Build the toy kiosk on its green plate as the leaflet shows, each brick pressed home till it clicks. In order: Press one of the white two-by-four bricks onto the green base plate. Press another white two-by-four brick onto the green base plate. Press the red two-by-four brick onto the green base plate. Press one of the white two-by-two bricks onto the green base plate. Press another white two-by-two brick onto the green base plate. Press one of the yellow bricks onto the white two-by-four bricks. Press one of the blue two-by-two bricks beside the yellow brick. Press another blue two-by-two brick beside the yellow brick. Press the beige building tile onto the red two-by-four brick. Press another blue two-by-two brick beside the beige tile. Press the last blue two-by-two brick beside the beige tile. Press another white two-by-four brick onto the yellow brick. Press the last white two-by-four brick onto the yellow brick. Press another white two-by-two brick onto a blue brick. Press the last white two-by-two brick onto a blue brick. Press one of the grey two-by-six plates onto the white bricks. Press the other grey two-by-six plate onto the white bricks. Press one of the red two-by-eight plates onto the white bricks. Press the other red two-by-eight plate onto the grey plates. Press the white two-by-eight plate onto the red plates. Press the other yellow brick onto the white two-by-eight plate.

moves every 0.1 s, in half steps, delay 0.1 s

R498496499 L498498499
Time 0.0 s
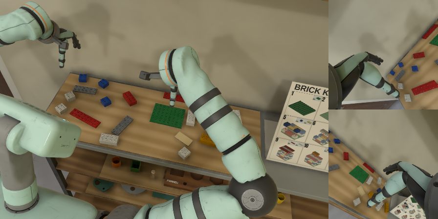C551 R516641378500600500529500596080t513490603i518589604m503590605e548625298 L432647417500600500471500404081t513510603i518411604m503410605e357634388

B501496502
B504484505
R503500497 L503496497 B508470510
B511458515
B513450517
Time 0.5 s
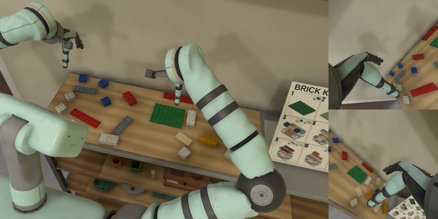C551 R524641380500600500526500597080t513490603i518589604m503590605e560626301 L440647417500600500474500403081t513510603i518411604m503410605e367634386

B513447518
B513449517
B511456515
B508468511
B505482506
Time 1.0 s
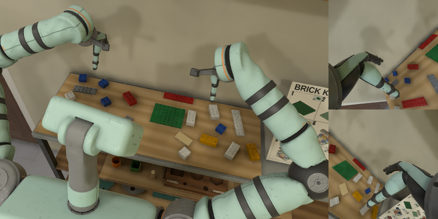C551 R545641385499600500520500598080t513490603i518589604m503590605e583625309 L459647417499600500480500402081t513510603i518411604m503410605e385634382

hold
hold
hold
hold
hold
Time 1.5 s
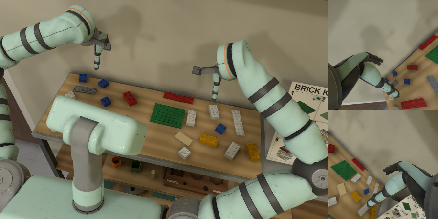C551 R544641385500600500520500598080t513490603i518589604m503590605e585625309 L458647417500600500480500402081t513510603i518411604m503410605e387634382

R504498499
hold
hold
hold
hold
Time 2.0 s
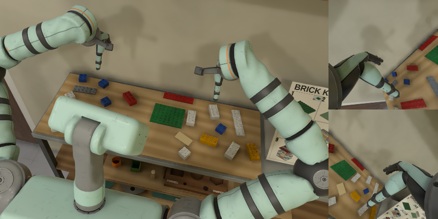C551 R545641386500600500520500598080t513490603i518589604m503590605e585625309 L459647417500600500480500402081t513510603i518411604m503410605e387634382

hold
Li501500500
Lm501500500
Li502500500
Lm502500500
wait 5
R494500501500500502500
R489502505503498505500
R482506510504496509500
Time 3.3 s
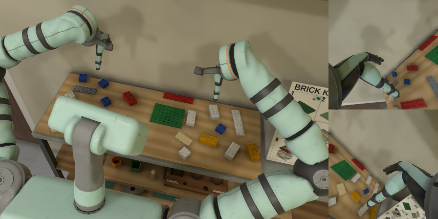C551 R544641386499600500520500598080t513490603i518589604m503590605e585626309 L459647417500600500480500402081t513510603i520411604m506410605e387634382

R475510514506494515500
R465514518509492520500
R458516520510492526500
R449516520510492535500
R441514520508492543500
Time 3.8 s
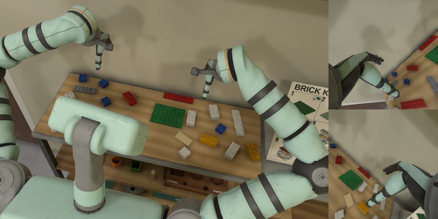C551 R535645392480598507514496599080t513490603i518589604m503590605e587630312 L459647417500600500480500402081t513510603i520411604m506410605e387634382

R434510518508494552500
R429506513507494558500e514536517
R428498507505494567500e516542515
R431486502502496578500e515542511
R438474498496498587500e514542509
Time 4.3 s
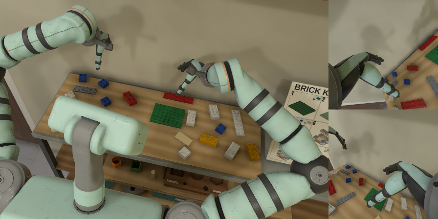C551 R515647396433573510510496599080t513490603i518589604m503590605e590639315 L459647417500600500480500402081t513510603i520411604m506410605e387634382

R449460493491500594500e515542505
R465448490487502602500e516544500
R483434488477502610500e515544501
R504422491463500624500
R527414500445496640500
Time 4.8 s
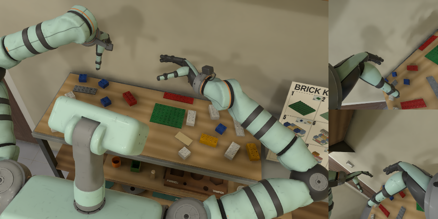C551 R505631395401490508505519598080t513490603i518589604m503590605e594649314 L459647417500600500480500402081t513510603i520411604m506410605e387634382

R546418512427490651500e503524512
R557436526415484652500
R558462536410478651500e493506524
R553494543409476647500e490500527
R545524543410478642500e492502527
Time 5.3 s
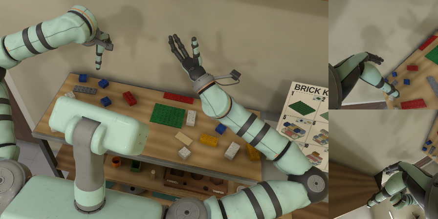C551 R522613402483413547437546563080t513490603i518589604m503590605e594651317 L459647417500600500480500402081t513510603i520411604m506410605e387634382

R534550539412482640500e492502527
R524570531415490635500e489494525
R510586516419498626500e488494526
R498594500423506617500e487494524
R489596486427514608500e487492524
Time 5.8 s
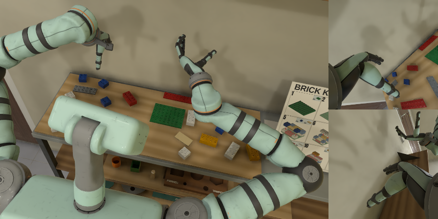C551 R531634412545498589413476543080t513490603i518589604m503590605e592650323 L459647417500600500480500402081t513510603i520411604m506410605e387634382

R483592473428520597500e487492522
R481584461434526585500e488492519
R478578452437530574500
R479568447443534563500
R481558445448534551500e492496516
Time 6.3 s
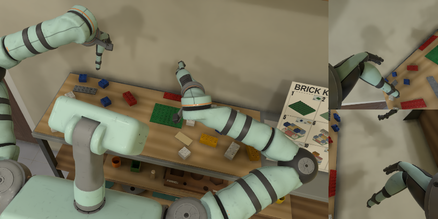C551 R526661402527579555461457581080t513490603i518589604m503590605e589647327 L459647417500600500480500402081t513510603i520411604m506410605e387634382

R483548444452534542500e492498516
R485538446459532534500e489496515
R487530452465530525500e493496514
R490522457470526519500e489494513
R493516463475522514500e494498510
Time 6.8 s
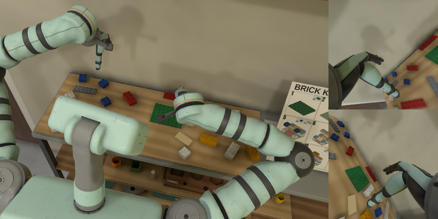C551 R521674387507599515500485599080t513490603i518589604m503590605e587646330 L459647417500600500480500402081t513510603i520411604m506410605e387634382

R495512468480518509500e493500512
R496508476485514506500e498502509
R496504484491508504500
R498500490
R499498496498502500500
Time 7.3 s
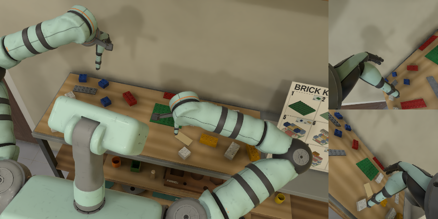C551 R520677380500600500513500599080t513490603i518589604m503590605e586645330 L459647417500600500480500402081t513510603i520411604m506410605e387634382

hold
R498496499
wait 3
Ri501500500m501500500
Ri502500500
Rm502500500
hold
hold
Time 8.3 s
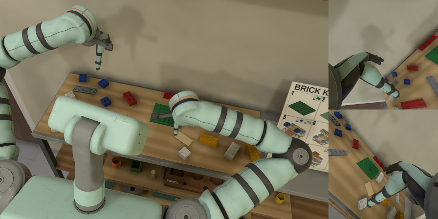C551 R520677380500600500514500599080t513490603i520589604m505590605e586645331 L459647417500600500480500402081t513510603i520411604m506410605e387634382

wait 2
R505496497502496500500t500504501i500493501m500495500 L500504500500504500500t500496501i500507501m500504500
R514498497502492500500t500509501i500487501m500490500 L500512502500508500500t500491501i500513501m500510500
R522500497500486500500t500511501i500486501m500488500 L503522505500512500500t500489501i500514501m500512500
R532502497500480500500t500513500i500488500m500488500 L506532509500518500500t500487500i500512500m500512500
R544506496500476500500t500511500i500490500m500488500 L508546515500524500500t500489500i500510500m500512500
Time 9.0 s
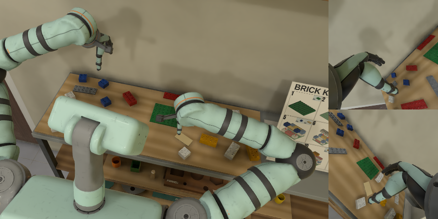C551 R524678380500600500506500600066t513499605i520576606m505580605e591648324 L459652418500600500473500404066t513501605i520424606m505420605e386639384

R552512496500470500500t500510500i500496500m500490500 L508558517500528500500t500490500i500504500m500510500
R554516495500468500500i500496500m500495500 L508564519500532500500i500504500m500505500
R556518495500466500500i500499500m500499500 L507566519502532500500t500497500i500501500m500501500
R556520495500466500500t500512499i500493499m500495499 L507568519501532498500t500488499i500507499m500504499
R556520495500466498500t500502500i500499500m500498500 L508570519500532498500t500498500i500501500m500502500
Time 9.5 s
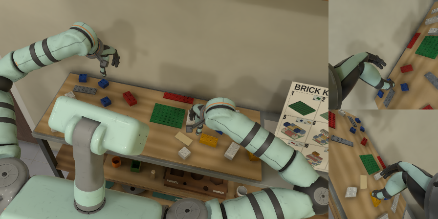C551 R539682379499600500476500597046t513510605i520568605m505569605e597651302 L462669424500600500447500415046t513490605i520432606m505431605e383656388

R557524497500466498500t500510499i500494500m500493499 L509572520500532500500t500490499i500505499m500507499
R559526496500466500500t500495500i500503500m500501500 L507572521500532500500t500504500i500497500m500499500e506574509
R559528496502466500500 L507568519500530500500t500504500m500499500
R557530497502466500500 L506562515500528500500
R556532495500466498500 L505552513500522500500
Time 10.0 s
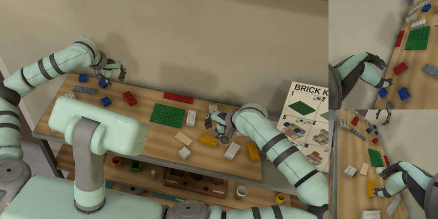C551 R555690378499600500447499585041t513513604i520567605m505567605e596647290 L465689430500600500424500435041t513487604i520433605m505433605e383674390

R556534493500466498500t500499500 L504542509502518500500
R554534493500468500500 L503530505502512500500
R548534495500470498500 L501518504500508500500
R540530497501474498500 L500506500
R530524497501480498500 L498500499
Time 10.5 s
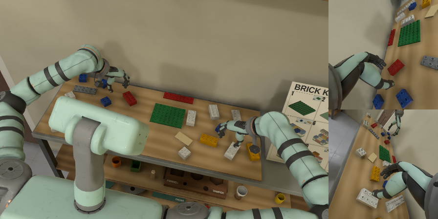C551 R569700377499600500424499565044t513511604i520568605m505567605e596649292 L466698432500600500416500445043t513488604i520432605m505433605e384680390

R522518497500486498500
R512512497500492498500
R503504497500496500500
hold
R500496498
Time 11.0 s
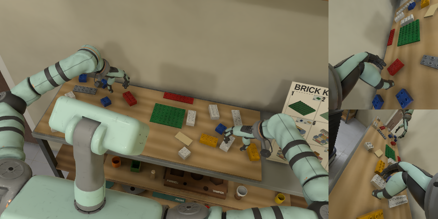C551 R574705377499600500418499558044t513511604i520568605m505567605e597651293 L466699432500600500416500445043t513488604i520432605m505433605e384680389

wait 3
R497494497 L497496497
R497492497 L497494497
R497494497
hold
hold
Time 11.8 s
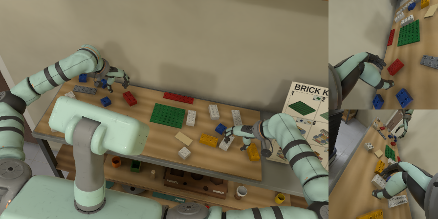C551 R574704377500600500418500558044t513511604i520568605m505567605e597651293 L466698432500600500416500445043t513488604i520432605m505433605e384680389

R488492501
R476488504
R459484508
R443480511
R426480517
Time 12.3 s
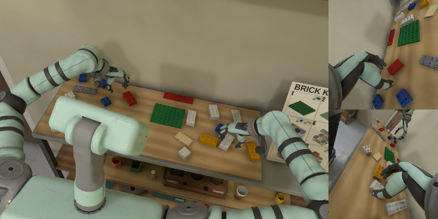C551 R566702379500600500418500558044t513511604i520568605m505567605e597652295 L466698432500600500416500445043t513488604i520432605m505433605e384680389

R411480523
R403482525
R401484523e496528569
R399486524e489520577
R399488524500498500500e483524584
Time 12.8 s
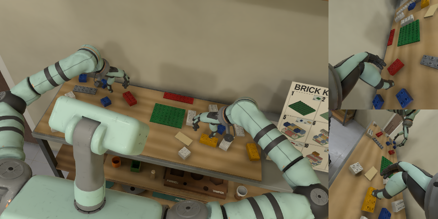C551 R540698386500600500418500558044t513511604i520568605m505567605e597659312 L466698432500600500416500445043t513488604i520432605m505433605e384679389

R399492524e476522588
R399496524e469522587
R399498524
R399500524
R399504524
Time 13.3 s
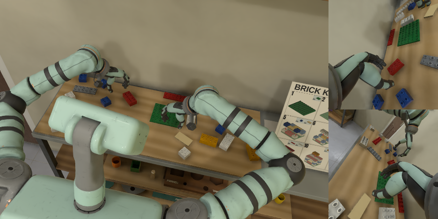C551 R513697394501600499418501557044t513511604i520568605m505567605e588663336 L466698432500600500416500445043t513488604i520432605m505433605e384679389

R399506524
R401510523
R403512523
R409514522
R416516520
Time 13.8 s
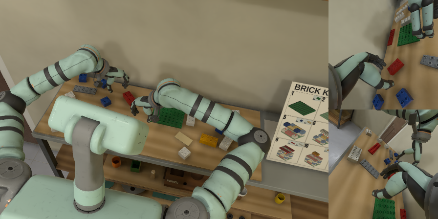C551 R486701401501600499418501557044t513511604i520568605m505567605e570666356 L465698432500600500416500445043t513488604i520432605m505433605e384679389

R432516516
R447514512
R465512508
R479508505
R490504500
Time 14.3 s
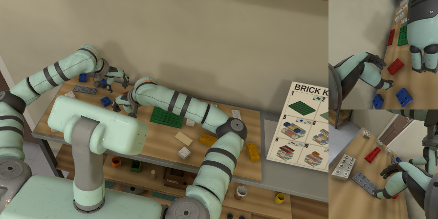C551 R472705405500600499418501557044t513511604i520568605m505567605e559668363 L465698432500600500416500445043t513488604i520432605m505433605e384679389

hold
hold
hold
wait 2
R503498497
hold
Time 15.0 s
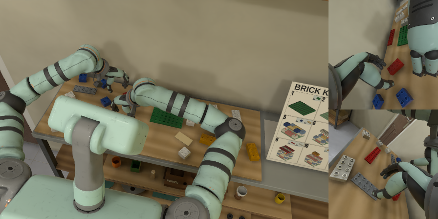C551 R472705405500600500418500557044t513511604i520568605m505567605e559668363 L465698432500600500416500445043t513488604i520432605m505433605e384679389

hold
hold
R500494492
R498492482
R495492470
R496494464500498500500
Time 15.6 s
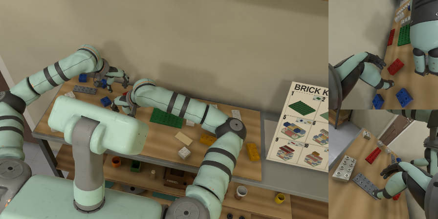C551 R472705403500600500418500557044t513511604i520568605m505567605e559667362 L465698432500600500416500445043t513488604i520432605m505433605e384679389

R497496470
R497498478
hold
hold
hold
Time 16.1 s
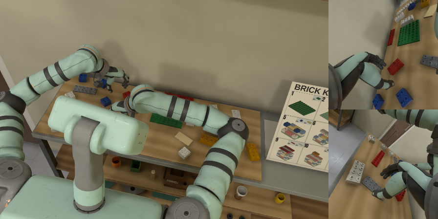C551 R471705397500600500417500556044t513511604i520568605m505567605e560667362 L465698432500600500416500445043t513488604i520432605m505433605e384680389

R496506499
R492516502502498500500
R494528501
R496536501
R498536499
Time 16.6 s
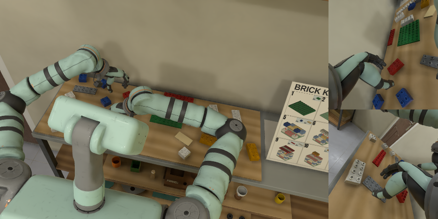C551 R470710398501600500417500556044t513511604i520568605m505567605e559671363 L465698432500600500416500445043t513488604i520432605m505433605e384680389

R500530498
R501520498
R501512498
R501506496
hold
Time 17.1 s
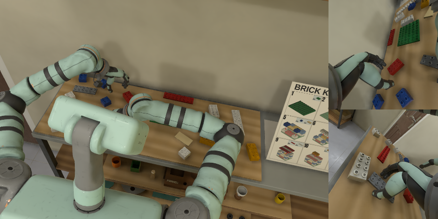C551 R470716398500600501417500556044t513511604i519568605m505567605e559674362 L465698432500600500416500445043t513488604i520432605m505433605e384679389

R500504498
Ri501499501m500500501
hold
R501496498m500501501
R501486498
R500470498
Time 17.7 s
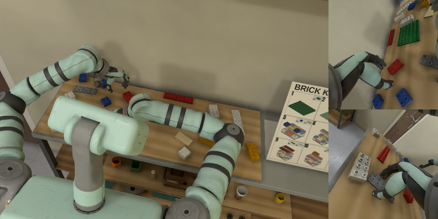C551 R470716398500600501417500556044t513511604i520568606m505568606e559674363 L465698432500600500416500445043t513488604i520432605m505433605e384680389

R499458496
R501462496i500500499
R501474498
R500486498
hold
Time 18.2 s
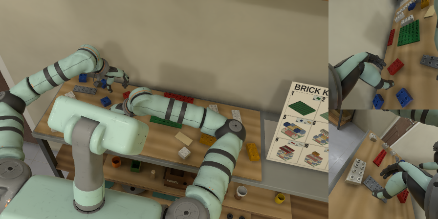C551 R470708398500600501417500556044t513511604i520567605m505568606e559669363 L465698432500600500416500445043t513488604i520432605m505433605e384679389

hold
R501498498
hold
R501504498
R501512498499500502500
R500520498
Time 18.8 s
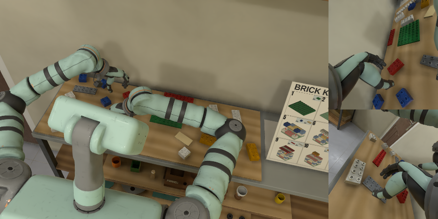C551 R470709398500600500417500556044t513511604i520567605m505568606e559670363 L465698432500600500416500445043t513488604i520432605m505433605e384679389

R500526500
R500526498500498500500
R500520498
R501514498
R501508498
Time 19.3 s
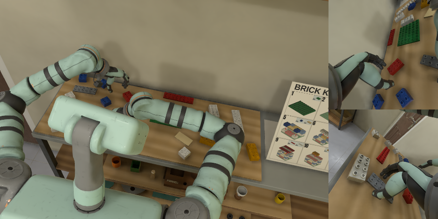C551 R470716398499600500416500555044t513511604i520567605m505568606e559675362 L465698432500600500416500445043t513488604i520432605m505433605e384679389

hold
hold
Rm500499500
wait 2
R501496498
R501486498
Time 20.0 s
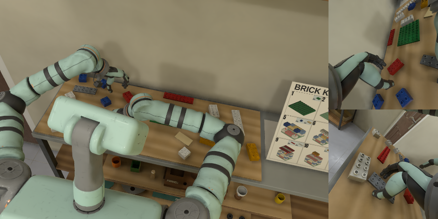C551 R470716398499600500416500555044t513511604i520567605m505568605e559675362 L465698432500600500416500445043t513488604i520432605m505433605e384680389

R501468498
R500458498
R499464496
R501476498
R501486498
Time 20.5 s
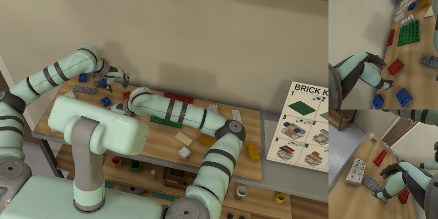C551 R470708398499600500416500555043t513511604i520567605m505567605e559670362 L465698432500600500416500445043t513488604i520432605m505433605e384679389

hold
hold
hold
R500504498
R500512500
R500522500500502500500
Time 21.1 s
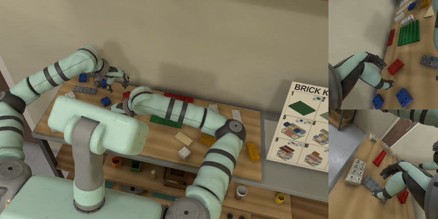C551 R470709398499600500416500555043t513511604i520567605m505567605e559670363 L465698432500600500416500445043t513488604i520432605m505433605e384679389

R500528498
R499526496
R500520498502500500500
R501514498
R501510498
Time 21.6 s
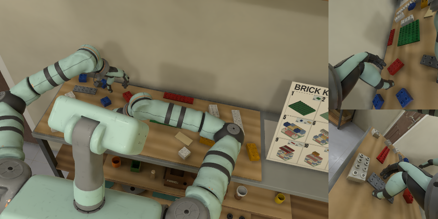C551 R470716399500600500417499556043t513511604i520567605m505567605e559675362 L465698432500600500416500445043t513488604i520432605m505433605e384679389

hold
Rm500501500
hold
hold
R501496498
R501486498t500500501
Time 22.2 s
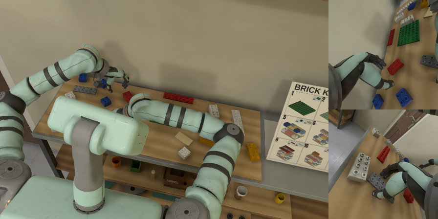C551 R470716398500600500417500556044t513511604i520567605m505568605e559674363 L465698432500600500416500445043t513488604i520432605m505433605e384680389

R500470498
R499458496
R501462496
R501474498
Rt500500499
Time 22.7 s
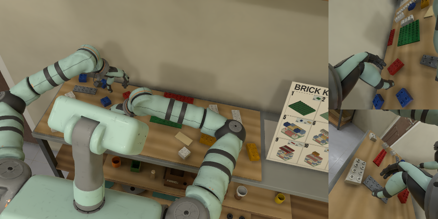C551 R470708398500600500417500556044t513511605i520567605m505568605e559669363 L465698432500600500416500445043t513488604i520432605m505433605e384679389

hold
hold
hold
R499508496
R499520496
R500528498
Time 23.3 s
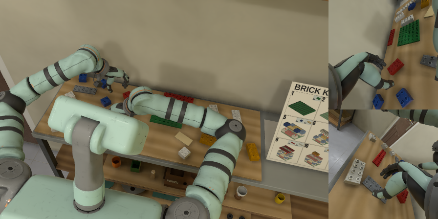C551 R470710398500600500417500556044t513511604i520567605m505568605e559671363 L465698432500600500416500445043t513488604i520432605m505433605e384679389

R501532498
R501524498
R499516496
hold
hold
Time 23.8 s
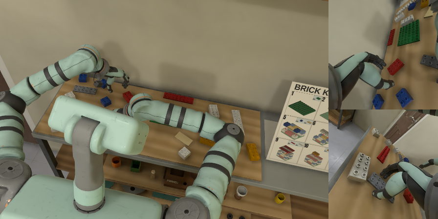C551 R469716398500600500417499556044t512511604i520567605m505568605e559675362 L465698432500600500416500445043t513488604i520432605m505433605e384679389

Rt501500501m500500501
hold
R501502498
R501496498t502500500m501500500
R501486498t502500500
R501468498t501500500
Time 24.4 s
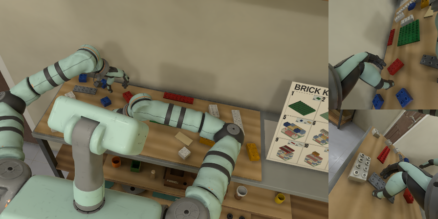C551 R470715398500600500417500556044t513511605i520567605m506568605e559674363 L465698432500600500416500445043t513488604i520432605m505433605e384680389

R500458498
R499464496m499500500
R501476498t499500500
R501486498
hold
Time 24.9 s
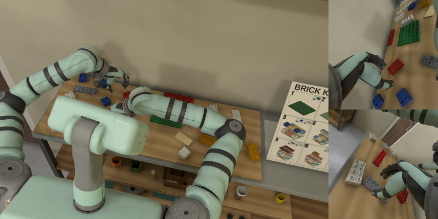C551 R470708398500600500417500556044t513511605i520567605m505568605e559669363 L465698432500600500416500445043t513488604i520432605m505433605e384679389

hold
hold
R499496496500504500500t500503500i500499501m500499500
R499494494500508500500t501508499i499496500m500496499
R496494493500514500500t500503500i500499500m500499500
R496492491500520500500t500499500i500499500m500499500
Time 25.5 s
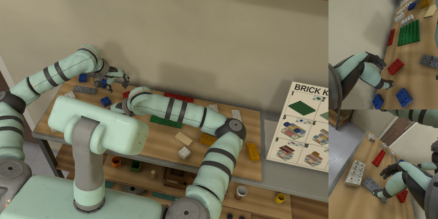C551 R469707398500600500419500559038t513515604i520565605m505566605e559668363 L465698432500600500416500445043t513488604i520432605m505433605e384679389

R495490487500526500500
R494490483500530500500
R492490483500532500500
R492492483500534500500
R492492481500534500500
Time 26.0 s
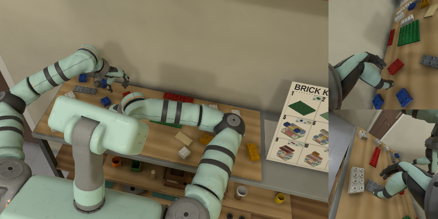C551 R467706394500600500438500579040t513513605i520566605m505566605e555661364 L465698432500600500416500445043t513488604i520432605m505433605e384679389

R492492481500534500500
R492492483500536500500
R492494481500536500500
R492494481500534500500
R492494483500534500500
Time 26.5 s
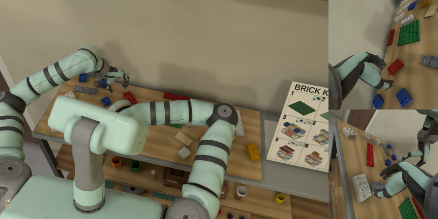C551 R465705390499600500468500595040t513513604i520566605m505566605e546652366 L465698432500600500416500445043t513488604i520432605m505433605e384679389

R492496483500534498500
R493496481500534498500
R494496483500532500500
R492498485500530500500
R495498487500526500500
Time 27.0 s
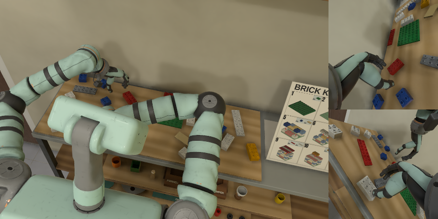C551 R463704386500600500499500600040t513513604i520566605m505566605e535642366 L465698432500600500416500445043t513488604i520432605m505433605e384679389

R497498488500520500500
R498498490500514500500
R499498494500508500500
R499498496500504500500
hold
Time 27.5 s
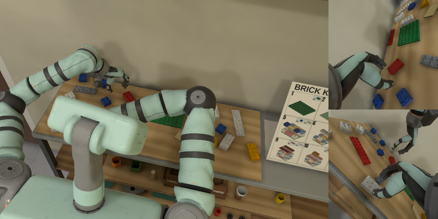C551 R462705384500600500513500599040t513513604i520566605m505566605e530638365 L465698432500600500416500445043t513488604i520432605m505433605e384680389

hold
R500502498
R498512499
R498522499
R500528498
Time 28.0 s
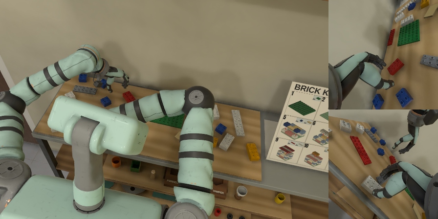C551 R461707384500600500514500599040t513513604i520566605m505566605e528640366 L465698432500600500416500445043t513488604i520432605m505433605e384680389

R500526498
R500520498
R501514498
R501508498
R501502498
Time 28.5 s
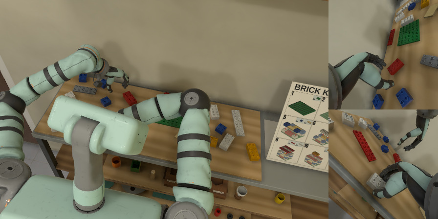C551 R461714384500600500514500599040t513513604i520566605m505566605e527644367 L465698432500600500416500445043t513488604i520432605m505433605e384679389

hold
hold
Rt500505500i500495500m500495500
hold
Ri500495500
Rt500504500i500494500m500495500
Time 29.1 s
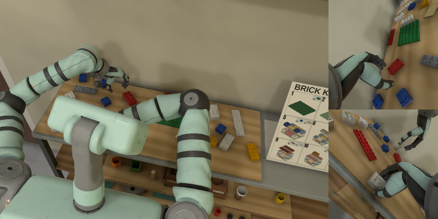C551 R461714384500600500514500599032t513516605i520561605m505562605e527644367 L465698432500600500416500445043t513488604i520432605m505433605e384680389

Rt500504500i500495500m500495500
Rt500499500i500497500
R501498498t500504499m500499499
Rt501512497i499495498m500497498
Rt502520495i499492498m500494498
Rt502520495i499491498m500492498
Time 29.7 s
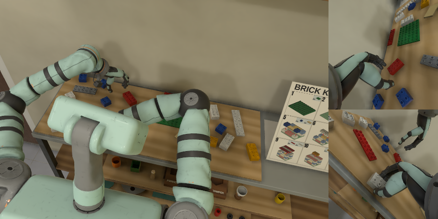C551 R461714385500600500514500599027t513518604i520558605m505559605e527644367 L465698432500600500416500445043t513488604i520432605m505433605e384680389

Ri499490497
Rm500491497
Ri498489497
hold
hold
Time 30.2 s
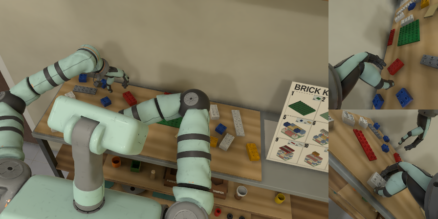C551 R461714385500600500514500599026t513519604i520558605m505558605e527644367 L465698432500600500416500445043t513488604i520432605m505433605e384680389

hold
R501492498
R501482498
R506472499
R511464504
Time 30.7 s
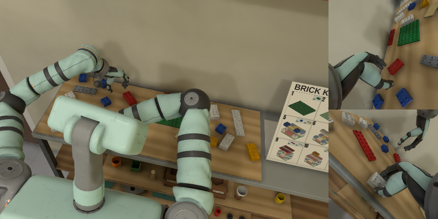C551 R461712385500600500514500599026t513519604i520558605m505558605e528642366 L465698432500600500416500445043t513488604i520432605m505433605e384680389

R526462512
R547462526500502500500e562502494
R566468538500504500500
R578474543500504500500
R581480547
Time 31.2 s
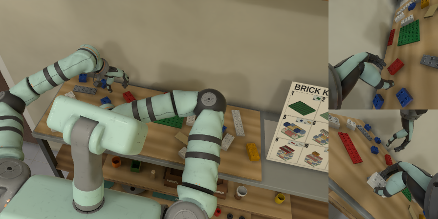C551 R473703391500600500515500599026t513519604i520558605m505558605e544641363 L465698432500600500416500445043t513488604i520432605m505433605e384679389

R583484548502504500500
R583488548
R583490548500504500500
R583496548500504500500
R583500548502504500500
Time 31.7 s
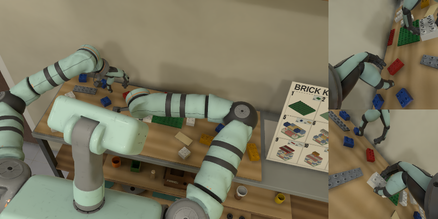C551 R496700405499600500518501598026t513519604i520558605m505558605e564646356 L465698432500600500416500445043t513488604i520432605m505433605e384679389

R583504548501504498500
R581508549500504498500
R576512544
R566516538502502500500
R552520529502504500500
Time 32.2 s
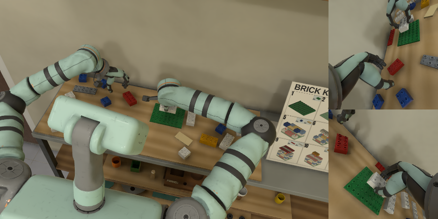C551 R518703418500600499521501598026t513519604i520558605m505558605e574653350 L466698432500600500416500445043t513488604i520432605m505433605e384679389

R533522519
R519520510
R507518503
R500512498
hold
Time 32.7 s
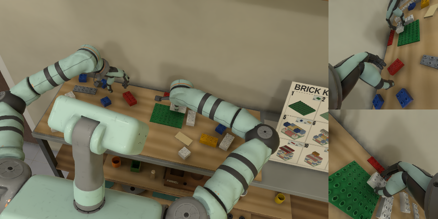C551 R525709422500600500522500597026t513519604i520558605m505558605e576657349 L466698432500600500416500445043t513488604i520432605m505433605e384679389

Rt501519495i500490498
hold
hold
hold
hold
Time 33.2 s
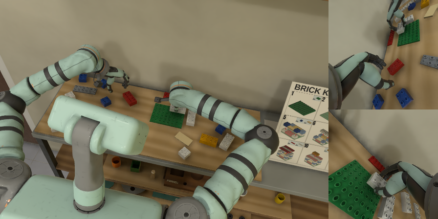C551 R525710422500600500522500597026t512519604i521558606m506558605e576657349 L466698432500600500416500445043t513488604i520432605m505433605e384679389

hold
R497496497
hold
R500496498
hold
R500498498
R500502500500502500500
R500506502500504500500
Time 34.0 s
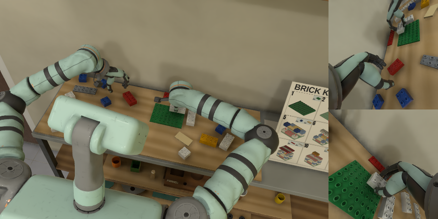C551 R524710422500600500523500597026t512519604i521558606m506558605e575657350 L466698432500600500416500445043t513488604i520432605m505433605e384679389

R500506500500504500500
R500504498
R500502500t503519495
R501500504
hold
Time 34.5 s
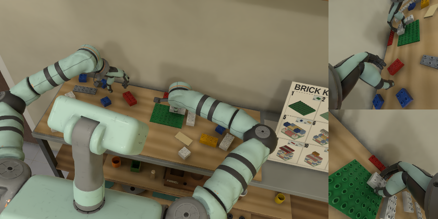C551 R525711423500600500525500597026t513519604i521558606m506558605e575658350 L465698432500600500416500445043t513488604i520432605m505433605e384679389

hold
hold
hold
R500504498t503527491i497486496m499488496
R500510498t504530489i497485495m499487495
R500514498t504531488i497484494m499485494
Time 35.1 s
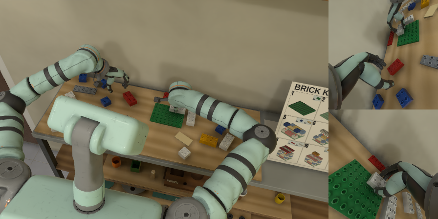C551 R525712423500600500525500597026t513519604i520557606m505558605e575659350 L465698432500600500416500445043t513488604i520432605m505433605e384679389

R502518500i498484495
R502520500
R502520500m499486495
hold
hold
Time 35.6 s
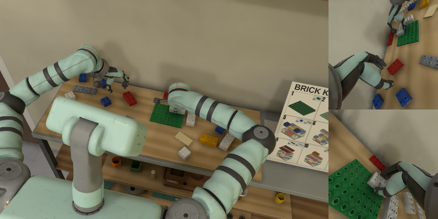C551 R525713423500600500525500597025t512519604i520557605m505557604e575660351 L465698432500600500416500445043t513488604i520432605m505433605e384680389

hold
R501510498t502517496i499492498m500493498
R501504498t501500500i500500501m501500500
R501500498t500499500i500501500m500501500
R501496498t500499500i500502500m500502500
R501488496t500499500i500502500m499502500
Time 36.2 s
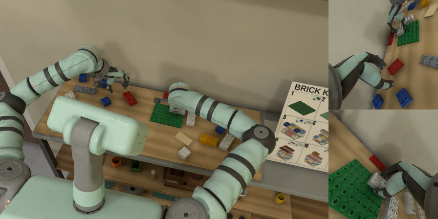C551 R525713424500600500525500597029t512516604i520558606m505558604e575659351 L466698432500600500416500445043t513488604i520432605m505433605e384680389

R499480496t500498500i500503500m500503500
R501470496502502500500t500493500i500508500m500508501
R503464497500504500500t500494500m501508501
R510470498500510500500t500496500m501505501
R520476499500518500500m501502500
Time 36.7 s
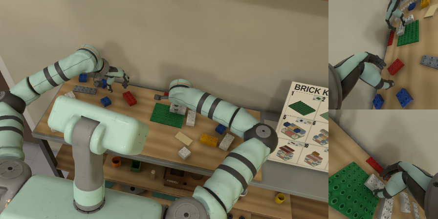C551 R526707423500600500527500596043t512511604i520566606m505567605e575656350 L465698432500600500416500445043t513488604i520432605m505433605e384679389

R528482497500526500500
R532486497500532500500
R534488496500534500500t501501500
R536490498500536500500
R536490498500536498500
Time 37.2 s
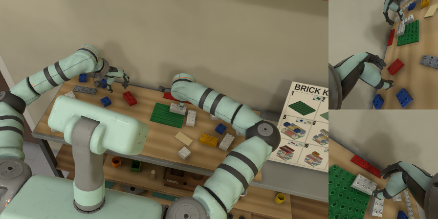C551 R534703423499600500552500585044t512511604i520567605m505567605e575652349 L466698432500600500416500445043t513488604i520432605m505433605e384679389

R536492498500536498500
R536494498500536500500
R536494496500534500500
R538496495500536498500
R536496498500536498500
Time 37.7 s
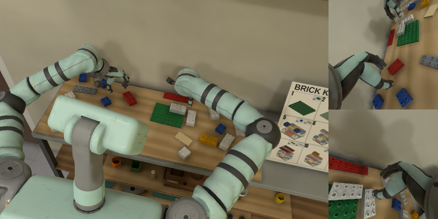C551 R544702422499600500578501563043t513511604i520567605m505567605e573649349 L466698432500600500416500445043t513488604i520432605m505433605e384679389

R536498498500536500500
R536500496500536500500
R536500498500536500500
R536500498500534498500
R534502496500532498500
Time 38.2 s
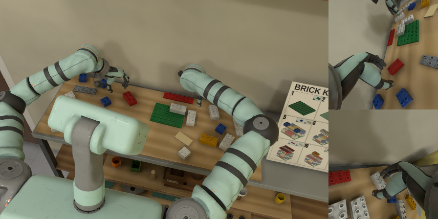C551 R555703422499600500595501532043t513511604i520567605m505567605e571647350 L466698432500600500416500445043t513488604i520432605m505433605e384679389

R530504497502530500500
R526504496502526500500
R522504497500520498500
R514502497500514500500
R508500498500510500500
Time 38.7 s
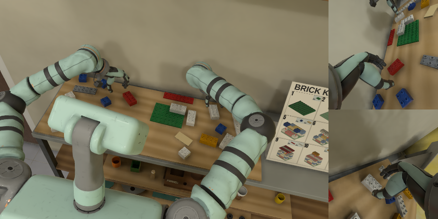C551 R562705422500600500600500508043t513511604i520567605m505567605e570647352 L466698432500600500416500445043t513488604i520432605m505433605e384679389

hold
R501498498
hold
hold
R500508498500498500500
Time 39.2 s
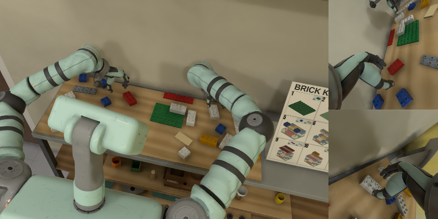C551 R563705422500600500600500505043t513511604i520567605m505567605e569648352 L466698432500600500416500445043t513488604i520432605m505433605e384679389

R500520500500496500500
R500530500500496500500
R500532498
R500524498
R500514498
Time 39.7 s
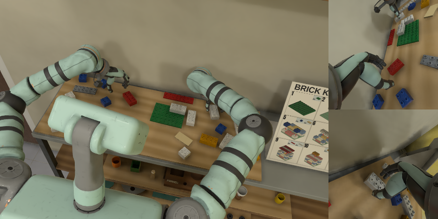C551 R563713422500600500600500508043t513511604i520567605m505567605e570652353 L466698432500600500416500445043t513488604i520432605m505433605e384679389

R499506496
hold
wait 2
Rt500505500i500495500m500495500
hold
Rt500505500i500495500m500495500
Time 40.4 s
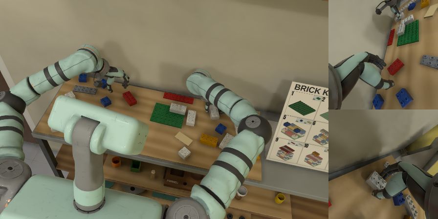C551 R563714422500600500600500508040t513513604i520565606m505565605e570652353 L466698432500600500416500445043t513488604i520432605m505433605e384679389

Rt500504500i500494500m500495500
Rt500504500i500494500m500495500
Rt500504500i500494500m500495500
Rt500499500i500499500m500495500
Rt500503499i499497499m500499499
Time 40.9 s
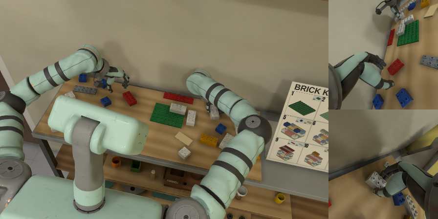C551 R563714422500600500600500508029t513517605i521558606m505558606e570652353 L466698432500600500416500445043t513488604i520432605m505433605e384679389

Rt500511498i499494498m500496498
Rt501519496i499491498m500494498
Rt502520495m500492497
Rt502520495i499490497
Ri498489497m499491497
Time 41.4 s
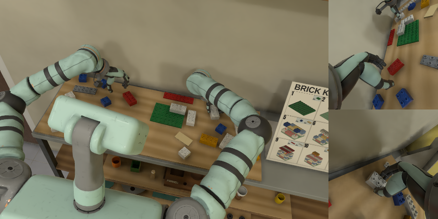C551 R563714422500600500600500508026t513519604i520557605m506558605e570652353 L466698432500600500416500445043t513488604i520432605m505433605e384679389

hold
hold
hold
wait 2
R500492498
R500482498
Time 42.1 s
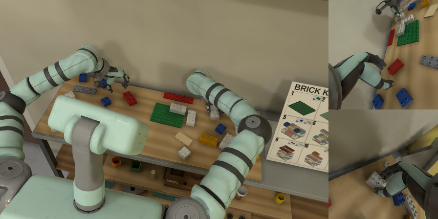C551 R563714422500600500600500508026t513518604i520557605m505558605e570652353 L466698432500600500416500445043t513488604i520432605m505433605e384679389

R497472497500498500500
R491462498500494500500
R479462499500486500500
R465470500500478500500
R455476500500470500500
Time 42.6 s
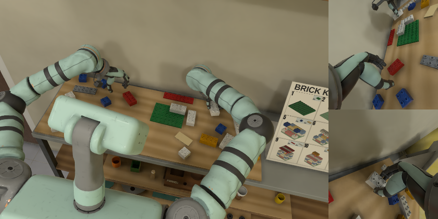C551 R560707422500600500599500516026t513518604i520557605m505558605e570648352 L466698432500600500416500445043t513488604i520432605m505433605e384679389

R449480502500466500500
R445482501500464500500
R445486501500464500500
R445488501500464500500
R445490501500462500500
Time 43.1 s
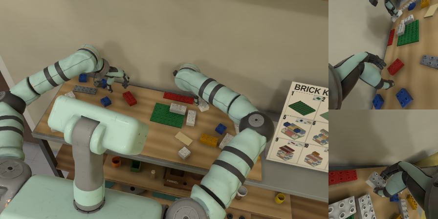C551 R546702424501600500588500547026t513518604i520557605m505558605e569648352 L466698432500600500416500445043t513488604i520432605m505433605e384679389

R445490501500462502500
R445492503500464502500
R445494503500464500500
R445496501500464500500
R445498501500464502500
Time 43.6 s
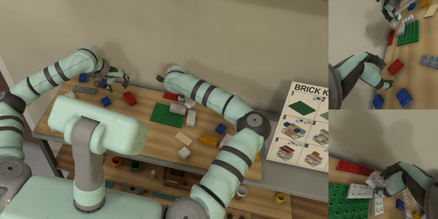C551 R530701425501600500567500575026t513518604i520557605m505558605e567650354 L466698432500600500416500445043t513488604i520432605m505433605e384679389

R445502501500464502500
R445502501500462502500
R447504500500462500500
R451508501500466500500
R455510500500472502500
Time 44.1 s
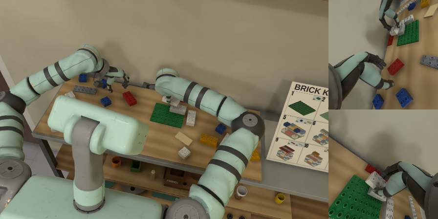C551 R515703426501600500537500593026t513518604i520557605m505558605e565654357 L466698432500600500416500445043t513488604i520432605m505433605e384679389

R467516500500478502500
R479522499502486501500
R489524498502492500500
R498520499
R500512498
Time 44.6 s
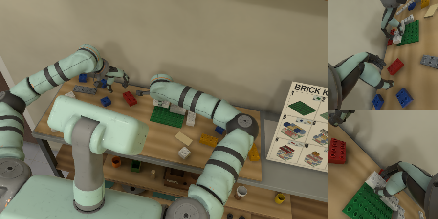C551 R509709427501600500522500598026t513518604i520557605m505558605e564659359 L466698432500600500416500445043t513488604i520432605m505433605e384679389

R500504498500500502500
hold
hold
R506498499500504500500
R512502499500508500500
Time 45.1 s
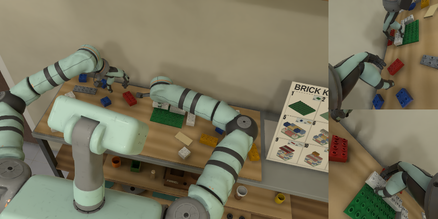C551 R509710427500600500522500597026t513518604i520557605m505557605e564659359 L465698432500600500416500445043t513488604i520432605m505433605e384679389

R510504500
R504504499
R501502496
hold
R501500494
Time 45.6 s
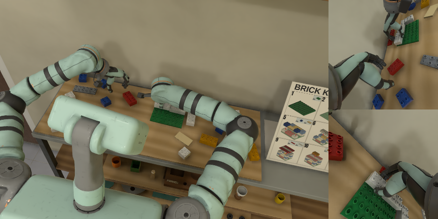C551 R510712427500600500525500597026t513518604i520557605m505558605e565660359 L465698432500600500416500445043t513488604i520432605m505433605e384679389

R501498494
R501498494
hold
hold
R500504498t502523493i499488497m500490497
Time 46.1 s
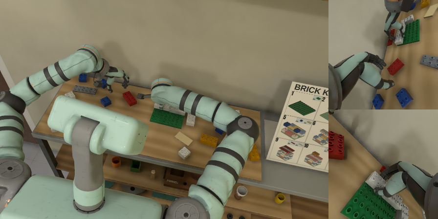C551 R510712426500600500525500597026t513518604i520557605m505558605e565660358 L465698432500600500416500445043t513488604i520432605m505433605e384679389

R500510498t503529489i499485495m500487495
R500514498t503530489i499484495m500486495
R500516498t503530489
R500520498t503530489
R500522498i497483495
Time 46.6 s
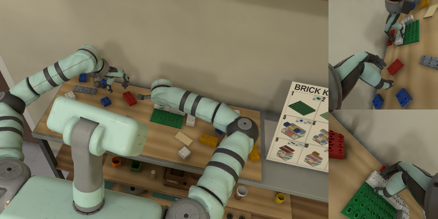C551 R510713426500600501526499597025t513519604i521557605m506557605e565661359 L465698432500600500416500445043t513488604i520432605m505433605e384679389

hold
R500516498
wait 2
R500510498t501516496i499491498m499492498 L509500502
R500502498t501500500i500499500m500499500 L517504504
R500500498t500499500i500501500m500501500 L526510506
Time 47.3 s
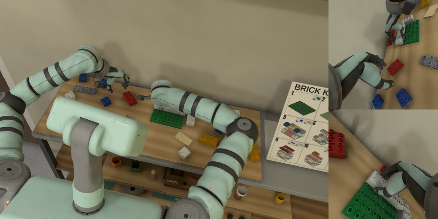C551 R511713426500600501526499597026t513519604i520557605m506558605e565661359 L467699432500600500416500445043t513488604i520432605m505433605e386680390

R500496498t500499500i500502500m500502500 L534514506
R499486496t500499500i500502500m500502500 L534516506
R501476496t500498500i500503500m500503500 L530516505502502500500
R503468493500498500500t500493500i500509500m500508500 L523514501
R505462486500496500500t500494500 L514510499
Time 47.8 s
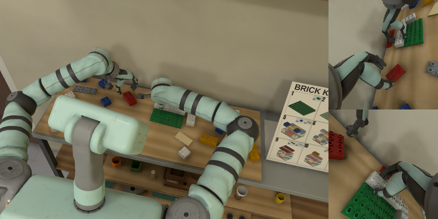C551 R511710426500600500525500597032t512515604i521561606m506561605e565659358 L475704434500600500416500446043t513488604i520432605m505433605e393683391

R514460474500488500500t500496500i500506500 L506504499
R528464461500480500500e543482465
R537468446500472500500
R545470436498466500500
R549474429498464500500i499500500
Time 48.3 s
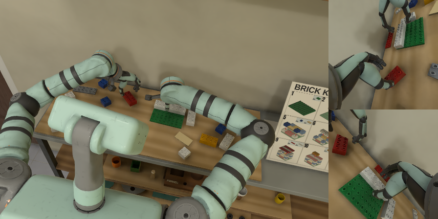C551 R517701416500600501507499600044t512510604i521568606m506568605e578654346 L476705435500600500416500446043t513488604i520432605m505433605e394683392

R549478427498462500500
R549480427498462499500
R550484426498462500500 L500498498
R550488426498462500500
R550492426498462500500
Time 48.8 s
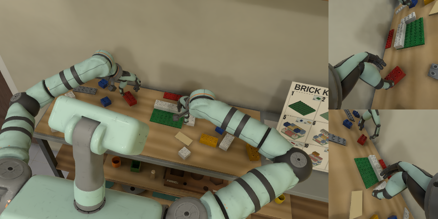C551 R531696396500600501472499596044t512510604i520568606m506568605e593653320 L477705435500600500416500446043t513488604i520432605m505433605e394683392

R549496427498460500500
R549498427498460500500
R546502432498464500500
R543504438498468500500
R535506449498472500500
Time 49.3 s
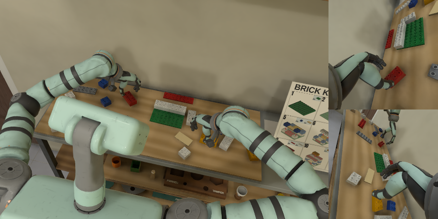C551 R544696377500600501441499581044t512510604i520568606m506568605e596648294 L477705434500600500416500446043t513488604i520432605m505433605e394683392

R527508459498478500500
R520508471498484500500
R513506478498490500500
hold
R499498496500498498500
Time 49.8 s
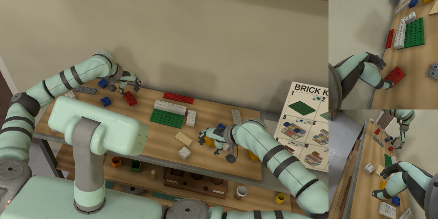C551 R550699368499600500429499570044t512510604i520568606m506568605e595646286 L477705435500600500416500446043t513488604i520432605m505433605e394683392

hold
hold
R500496498 L498504499
L498512500500498498500
L498522500
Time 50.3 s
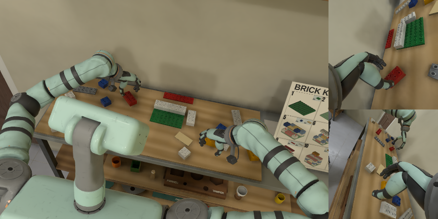C551 R550699368500600500428500570044t512510604i520568606m506568605e595646286 L477706435500600500416500446043t513488604i520432605m505433605e394684391

L498528500
L500526500
L500522498
L498514499
L498508499500500500500
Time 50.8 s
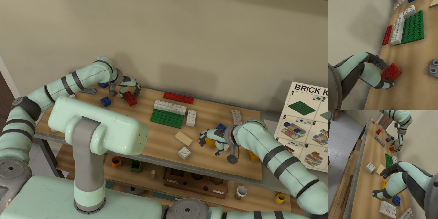C551 R550699368500600500428500570044t512510604i520568606m506568605e595646286 L477713435501600500416500445043t513488604i520432605m505433605e393688390

hold
hold
hold
Lt500495500i500505500m500505500
hold
Lt500495500
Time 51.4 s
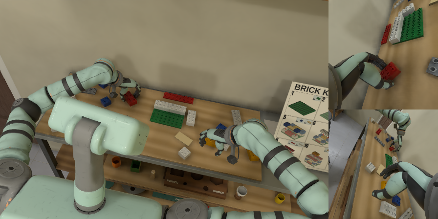C551 R550699368500600500428500570044t512510604i520568606m506568605e595646286 L477714435500600500416500445037t513486604i520435605m505436605e393689390

Lt500496500i500504500m500504500
Lt500496500i500504500m500504500
Lt500496500i500504500m500504500
Lt500496500i500504500m500504500
Lt499500500i500499500m500499500
Lt500493498i500502499m500503499
Lt501486497i499506499m500506498
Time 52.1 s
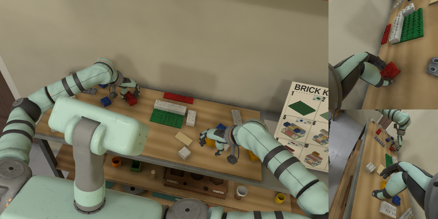C551 R550699368500600500428500570044t512510604i520568606m506568605e595646286 L477714435500600500416500445030t513482605i520440605m505440605e393689390

Lt502481495i499509498m499509497
hold
Lt502482495i499510498m499510497
Lm500510497
hold
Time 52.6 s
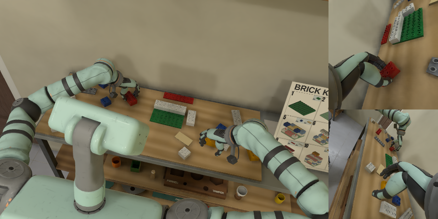C551 R550699368500600500428500570044t512510604i520568606m506568605e595646286 L477714435500600500416500445026t513480604i520441605m505441605e393689390

Lt501482495
hold
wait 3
L498492499
L498484499
L501474496500498500500
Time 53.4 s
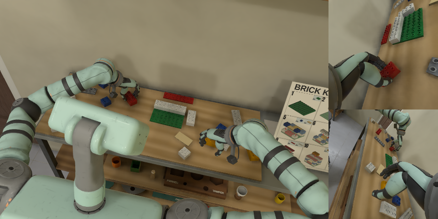C551 R550699368500600500428500570044t512510604i520568606m506568605e595646286 L477713435500600500416500445026t513480604i520441605m505441605e393688391

L506464492500496500500
L517462486500490500500
L531468476500482500500
L544476467500474500500
L552480461500470500500
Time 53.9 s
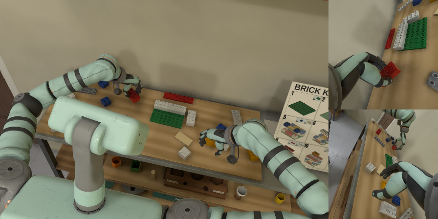C551 R550699368500600500428500570044t512510604i520568606m506568605e595646286 L482706431500600500423500437026t513480604i520441605m505441605e398682393

L556482458500468500500
L556486460500466500500e559484507
L556490460500468500500
L554494459500468500500
L554498459502468500500
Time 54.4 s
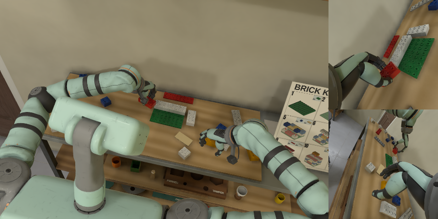C551 R550699368500600500428500570044t512510604i520568606m506568605e595646286 L498703421500600499445499416026t513480604i520441605m505441605e414676394

L556502458502468500500
L552504461500468500500
L546508467500472498500
L533512474501480498500
L521516483500486500500
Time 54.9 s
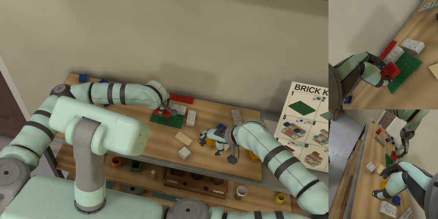C551 R550699368500600500428500570044t512510604i520568606m506568605e595646286 L512705411500600500471500404026t513480604i520441605m505441605e431672391

L512518489500492500500
L503518493
L499512496
hold
hold
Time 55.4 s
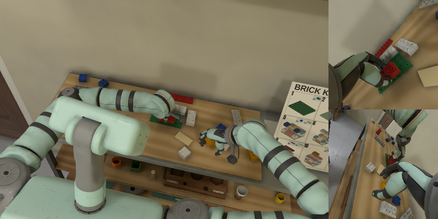C551 R550699368500600500428500570044t512510604i520568606m506568605e595646286 L515710409500600500476500403026t513480604i520441605m505441605e434673390

hold
L495500497500502500500
L495504495500504500500
L497506495
L497504497
L498502500
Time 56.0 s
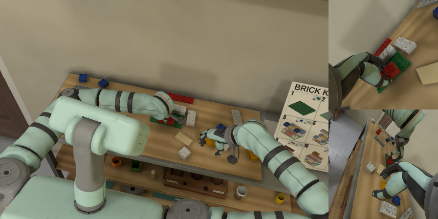C551 R550699368500600500428500570044t512510604i520568606m506568605e595646286 L514712408500600500474500403026t513480604i520441605m505441605e433674390

L499500504
hold
hold
hold
hold
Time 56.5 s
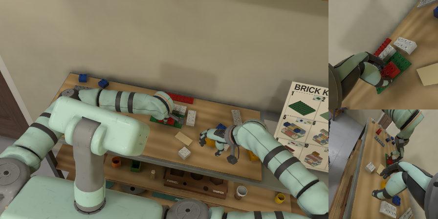C551 R550699368500600500428500570044t512510604i520568606m506568605e595646286 L514712409500600500474500403026t513480604i520441605m505442605e433675390

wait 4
L498504499t502473491i499513496m499513495
L498510499t503471489i499514496m499514495
L498514499t503470488i499515495m499515494
L498516499
L498520499t503470489
L498522499i498515496
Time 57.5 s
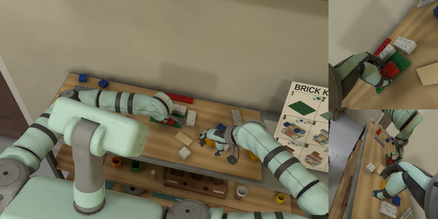C551 R550699368500600500428500570044t512510604i520568606m506568605e595646287 L514713409500600501475501403025t513480604i520442605m505442604e433676390

hold
hold
L498510499t501484496i499508498m500507498
L498504499t500501500i500501500m500501500
L498500499i500499500m500499500
R496496499 L498496499t500501500i500498500m500499500
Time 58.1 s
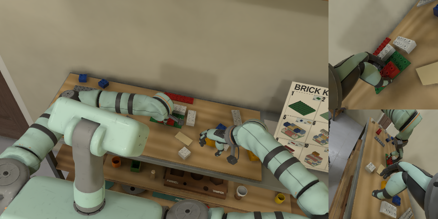C551 R550699368500600500428500570044t512510604i520568606m506568605e595646287 L514713409500600500475500403028t513482604i520441605m505442604e433676390

R489494498 L497486497t500501500i500497500m500498500
R480496501 L495478497t500501500i500497500m500497500
R466500504 L493470497t500508500i500492500m500491500
R456504506 L485464499500502500500t500507500i500494500
R447510508 L467462502500504500500t500505500m501495500
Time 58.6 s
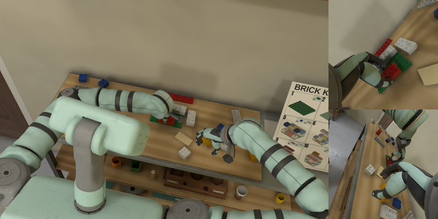C551 R545699369500600500428500570044t512510604i520568606m506568605e596648291 L514709409500600500474500403038t512486604i520435605m505435605e432672391

R439516510 L449466502500506500500
R445518509 L427472503500510500500
R457516508 L410476503500512500500
R470512505 L400478503498512500500
R482508500 L396482504498514500500e397514500
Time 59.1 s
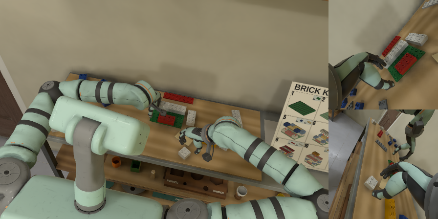C551 R532704372500600500428500570044t512510604i520568606m506568605e597652303 L496701410500600501466501406044t512490604i520433605m506432605e411670394

R491504498 L396486504498514500500e395518490
L397490506498512500500e395514482
L394490504499514502500e395512473
R498498499 L394494504499514502500e397516465
L393496507500514502500
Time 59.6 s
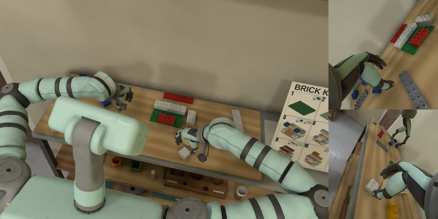C551 R530705373500600500428500570044t512510604i520568606m506568605e597653304 L468698412501600500454500411044t512490604i520433605m506432605e381674389

L392500505500514500500
L394504504498512500500
L395506506499512502500
L397508506499514502500
L398510503500514500500e428494422
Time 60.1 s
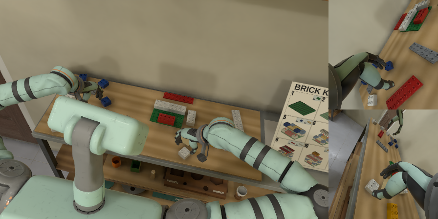C551 R530705373500600500428500570044t512510604i520568606m506568605e597653304 L439700415500600500443500418044t512490604i520433605m506432605e355673371

L402512505500512500500
L413514504498510500500
L429514502499510502500
L443514501500508502500
L459510501500504500500
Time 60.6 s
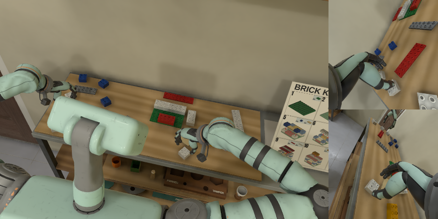C551 R530705373500600500428500570044t512510604i520568606m506568605e597653304 L416704416500600500434500425044t512490604i520433605m506432605e342667353

L475506500500502500500
L487502499
hold
hold
hold
hold
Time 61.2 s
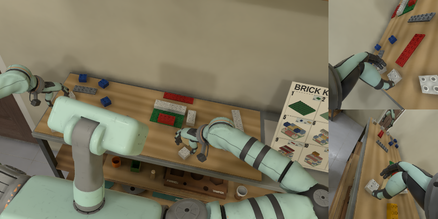C551 R530705373500600500428500570044t512510604i520568606m506568605e597653304 L411705417500600500433500426044t512490604i520433605m506432605e341666350

L499498496
hold
L499498496
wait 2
R501504498500502500500
R502512500
R502520500500504500500
R502528500
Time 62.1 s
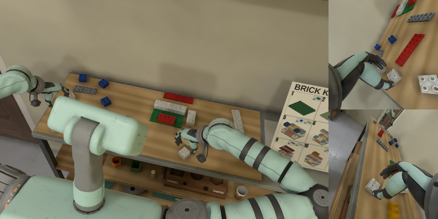C551 R530707373500600500429500570044t512510604i520568606m506568605e597654304 L411706417500600500433500426044t512490604i520433605m506432605e341665350

R500526498500502502500
R500520498
R500514498e498498509
R500508498e498500509
R500502498
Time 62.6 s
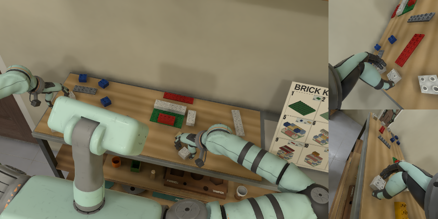C551 R530714373499600500430500572044t512510604i520568606m506568605e597655305 L411706417500600500433500426044t512490604i520433605m506432605e341665350

hold
hold
Rt500503500i500497500m500497500
Rt500505500i500495500m500495500
Rt500505500i500495500
Rt500505500i500494500m500495500
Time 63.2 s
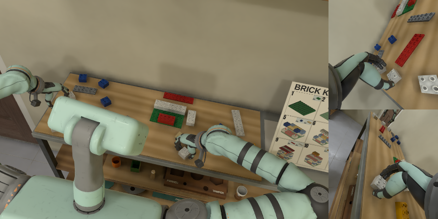C551 R530714373499600500430500572037t512514604i520564606m506564605e597655305 L411706417500600500433500426044t512490604i520433605m506432605e341665350

Rt500504500i500494500m500495500
Rt500504500i500494500m500495500
Rt500504500i500494500m500495500
Rt500499500i500498499m500495500
Rt500504499i500497499m500499499
Rt501512497i500494498m499496498
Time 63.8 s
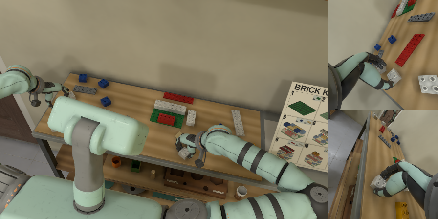C551 R530714373499600500430500572029t512516605i520557606m506557606e597655305 L411706417500600500433500426044t512490604i520433605m506432605e341665350

Rt502520495i499491498m499494497
Rt502520495m499492497
Ri499490497
Ri499489497
hold
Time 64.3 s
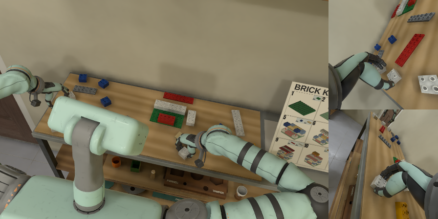C551 R530714373499600500430500572026t513518604i520557605m505558605e597655305 L411706417500600500433500426044t512490604i520433605m506432605e341665350

hold
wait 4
R500496498
R500488498
R500476498
R500468502500504500500
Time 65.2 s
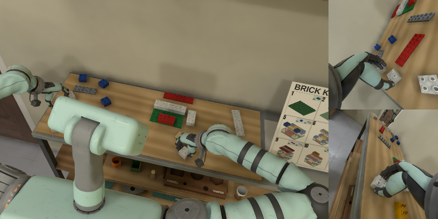C551 R530712373499600500430500572026t512518604i520557605m505558605e597654305 L411706417500600500433500426044t512490604i520433605m506432605e341665350

R500464508500510498500
R498470519500518500500
R497478530500528500500
R496484536502534500500
R495484538502536500500
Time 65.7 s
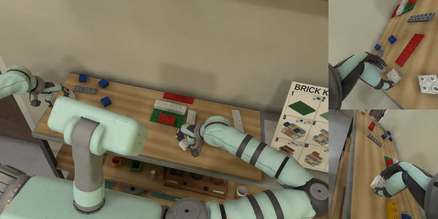C551 R530706380500600500446500584026t512518604i520557605m505558605e596654310 L411706417500600500433500426044t512490604i520433605m506432605e341665350

R495486540500538500500
R495488540502538500500
R497492540502538500500
R495494538502538500500
R495496540502538500500
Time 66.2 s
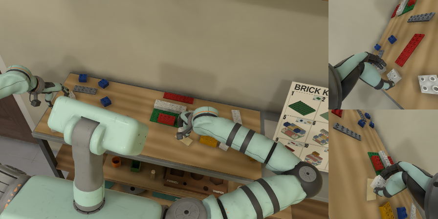C551 R529703391500600500480500598026t512518604i520557605m505558605e593655323 L411706417500600500433500426044t512490604i520433605m506432605e341665350

R495496540500538500500
R497498540500538498500
R497502538501538498500
R496504534502534500500
R496506528502528500500e476498537
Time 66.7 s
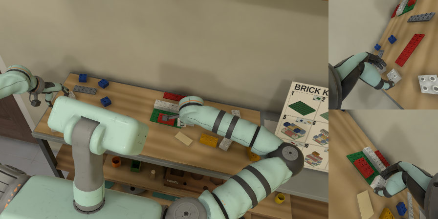C551 R528704403500600500515500599026t512518604i520557605m505558605e586656336 L411706417500600500433500426044t512490604i520433605m506432605e341665350

R498516519502520500500
R500522510502512500500
R500522502
R500518498
R501508498
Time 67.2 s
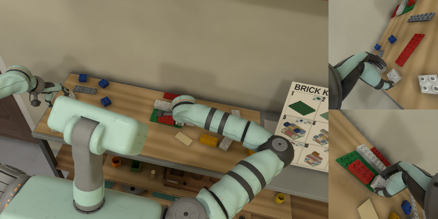C551 R527710406500600501525499597026t512518604i520557605m505558605e584658340 L411706417500600500433500426044t512490604i520433605m506432605e341665350

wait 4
R501498498
hold
R501498498
hold
hold
R496500501500502500500
R491504504500504500500
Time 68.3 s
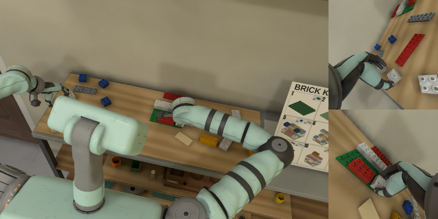C551 R528710406500600501525499597026t512518604i520557605m505558605e583658341 L411706417500600500433500426044t512490604i520433605m506432605e341665350

R493506504
R496506501
R497502497
hold
R499500494
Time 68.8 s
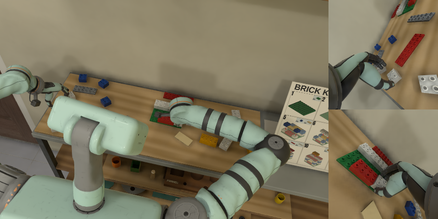C551 R526712407501600500526499596026t512518604i520557605m505558605e582659342 L411706417500600500433500426044t512490604i520433605m506432605e341665350

hold
R499498494
hold
hold
hold
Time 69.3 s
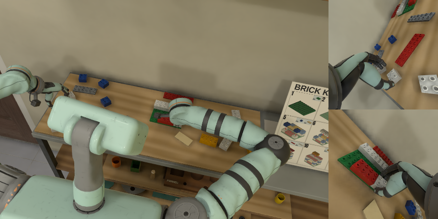C551 R526712406500600500526499596026t512518604i520557605m505558605e582659342 L411706417500600500433500426044t512490604i520433605m506432605e341665350

R501504498t504527491i497485495m500488496
R501508498t504530489i497483494m500487495
R500510498t504531489m500486495
R501512498
R501514498
R501512498
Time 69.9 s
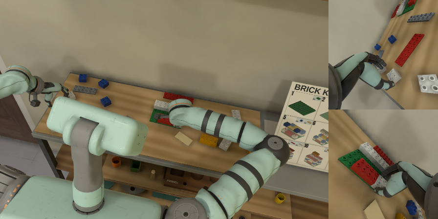C551 R526713406500600501526499596025t512519604i519557605m506557604e582660342 L411706417500600500433500426044t512490604i520433605m506432605e341666350

R501512498
hold
hold
R501508498t502516496i499491498m499493498 L502504501
R501502498t500501500i500500501m500499500 L505510503500502502500
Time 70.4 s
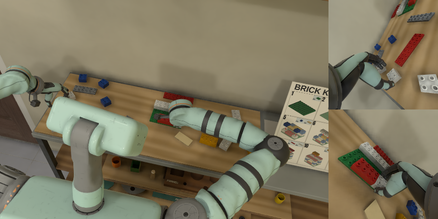C551 R526713406500600501526499596025t512519604i519557605m506557604e582660343 L411706417500600500433500426044t512490604i520433605m506432605e341666351

R501500498t500499500i500501500m500501500 L504518501
R501496498t500499500i500502500m500502500 L502524501
R501490496t500499500i500503500m500502500 L502524500
R500482498t500498500i500503500m500503500 L501520496
R500468498t500493500i500508500m500508500 L501514496
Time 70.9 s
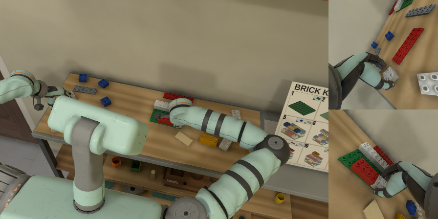C551 R526712406500600500526500596032t512516604i519560605m506560605e582659342 L412713418500600500433500426044t512490604i520433605m506432605e341670351

R501460496t501494500 L499508496
R501466498t501496500i501506500
R500476498t501499500m499502500 L500498498
R500486498
hold
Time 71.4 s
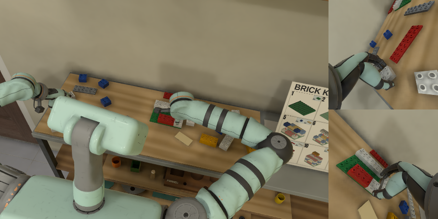C551 R526705406500600500526500596044t513510604i520567605m505567605e582655341 L412715418500600500433500426044t512490604i520433605m506432605e341671351

hold
hold
R509494494 Lt500494500i500505500m500504500
R518490488500502500500
R530488479500504500500 Lm500504500
R542486470500506500500 Lt500496500i500504500m500504500
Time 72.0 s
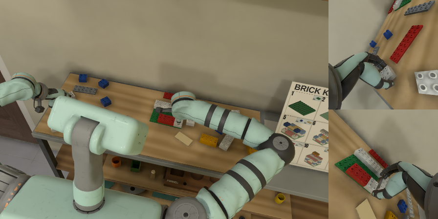C551 R528703404501600500527499596044t513510604i520567605m505567605e585654338 L412715418500600500433500426037t512485604i520437605m506436605e341671351

R558488460498508500500 Lt500496500i500504500m500504500
R569492453498510500500 Lt500496500
R569500453500510500500 Lt500496500i500504500m500504500
R566506456500508500500 Lt500501500i500499500m500504501
R555506464498506500500 Lt500499500m500499501
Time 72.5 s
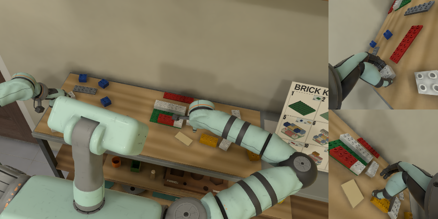C551 R545702393500600501535499594044t513510604i520567605m505567605e594652319 L412714417500600500433500426029t512482605i520441605m506440605e341671351

R543508471498506500500 L500496498t501492498i499502499m500501499
R528508479 L500488498t502483496i499507499m499504498
R518506488500502498500 L501478498t502480495i499509499m499508497
R508502492 L510466498t501483495i499510498m499509497
R503498495 L520460497500496500500t501483496i499511498m500510497
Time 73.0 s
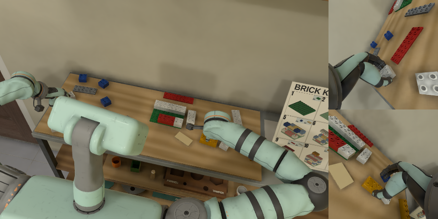C551 R553705387500600500538500592044t513510604i520567605m505567605e596652311 L412711417500600500433500426027t513479604i520440605m505440605e341670352

L544460496500492500500
L570466494500488500500m500509497
L589470493500486500500t501482495
L599472493501486498500
L603476492501484498500
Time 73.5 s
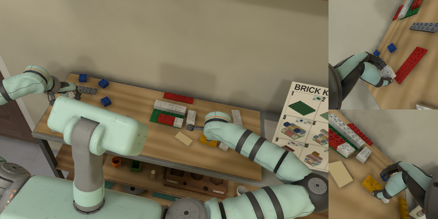C551 R554705387501600500538500592044t513510604i520567605m505567605e596652311 L429703416499600500440499420026t512480604i520441605m505441605e352674368

L603480492500484500500
L603484492500484500500
L603488492502482500500
L603494492501482498500e604502560
L603496494501484498500e606502549
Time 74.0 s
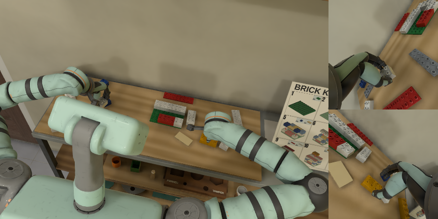C551 R554705387501600500538500592044t513510604i520567605m505567605e596652310 L458699415499600500454499411026t512480604i520441605m505441605e378673388

L603500492501484498500e610496540
L601504493500484498500e610494530
L601510493500484498500e609496519
L599512493501484498500e607498510
L586516492501486498500e595506502
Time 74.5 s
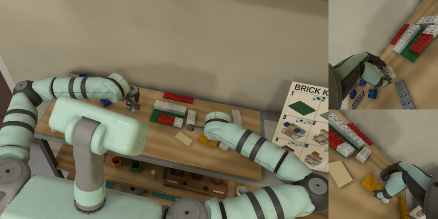C551 R554705387500600500538500592044t513510604i520567605m505567605e596652310 L487701413499600500468499405026t512480604i520441605m505441605e409670394

L568522494500488498500
L545528498500492498500
L524530498
L508526498501498496500
L500518498
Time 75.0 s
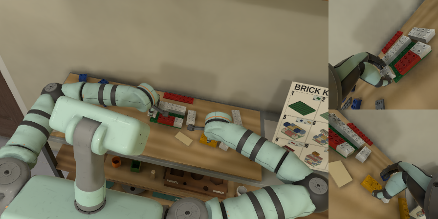C551 R554705387500600500538500592044t513510604i520567605m505567605e596652310 L501708412499600500476500403026t512480604i520441605m505441605e421674393

L498510499
Lt503482495
hold
hold
L495496497
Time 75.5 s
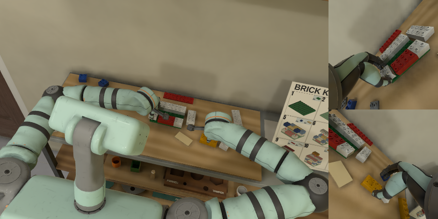C551 R554705387500600500538500592044t513510604i520567605m505567605e596652310 L502711412500600500476500403026t512480604i520441605m505441605e421675393

hold
R496496499 L498496499
R494496499
hold
hold
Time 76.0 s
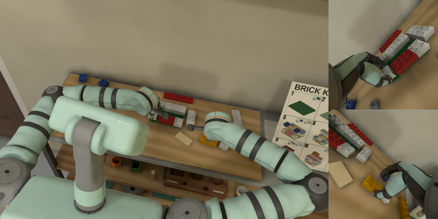C551 R553705387500600500538500592044t513510604i520567605m505567605e596652311 L501710412500600500476500403026t513480604i520441605m505441605e421675393

hold
L501500496500498500500
L504504493
L503506493
L501504496
L500502498
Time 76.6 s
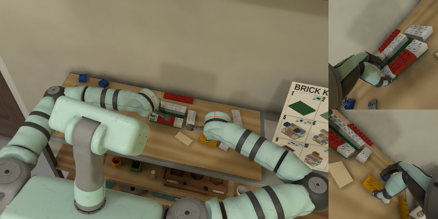C551 R553705387500600500538500592044t513510604i520567605m505567605e596652311 L502712411500600500477500403026t513480604i520441605m505441605e422676393

hold
L500500502
hold
L499500502
hold
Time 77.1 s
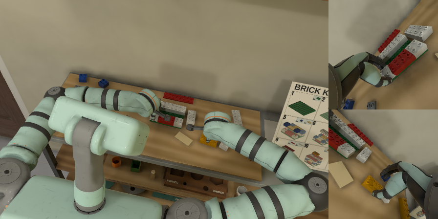C551 R553705387500600500538500592044t513510604i520567605m505567605e596652311 L503712412500600500477500403026t512480604i520441605m505441605e422676393

hold
L498498499500498500500
L496498499
L496498501500498502500
L494498501
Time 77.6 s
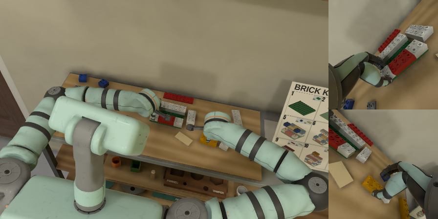C551 R553705387500600500538500592044t513510604i520567605m505567605e596652311 L503712412500600500478500402026t512480604i520442605m505441605e422676393

L496498499500498500500
hold
hold
L498504499t502478493i498511497m500509497
L498508499t503472489i498514495m499513495
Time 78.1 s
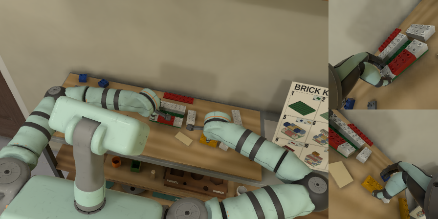C551 R553705387500600500538500592044t513510604i520567605m505567605e596652311 L502712412500600500479500402026t512480604i520442605m506441605e422676393

L498510499t503471489i498515495
L498512499t503470489i498516495m499515495
L498514499
L496512499t504470489
hold
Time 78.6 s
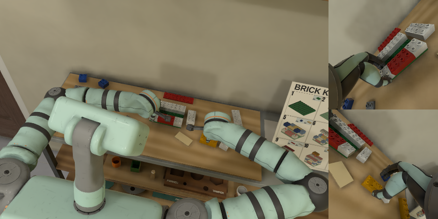C551 R553705387500600500538500592044t513510604i520567605m505567605e596652311 L502713412500600500479500402026t512480604i520442605m505441604e422677393

hold
R501504504500498500500 L498508499t503477493i499512497m500511497
R503510505500494500500 L498502499t501492498i500504499m500504499
R503518503500494500500 L498500499t500501500i500499500m500499500
R500526502500494502500 L498496499t500501500
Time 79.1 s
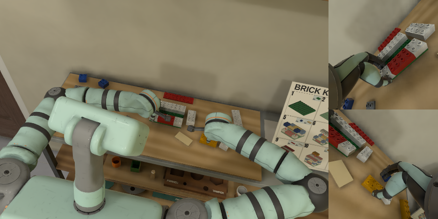C551 R554708388500600499535500594044t513510604i520567605m505567605e596653311 L502713412500600500479500402028t512481604i520441605m506441605e422676393

R500526500 L498490499t500501500i500498500m500498500
R500520498 L497480497t500501500i500497500m500498500
R498512499 L497468497t500506500i500494500m500494500
R497508497 L498460499t501508500i500492500m500492500
L498466499t501506500i500495500m500494500
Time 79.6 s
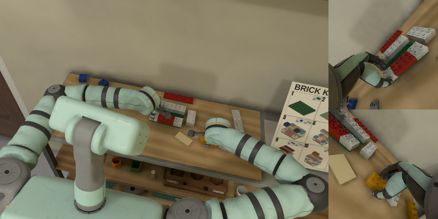C551 R554714388499600500534500594044t513510604i520567605m505567605e596655311 L502708412500600500479500402039t512486604i520435605m505435605e423672393

L498474499m500498500
R498498499 L498484499
hold
hold
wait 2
Rt500504500i500497500m500498500 L494496499500504500500
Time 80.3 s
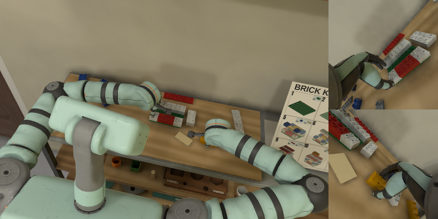C551 R554714388499600500534500594044t513510604i520567605m505567605e596655311 L502704412500600500479500402044t513489604i520433605m506433605e423670393

Rt500506500i500495500m500495500 L488492503502508500500
Ri500495500 L480488509502514500500
Rt500505500i500495500m500496500 L472486513502520500500
Rt500504500i500494500m500496500 L465486517504526501500
Rt500504500i500494500m500496500 L460486522504530501500
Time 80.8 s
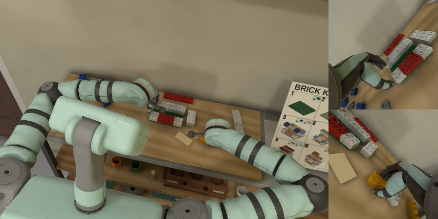C551 R554714388499600500534500594033t513516604i520562605m505562605e596655311 L498702415500600502466502406044t513489604i520433605m506433605e414673394

Rt500504500i500494500m500496500 L456486523504534501500
Rt500499500i500500499m500496500 L454486523504536501500
Rt500503500i499497499m500499500 L453488526502534501500
R498496499t501511498i499494499m500497499 L453488526502534501500
R498488499t501519496i499490498m500494498 L451490526505536503500
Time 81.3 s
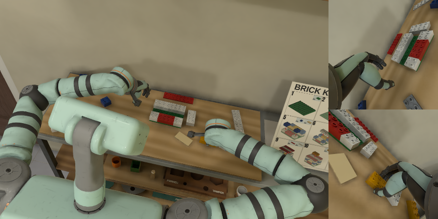C551 R554714388499600500534500594029t513517605i520558605m505559605e596655311 L486699422500600506438504422044t513489604i520433605m506433605e399677393

R498478500t502520494i499490497m500493497 L449490526505536503500
R495464503t502520495i499488497m500491497 L447492529505534503500
R487456507 L443492530505534503500
R473456523500498498500e486490538 L440494533505534503500e468520487
R456460541500496498500 L436496536505534505500
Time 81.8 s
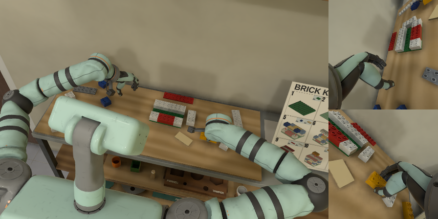C551 R552706390499600500534500594026t512519604i521557606m506558605e595652314 L472698431500599510415505447044t513489604i520433605m506433605e386681390

R441466555 L431498539505534505500
R434474561502496500500 L426500542505534505500
R431480566502494500500 L418502546503532505500
R429484566502494500500 L414504547503530505500
R429490566502494500500 L415508549505526505500
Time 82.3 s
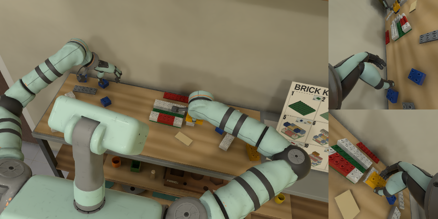C551 R536700407500600499529501596026t512519605i521557606m506558605e585653337 L452698443500599514403503476044t513489604i520433605m506433605e379682387

R431496564502494500500 L416512546503522505500
R438504558502494500500 L422514543503516503500
R449510547 L429516539503512503500
R465516533502498501500 L442516532503510503500
R478520520502498501500 L456512525503506503500
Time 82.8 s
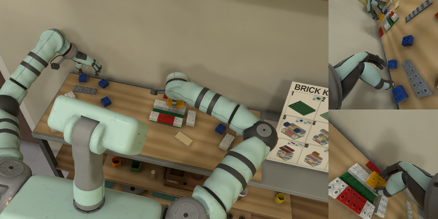C551 R520701423501600499525501597026t512519605i521557606m506558605e571656353 L430703457500599516400502494044t513489604i520433605m506433605e379682387

R492520508 L471508515501504504500
R498516500t503520494i498489497 L481506508500502502500
R501508498 L490502502
L498498499
hold
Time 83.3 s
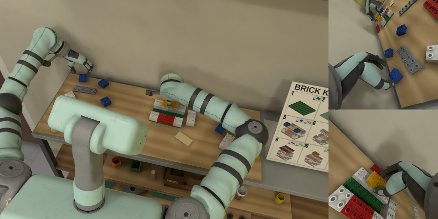C551 R518705425500600500525500597026t513519604i520557606m506558605e570659354 L424706460500599517400501497044t513489604i520433605m506433605e381681388

hold
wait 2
R501496498
R503496497 L501494498
hold
hold
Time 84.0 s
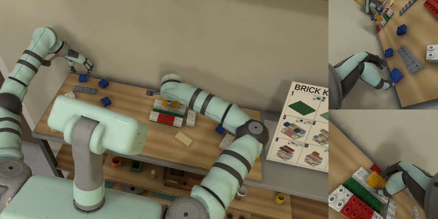C551 R518705425500600500525500597026t513519604i520557606m506558605e571659354 L424705461500599517400500496044t513489604i520433605m506433605e381681388

hold
R500500498500502500500
R500504498500504500500
R500504498
R500504498
R499502494
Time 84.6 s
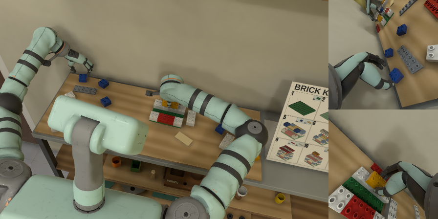C551 R518707425500600500526500596026t513519604i520557606m506558605e570659354 L424705461500599517400500496044t513489604i520433605m506433605e381681388

R498500492
hold
hold
hold
R501504496t504528490i498484495m499487495e497500503
R501510496t504530489i498483495m499486495
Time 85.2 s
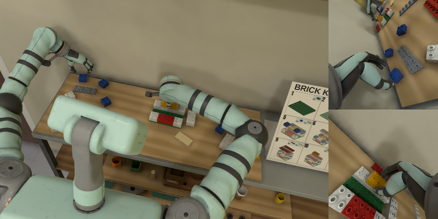C551 R518707425500600500526500596026t513519604i520557606m506558605e570659354 L424705461500599517400500496044t513489604i520433605m506433605e381681388

R501514498t504531488
R501518498i497483494 L501498498
R501522498
R501524498t503530489
hold
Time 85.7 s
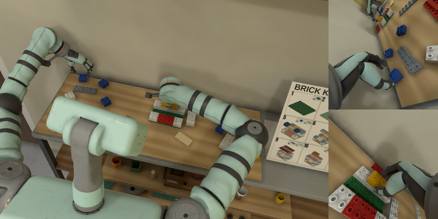C551 R518708424500600501526499596025t513520604i520558605m505558605e570659354 L424705460500599517400500496044t513489604i520433605m506433605e381681388

hold
R501510498t502523493i498487497m499489497
R501504498t501508498i499495499m500496499
R501502498t500499500i500501500m500501500
R501498498t500499500i500501500
R501490496t500499500i500502500m500502500
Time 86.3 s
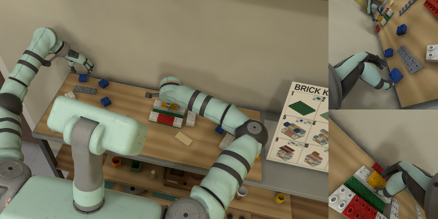C551 R518708425500600500526500597028t512517604i520558605m505559605e570659354 L424706461500599517400500496044t513489604i520433605m506433605e381681388

R501480496t500499500i500502500m500502500
R505470495t500495500i500506500m500506500
R511464493500502500500t500492500i500508500m500508500
R525466486500506500500t500494500m500506500
R544472477500512500500t500497500
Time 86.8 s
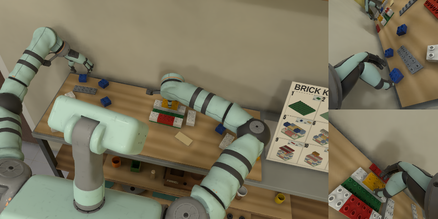C551 R519702424500600500527500596041t512512604i520565606m505566605e572655352 L424705461500599517400500496044t513489604i520433605m506433605e381681388

R564480468500516500500i500501500
R578486463500520500500t500501500
R585492459500522500500
R589498459500522500500
R591504458498522499500
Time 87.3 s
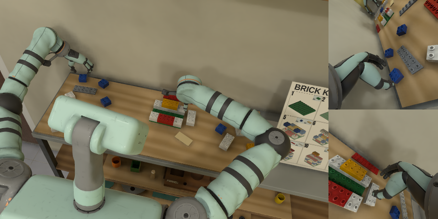C551 R539698414500600501543499590044t512511604i520568605m505567605e584652338 L424705461500599517400500496044t513489604i520433605m506433605e381681388

R589510459498522499500
R583514462500522500500
R574516466500520500500
R561516471498516500500
R548514476498512500500
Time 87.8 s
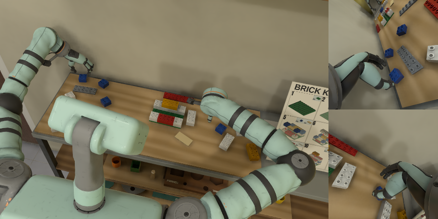C551 R561702404500600501560500580044t512511604i520568605m505567605e592653323 L425705461500599517400500496044t513489604i520433605m506433605e381681388

R533512484500508498500
R520508489500506498500
R509502494
hold
R500498498
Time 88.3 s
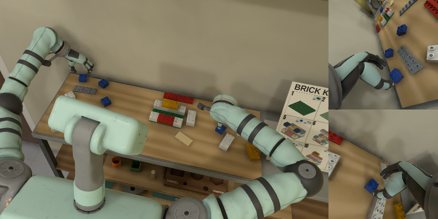C551 R568705401500600500565500576044t512511604i520568605m505567605e594653320 L425705461500599517400500496044t513489604i520433605m506433605e381681388

hold
hold
hold
R498496499
hold
R498498499
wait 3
R500504498
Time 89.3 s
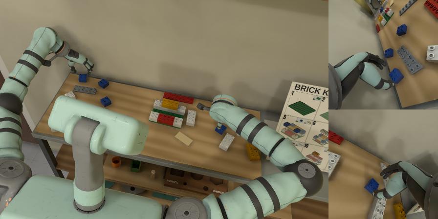C551 R567705401500600500565500576044t512511604i520568605m505567605e593653320 L425705461500599517400500496044t513489604i520433605m506433605e381681388

R500510500
R500520500
R500526500502502500500
R500526498
R500520498
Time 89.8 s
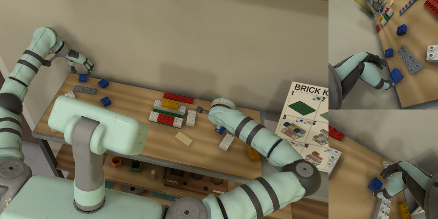C551 R567712402500600500565500576044t512511604i520568605m505567605e594656321 L425705461500599517400500496044t513489604i520433605m506433605e381681388

R500514498
R500508498
R500502498
hold
hold
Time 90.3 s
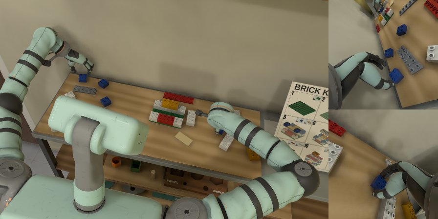C551 R568714402500600500565499576043t512512604i520567606m505567605e594657322 L425705461500599517400500496044t513489604i520433605m506433605e381681388

Rt500503500i500497500m500498500
Rt500505500i500495500m500495500
Ri500495500
Rt500505500i500495500m500495500
Rt500504500i500494500m500496500
Rt500504500i500494500m500496500
Rt500504500i500494500m500496500
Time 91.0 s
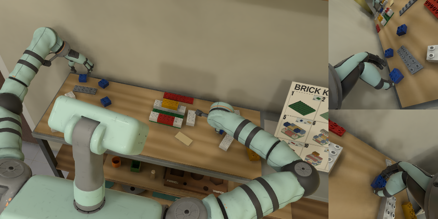C551 R568714402500600500565499576030t512517604i520559606m505560605e594657322 L425705461500599517400500496044t513489604i520433605m506433605e381681388

Rt500499500i500499500m500496500
Rt501503500i500497499m500499500
Rt501511498i499494498m500497499
Rt502519496i499491498m500494498
Rt502521494i499490497m500493497
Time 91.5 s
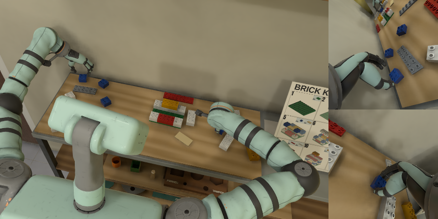C551 R568714402500600500565499576027t512518605i520558605m505558605e594657322 L425705461500599517400500496044t513489604i520433605m506433605e381681388

Ri499489497m500491497
Ri498488497
Rm499491497
hold
hold
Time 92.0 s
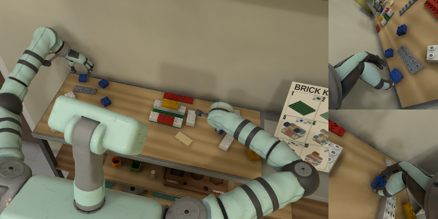C551 R568714402500600500565499576026t513519604i520557606m505558605e594657322 L425705461500599517400500496044t513489604i520433605m506433605e381681388

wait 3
R500496498
R500488498
R498476499
R492466502500496500500
R483458506500494500500e495484512
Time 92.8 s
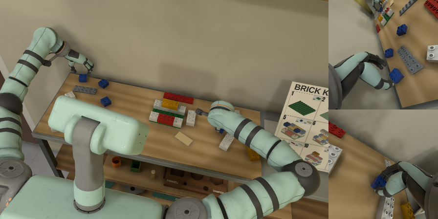C551 R567711402500600500565499576026t513519604i520558606m505558605e594655321 L425705461500599517400500496044t513489604i520433605m506433605e381681388

R463456517500486500500e486484526
R441460528500478500500
R424464536500474500500
R415470541500470502500
R414478543500468502500
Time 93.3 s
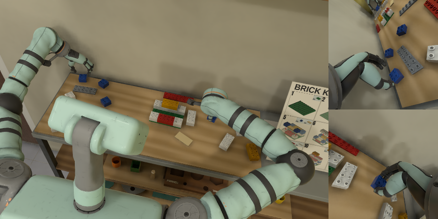C551 R553701409500600500550500586026t513519604i520558606m505558605e588653332 L425705461500599517400500496044t513489604i520433605m506433605e381681388

R413484541500468500500
R422494535500472500500
R435502530502476501500
R458514520502484501500
R476522510500492502500
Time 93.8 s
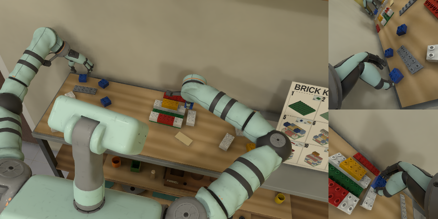C551 R532700420500600500526500597026t513519604i520558606m505558605e580656345 L424706461500599517400500496044t513489604i520433605m506433605e381681388

R490522502500496502500
R498516499t501519495
R501508498
hold
hold
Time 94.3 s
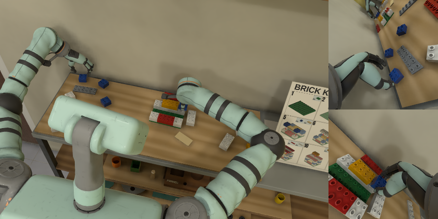C551 R530705421499600500523501597026t512519604i520557606m505558605e579658346 L424705461500599517400500496044t513489604i520433605m506433605e381681388

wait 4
R501496496
hold
hold
hold
R496502499500504500500
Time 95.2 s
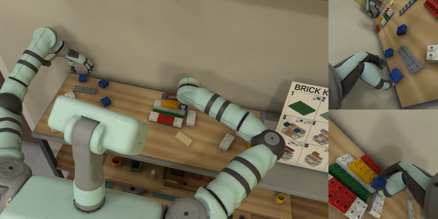C551 R531705421499600500524500597026t512519604i520557606m505558605e580658345 L424705461500599517400500496044t513489604i520433605m506433605e381681388

R492508500500506500500
R494508499
R496506499502502500500
hold
R500500498
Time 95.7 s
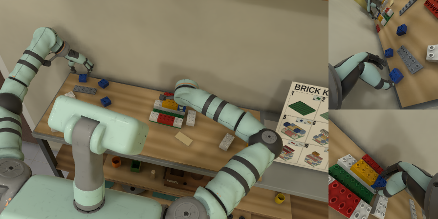C551 R529707422499600501527500596026t512519604i520557606m505558605e578659347 L424705461500599517400500496044t513489604i520433605m506433605e381681388

R500500500
R500498502
R500498502
hold
hold
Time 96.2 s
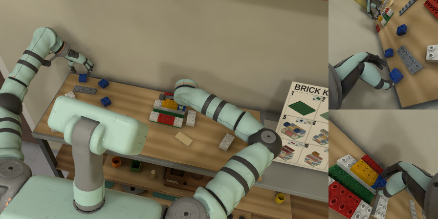C551 R529707422499600500527500596026t512519604i520557606m505558605e578659347 L424706461500599517400500496044t513489604i520433605m505433605e381681388

hold
R500504498t503528490i499485495m500488495
R500508498t504530489i499484495m500486495
R501510498t504531489
R500512498
R500512498i497484495
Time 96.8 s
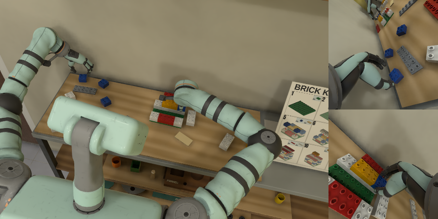C551 R529708422499600501527499596025t512519604i521556605m506557605e578660347 L424705460500599517400500496044t513489604i520433605m506433605e381681388

R500512498
R500512498
hold
hold
R500508498t502516496i499492498m499493498 L502504500
R500504498t500501500i500500501m500499500 L502512500500502502500
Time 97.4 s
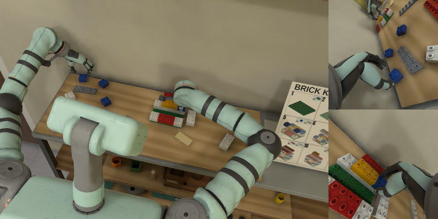C551 R529708422499600501527499596025t511519604i520557605m506557605e578660347 L424706460500599517400500496044t513489604i520433605m506433605e381682388

R500500498t500499500i500501500m500501500 L500520502
R500496498t500499500i500502500m500502500 L500524500
R499490496t500499500i500502499m500502500 L500522498
R501482496t500498500i500503500m500503500 L499518496
R501470496500500500500t501493500i500509500m500508500 L499512496
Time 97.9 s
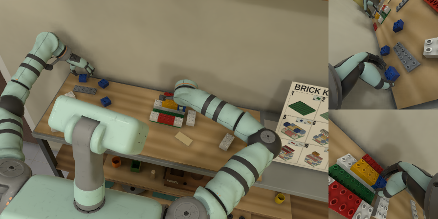C551 R529708422499600500527500596031t511516604i520559605m506560605e578659347 L424712461499599517400500497044t513489604i520433605m506433605e381685388

R500464498t501494500m500508500 L501508496
R500470498t501496500m500505500
R500478498t501499500
R500486498
hold
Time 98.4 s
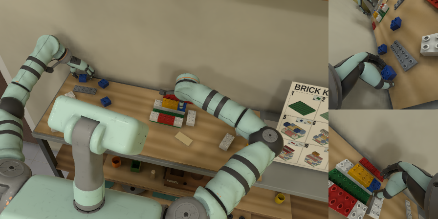C551 R529701422499600500527500596044t512511604i520568606m506567605e578656347 L424714461499598517400500497044t513489604i520433605m506433605e381686387

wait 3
Ri499501500
Rt500495501i498506501m499492498
Rt500488501i496514501m498476483
Rt500482499i495517499m499470466
Rt500483498i495515497m500479466
Ri496508497m501491476
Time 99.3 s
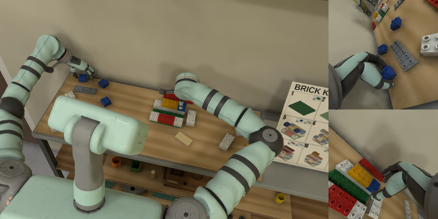C551 R529701422499600500527500596052t512497605i516584606m504540582e578656347 L425714461499598517400500497044t513489604i520433605m506433605e381686387

Rm501498488
Rm501499493
hold
Rt501503501i500499500m500500498 Lt500499500
R502496491500502500500t501509500i500494499 Lt500494500i500505500m500505500
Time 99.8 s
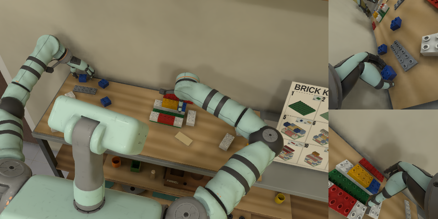C551 R529701422499600500527500596059t512489603i513586605m506536563e578656347 L425714461499599517400500497044t513489604i520433605m506433605e381686387

R502496481500506500500t501513497i500489492
R500496467500510500500t500514489i500490490
R502498454500516498500t499513487i500490487 Lt500496500i500504500m500504500
R502504438500522500500t499510490i500491492e507480486 Lt500496500i500504500m500504500
R502512421500528500500t500501499i500499499 Lt500496500i500504500m500504500
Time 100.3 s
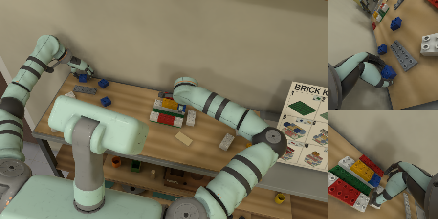C551 R529701414500600501536500593033t513508594i513570594m505536562e580652343 L425714461499599517400500497032t513483604i520438605m505438605e381686387

R503518417498530499500t500504500i500496499m500500498 Lt500496500i500504500m500504500
R502524421498528499500t500502499i500498499m500501500 Li500501500m500501500
R502526432498524499500t500502497i500498498m500500501 Lt501489498i499503500m500504499
R501522444498520500500t500502498i500499499m500500501 Lt501482495i499507498m500507497
R501518459498514500500t500500499i500498499 L500492498t502481494i499508498m499508497
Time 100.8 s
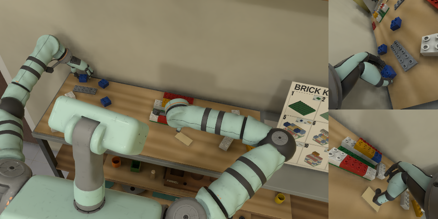C551 R530707394500600501558499582026t513512591i513566592m505537562e581649340 L424714461499599517400500497028t513481605i520440605m506440605e381686387

R500514473498510499500t500501500i500499500 L500482498t501481495i499511498m499510497
R501506485 L504470493500498500500
R501500494500502500500i500501500 L512462489500496500500
R501498496 L528460479500488500500
L549462466498480499500
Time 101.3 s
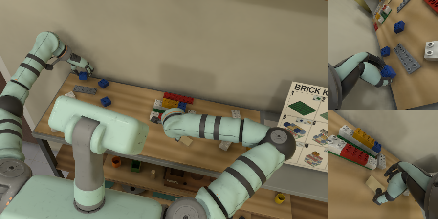C551 R530710390500600500563500578025t513513591i513565592m505537562e581648340 L426708460499599517400499495026t513480605i520441606m505441605e380684387

L566466456498474499500
L575470452498468499500
L581472450497466497500
L581474450497466497500
L579478453498466499500
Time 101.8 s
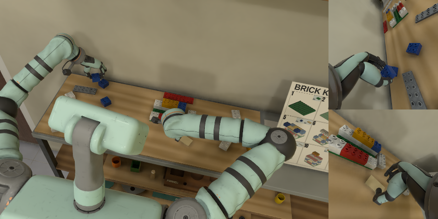C551 R530710389500600500563500578025t513513591i513566591m505537562e581648340 L445700448495599514406500467026t512480605i520441606m505441605e378682387

L580482454500466498500
L579484459500466498500
L576484464498464499500
L575486468498464499500
L575490470500466500500
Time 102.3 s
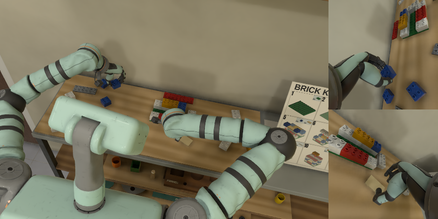C551 R530710389500600500563500578025t513513591i513566591m505537562e581648341 L466697437491599510422500437026t512480605i520441606m505441605e389676392

L572492473500466500500
L569494478500466500500
L570498482502466500500
L568500484502464501500
L567502486502464501500
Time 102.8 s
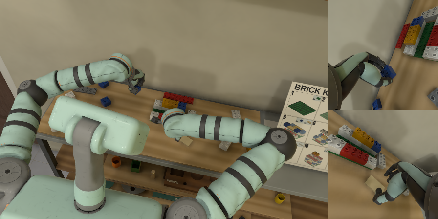C551 R530710389500600500563500578025t513513591i513566591m505537562e581648341 L486696430487599507446499416026t512480605i520441606m505441605e410669395

L567504486502466501500
L559508490502470501500
L550514492502474501500
L535520494502480500500
L519526495502488500500
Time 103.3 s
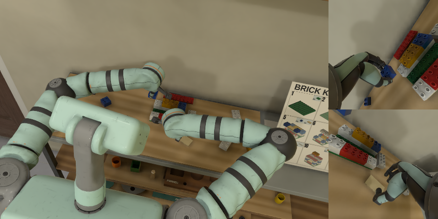C551 R530710389500600500563500578025t513513591i513566591m505537562e581648341 L503700428483598504473499404026t512480605i520441606m505441605e431666391

L508524498500494500500
L501520498
L497512497
hold
hold
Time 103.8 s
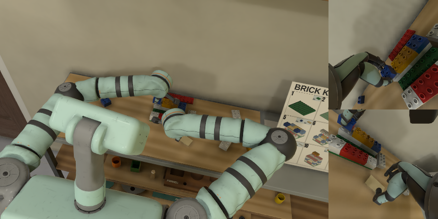C551 R530710389500600500563500578025t513513591i513566591m505537562e581648340 L505705428483598504477499403026t512480605i520441606m505441605e433668391

hold
L498496499
hold
R496496499
R494496499
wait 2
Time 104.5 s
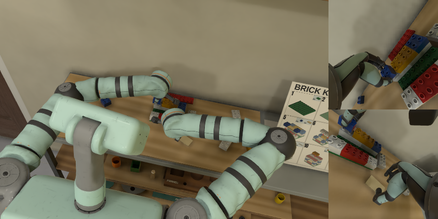C551 R530710390500600500563500578025t513513591i513566591m505537562e581648341 L505705428483598504477499403026t512480605i520441606m505441605e433668391

hold
L501500498
L505504497502502500500
L505506497
L501504498
L499502496
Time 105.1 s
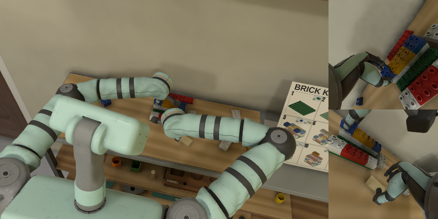C551 R530710390500600500563500578025t513513591i513566591m505537562e581648341 L506707428483598504476500403026t512480605i520441606m505441605e434669391

hold
L499498494
L498498492
hold
hold
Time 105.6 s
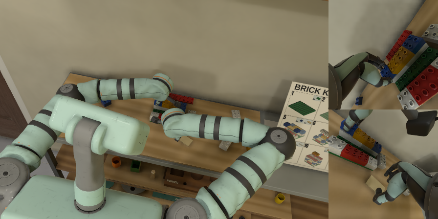C551 R530710390500600500563500578025t513513591i513566591m505537562e581648341 L506707427483598505476500403026t512480605i520441606m505441605e434669391

hold
L498502499t503473490i498514495m500513495
L498506499t503470489i498516495m500514495
L497510497t504469488m500515494
L498512499i499516495
L498514499
L498512499
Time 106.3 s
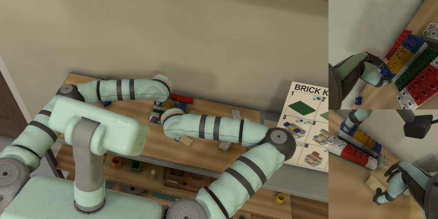C551 R529710389500600500563500578025t513513591i513566591m505537562e581648341 L506708427483598505476501403025t512480604i519442605m506442605e434670391

hold
hold
R502506501500498500500 L498506499t502484496i499509498m499508498
R504514501500496500500 L498502499t500499500i500500501m500501500
R502522501 L498500499t500501500i500499500m500499500
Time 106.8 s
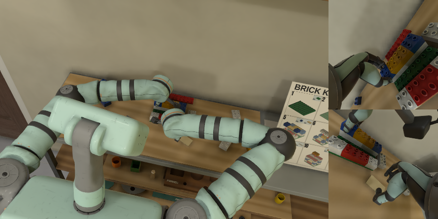C551 R530712390500600500562500578025t513513591i513566591m505537562e581650341 L506708427483598505476501403026t512480604i520442605m506441605e434670391

R500528500500498500500 L497496497t500501500i500498500m500498500
R500528498 L497488497t500501500i500498500m500498500
R499524496 L497480497t500502500i500497500m500497500
R497516497 L497470497t501509500i500492500m500492500
R498508499 L497462497t501508500i500493500
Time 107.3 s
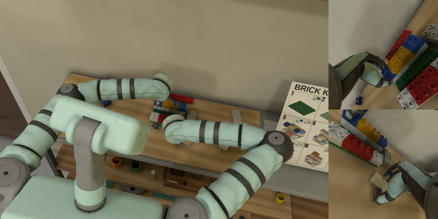C551 R531719390500600500561500579025t513513591i513566591m505537562e582654342 L506706427483598504476500403033t512483605i520438606m506438605e434668391

R498506499 L496466499t501505500i500496500m500496500
L498478500
L498486500
Ri500499501
Rt501499500
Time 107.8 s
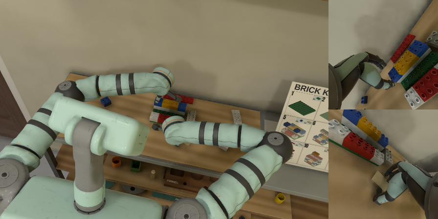C551 R530720390500600500561500579025t513514590i513566591m505537562e582654342 L506700427483598505476500403044t513489605i520433606m506432605e434665390

hold
Ri500499502
Rt502499501
L498498499
L496500501
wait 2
Rt502500501 L498496499
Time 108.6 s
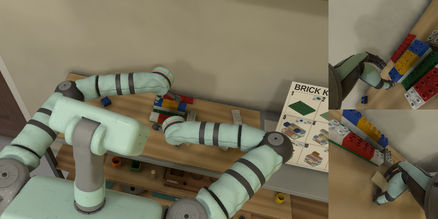C551 R531719390500600501561499579025t513513590i513565591m505537562e582654342 L506700427483598504476500403044t513489605i520433606m506433605e434666391

hold
Rt501505500i501495501 L494494499500498498500
L487492499500496498500
L479490499501490498500
Ri500495500 L469488499503482497500
L459486499503476495500
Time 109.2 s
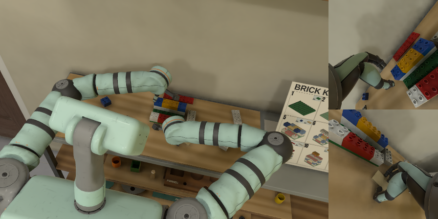C551 R531720390500600501561499579019t514517590i514562591m505537562e582654342 L502699427485599504484502401044t513489605i520433606m506433605e430664391

Ri500496501 L449486500504470493500
Ri500500501 L443490503504466493500
Rt500502500i501496500m500500499 L440492506504464493500
R497502497t500507498i501491497m500500497 L439494510504464493500
R497496497t501512497i502487496 L436496515503464493500e464494502
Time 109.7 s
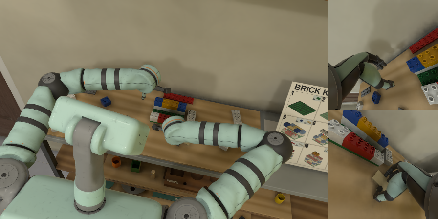C551 R530720390500600500561500579016t514518590i514559590m505537561e582655342 L487697429491599505516506401044t513489605i520433606m506433605e420659393

R498488499i502489496m500500497 L435498519502464491500
R498476499t501514496i502487495m500500497 L433500522502464491500
R496466501500498500500i502487495 L433504528503464493500
R491462506500494500500t501515495m500500497 L432506535503464493500
R485462514500490500500 L431510539500464492500
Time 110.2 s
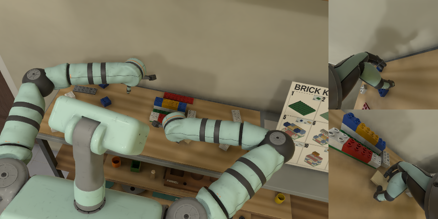C551 R530714391500600500560500580016t514519591i514558591m505537557e582651341 L469698437497600505548506413044t513489605i520433606m506433605e409657393

R475464524500484502500 L430514543500464492500
R467470533501478504500m500500498 L432514545501466494500
R462478538501474504500 L436516544501468494500
R462486538501474504500 L446516540501472494500
R460490538501474504500m500501498 L454514533501476496500e497524503
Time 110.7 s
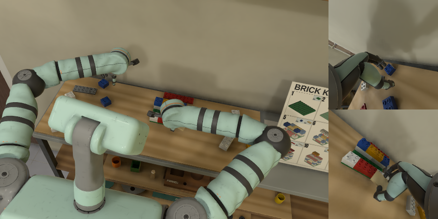C551 R521707400497600499542502591016t514519591i514558591m505537554e579651345 L452703450503600504573501432044t513489605i520433606m506433605e403659393

R464492537503474503500 L465512525501482496500
R469498532503478503500 L475508516501488498500
R474504522503484503500 L485502508
R483508514502488501500 L496500499500498500500
R490510509502492501500 L499498496
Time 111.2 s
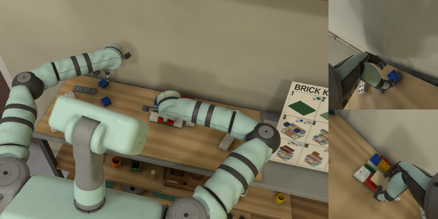C551 R513708408495600500525501597016t514519591i514558591m505538553e575656349 L447706454505600505580499440044t513489605i520433606m506433605e402662394

R497510503
R500508498
hold
hold
hold
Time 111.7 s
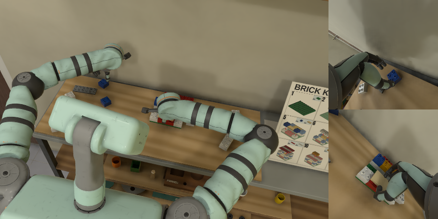C551 R513710409495600501523501597016t514519591i514558591m505538553e576658350 L447706454504600505580499440044t513489605i520433606m506433605e402662394

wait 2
L501496496
hold
R501496498
hold
R500498498
hold
R500500498500494500500
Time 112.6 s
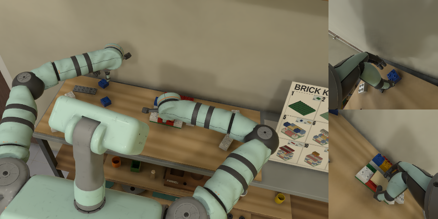C551 R513710409495600501523501597016t514519591i514558591m505538553e576658349 L447706454504600505580499440044t513489605i520433606m506433605e402662394

R501504496500490500500
R501506496
R500506498500498500500
R500506498
R500504498
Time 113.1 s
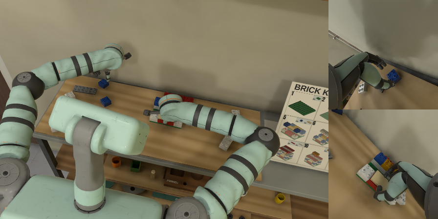C551 R513712409495600500519501598016t514519591i514558591m505538553e577659349 L447706454504600505580499440044t513489605i520433606m506433605e402662394

R500502500
R501502504
hold
hold
hold
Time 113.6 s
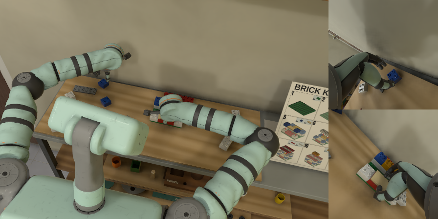C551 R514712409495600500519501598016t514519591i514558591m505538553e577660349 L447705454504600505580499440044t513489605i520433606m506433605e402662394

Rt501511496i502489496
R500500500t500504499i500496499
Rt500499500i500501500
R500498498t500498500
R500494498t500497500i500502500
R497490497i500502500
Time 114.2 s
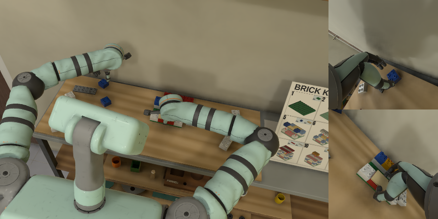C551 R514712410495600500519501598019t514517591i514560591m505538553e577660349 L447706454504600505580499440044t513489605i520433606m506433605e402662394

R497484497t499498500
R500476498500500498500
R501470498499500494500i500501500m500499503
R499468496500500492500m500500505
R499474496501500494500t500501500m500500505
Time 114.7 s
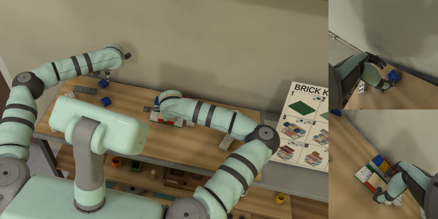C551 R514706409498600500519501598022t513515591i514562591m505537555e576656349 L447705454504600505580499440044t513489605i520433606m506433605e402662394

R500482498499500496500m500500505
R500490498m500500504
Ri500501500m500499504
hold
hold
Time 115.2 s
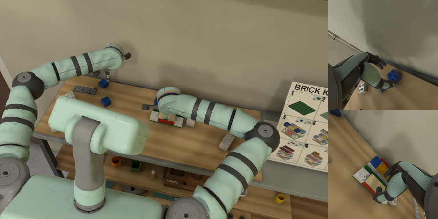C551 R514704409500600499519501598021t514516591i514563591m505536562e575654349 L447706454504600505580499440044t513489605i520433606m506433605e402662394

Rt502511501i504494503m499497503
Rt501518500m499501507
Rt501517501i504494503m500501507
Rt501517499i502493502m500502507
Rt502514499i501493502m500500506
Rt501510500i500493502m500499505
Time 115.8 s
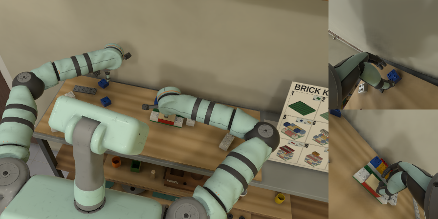C551 R514704409500600499519501598000t515536592i519555595m505536570e575654349 L447706454504600505580499440044t513489605i520433606m506433605e402662394

Rt500505502i499493501m500499505
Rt499501504i499493501m500499505
Rt499499505i499493501m500500505
Rt499499504i499493500m500500505
Rt499499504i499493500m500500505
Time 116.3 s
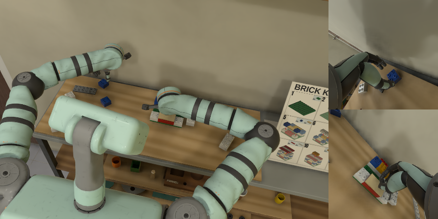C551 R514704409500600499519501598000t515540596i518548599m505535578e575654349 L447706454504600505580499440044t513489605i520433606m506433605e402662394

Rt500499503i500493500m500500505
Rt500499503i500493500m500500505
R500500498502500500500m500500505
R500502500t499498503i499494500m500501505
R500502500t498497503i499496500m500501505
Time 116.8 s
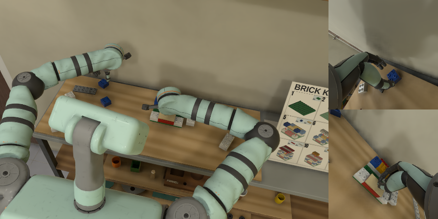C551 R514705409500600500519500598000t514536602i518545602m505536586e575655349 L447706454504600505580499440044t513489605i520433606m506433605e402662394

R500502498i500497500m499501505
R500506498t499499501i500500501m499501505
R500510498m500502505
R501514498i500502502m500502505
R501518498m500502505
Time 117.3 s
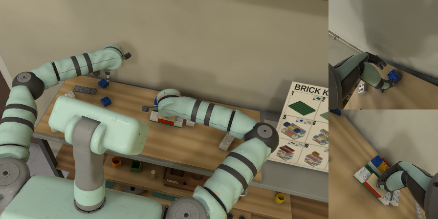C551 R514707410500600500519500598000t513533605i518544604m504537593e575656350 L447705454504600505580499440044t513489605i520433606m506433605e402662394

R500522498t499500500i500501501m500503505
R500526500i500503502m500503504
R502530500t498500500i500505502m500503504
Ri501506502m499503504 L500500502
R502528500t498498501i501507502m499503504
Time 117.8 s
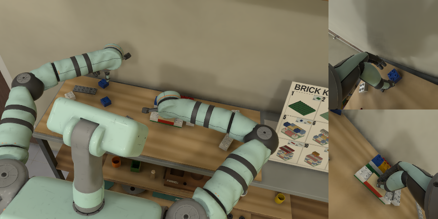C551 R514708409500600501519499598000t513534604i517544605m504541599e575657350 L447705453505600505580499440044t513489605i520433606m506433605e403662394

R502526501t498497501i502509502m499503504
R502516501500500498500t498496501i502508501m500503504
R502506500
R502494500t500499500i499500500
R501482498t500499500i498496499
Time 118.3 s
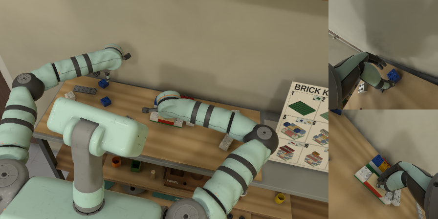C551 R514708410500600501519499598001t513533605i519549606m503545605e575657350 L447706454504600505580499440044t513489605i520433606m506433605e403662394

R501472496i498493499
R499470494i500497499
R497478495
R498484499t500501500i501502500
hold
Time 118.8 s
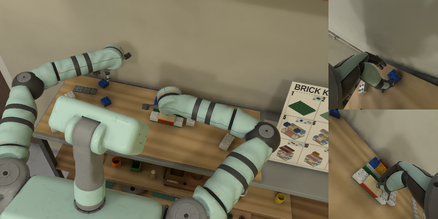C551 R514702409500600501519499598000t512532604i517544605m504545605e575653349 L447705454504600505580499440044t513489605i520433606m506433605e402662394

hold
hold
hold
L500508498
L500520500502502500500
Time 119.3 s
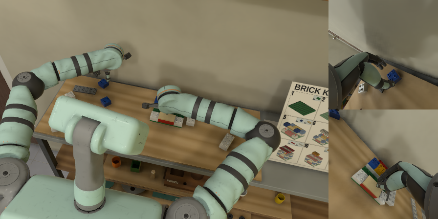C551 R514702409500600501519499598000t513533604i518546605m504545605e575653349 L447706454504600505580499440044t513489605i520433606m506433605e402662394

L500528500
L500530498
L497526497
L499516496500502500500
L500506498
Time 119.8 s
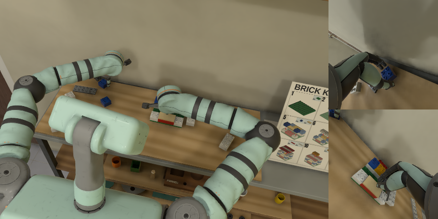C551 R514702410500600501519499598000t513533604i518546605m504545605e575653349 L447714454505600505579500439044t513489605i520433606m506433605e402667394

hold
hold
hold
R500488498
R500480498
R500484498
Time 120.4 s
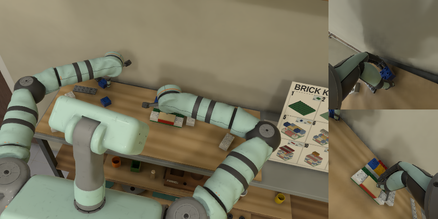C551 R514700410500600501519499598000t513533604i518546605m504545605e575652349 L447714455505600505579500438044t513489605i520433606m506433605e402667394

hold
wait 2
Rt500498500i500502501m500501500
Rt500489502i501513503m500507502
Rt500474502i501527503m500520503
Rt500464500i501532501m501531502
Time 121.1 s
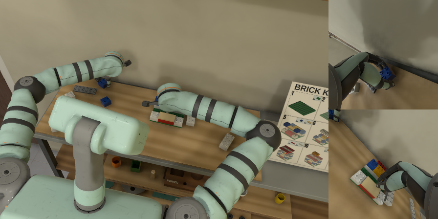C551 R514700410500600501519499598009t512528605i518552607m504549606e575652349 L447714455505600505579500438044t513489605i520433606m506433605e402667394

Rt500465497i501532496m502537498
Ri501520496
Rm501516497
hold
hold
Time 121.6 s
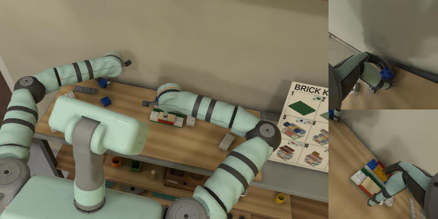C551 R514700410500600501519499598080t512490603i520589604m505589605e575652349 L447714455505600505579500438044t513489605i520433606m506433605e402667394

hold
R503494497500496500500t500510501i500495501m500494500 Lt500493500i500505500m500505500
R507492496500490500500t500515501i500489501m500489500
R515488494500484500500t500515501i500488501m500488500 Li500505500m500505500
R521486495500480500500t500512500i500489500m500488500 Lt500495500i500506500m500505500
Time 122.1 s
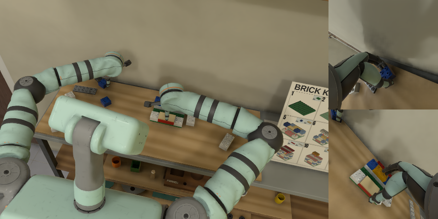C551 R516699409500600501512499599065t513502604i520579606m505581605e578653346 L447714455505600505579500438034t513484605i520437606m506437605e402667394

R527486494498474500500t500511500i500489500m500488500 Lt500495500i500506500m500505500
R531486493498468500500t500506500i500490500m500488500 Li500506500m500505500
R535486492500464500500t500505500i500496500m500495500 Lt500499500i500502500m500501500
R537488491500462500500t500501500 L499496496t500492498i499505499m500503499
R537488491500462500500t500506500i500499500m500499500 L499488496t501484496i499508498m499506498
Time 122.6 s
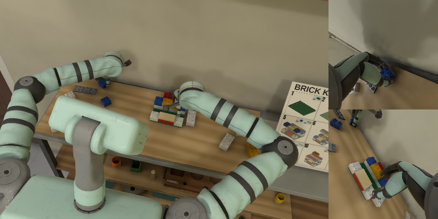C551 R525696408500600500481500598044t513512605i520568606m505568605e586655336 L447714454505600505579500438029t513482605i520441606m506441605e402667394

R537488493500464500500t500501500i500498500m500498500 L501476496t502479494i499510497m499508497
R537490493500464500500t500504500i500497500m500497500 L506464492i499510497
R535492492500462500500t500498500m500499500 L518458488500502500500t502480494i499512497m500510497
R535492492500462500500 L539460474500506502500
R535494494500464500500t500498500 L561464463500508500500
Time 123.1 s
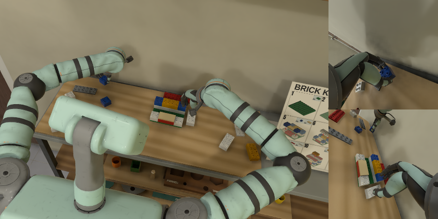C551 R535694406500600500448500586040t513514605i520566606m505566605e592658327 L452706452504600506577500437026t512480604i520442606m506441605e404662394

R537496491500464500500 L576468455500510500500
R537496491500462500500 L583472450500514500500
R535496494500462498500 L584474447500516500500
R535498492500462498500 L586478447498520500500
R535500492500464500500 L586482447498524500500e558502494
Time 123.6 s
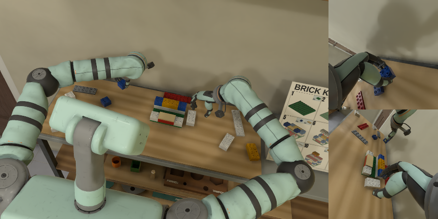C551 R546694404500600500422500562040t512513605i520566606m505566605e593661325 L475699438504600505568501427026t512480604i521442606m506441605e418655393

R533500492500464500500 L587484449500528500500
R531502493500466498500 L585488449500532500500
R527502494500468498500 L581492450498534500500
R523502494500474500500 L573494454498536499500
R519502495500480500500 L568496457500538498500
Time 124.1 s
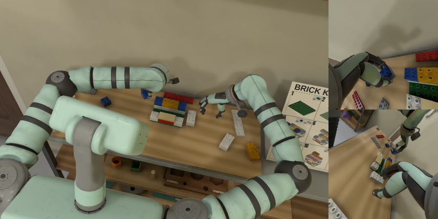C551 R554695402499600500406499535040t512513605i520566606m505566605e593663326 L498697425505600502543500409026t512480604i521442606m506441605e431656390

R511502495500486498500 L563498461500536498500e534532494
R505500497500490498500e495498512 L559502461500536498500
R501498498 L557504464500536498500
L556504466500536498500
L553504465501536498500
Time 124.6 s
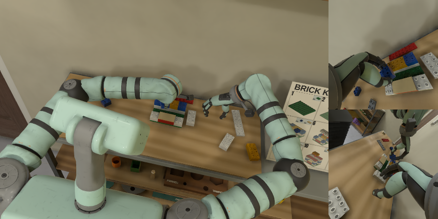C551 R557696402500600500404500528040t512513605i520566606m505566605e592663327 L515698415505600500509499400026t512480604i521442606m506441605e440663388

L551506465501536498500t503480495
R498496499 L545510471500532498500
L536512477500528498500
L526514481500520498500
L516516488500514498500
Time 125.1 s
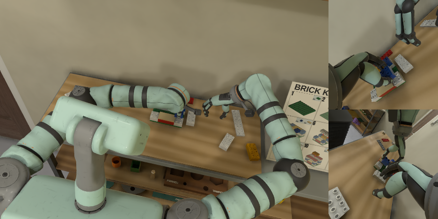C551 R557696402500600500404500528040t512513605i520566606m505566605e592663327 L527702408506600498481499402026t513481605i520442606m506442605e445668386

L506518492
L499516496
hold
L498500499
hold
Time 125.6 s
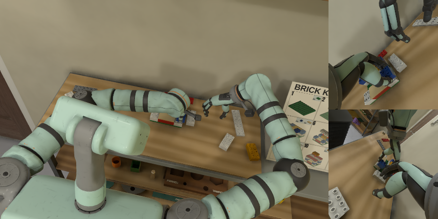C551 R557696402500600500404500528040t512513605i520566606m505566605e592663327 L528706407506600498478499402026t513481605i520442606m506442605e445671386

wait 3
L496496499
R495496497 L494496499
hold
R498496499
hold
hold
L493498497
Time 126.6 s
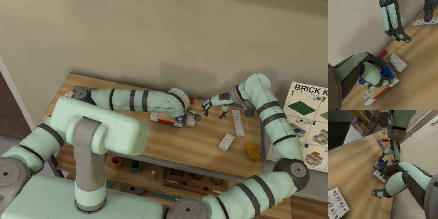C551 R557696402500600500404500528040t512513605i520566606m505566605e592663327 L528706407506600498478499402026t513481605i520442606m506442605e445671386

L489500496
L491504496
L495504497
hold
L495498497
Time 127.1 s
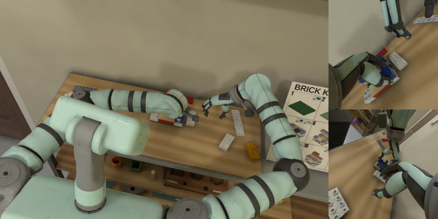C551 R556696402500600500404500528040t512513605i520566606m505566605e592663327 L526707407506600498478500402026t513481605i520442606m506442605e443672387

L495498495
L496498493
L497498495
hold
hold
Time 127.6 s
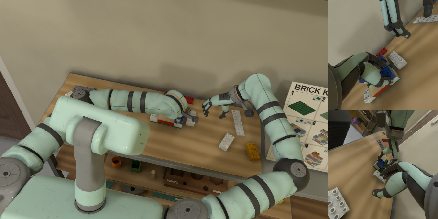C551 R557696402500600500404500528040t512513605i520566606m505566605e592663327 L526707406506600498478499402026t513481605i521442606m506442605e443672387

L498502499t504471490i497516495m499513495
L498508499t504469488i497517494m499514494
L498510499t504467487i497518494m499515494
L498512499i498518494
L498514499t504468487
L496512499
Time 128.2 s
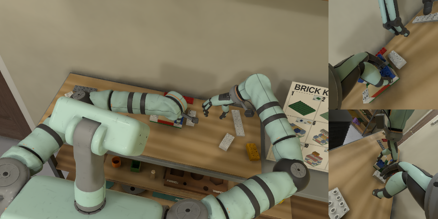C551 R556696402500600500404500528040t512513605i520566606m505566605e592663327 L526708406507600498478500402025t513480605i519442605m506442605e443673387

hold
hold
L498506499t502475492i499514496m499512496
L498502499t501491498i500505499m500504499
L498500499t500501500i500499500m500499500
L498496499t500501500i499498500
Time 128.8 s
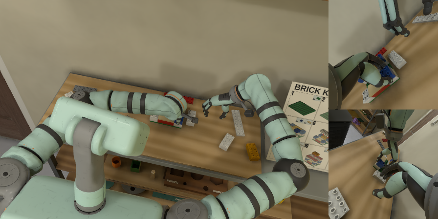C551 R556696402500600500404500528040t512513605i520566606m505566605e592663328 L526708406506600498478500402027t513481605i520442606m506442605e443673387

L497488497t500501500i499498500m500498500
L497480497t500501500i500498500m500498500
L494470499t500505500i500495500m500494500
L486464501502502500500t500508500i500492500m500491500
L470464505502508500500t500506500i500494500m500494500
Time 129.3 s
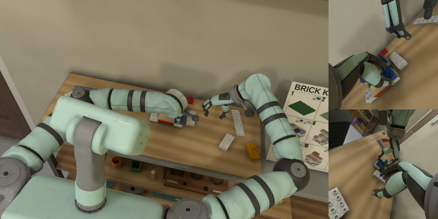C551 R557696402500600500404500528040t512513605i520566606m505566605e592663327 L526704406506600498478500402035t513485605i520437606m506437605e442669387

L453468511500512502500
L432474518500518502500
L417480522500522502500
L407484526502524501500
L406488526502526501500t500499500
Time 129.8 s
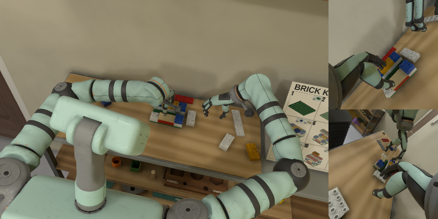C551 R556696402500600500404500528040t512513605i520566606m505566605e592663327 L509697411506600499463501407045t513490605i520433606m506432605e421670394

L403494525501526504500
L403498525501526504500
L404502527501526504500
L404506527499526504500
L404510527499526502500
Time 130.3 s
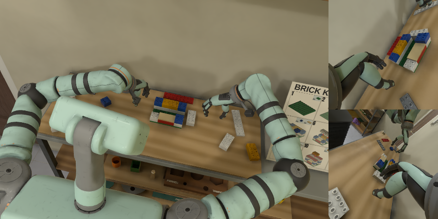C551 R557696402500600500404500528040t512513605i520566606m505566605e592663327 L483697419503600500441502419044t513489605i520433606m506432605e394676393

L406514526500524502500
L411518525501522504500
L421520521501522504500e444530472
L434518518500518502500
L448518514500514502500
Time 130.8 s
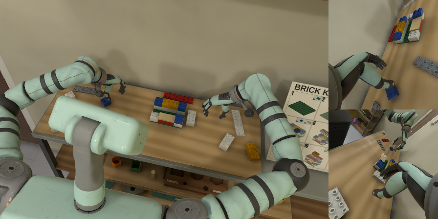C551 R556696402500600500404500528040t512513605i520566606m505566605e592663327 L460702427501600500425501434044t513489605i520433606m506432605e375683385

L465514508500510502500
L479508505
L488502501500502500500
hold
L500498498
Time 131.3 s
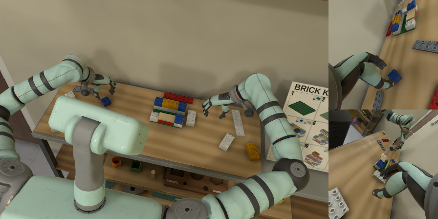C551 R556696402500600500404500528040t512513605i520566606m505566605e592663327 L453705429501600501421501439044t513489605i520433606m506432605e371685383

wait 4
L501498498
hold
hold
hold
L500508498
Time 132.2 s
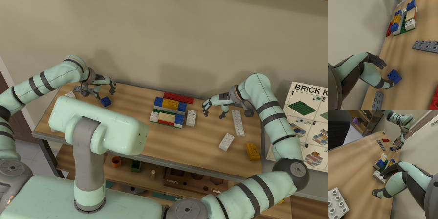C551 R556696402500600500404500528040t512513605i520566606m505566605e592663327 L453705429500600501421501439044t513489605i520433606m506432605e372685383

L498520500498500500500
L498530500
L498532499
L500524498
L500516498
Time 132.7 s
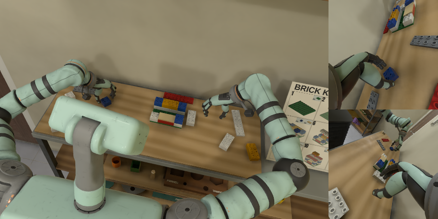C551 R556696402500600500404500528040t512513605i520566606m505566605e592663327 L453713429500600499421500439044t513489605i520433606m506432605e372689382

hold
hold
hold
Lt500495500i500505500m500505500
hold
Li500505500
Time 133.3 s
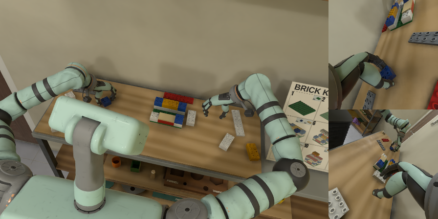C551 R556696402500600500404500528040t512513605i520566606m505566605e592663327 L453714429500600500421500439038t513486605i520436606m506436605e372690382

Lt499495500i500506500m500505500
Li500506500m500505500
Lt500495500i500506500m500505500
Lt500500499i500502500m500505500
Lt501495499i500503499m500501500
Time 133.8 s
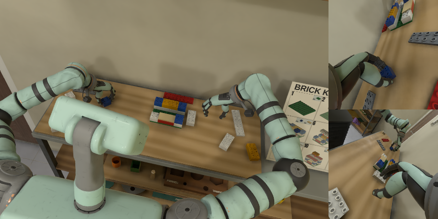C551 R556696402500600500404500528040t512513605i520566606m505566605e592663327 L453714429500600500421500439029t512483605i520442606m506441605e372690382

Lt501488497i499506498m499504498
Lt502480495i499509497m499506497
Lt502479495i499510498m499508497
hold
Lt501481495i499510497
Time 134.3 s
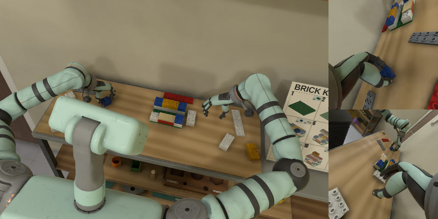C551 R556696402500600500404500528040t512513605i520566606m505566605e592663327 L453714429500600500421500439026t513481604i520442606m505442605e372690382

Li499511497
hold
hold
hold
hold
L500492498
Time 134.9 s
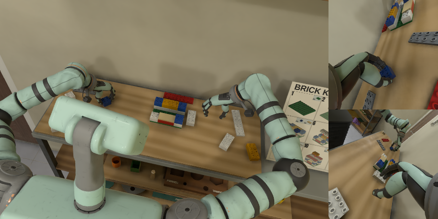C551 R556696402500600500404500528040t512513605i520566606m505566605e592663327 L453714429500600500421500439026t512481604i520442605m505442605e372690382

L500484498
L503472495500498502500
L511462493500494502500
L528458489500488500500
L551460482500480500500
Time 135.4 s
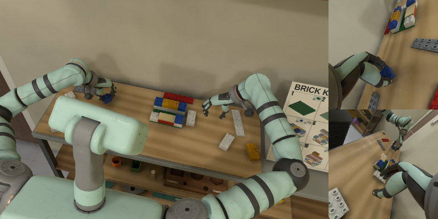C551 R556696402500600500404500528040t512513605i520566606m505566605e592663327 L456707428499600500424499435026t512481604i520442605m505442605e374685384

L568464474500472500500
L579470469502468500500
L585476470502466500500
L587480469500464500500e593476529
L587486467500464498500
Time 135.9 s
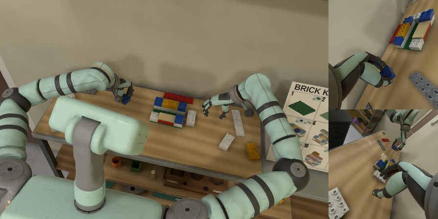C551 R556696402500600500404500528040t512513605i520566606m505566605e592663327 L478700420499600499447499416026t512481604i520442605m505442605e394676393

L587492467501464498500
L579496471502466500500
L570502473502472500500
L554508477501478498500
L536514485501484498500
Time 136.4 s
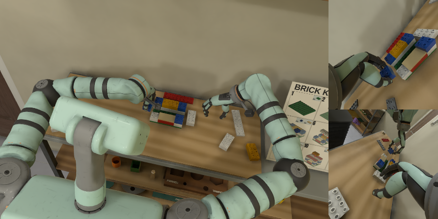C551 R557696402500600500404500528040t512513605i520566606m505566605e592663327 L499701413499600500473500404026t512481604i520442605m505442605e418669394

L519518492500490500500
L507518494
L499512496
hold
hold
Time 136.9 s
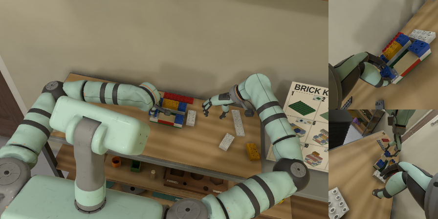C551 R556696402500600500404500528040t512513605i520566606m505566605e592663327 L502706412499600500477500403026t512481604i520442605m505442605e422670394

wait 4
L496496499
hold
hold
hold
L505500495500496500500
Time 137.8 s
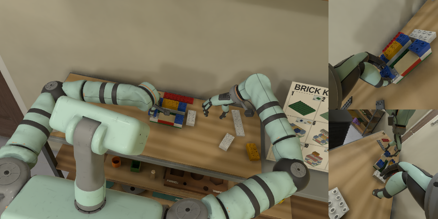C551 R557696402500600500404500528040t512513605i520566606m505566605e592663327 L501705412499600500477500403026t512481604i520442605m505442605e421670394

L508504490500492500500
L506506492
L501506496
L500502498
hold
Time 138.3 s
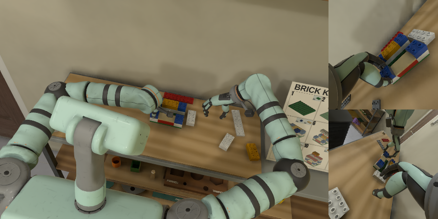C551 R556696402500600500404500528040t512513605i520566606m505566605e592663327 L503707411499600500481500402026t512481604i520442605m505442605e424670393

L500500500
L500500502
L499500502
hold
hold
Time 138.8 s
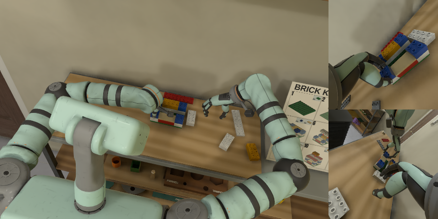C551 R557696402500600500404500528040t512513605i520566606m505566605e592663327 L503707412499600500480500402026t512481604i520443605m505442605e424671393

L498504499t504478493i498513496m500510496
L498508499t504471490i497516495m500513495
L498510499t504470489i498517495
L498512499
L498512499
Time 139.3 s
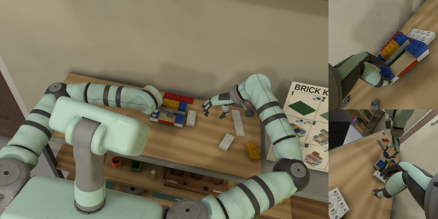C551 R556696402500600500404500528040t512513605i520566606m505566605e592663327 L503708412499600500480500402026t512481604i520443605m506442604e424671393

L498512499
Li497517494
L498512500500500500500
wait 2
R503498495500502500500t500498500i500502500m500501500 L498508499t504477493i499512497m499509497
R511498487500508500500 L498504499t501492498i500504499m500503499
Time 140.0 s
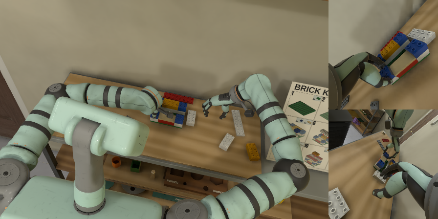C551 R557696401500600500404500528041t512513605i520566606m505566605e592663327 L503708412500600500481500402026t512481604i519443605m506442604e424672393

R521502477500514500500 L498500499t500501500i500499500m500499500
R527508467500518500500m500501500 L498496499t500501500
R533516457500524498500 L498490499t500501500i500498500m500498500
R538522452498528499500 L497480497t500501500i500498500m500498500
R535522457500524500500 L497470497500502500500t501505500i500494500m500494500
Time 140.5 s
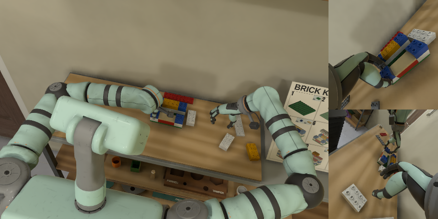C551 R565700392501600500412501547044t512511605i520568606m505568605e597660312 L503707412499600500481500402031t512484604i519440605m506440604e424670393

R527522467500518500500 L500464498500504500500t501506500i500493500m500493501
R519518477500514500500 L506470499501510498500t501504500m500495501
R513512485500508500500 L514478499502518500500
R504506491498504500500 L518484500502526500500i501499500
R499500496 L522488499504532499500
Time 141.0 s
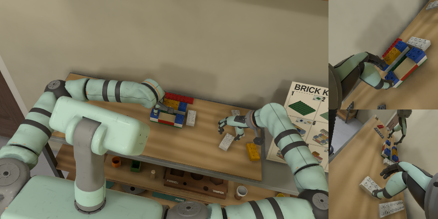C551 R570705387500600500418500557044t512511605i520568606m505568605e598657303 L507700412500600501467501405042t513488604i519434605m506434605e425669393

L524490498506536499500t500499500
L526492498504536499500
L526492498504536501500
L526494498504536501500
L527494500504536499500
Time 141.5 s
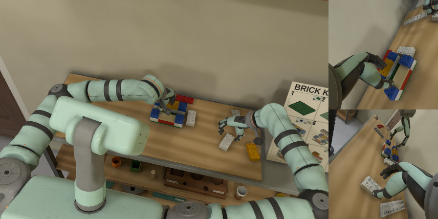C551 R570705387500600499418500557044t512511605i520568606m505568605e598658303 L514699412500600505437504422041t513488604i520434605m506434605e427673393

L527494500506536499500
L526496498504536501500
L526498498504536501500
L526498498504538501500
L526498498504536501500
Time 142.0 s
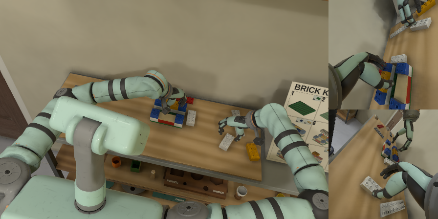C551 R570705387500600499418500557044t512511605i520568606m505568605e598658303 L523698412501600509414506449041t513488604i520434605m506434605e431676391

L526498498504536501500
L527498500507536503500
L526500498507536503500
L526502498505536503500
L526502498505536503500
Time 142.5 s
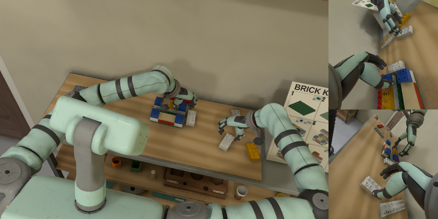C551 R570705387500600499418500557044t512511605i520568606m505568605e598658303 L531699412502599513402504481041t513488604i520434605m506434605e438677389

L526502498507536503500
L524502498507534503500
L522504497505530503500
L516506498505524503500
L512506497505520503500
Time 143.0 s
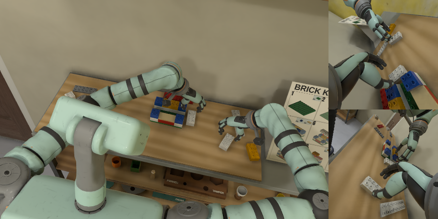C551 R570705387500600499418500557044t512511605i520568606m505568605e598658303 L538701412503599516401501511041t513488604i520434605m506434605e448676384

L508506498502512501500
L501506498500506500500
hold
L497500497
hold
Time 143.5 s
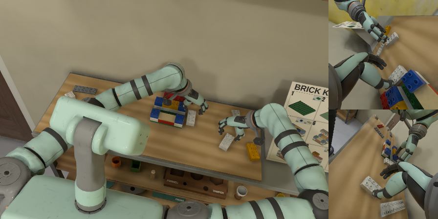C551 R570705387500600499418500557044t512511605i520568606m505568605e598658303 L539703412504599517402501518041t513488604i520434605m506434605e450676383

hold
hold
Le502484500
Le497468505
Le495462505
Le497464503
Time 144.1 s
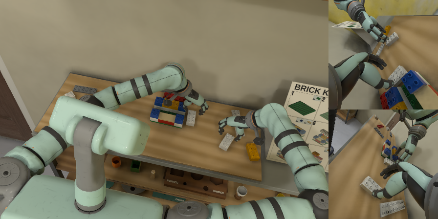C551 R570705386500600499418500557044t512511605i520568606m505568605e598657303 L539703412503598517402500518041t513488604i520434605m506434605e448670384

L498494499e500464500
Le503476497
L496496499
hold
hold
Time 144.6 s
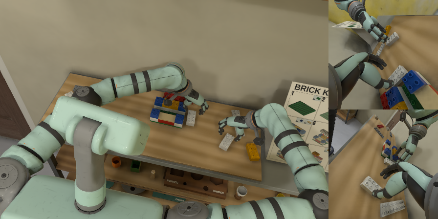C551 R570705387500600499418500557044t512511605i520568606m505568605e598657303 L539703413504598517402501517041t513488604i520434605m506434605e447665384

hold
L497504497
L497514497
L497524497500500502500
L495532497
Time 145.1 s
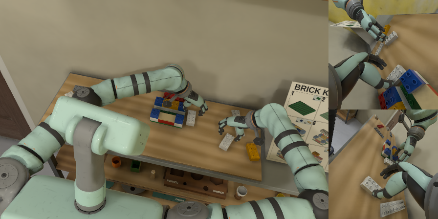C551 R570705387500600499418500557044t512511605i520568606m505568605e598657303 L539707412503599517402500518041t513488604i520434605m506434605e448667384

L495532497
L497524497
L497516497
L495510497
hold
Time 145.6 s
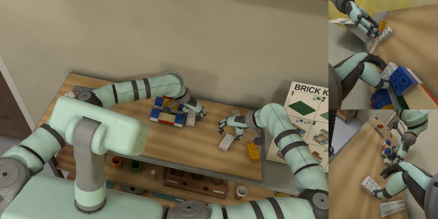C551 R570705387500600499418500557044t512511605i520568606m505568605e598657303 L539714412503599517402500518041t513488604i520434605m506434605e447671384

hold
L498496499
hold
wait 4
L495496495
hold
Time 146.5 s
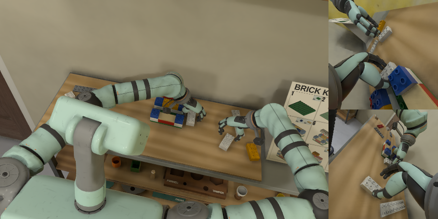C551 R570705387500600499418500557044t512511605i520568606m505568605e598657303 L539714412503599517402500518041t513488604i520434605m506434605e447671384

hold
hold
Lt500495500i500505500m500505500
hold
Lt500495500i500505500m500505500
Lt500496500i500505500m500505500
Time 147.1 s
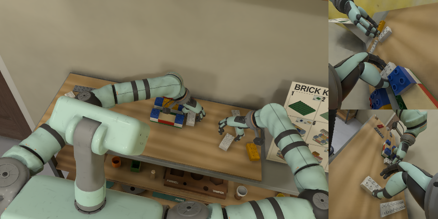C551 R570705387500600499418500557044t512511605i520568606m505568605e598657303 L539714412503599517402500518034t513484604i520438605m506438605e447671385

Lt500496500i500505500m500505500
Li500505500m500505500
Li499501499m500502499
Lt501490498i499504499m499504498
Lt502482495i499507498m499507497
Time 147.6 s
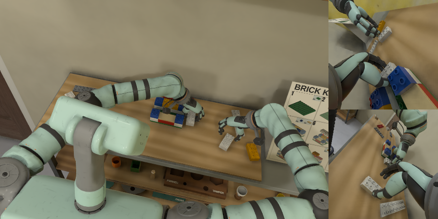C551 R570705387500600499418500557044t512511605i520568606m505568605e598657303 L539714412503599517402500518029t513483605i520441605m506441605e447671385

Lt502480495i499508498m499508497
Li499510498m500509497
Lt501482495m500510497
hold
hold
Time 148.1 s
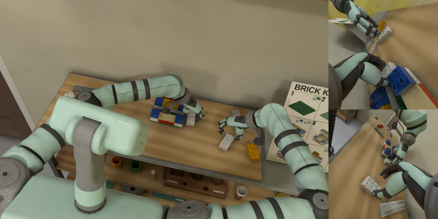C551 R570705387500600499418500557044t512511605i520568606m505568605e598657303 L539714412503599517402500518026t513481604i520442605m506442605e447671385

hold
hold
L498492499
L498482499
L497466497
L497450497
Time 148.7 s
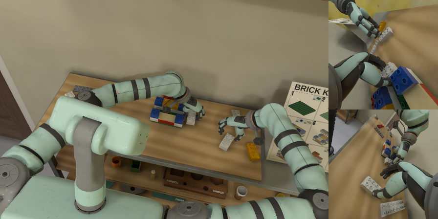C551 R570705387500600499418500557044t512511605i520568606m505568605e598657303 L539710412503599517402500517026t513481604i520442605m506442605e447669384

L493442497500498500500
L490440500500490500500
L484452504498480499500e489466505
L479470507498470499500
L473484508498464499500
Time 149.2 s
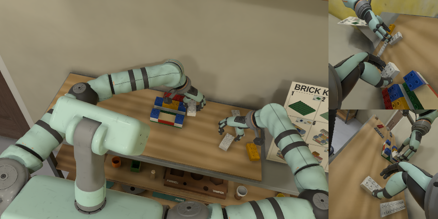C551 R570705387500600499418500557044t512511605i520568606m505568605e598658303 L536698414501599516400500503026t513481604i520442605m506442605e444660386

L473488508498464499500
L474488510498464499500
L474490510496462499500
L476490510498462500500
L474490510498462500500
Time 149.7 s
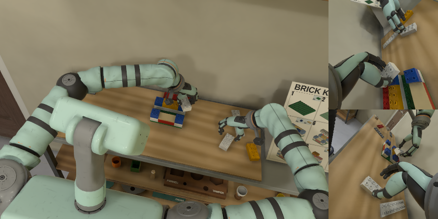C551 R570705387500600499418500557044t512511605i520568606m505568605e598657303 L530696417496599513405501468026t513481604i520442605m506442605e437653387

L475490508498462500500
L473492508498462500500e498472492
L474492510500464500500
L476492510500464502500
L476494510500462502500
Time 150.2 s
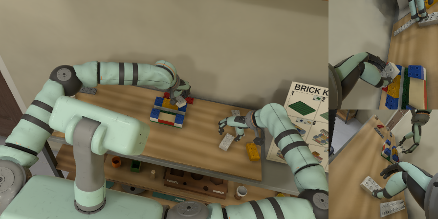C551 R570705386500600499418500557044t512511605i520568606m505568605e598657303 L523695420492599510423500437026t513481604i520442605m506442605e436645386

L476494510500462502500
L474496510500462502500
L473498508500462502500
L475496508503462503500
L476498510503462503500
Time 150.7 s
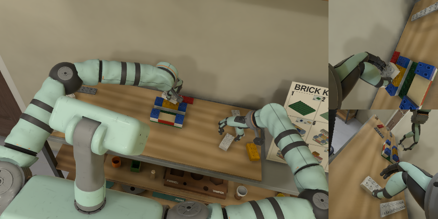C551 R570705387500600499418500557044t512511605i520568606m505568605e598657303 L517695424487599506451499413026t513481604i520442605m506442605e438640383

L476500510503466503500
L477500507503470503500t500481495m499509497
L482504504502476501500
L486510503502482501500
L490514502500490502500
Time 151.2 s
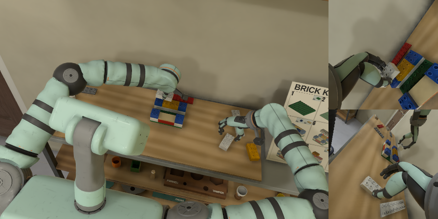C551 R570705387500600499418500557044t512511605i520568606m505568605e598657303 L512697426483599505475500403026t512481604i520442605m505442605e441639381

L496516499
L498512499
hold
hold
hold
L500502498500496500500
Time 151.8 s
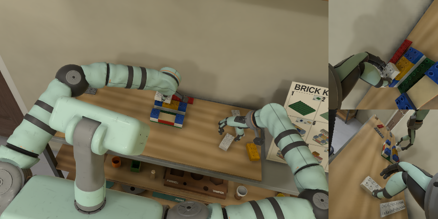C551 R570705387500600499418500557044t512511605i520568606m505568605e598657303 L512700426483598504476500403026t512481604i520442605m505442605e442640381

L500508498500494500500
L500510498
L498506499502498500500e508506498
L497502495e507500496
L496500493
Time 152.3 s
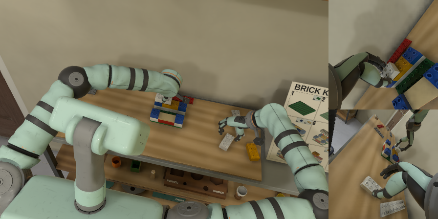C551 R570705386500600499418500557044t512511605i520568606m505568605e598658303 L512702426483598504479501402026t511481604i520442605m505442605e444641381

hold
Lt503481495
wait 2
L497506497t504473491i498514496m500513495
L497510497t504471489i498515495m500515494
L497514497t505469488i498516495m500516494
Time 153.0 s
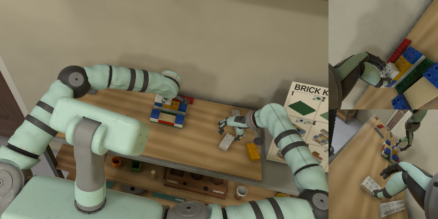C551 R570705386500600499418500557044t512511605i520568606m505568605e598658303 L512702426483598505479501402026t511480604i520442605m506442605e444641380

L498518499m499516494
L498520499
L498522499
hold
hold
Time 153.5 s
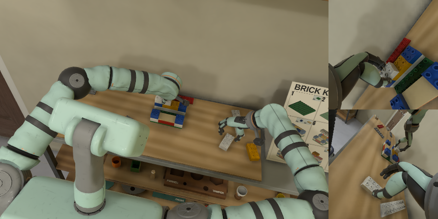C551 R570705386500600499418500557044t512511605i520568606m505568605e598658304 L512703426483598505480501402025t511480604i519442605m505442605e444642381

hold
R500504502502500500500 L497510497t502484496i499508498m500508498
R500512502 L497504497t500499500i500500501m500501500
R500520502 L498500499t500501500i500499500m500499500
R500524502502498500500 L495496497t500501500i500499500m500499500
R500524498 L495490497t500501500i500498500m500498500
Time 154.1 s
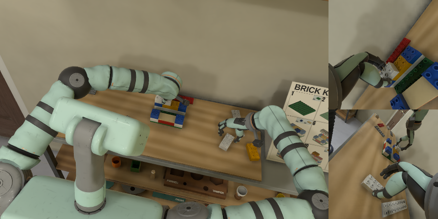C551 R571709387500600500417500556044t512511605i520568606m505568605e598659304 L512703426483598504479500402029t511482604i519441606m505440605e444641381

R497520497500500500500 L497482497t500502500i500497500m500497500
R497512497 L497470497t501508500i500492500m500492500
R498506499 L495464497
R498502499 L498468499t502505500m500495500
L498476499m500499500
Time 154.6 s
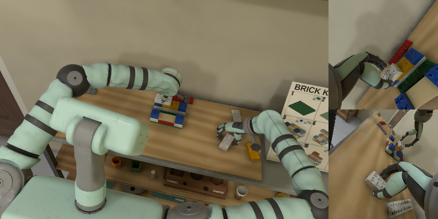C551 R571714387500600500417500556044t512511605i520568606m505568605e599661304 L512697425483598504479501402043t511489604i519433606m505433605e443638380

hold
hold
L498498499
hold
Rt500503500i500497500m500497500 L495496497
Rt500505500i500495500m500495500 L488494495498504499500
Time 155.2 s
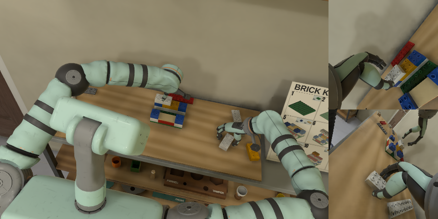C551 R571714387500600500417500556043t512511605i520567606m505567605e599661304 L512695425483598504479501402045t512490604i519432606m505432605e443638380

Ri500495500m500495500 L475492491498508499500
Rt500505500i500494500m500495500 L458488485498512499500i501500500
Rt500504500i500494500m500495500 L442486481497516497500
Rt500504500i500494500m500495500 L425486477495522497500
Rt500504500i500494500m500495500 L411488472493528497500
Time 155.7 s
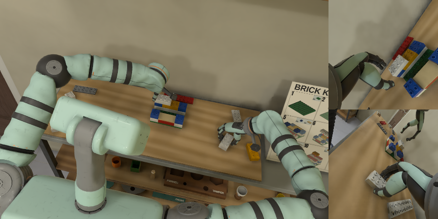C551 R571714387500600500417500556030t512517605i520559606m505560605e599660304 L499693422486599504466499406045t513489604i520432606m505432605e425632383

Rt500499500i500499500m500497500 L402490468493530497500
Rt501508499i500496499m500497499 L400494466493532497500e375504501
Rt501516497i499493498m500495498 L398496467493532497500e374510491
Rt502522494i499490497m500492497 L398498469493532496500e377520482
R500488498 L400502468493532496500
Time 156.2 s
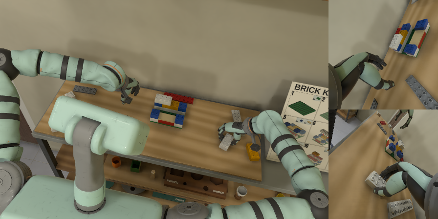C551 R571714387500600500417500556027t512518605i520557606m505558605e599660304 L473692414490599504439497421045t513489604i520432606m505433605e389633382

R498478499t502521494i499488497m499490497 L400506468493532497500
R494466501500504500500 L398508469493532497500
R489460505500508500500 L398512469495532497500
R477462514500516500500 L400514466495532497500
R466466522500524500500 L400516468495532497500
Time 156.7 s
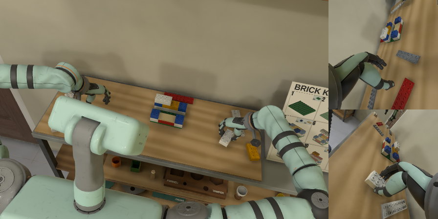C551 R568706389500600500421500562026t512519605i521557606m505558606e598658304 L446695405495600502418497443045t513489604i520432606m505433605e359642368

R460470530500530500500 L400518470495532497500
R456472533502534500500 L402520470495530497500
R454474533502536500500 L409522470497528497500
R456476531500536500500 L417522472497528497500
R456478531500536502500 L431520479497522497500
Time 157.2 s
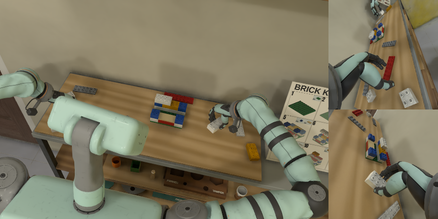C551 R557699398500600500444500583026t512519605i521557606m505558606e597658311 L421702398499600501405499468045t513489604i520432606m505433605e342648346

R456480533502536501500 L447520484498518499500
R454482533502536500500 L462514488498512499500
R456484533500536500500 L475508491498508500500
R456486531500536500500 L488504495
R456488531500536500500e474492555
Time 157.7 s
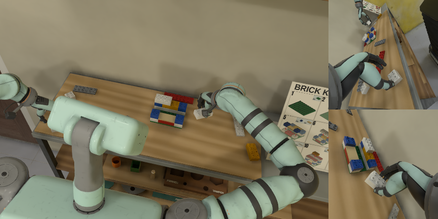C551 R545695408500600500476500597026t512519605i521557606m505558606e593658325 L411706395500600500403500478045t513489604i520432606m505433605e340649339

R456490531502534500500 L500496498500500500500
R456492531502534500500
R456494533500536502500
R458496532500536502500
R461500528502532500500
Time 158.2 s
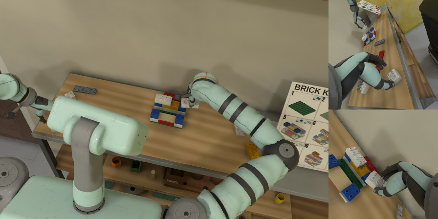C551 R533694418499600499509501600026t512519605i521557606m505558606e583656340 L411706395500600499403500478045t513489604i520432606m505433605e340648339

R468504522502526500500
R478514513502516500500
R489522505502510500500
R496520501
R500516498
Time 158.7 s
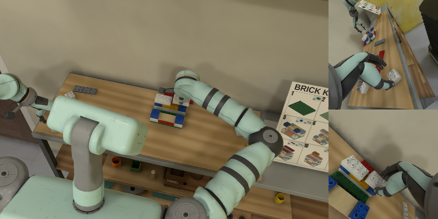C551 R528699422500600500524500597026t512519605i521557606m505558606e578657347 L411706395500600499403500478045t513489604i520432606m505433605e340648339

R501508498
R501502498
hold
hold
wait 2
R503496497 L503498497
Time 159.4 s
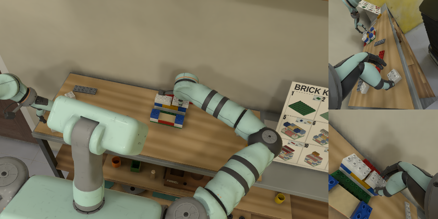C551 R528700422500600500524500597026t512519605i521557606m505558606e578658347 L411706395500600499403500478045t513489604i520432606m505433605e340648339

hold
L504498499
hold
hold
hold
R498500499500502500500
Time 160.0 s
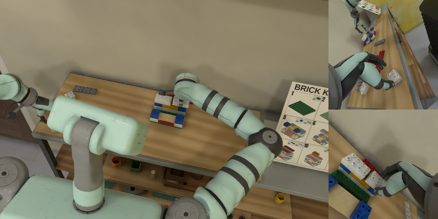C551 R528700422500600501524500597026t512519605i521557606m505558606e578658347 L412706396500600499403500478045t513489604i520432606m505433605e340648340

R492504500500506500500
R494506499t503521494i497488496m500490496
R498506499
R498504499
hold
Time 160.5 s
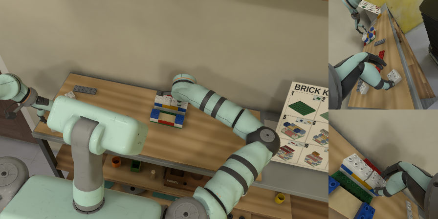C551 R527702422500600501526499597026t513518605i519557605m505557605e577658348 L412706395500600500403500478045t513489604i520432606m505433605e340648340

R500500500
R500500502
R500500502
hold
L501496498
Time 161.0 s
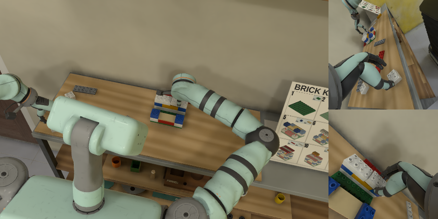C551 R527702423500600500526500597026t513518605i519557605m505557605e576658349 L412706395500600500403500478045t513489604i520432606m505433605e340648340

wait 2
R500500498500498500500
R500500498500496500500
R500500500500496500500
R498500500
R498500499500498500500
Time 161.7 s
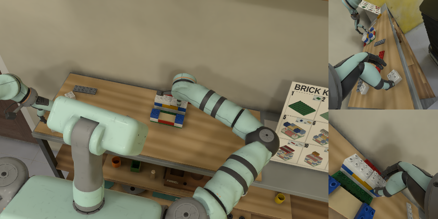C551 R526702423500600500524500597026t513518605i519557605m505557605e576659349 L412706395500600500403500478045t513489604i520432606m505433605e340648340

hold
hold
R501504498t502525492i499487496m500490496
R501510498t503531488i499484495m500486494
R501514498t503532488i499483495
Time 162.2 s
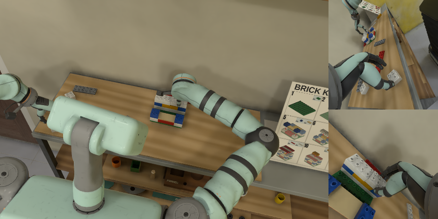C551 R526702423500600501523499597025t512519604i519557605m505557605e576659349 L412706395500600500403500478045t513489604i520432606m505433605e340648340

R501518498
R501520498
R500522498
R500522498
hold
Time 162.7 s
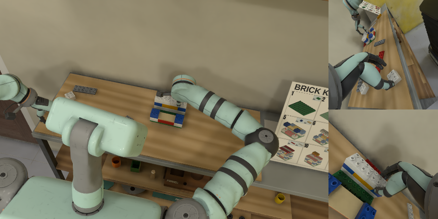C551 R526703423500600501524499597025t512519604i520557605m506557604e576660349 L412706395500600500403500478045t513489604i520432606m505433605e340648340

hold
R501510498t503524492i498487496m499489496 L500508502
R501504498t501509498i500495499m500496499 L500520502
R500502498t500499500i500501500m500501500 L500528500500498500500
R500498498t500499500 L500528500
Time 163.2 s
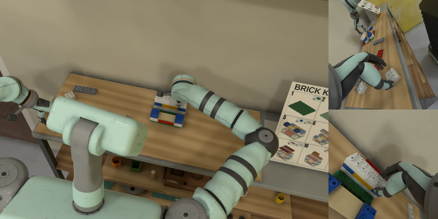C551 R526703423500600500523500597027t512517604i520557605m506557605e576660349 L412710396500600499403500477045t513489604i520432606m505433605e340649341

R501492496t500499500i500502500m500502500 L500522498
R501484496t500499500i500503500m500502500 L501514496
R501472496t500496500i500507500m500506500 L501506496
R501464498t500493500i500509500m500509501
R500470498t500495500
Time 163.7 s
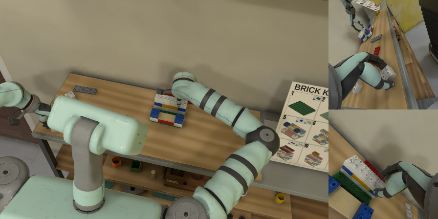C551 R526698423500600500523499597038t512513604i520564606m506564605e576657349 L411714396500600499403500477045t513489604i520432606m505433605e340649342

R500478498m499504500
Rt501500500i500501500
R501494498
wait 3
Rt500498500i499503500m500496499
Rt500491501i497510501m499485491
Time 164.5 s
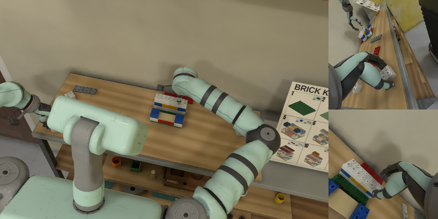C551 R526696423500600500523500597044t513511604i520568606m505568605e576656349 L412714396500600499403500477045t513489604i520432606m505433605e340649342

Rt500484500i496517500m499474477
Rt500481499i495517499m500473464
Ri495511497m500485469
Ri497505498m501494479
Ri498503499m501498494
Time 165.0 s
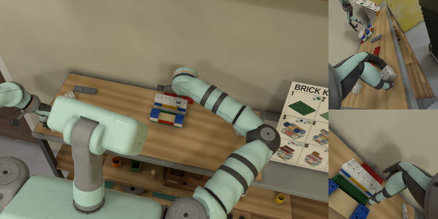C551 R526696423500600500523500597058t513491604i514586605m504538568e576656349 L412714396500600499403500477045t513489604i520432606m505433605e340649342

Rm501499496
Rm500500498
Rt500507501i500497501 Lt500497500i500503500m500503500
R504496493500496500500t500510498i500491499 Lt500495500i500505500m500505500
R509494488500492500500t500513494i500488496 Lt500495500i500505500m500505500
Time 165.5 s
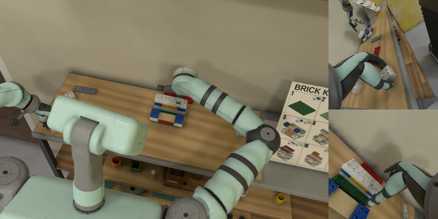C551 R526696423500600500523500597056t513493604i513587605m505537563e577656348 L412714396500600499403500477042t513489604i520433606m505434605e340649342

R516492480500486500500t500513488i500488490 Lt500495500i500506500m500505500
R522490472500478500500t500511488i500489487 Lt500496500i500506500m500505500
R529492464500472500500t500508492i500490491 Lt500496500i500506500m500505500
R534494459500466502500t500504496i500497495 Lt500496500i500506500m500505500
R537496456499464502500t500503499i500497499 Lt500501500i500501500m500503500
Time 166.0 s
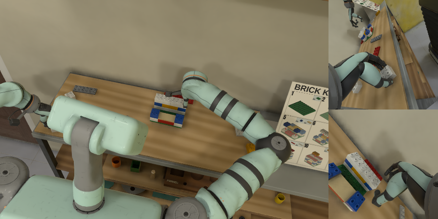C551 R532694416500600501503499600028t513511592i513567592m505537562e585657338 L412714396500600499403500477030t513483604i521441606m505441606e340649342

R537498454498464500500t500502499 Lt501493499i499504499m500503499
R537500454498462500500i500498500 Lt501485497i499507498m500506498
R537504454498462500500 L500496498t502479494i498509497m500508496
R537506454500462500500 L500486498t502481495
R537506454500462500500 L502476500t502480495i499511497m499510496
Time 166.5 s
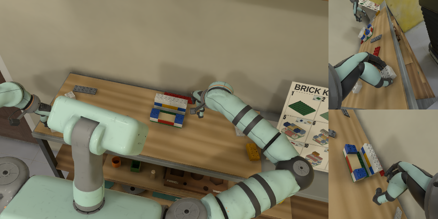C551 R541695404500600500468500595025t513513590i513565592m505537562e594658321 L412714396500600499403500477027t513482604i520443605m506442605e340649341

R537508454498464500500 L510466500m499510497
R537510454498464500500 L523460501500502500500t501481495
R537514454498462500500 L548460503500506500500
R537516456498462500500 L571466506500510500500
R535518459498464500500 L588468508502510500500e538490575
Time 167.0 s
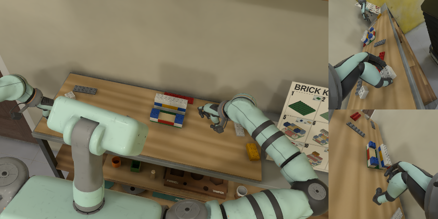C551 R551699392500600501437500578025t513513590i513565592m505537562e597656307 L419705396500600499402500480026t513482604i521443605m505443605e343648348

R532516462498468500500 L598470508502510500500
R527514467498474500500 L601472509502512500500
R520514473498478500500 L601476509500512500500
R514510480500484500500 L603476509500512498500
R509506486500490500500 L603480509501512498500
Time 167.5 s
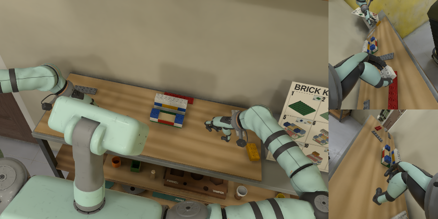C551 R558704383500600500419500559025t513513590i513565592m505537562e598655301 L447698399499600500400499491026t512482604i521443605m505443605e360644370

L603482509501512498500e589484565
L603484509501512498500e592488558
L603486509501512498500e595498554
L603490511501512498500e595504547
L603490511501512498500e602506540
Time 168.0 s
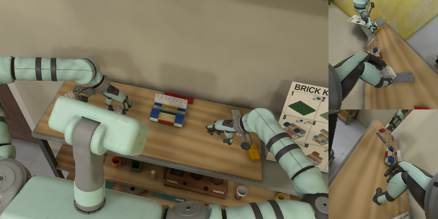C551 R559704382500600500417500556025t513513590i513565592m505537562e598655300 L475695401499600500400499503026t512482604i521443605m505443605e386642385

L603494511501510498500
L603496511501510498500
L603500511501512498500
L601502509501512498500
L599504510501512498500e609528501
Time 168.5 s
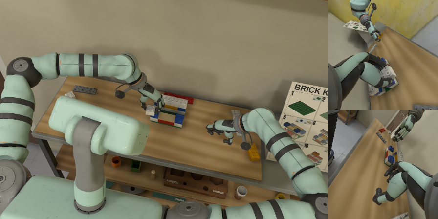C551 R559704382500600500417500556025t513513590i513565592m505537562e598655300 L505694404499600500401499514026t512482604i521443605m505443605e415646391

L589508510501510498500
L574510507503508497500
L553516506503506497500
L534520504501504498500e546542495
L515520503e525538500
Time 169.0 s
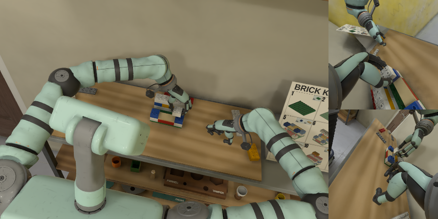C551 R559704382500600500417500556025t513513590i513565592m505537562e598655300 L526698406499600500403499522026t512482604i521443605m505443605e436654388

L502518501t503480495
L496508499
hold
hold
hold
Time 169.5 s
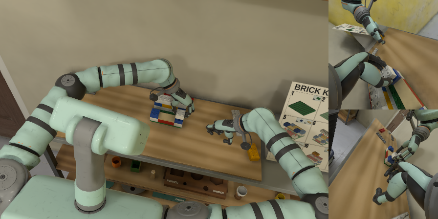C551 R559704382500600500417500556025t513513590i513565592m505537562e598655300 L527701406500600500403500523026t513482604i521443605m505443605e436656389

hold
hold
R496496499 L496496499
L494496499
hold
hold
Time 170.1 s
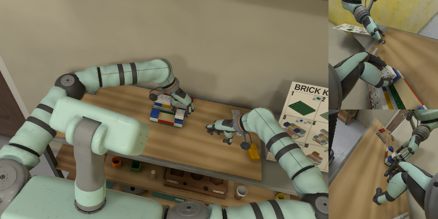C551 R559704382500600500417500556025t513513590i513565592m505537562e598655300 L527701407500600500403500523026t513482604i521443605m505443605e436656389

R497498497
hold
R498496499 L497500497
L497502495
L497504495
L497506497
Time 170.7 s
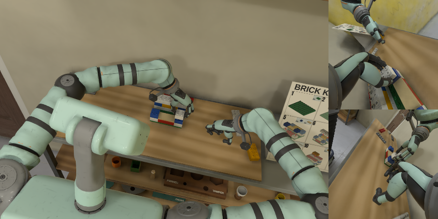C551 R559704382500600500417500556025t513513590i513565592m505537562e598655300 L526702406500600501403500523026t513482604i521443605m505443605e435657389

L500504498
L501500498
L501500496
hold
hold
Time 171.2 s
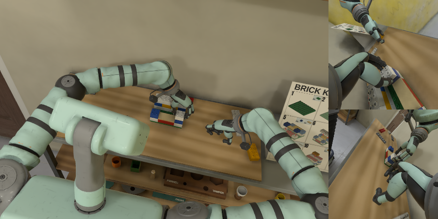C551 R559704382500600500417500556025t513513590i513565592m505537562e598655300 L527703406500600500403500523026t513482604i521443605m505443605e436657389

L500504498t502476493i498512497m500510496
L500508498t503470489i497515495m500513494
L497510497t503468488m499514494
L498514499m499513495
L500512498i498515495
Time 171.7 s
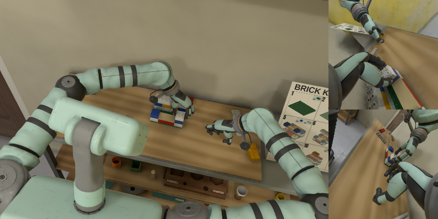C551 R559704382500600500417500556025t513513590i513565592m505537562e598655300 L527704406500600501403500522025t513482604i520444605m505444605e436658389

L500512498
hold
hold
L498508499t501483496i499508498m500507498
L498504499t500499500i500500501m500501500
L500500498t500501500i500499500m500499500
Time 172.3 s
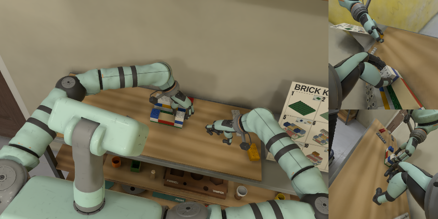C551 R559704382500600500417500556025t513513590i513565592m505537562e598656301 L527704406500600500403500522026t513482604i520443605m505443605e436658389

L498496499t500501500i500498500m500498500
L498488499t500501500m500498500
L497478497t500502500i500497500m500497500
L493468497500498500500t500507500i500492500m500492500
L487462499500496500500t500506500i500492500m500492500
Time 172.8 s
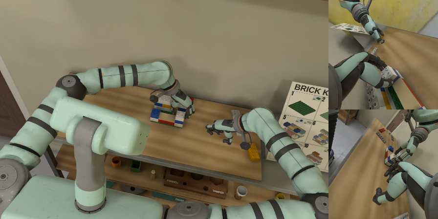C551 R559704382500600500417500556025t513513590i513565592m505537562e598655300 L527701406500600501403499523033t513485604i520440605m506440605e436656389

L468466503500494500500t500503500
L448470508500490500500i500497500m500497500e453476509
L428478515500484500500e426474509
L410484519500480500500e414478510
L402488519500480500500e407484506
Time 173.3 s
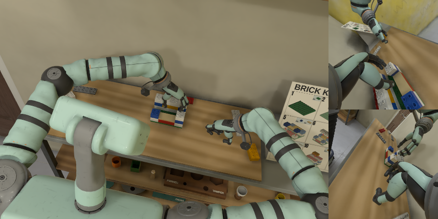C551 R559704382500600500417500556025t513513590i513565592m505537562e598655300 L514694409500600501401500512044t513490604i520433606m506433605e419649391

L398490520498480500500e407488499
L396492522498478500500e410488492
L396496522498478500500e410492486
L398500522498478500500e416498483
L396502522500478502500e419500478
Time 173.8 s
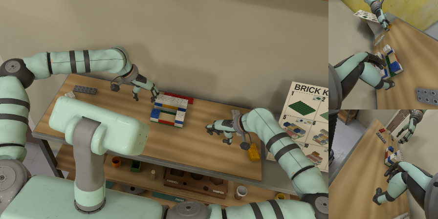C551 R559704382500600500417500556025t513513590i513565592m505537562e598655300 L487693416501600501400501491044t513490604i520433606m506433605e393645388

L396504522499478502500e422500473
L396504522498478500500
L398508522498478500500
L398510520500478502500
L398512520500478502500
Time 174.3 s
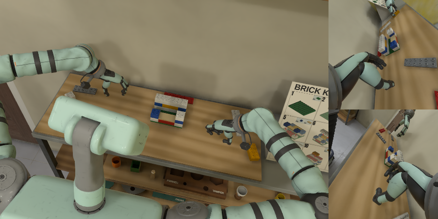C551 R559704382500600500417500556025t513513590i513565592m505537562e598655300 L459695423500600500404501471044t513490604i520433606m506433605e371646379

L400514521500478500500
L400518521498478500500e452510464
L402518521499478502500e458504463
L410518519500480502500e466508469
L418520517500482500500e471510472
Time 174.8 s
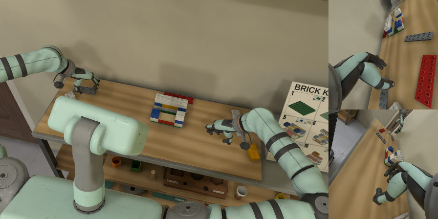C551 R559704382500600500417500556025t513513590i513565592m505537562e598655300 L432700429500600500413500451044t513490604i520433606m506433605e357648368

L429518515500486500500
L445516511500488502500
L463512507500490502500
L476508504
L488502501500498500500
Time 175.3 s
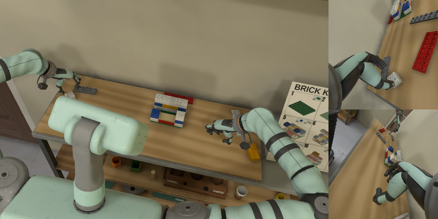C551 R559704382500600500417500556025t513513590i513565592m505537562e598655300 L417705433500600500419500441044t513490604i520433606m506433605e352650364

hold
hold
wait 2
L501498498
L503498497
hold
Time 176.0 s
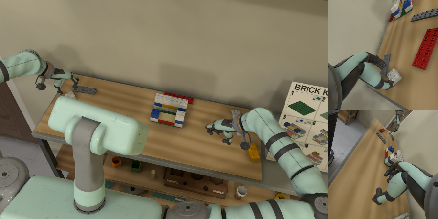C551 R559704382500600500417500556025t513513590i513565592m505537562e598655300 L416706433500600500419500441044t513490604i520433606m506433605e352650364

hold
L500496498
hold
L500500498
L500506498
L500516500
L500526500
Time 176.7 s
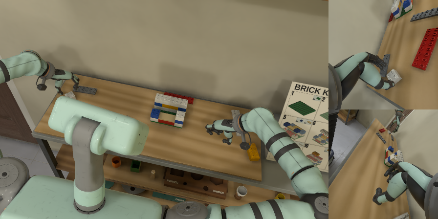C551 R559704382500600500417500556025t513513590i513565592m505537562e598655300 L417707433500600500419500441044t513490604i520433606m506433605e352651364

L498528500500502500500
L500522500
L500516498
L500510498
L499506496
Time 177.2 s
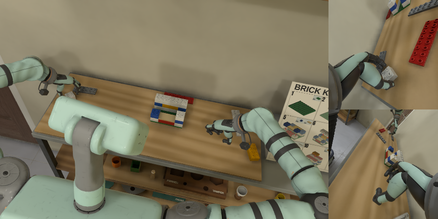C551 R559704382500600500417500556025t513513590i513565592m505537562e598655300 L417714434500600500419500442044t513490604i520433606m506433605e353653365

hold
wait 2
Lt500494500i500505500m500505500
hold
Li500505500
Lt500495500i500505500m500505500
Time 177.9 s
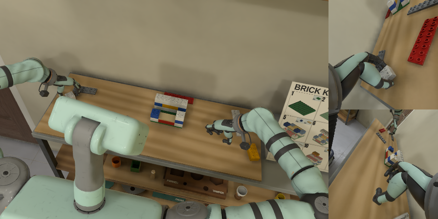C551 R559704382500600500417500556025t513513590i513565592m505537562e598655300 L416714434500600500419500442036t513485605i520437606m506437605e352653365

Lt500496500i500506500m500505500
Lt500496500i500506500
Lt500501500i500504500m500505500
Lt500495499i500502499m500501499
Lt501487497i500505498m500504498
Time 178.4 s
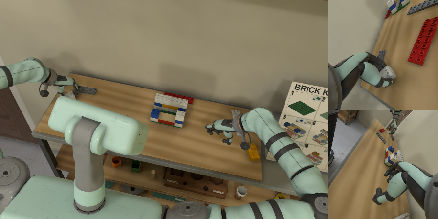C551 R559704382500600500417500556025t513513590i513565592m505537562e598655300 L416714434500600500419500442029t512484605i520442606m506442605e352653365

Lt502479495i499508498m499506498
Lt502480495i499509498m499508498
Lt502481495i499510498
Li499511497m500509497
Lm500509497
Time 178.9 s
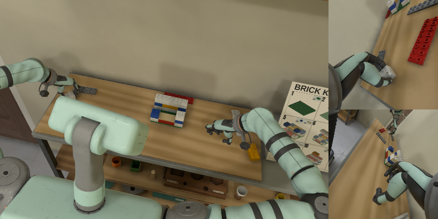C551 R559704382500600500417500556025t513513590i513565592m505537562e598655300 L416714434500600500419500442027t513481604i520442605m505441605e352653365

hold
hold
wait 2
L500492498
L500482498
L503472497500498500500
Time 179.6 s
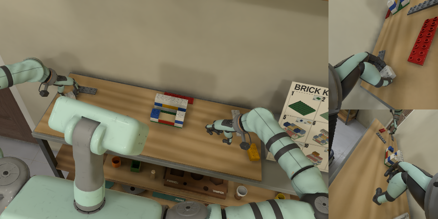C551 R559704382500600500417500556025t513513590i513565592m505537562e598655300 L416714434500600500419500442026t513481604i520442605m506442605e352652365

L511462495500496500500
L531456491500492500500
L556458485500488500500
L576460482500484500500e531474526
L590464479500480500500
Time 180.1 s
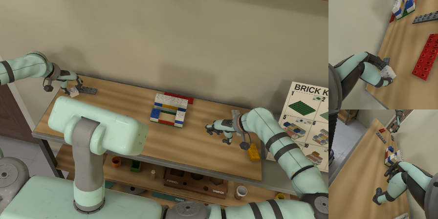C551 R559704382500600500417500556025t513513590i513565592m505537562e598655300 L425704431500600500424500436026t513481604i520442605m506442605e356648367

L595466476500478500500
L597472475500476500500
L597474475502476500500
L597476475501476498500e575468540
L599480475500476498500e587466539
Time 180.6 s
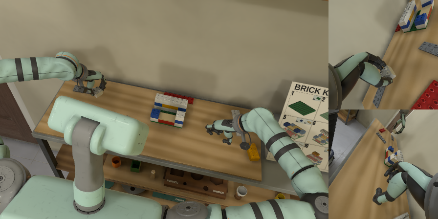C551 R559704382500600500417500556025t513513590i513565592m505537562e598655300 L452696425499600500439500421026t513481604i520442605m506442605e372639377

L599484475500476500500e597466535
L599488475500478500500
L599490475501478498500
L599494475501476498500
L596500473501476498500
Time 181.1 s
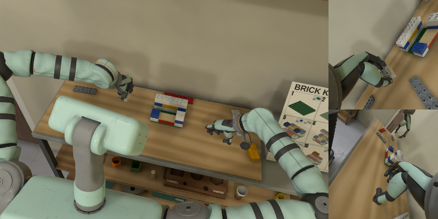C551 R559704382500600500417500556025t513513590i513565592m505537562e598655300 L480694418500600500458500409026t513481604i520442605m506442605e401631384

L591504475502478500500
L579508479500480500500
L562512483500486498500
L540516488501490498500
L521520493501494498500
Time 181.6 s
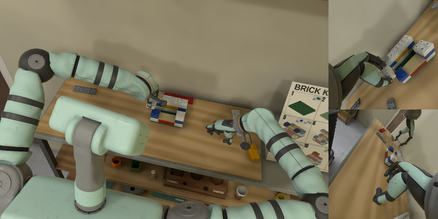C551 R559704382500600500417500556025t513513590i513565592m505537562e598655300 L502697413499600500475499403026t513481604i520442605m506442605e425630382

L507518496
L500512498
hold
hold
hold
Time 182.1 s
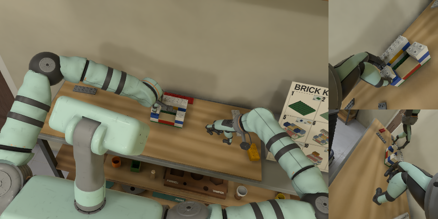C551 R559704382500600500417500556025t513513590i513565592m505537562e598655300 L504701412500600500477500403026t513481604i520442605m506442605e427632383

hold
hold
L494498499
hold
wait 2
L499500496500496500500
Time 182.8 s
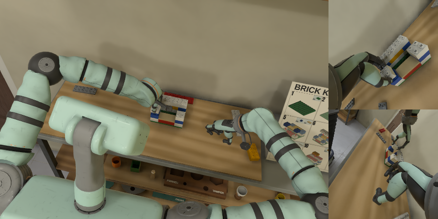C551 R559704382500600500417500556025t513513590i513565592m505537562e598655300 L503701412500600500477500403026t513481604i520442605m506442605e426632383

L499504496500494500500
L499504496
L499504496
L497502495
L496500493
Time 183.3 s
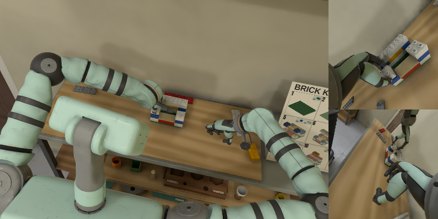C551 R559704382500600500417500556025t513513590i513565592m505537562e598655300 L503702412500600500479500402026t513481604i520442605m506442605e427632383

hold
hold
hold
L498502499t504473491i498515496m499513495
L498506499t504470489i497516495m499514494
L498510499t504469488i497517495m499515494
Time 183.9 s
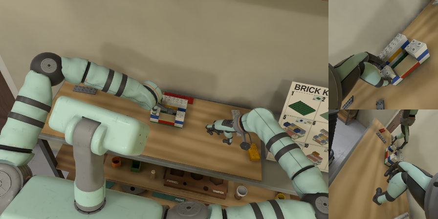C551 R559704382500600500417500556025t513513590i513565592m505537562e598655300 L503703411500600500479500402026t513480604i520442605m505442605e427632383

L498512499
L496514499
L496512499
hold
hold
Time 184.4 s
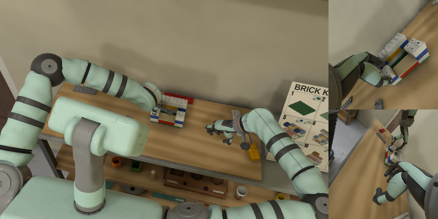C551 R559704382500600500417500556025t513513590i513565592m505537562e598655301 L503704411500600500479500402025t513480604i519442605m505442605e428633383

L496506499t503477492i499513496m500511496
L496502499t501492498i500504499m500504499
L498498499t500501500i500499500m500499500
L498494499t500501500
L497488497t500501500i500498500m500498500
L497480497t500501500i500498500m500498500
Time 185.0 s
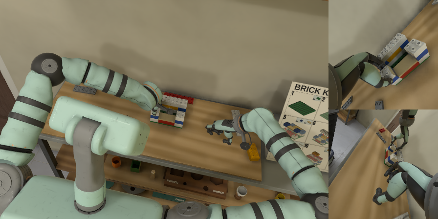C551 R559705382500600500417500556025t513513590i513565592m505537562e598655300 L503703411500600500479500402030t512483604i519440605m505440605e427632383

L498468499t500505500i500494500m500494500
L498462499t500509500i500492500m500492500e500482490
L498466499t500506500i501494500m500494500e500486492
L498472499
L498484499
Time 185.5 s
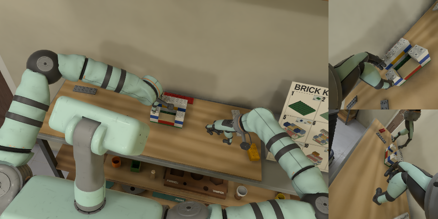C551 R559704382500600500417500556025t513513590i513565592m505537562e598655300 L503696411500600500479500402044t512490604i519433605m505433605e426628381

hold
Lt500499500
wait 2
Lt500502501i499497501m500504499
Lt500509501i497490501m499515491
Lt500516500i495485500m499526477
Lt500518498i495485498m500527464
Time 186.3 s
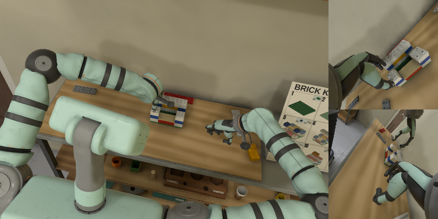C551 R559704382500600500417500556025t513513590i513565592m505537562e598655300 L503695411500600500479500402047t512494605i518426607m504442600e426628381

Lt500514498i495488497m500515469
Li498492498m500506482
Li498496499m501502494
Lm501501496
hold
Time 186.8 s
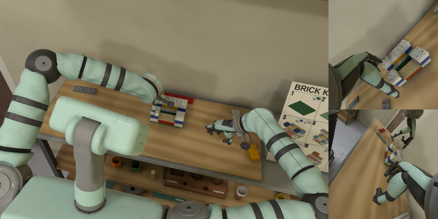C551 R559704382500600500417500556025t513513590i513565592m505537562e598655300 L503695411500600500479500402061t512510603i513411604m505463566e426628381

L496496499t501493501i500503501
L488494503t501490499i500508501
L477492507t500488494i500511497
L460490514500498500500t500487488i500512492
L445490521t500489488i500512487
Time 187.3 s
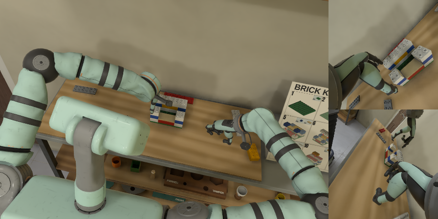C551 R559704382500600500417500556025t513513590i513565592m505537562e598655300 L500694413500600500479500402044t513499601i513421604m505463563e422627381

L429492529t500490491i500510489
L414496535500498500500t500496496i500503494
L406500539t500497498i500503498
L406506539500498500500t500497499i500500499
L406510539t500494499i500504499m500500498
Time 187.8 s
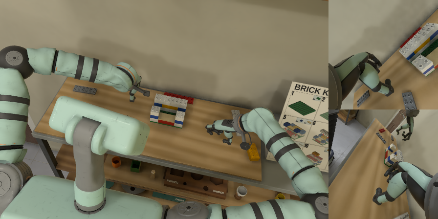C551 R559704382500600500417500556025t513513590i513565592m505537562e598655300 L479694423501600500481500402027t513488591i513432592m505463563e400630383

L405514541500496502500t500499500i500501500m500500499
L407518540t500497500i500505500m500500498e439522494
L408522538t500502500i500500501m500500501
L408526536500498500500t500502500
L410530538500496500500
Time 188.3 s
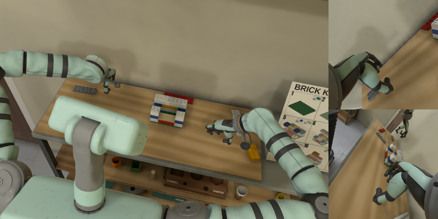C551 R559704382500600500417500556025t513513590i513565592m505537562e598655300 L454699434500600500483500402023t513485590i513436592m505463562e381636381

L416530536i500499500
L425530530500498500500
L438528523
L453524517
L468518512
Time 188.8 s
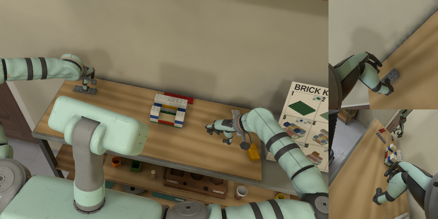C551 R559704382500600500417500556025t513513590i513565592m505537562e598655300 L434708443500600500484500401025t513486590i513434592m505463563e370643378

L480510509
L488504503
L496498499500498500500
hold
hold
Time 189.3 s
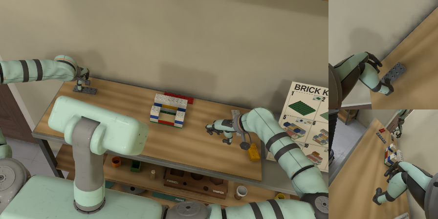C551 R559704382500600500417500556025t513513590i513565592m505537562e598655300 L430710445500600500485500401025t513486590i513434592m505463563e369645378

hold
L500498498
L501498498
L501498498
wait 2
L500504498
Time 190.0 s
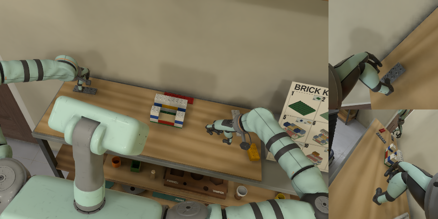C551 R559704382500600500417500556025t513513590i513565592m505537562e598655300 L430711445500600500485500401025t513486590i513434592m505463563e369645378

L500514500e510502508
L500524500500502500500
L498528499
L498528499
L500522498
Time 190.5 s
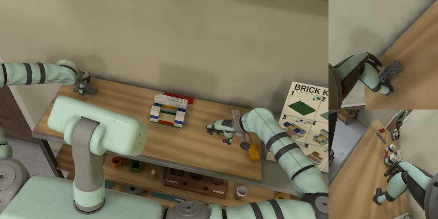C551 R559704382500600500417500556025t513513590i513565592m505537562e598655300 L430717445500600500484500401025t513486590i513434592m505463563e371647379

L498516499
L498508499
L500504498
L500504498500500502500
hold
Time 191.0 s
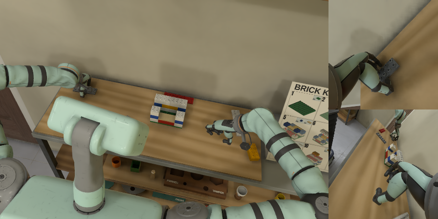C551 R559704382500600500417500556025t513513590i513565592m505537562e598655300 L430720446500600501485501401025t513487590i513435591m505463563e371648380

hold
Lt500498501i500502501
Lt501496501i501505501
Lt501496500
hold
Li500505500
Lt500498500
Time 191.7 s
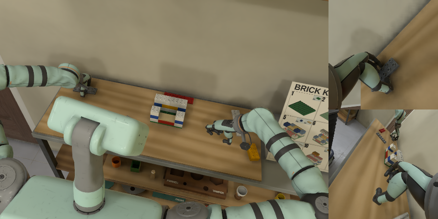C551 R559704382500600500417500556025t513513590i513565592m505537562e598655300 L430720446500600501485501401020t514483590i514438591m505463563e371648380

hold
Lt500501500i500501500
Lt500495499i501506499m500500498
Lt501490497i502511496m500500497
L497502497t501488497i502512496
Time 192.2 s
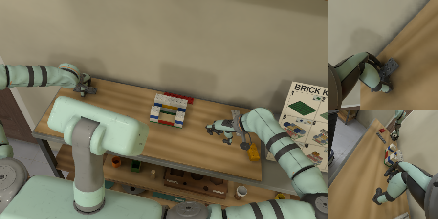C551 R559704382500600500417500556025t513513590i513565592m505537562e598655300 L431720446500600501484500401017t514482590i514442590m505463562e371648380

Lt501487497i502513496m500500497
Lt501486496i502513495m500500497
hold
Li502514495m500500497
hold
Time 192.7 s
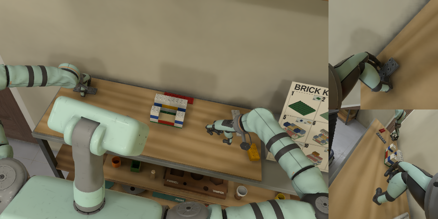C551 R559704382500600500417500556025t513513590i513565592m505537562e598655300 L431720445499600500484500401016t514481590i514442591m506463557e371648380

hold
L498498499m500500498
L498492499
L498482499
L499470496m500499498
L507464494500504500500
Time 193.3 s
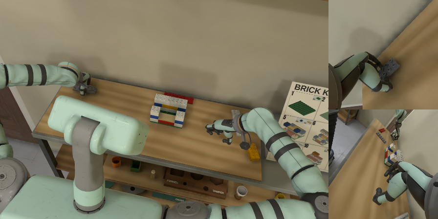C551 R559704382500600500417500556025t513513590i513565592m505537562e598655300 L430717445499600500485500401016t514481591i514442592m506463554e370647379

L517462492500508500500
L530464489500516500500
L543468484500522498500
L553472481498526499500
L557474480498528500500e525488511
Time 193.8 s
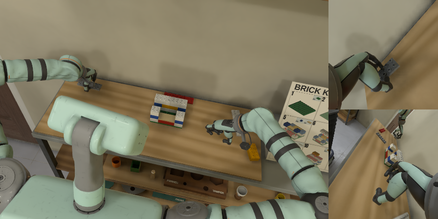C551 R559704382500600500417500556025t513513590i513565592m505537562e598655300 L440708442500600500468500405017t514481591i514442592m506462553e373644379

L557476480500528500500
L559476478500528498500
L557478478498528499500
L557480480498528500500
L557480480500528500500
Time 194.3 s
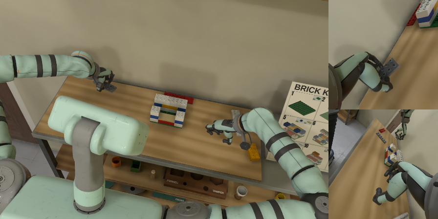C551 R559704382500600500417500556025t513513590i513565592m505537562e598655300 L456702437499600499444498417017t514481591i514442592m506462553e380642382

L557480478500528498500
L557482478498526499500
L557484478498526499500
L557484480500528498500
L555486481500528498500
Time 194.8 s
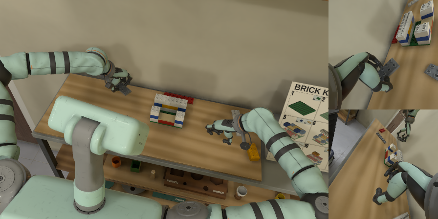C551 R559704382500600500417500556025t513513590i513565592m505537562e598655300 L473698431499600498425498434017t514481591i514442592m506462553e388643386

L555486479500528498500e541508515
L557488478500528498500e547508516
L557488478500528498500
L557488480500528498500
L555490481498528499500
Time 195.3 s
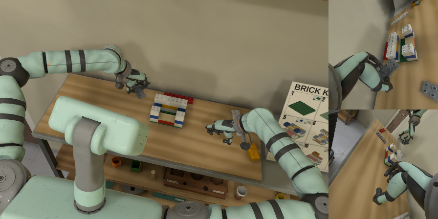C551 R559704382500600500417500556025t513513590i513565592m505537562e598655300 L489695426499600497410498457017t514481591i514442592m506462553e400645390

L555492479498528499500
L557492478500526498500
L557494478500526498500
L555494479500528498500
L555496481500528498500
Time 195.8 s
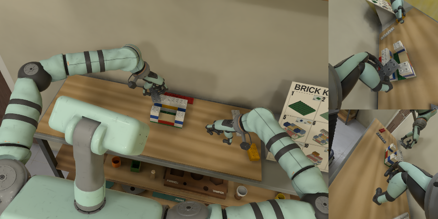C551 R559704382500600500417500556025t513513590i513565592m505537562e598655300 L505694420499600496402498482017t514481591i514442592m506462553e414650392

L555498479500528498500
L557498478500528498500
L557498478500528498500
L555500479500526498500
L547504483501522498500
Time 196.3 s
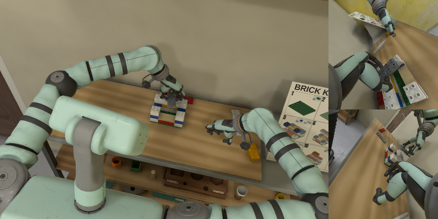C551 R559704382500600500417500556025t513513590i513565592m505537562e598655300 L521695415498600494400499509017t514481591i514442592m506462553e433657390

L540508485501520498500
L528510487500516498500
L518512490500510498500
L507512494
L499510496
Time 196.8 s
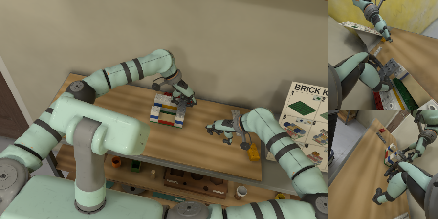C551 R559704382500600500417500556025t513513590i513565592m505537562e598655300 L529698413499600494402500522017t514481591i514442592m506462553e444661386

hold
L495498497
hold
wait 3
L493494497
hold
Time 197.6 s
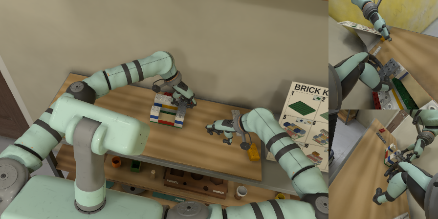C551 R559704382500600500417500556025t513513590i513565592m505537562e598655300 L528699412499600494402500521017t514481591i514442592m506462553e443661386

hold
hold
L497506495500502500500
L494512493500504500500
L495512495
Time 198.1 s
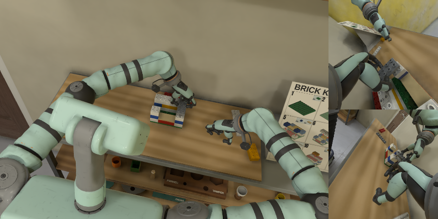C551 R559704382500600500417500556025t513513590i513565592m505537562e598655300 L528700412499600494403500522017t514481591i514442592m506462553e443662387

L495508497
L497506497
L497504497
L499502496
L501502496
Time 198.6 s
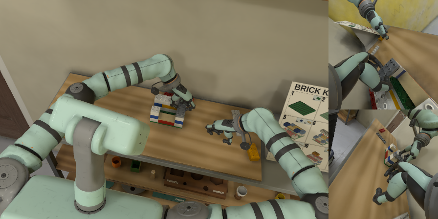C551 R559704382500600500417500556025t513513590i513565592m505537562e598655300 L528702412499600494403500523017t514481591i514442592m506462553e443663387

hold
hold
L500500498
hold
hold
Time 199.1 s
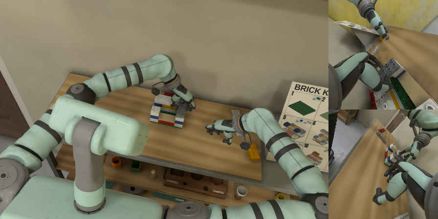C551 R559704382500600500417500556025t513513590i513565592m505537562e598655300 L528703412499600494403500523017t514481591i514442592m506462553e443664386

Lt502490497i502510496
L497498497t501496499i501504499
Lt500501500i500499500
hold
L497494497t499503500i499498500
L497488497t499503500i499498500
L497482497502500500500t499503500i499497500
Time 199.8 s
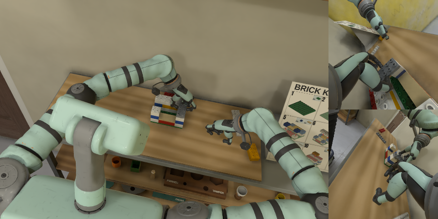C551 R559704382500600500417500556025t513513590i513565592m505537562e598655300 L528702412499600494403500523020t514483591i514440592m506462553e443663386

L496476499t500501500i500497500m500501502
L496468501506500499500m500501506
L495464503508500498500m500502506
L494470501506500499500t500499500m500501506
L496480499504500499500m500500504
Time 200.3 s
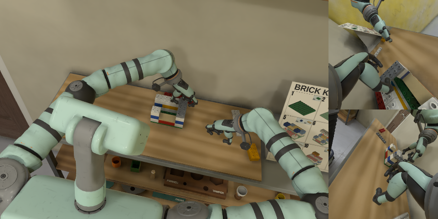C551 R559704382500600500417500556025t513513590i513565592m505537562e598655300 L528695413500600499403500523022t514485591i514437592m506464558e443659386

Lm500499503
hold
Lm500500501
hold
Lt501497502i503505502m499504501
Lt502483500i504506503m499501505
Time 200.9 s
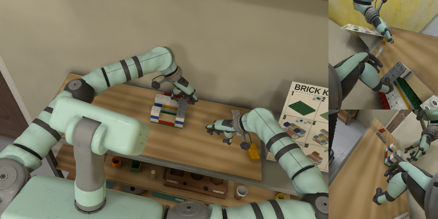C551 R559704382500600500417500556025t513513590i513565592m505537562e598655300 L528694413500600500403500523020t514484591i514437592m505464562e443659386

Lt501482500i504506503m499499507
Lt501481499i503507502m500498508
Lt501483498i501507502m500499507
Lt501488499i500507502m500500506
Lt501493501i500507501m500500505
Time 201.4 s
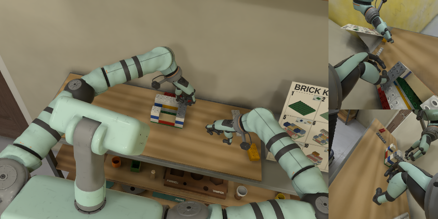C551 R559704382500600500417500556025t513513590i513565592m505537562e598655300 L528694413500600500403500523000t515459591i518448597m505464572e443659386

Lt500498503i499507501m500500505
Lt499500505i499507501m500500505
Lt499501505i499507501m500500505
Lt499501504i499507500m500500504
Lt500501504i500507500m500500504
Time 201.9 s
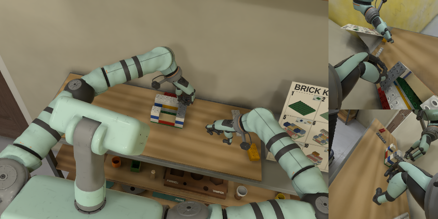C551 R559704382500600500417500556025t513513590i513565592m505537562e598655300 L528694413500600500403500523000t514460598i518452601m505464579e443659386

Lt500501503i500507500m500500504
Lt500501503i500507500m500500504
L497498497t499502503m500500504
L497500497t498503503i499504500m500500504
L497502497t498503502i499502501m500500504
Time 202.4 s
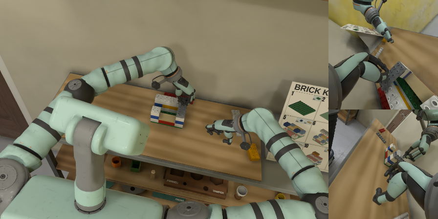C551 R559704382500600500417500556025t513513590i513565592m505537562e598655300 L528694413500600500403500523000t514465604i518456603m505464585e443659386

L498504499i500500501m500499504
L498508499i500498502m500499505
L497510497m499499505
L495514497m499499505
L495516497m500498505
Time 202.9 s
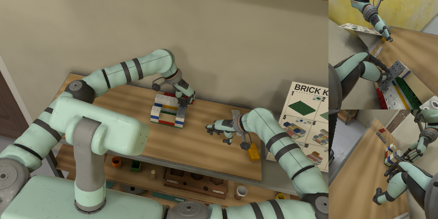C551 R559704382500600500417500556025t513513590i513565592m505537562e598655300 L529697413500600500403500523000t513467605i518455605m504463592e443660386

L495522497m500498505
L496526499t501499500m500497505
L496528501i501498500m500497504
L496528501t503498500i501497500m500497504
Lt504497499i502496500m500497504
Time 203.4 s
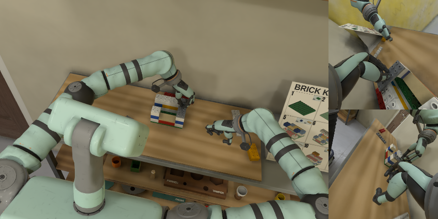C551 R559704382500600500417500556025t513513590i513565592m505537562e598656301 L529697413501600500403501523000t512467605i518455605m504459598e443661386

L496526501t505497499i501496501m500497504
L498514500
L498502499
L498492499t501501501i498505500m499497503
L497480497t502502501i498507499
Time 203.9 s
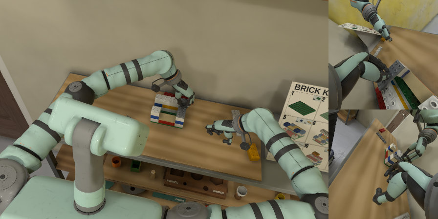C551 R559705382500600500417500556025t513513590i513565592m505537562e598656301 L528697414500600500403500523000t514466604i518454605m504456603e443661386

L497470495
L497470495t499500500i500501500
L497478495i501497501
L495486497i501496501
L496492499
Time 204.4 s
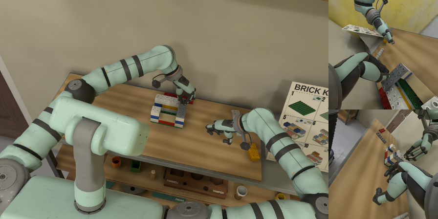C551 R559704382500600500417500556025t513513590i513565592m505537562e598655300 L528692413500600500403500523000t513468605i517456605m503454605e443658386

hold
hold
R487494499 L487494497502496500500t499519502i499485502m501508490
R476490502 L477492497502492500500t500529498i496472496m502513467
R460484505 L460492495500486500500t500525493i495477487m502508459
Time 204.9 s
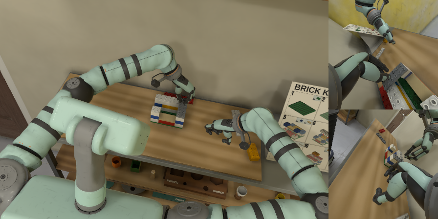C551 R557704382500600500417500556025t513513590i513565592m505537562e598656301 L526691413500600501402500520015t512480606i517443606m504463594e439657387

R445482509e498508533 L445492494500480500500t500512486i496487485e429484521
R425484514e495512548 L431494494500474498500t500501486i498499489e410478519
R411484515 L418496491498468499500t500495491i499500496
R405488516 L409500491498466500500t500498496i500503499
R403490517 L409502491498466500500t500497498
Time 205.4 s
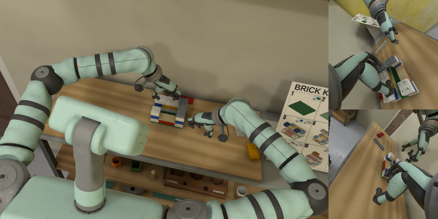C551 R536700387500600500417500556025t513513590i513565592m505537562e596659314 L507690412501600501400501494028t513488591i513433592m505464562e413651392

R401494517 L409504491498464500500t500498499
R401496515 L410506492498464500500
R401500515 L410510492498464500500t500499500
R401504517e455510580 L408514493499464502500e422480475
R401508517 L408516493499464502500e427484470
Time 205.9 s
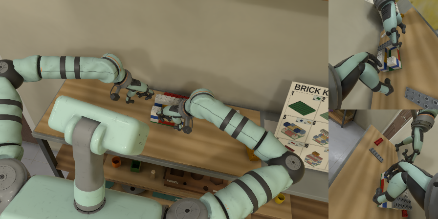C551 R510700392500600500417500556025t513513590i513565592m505537562e587662336 L483694411501600501408501461025t513486591i513434592m505464562e388645387

R403512517 L410518492500464500500e431494469
R403514515 L410522492500464500500e433498467
R405518516 L412524492499466502500
R413518514 L412524492499466502500
R421522513 L411530490500464502500
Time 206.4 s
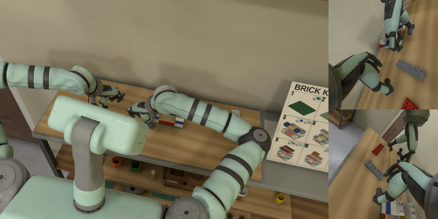C551 R484705397500600499417501556025t513513590i513565592m505537562e570665355 L458700409501600500426501432025t513486591i513434592m505464562e369644377

R435520511 L418530491500466502500
R450518508 L426530493498470500500
R468516505 L439526494498474500500
R480510503 L454522495500480502500
R492504500 L469516497500486502500
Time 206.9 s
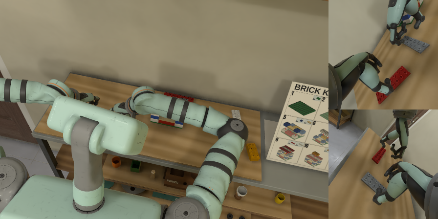C551 R471710400500600500417500556025t513513590i513565592m505537562e560668362 L439709408501600501447501415025t513486591i513434592m505464562e356647368

L479512497500492502500
hold
R501496498
hold
hold
hold
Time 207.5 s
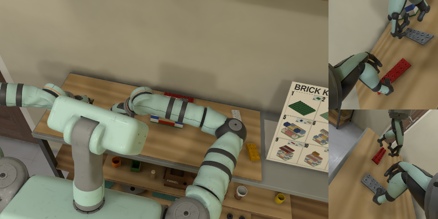C551 R470710400500600500417500556025t513513590i513565592m505537562e559668362 L436711408500600501450501413025t513486591i513434592m505464562e355648366

hold
R503498497
L506498499500498500500
R503496497
L501496498500500500500
hold
L501496498
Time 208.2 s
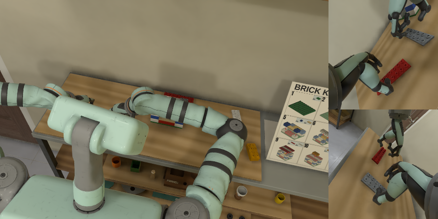C551 R471710400500600500417500556025t513513590i513565592m505537562e560668362 L437711408500600501451501413025t513486591i513434592m505464562e355648367

R502500500
R502506500500498500500
R500514500
R500524500500498500500
R502530500
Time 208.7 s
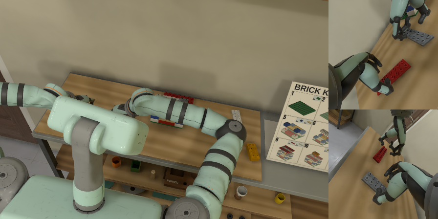C551 R471714401500600500417500555025t513513590i513565592m505537562e559671362 L437711408500600501451501413025t513486591i513434592m505464562e355648367

R502528500500498500500
R501522498
R500514498
R500508498
R501504498
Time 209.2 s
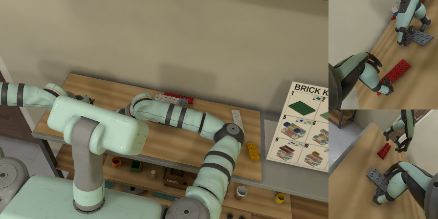C551 R471719401500600500416500555025t513513590i513565591m505537562e559675362 L437711408500600501451501413025t513486591i513434592m505464562e355648367

R501504498500500500500t501500500i500501501
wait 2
Rt500503501i500497501
Rt500504501i500496501
hold
Rt501503500i501495501
Rt501503500
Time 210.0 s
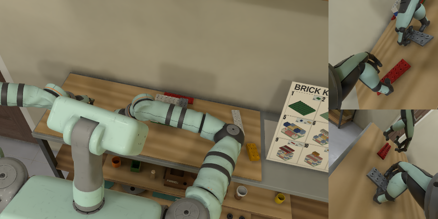C551 R471719401500600500416500555021t513516590i514562591m505537562e559675362 L437711408500600501451501413025t513486591i513434592m505464562e355648367

Ri501496501
Ri500496501
Rt500499500i500499500
Rt500505499i500495499m500500498
Rt501510497i502490496m500500497
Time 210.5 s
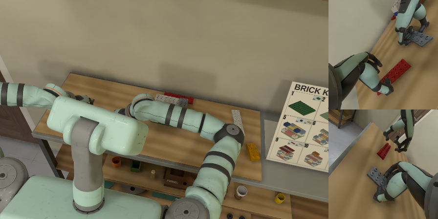C551 R471720401499600500416500555018t513518590i514559590m505537562e559675362 L437711408500600501451501413025t513486591i513434592m505464562e355648367

Rt501513497i502488496
Rm500500497
Rt501514496i502487495m500500497
hold
Rm500500497
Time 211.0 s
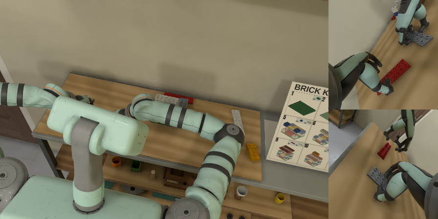C551 R471720401500600500416500555016t513519590i514559590m505537556e559675362 L437711408500600501451501413025t513486591i513434592m505464562e355648367

hold
R501500498
R501496498m500500498
R501488498
R501476498
R504468499m500501498
R511462502500498500500
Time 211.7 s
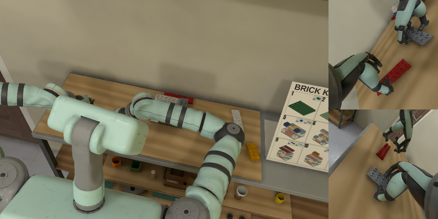C551 R471717401500600500416500555016t514519591i514559591m505537554e560672362 L437711408500600500451501413025t513486591i513434592m505464562e355648367

R518458506500494500500
R532458515498490500500
R546460522498486500500
R553460524498484500500
R555462526498484500500
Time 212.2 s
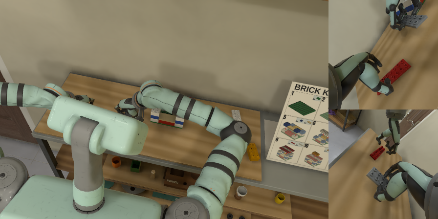C551 R479706405500600499412500547016t514519591i514559591m505538553e565668359 L437711408500600501451501413025t513486591i513434592m505464562e355648367

R556464528498482500500
R558466527496482501500
R558470527496482501500
R556476528498482500500
R553486524498484500500
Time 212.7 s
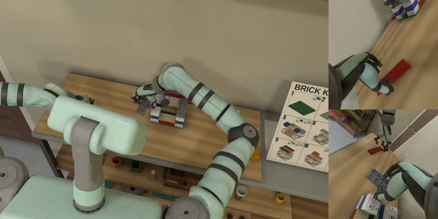C551 R495698413499600496405500531016t514519591i514558591m505538553e567667357 L437711408500600501451501413025t513486591i513434592m505464562e355648367

R546496520498488500500
R532504515500490500500
R521508509500494500500
R511510502500498498500
R503508497
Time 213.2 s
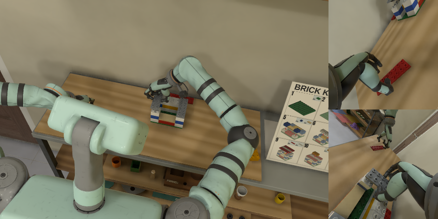C551 R505698418499600495402500522016t514519591i514558591m505538553e567669357 L437711408500600501451501413025t513486591i513434592m505464562e355648367

R500504498
hold
hold
R499498496498500499500
R499498496495498497500
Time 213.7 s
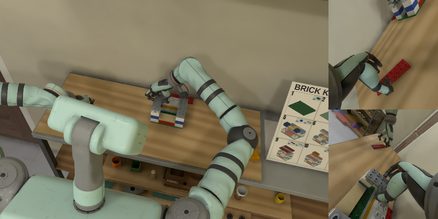C551 R505700418499600494402501522016t514519591i514558591m505538553e567669358 L437711408500600501451501413025t513486591i513434592m505464562e355648367

R500498498492498494500
R500498498490498492500
R499498496489498490500
R501500496489498490500
R501500498
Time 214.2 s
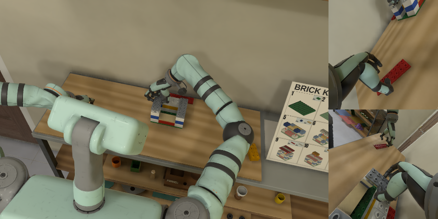C551 R504700417506599486402509519016t514519591i514558591m505538553e562666361 L437711408500600501451501413025t513486591i513434592m505464562e355648367

R500504498497500497500
hold
Rt502514494i502488496
hold
hold
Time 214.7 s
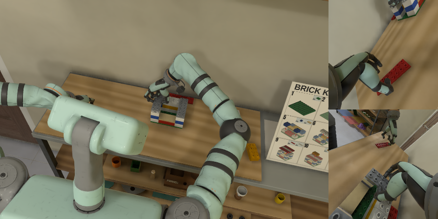C551 R504701417509598483402512519016t514519591i514559591m505538553e561666361 L437711408500600501451501413025t513486591i513434592m505464562e355648367

R503498495
R505500495
R503502497
R501504498
R498502499
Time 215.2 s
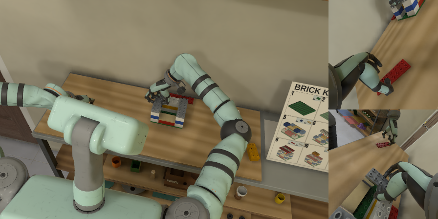C551 R505702417509598483402512519016t514519591i514559591m505538553e562667361 L437711408500600501451501413025t513486591i513434592m505464562e355648367

R496502499
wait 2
R500500498
hold
R500500498500498500500
R501500498500496500500
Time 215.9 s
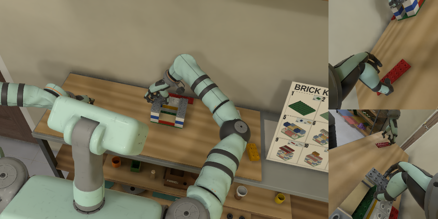C551 R504702417508598483402511519016t515519591i514559591m505538553e561667361 L437711408500600501451501413025t513486591i513434592m505464562e355648367

R502500500500496500500
R504500499500496500500
R504500499500496500500
hold
hold
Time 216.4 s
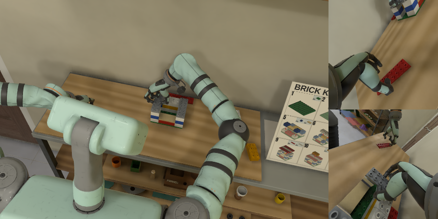C551 R505702418509598484402511515016t515519591i514559591m505538553e561667362 L437711408500600501451501413025t513486591i513434592m505464562e355648367

Rt499510496i501490496
Rt500504499i501496499
R501498498t500499500i500501500
Rt500498500
Rt500497500i500502500
Rt500497500i500503500
hold
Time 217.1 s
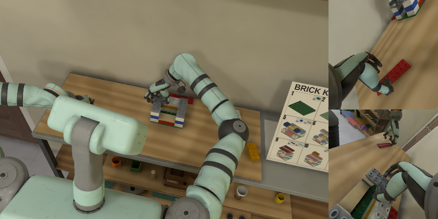C551 R505702418509598484402511515019t515517591i514560591m505538553e561667362 L437711408500600500451501413025t513486591i513434592m505464562e355648367

Rm500500501
Rt499500500i499501500m500499504
Rt499500500m500498506
R501496498m500499506
R501490498t499500500m500500505
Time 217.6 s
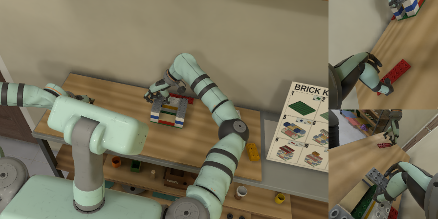C551 R505702418509598484402511515021t514516591i514563591m505536558e561667362 L437711408500600501451501413025t513486591i513434592m505464562e355648367

R501486496m500500504
R501482496502500501500m500500503
R501478498505500503500
R502478500510500506500
R502478500514498509500
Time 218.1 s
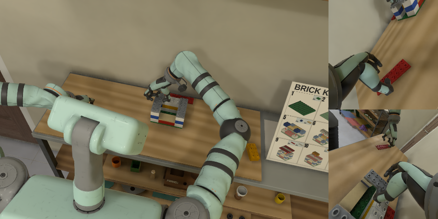C551 R505698418507599488402508515021t514516591i514563591m505536562e562666361 L437711408500600501451501413025t513486591i513434592m505464562e355648367

R501480498514498509500
R501480498514500509500
R501482498512500507500
R501488498507500504500
hold
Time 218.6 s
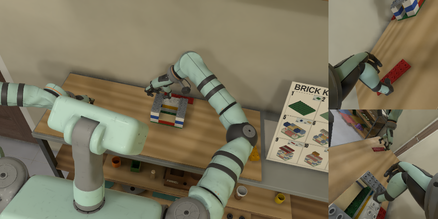C551 R505694418500600499401500515021t514516591i514563591m505536562e566667358 L437711408500600501451501413025t513486591i513434592m505464562e355648367

hold
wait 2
Rt501503503i503495503m500496501
Rt502518500i504494503m500499505
Rt501518501i504494503m500501507
Rt501518499i503493502m500502508
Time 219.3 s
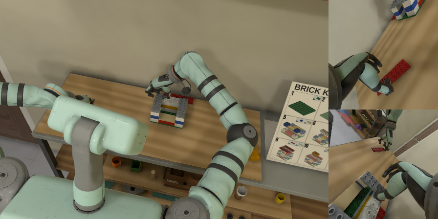C551 R505694418500600499401500515006t515528592i517558594m505535566e567667358 L437711408500600501451501413025t513486591i513434592m505464562e355648367

Rt501516498i501493502m500501507
Rt501512499i500493502m500500505
Rt501507500i500493501m500500505
Rt500502503i500493501m500500505
Rt500500505i500493501m500500505
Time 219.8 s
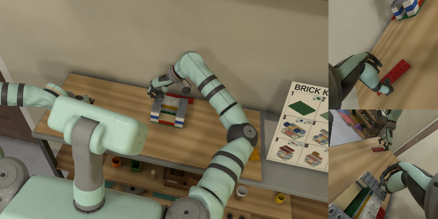C551 R505694418500600499401500515000t516542593i518550598m505536576e566667358 L437711408500600501451501413025t513486591i513434592m505464562e355648367

Rt499499505i499493501m499499505
Rt499499504i499493500m499500504
Rt499499504i499493500m500500504
Rt499499503i499493500m500500505
R500500498502500501500t499499503i499493500
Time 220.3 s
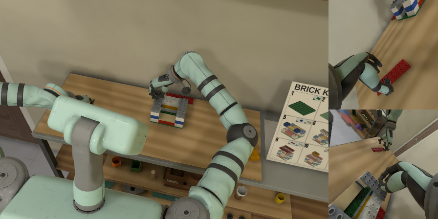C551 R505694418500600499401500515000t514538600i518546602m505535582e567667358 L437711408500600501451501413025t513486591i513434592m505464562e355648367

R500502498t499498503m500500505
R501502498t499497503i500496501m500501505
R501504498t499497502i500499501m500501505
R500508498i500501502m500501505
R500510498i500502501m500501505
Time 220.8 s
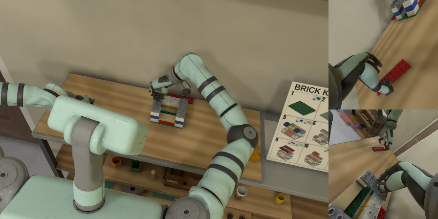C551 R505696418499600500401499515000t513533604i517544605m505536589e567668358 L437711408500600501451501413025t513486591i513434592m505464562e355648367

R501514498m500502505
R501518498m500502505
R500524498t499501500m500502505
R500526500t499501500i501502501m500503505
R502528500i501504501m499503505
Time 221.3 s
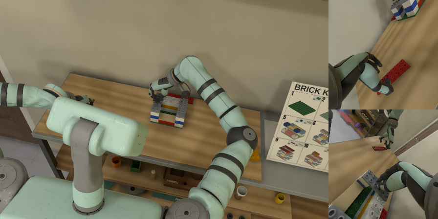C551 R505697418499600501401499515000t512533604i517545605m504538596e567670358 L437710408500600501450501413025t513486591i513434592m505464562e356648367

R500530500t500501500i502505502m499504505
R500530502
R500528502t501500501i501504502m500504504
R500518502t501499500i499500500m500504504
R500506500i498501500 L500498502
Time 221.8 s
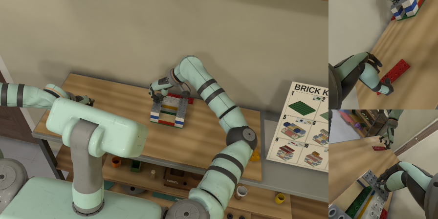C551 R505697418499600500401499515000t512534605i518545606m504544603e567670358 L437711408500600501451501413025t513486591i513434592m505464562e356648367

R500496500t501498500i498502499
R501484498m500501501
R501472496
R501470494t499500500i501500500
R501476496t499501500i501499501
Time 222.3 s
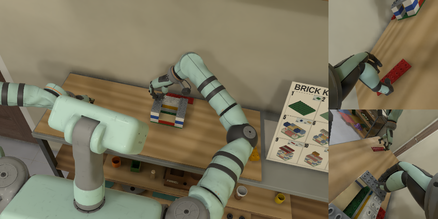C551 R505693418499600500401499515001t513532604i517547605m504546605e567667358 L437711408500600501451501413025t513486591i513434592m505464562e355648367

R500484498
hold
hold
hold
hold
R505498497502502500500e503496497
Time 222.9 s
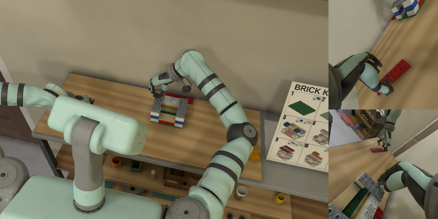C551 R505692418499600500401499515000t513533604i517546606m504546605e566666358 L437711408500600501451501413025t513486591i513434592m505464562e355648367

R511500495504506499500
R519502495506512499500
R529506499508518498500
R543510519510524500500
R555512541512526499500
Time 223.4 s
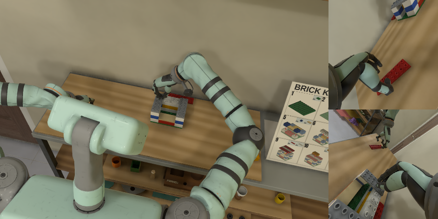C551 R510693419501600506403499526000t513533604i517546606m504546605e573666353 L437711408500600501451501413025t513486591i513434592m505464562e355648367

R556516557510524500500
R552518562510520500500
R541528554508516500500
R530536540506512499500
R521536530506508499500
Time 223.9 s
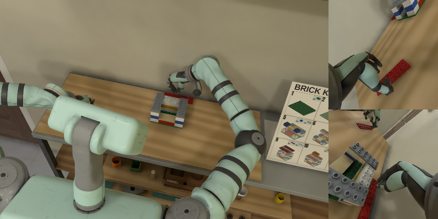C551 R524700434502599513410496544000t513533604i517546606m504546605e572671354 L437711408500600501451501413025t513486591i513434592m505464562e355648367

R516530523
R512520516502504500500
R506512509502504500500
R503506503
hold
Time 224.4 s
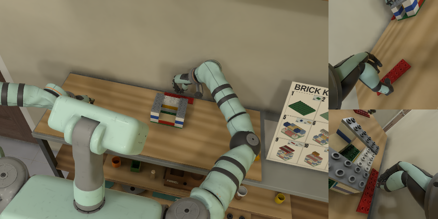C551 R527706439503599515412496547000t513533604i517546606m504546605e570674355 L437711408500600501451501413025t513486591i513434592m505464562e355648367

hold
hold
R500504498
R500514498
R500520498
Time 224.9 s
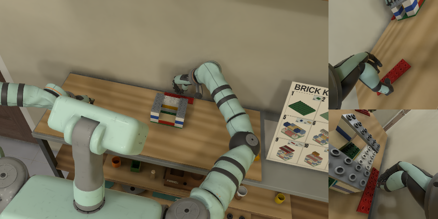C551 R527708440504599515412496548000t513533604i517546606m504546605e570675355 L437711408500600501451501413025t513486591i513434592m505464562e355648367

R500522498500500502500
R500520498
R500516498
R500510498
R501508496
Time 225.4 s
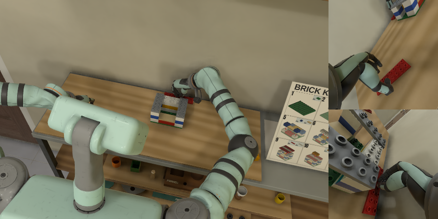C551 R527713440503599516412495548000t512533604i517545606m504546605e570678355 L437711408500600501451501413025t513486591i513434592m505464562e355648367

R505510495i501500499
R511508493t501500500i501501499
R518508490t502499500i502501499
R525508486t503497501i501499500
R533508482t503495502
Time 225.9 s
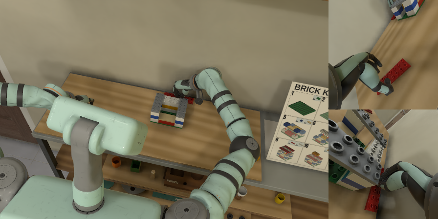C551 R530714438503599516412495548000t513534604i519547605m504545604e572679353 L437711408500600500451501413025t513486591i513434592m505464562e355648367

R536502479e521496483
R538502477t498498501i498498500m500502502
R538502479t497497501i497497500m500503502
R538502479t496497500i497496499m499504503
R538504479t497496500i498497499
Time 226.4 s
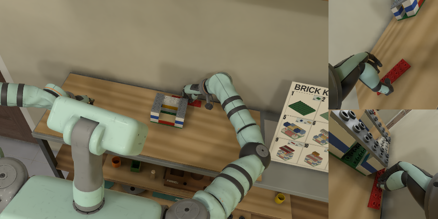C551 R539714433503599516412495548000t511533605i516545605m503545605e579678347 L437711408500600501451501413025t513486591i513434592m505464562e355648367

R538504479t499496500m499504502
R536504479t502497500i502500500
R538504479
R538504479
R532504480
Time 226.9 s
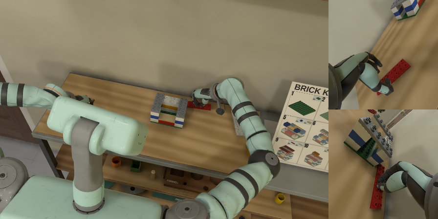C551 R549714428503599516412494547001t512532604i518544605m503547606e584678341 L437711408500600501451501413025t513486591i513434592m505464562e355648367

R527504483t501501501i500502500m501498499
R520504489t501502501i500503500
R515502492i500503500m502496498
R505498495m501496498
R498494499i500500501m501495497
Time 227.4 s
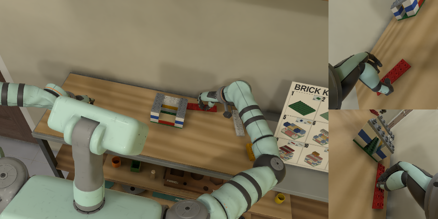C551 R553714426503599516412495548001t513533605i518547605m504547606e586678338 L437711408500600501451501413025t513486591i513434592m505464562e355648367

R498482499i500499500m500494497
R500472498t499501499i500498500m499495497
R499466496t499500499m499501501
R497466497i500499500m499503502
R498478499t500499500m500504502
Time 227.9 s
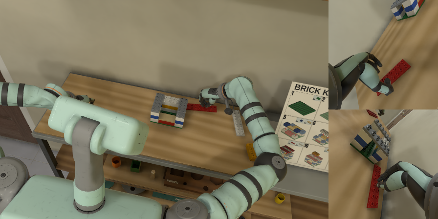C551 R553708425503599516412495548000t513534604i518545605m504543604e586675339 L437711408500600501451501413025t513486591i513434592m505464562e355648367

hold
hold
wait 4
R497498497
hold
hold
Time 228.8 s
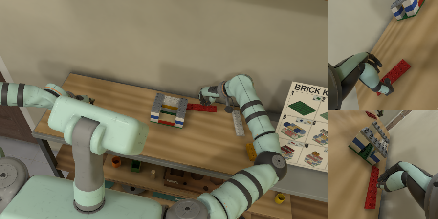C551 R552707426503599516412495547000t513533604i518545605m504545605e586675339 L437711408500600501451501413025t513486591i513434592m505464562e355648367

hold
R497490495500504500500t500476500i497524500m501488479
R489482488500508500500t500474496i495527490m502491458
R483472481499514502500t500479488i495521486
R478462474497520505500t500491486i497507486
R470458470497524505500t500499489i499502494m500502494
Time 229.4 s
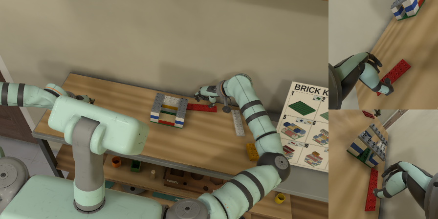C551 R550703423503599514417495555027t513511599i513568596m506535565e588671335 L437711408500600501451501413025t513486591i513434592m505464562e355648367

R466458467497530505500t500499495i500498498
R468466469497534505500t500502498
R471478472495534505500t500501499i501496499
R477486481496534507500t500505499i501493498m500500498e503478493
R483492488495534505500t500501500i500499500m499500500e500480498
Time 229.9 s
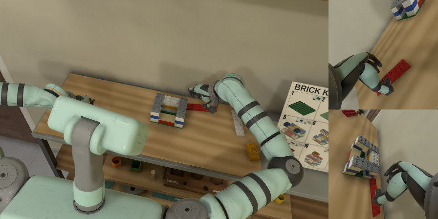C551 R541695415503599511437493577026t513512591i513565591m505536563e591663330 L437711408500600501451501413025t513486591i513434592m505464562e355648367

R488496495495534505500t500501500m499500500
R496496501497534503500m500500501
R504500509497534503500
R510504518495534503500i500501500
R517518527495534503500
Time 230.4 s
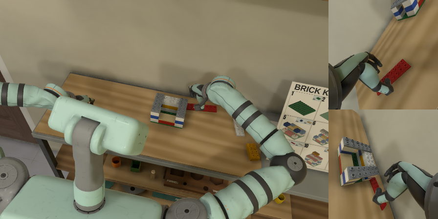C551 R540695416501600506466495594025t513513591i513565591m505536562e590661332 L437711408500600501451501413025t513486591i513434592m505464562e355648367

R520532532496534501500
R524542533496532501500
R524544533498530500500
R521540530498526500500
R518532524498520500500
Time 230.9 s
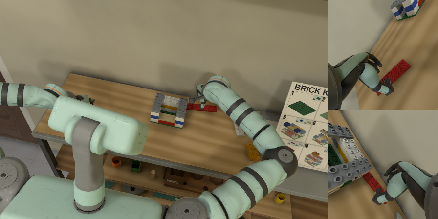C551 R547705425500600501495499600025t513513591i513566591m505536562e586665338 L437711408500600501451501413025t513486591i513434592m505464562e355648367

R514522517500514500500
R511514510500510498500
R503506503
hold
hold
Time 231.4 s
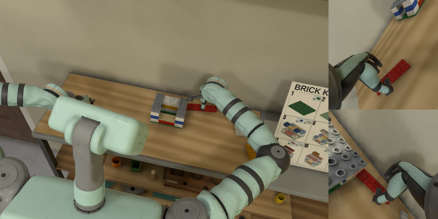C551 R549711429500600500505500600025t513513591i513566591m505536562e585667340 L437711408500600501451501413025t513486591i513434592m505464562e355648367

R501504498
R501512498502500501500
R501522498
R501530498
R500528498
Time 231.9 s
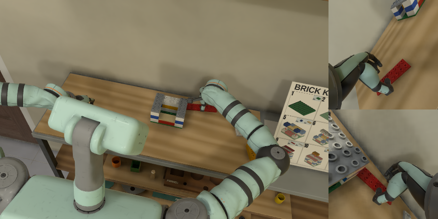C551 R550715429500600501505499600025t513513591i513566591m505536562e585669340 L437711408500600501451501413025t513486591i513434592m505464562e355648367

R500522498
R500516498
R500510498
hold
hold
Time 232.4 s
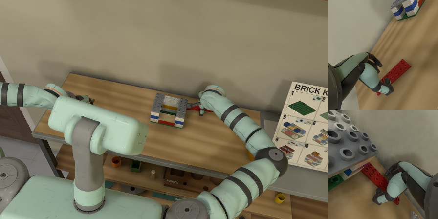C551 R550719429500600501505499600025t513513590i513566591m505536562e585671340 L437711408500600501451501413025t513486591i513434592m505464562e355648367

hold
Rt501504500i501495500
hold
hold
Ri500496501
R499502496t500502501i500496501
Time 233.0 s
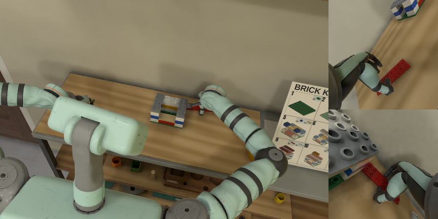C551 R550720429500600501505499600020t514516590i514561591m505536562e585671340 L437711408500600501451501413025t513486591i513434592m505464562e355648367

Ri500496501
Rt500503500i500496500
Rt500502499i500498499
Rt501507498i501493497m500500498
Rt501512496i502489495m500500497
R500502498t501512497i502488496
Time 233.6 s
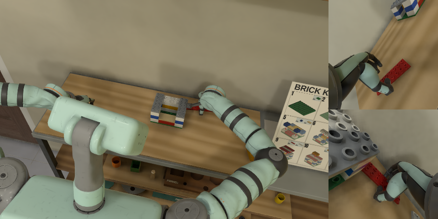C551 R550720429500600501505499600016t514519590i514559590m505537561e585671340 L437711408500600501451501413025t513486591i513434592m505464562e355648367

Rt501513496i502487495m500500497
Rm500500497
Ri502486495
Rm500500497
hold
R500500498
R500494498m500500498
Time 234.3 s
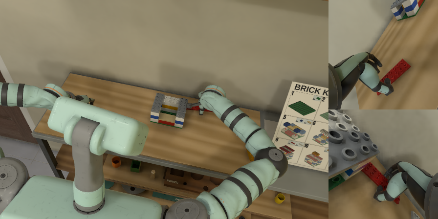C551 R550719429500600501505499600016t514519590i514559591m505537556e585671340 L437711408500600501451501413025t513486591i513434592m505464562e355648367

R500486498
R500474498
R500462498t501514495m500501498
R499452496
R500444498
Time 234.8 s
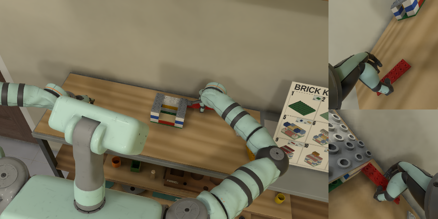C551 R550714429500600501505499600016t514519591i514558591m505537553e585668340 L437711408500600501451501413025t513486591i513434592m505464562e355648367

R500438498
R499434496e493470506
R494434493e493468504
R482444484
R466462469500502500500
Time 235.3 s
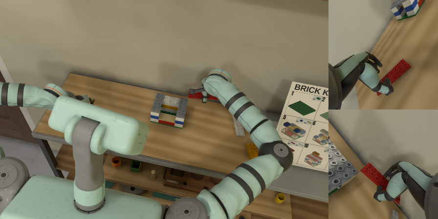C551 R548697428500600501505499600016t514519591i514558591m505538553e585660340 L437711408500600501450501413025t513486591i513434592m505464562e355648367

R453478460500504502500
R448486455499504502500
R444490454499504502500
R442490456499506502500
R440490463499506502500
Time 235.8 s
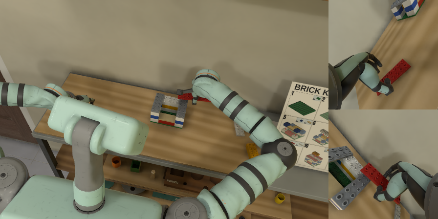C551 R535693418499600501509499600016t514519591i514558591m505538553e584656339 L437711408500600500451501413025t513486591i513434592m505464562e355648367

R438490472499506502500
R440494489499508502500
R446498515499508502500
R461502534499508504500
R477506542501508504500
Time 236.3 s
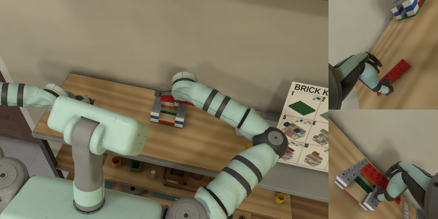C551 R519692416497600500516500599016t514519591i514558591m505538553e576654348 L437711408500600501451501413025t513486591i513434592m505464562e355648367

R489510540500506502500
R496512528
R499514515
R501512504
R502506500502502501500
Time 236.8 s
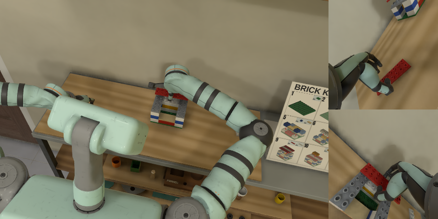C551 R517696424495600500520501598016t514519591i514558591m505538553e572657353 L437711408500600501451501413025t513486591i513434592m505464562e355648367

R501502498
hold
hold
hold
R501504496500498502500
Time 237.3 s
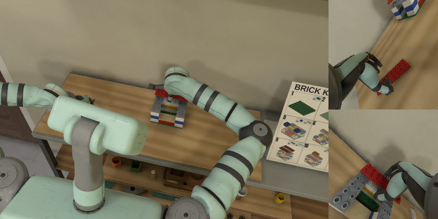C551 R517697425495600501521501598016t514519591i514558591m505538553e572657352 L437711408500600501451501413025t513486591i513434592m505464562e355648367

R501510496499496504500
R501510498
R501508498500500502500
R501508496
R500506498
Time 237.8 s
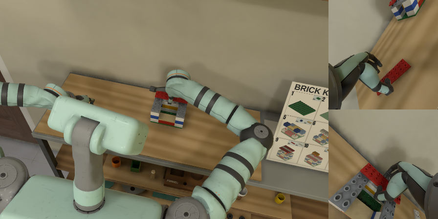C551 R517700424492600500519501598016t514519591i514558591m505538553e573659352 L437711408500600500451501413025t513486591i513434592m505464562e355648367

R500500502
R501500504
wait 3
Rt501507498i501493498
Rt499500500i500499500
R501498498t500499500i500501500
Rt500498500i500502500
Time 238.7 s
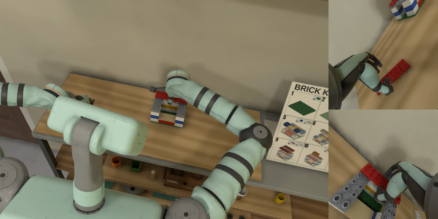C551 R517701425492600500519501598017t514518591i514559592m505538553e573660352 L437711408500600500451501413025t513486591i513434592m505464562e355648367

Rt500497500i500502500
Rt500497500i500503500
R500496498t499497500
Rt500499500m500499503
Rt500501500m500499506
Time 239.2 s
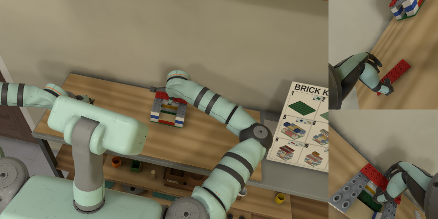C551 R517701425492600500519501598023t513514591i514562592m505537553e573660352 L437711408500600501451501413025t513486591i513434592m505464562e355648367

Rm500499507
R501494498m500500506
R501490498m500500504
R500484498t500500499m500500503
R499480496500500498500
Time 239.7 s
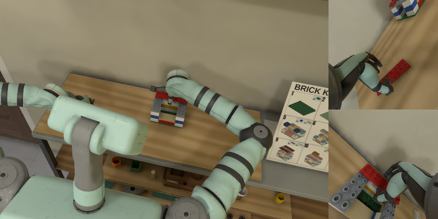C551 R517699425492600500519501598021t514516591i514562592m505536561e573659352 L437711408500600501451501413025t513486591i513434592m505464562e355648367

R501474496501500494500
R503468497500500492500
R503468497500500490500
R501476498500500492500
R499484496
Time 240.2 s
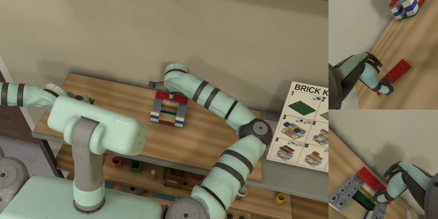C551 R518693425499600500519500598021t514516590i514562592m505536562e571654353 L437711408500600501451501413025t513486591i513434592m505464562e355648367

hold
R501496498
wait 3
Rt501503502i503495502m500496501
Rt502517500i504494503m500499505
Rt501518501i504494503m499501507
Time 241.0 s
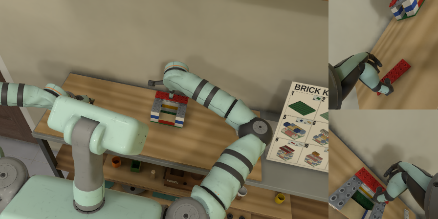C551 R518692425500600500519500598018t514517591i515561593m505535563e571654353 L437711408500600501451501413025t513486591i513434592m505464562e355648367

Rt500518499i502493502m499502508
Rt501517498i501493502m500501507
Rt501512499i500493501m500500506
Rt501508501i500493501m500500505
Rt500502504i499493501m500500505
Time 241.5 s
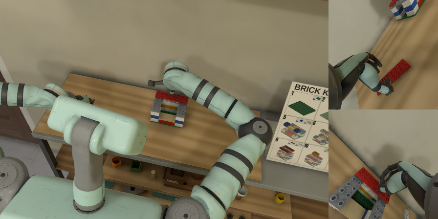C551 R518692425500600500519500598000t515541591i518551596m505536574e571654353 L437711408500600501451501413025t513486591i513434592m505464562e355648367

Rt499500505i499493501m500500505
Rt499499505i499493500m500500505
Rt500499504i500493500m500500505
Rt500499504i500493500m500500505
Rt500499503i500493500m500500505
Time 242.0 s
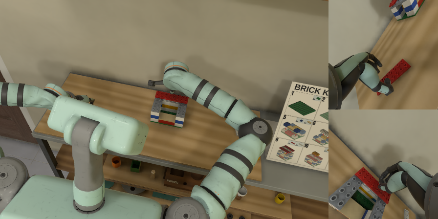C551 R518692425500600500519500598000t514539598i518547601m505535581e571654353 L437711408500600501451501413025t513486591i513434592m505464562e355648367

R501498498t499499503i499493500m500500505
R501502498t499499502m500500505
R501502498t499498502i499496500m500501505
R501502498t499497503i500498501m500501505
R501506498500500498500t499498502i500499501m499502505
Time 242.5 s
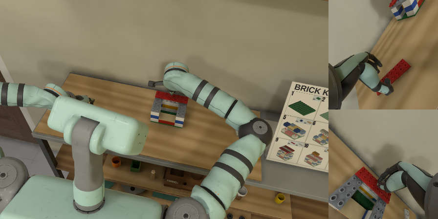C551 R518693425500600500519500598000t514535603i518544603m505536588e571655353 L437711408500600501451501413025t513486591i513434592m505464562e355648367

R499512496i500501501m499502505
R499516496i500502501m499502505
R501518498m500502504
R502522500t499500500i500501501m500502504
R502526500500500500500t499500499i500502501m500503504
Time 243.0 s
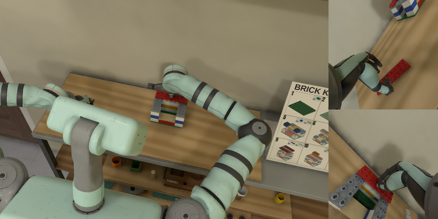C551 R518695424501600501519499598000t513533605i518545604m504539595e571656353 L437711408500600501451501413025t513486591i513434592m505464562e355648367

R502528500i500501501m500503504
R502526500i500502501m500503504
Rm500502504
Rt501502500m500502504
R501514498t502503500i501504502m500503504
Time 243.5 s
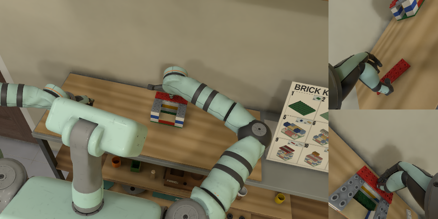C551 R518696425500600502519498598000t512532604i517543604m504543602e571657353 L437711408500600501451501413025t513486591i513434592m505464562e356648367

R503502497
R501492498t501501500i501503501
R501480498t501501500i500505501
R501472496i500505500
R501470494i500501500
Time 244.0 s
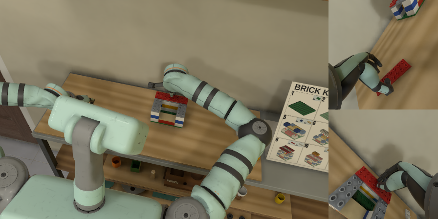C551 R518693425501600500519500598000t513533604i518548606m504545605e571655353 L437711408500600500451500413025t513486591i513434592m505464562e355648367

R499476496i500498500
R500484500
Rt500499500
hold
hold
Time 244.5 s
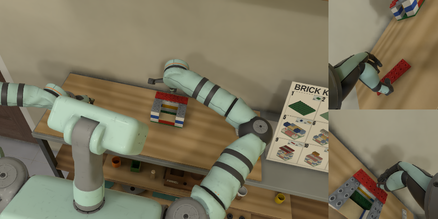C551 R518690425501600500519500598000t513533604i518546606m504545605e571653353 L437711408500600500451501413025t513486591i513434592m505464562e355648367

L500504498
L500512498
L500524498
L500530498
L501528498
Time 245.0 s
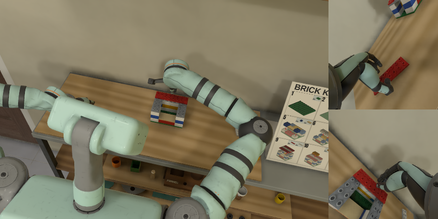C551 R518690425501600500519500598000t513533604i518546606m504545605e571653353 L437716408500600500451500413025t513486591i513434592m505464562e356650368

L501522498
L500516498498500500500
L500510498
hold
R500498498
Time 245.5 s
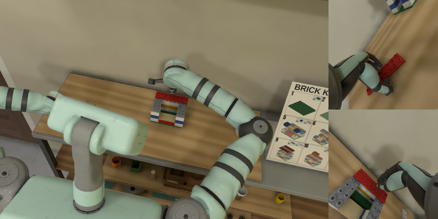C551 R518690424501600500519500598000t513533604i518546606m504545605e571653353 L437720408500600500451500413025t513486590i513434591m505464562e356652369

Lt501501500
hold
R501496498t500484502i499516502m500492490 Lt501499500i500502501
R507496496500504500500t500475498i496529496m501488467 Lt501496500i501505501
R516494496500508500500t500477492i495524488m502493459
R527494494500514500500t500487485i496512484
R537494491500522500500t499496487i498500488 Li500504501
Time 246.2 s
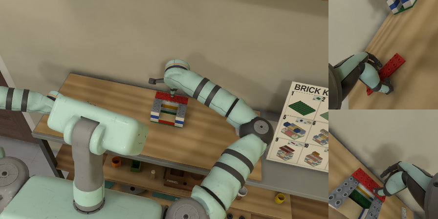C551 R521689424500600500524500597026t514512602i514568600m505534570e572652351 L437720408500600500451500413020t514484590i514437591m505464562e356652369

R549496489500530500500t500502492i499500495 Lt500498501i500504501
R559500488500534500500t499500497i500497499 Li500504501
R563504487500536500500t500501499 Lt500497500i500504501
R565506487500538500500t500503499i501494499m500500499 Lt500499500i500502500
R565508487500538500500t500501500i500499500m499500500 L499500496t501493498i501507498m500500498
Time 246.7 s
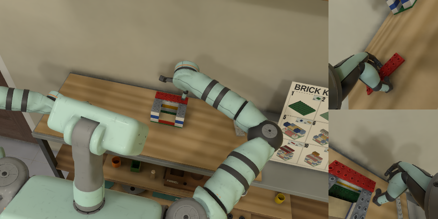C551 R535690421500600500551500586027t513511591i513566592m505537562e577650346 L437720408500600500451500413017t514482591i514440591m505464562e356652369

R565510487500538498500t500503499i500497499m500500499 L499492496t501488496i502511495m500500497
R565512487500538498500t501500500i499502500m500500501 L500482498t501488496i502512495
R565514487500538500500t501500500i500501500 L501470498t501486495i502514495m500500497
R567516486500538500500t500499500 L508464498m500500497e511480502
R567518486500538498500 L518462498500498500500
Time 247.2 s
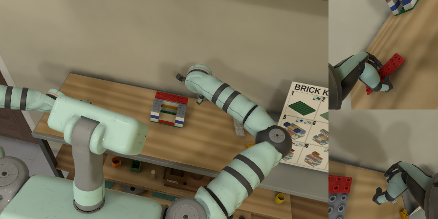C551 R553694418500600500579500562025t514513590i513565591m505537563e580649342 L437716408500600500451500413016t514481591i514441591m505464559e356649368

R565522487500538498500 L533462498500496500500m500500497
R565524487500538500500 L545462500500494500500
R564526485500538500500 L553466500500494500500
R565528487500536500500 L559468498501494498500m500500498
R561528488500534500500 L562470500501494498500
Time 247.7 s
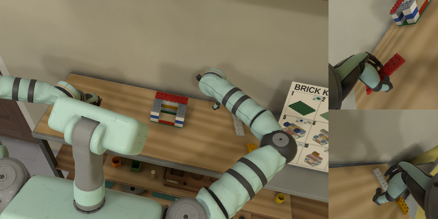C551 R572702414500600500596500529025t513513590i513565591m505537563e583651339 L448706408500600499455500411016t514481591i514441591m505464555e367644376

R555528487500532498500 L564472499500494498500
R547524489500528498500 L564472499500492498500m500499499
R537522491500522500500 L562474500501492498500
R525516492500514500500 L562476500502494500500
R513508495500508498500 L564478499500494500500
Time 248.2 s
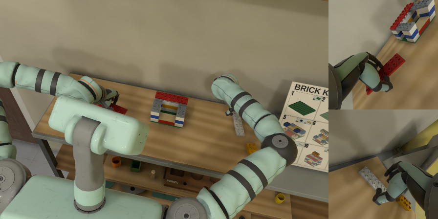C551 R585709412499600500600501504025t513513590i513565591m505537563e584654339 L466700408502600500461500408016t514481591i514441592m505463553e384639383

R505502497501504498500 L564480499500492498500
L564482499499492496500
R500496498500500500500 L564482499501494498500
L564484499501494498500
L564486499501492498500e575490503
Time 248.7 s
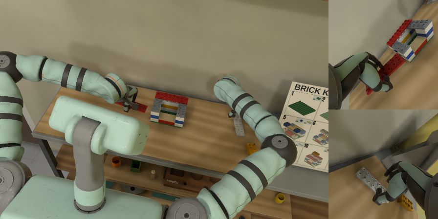C551 R587710412500600500600500501025t513513590i513565591m505537563e584654339 L484695409502600499467500406016t514481591i514441592m505463553e403635386

L566490499500492498500
R497496497 L566490499500494498500
L564494499501494498500
L564496499501492498500
L562498500501492498500
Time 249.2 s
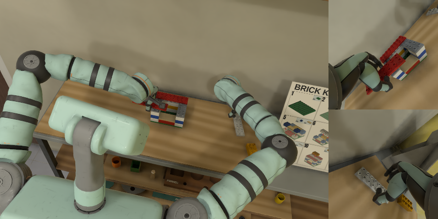C551 R586710411500600500600500501025t513513590i513565591m505537563e584654339 L503693409503600499474500403016t514481591i514441592m505463553e423634385

L555500499501494498500
L545506500501496498500
L531510499500496498500
L518512500
L508512500
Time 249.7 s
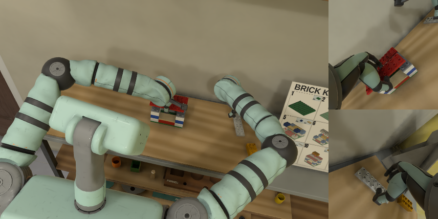C551 R586710411500600500600500501025t513513590i513565591m505537563e584654339 L516696409504600498479499402016t514481591i514441592m505463553e435637383

L500510498
L497506497
L498500499
hold
hold
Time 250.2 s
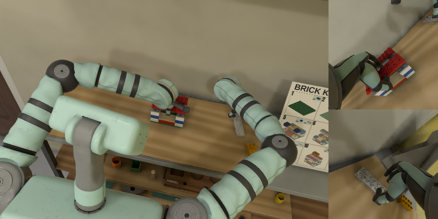C551 R586710411500600500600500501025t513513590i513565591m505537563e584654339 L517698409504600499479500402016t514481591i514441592m505463553e436638383

hold
hold
L495496497
R496496499 L493496497
hold
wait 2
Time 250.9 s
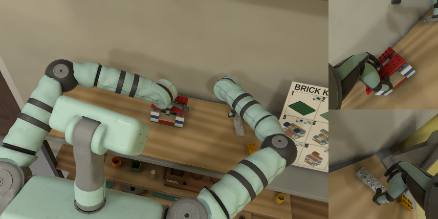C551 R586710412500600500600500501025t513513590i513565591m505537563e583654339 L516698409504600499479500402016t514481591i514441592m505463553e435638383

L497504497
L499510496
L499510496
L498506499
L498504499
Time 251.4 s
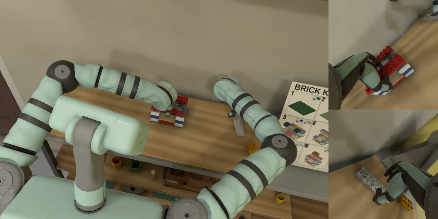C551 R586711412500600500600500501025t513513590i513565591m505537563e583654339 L516700409504600499479500402016t514481591i514441592m505463553e436639384

L498504499
L498502500
L499502502
hold
hold
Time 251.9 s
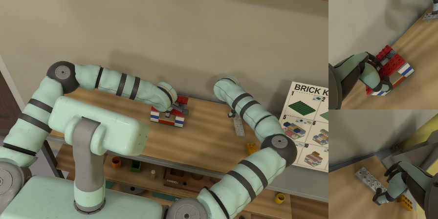C551 R586710412500600500600500501025t513513590i513565591m505537563e583654340 L516701409504600499479500402016t514481591i514441591m505463553e436640384

hold
L498500500t500493498i501507497
L498498500t500500501i500501500
Lt500501500i500499500
Lt500502500i500498500
L498494499t500503500i500497500
L496488499
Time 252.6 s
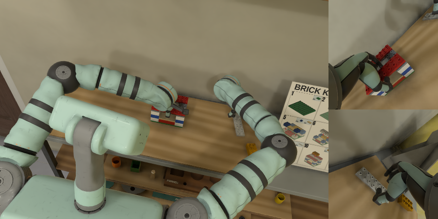C551 R586711412500600500600500501025t513513590i513565591m505537563e583654340 L517701409504600499479500402019t514483591i514439591m505463553e436640384

L496480499t500502500
L497476497t500500499i500499500m500501503
L495470497503500503500m500500505
L493466497503500505500m500500505
L493470497501500506500m500500505
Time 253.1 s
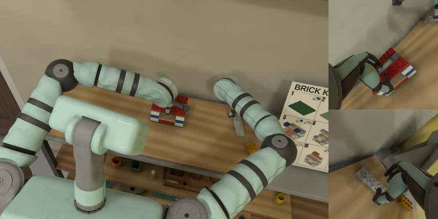C551 R586710412500600500600500501025t513513590i513565591m505537563e583654339 L516695409502600500479501402021t514484590i514438592m505463558e435637382

L495480497m500500504
L497490497m500500503
L498494499m500500502
hold
hold
Lt501497502i503505502m500504501
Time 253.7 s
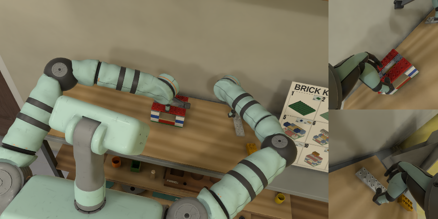C551 R586710412500600500600500501025t513513590i513565591m505537563e583654339 L515692409501600500479500402021t514484590i514438592m505463562e436635382

Lt502482500i504506503m500501505
Lt501482501i504506503m500499507
Lt500482500i502507502m499498508
Lt501484498i501507502m499499507
Lt501488499i500507501m500500505
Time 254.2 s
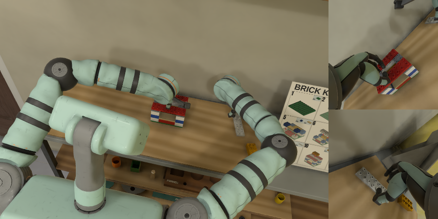C551 R586710412500600500600500501025t513513590i513565591m505537563e583654339 L515692409501600500479500402000t515464592i518447596m505464571e436635382

Lt501493501i500507501m500501505
Lt500498504i499507501m500501505
Lt499500505i499507501m500501505
Lt499501505i499507501m500500505
Lt500501504i500507500m500500505
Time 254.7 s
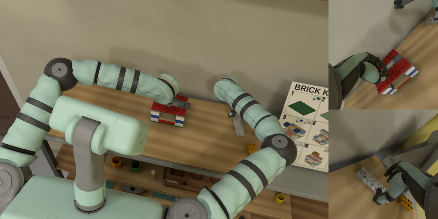C551 R586710412500600500600500501025t513513590i513565591m505537563e583654339 L515692409501600500479500402000t514460597i518452600m505465578e436635382

Lt500501504i500507500m500500505
Lt500501503i500507500m500500505
L498500499t499501502m500499505
L498502499500500502500t499501502i499506499m500499505
L498502499t499502502i499504500m500499505
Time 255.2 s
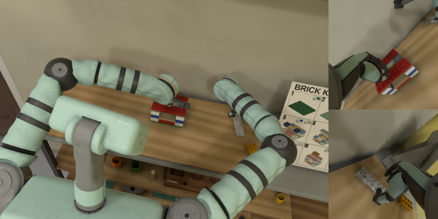C551 R586710412500600500600500501025t513513590i513565591m505537563e583654339 L515693409500600500479500402000t514464602i518456602m505464586e436636382

L498502499t499503503i499503501m500499505
L498506499i500501501m499499505
L498512499i500499502m499499505
L498514499i500498502m499498505
L498516499t500499499i500498501m500498505
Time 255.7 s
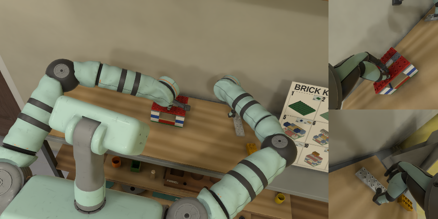C551 R586710411500600500600500501025t513513590i513565591m505537563e583654339 L516695409500600500479500402000t513468605i518457605m504463593e436637382

L498522499t500498499i500496502m500498505
L498528499t500497498i500493501m500497504
L498526499i500492502m500497504
L498528499t500496498i500490502m500497504
Lt501495499i501488503m500497504
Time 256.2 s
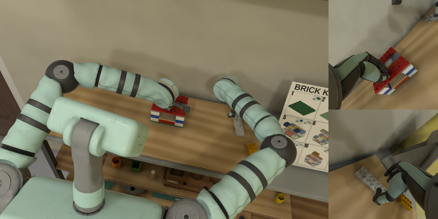C551 R586710411500600500600500501025t513513590i513565591m505537563e583654340 L516696409501600501479502402000t512468604i517456604m504458600e437638383

L496524501i502489503m500497504
L496514501
L498504500
L498492500
L498480500t500501500i500502500m500499501
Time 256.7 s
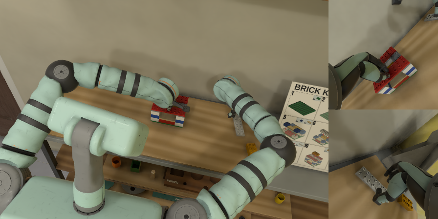C551 R586711412500600500600500501025t513513590i513565591m505537563e583654340 L516696409500600500479500402000t513465604i518451606m504455604e436637382

L498472499i499507499
L497470495i499508499
L497476495t500501501i500502500
L498484499i500499500
L498492499
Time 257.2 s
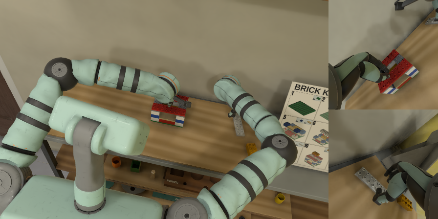C551 R586710411500600500600500501025t513513590i513565591m505537563e583654339 L516690409500600500479500402000t513467605i518456605m504455605e436635381

L498496499i500499500
Li500499500
hold
hold
R500504500
R500512502
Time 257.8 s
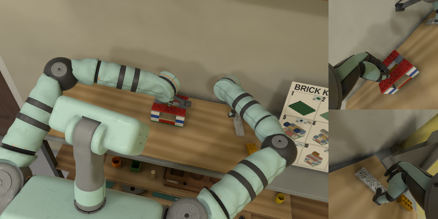C551 R586711412500600500600500501025t513513590i513565591m505537563e583654340 L515690409500600500479500402000t513467605i518455605m504455605e436634381

R499522502
R498528500
R500528498
R500522498
R498514499
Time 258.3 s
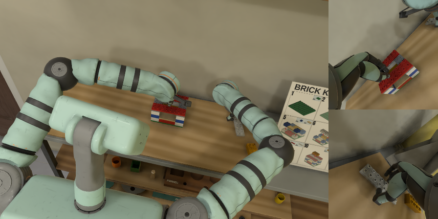C551 R587718412500600500600500501025t513513590i513565591m505537563e583658341 L516690409500600500479500402000t513467605i518455605m504455605e436634381

R498508499
R498504499
Rt502500500
hold
Ri500500501
Rt500502500i500498501 L496496499t499520502i499486502m500508490
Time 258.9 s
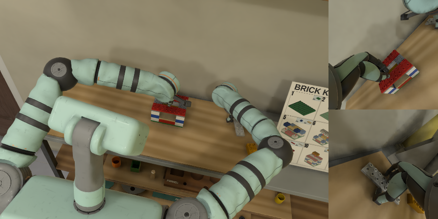C551 R587720412500600500600500501025t514513590i514565591m505537563e583659341 L515690409500600500479500402000t513467605i518455605m504455605e436635381

Rt500504500i500496501 L489492496500502500500t500530498i496473496m501512467
L478486495500504500500t500525492i495478486m502507459
Ri500496501 L459478493500508500500t501512486
Ri500496501 L442472489500510500500t500501486i498497489
Rt500502501i500496501 L423468485498512500500t500499492
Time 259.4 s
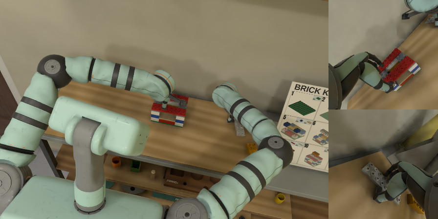C551 R587720412500600500600500501020t514517590i514563591m505537563e583659341 L509687408500600501475501403031t513491597i513432593m505464564e426631383

Ri500496501 L408466483498516500500t500498496
Rt500503500i500496501 L399466481498518500500t499498499i500503499m500500499
Rt500501500i500499500m500500499 L395470480498518500500t500500499i500500501m499500500
R497496497t501506498i501494498m500500498 L394472478498518500500t500500499i500500501
R497490497t501511497i502489496m500500497 L394474478499518502500i500499500
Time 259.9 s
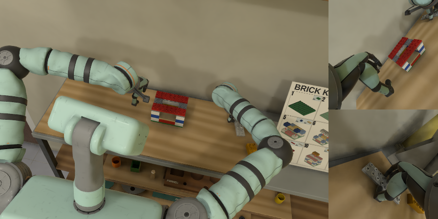C551 R587720412500600500600500501017t514519590i514560591m505537563e583658341 L483679403501600501460501408029t513489591i513433591m505463562e395629381

R498478499t501512496i502488495 L392478478499518502500
R496468499t501513496i502487495m500500497 L392482476499518502500m501500500
R489462496500496500500t501514495i502487495 L390484477499518502500
R481460498500490500500m500500497 L390488479498518500500
R469462501500484500500 L392492478498520500500
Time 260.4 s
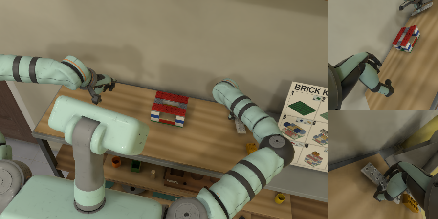C551 R585713412500600500600500504016t514519591i514559591m505537559e583655340 L454674398501600501445501417029t513489590i513433591m505463562e363635368

R459464501500478500500 L392496478499520502500
R451468501500474500500m500500497 L398500479499518502500
R449470500500472502500 L407502479498516500500
R447472502500472502500 L424504483498512500500
R449474502500472502500m500500498e493490506 L440506488499510502500
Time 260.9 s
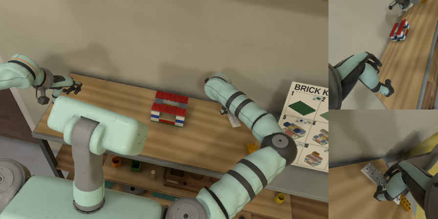C551 R573704413500600500597500526015t514520591i514559591m505537555e583652339 L427674393501600501431501427029t513489590i513433591m506463562e343644344

R449476502500470502500e491486506 L457506492499508502500
R449476502500470502500e493492506 L474504494
R449476502500472502500 L486500495498502500500
R449478500500472502500
R449476502500472502500
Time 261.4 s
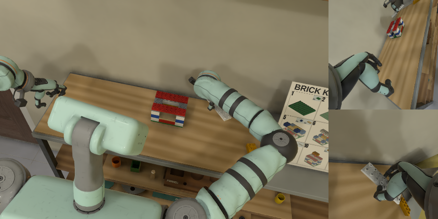C551 R559698415499600500586501552015t514520591i514559591m505537553e582649340 L419676392501600500428500431029t513489590i513433591m506463562e340646337

R449478502500472502500
R447480502500472502500
R449482500500472502500
R449486500500470502500
R449490502500470502500
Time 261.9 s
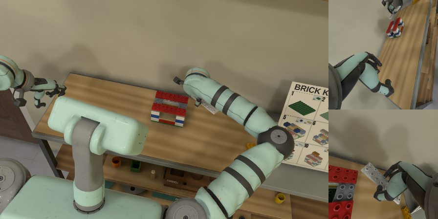C551 R544694416498600500569502573015t514520591i514559591m505537553e579648342 L419676392501600499428500431029t513489590i513433591m506463562e340646337

R449494502502472501500
R449494502502472501500
R449494500500472502500
R449494500500472502500
R449494502502472501500
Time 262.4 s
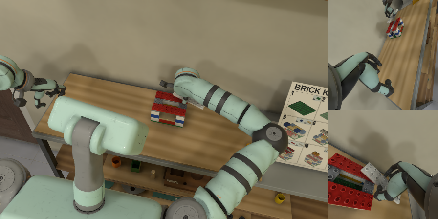C551 R530693417497600500546501589015t514520591i514559591m505537553e577650346 L419676392500600499428500431029t513489590i513433591m506463562e340646337

R451494501502472501500
R455500500502474501500
R463504500500478502500
R471508501500484502500
R481510498500490502500
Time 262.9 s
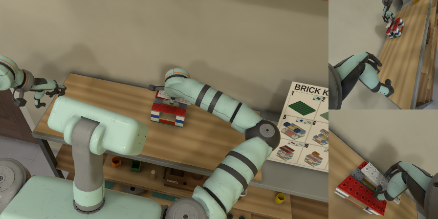C551 R517693418496600500524501597015t514520591i514559591m505537553e574653350 L419676392501600499428500431029t513489590i513433591m506463562e340646337

R491512496
R499510496
R501504498
hold
hold
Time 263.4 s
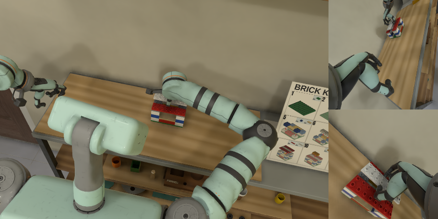C551 R516696418495600500521501598015t514520591i514559591m505537553e574654350 L419676392501600499428500431029t513489590i513433591m506463562e340646337

hold
hold
R503498497 L503496497
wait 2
L501498498
R501496498
R501498498500498500500
R501500498 L501496498
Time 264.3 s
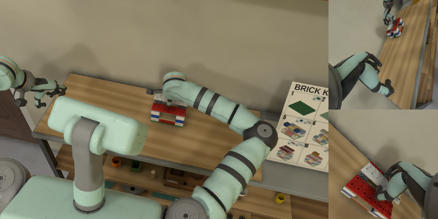C551 R516696418495600500521501598015t514520591i514559591m505537553e574654350 L419676392501600499428500431029t513489590i513433591m506463562e340646338

R501504496498496500500
R501506496496496501500
R501508496
R499504496499498502500
R500498498
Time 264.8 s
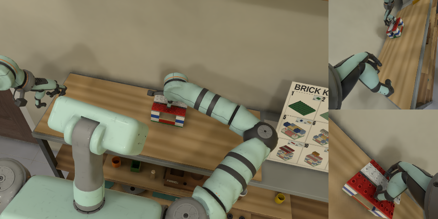C551 R516699418494600498518503598015t514520591i514559591m505537553e575656350 L419676392501600499428500431029t513489590i513433591m506463562e340646338

R501496498500500500500
hold
hold
R500498498
R500500498
hold
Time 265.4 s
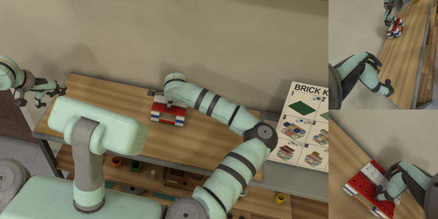C551 R516699418494600498518503598015t514520591i514559591m505537553e575656350 L419676392501600499428500431029t513489590i513433591m506463562e340646338

hold
R500498498
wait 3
Rt500507497i501493498
Rt499500500i500499500
Rt500499500i500501500
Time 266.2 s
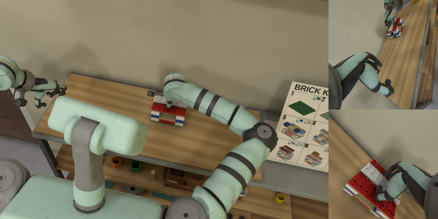C551 R516699418494600498518503598016t514519591i514559591m505537553e574656350 L419676392501600499428500431029t513489590i513433591m506463562e340646338

Rt500498500i500502500
Rt500497500i500503500
hold
Rm500500504
Rm500500505
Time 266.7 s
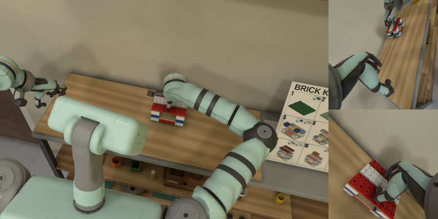C551 R516699418494600498518503598020t513516591i514562591m505537554e574656350 L419676392501600499428500431029t513489590i513433591m506463562e340646338

hold
hold
R501494498
R501488498
R501480498501502498500m500500502
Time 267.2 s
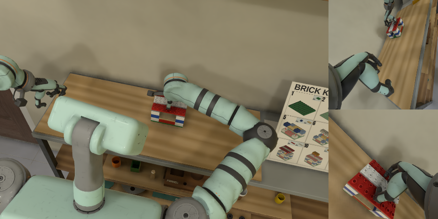C551 R516698418494600498518503598021t513516591i514562591m505537558e574656350 L419676392501600499428500431029t513489590i513433591m506463562e340646338

R503472495503502495500m500500503
R503472495503500493500m500500503
R505474497503500493500m500500502
R505482497503500495500m500500502
Rm500500501
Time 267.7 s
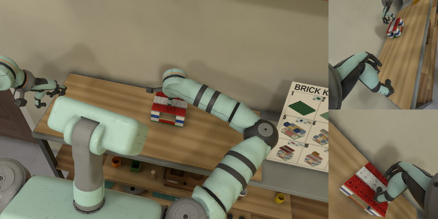C551 R517692417500600500519500598021t513516591i514562591m505537562e574652350 L419676392501600499428500431029t513489590i513433591m506463562e340646338

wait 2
R500496498t503502500i499503502m500500501
Rt522513502i499516506m499499513
Rt538530497i501539503m498524538
Rt540546485i504546495m498568538
Rt522554473i506542485m499587514
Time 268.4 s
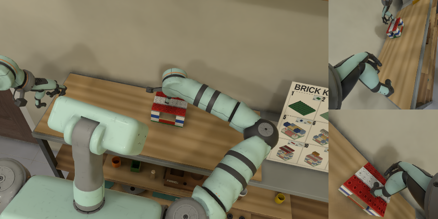C551 R517692417500600500519500598021t541532593i513587598m504543588e574652350 L419676392501600499428500431029t513489590i513433591m506463562e340646338

Rt501548470i507522487m500570491
Ri506509492m501533484
Rt492513491i503499501m500508494
Rt495496504i497481515m500483510
Rt493481512i493453524m500440511
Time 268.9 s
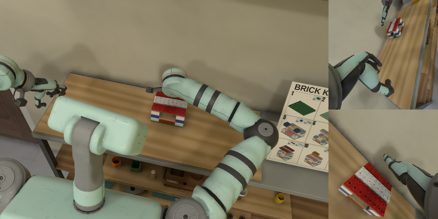C551 R517692417500600500519500598022t551585562i521617585m504623592e574652350 L419676392501600499428500431029t513489590i513433591m506463562e340646338

Rt485470512i494432519m501421487
Rt474462503i497440507m502433464
Rt475467497m503467462
Rt481477494m502491480
Rt490491496i500494498m500498494
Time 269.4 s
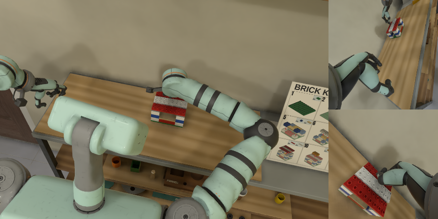C551 R517692417500600500519500598000t525545571i514544606m505538569e574652350 L419676392501600499428500431029t513489590i513433591m506463562e340646338

Rt497497498m500499495
R503500497t498498499
R505502497t499498499
R505506497
R501508498
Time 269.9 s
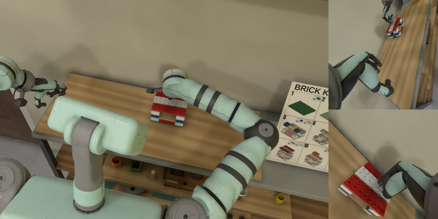C551 R517693417500600500519500598000t518537568i514540604m505536562e574652350 L419676392501600499428500431029t513489590i513433591m506463562e340646338

R501510498
R501512498
R500510498
R497504497i499503501
R497504497
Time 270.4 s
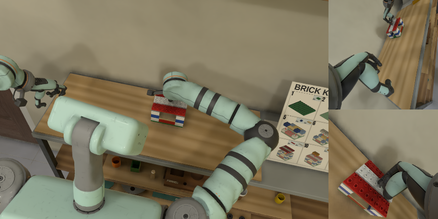C551 R517695417500600501519499598000t518537568i515540604m505536562e574654350 L419676392501600499428500431029t513489590i513433591m506463562e340646338

hold
hold
R503504497
R505504497
R505504497498500499500i500502501
hold
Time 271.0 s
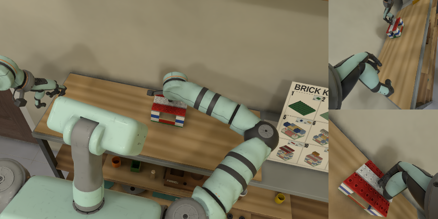C551 R517695417500600500519500598000t518537568i514540604m505536562e574654350 L419676392501600499428500431029t513489590i513433591m506463562e340646338

R501504498i500501500
R500502498i500499500
R499494496i500499499
R499486496i500499500
R501476498i500501500
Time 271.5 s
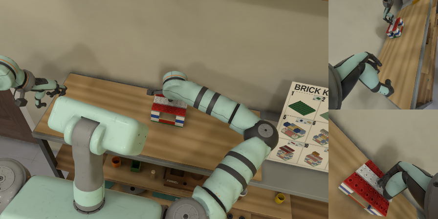C551 R517694417500600500519500598000t518537568i515539604m505536562e574653350 L419676392501600499428500431029t513489590i513433591m506463562e340646338

R501478498i500499500
Ri500501500
Ri500501500
hold
hold
R501502496i500501500
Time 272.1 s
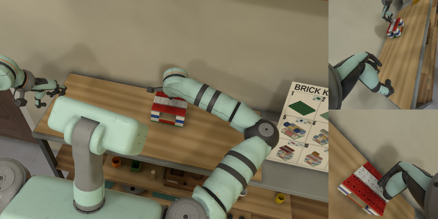C551 R517692417500600500519500598000t518537567i515538604m505536562e574652350 L419676392501600499428500431029t513489590i513433591m506463562e340646338

R501506496
R501508498i500501500
R500510498500500502500i500501500
R500512498
R501512498i500501500
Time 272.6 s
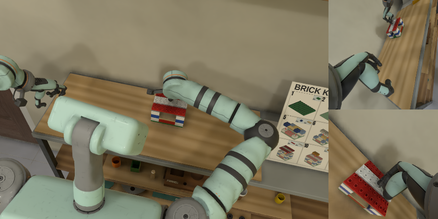C551 R517695417500600500519500598000t518537568i515537603m505536562e574653350 L419676392501600499428500431029t513489590i513433591m506463562e340646338

R499506496
R497502497
hold
Ri499502501
R503500497
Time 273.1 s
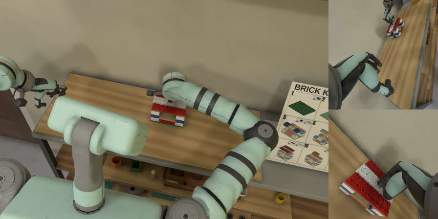C551 R517696417499600500519500598000t518536568i515536603m505536562e574654350 L419676392501600499428500431029t513489590i513433591m506463562e340646338

R507500496i499503501
Ri499504501
Ri499504501
R501500498
R500500498i498507502
R500494498i498508502
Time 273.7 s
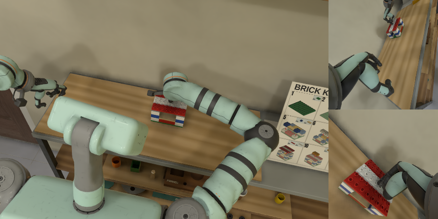C551 R517696417499600500519500598000t518537568i515537604m505536562e574654350 L419676392501600499428500431029t513489590i513433591m506463562e340646338

R500486498
R500478498i499505501
R501476496i500501500
R501482496i500499500
hold
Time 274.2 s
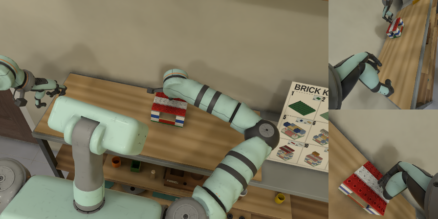C551 R517692417500600500519500598000t518537567i515539604m505536562e574652349 L419676392501600499428500431029t513489590i513433591m506463562e340646338

Ri500501500
hold
hold
R501504496i500499500
R501508496
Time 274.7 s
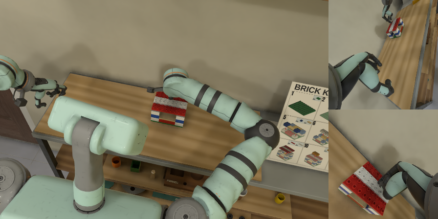C551 R517692417500600500519500598000t518537567i515540604m505536562e574652349 L419676392501600499428500431029t513489590i513433591m506463562e340646338

R499510496
R499512496i500501500
R501512498i500501500
R502510500
R503504503
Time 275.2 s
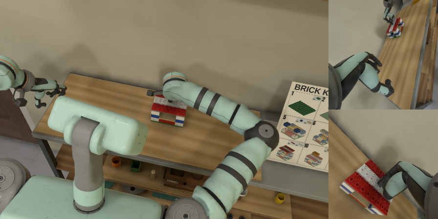C551 R517696417500600500519500598000t518537567i515538604m505536562e574654350 L419676392501600499428500431029t513489590i513433591m506463562e340646338

R502502508
Ri499504501
Ri499505502
R499500496i499506502
R496500493
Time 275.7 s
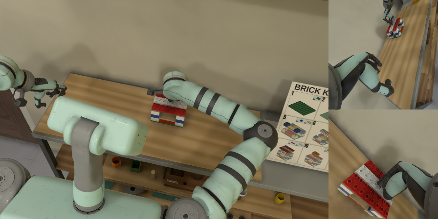C551 R517696418500600500519500598000t518537568i515538604m505536562e574654350 L419676392501600499428500431029t513489590i513433591m506463562e340646338

Ri499504501
R499502496500500498500i499504501
R503502495i499504501
R507502496i499503501
Ri499504501
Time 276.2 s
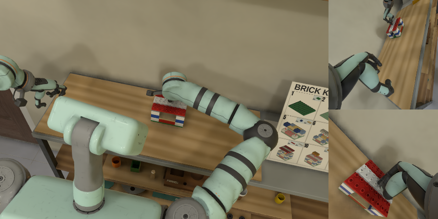C551 R517696417500600500519500598000t518537567i515539604m505536562e574654350 L419676392501600499428500431029t513489590i513433591m506463562e340646338

Ri499505501
R501502498
R500500498500500500500
R500494498i499506502
R499488496
R499480496i500503501
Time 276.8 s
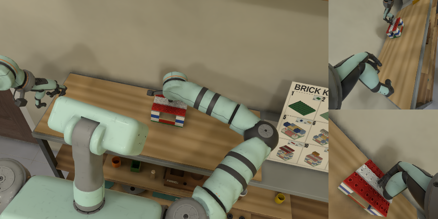C551 R517695417500600500519500598000t518537567i514543605m505536562e574653350 L419676392501600499428500431029t513489590i513433591m506463562e340646338

R501476496i500498499
R501482498
hold
Ri500498500
Ri500499500
R501498498
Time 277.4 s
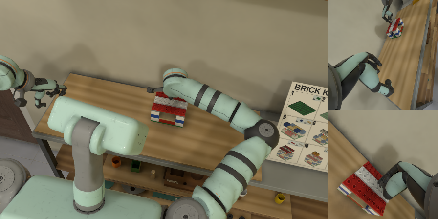C551 R517692417500600500519500598000t518537567i514540605m505536562e574652350 L419676392501600499428500431029t513489590i513433591m506463562e340646338

R501502496
R503506493
R503510495
R501510498
R500512498
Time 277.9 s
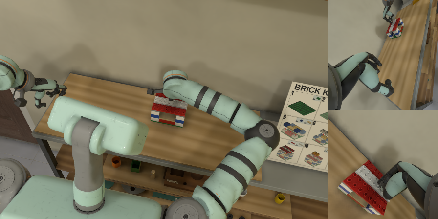C551 R518694417500600500519500598000t518537567i514540604m505536562e574653349 L419676392501600499428500431029t513489590i513433591m506463562e340646338

R500512498
R502506501
R503502505i500501500
hold
R500502500
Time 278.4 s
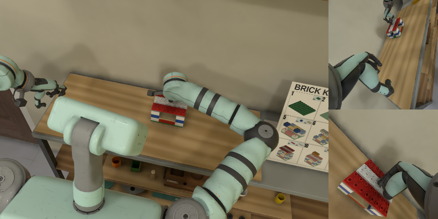C551 R518696418500600500519500598000t518537567i515537603m505536562e574654350 L419676392501600499428500431029t513489590i513433591m506463562e340646338

R497500495i499503501
R494500493
R495502495i499503501
hold
R499502496i499503501
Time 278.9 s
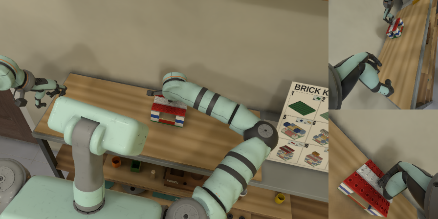C551 R517696417500600500519499598000t518537567i515539604m505536562e574654350 L419676392501600499428500431029t513489590i513433591m506463562e340646338

R501500496i499504502
R501494498i500503501
R501488498i500502501
R501480498
R501476496i500498500
R501482496
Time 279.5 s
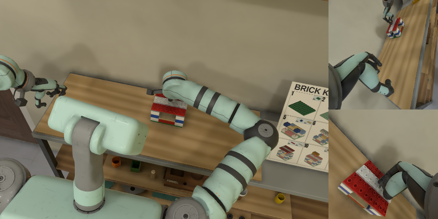C551 R517693417500600500519500598000t518537567i514542605m505536562e574652350 L419676392501600499428500431029t513489590i513433591m506463562e340646338

hold
hold
hold
Rt500510506i502507502m500497503
Rm499502507
Rt501508507i502507502m499503509
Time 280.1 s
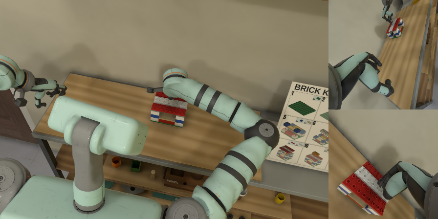C551 R517692417500600500519500598000t518540570i515543605m505535564e574652350 L419676392501600499428500431029t513489590i513433591m506463562e340646338

Rt500502509i502507502m499504509
Rt500500510i501507501m500505509
Rt499499511i501507501m500505508
Rt499497511i500507501m500504507
Rt498495510i500507501m500502506
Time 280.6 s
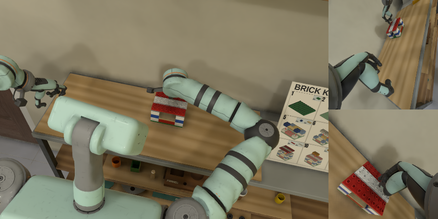C551 R517692417500600500519500598000t517542583i518553608m505542578e574652350 L419676392501600499428500431029t513489590i513433591m506463562e340646338

Rt498493510i500507501m500501505
Rt498492510i501507500m500501505
Rt498493508i501507500m500501505
Rt499494506i501507500m500501505
Rt499501504i500507500m500493500
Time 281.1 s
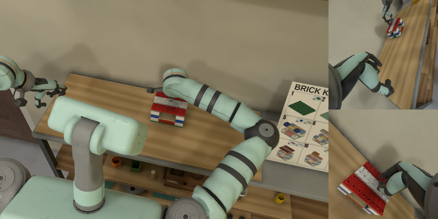C551 R517692417500600500519500598006t515533597i518560609m504544586e574652350 L419676392501600499428500431029t513489590i513433591m506463562e340646338

Rt500506503i500495500m500493500
Rt500506502i500491499m500493501
Rt499502502i500491499
Rt499498503m500499504
Rt499497503m500501504
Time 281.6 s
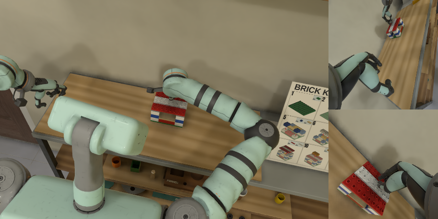C551 R517692417500600500519500598000t514536602i518551608m504536588e574652350 L419676392501600499428500431029t513489590i513433591m506463562e340646338

Rm500502505
Rm500502505
Rm500502505
Rm500502504
Rm500503504
Rm500503504
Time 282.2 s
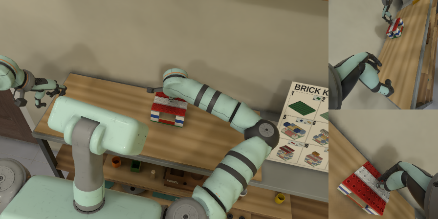C551 R517692417500600500519500598000t513533605i518550607m504539597e574652350 L419676392501600499428500431029t513489590i513433591m506463562e340646338

Rm499503504
Ri500507501m499503504
Ri501504501m499503504
Rm500503504
Ri501500500
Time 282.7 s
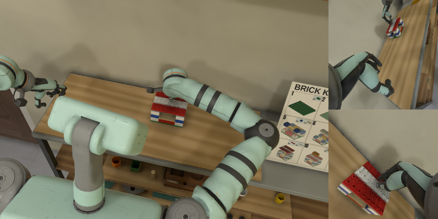C551 R517692417500600500519500598003t513533605i519553608m503545604e574652350 L419676392501600499428500431029t513489590i513433591m506463562e340646338

Ri500499500
hold
Ri499498499
Ri500499500
Ri500499499
Ri500497499
Ri500497499
Ri499496498
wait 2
R500500500500500502500
R498504500
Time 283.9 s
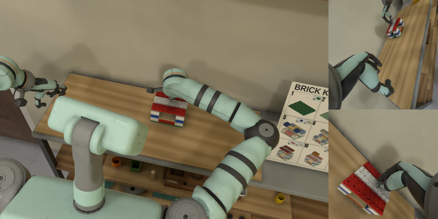C551 R517692417500600500519500598000t513533605i517546605m504545605e574652350 L419676392501600499428500431029t513489590i513433591m506463562e340646338

R496504501
R496504501
R498508499
R500512498
R501516498
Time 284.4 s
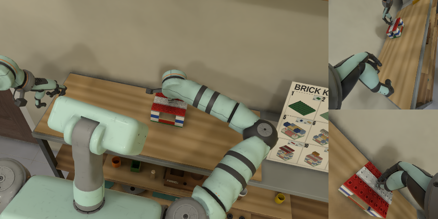C551 R516694418499600500519500598000t513534605i517546605m504545605e574653350 L419676392501600499428500431029t513489590i513433591m506463562e340646338

R501524498t500499500
R502530500t500497500
R503536503t500494501
R505538505t501491502
R505538505t502488503i501499500
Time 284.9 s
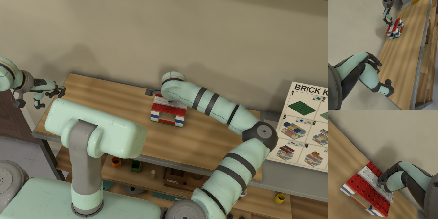C551 R516695417499600501519499598000t512536603i517546605m504545605e574654351 L419676391501600500428500431029t513489590i513433591m506463562e341646338

R505538503t503486504i501499501
R505536503t505487505i501498500
R504526501t507492504i501499501
R502516501t507494504i500501501
R502506501t506492503i500501500
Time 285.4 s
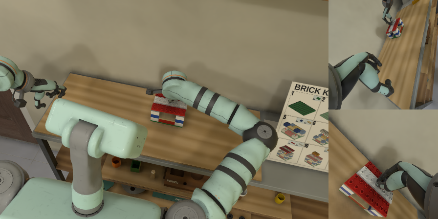C551 R517694418499600500519500598000t514534605i519545606m504545605e574654351 L419676392501600499428500431029t513489590i513433591m506463562e341646339

R500496498t505491502i499502500
R499486496t503492501i500503500
R499476494t498498499i500501500
R498474492t496504498
R501482496t496506498
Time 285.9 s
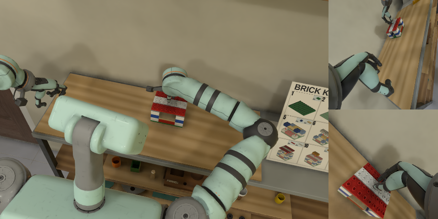C551 R516691418499600500519500598005t516528606i518547606m504545605e573652350 L419676392501600499428500431029t513489590i513433591m506463562e340646338

R502492500t497505499
hold
R501498498
hold
hold
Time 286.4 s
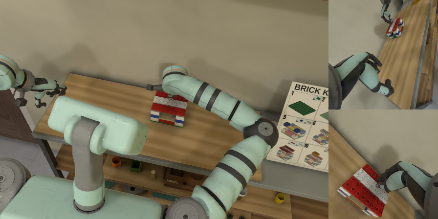C551 R517690418500600500519500598001t513533605i518546606m504545605e573651350 L419676392501600499428500431029t513489590i513433591m506463562e340646338

hold
R500500498
hold
R501500498
hold
hold
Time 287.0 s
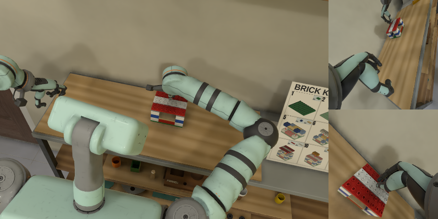C551 R517690418500600500519500598000t513533605i518546606m504545605e573651350 L419676392501600499428500431029t513489590i513433591m506463562e340646338

hold
R500510498
R499522496
R501522498
R501516498
R500516498
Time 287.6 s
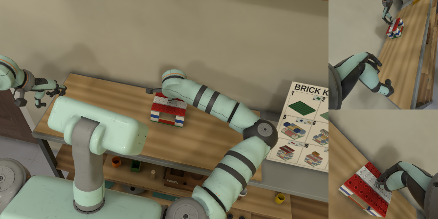C551 R516694418500600500519500598000t513533605i518546606m504545605e574653350 L419676392501600499428500431029t513489590i513433591m506463562e340646338

R500520498i499499499
R501526498498500499500t500501499
R501530498t501500499
R501530498i499498499
R503532497t503502499m500502501
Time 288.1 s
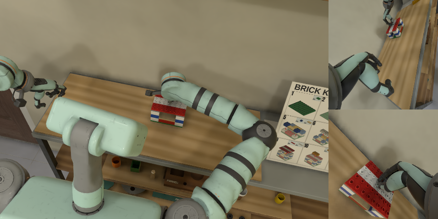C551 R516696418500600502519498598001t511532604i517546605m504545605e573655351 L419676391501600500428500431029t513489590i513433591m506463562e340646338

Rt505503500i500498500
R503528497
R503518497
R503506497t502501500i501500501m500501501
R501494498t503502500i501501501m499502501
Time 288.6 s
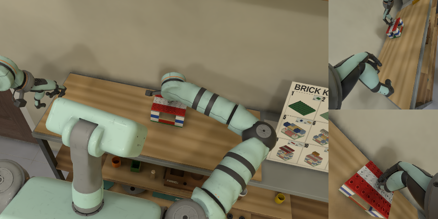C551 R516696418500600501519499598000t512532605i517545605m504545605e573654351 L419676392501600499428500431029t513489590i513433591m506463562e340646338

R501482496t503503500
R501472494t503504500i501503501m499502501
R501470494t500501500i500501500m501500500
R501478496t499499500m501499500
R502486500t498498500i499499499
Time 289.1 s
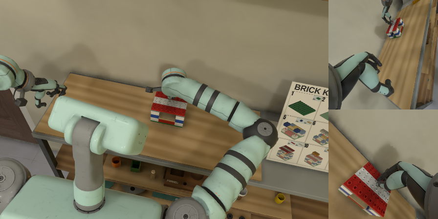C551 R516691417500600500519500598000t514535605i518547606m503547606e573651350 L419676392501600500428500431029t513489590i513433591m506463562e340646338

R500492500
R500496498
hold
hold
Rt500499500i500502501
Rt499490502i501513503m500507501
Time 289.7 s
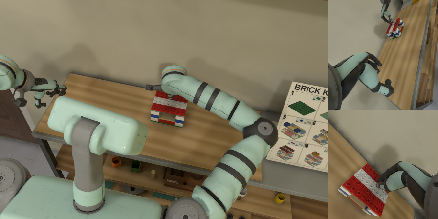C551 R516690417500600500519500598000t513533605i517546605m504546606e573651350 L419676392501600499428500431029t513489590i513433591m506463562e340646338

Rt499474502i502528503m500520503
Rt500463500i502532501m501531502
Rt501465497i502531497m502537499
Ri501520496
Rm501515497
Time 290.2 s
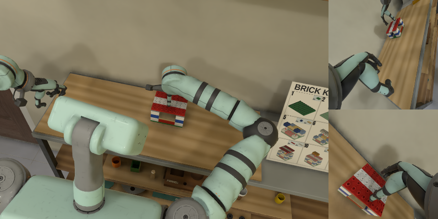C551 R516690418500600500519500598078t513494605i520585606m505584607e573651350 L419676392501600499428500431029t513489590i513433591m506463562e340646338

hold
Rm500502499
R505496495t500506501i500494501m500495500
R512494491500504500500t500511501i500489501m500489500
R525492486500512500500t500513501i500489500m500489500
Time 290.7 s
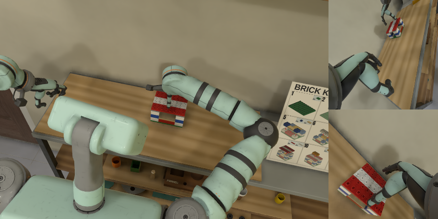C551 R517690417500600500520500598076t513495604i520582606m505585606e574651349 L419676392501600499428500431029t513489590i513433591m506463562e340646338

R539490481500518500500t500512500m500489500
R551488472500524500500t500511500i500494499m500488500
R564490464500530500500t500501500i500501500m500499500
R571494463500534500500t500509499i500494500m500496499
R575498460500536500500t500502500i500498500m500497500
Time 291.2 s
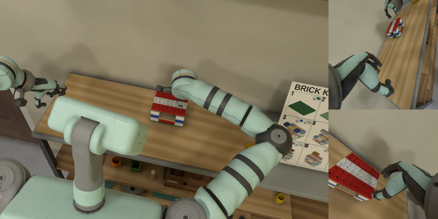C551 R532688409500600500543500590054t513507605i520574606m505573605e581647340 L419676392501600499428500431029t513489590i513433591m506463562e340646338

R577502459500538500500t500504500i500496500m500495500
R577504459498538499500t500501500i500499500m500499500
R575506460498538499500t500513499i500493500m500495499
R577508459500538500500t499500500i500498500m500498500
R577510459500538500500t500504500i500497500m500496500
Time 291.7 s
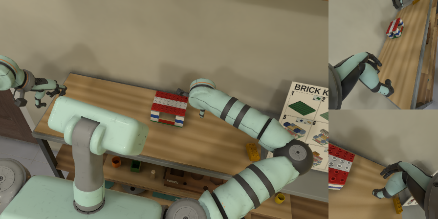C551 R552690398499600501572500569037t513517604i520567606m505567605e588645327 L419676392501600499428500431029t513489590i513433591m506463562e340646338

R577514459498536499500t500494500i500501500m500501500
R577516459498536499500m500501500
R575518460500538500500
R575522460500538500500
R575524460498536499500
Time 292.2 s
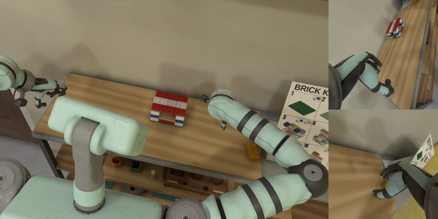C551 R573695387499600501592501540044t513511604i520568606m505568605e593647314 L419676392501600499428500431029t513489590i513433591m506463562e340646338

R573526460498536499500
R567528464500534498500
R558526468500528498500
R547522472500524500500
R536518479500518500500
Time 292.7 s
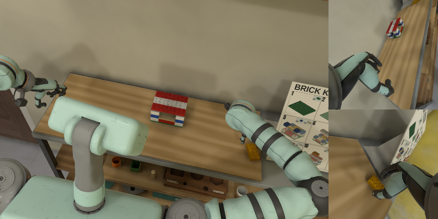C551 R590703378499600500599501512044t513511604i520568606m505568605e596649306 L419676392500600499428500431029t513489590i513433591m506463562e340646338

R525514486500512498500
R512506491
R503500495500502500500
R500498498
hold
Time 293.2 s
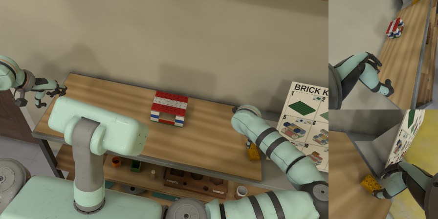C551 R594706376499600500600501506044t513511604i520568606m505568605e596649304 L419676392500600499428500431029t513489590i513433591m506463562e340646338

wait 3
R498496499
hold
R498496500
hold
R500496498
R500498498
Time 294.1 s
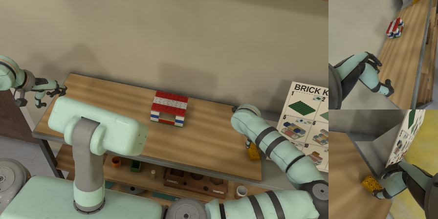C551 R594705376499600500600501506044t513511604i520568606m505568605e596649305 L419676392500600499428500431029t513489590i513433591m506463562e340646338

R501508498
R502518500500498498500
R502526500
R502530500502498500500
R501526498
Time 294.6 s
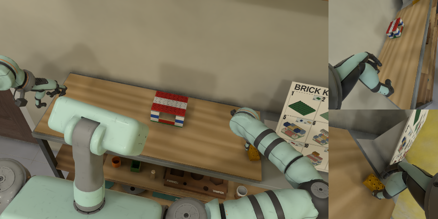C551 R594711377500600500600500508044t513511604i520568606m505568605e596651306 L419676392500600499428500431029t513489590i513433591m506463562e340646338

R500516498
hold
R500498498
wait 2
Rt500505500i500495500m500495500
hold
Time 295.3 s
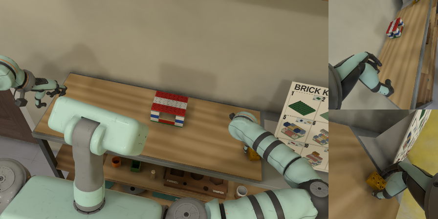C551 R594714377500600500600500508043t513511604i520567606m505567605e596651306 L419676392500600499428500431029t513489590i513433591m506463562e340646338

R500498498t500505500i500495500m500495500
Rt500504500i500494500m500495500
Rt500504500i500494500m500495500
Ri500494500m500495500
Rt500501500i500494500m500495500
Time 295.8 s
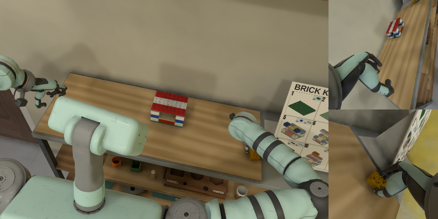C551 R594714377500600500600500508029t513517604i520559606m505559605e596651306 L419676392500600499428500431029t513489590i513433591m506463562e340646338

Rt500503500i500498500m500499500
Rt501511498i499495498m500497498
Rt501519495i499493497m500494497
Rt502520495i499491497m500492497
Rt502520495i499490498m499491498
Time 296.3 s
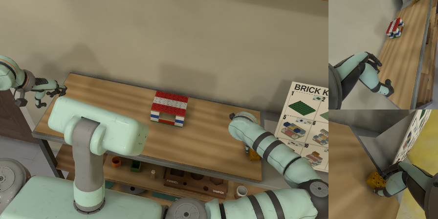C551 R594714377500600500600500508026t513519604i520558605m506558605e596651306 L419676392500600499428500431029t513489590i513433591m506463562e340646338

Rt502519495m499491497
hold
hold
hold
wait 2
R500490498
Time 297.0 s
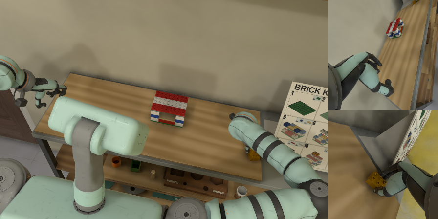C551 R594714377500600500600500508026t513519604i520558606m505558605e596651306 L419676392500600499428500431029t513489590i513433591m506463562e340646338

R500482498
R496470501500498500500
R489460505500494500500
R472454513500488500500
R450454522500478500500e491484525
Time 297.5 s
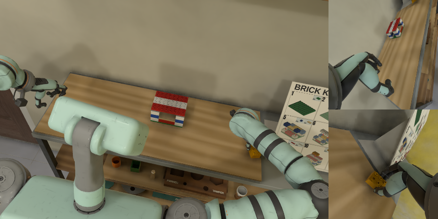C551 R593707378500600500599500511026t513519604i520558606m505558605e596650306 L419676392500600499428500431029t513489590i513433591m506463562e340646338

R435456530500470500500
R426458536500466500500
R423462539500464500500
R423464539500462500500
R422468537500462500500
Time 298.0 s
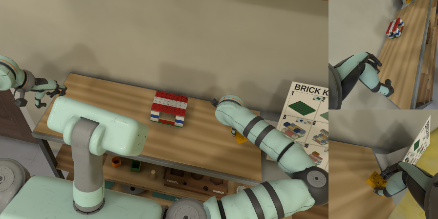C551 R574697388501600500592499540026t513519604i520558606m505558605e593646316 L419676392500600499428500431029t513489590i513433591m506463562e340646338

R420470537500464502500
R420472537500464502500
R422476537500462502500
R422478537500462502500
R422482537500464500500
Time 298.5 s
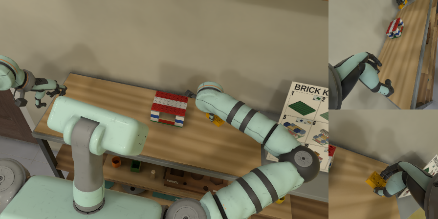C551 R552690399500600500572500570026t513519604i520558606m505558605e587645329 L419676392500600499428500431029t513489590i513433591m506463562e340646338

R423484539500464500500
R423488539502462501500
R422492537502462501500
R424494536500464502500
R428496535500466502500e465508543
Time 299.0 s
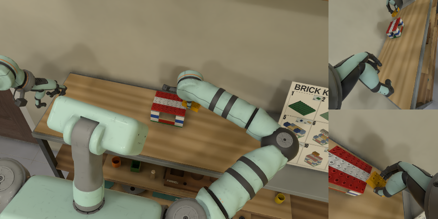C551 R531687410501600499543500590026t513519604i520558606m505558605e578647343 L419676392500600499428500431029t513489590i513433591m506463562e340646338

R437502531502470501500e469510536
R450506524502476501500e476518530
R466514514500482502500e485522522
R481518507500490502500e493522514
R494518501
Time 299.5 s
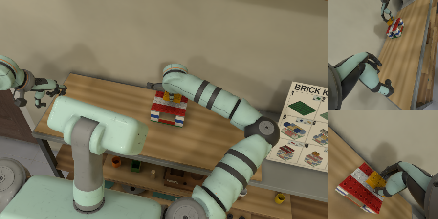C551 R517689418500600499521501598026t513519604i520558606m505558605e572650350 L419676392501600499428500431029t513489590i513433591m506463562e340646338

R500512500
R501506498
hold
hold
hold
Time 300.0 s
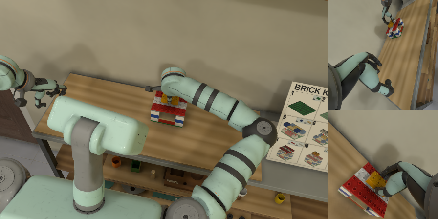C551 R516692418500600499521501598026t513519604i520558606m505558605e573651351 L419676392501600499428500431029t513489590i513433591m506463562e340646338

hold
hold
R503496497
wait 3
R501502498i498489497m500492498
R500506498
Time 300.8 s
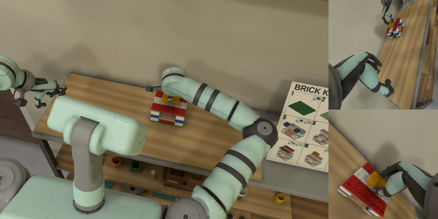C551 R517693418500600499521501598026t513519604i520558606m505558605e573651350 L419676392501600499428500431029t513489590i513433591m506463562e340646338

R500506498
R500506498
R501502494
R500498492
R501498494
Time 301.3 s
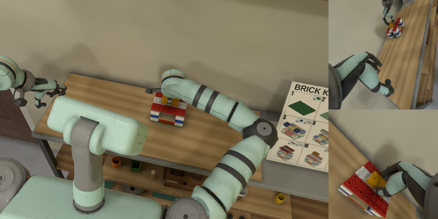C551 R517694417500600500521500598026t513519604i519558606m505558605e573652350 L419676392501600499428500431029t513489590i513433591m506463562e340646338

hold
hold
R501504496t503527491i499485495m499488495
R501510496t503529489i499484494m499486494
R501514498500498500500t503530489
R501516498i498484495
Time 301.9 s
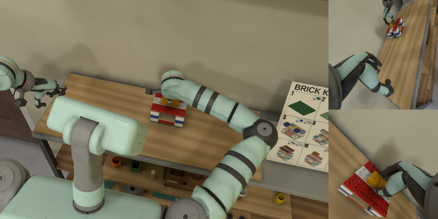C551 R517695417500600500520500598025t513519604i520557605m505557605e573653350 L419676392501600499428500431029t513489590i513433591m506463562e340646338

R501520498
R501522498
hold
hold
R501510498t502523493i498488497m500489497
R501504498t501508498i500496499m500496499
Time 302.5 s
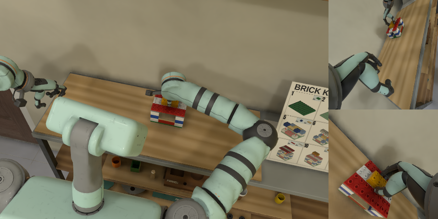C551 R517695417500600500520500598025t513520604i520558605m505558605e573653350 L419676392501600499428500431029t513489590i513433591m506463562e340646338

R501502498t500499500i500501500m500501500
R501498498t500499500
R501492498t500499500i500502500m500502500
R501484496t500499500i500502500m500502500
R501472496t500495500i500506500m500506500
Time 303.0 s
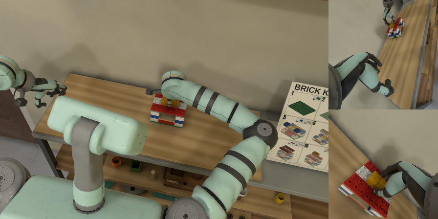C551 R517694417500600500520500598031t513517604i520560605m505560605e573652350 L419676392501600499428500431029t513489590i513433591m506463562e340646338

R500466498t500492500i500508500m500508500
R500468498t500494500i500506500m500506500
R501474498t500497500
R501482498
Rt500501500
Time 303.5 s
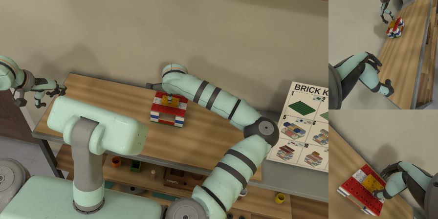C551 R517687417500600500520500598044t513510604i520567605m505567605e573649350 L419676392501600499428500431029t513489590i513433591m506463562e340646338

hold
hold
R504492491t500498500i500503500m500503500
R508484482
R513472468i500502500
R517464457
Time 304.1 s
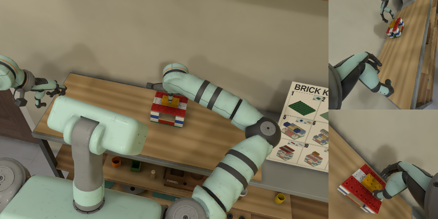C551 R518685415500600500520500598047t513510604i520570605m505570605e575647347 L419676392501600499428500431029t513489590i513433591m506463562e340646338

R523456441
R531454429
R532456425
R530462427
R526472436
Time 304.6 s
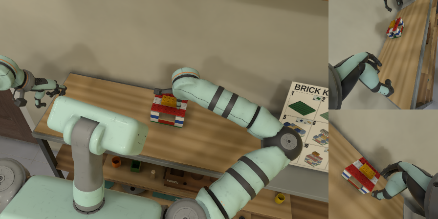C551 R524674397500600501520499598048t513509604i520570605m505570605e583640332 L419676392501600499428500431029t513489590i513433591m506463562e340646338

R521482448
R514490464
R511492475
R505494486500500500500
hold
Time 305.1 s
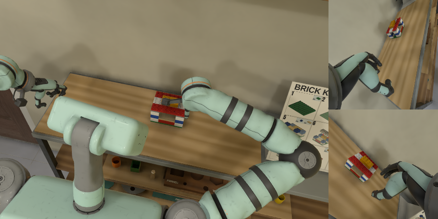C551 R528671387500600500520500598048t513509604i520570605m505570605e587639324 L419676392501600499428500431029t513489590i513433591m506463562e340646338

hold
hold
R501498498
hold
hold
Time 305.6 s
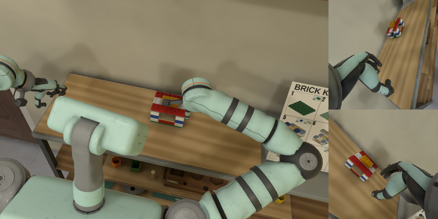C551 R529671387500600500520500598048t513509604i520570605m505570605e587639324 L419676392501600499428500431029t513489590i513433591m506463562e340646338

hold
hold
hold
hold
hold
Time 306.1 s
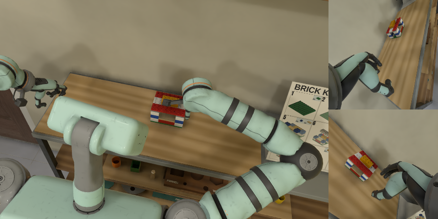C551 R529671387500600500520500598048t513509604i520570605m505570605e587639324 L419676392501600499428500431029t513489590i513433591m506463562e340646338

done
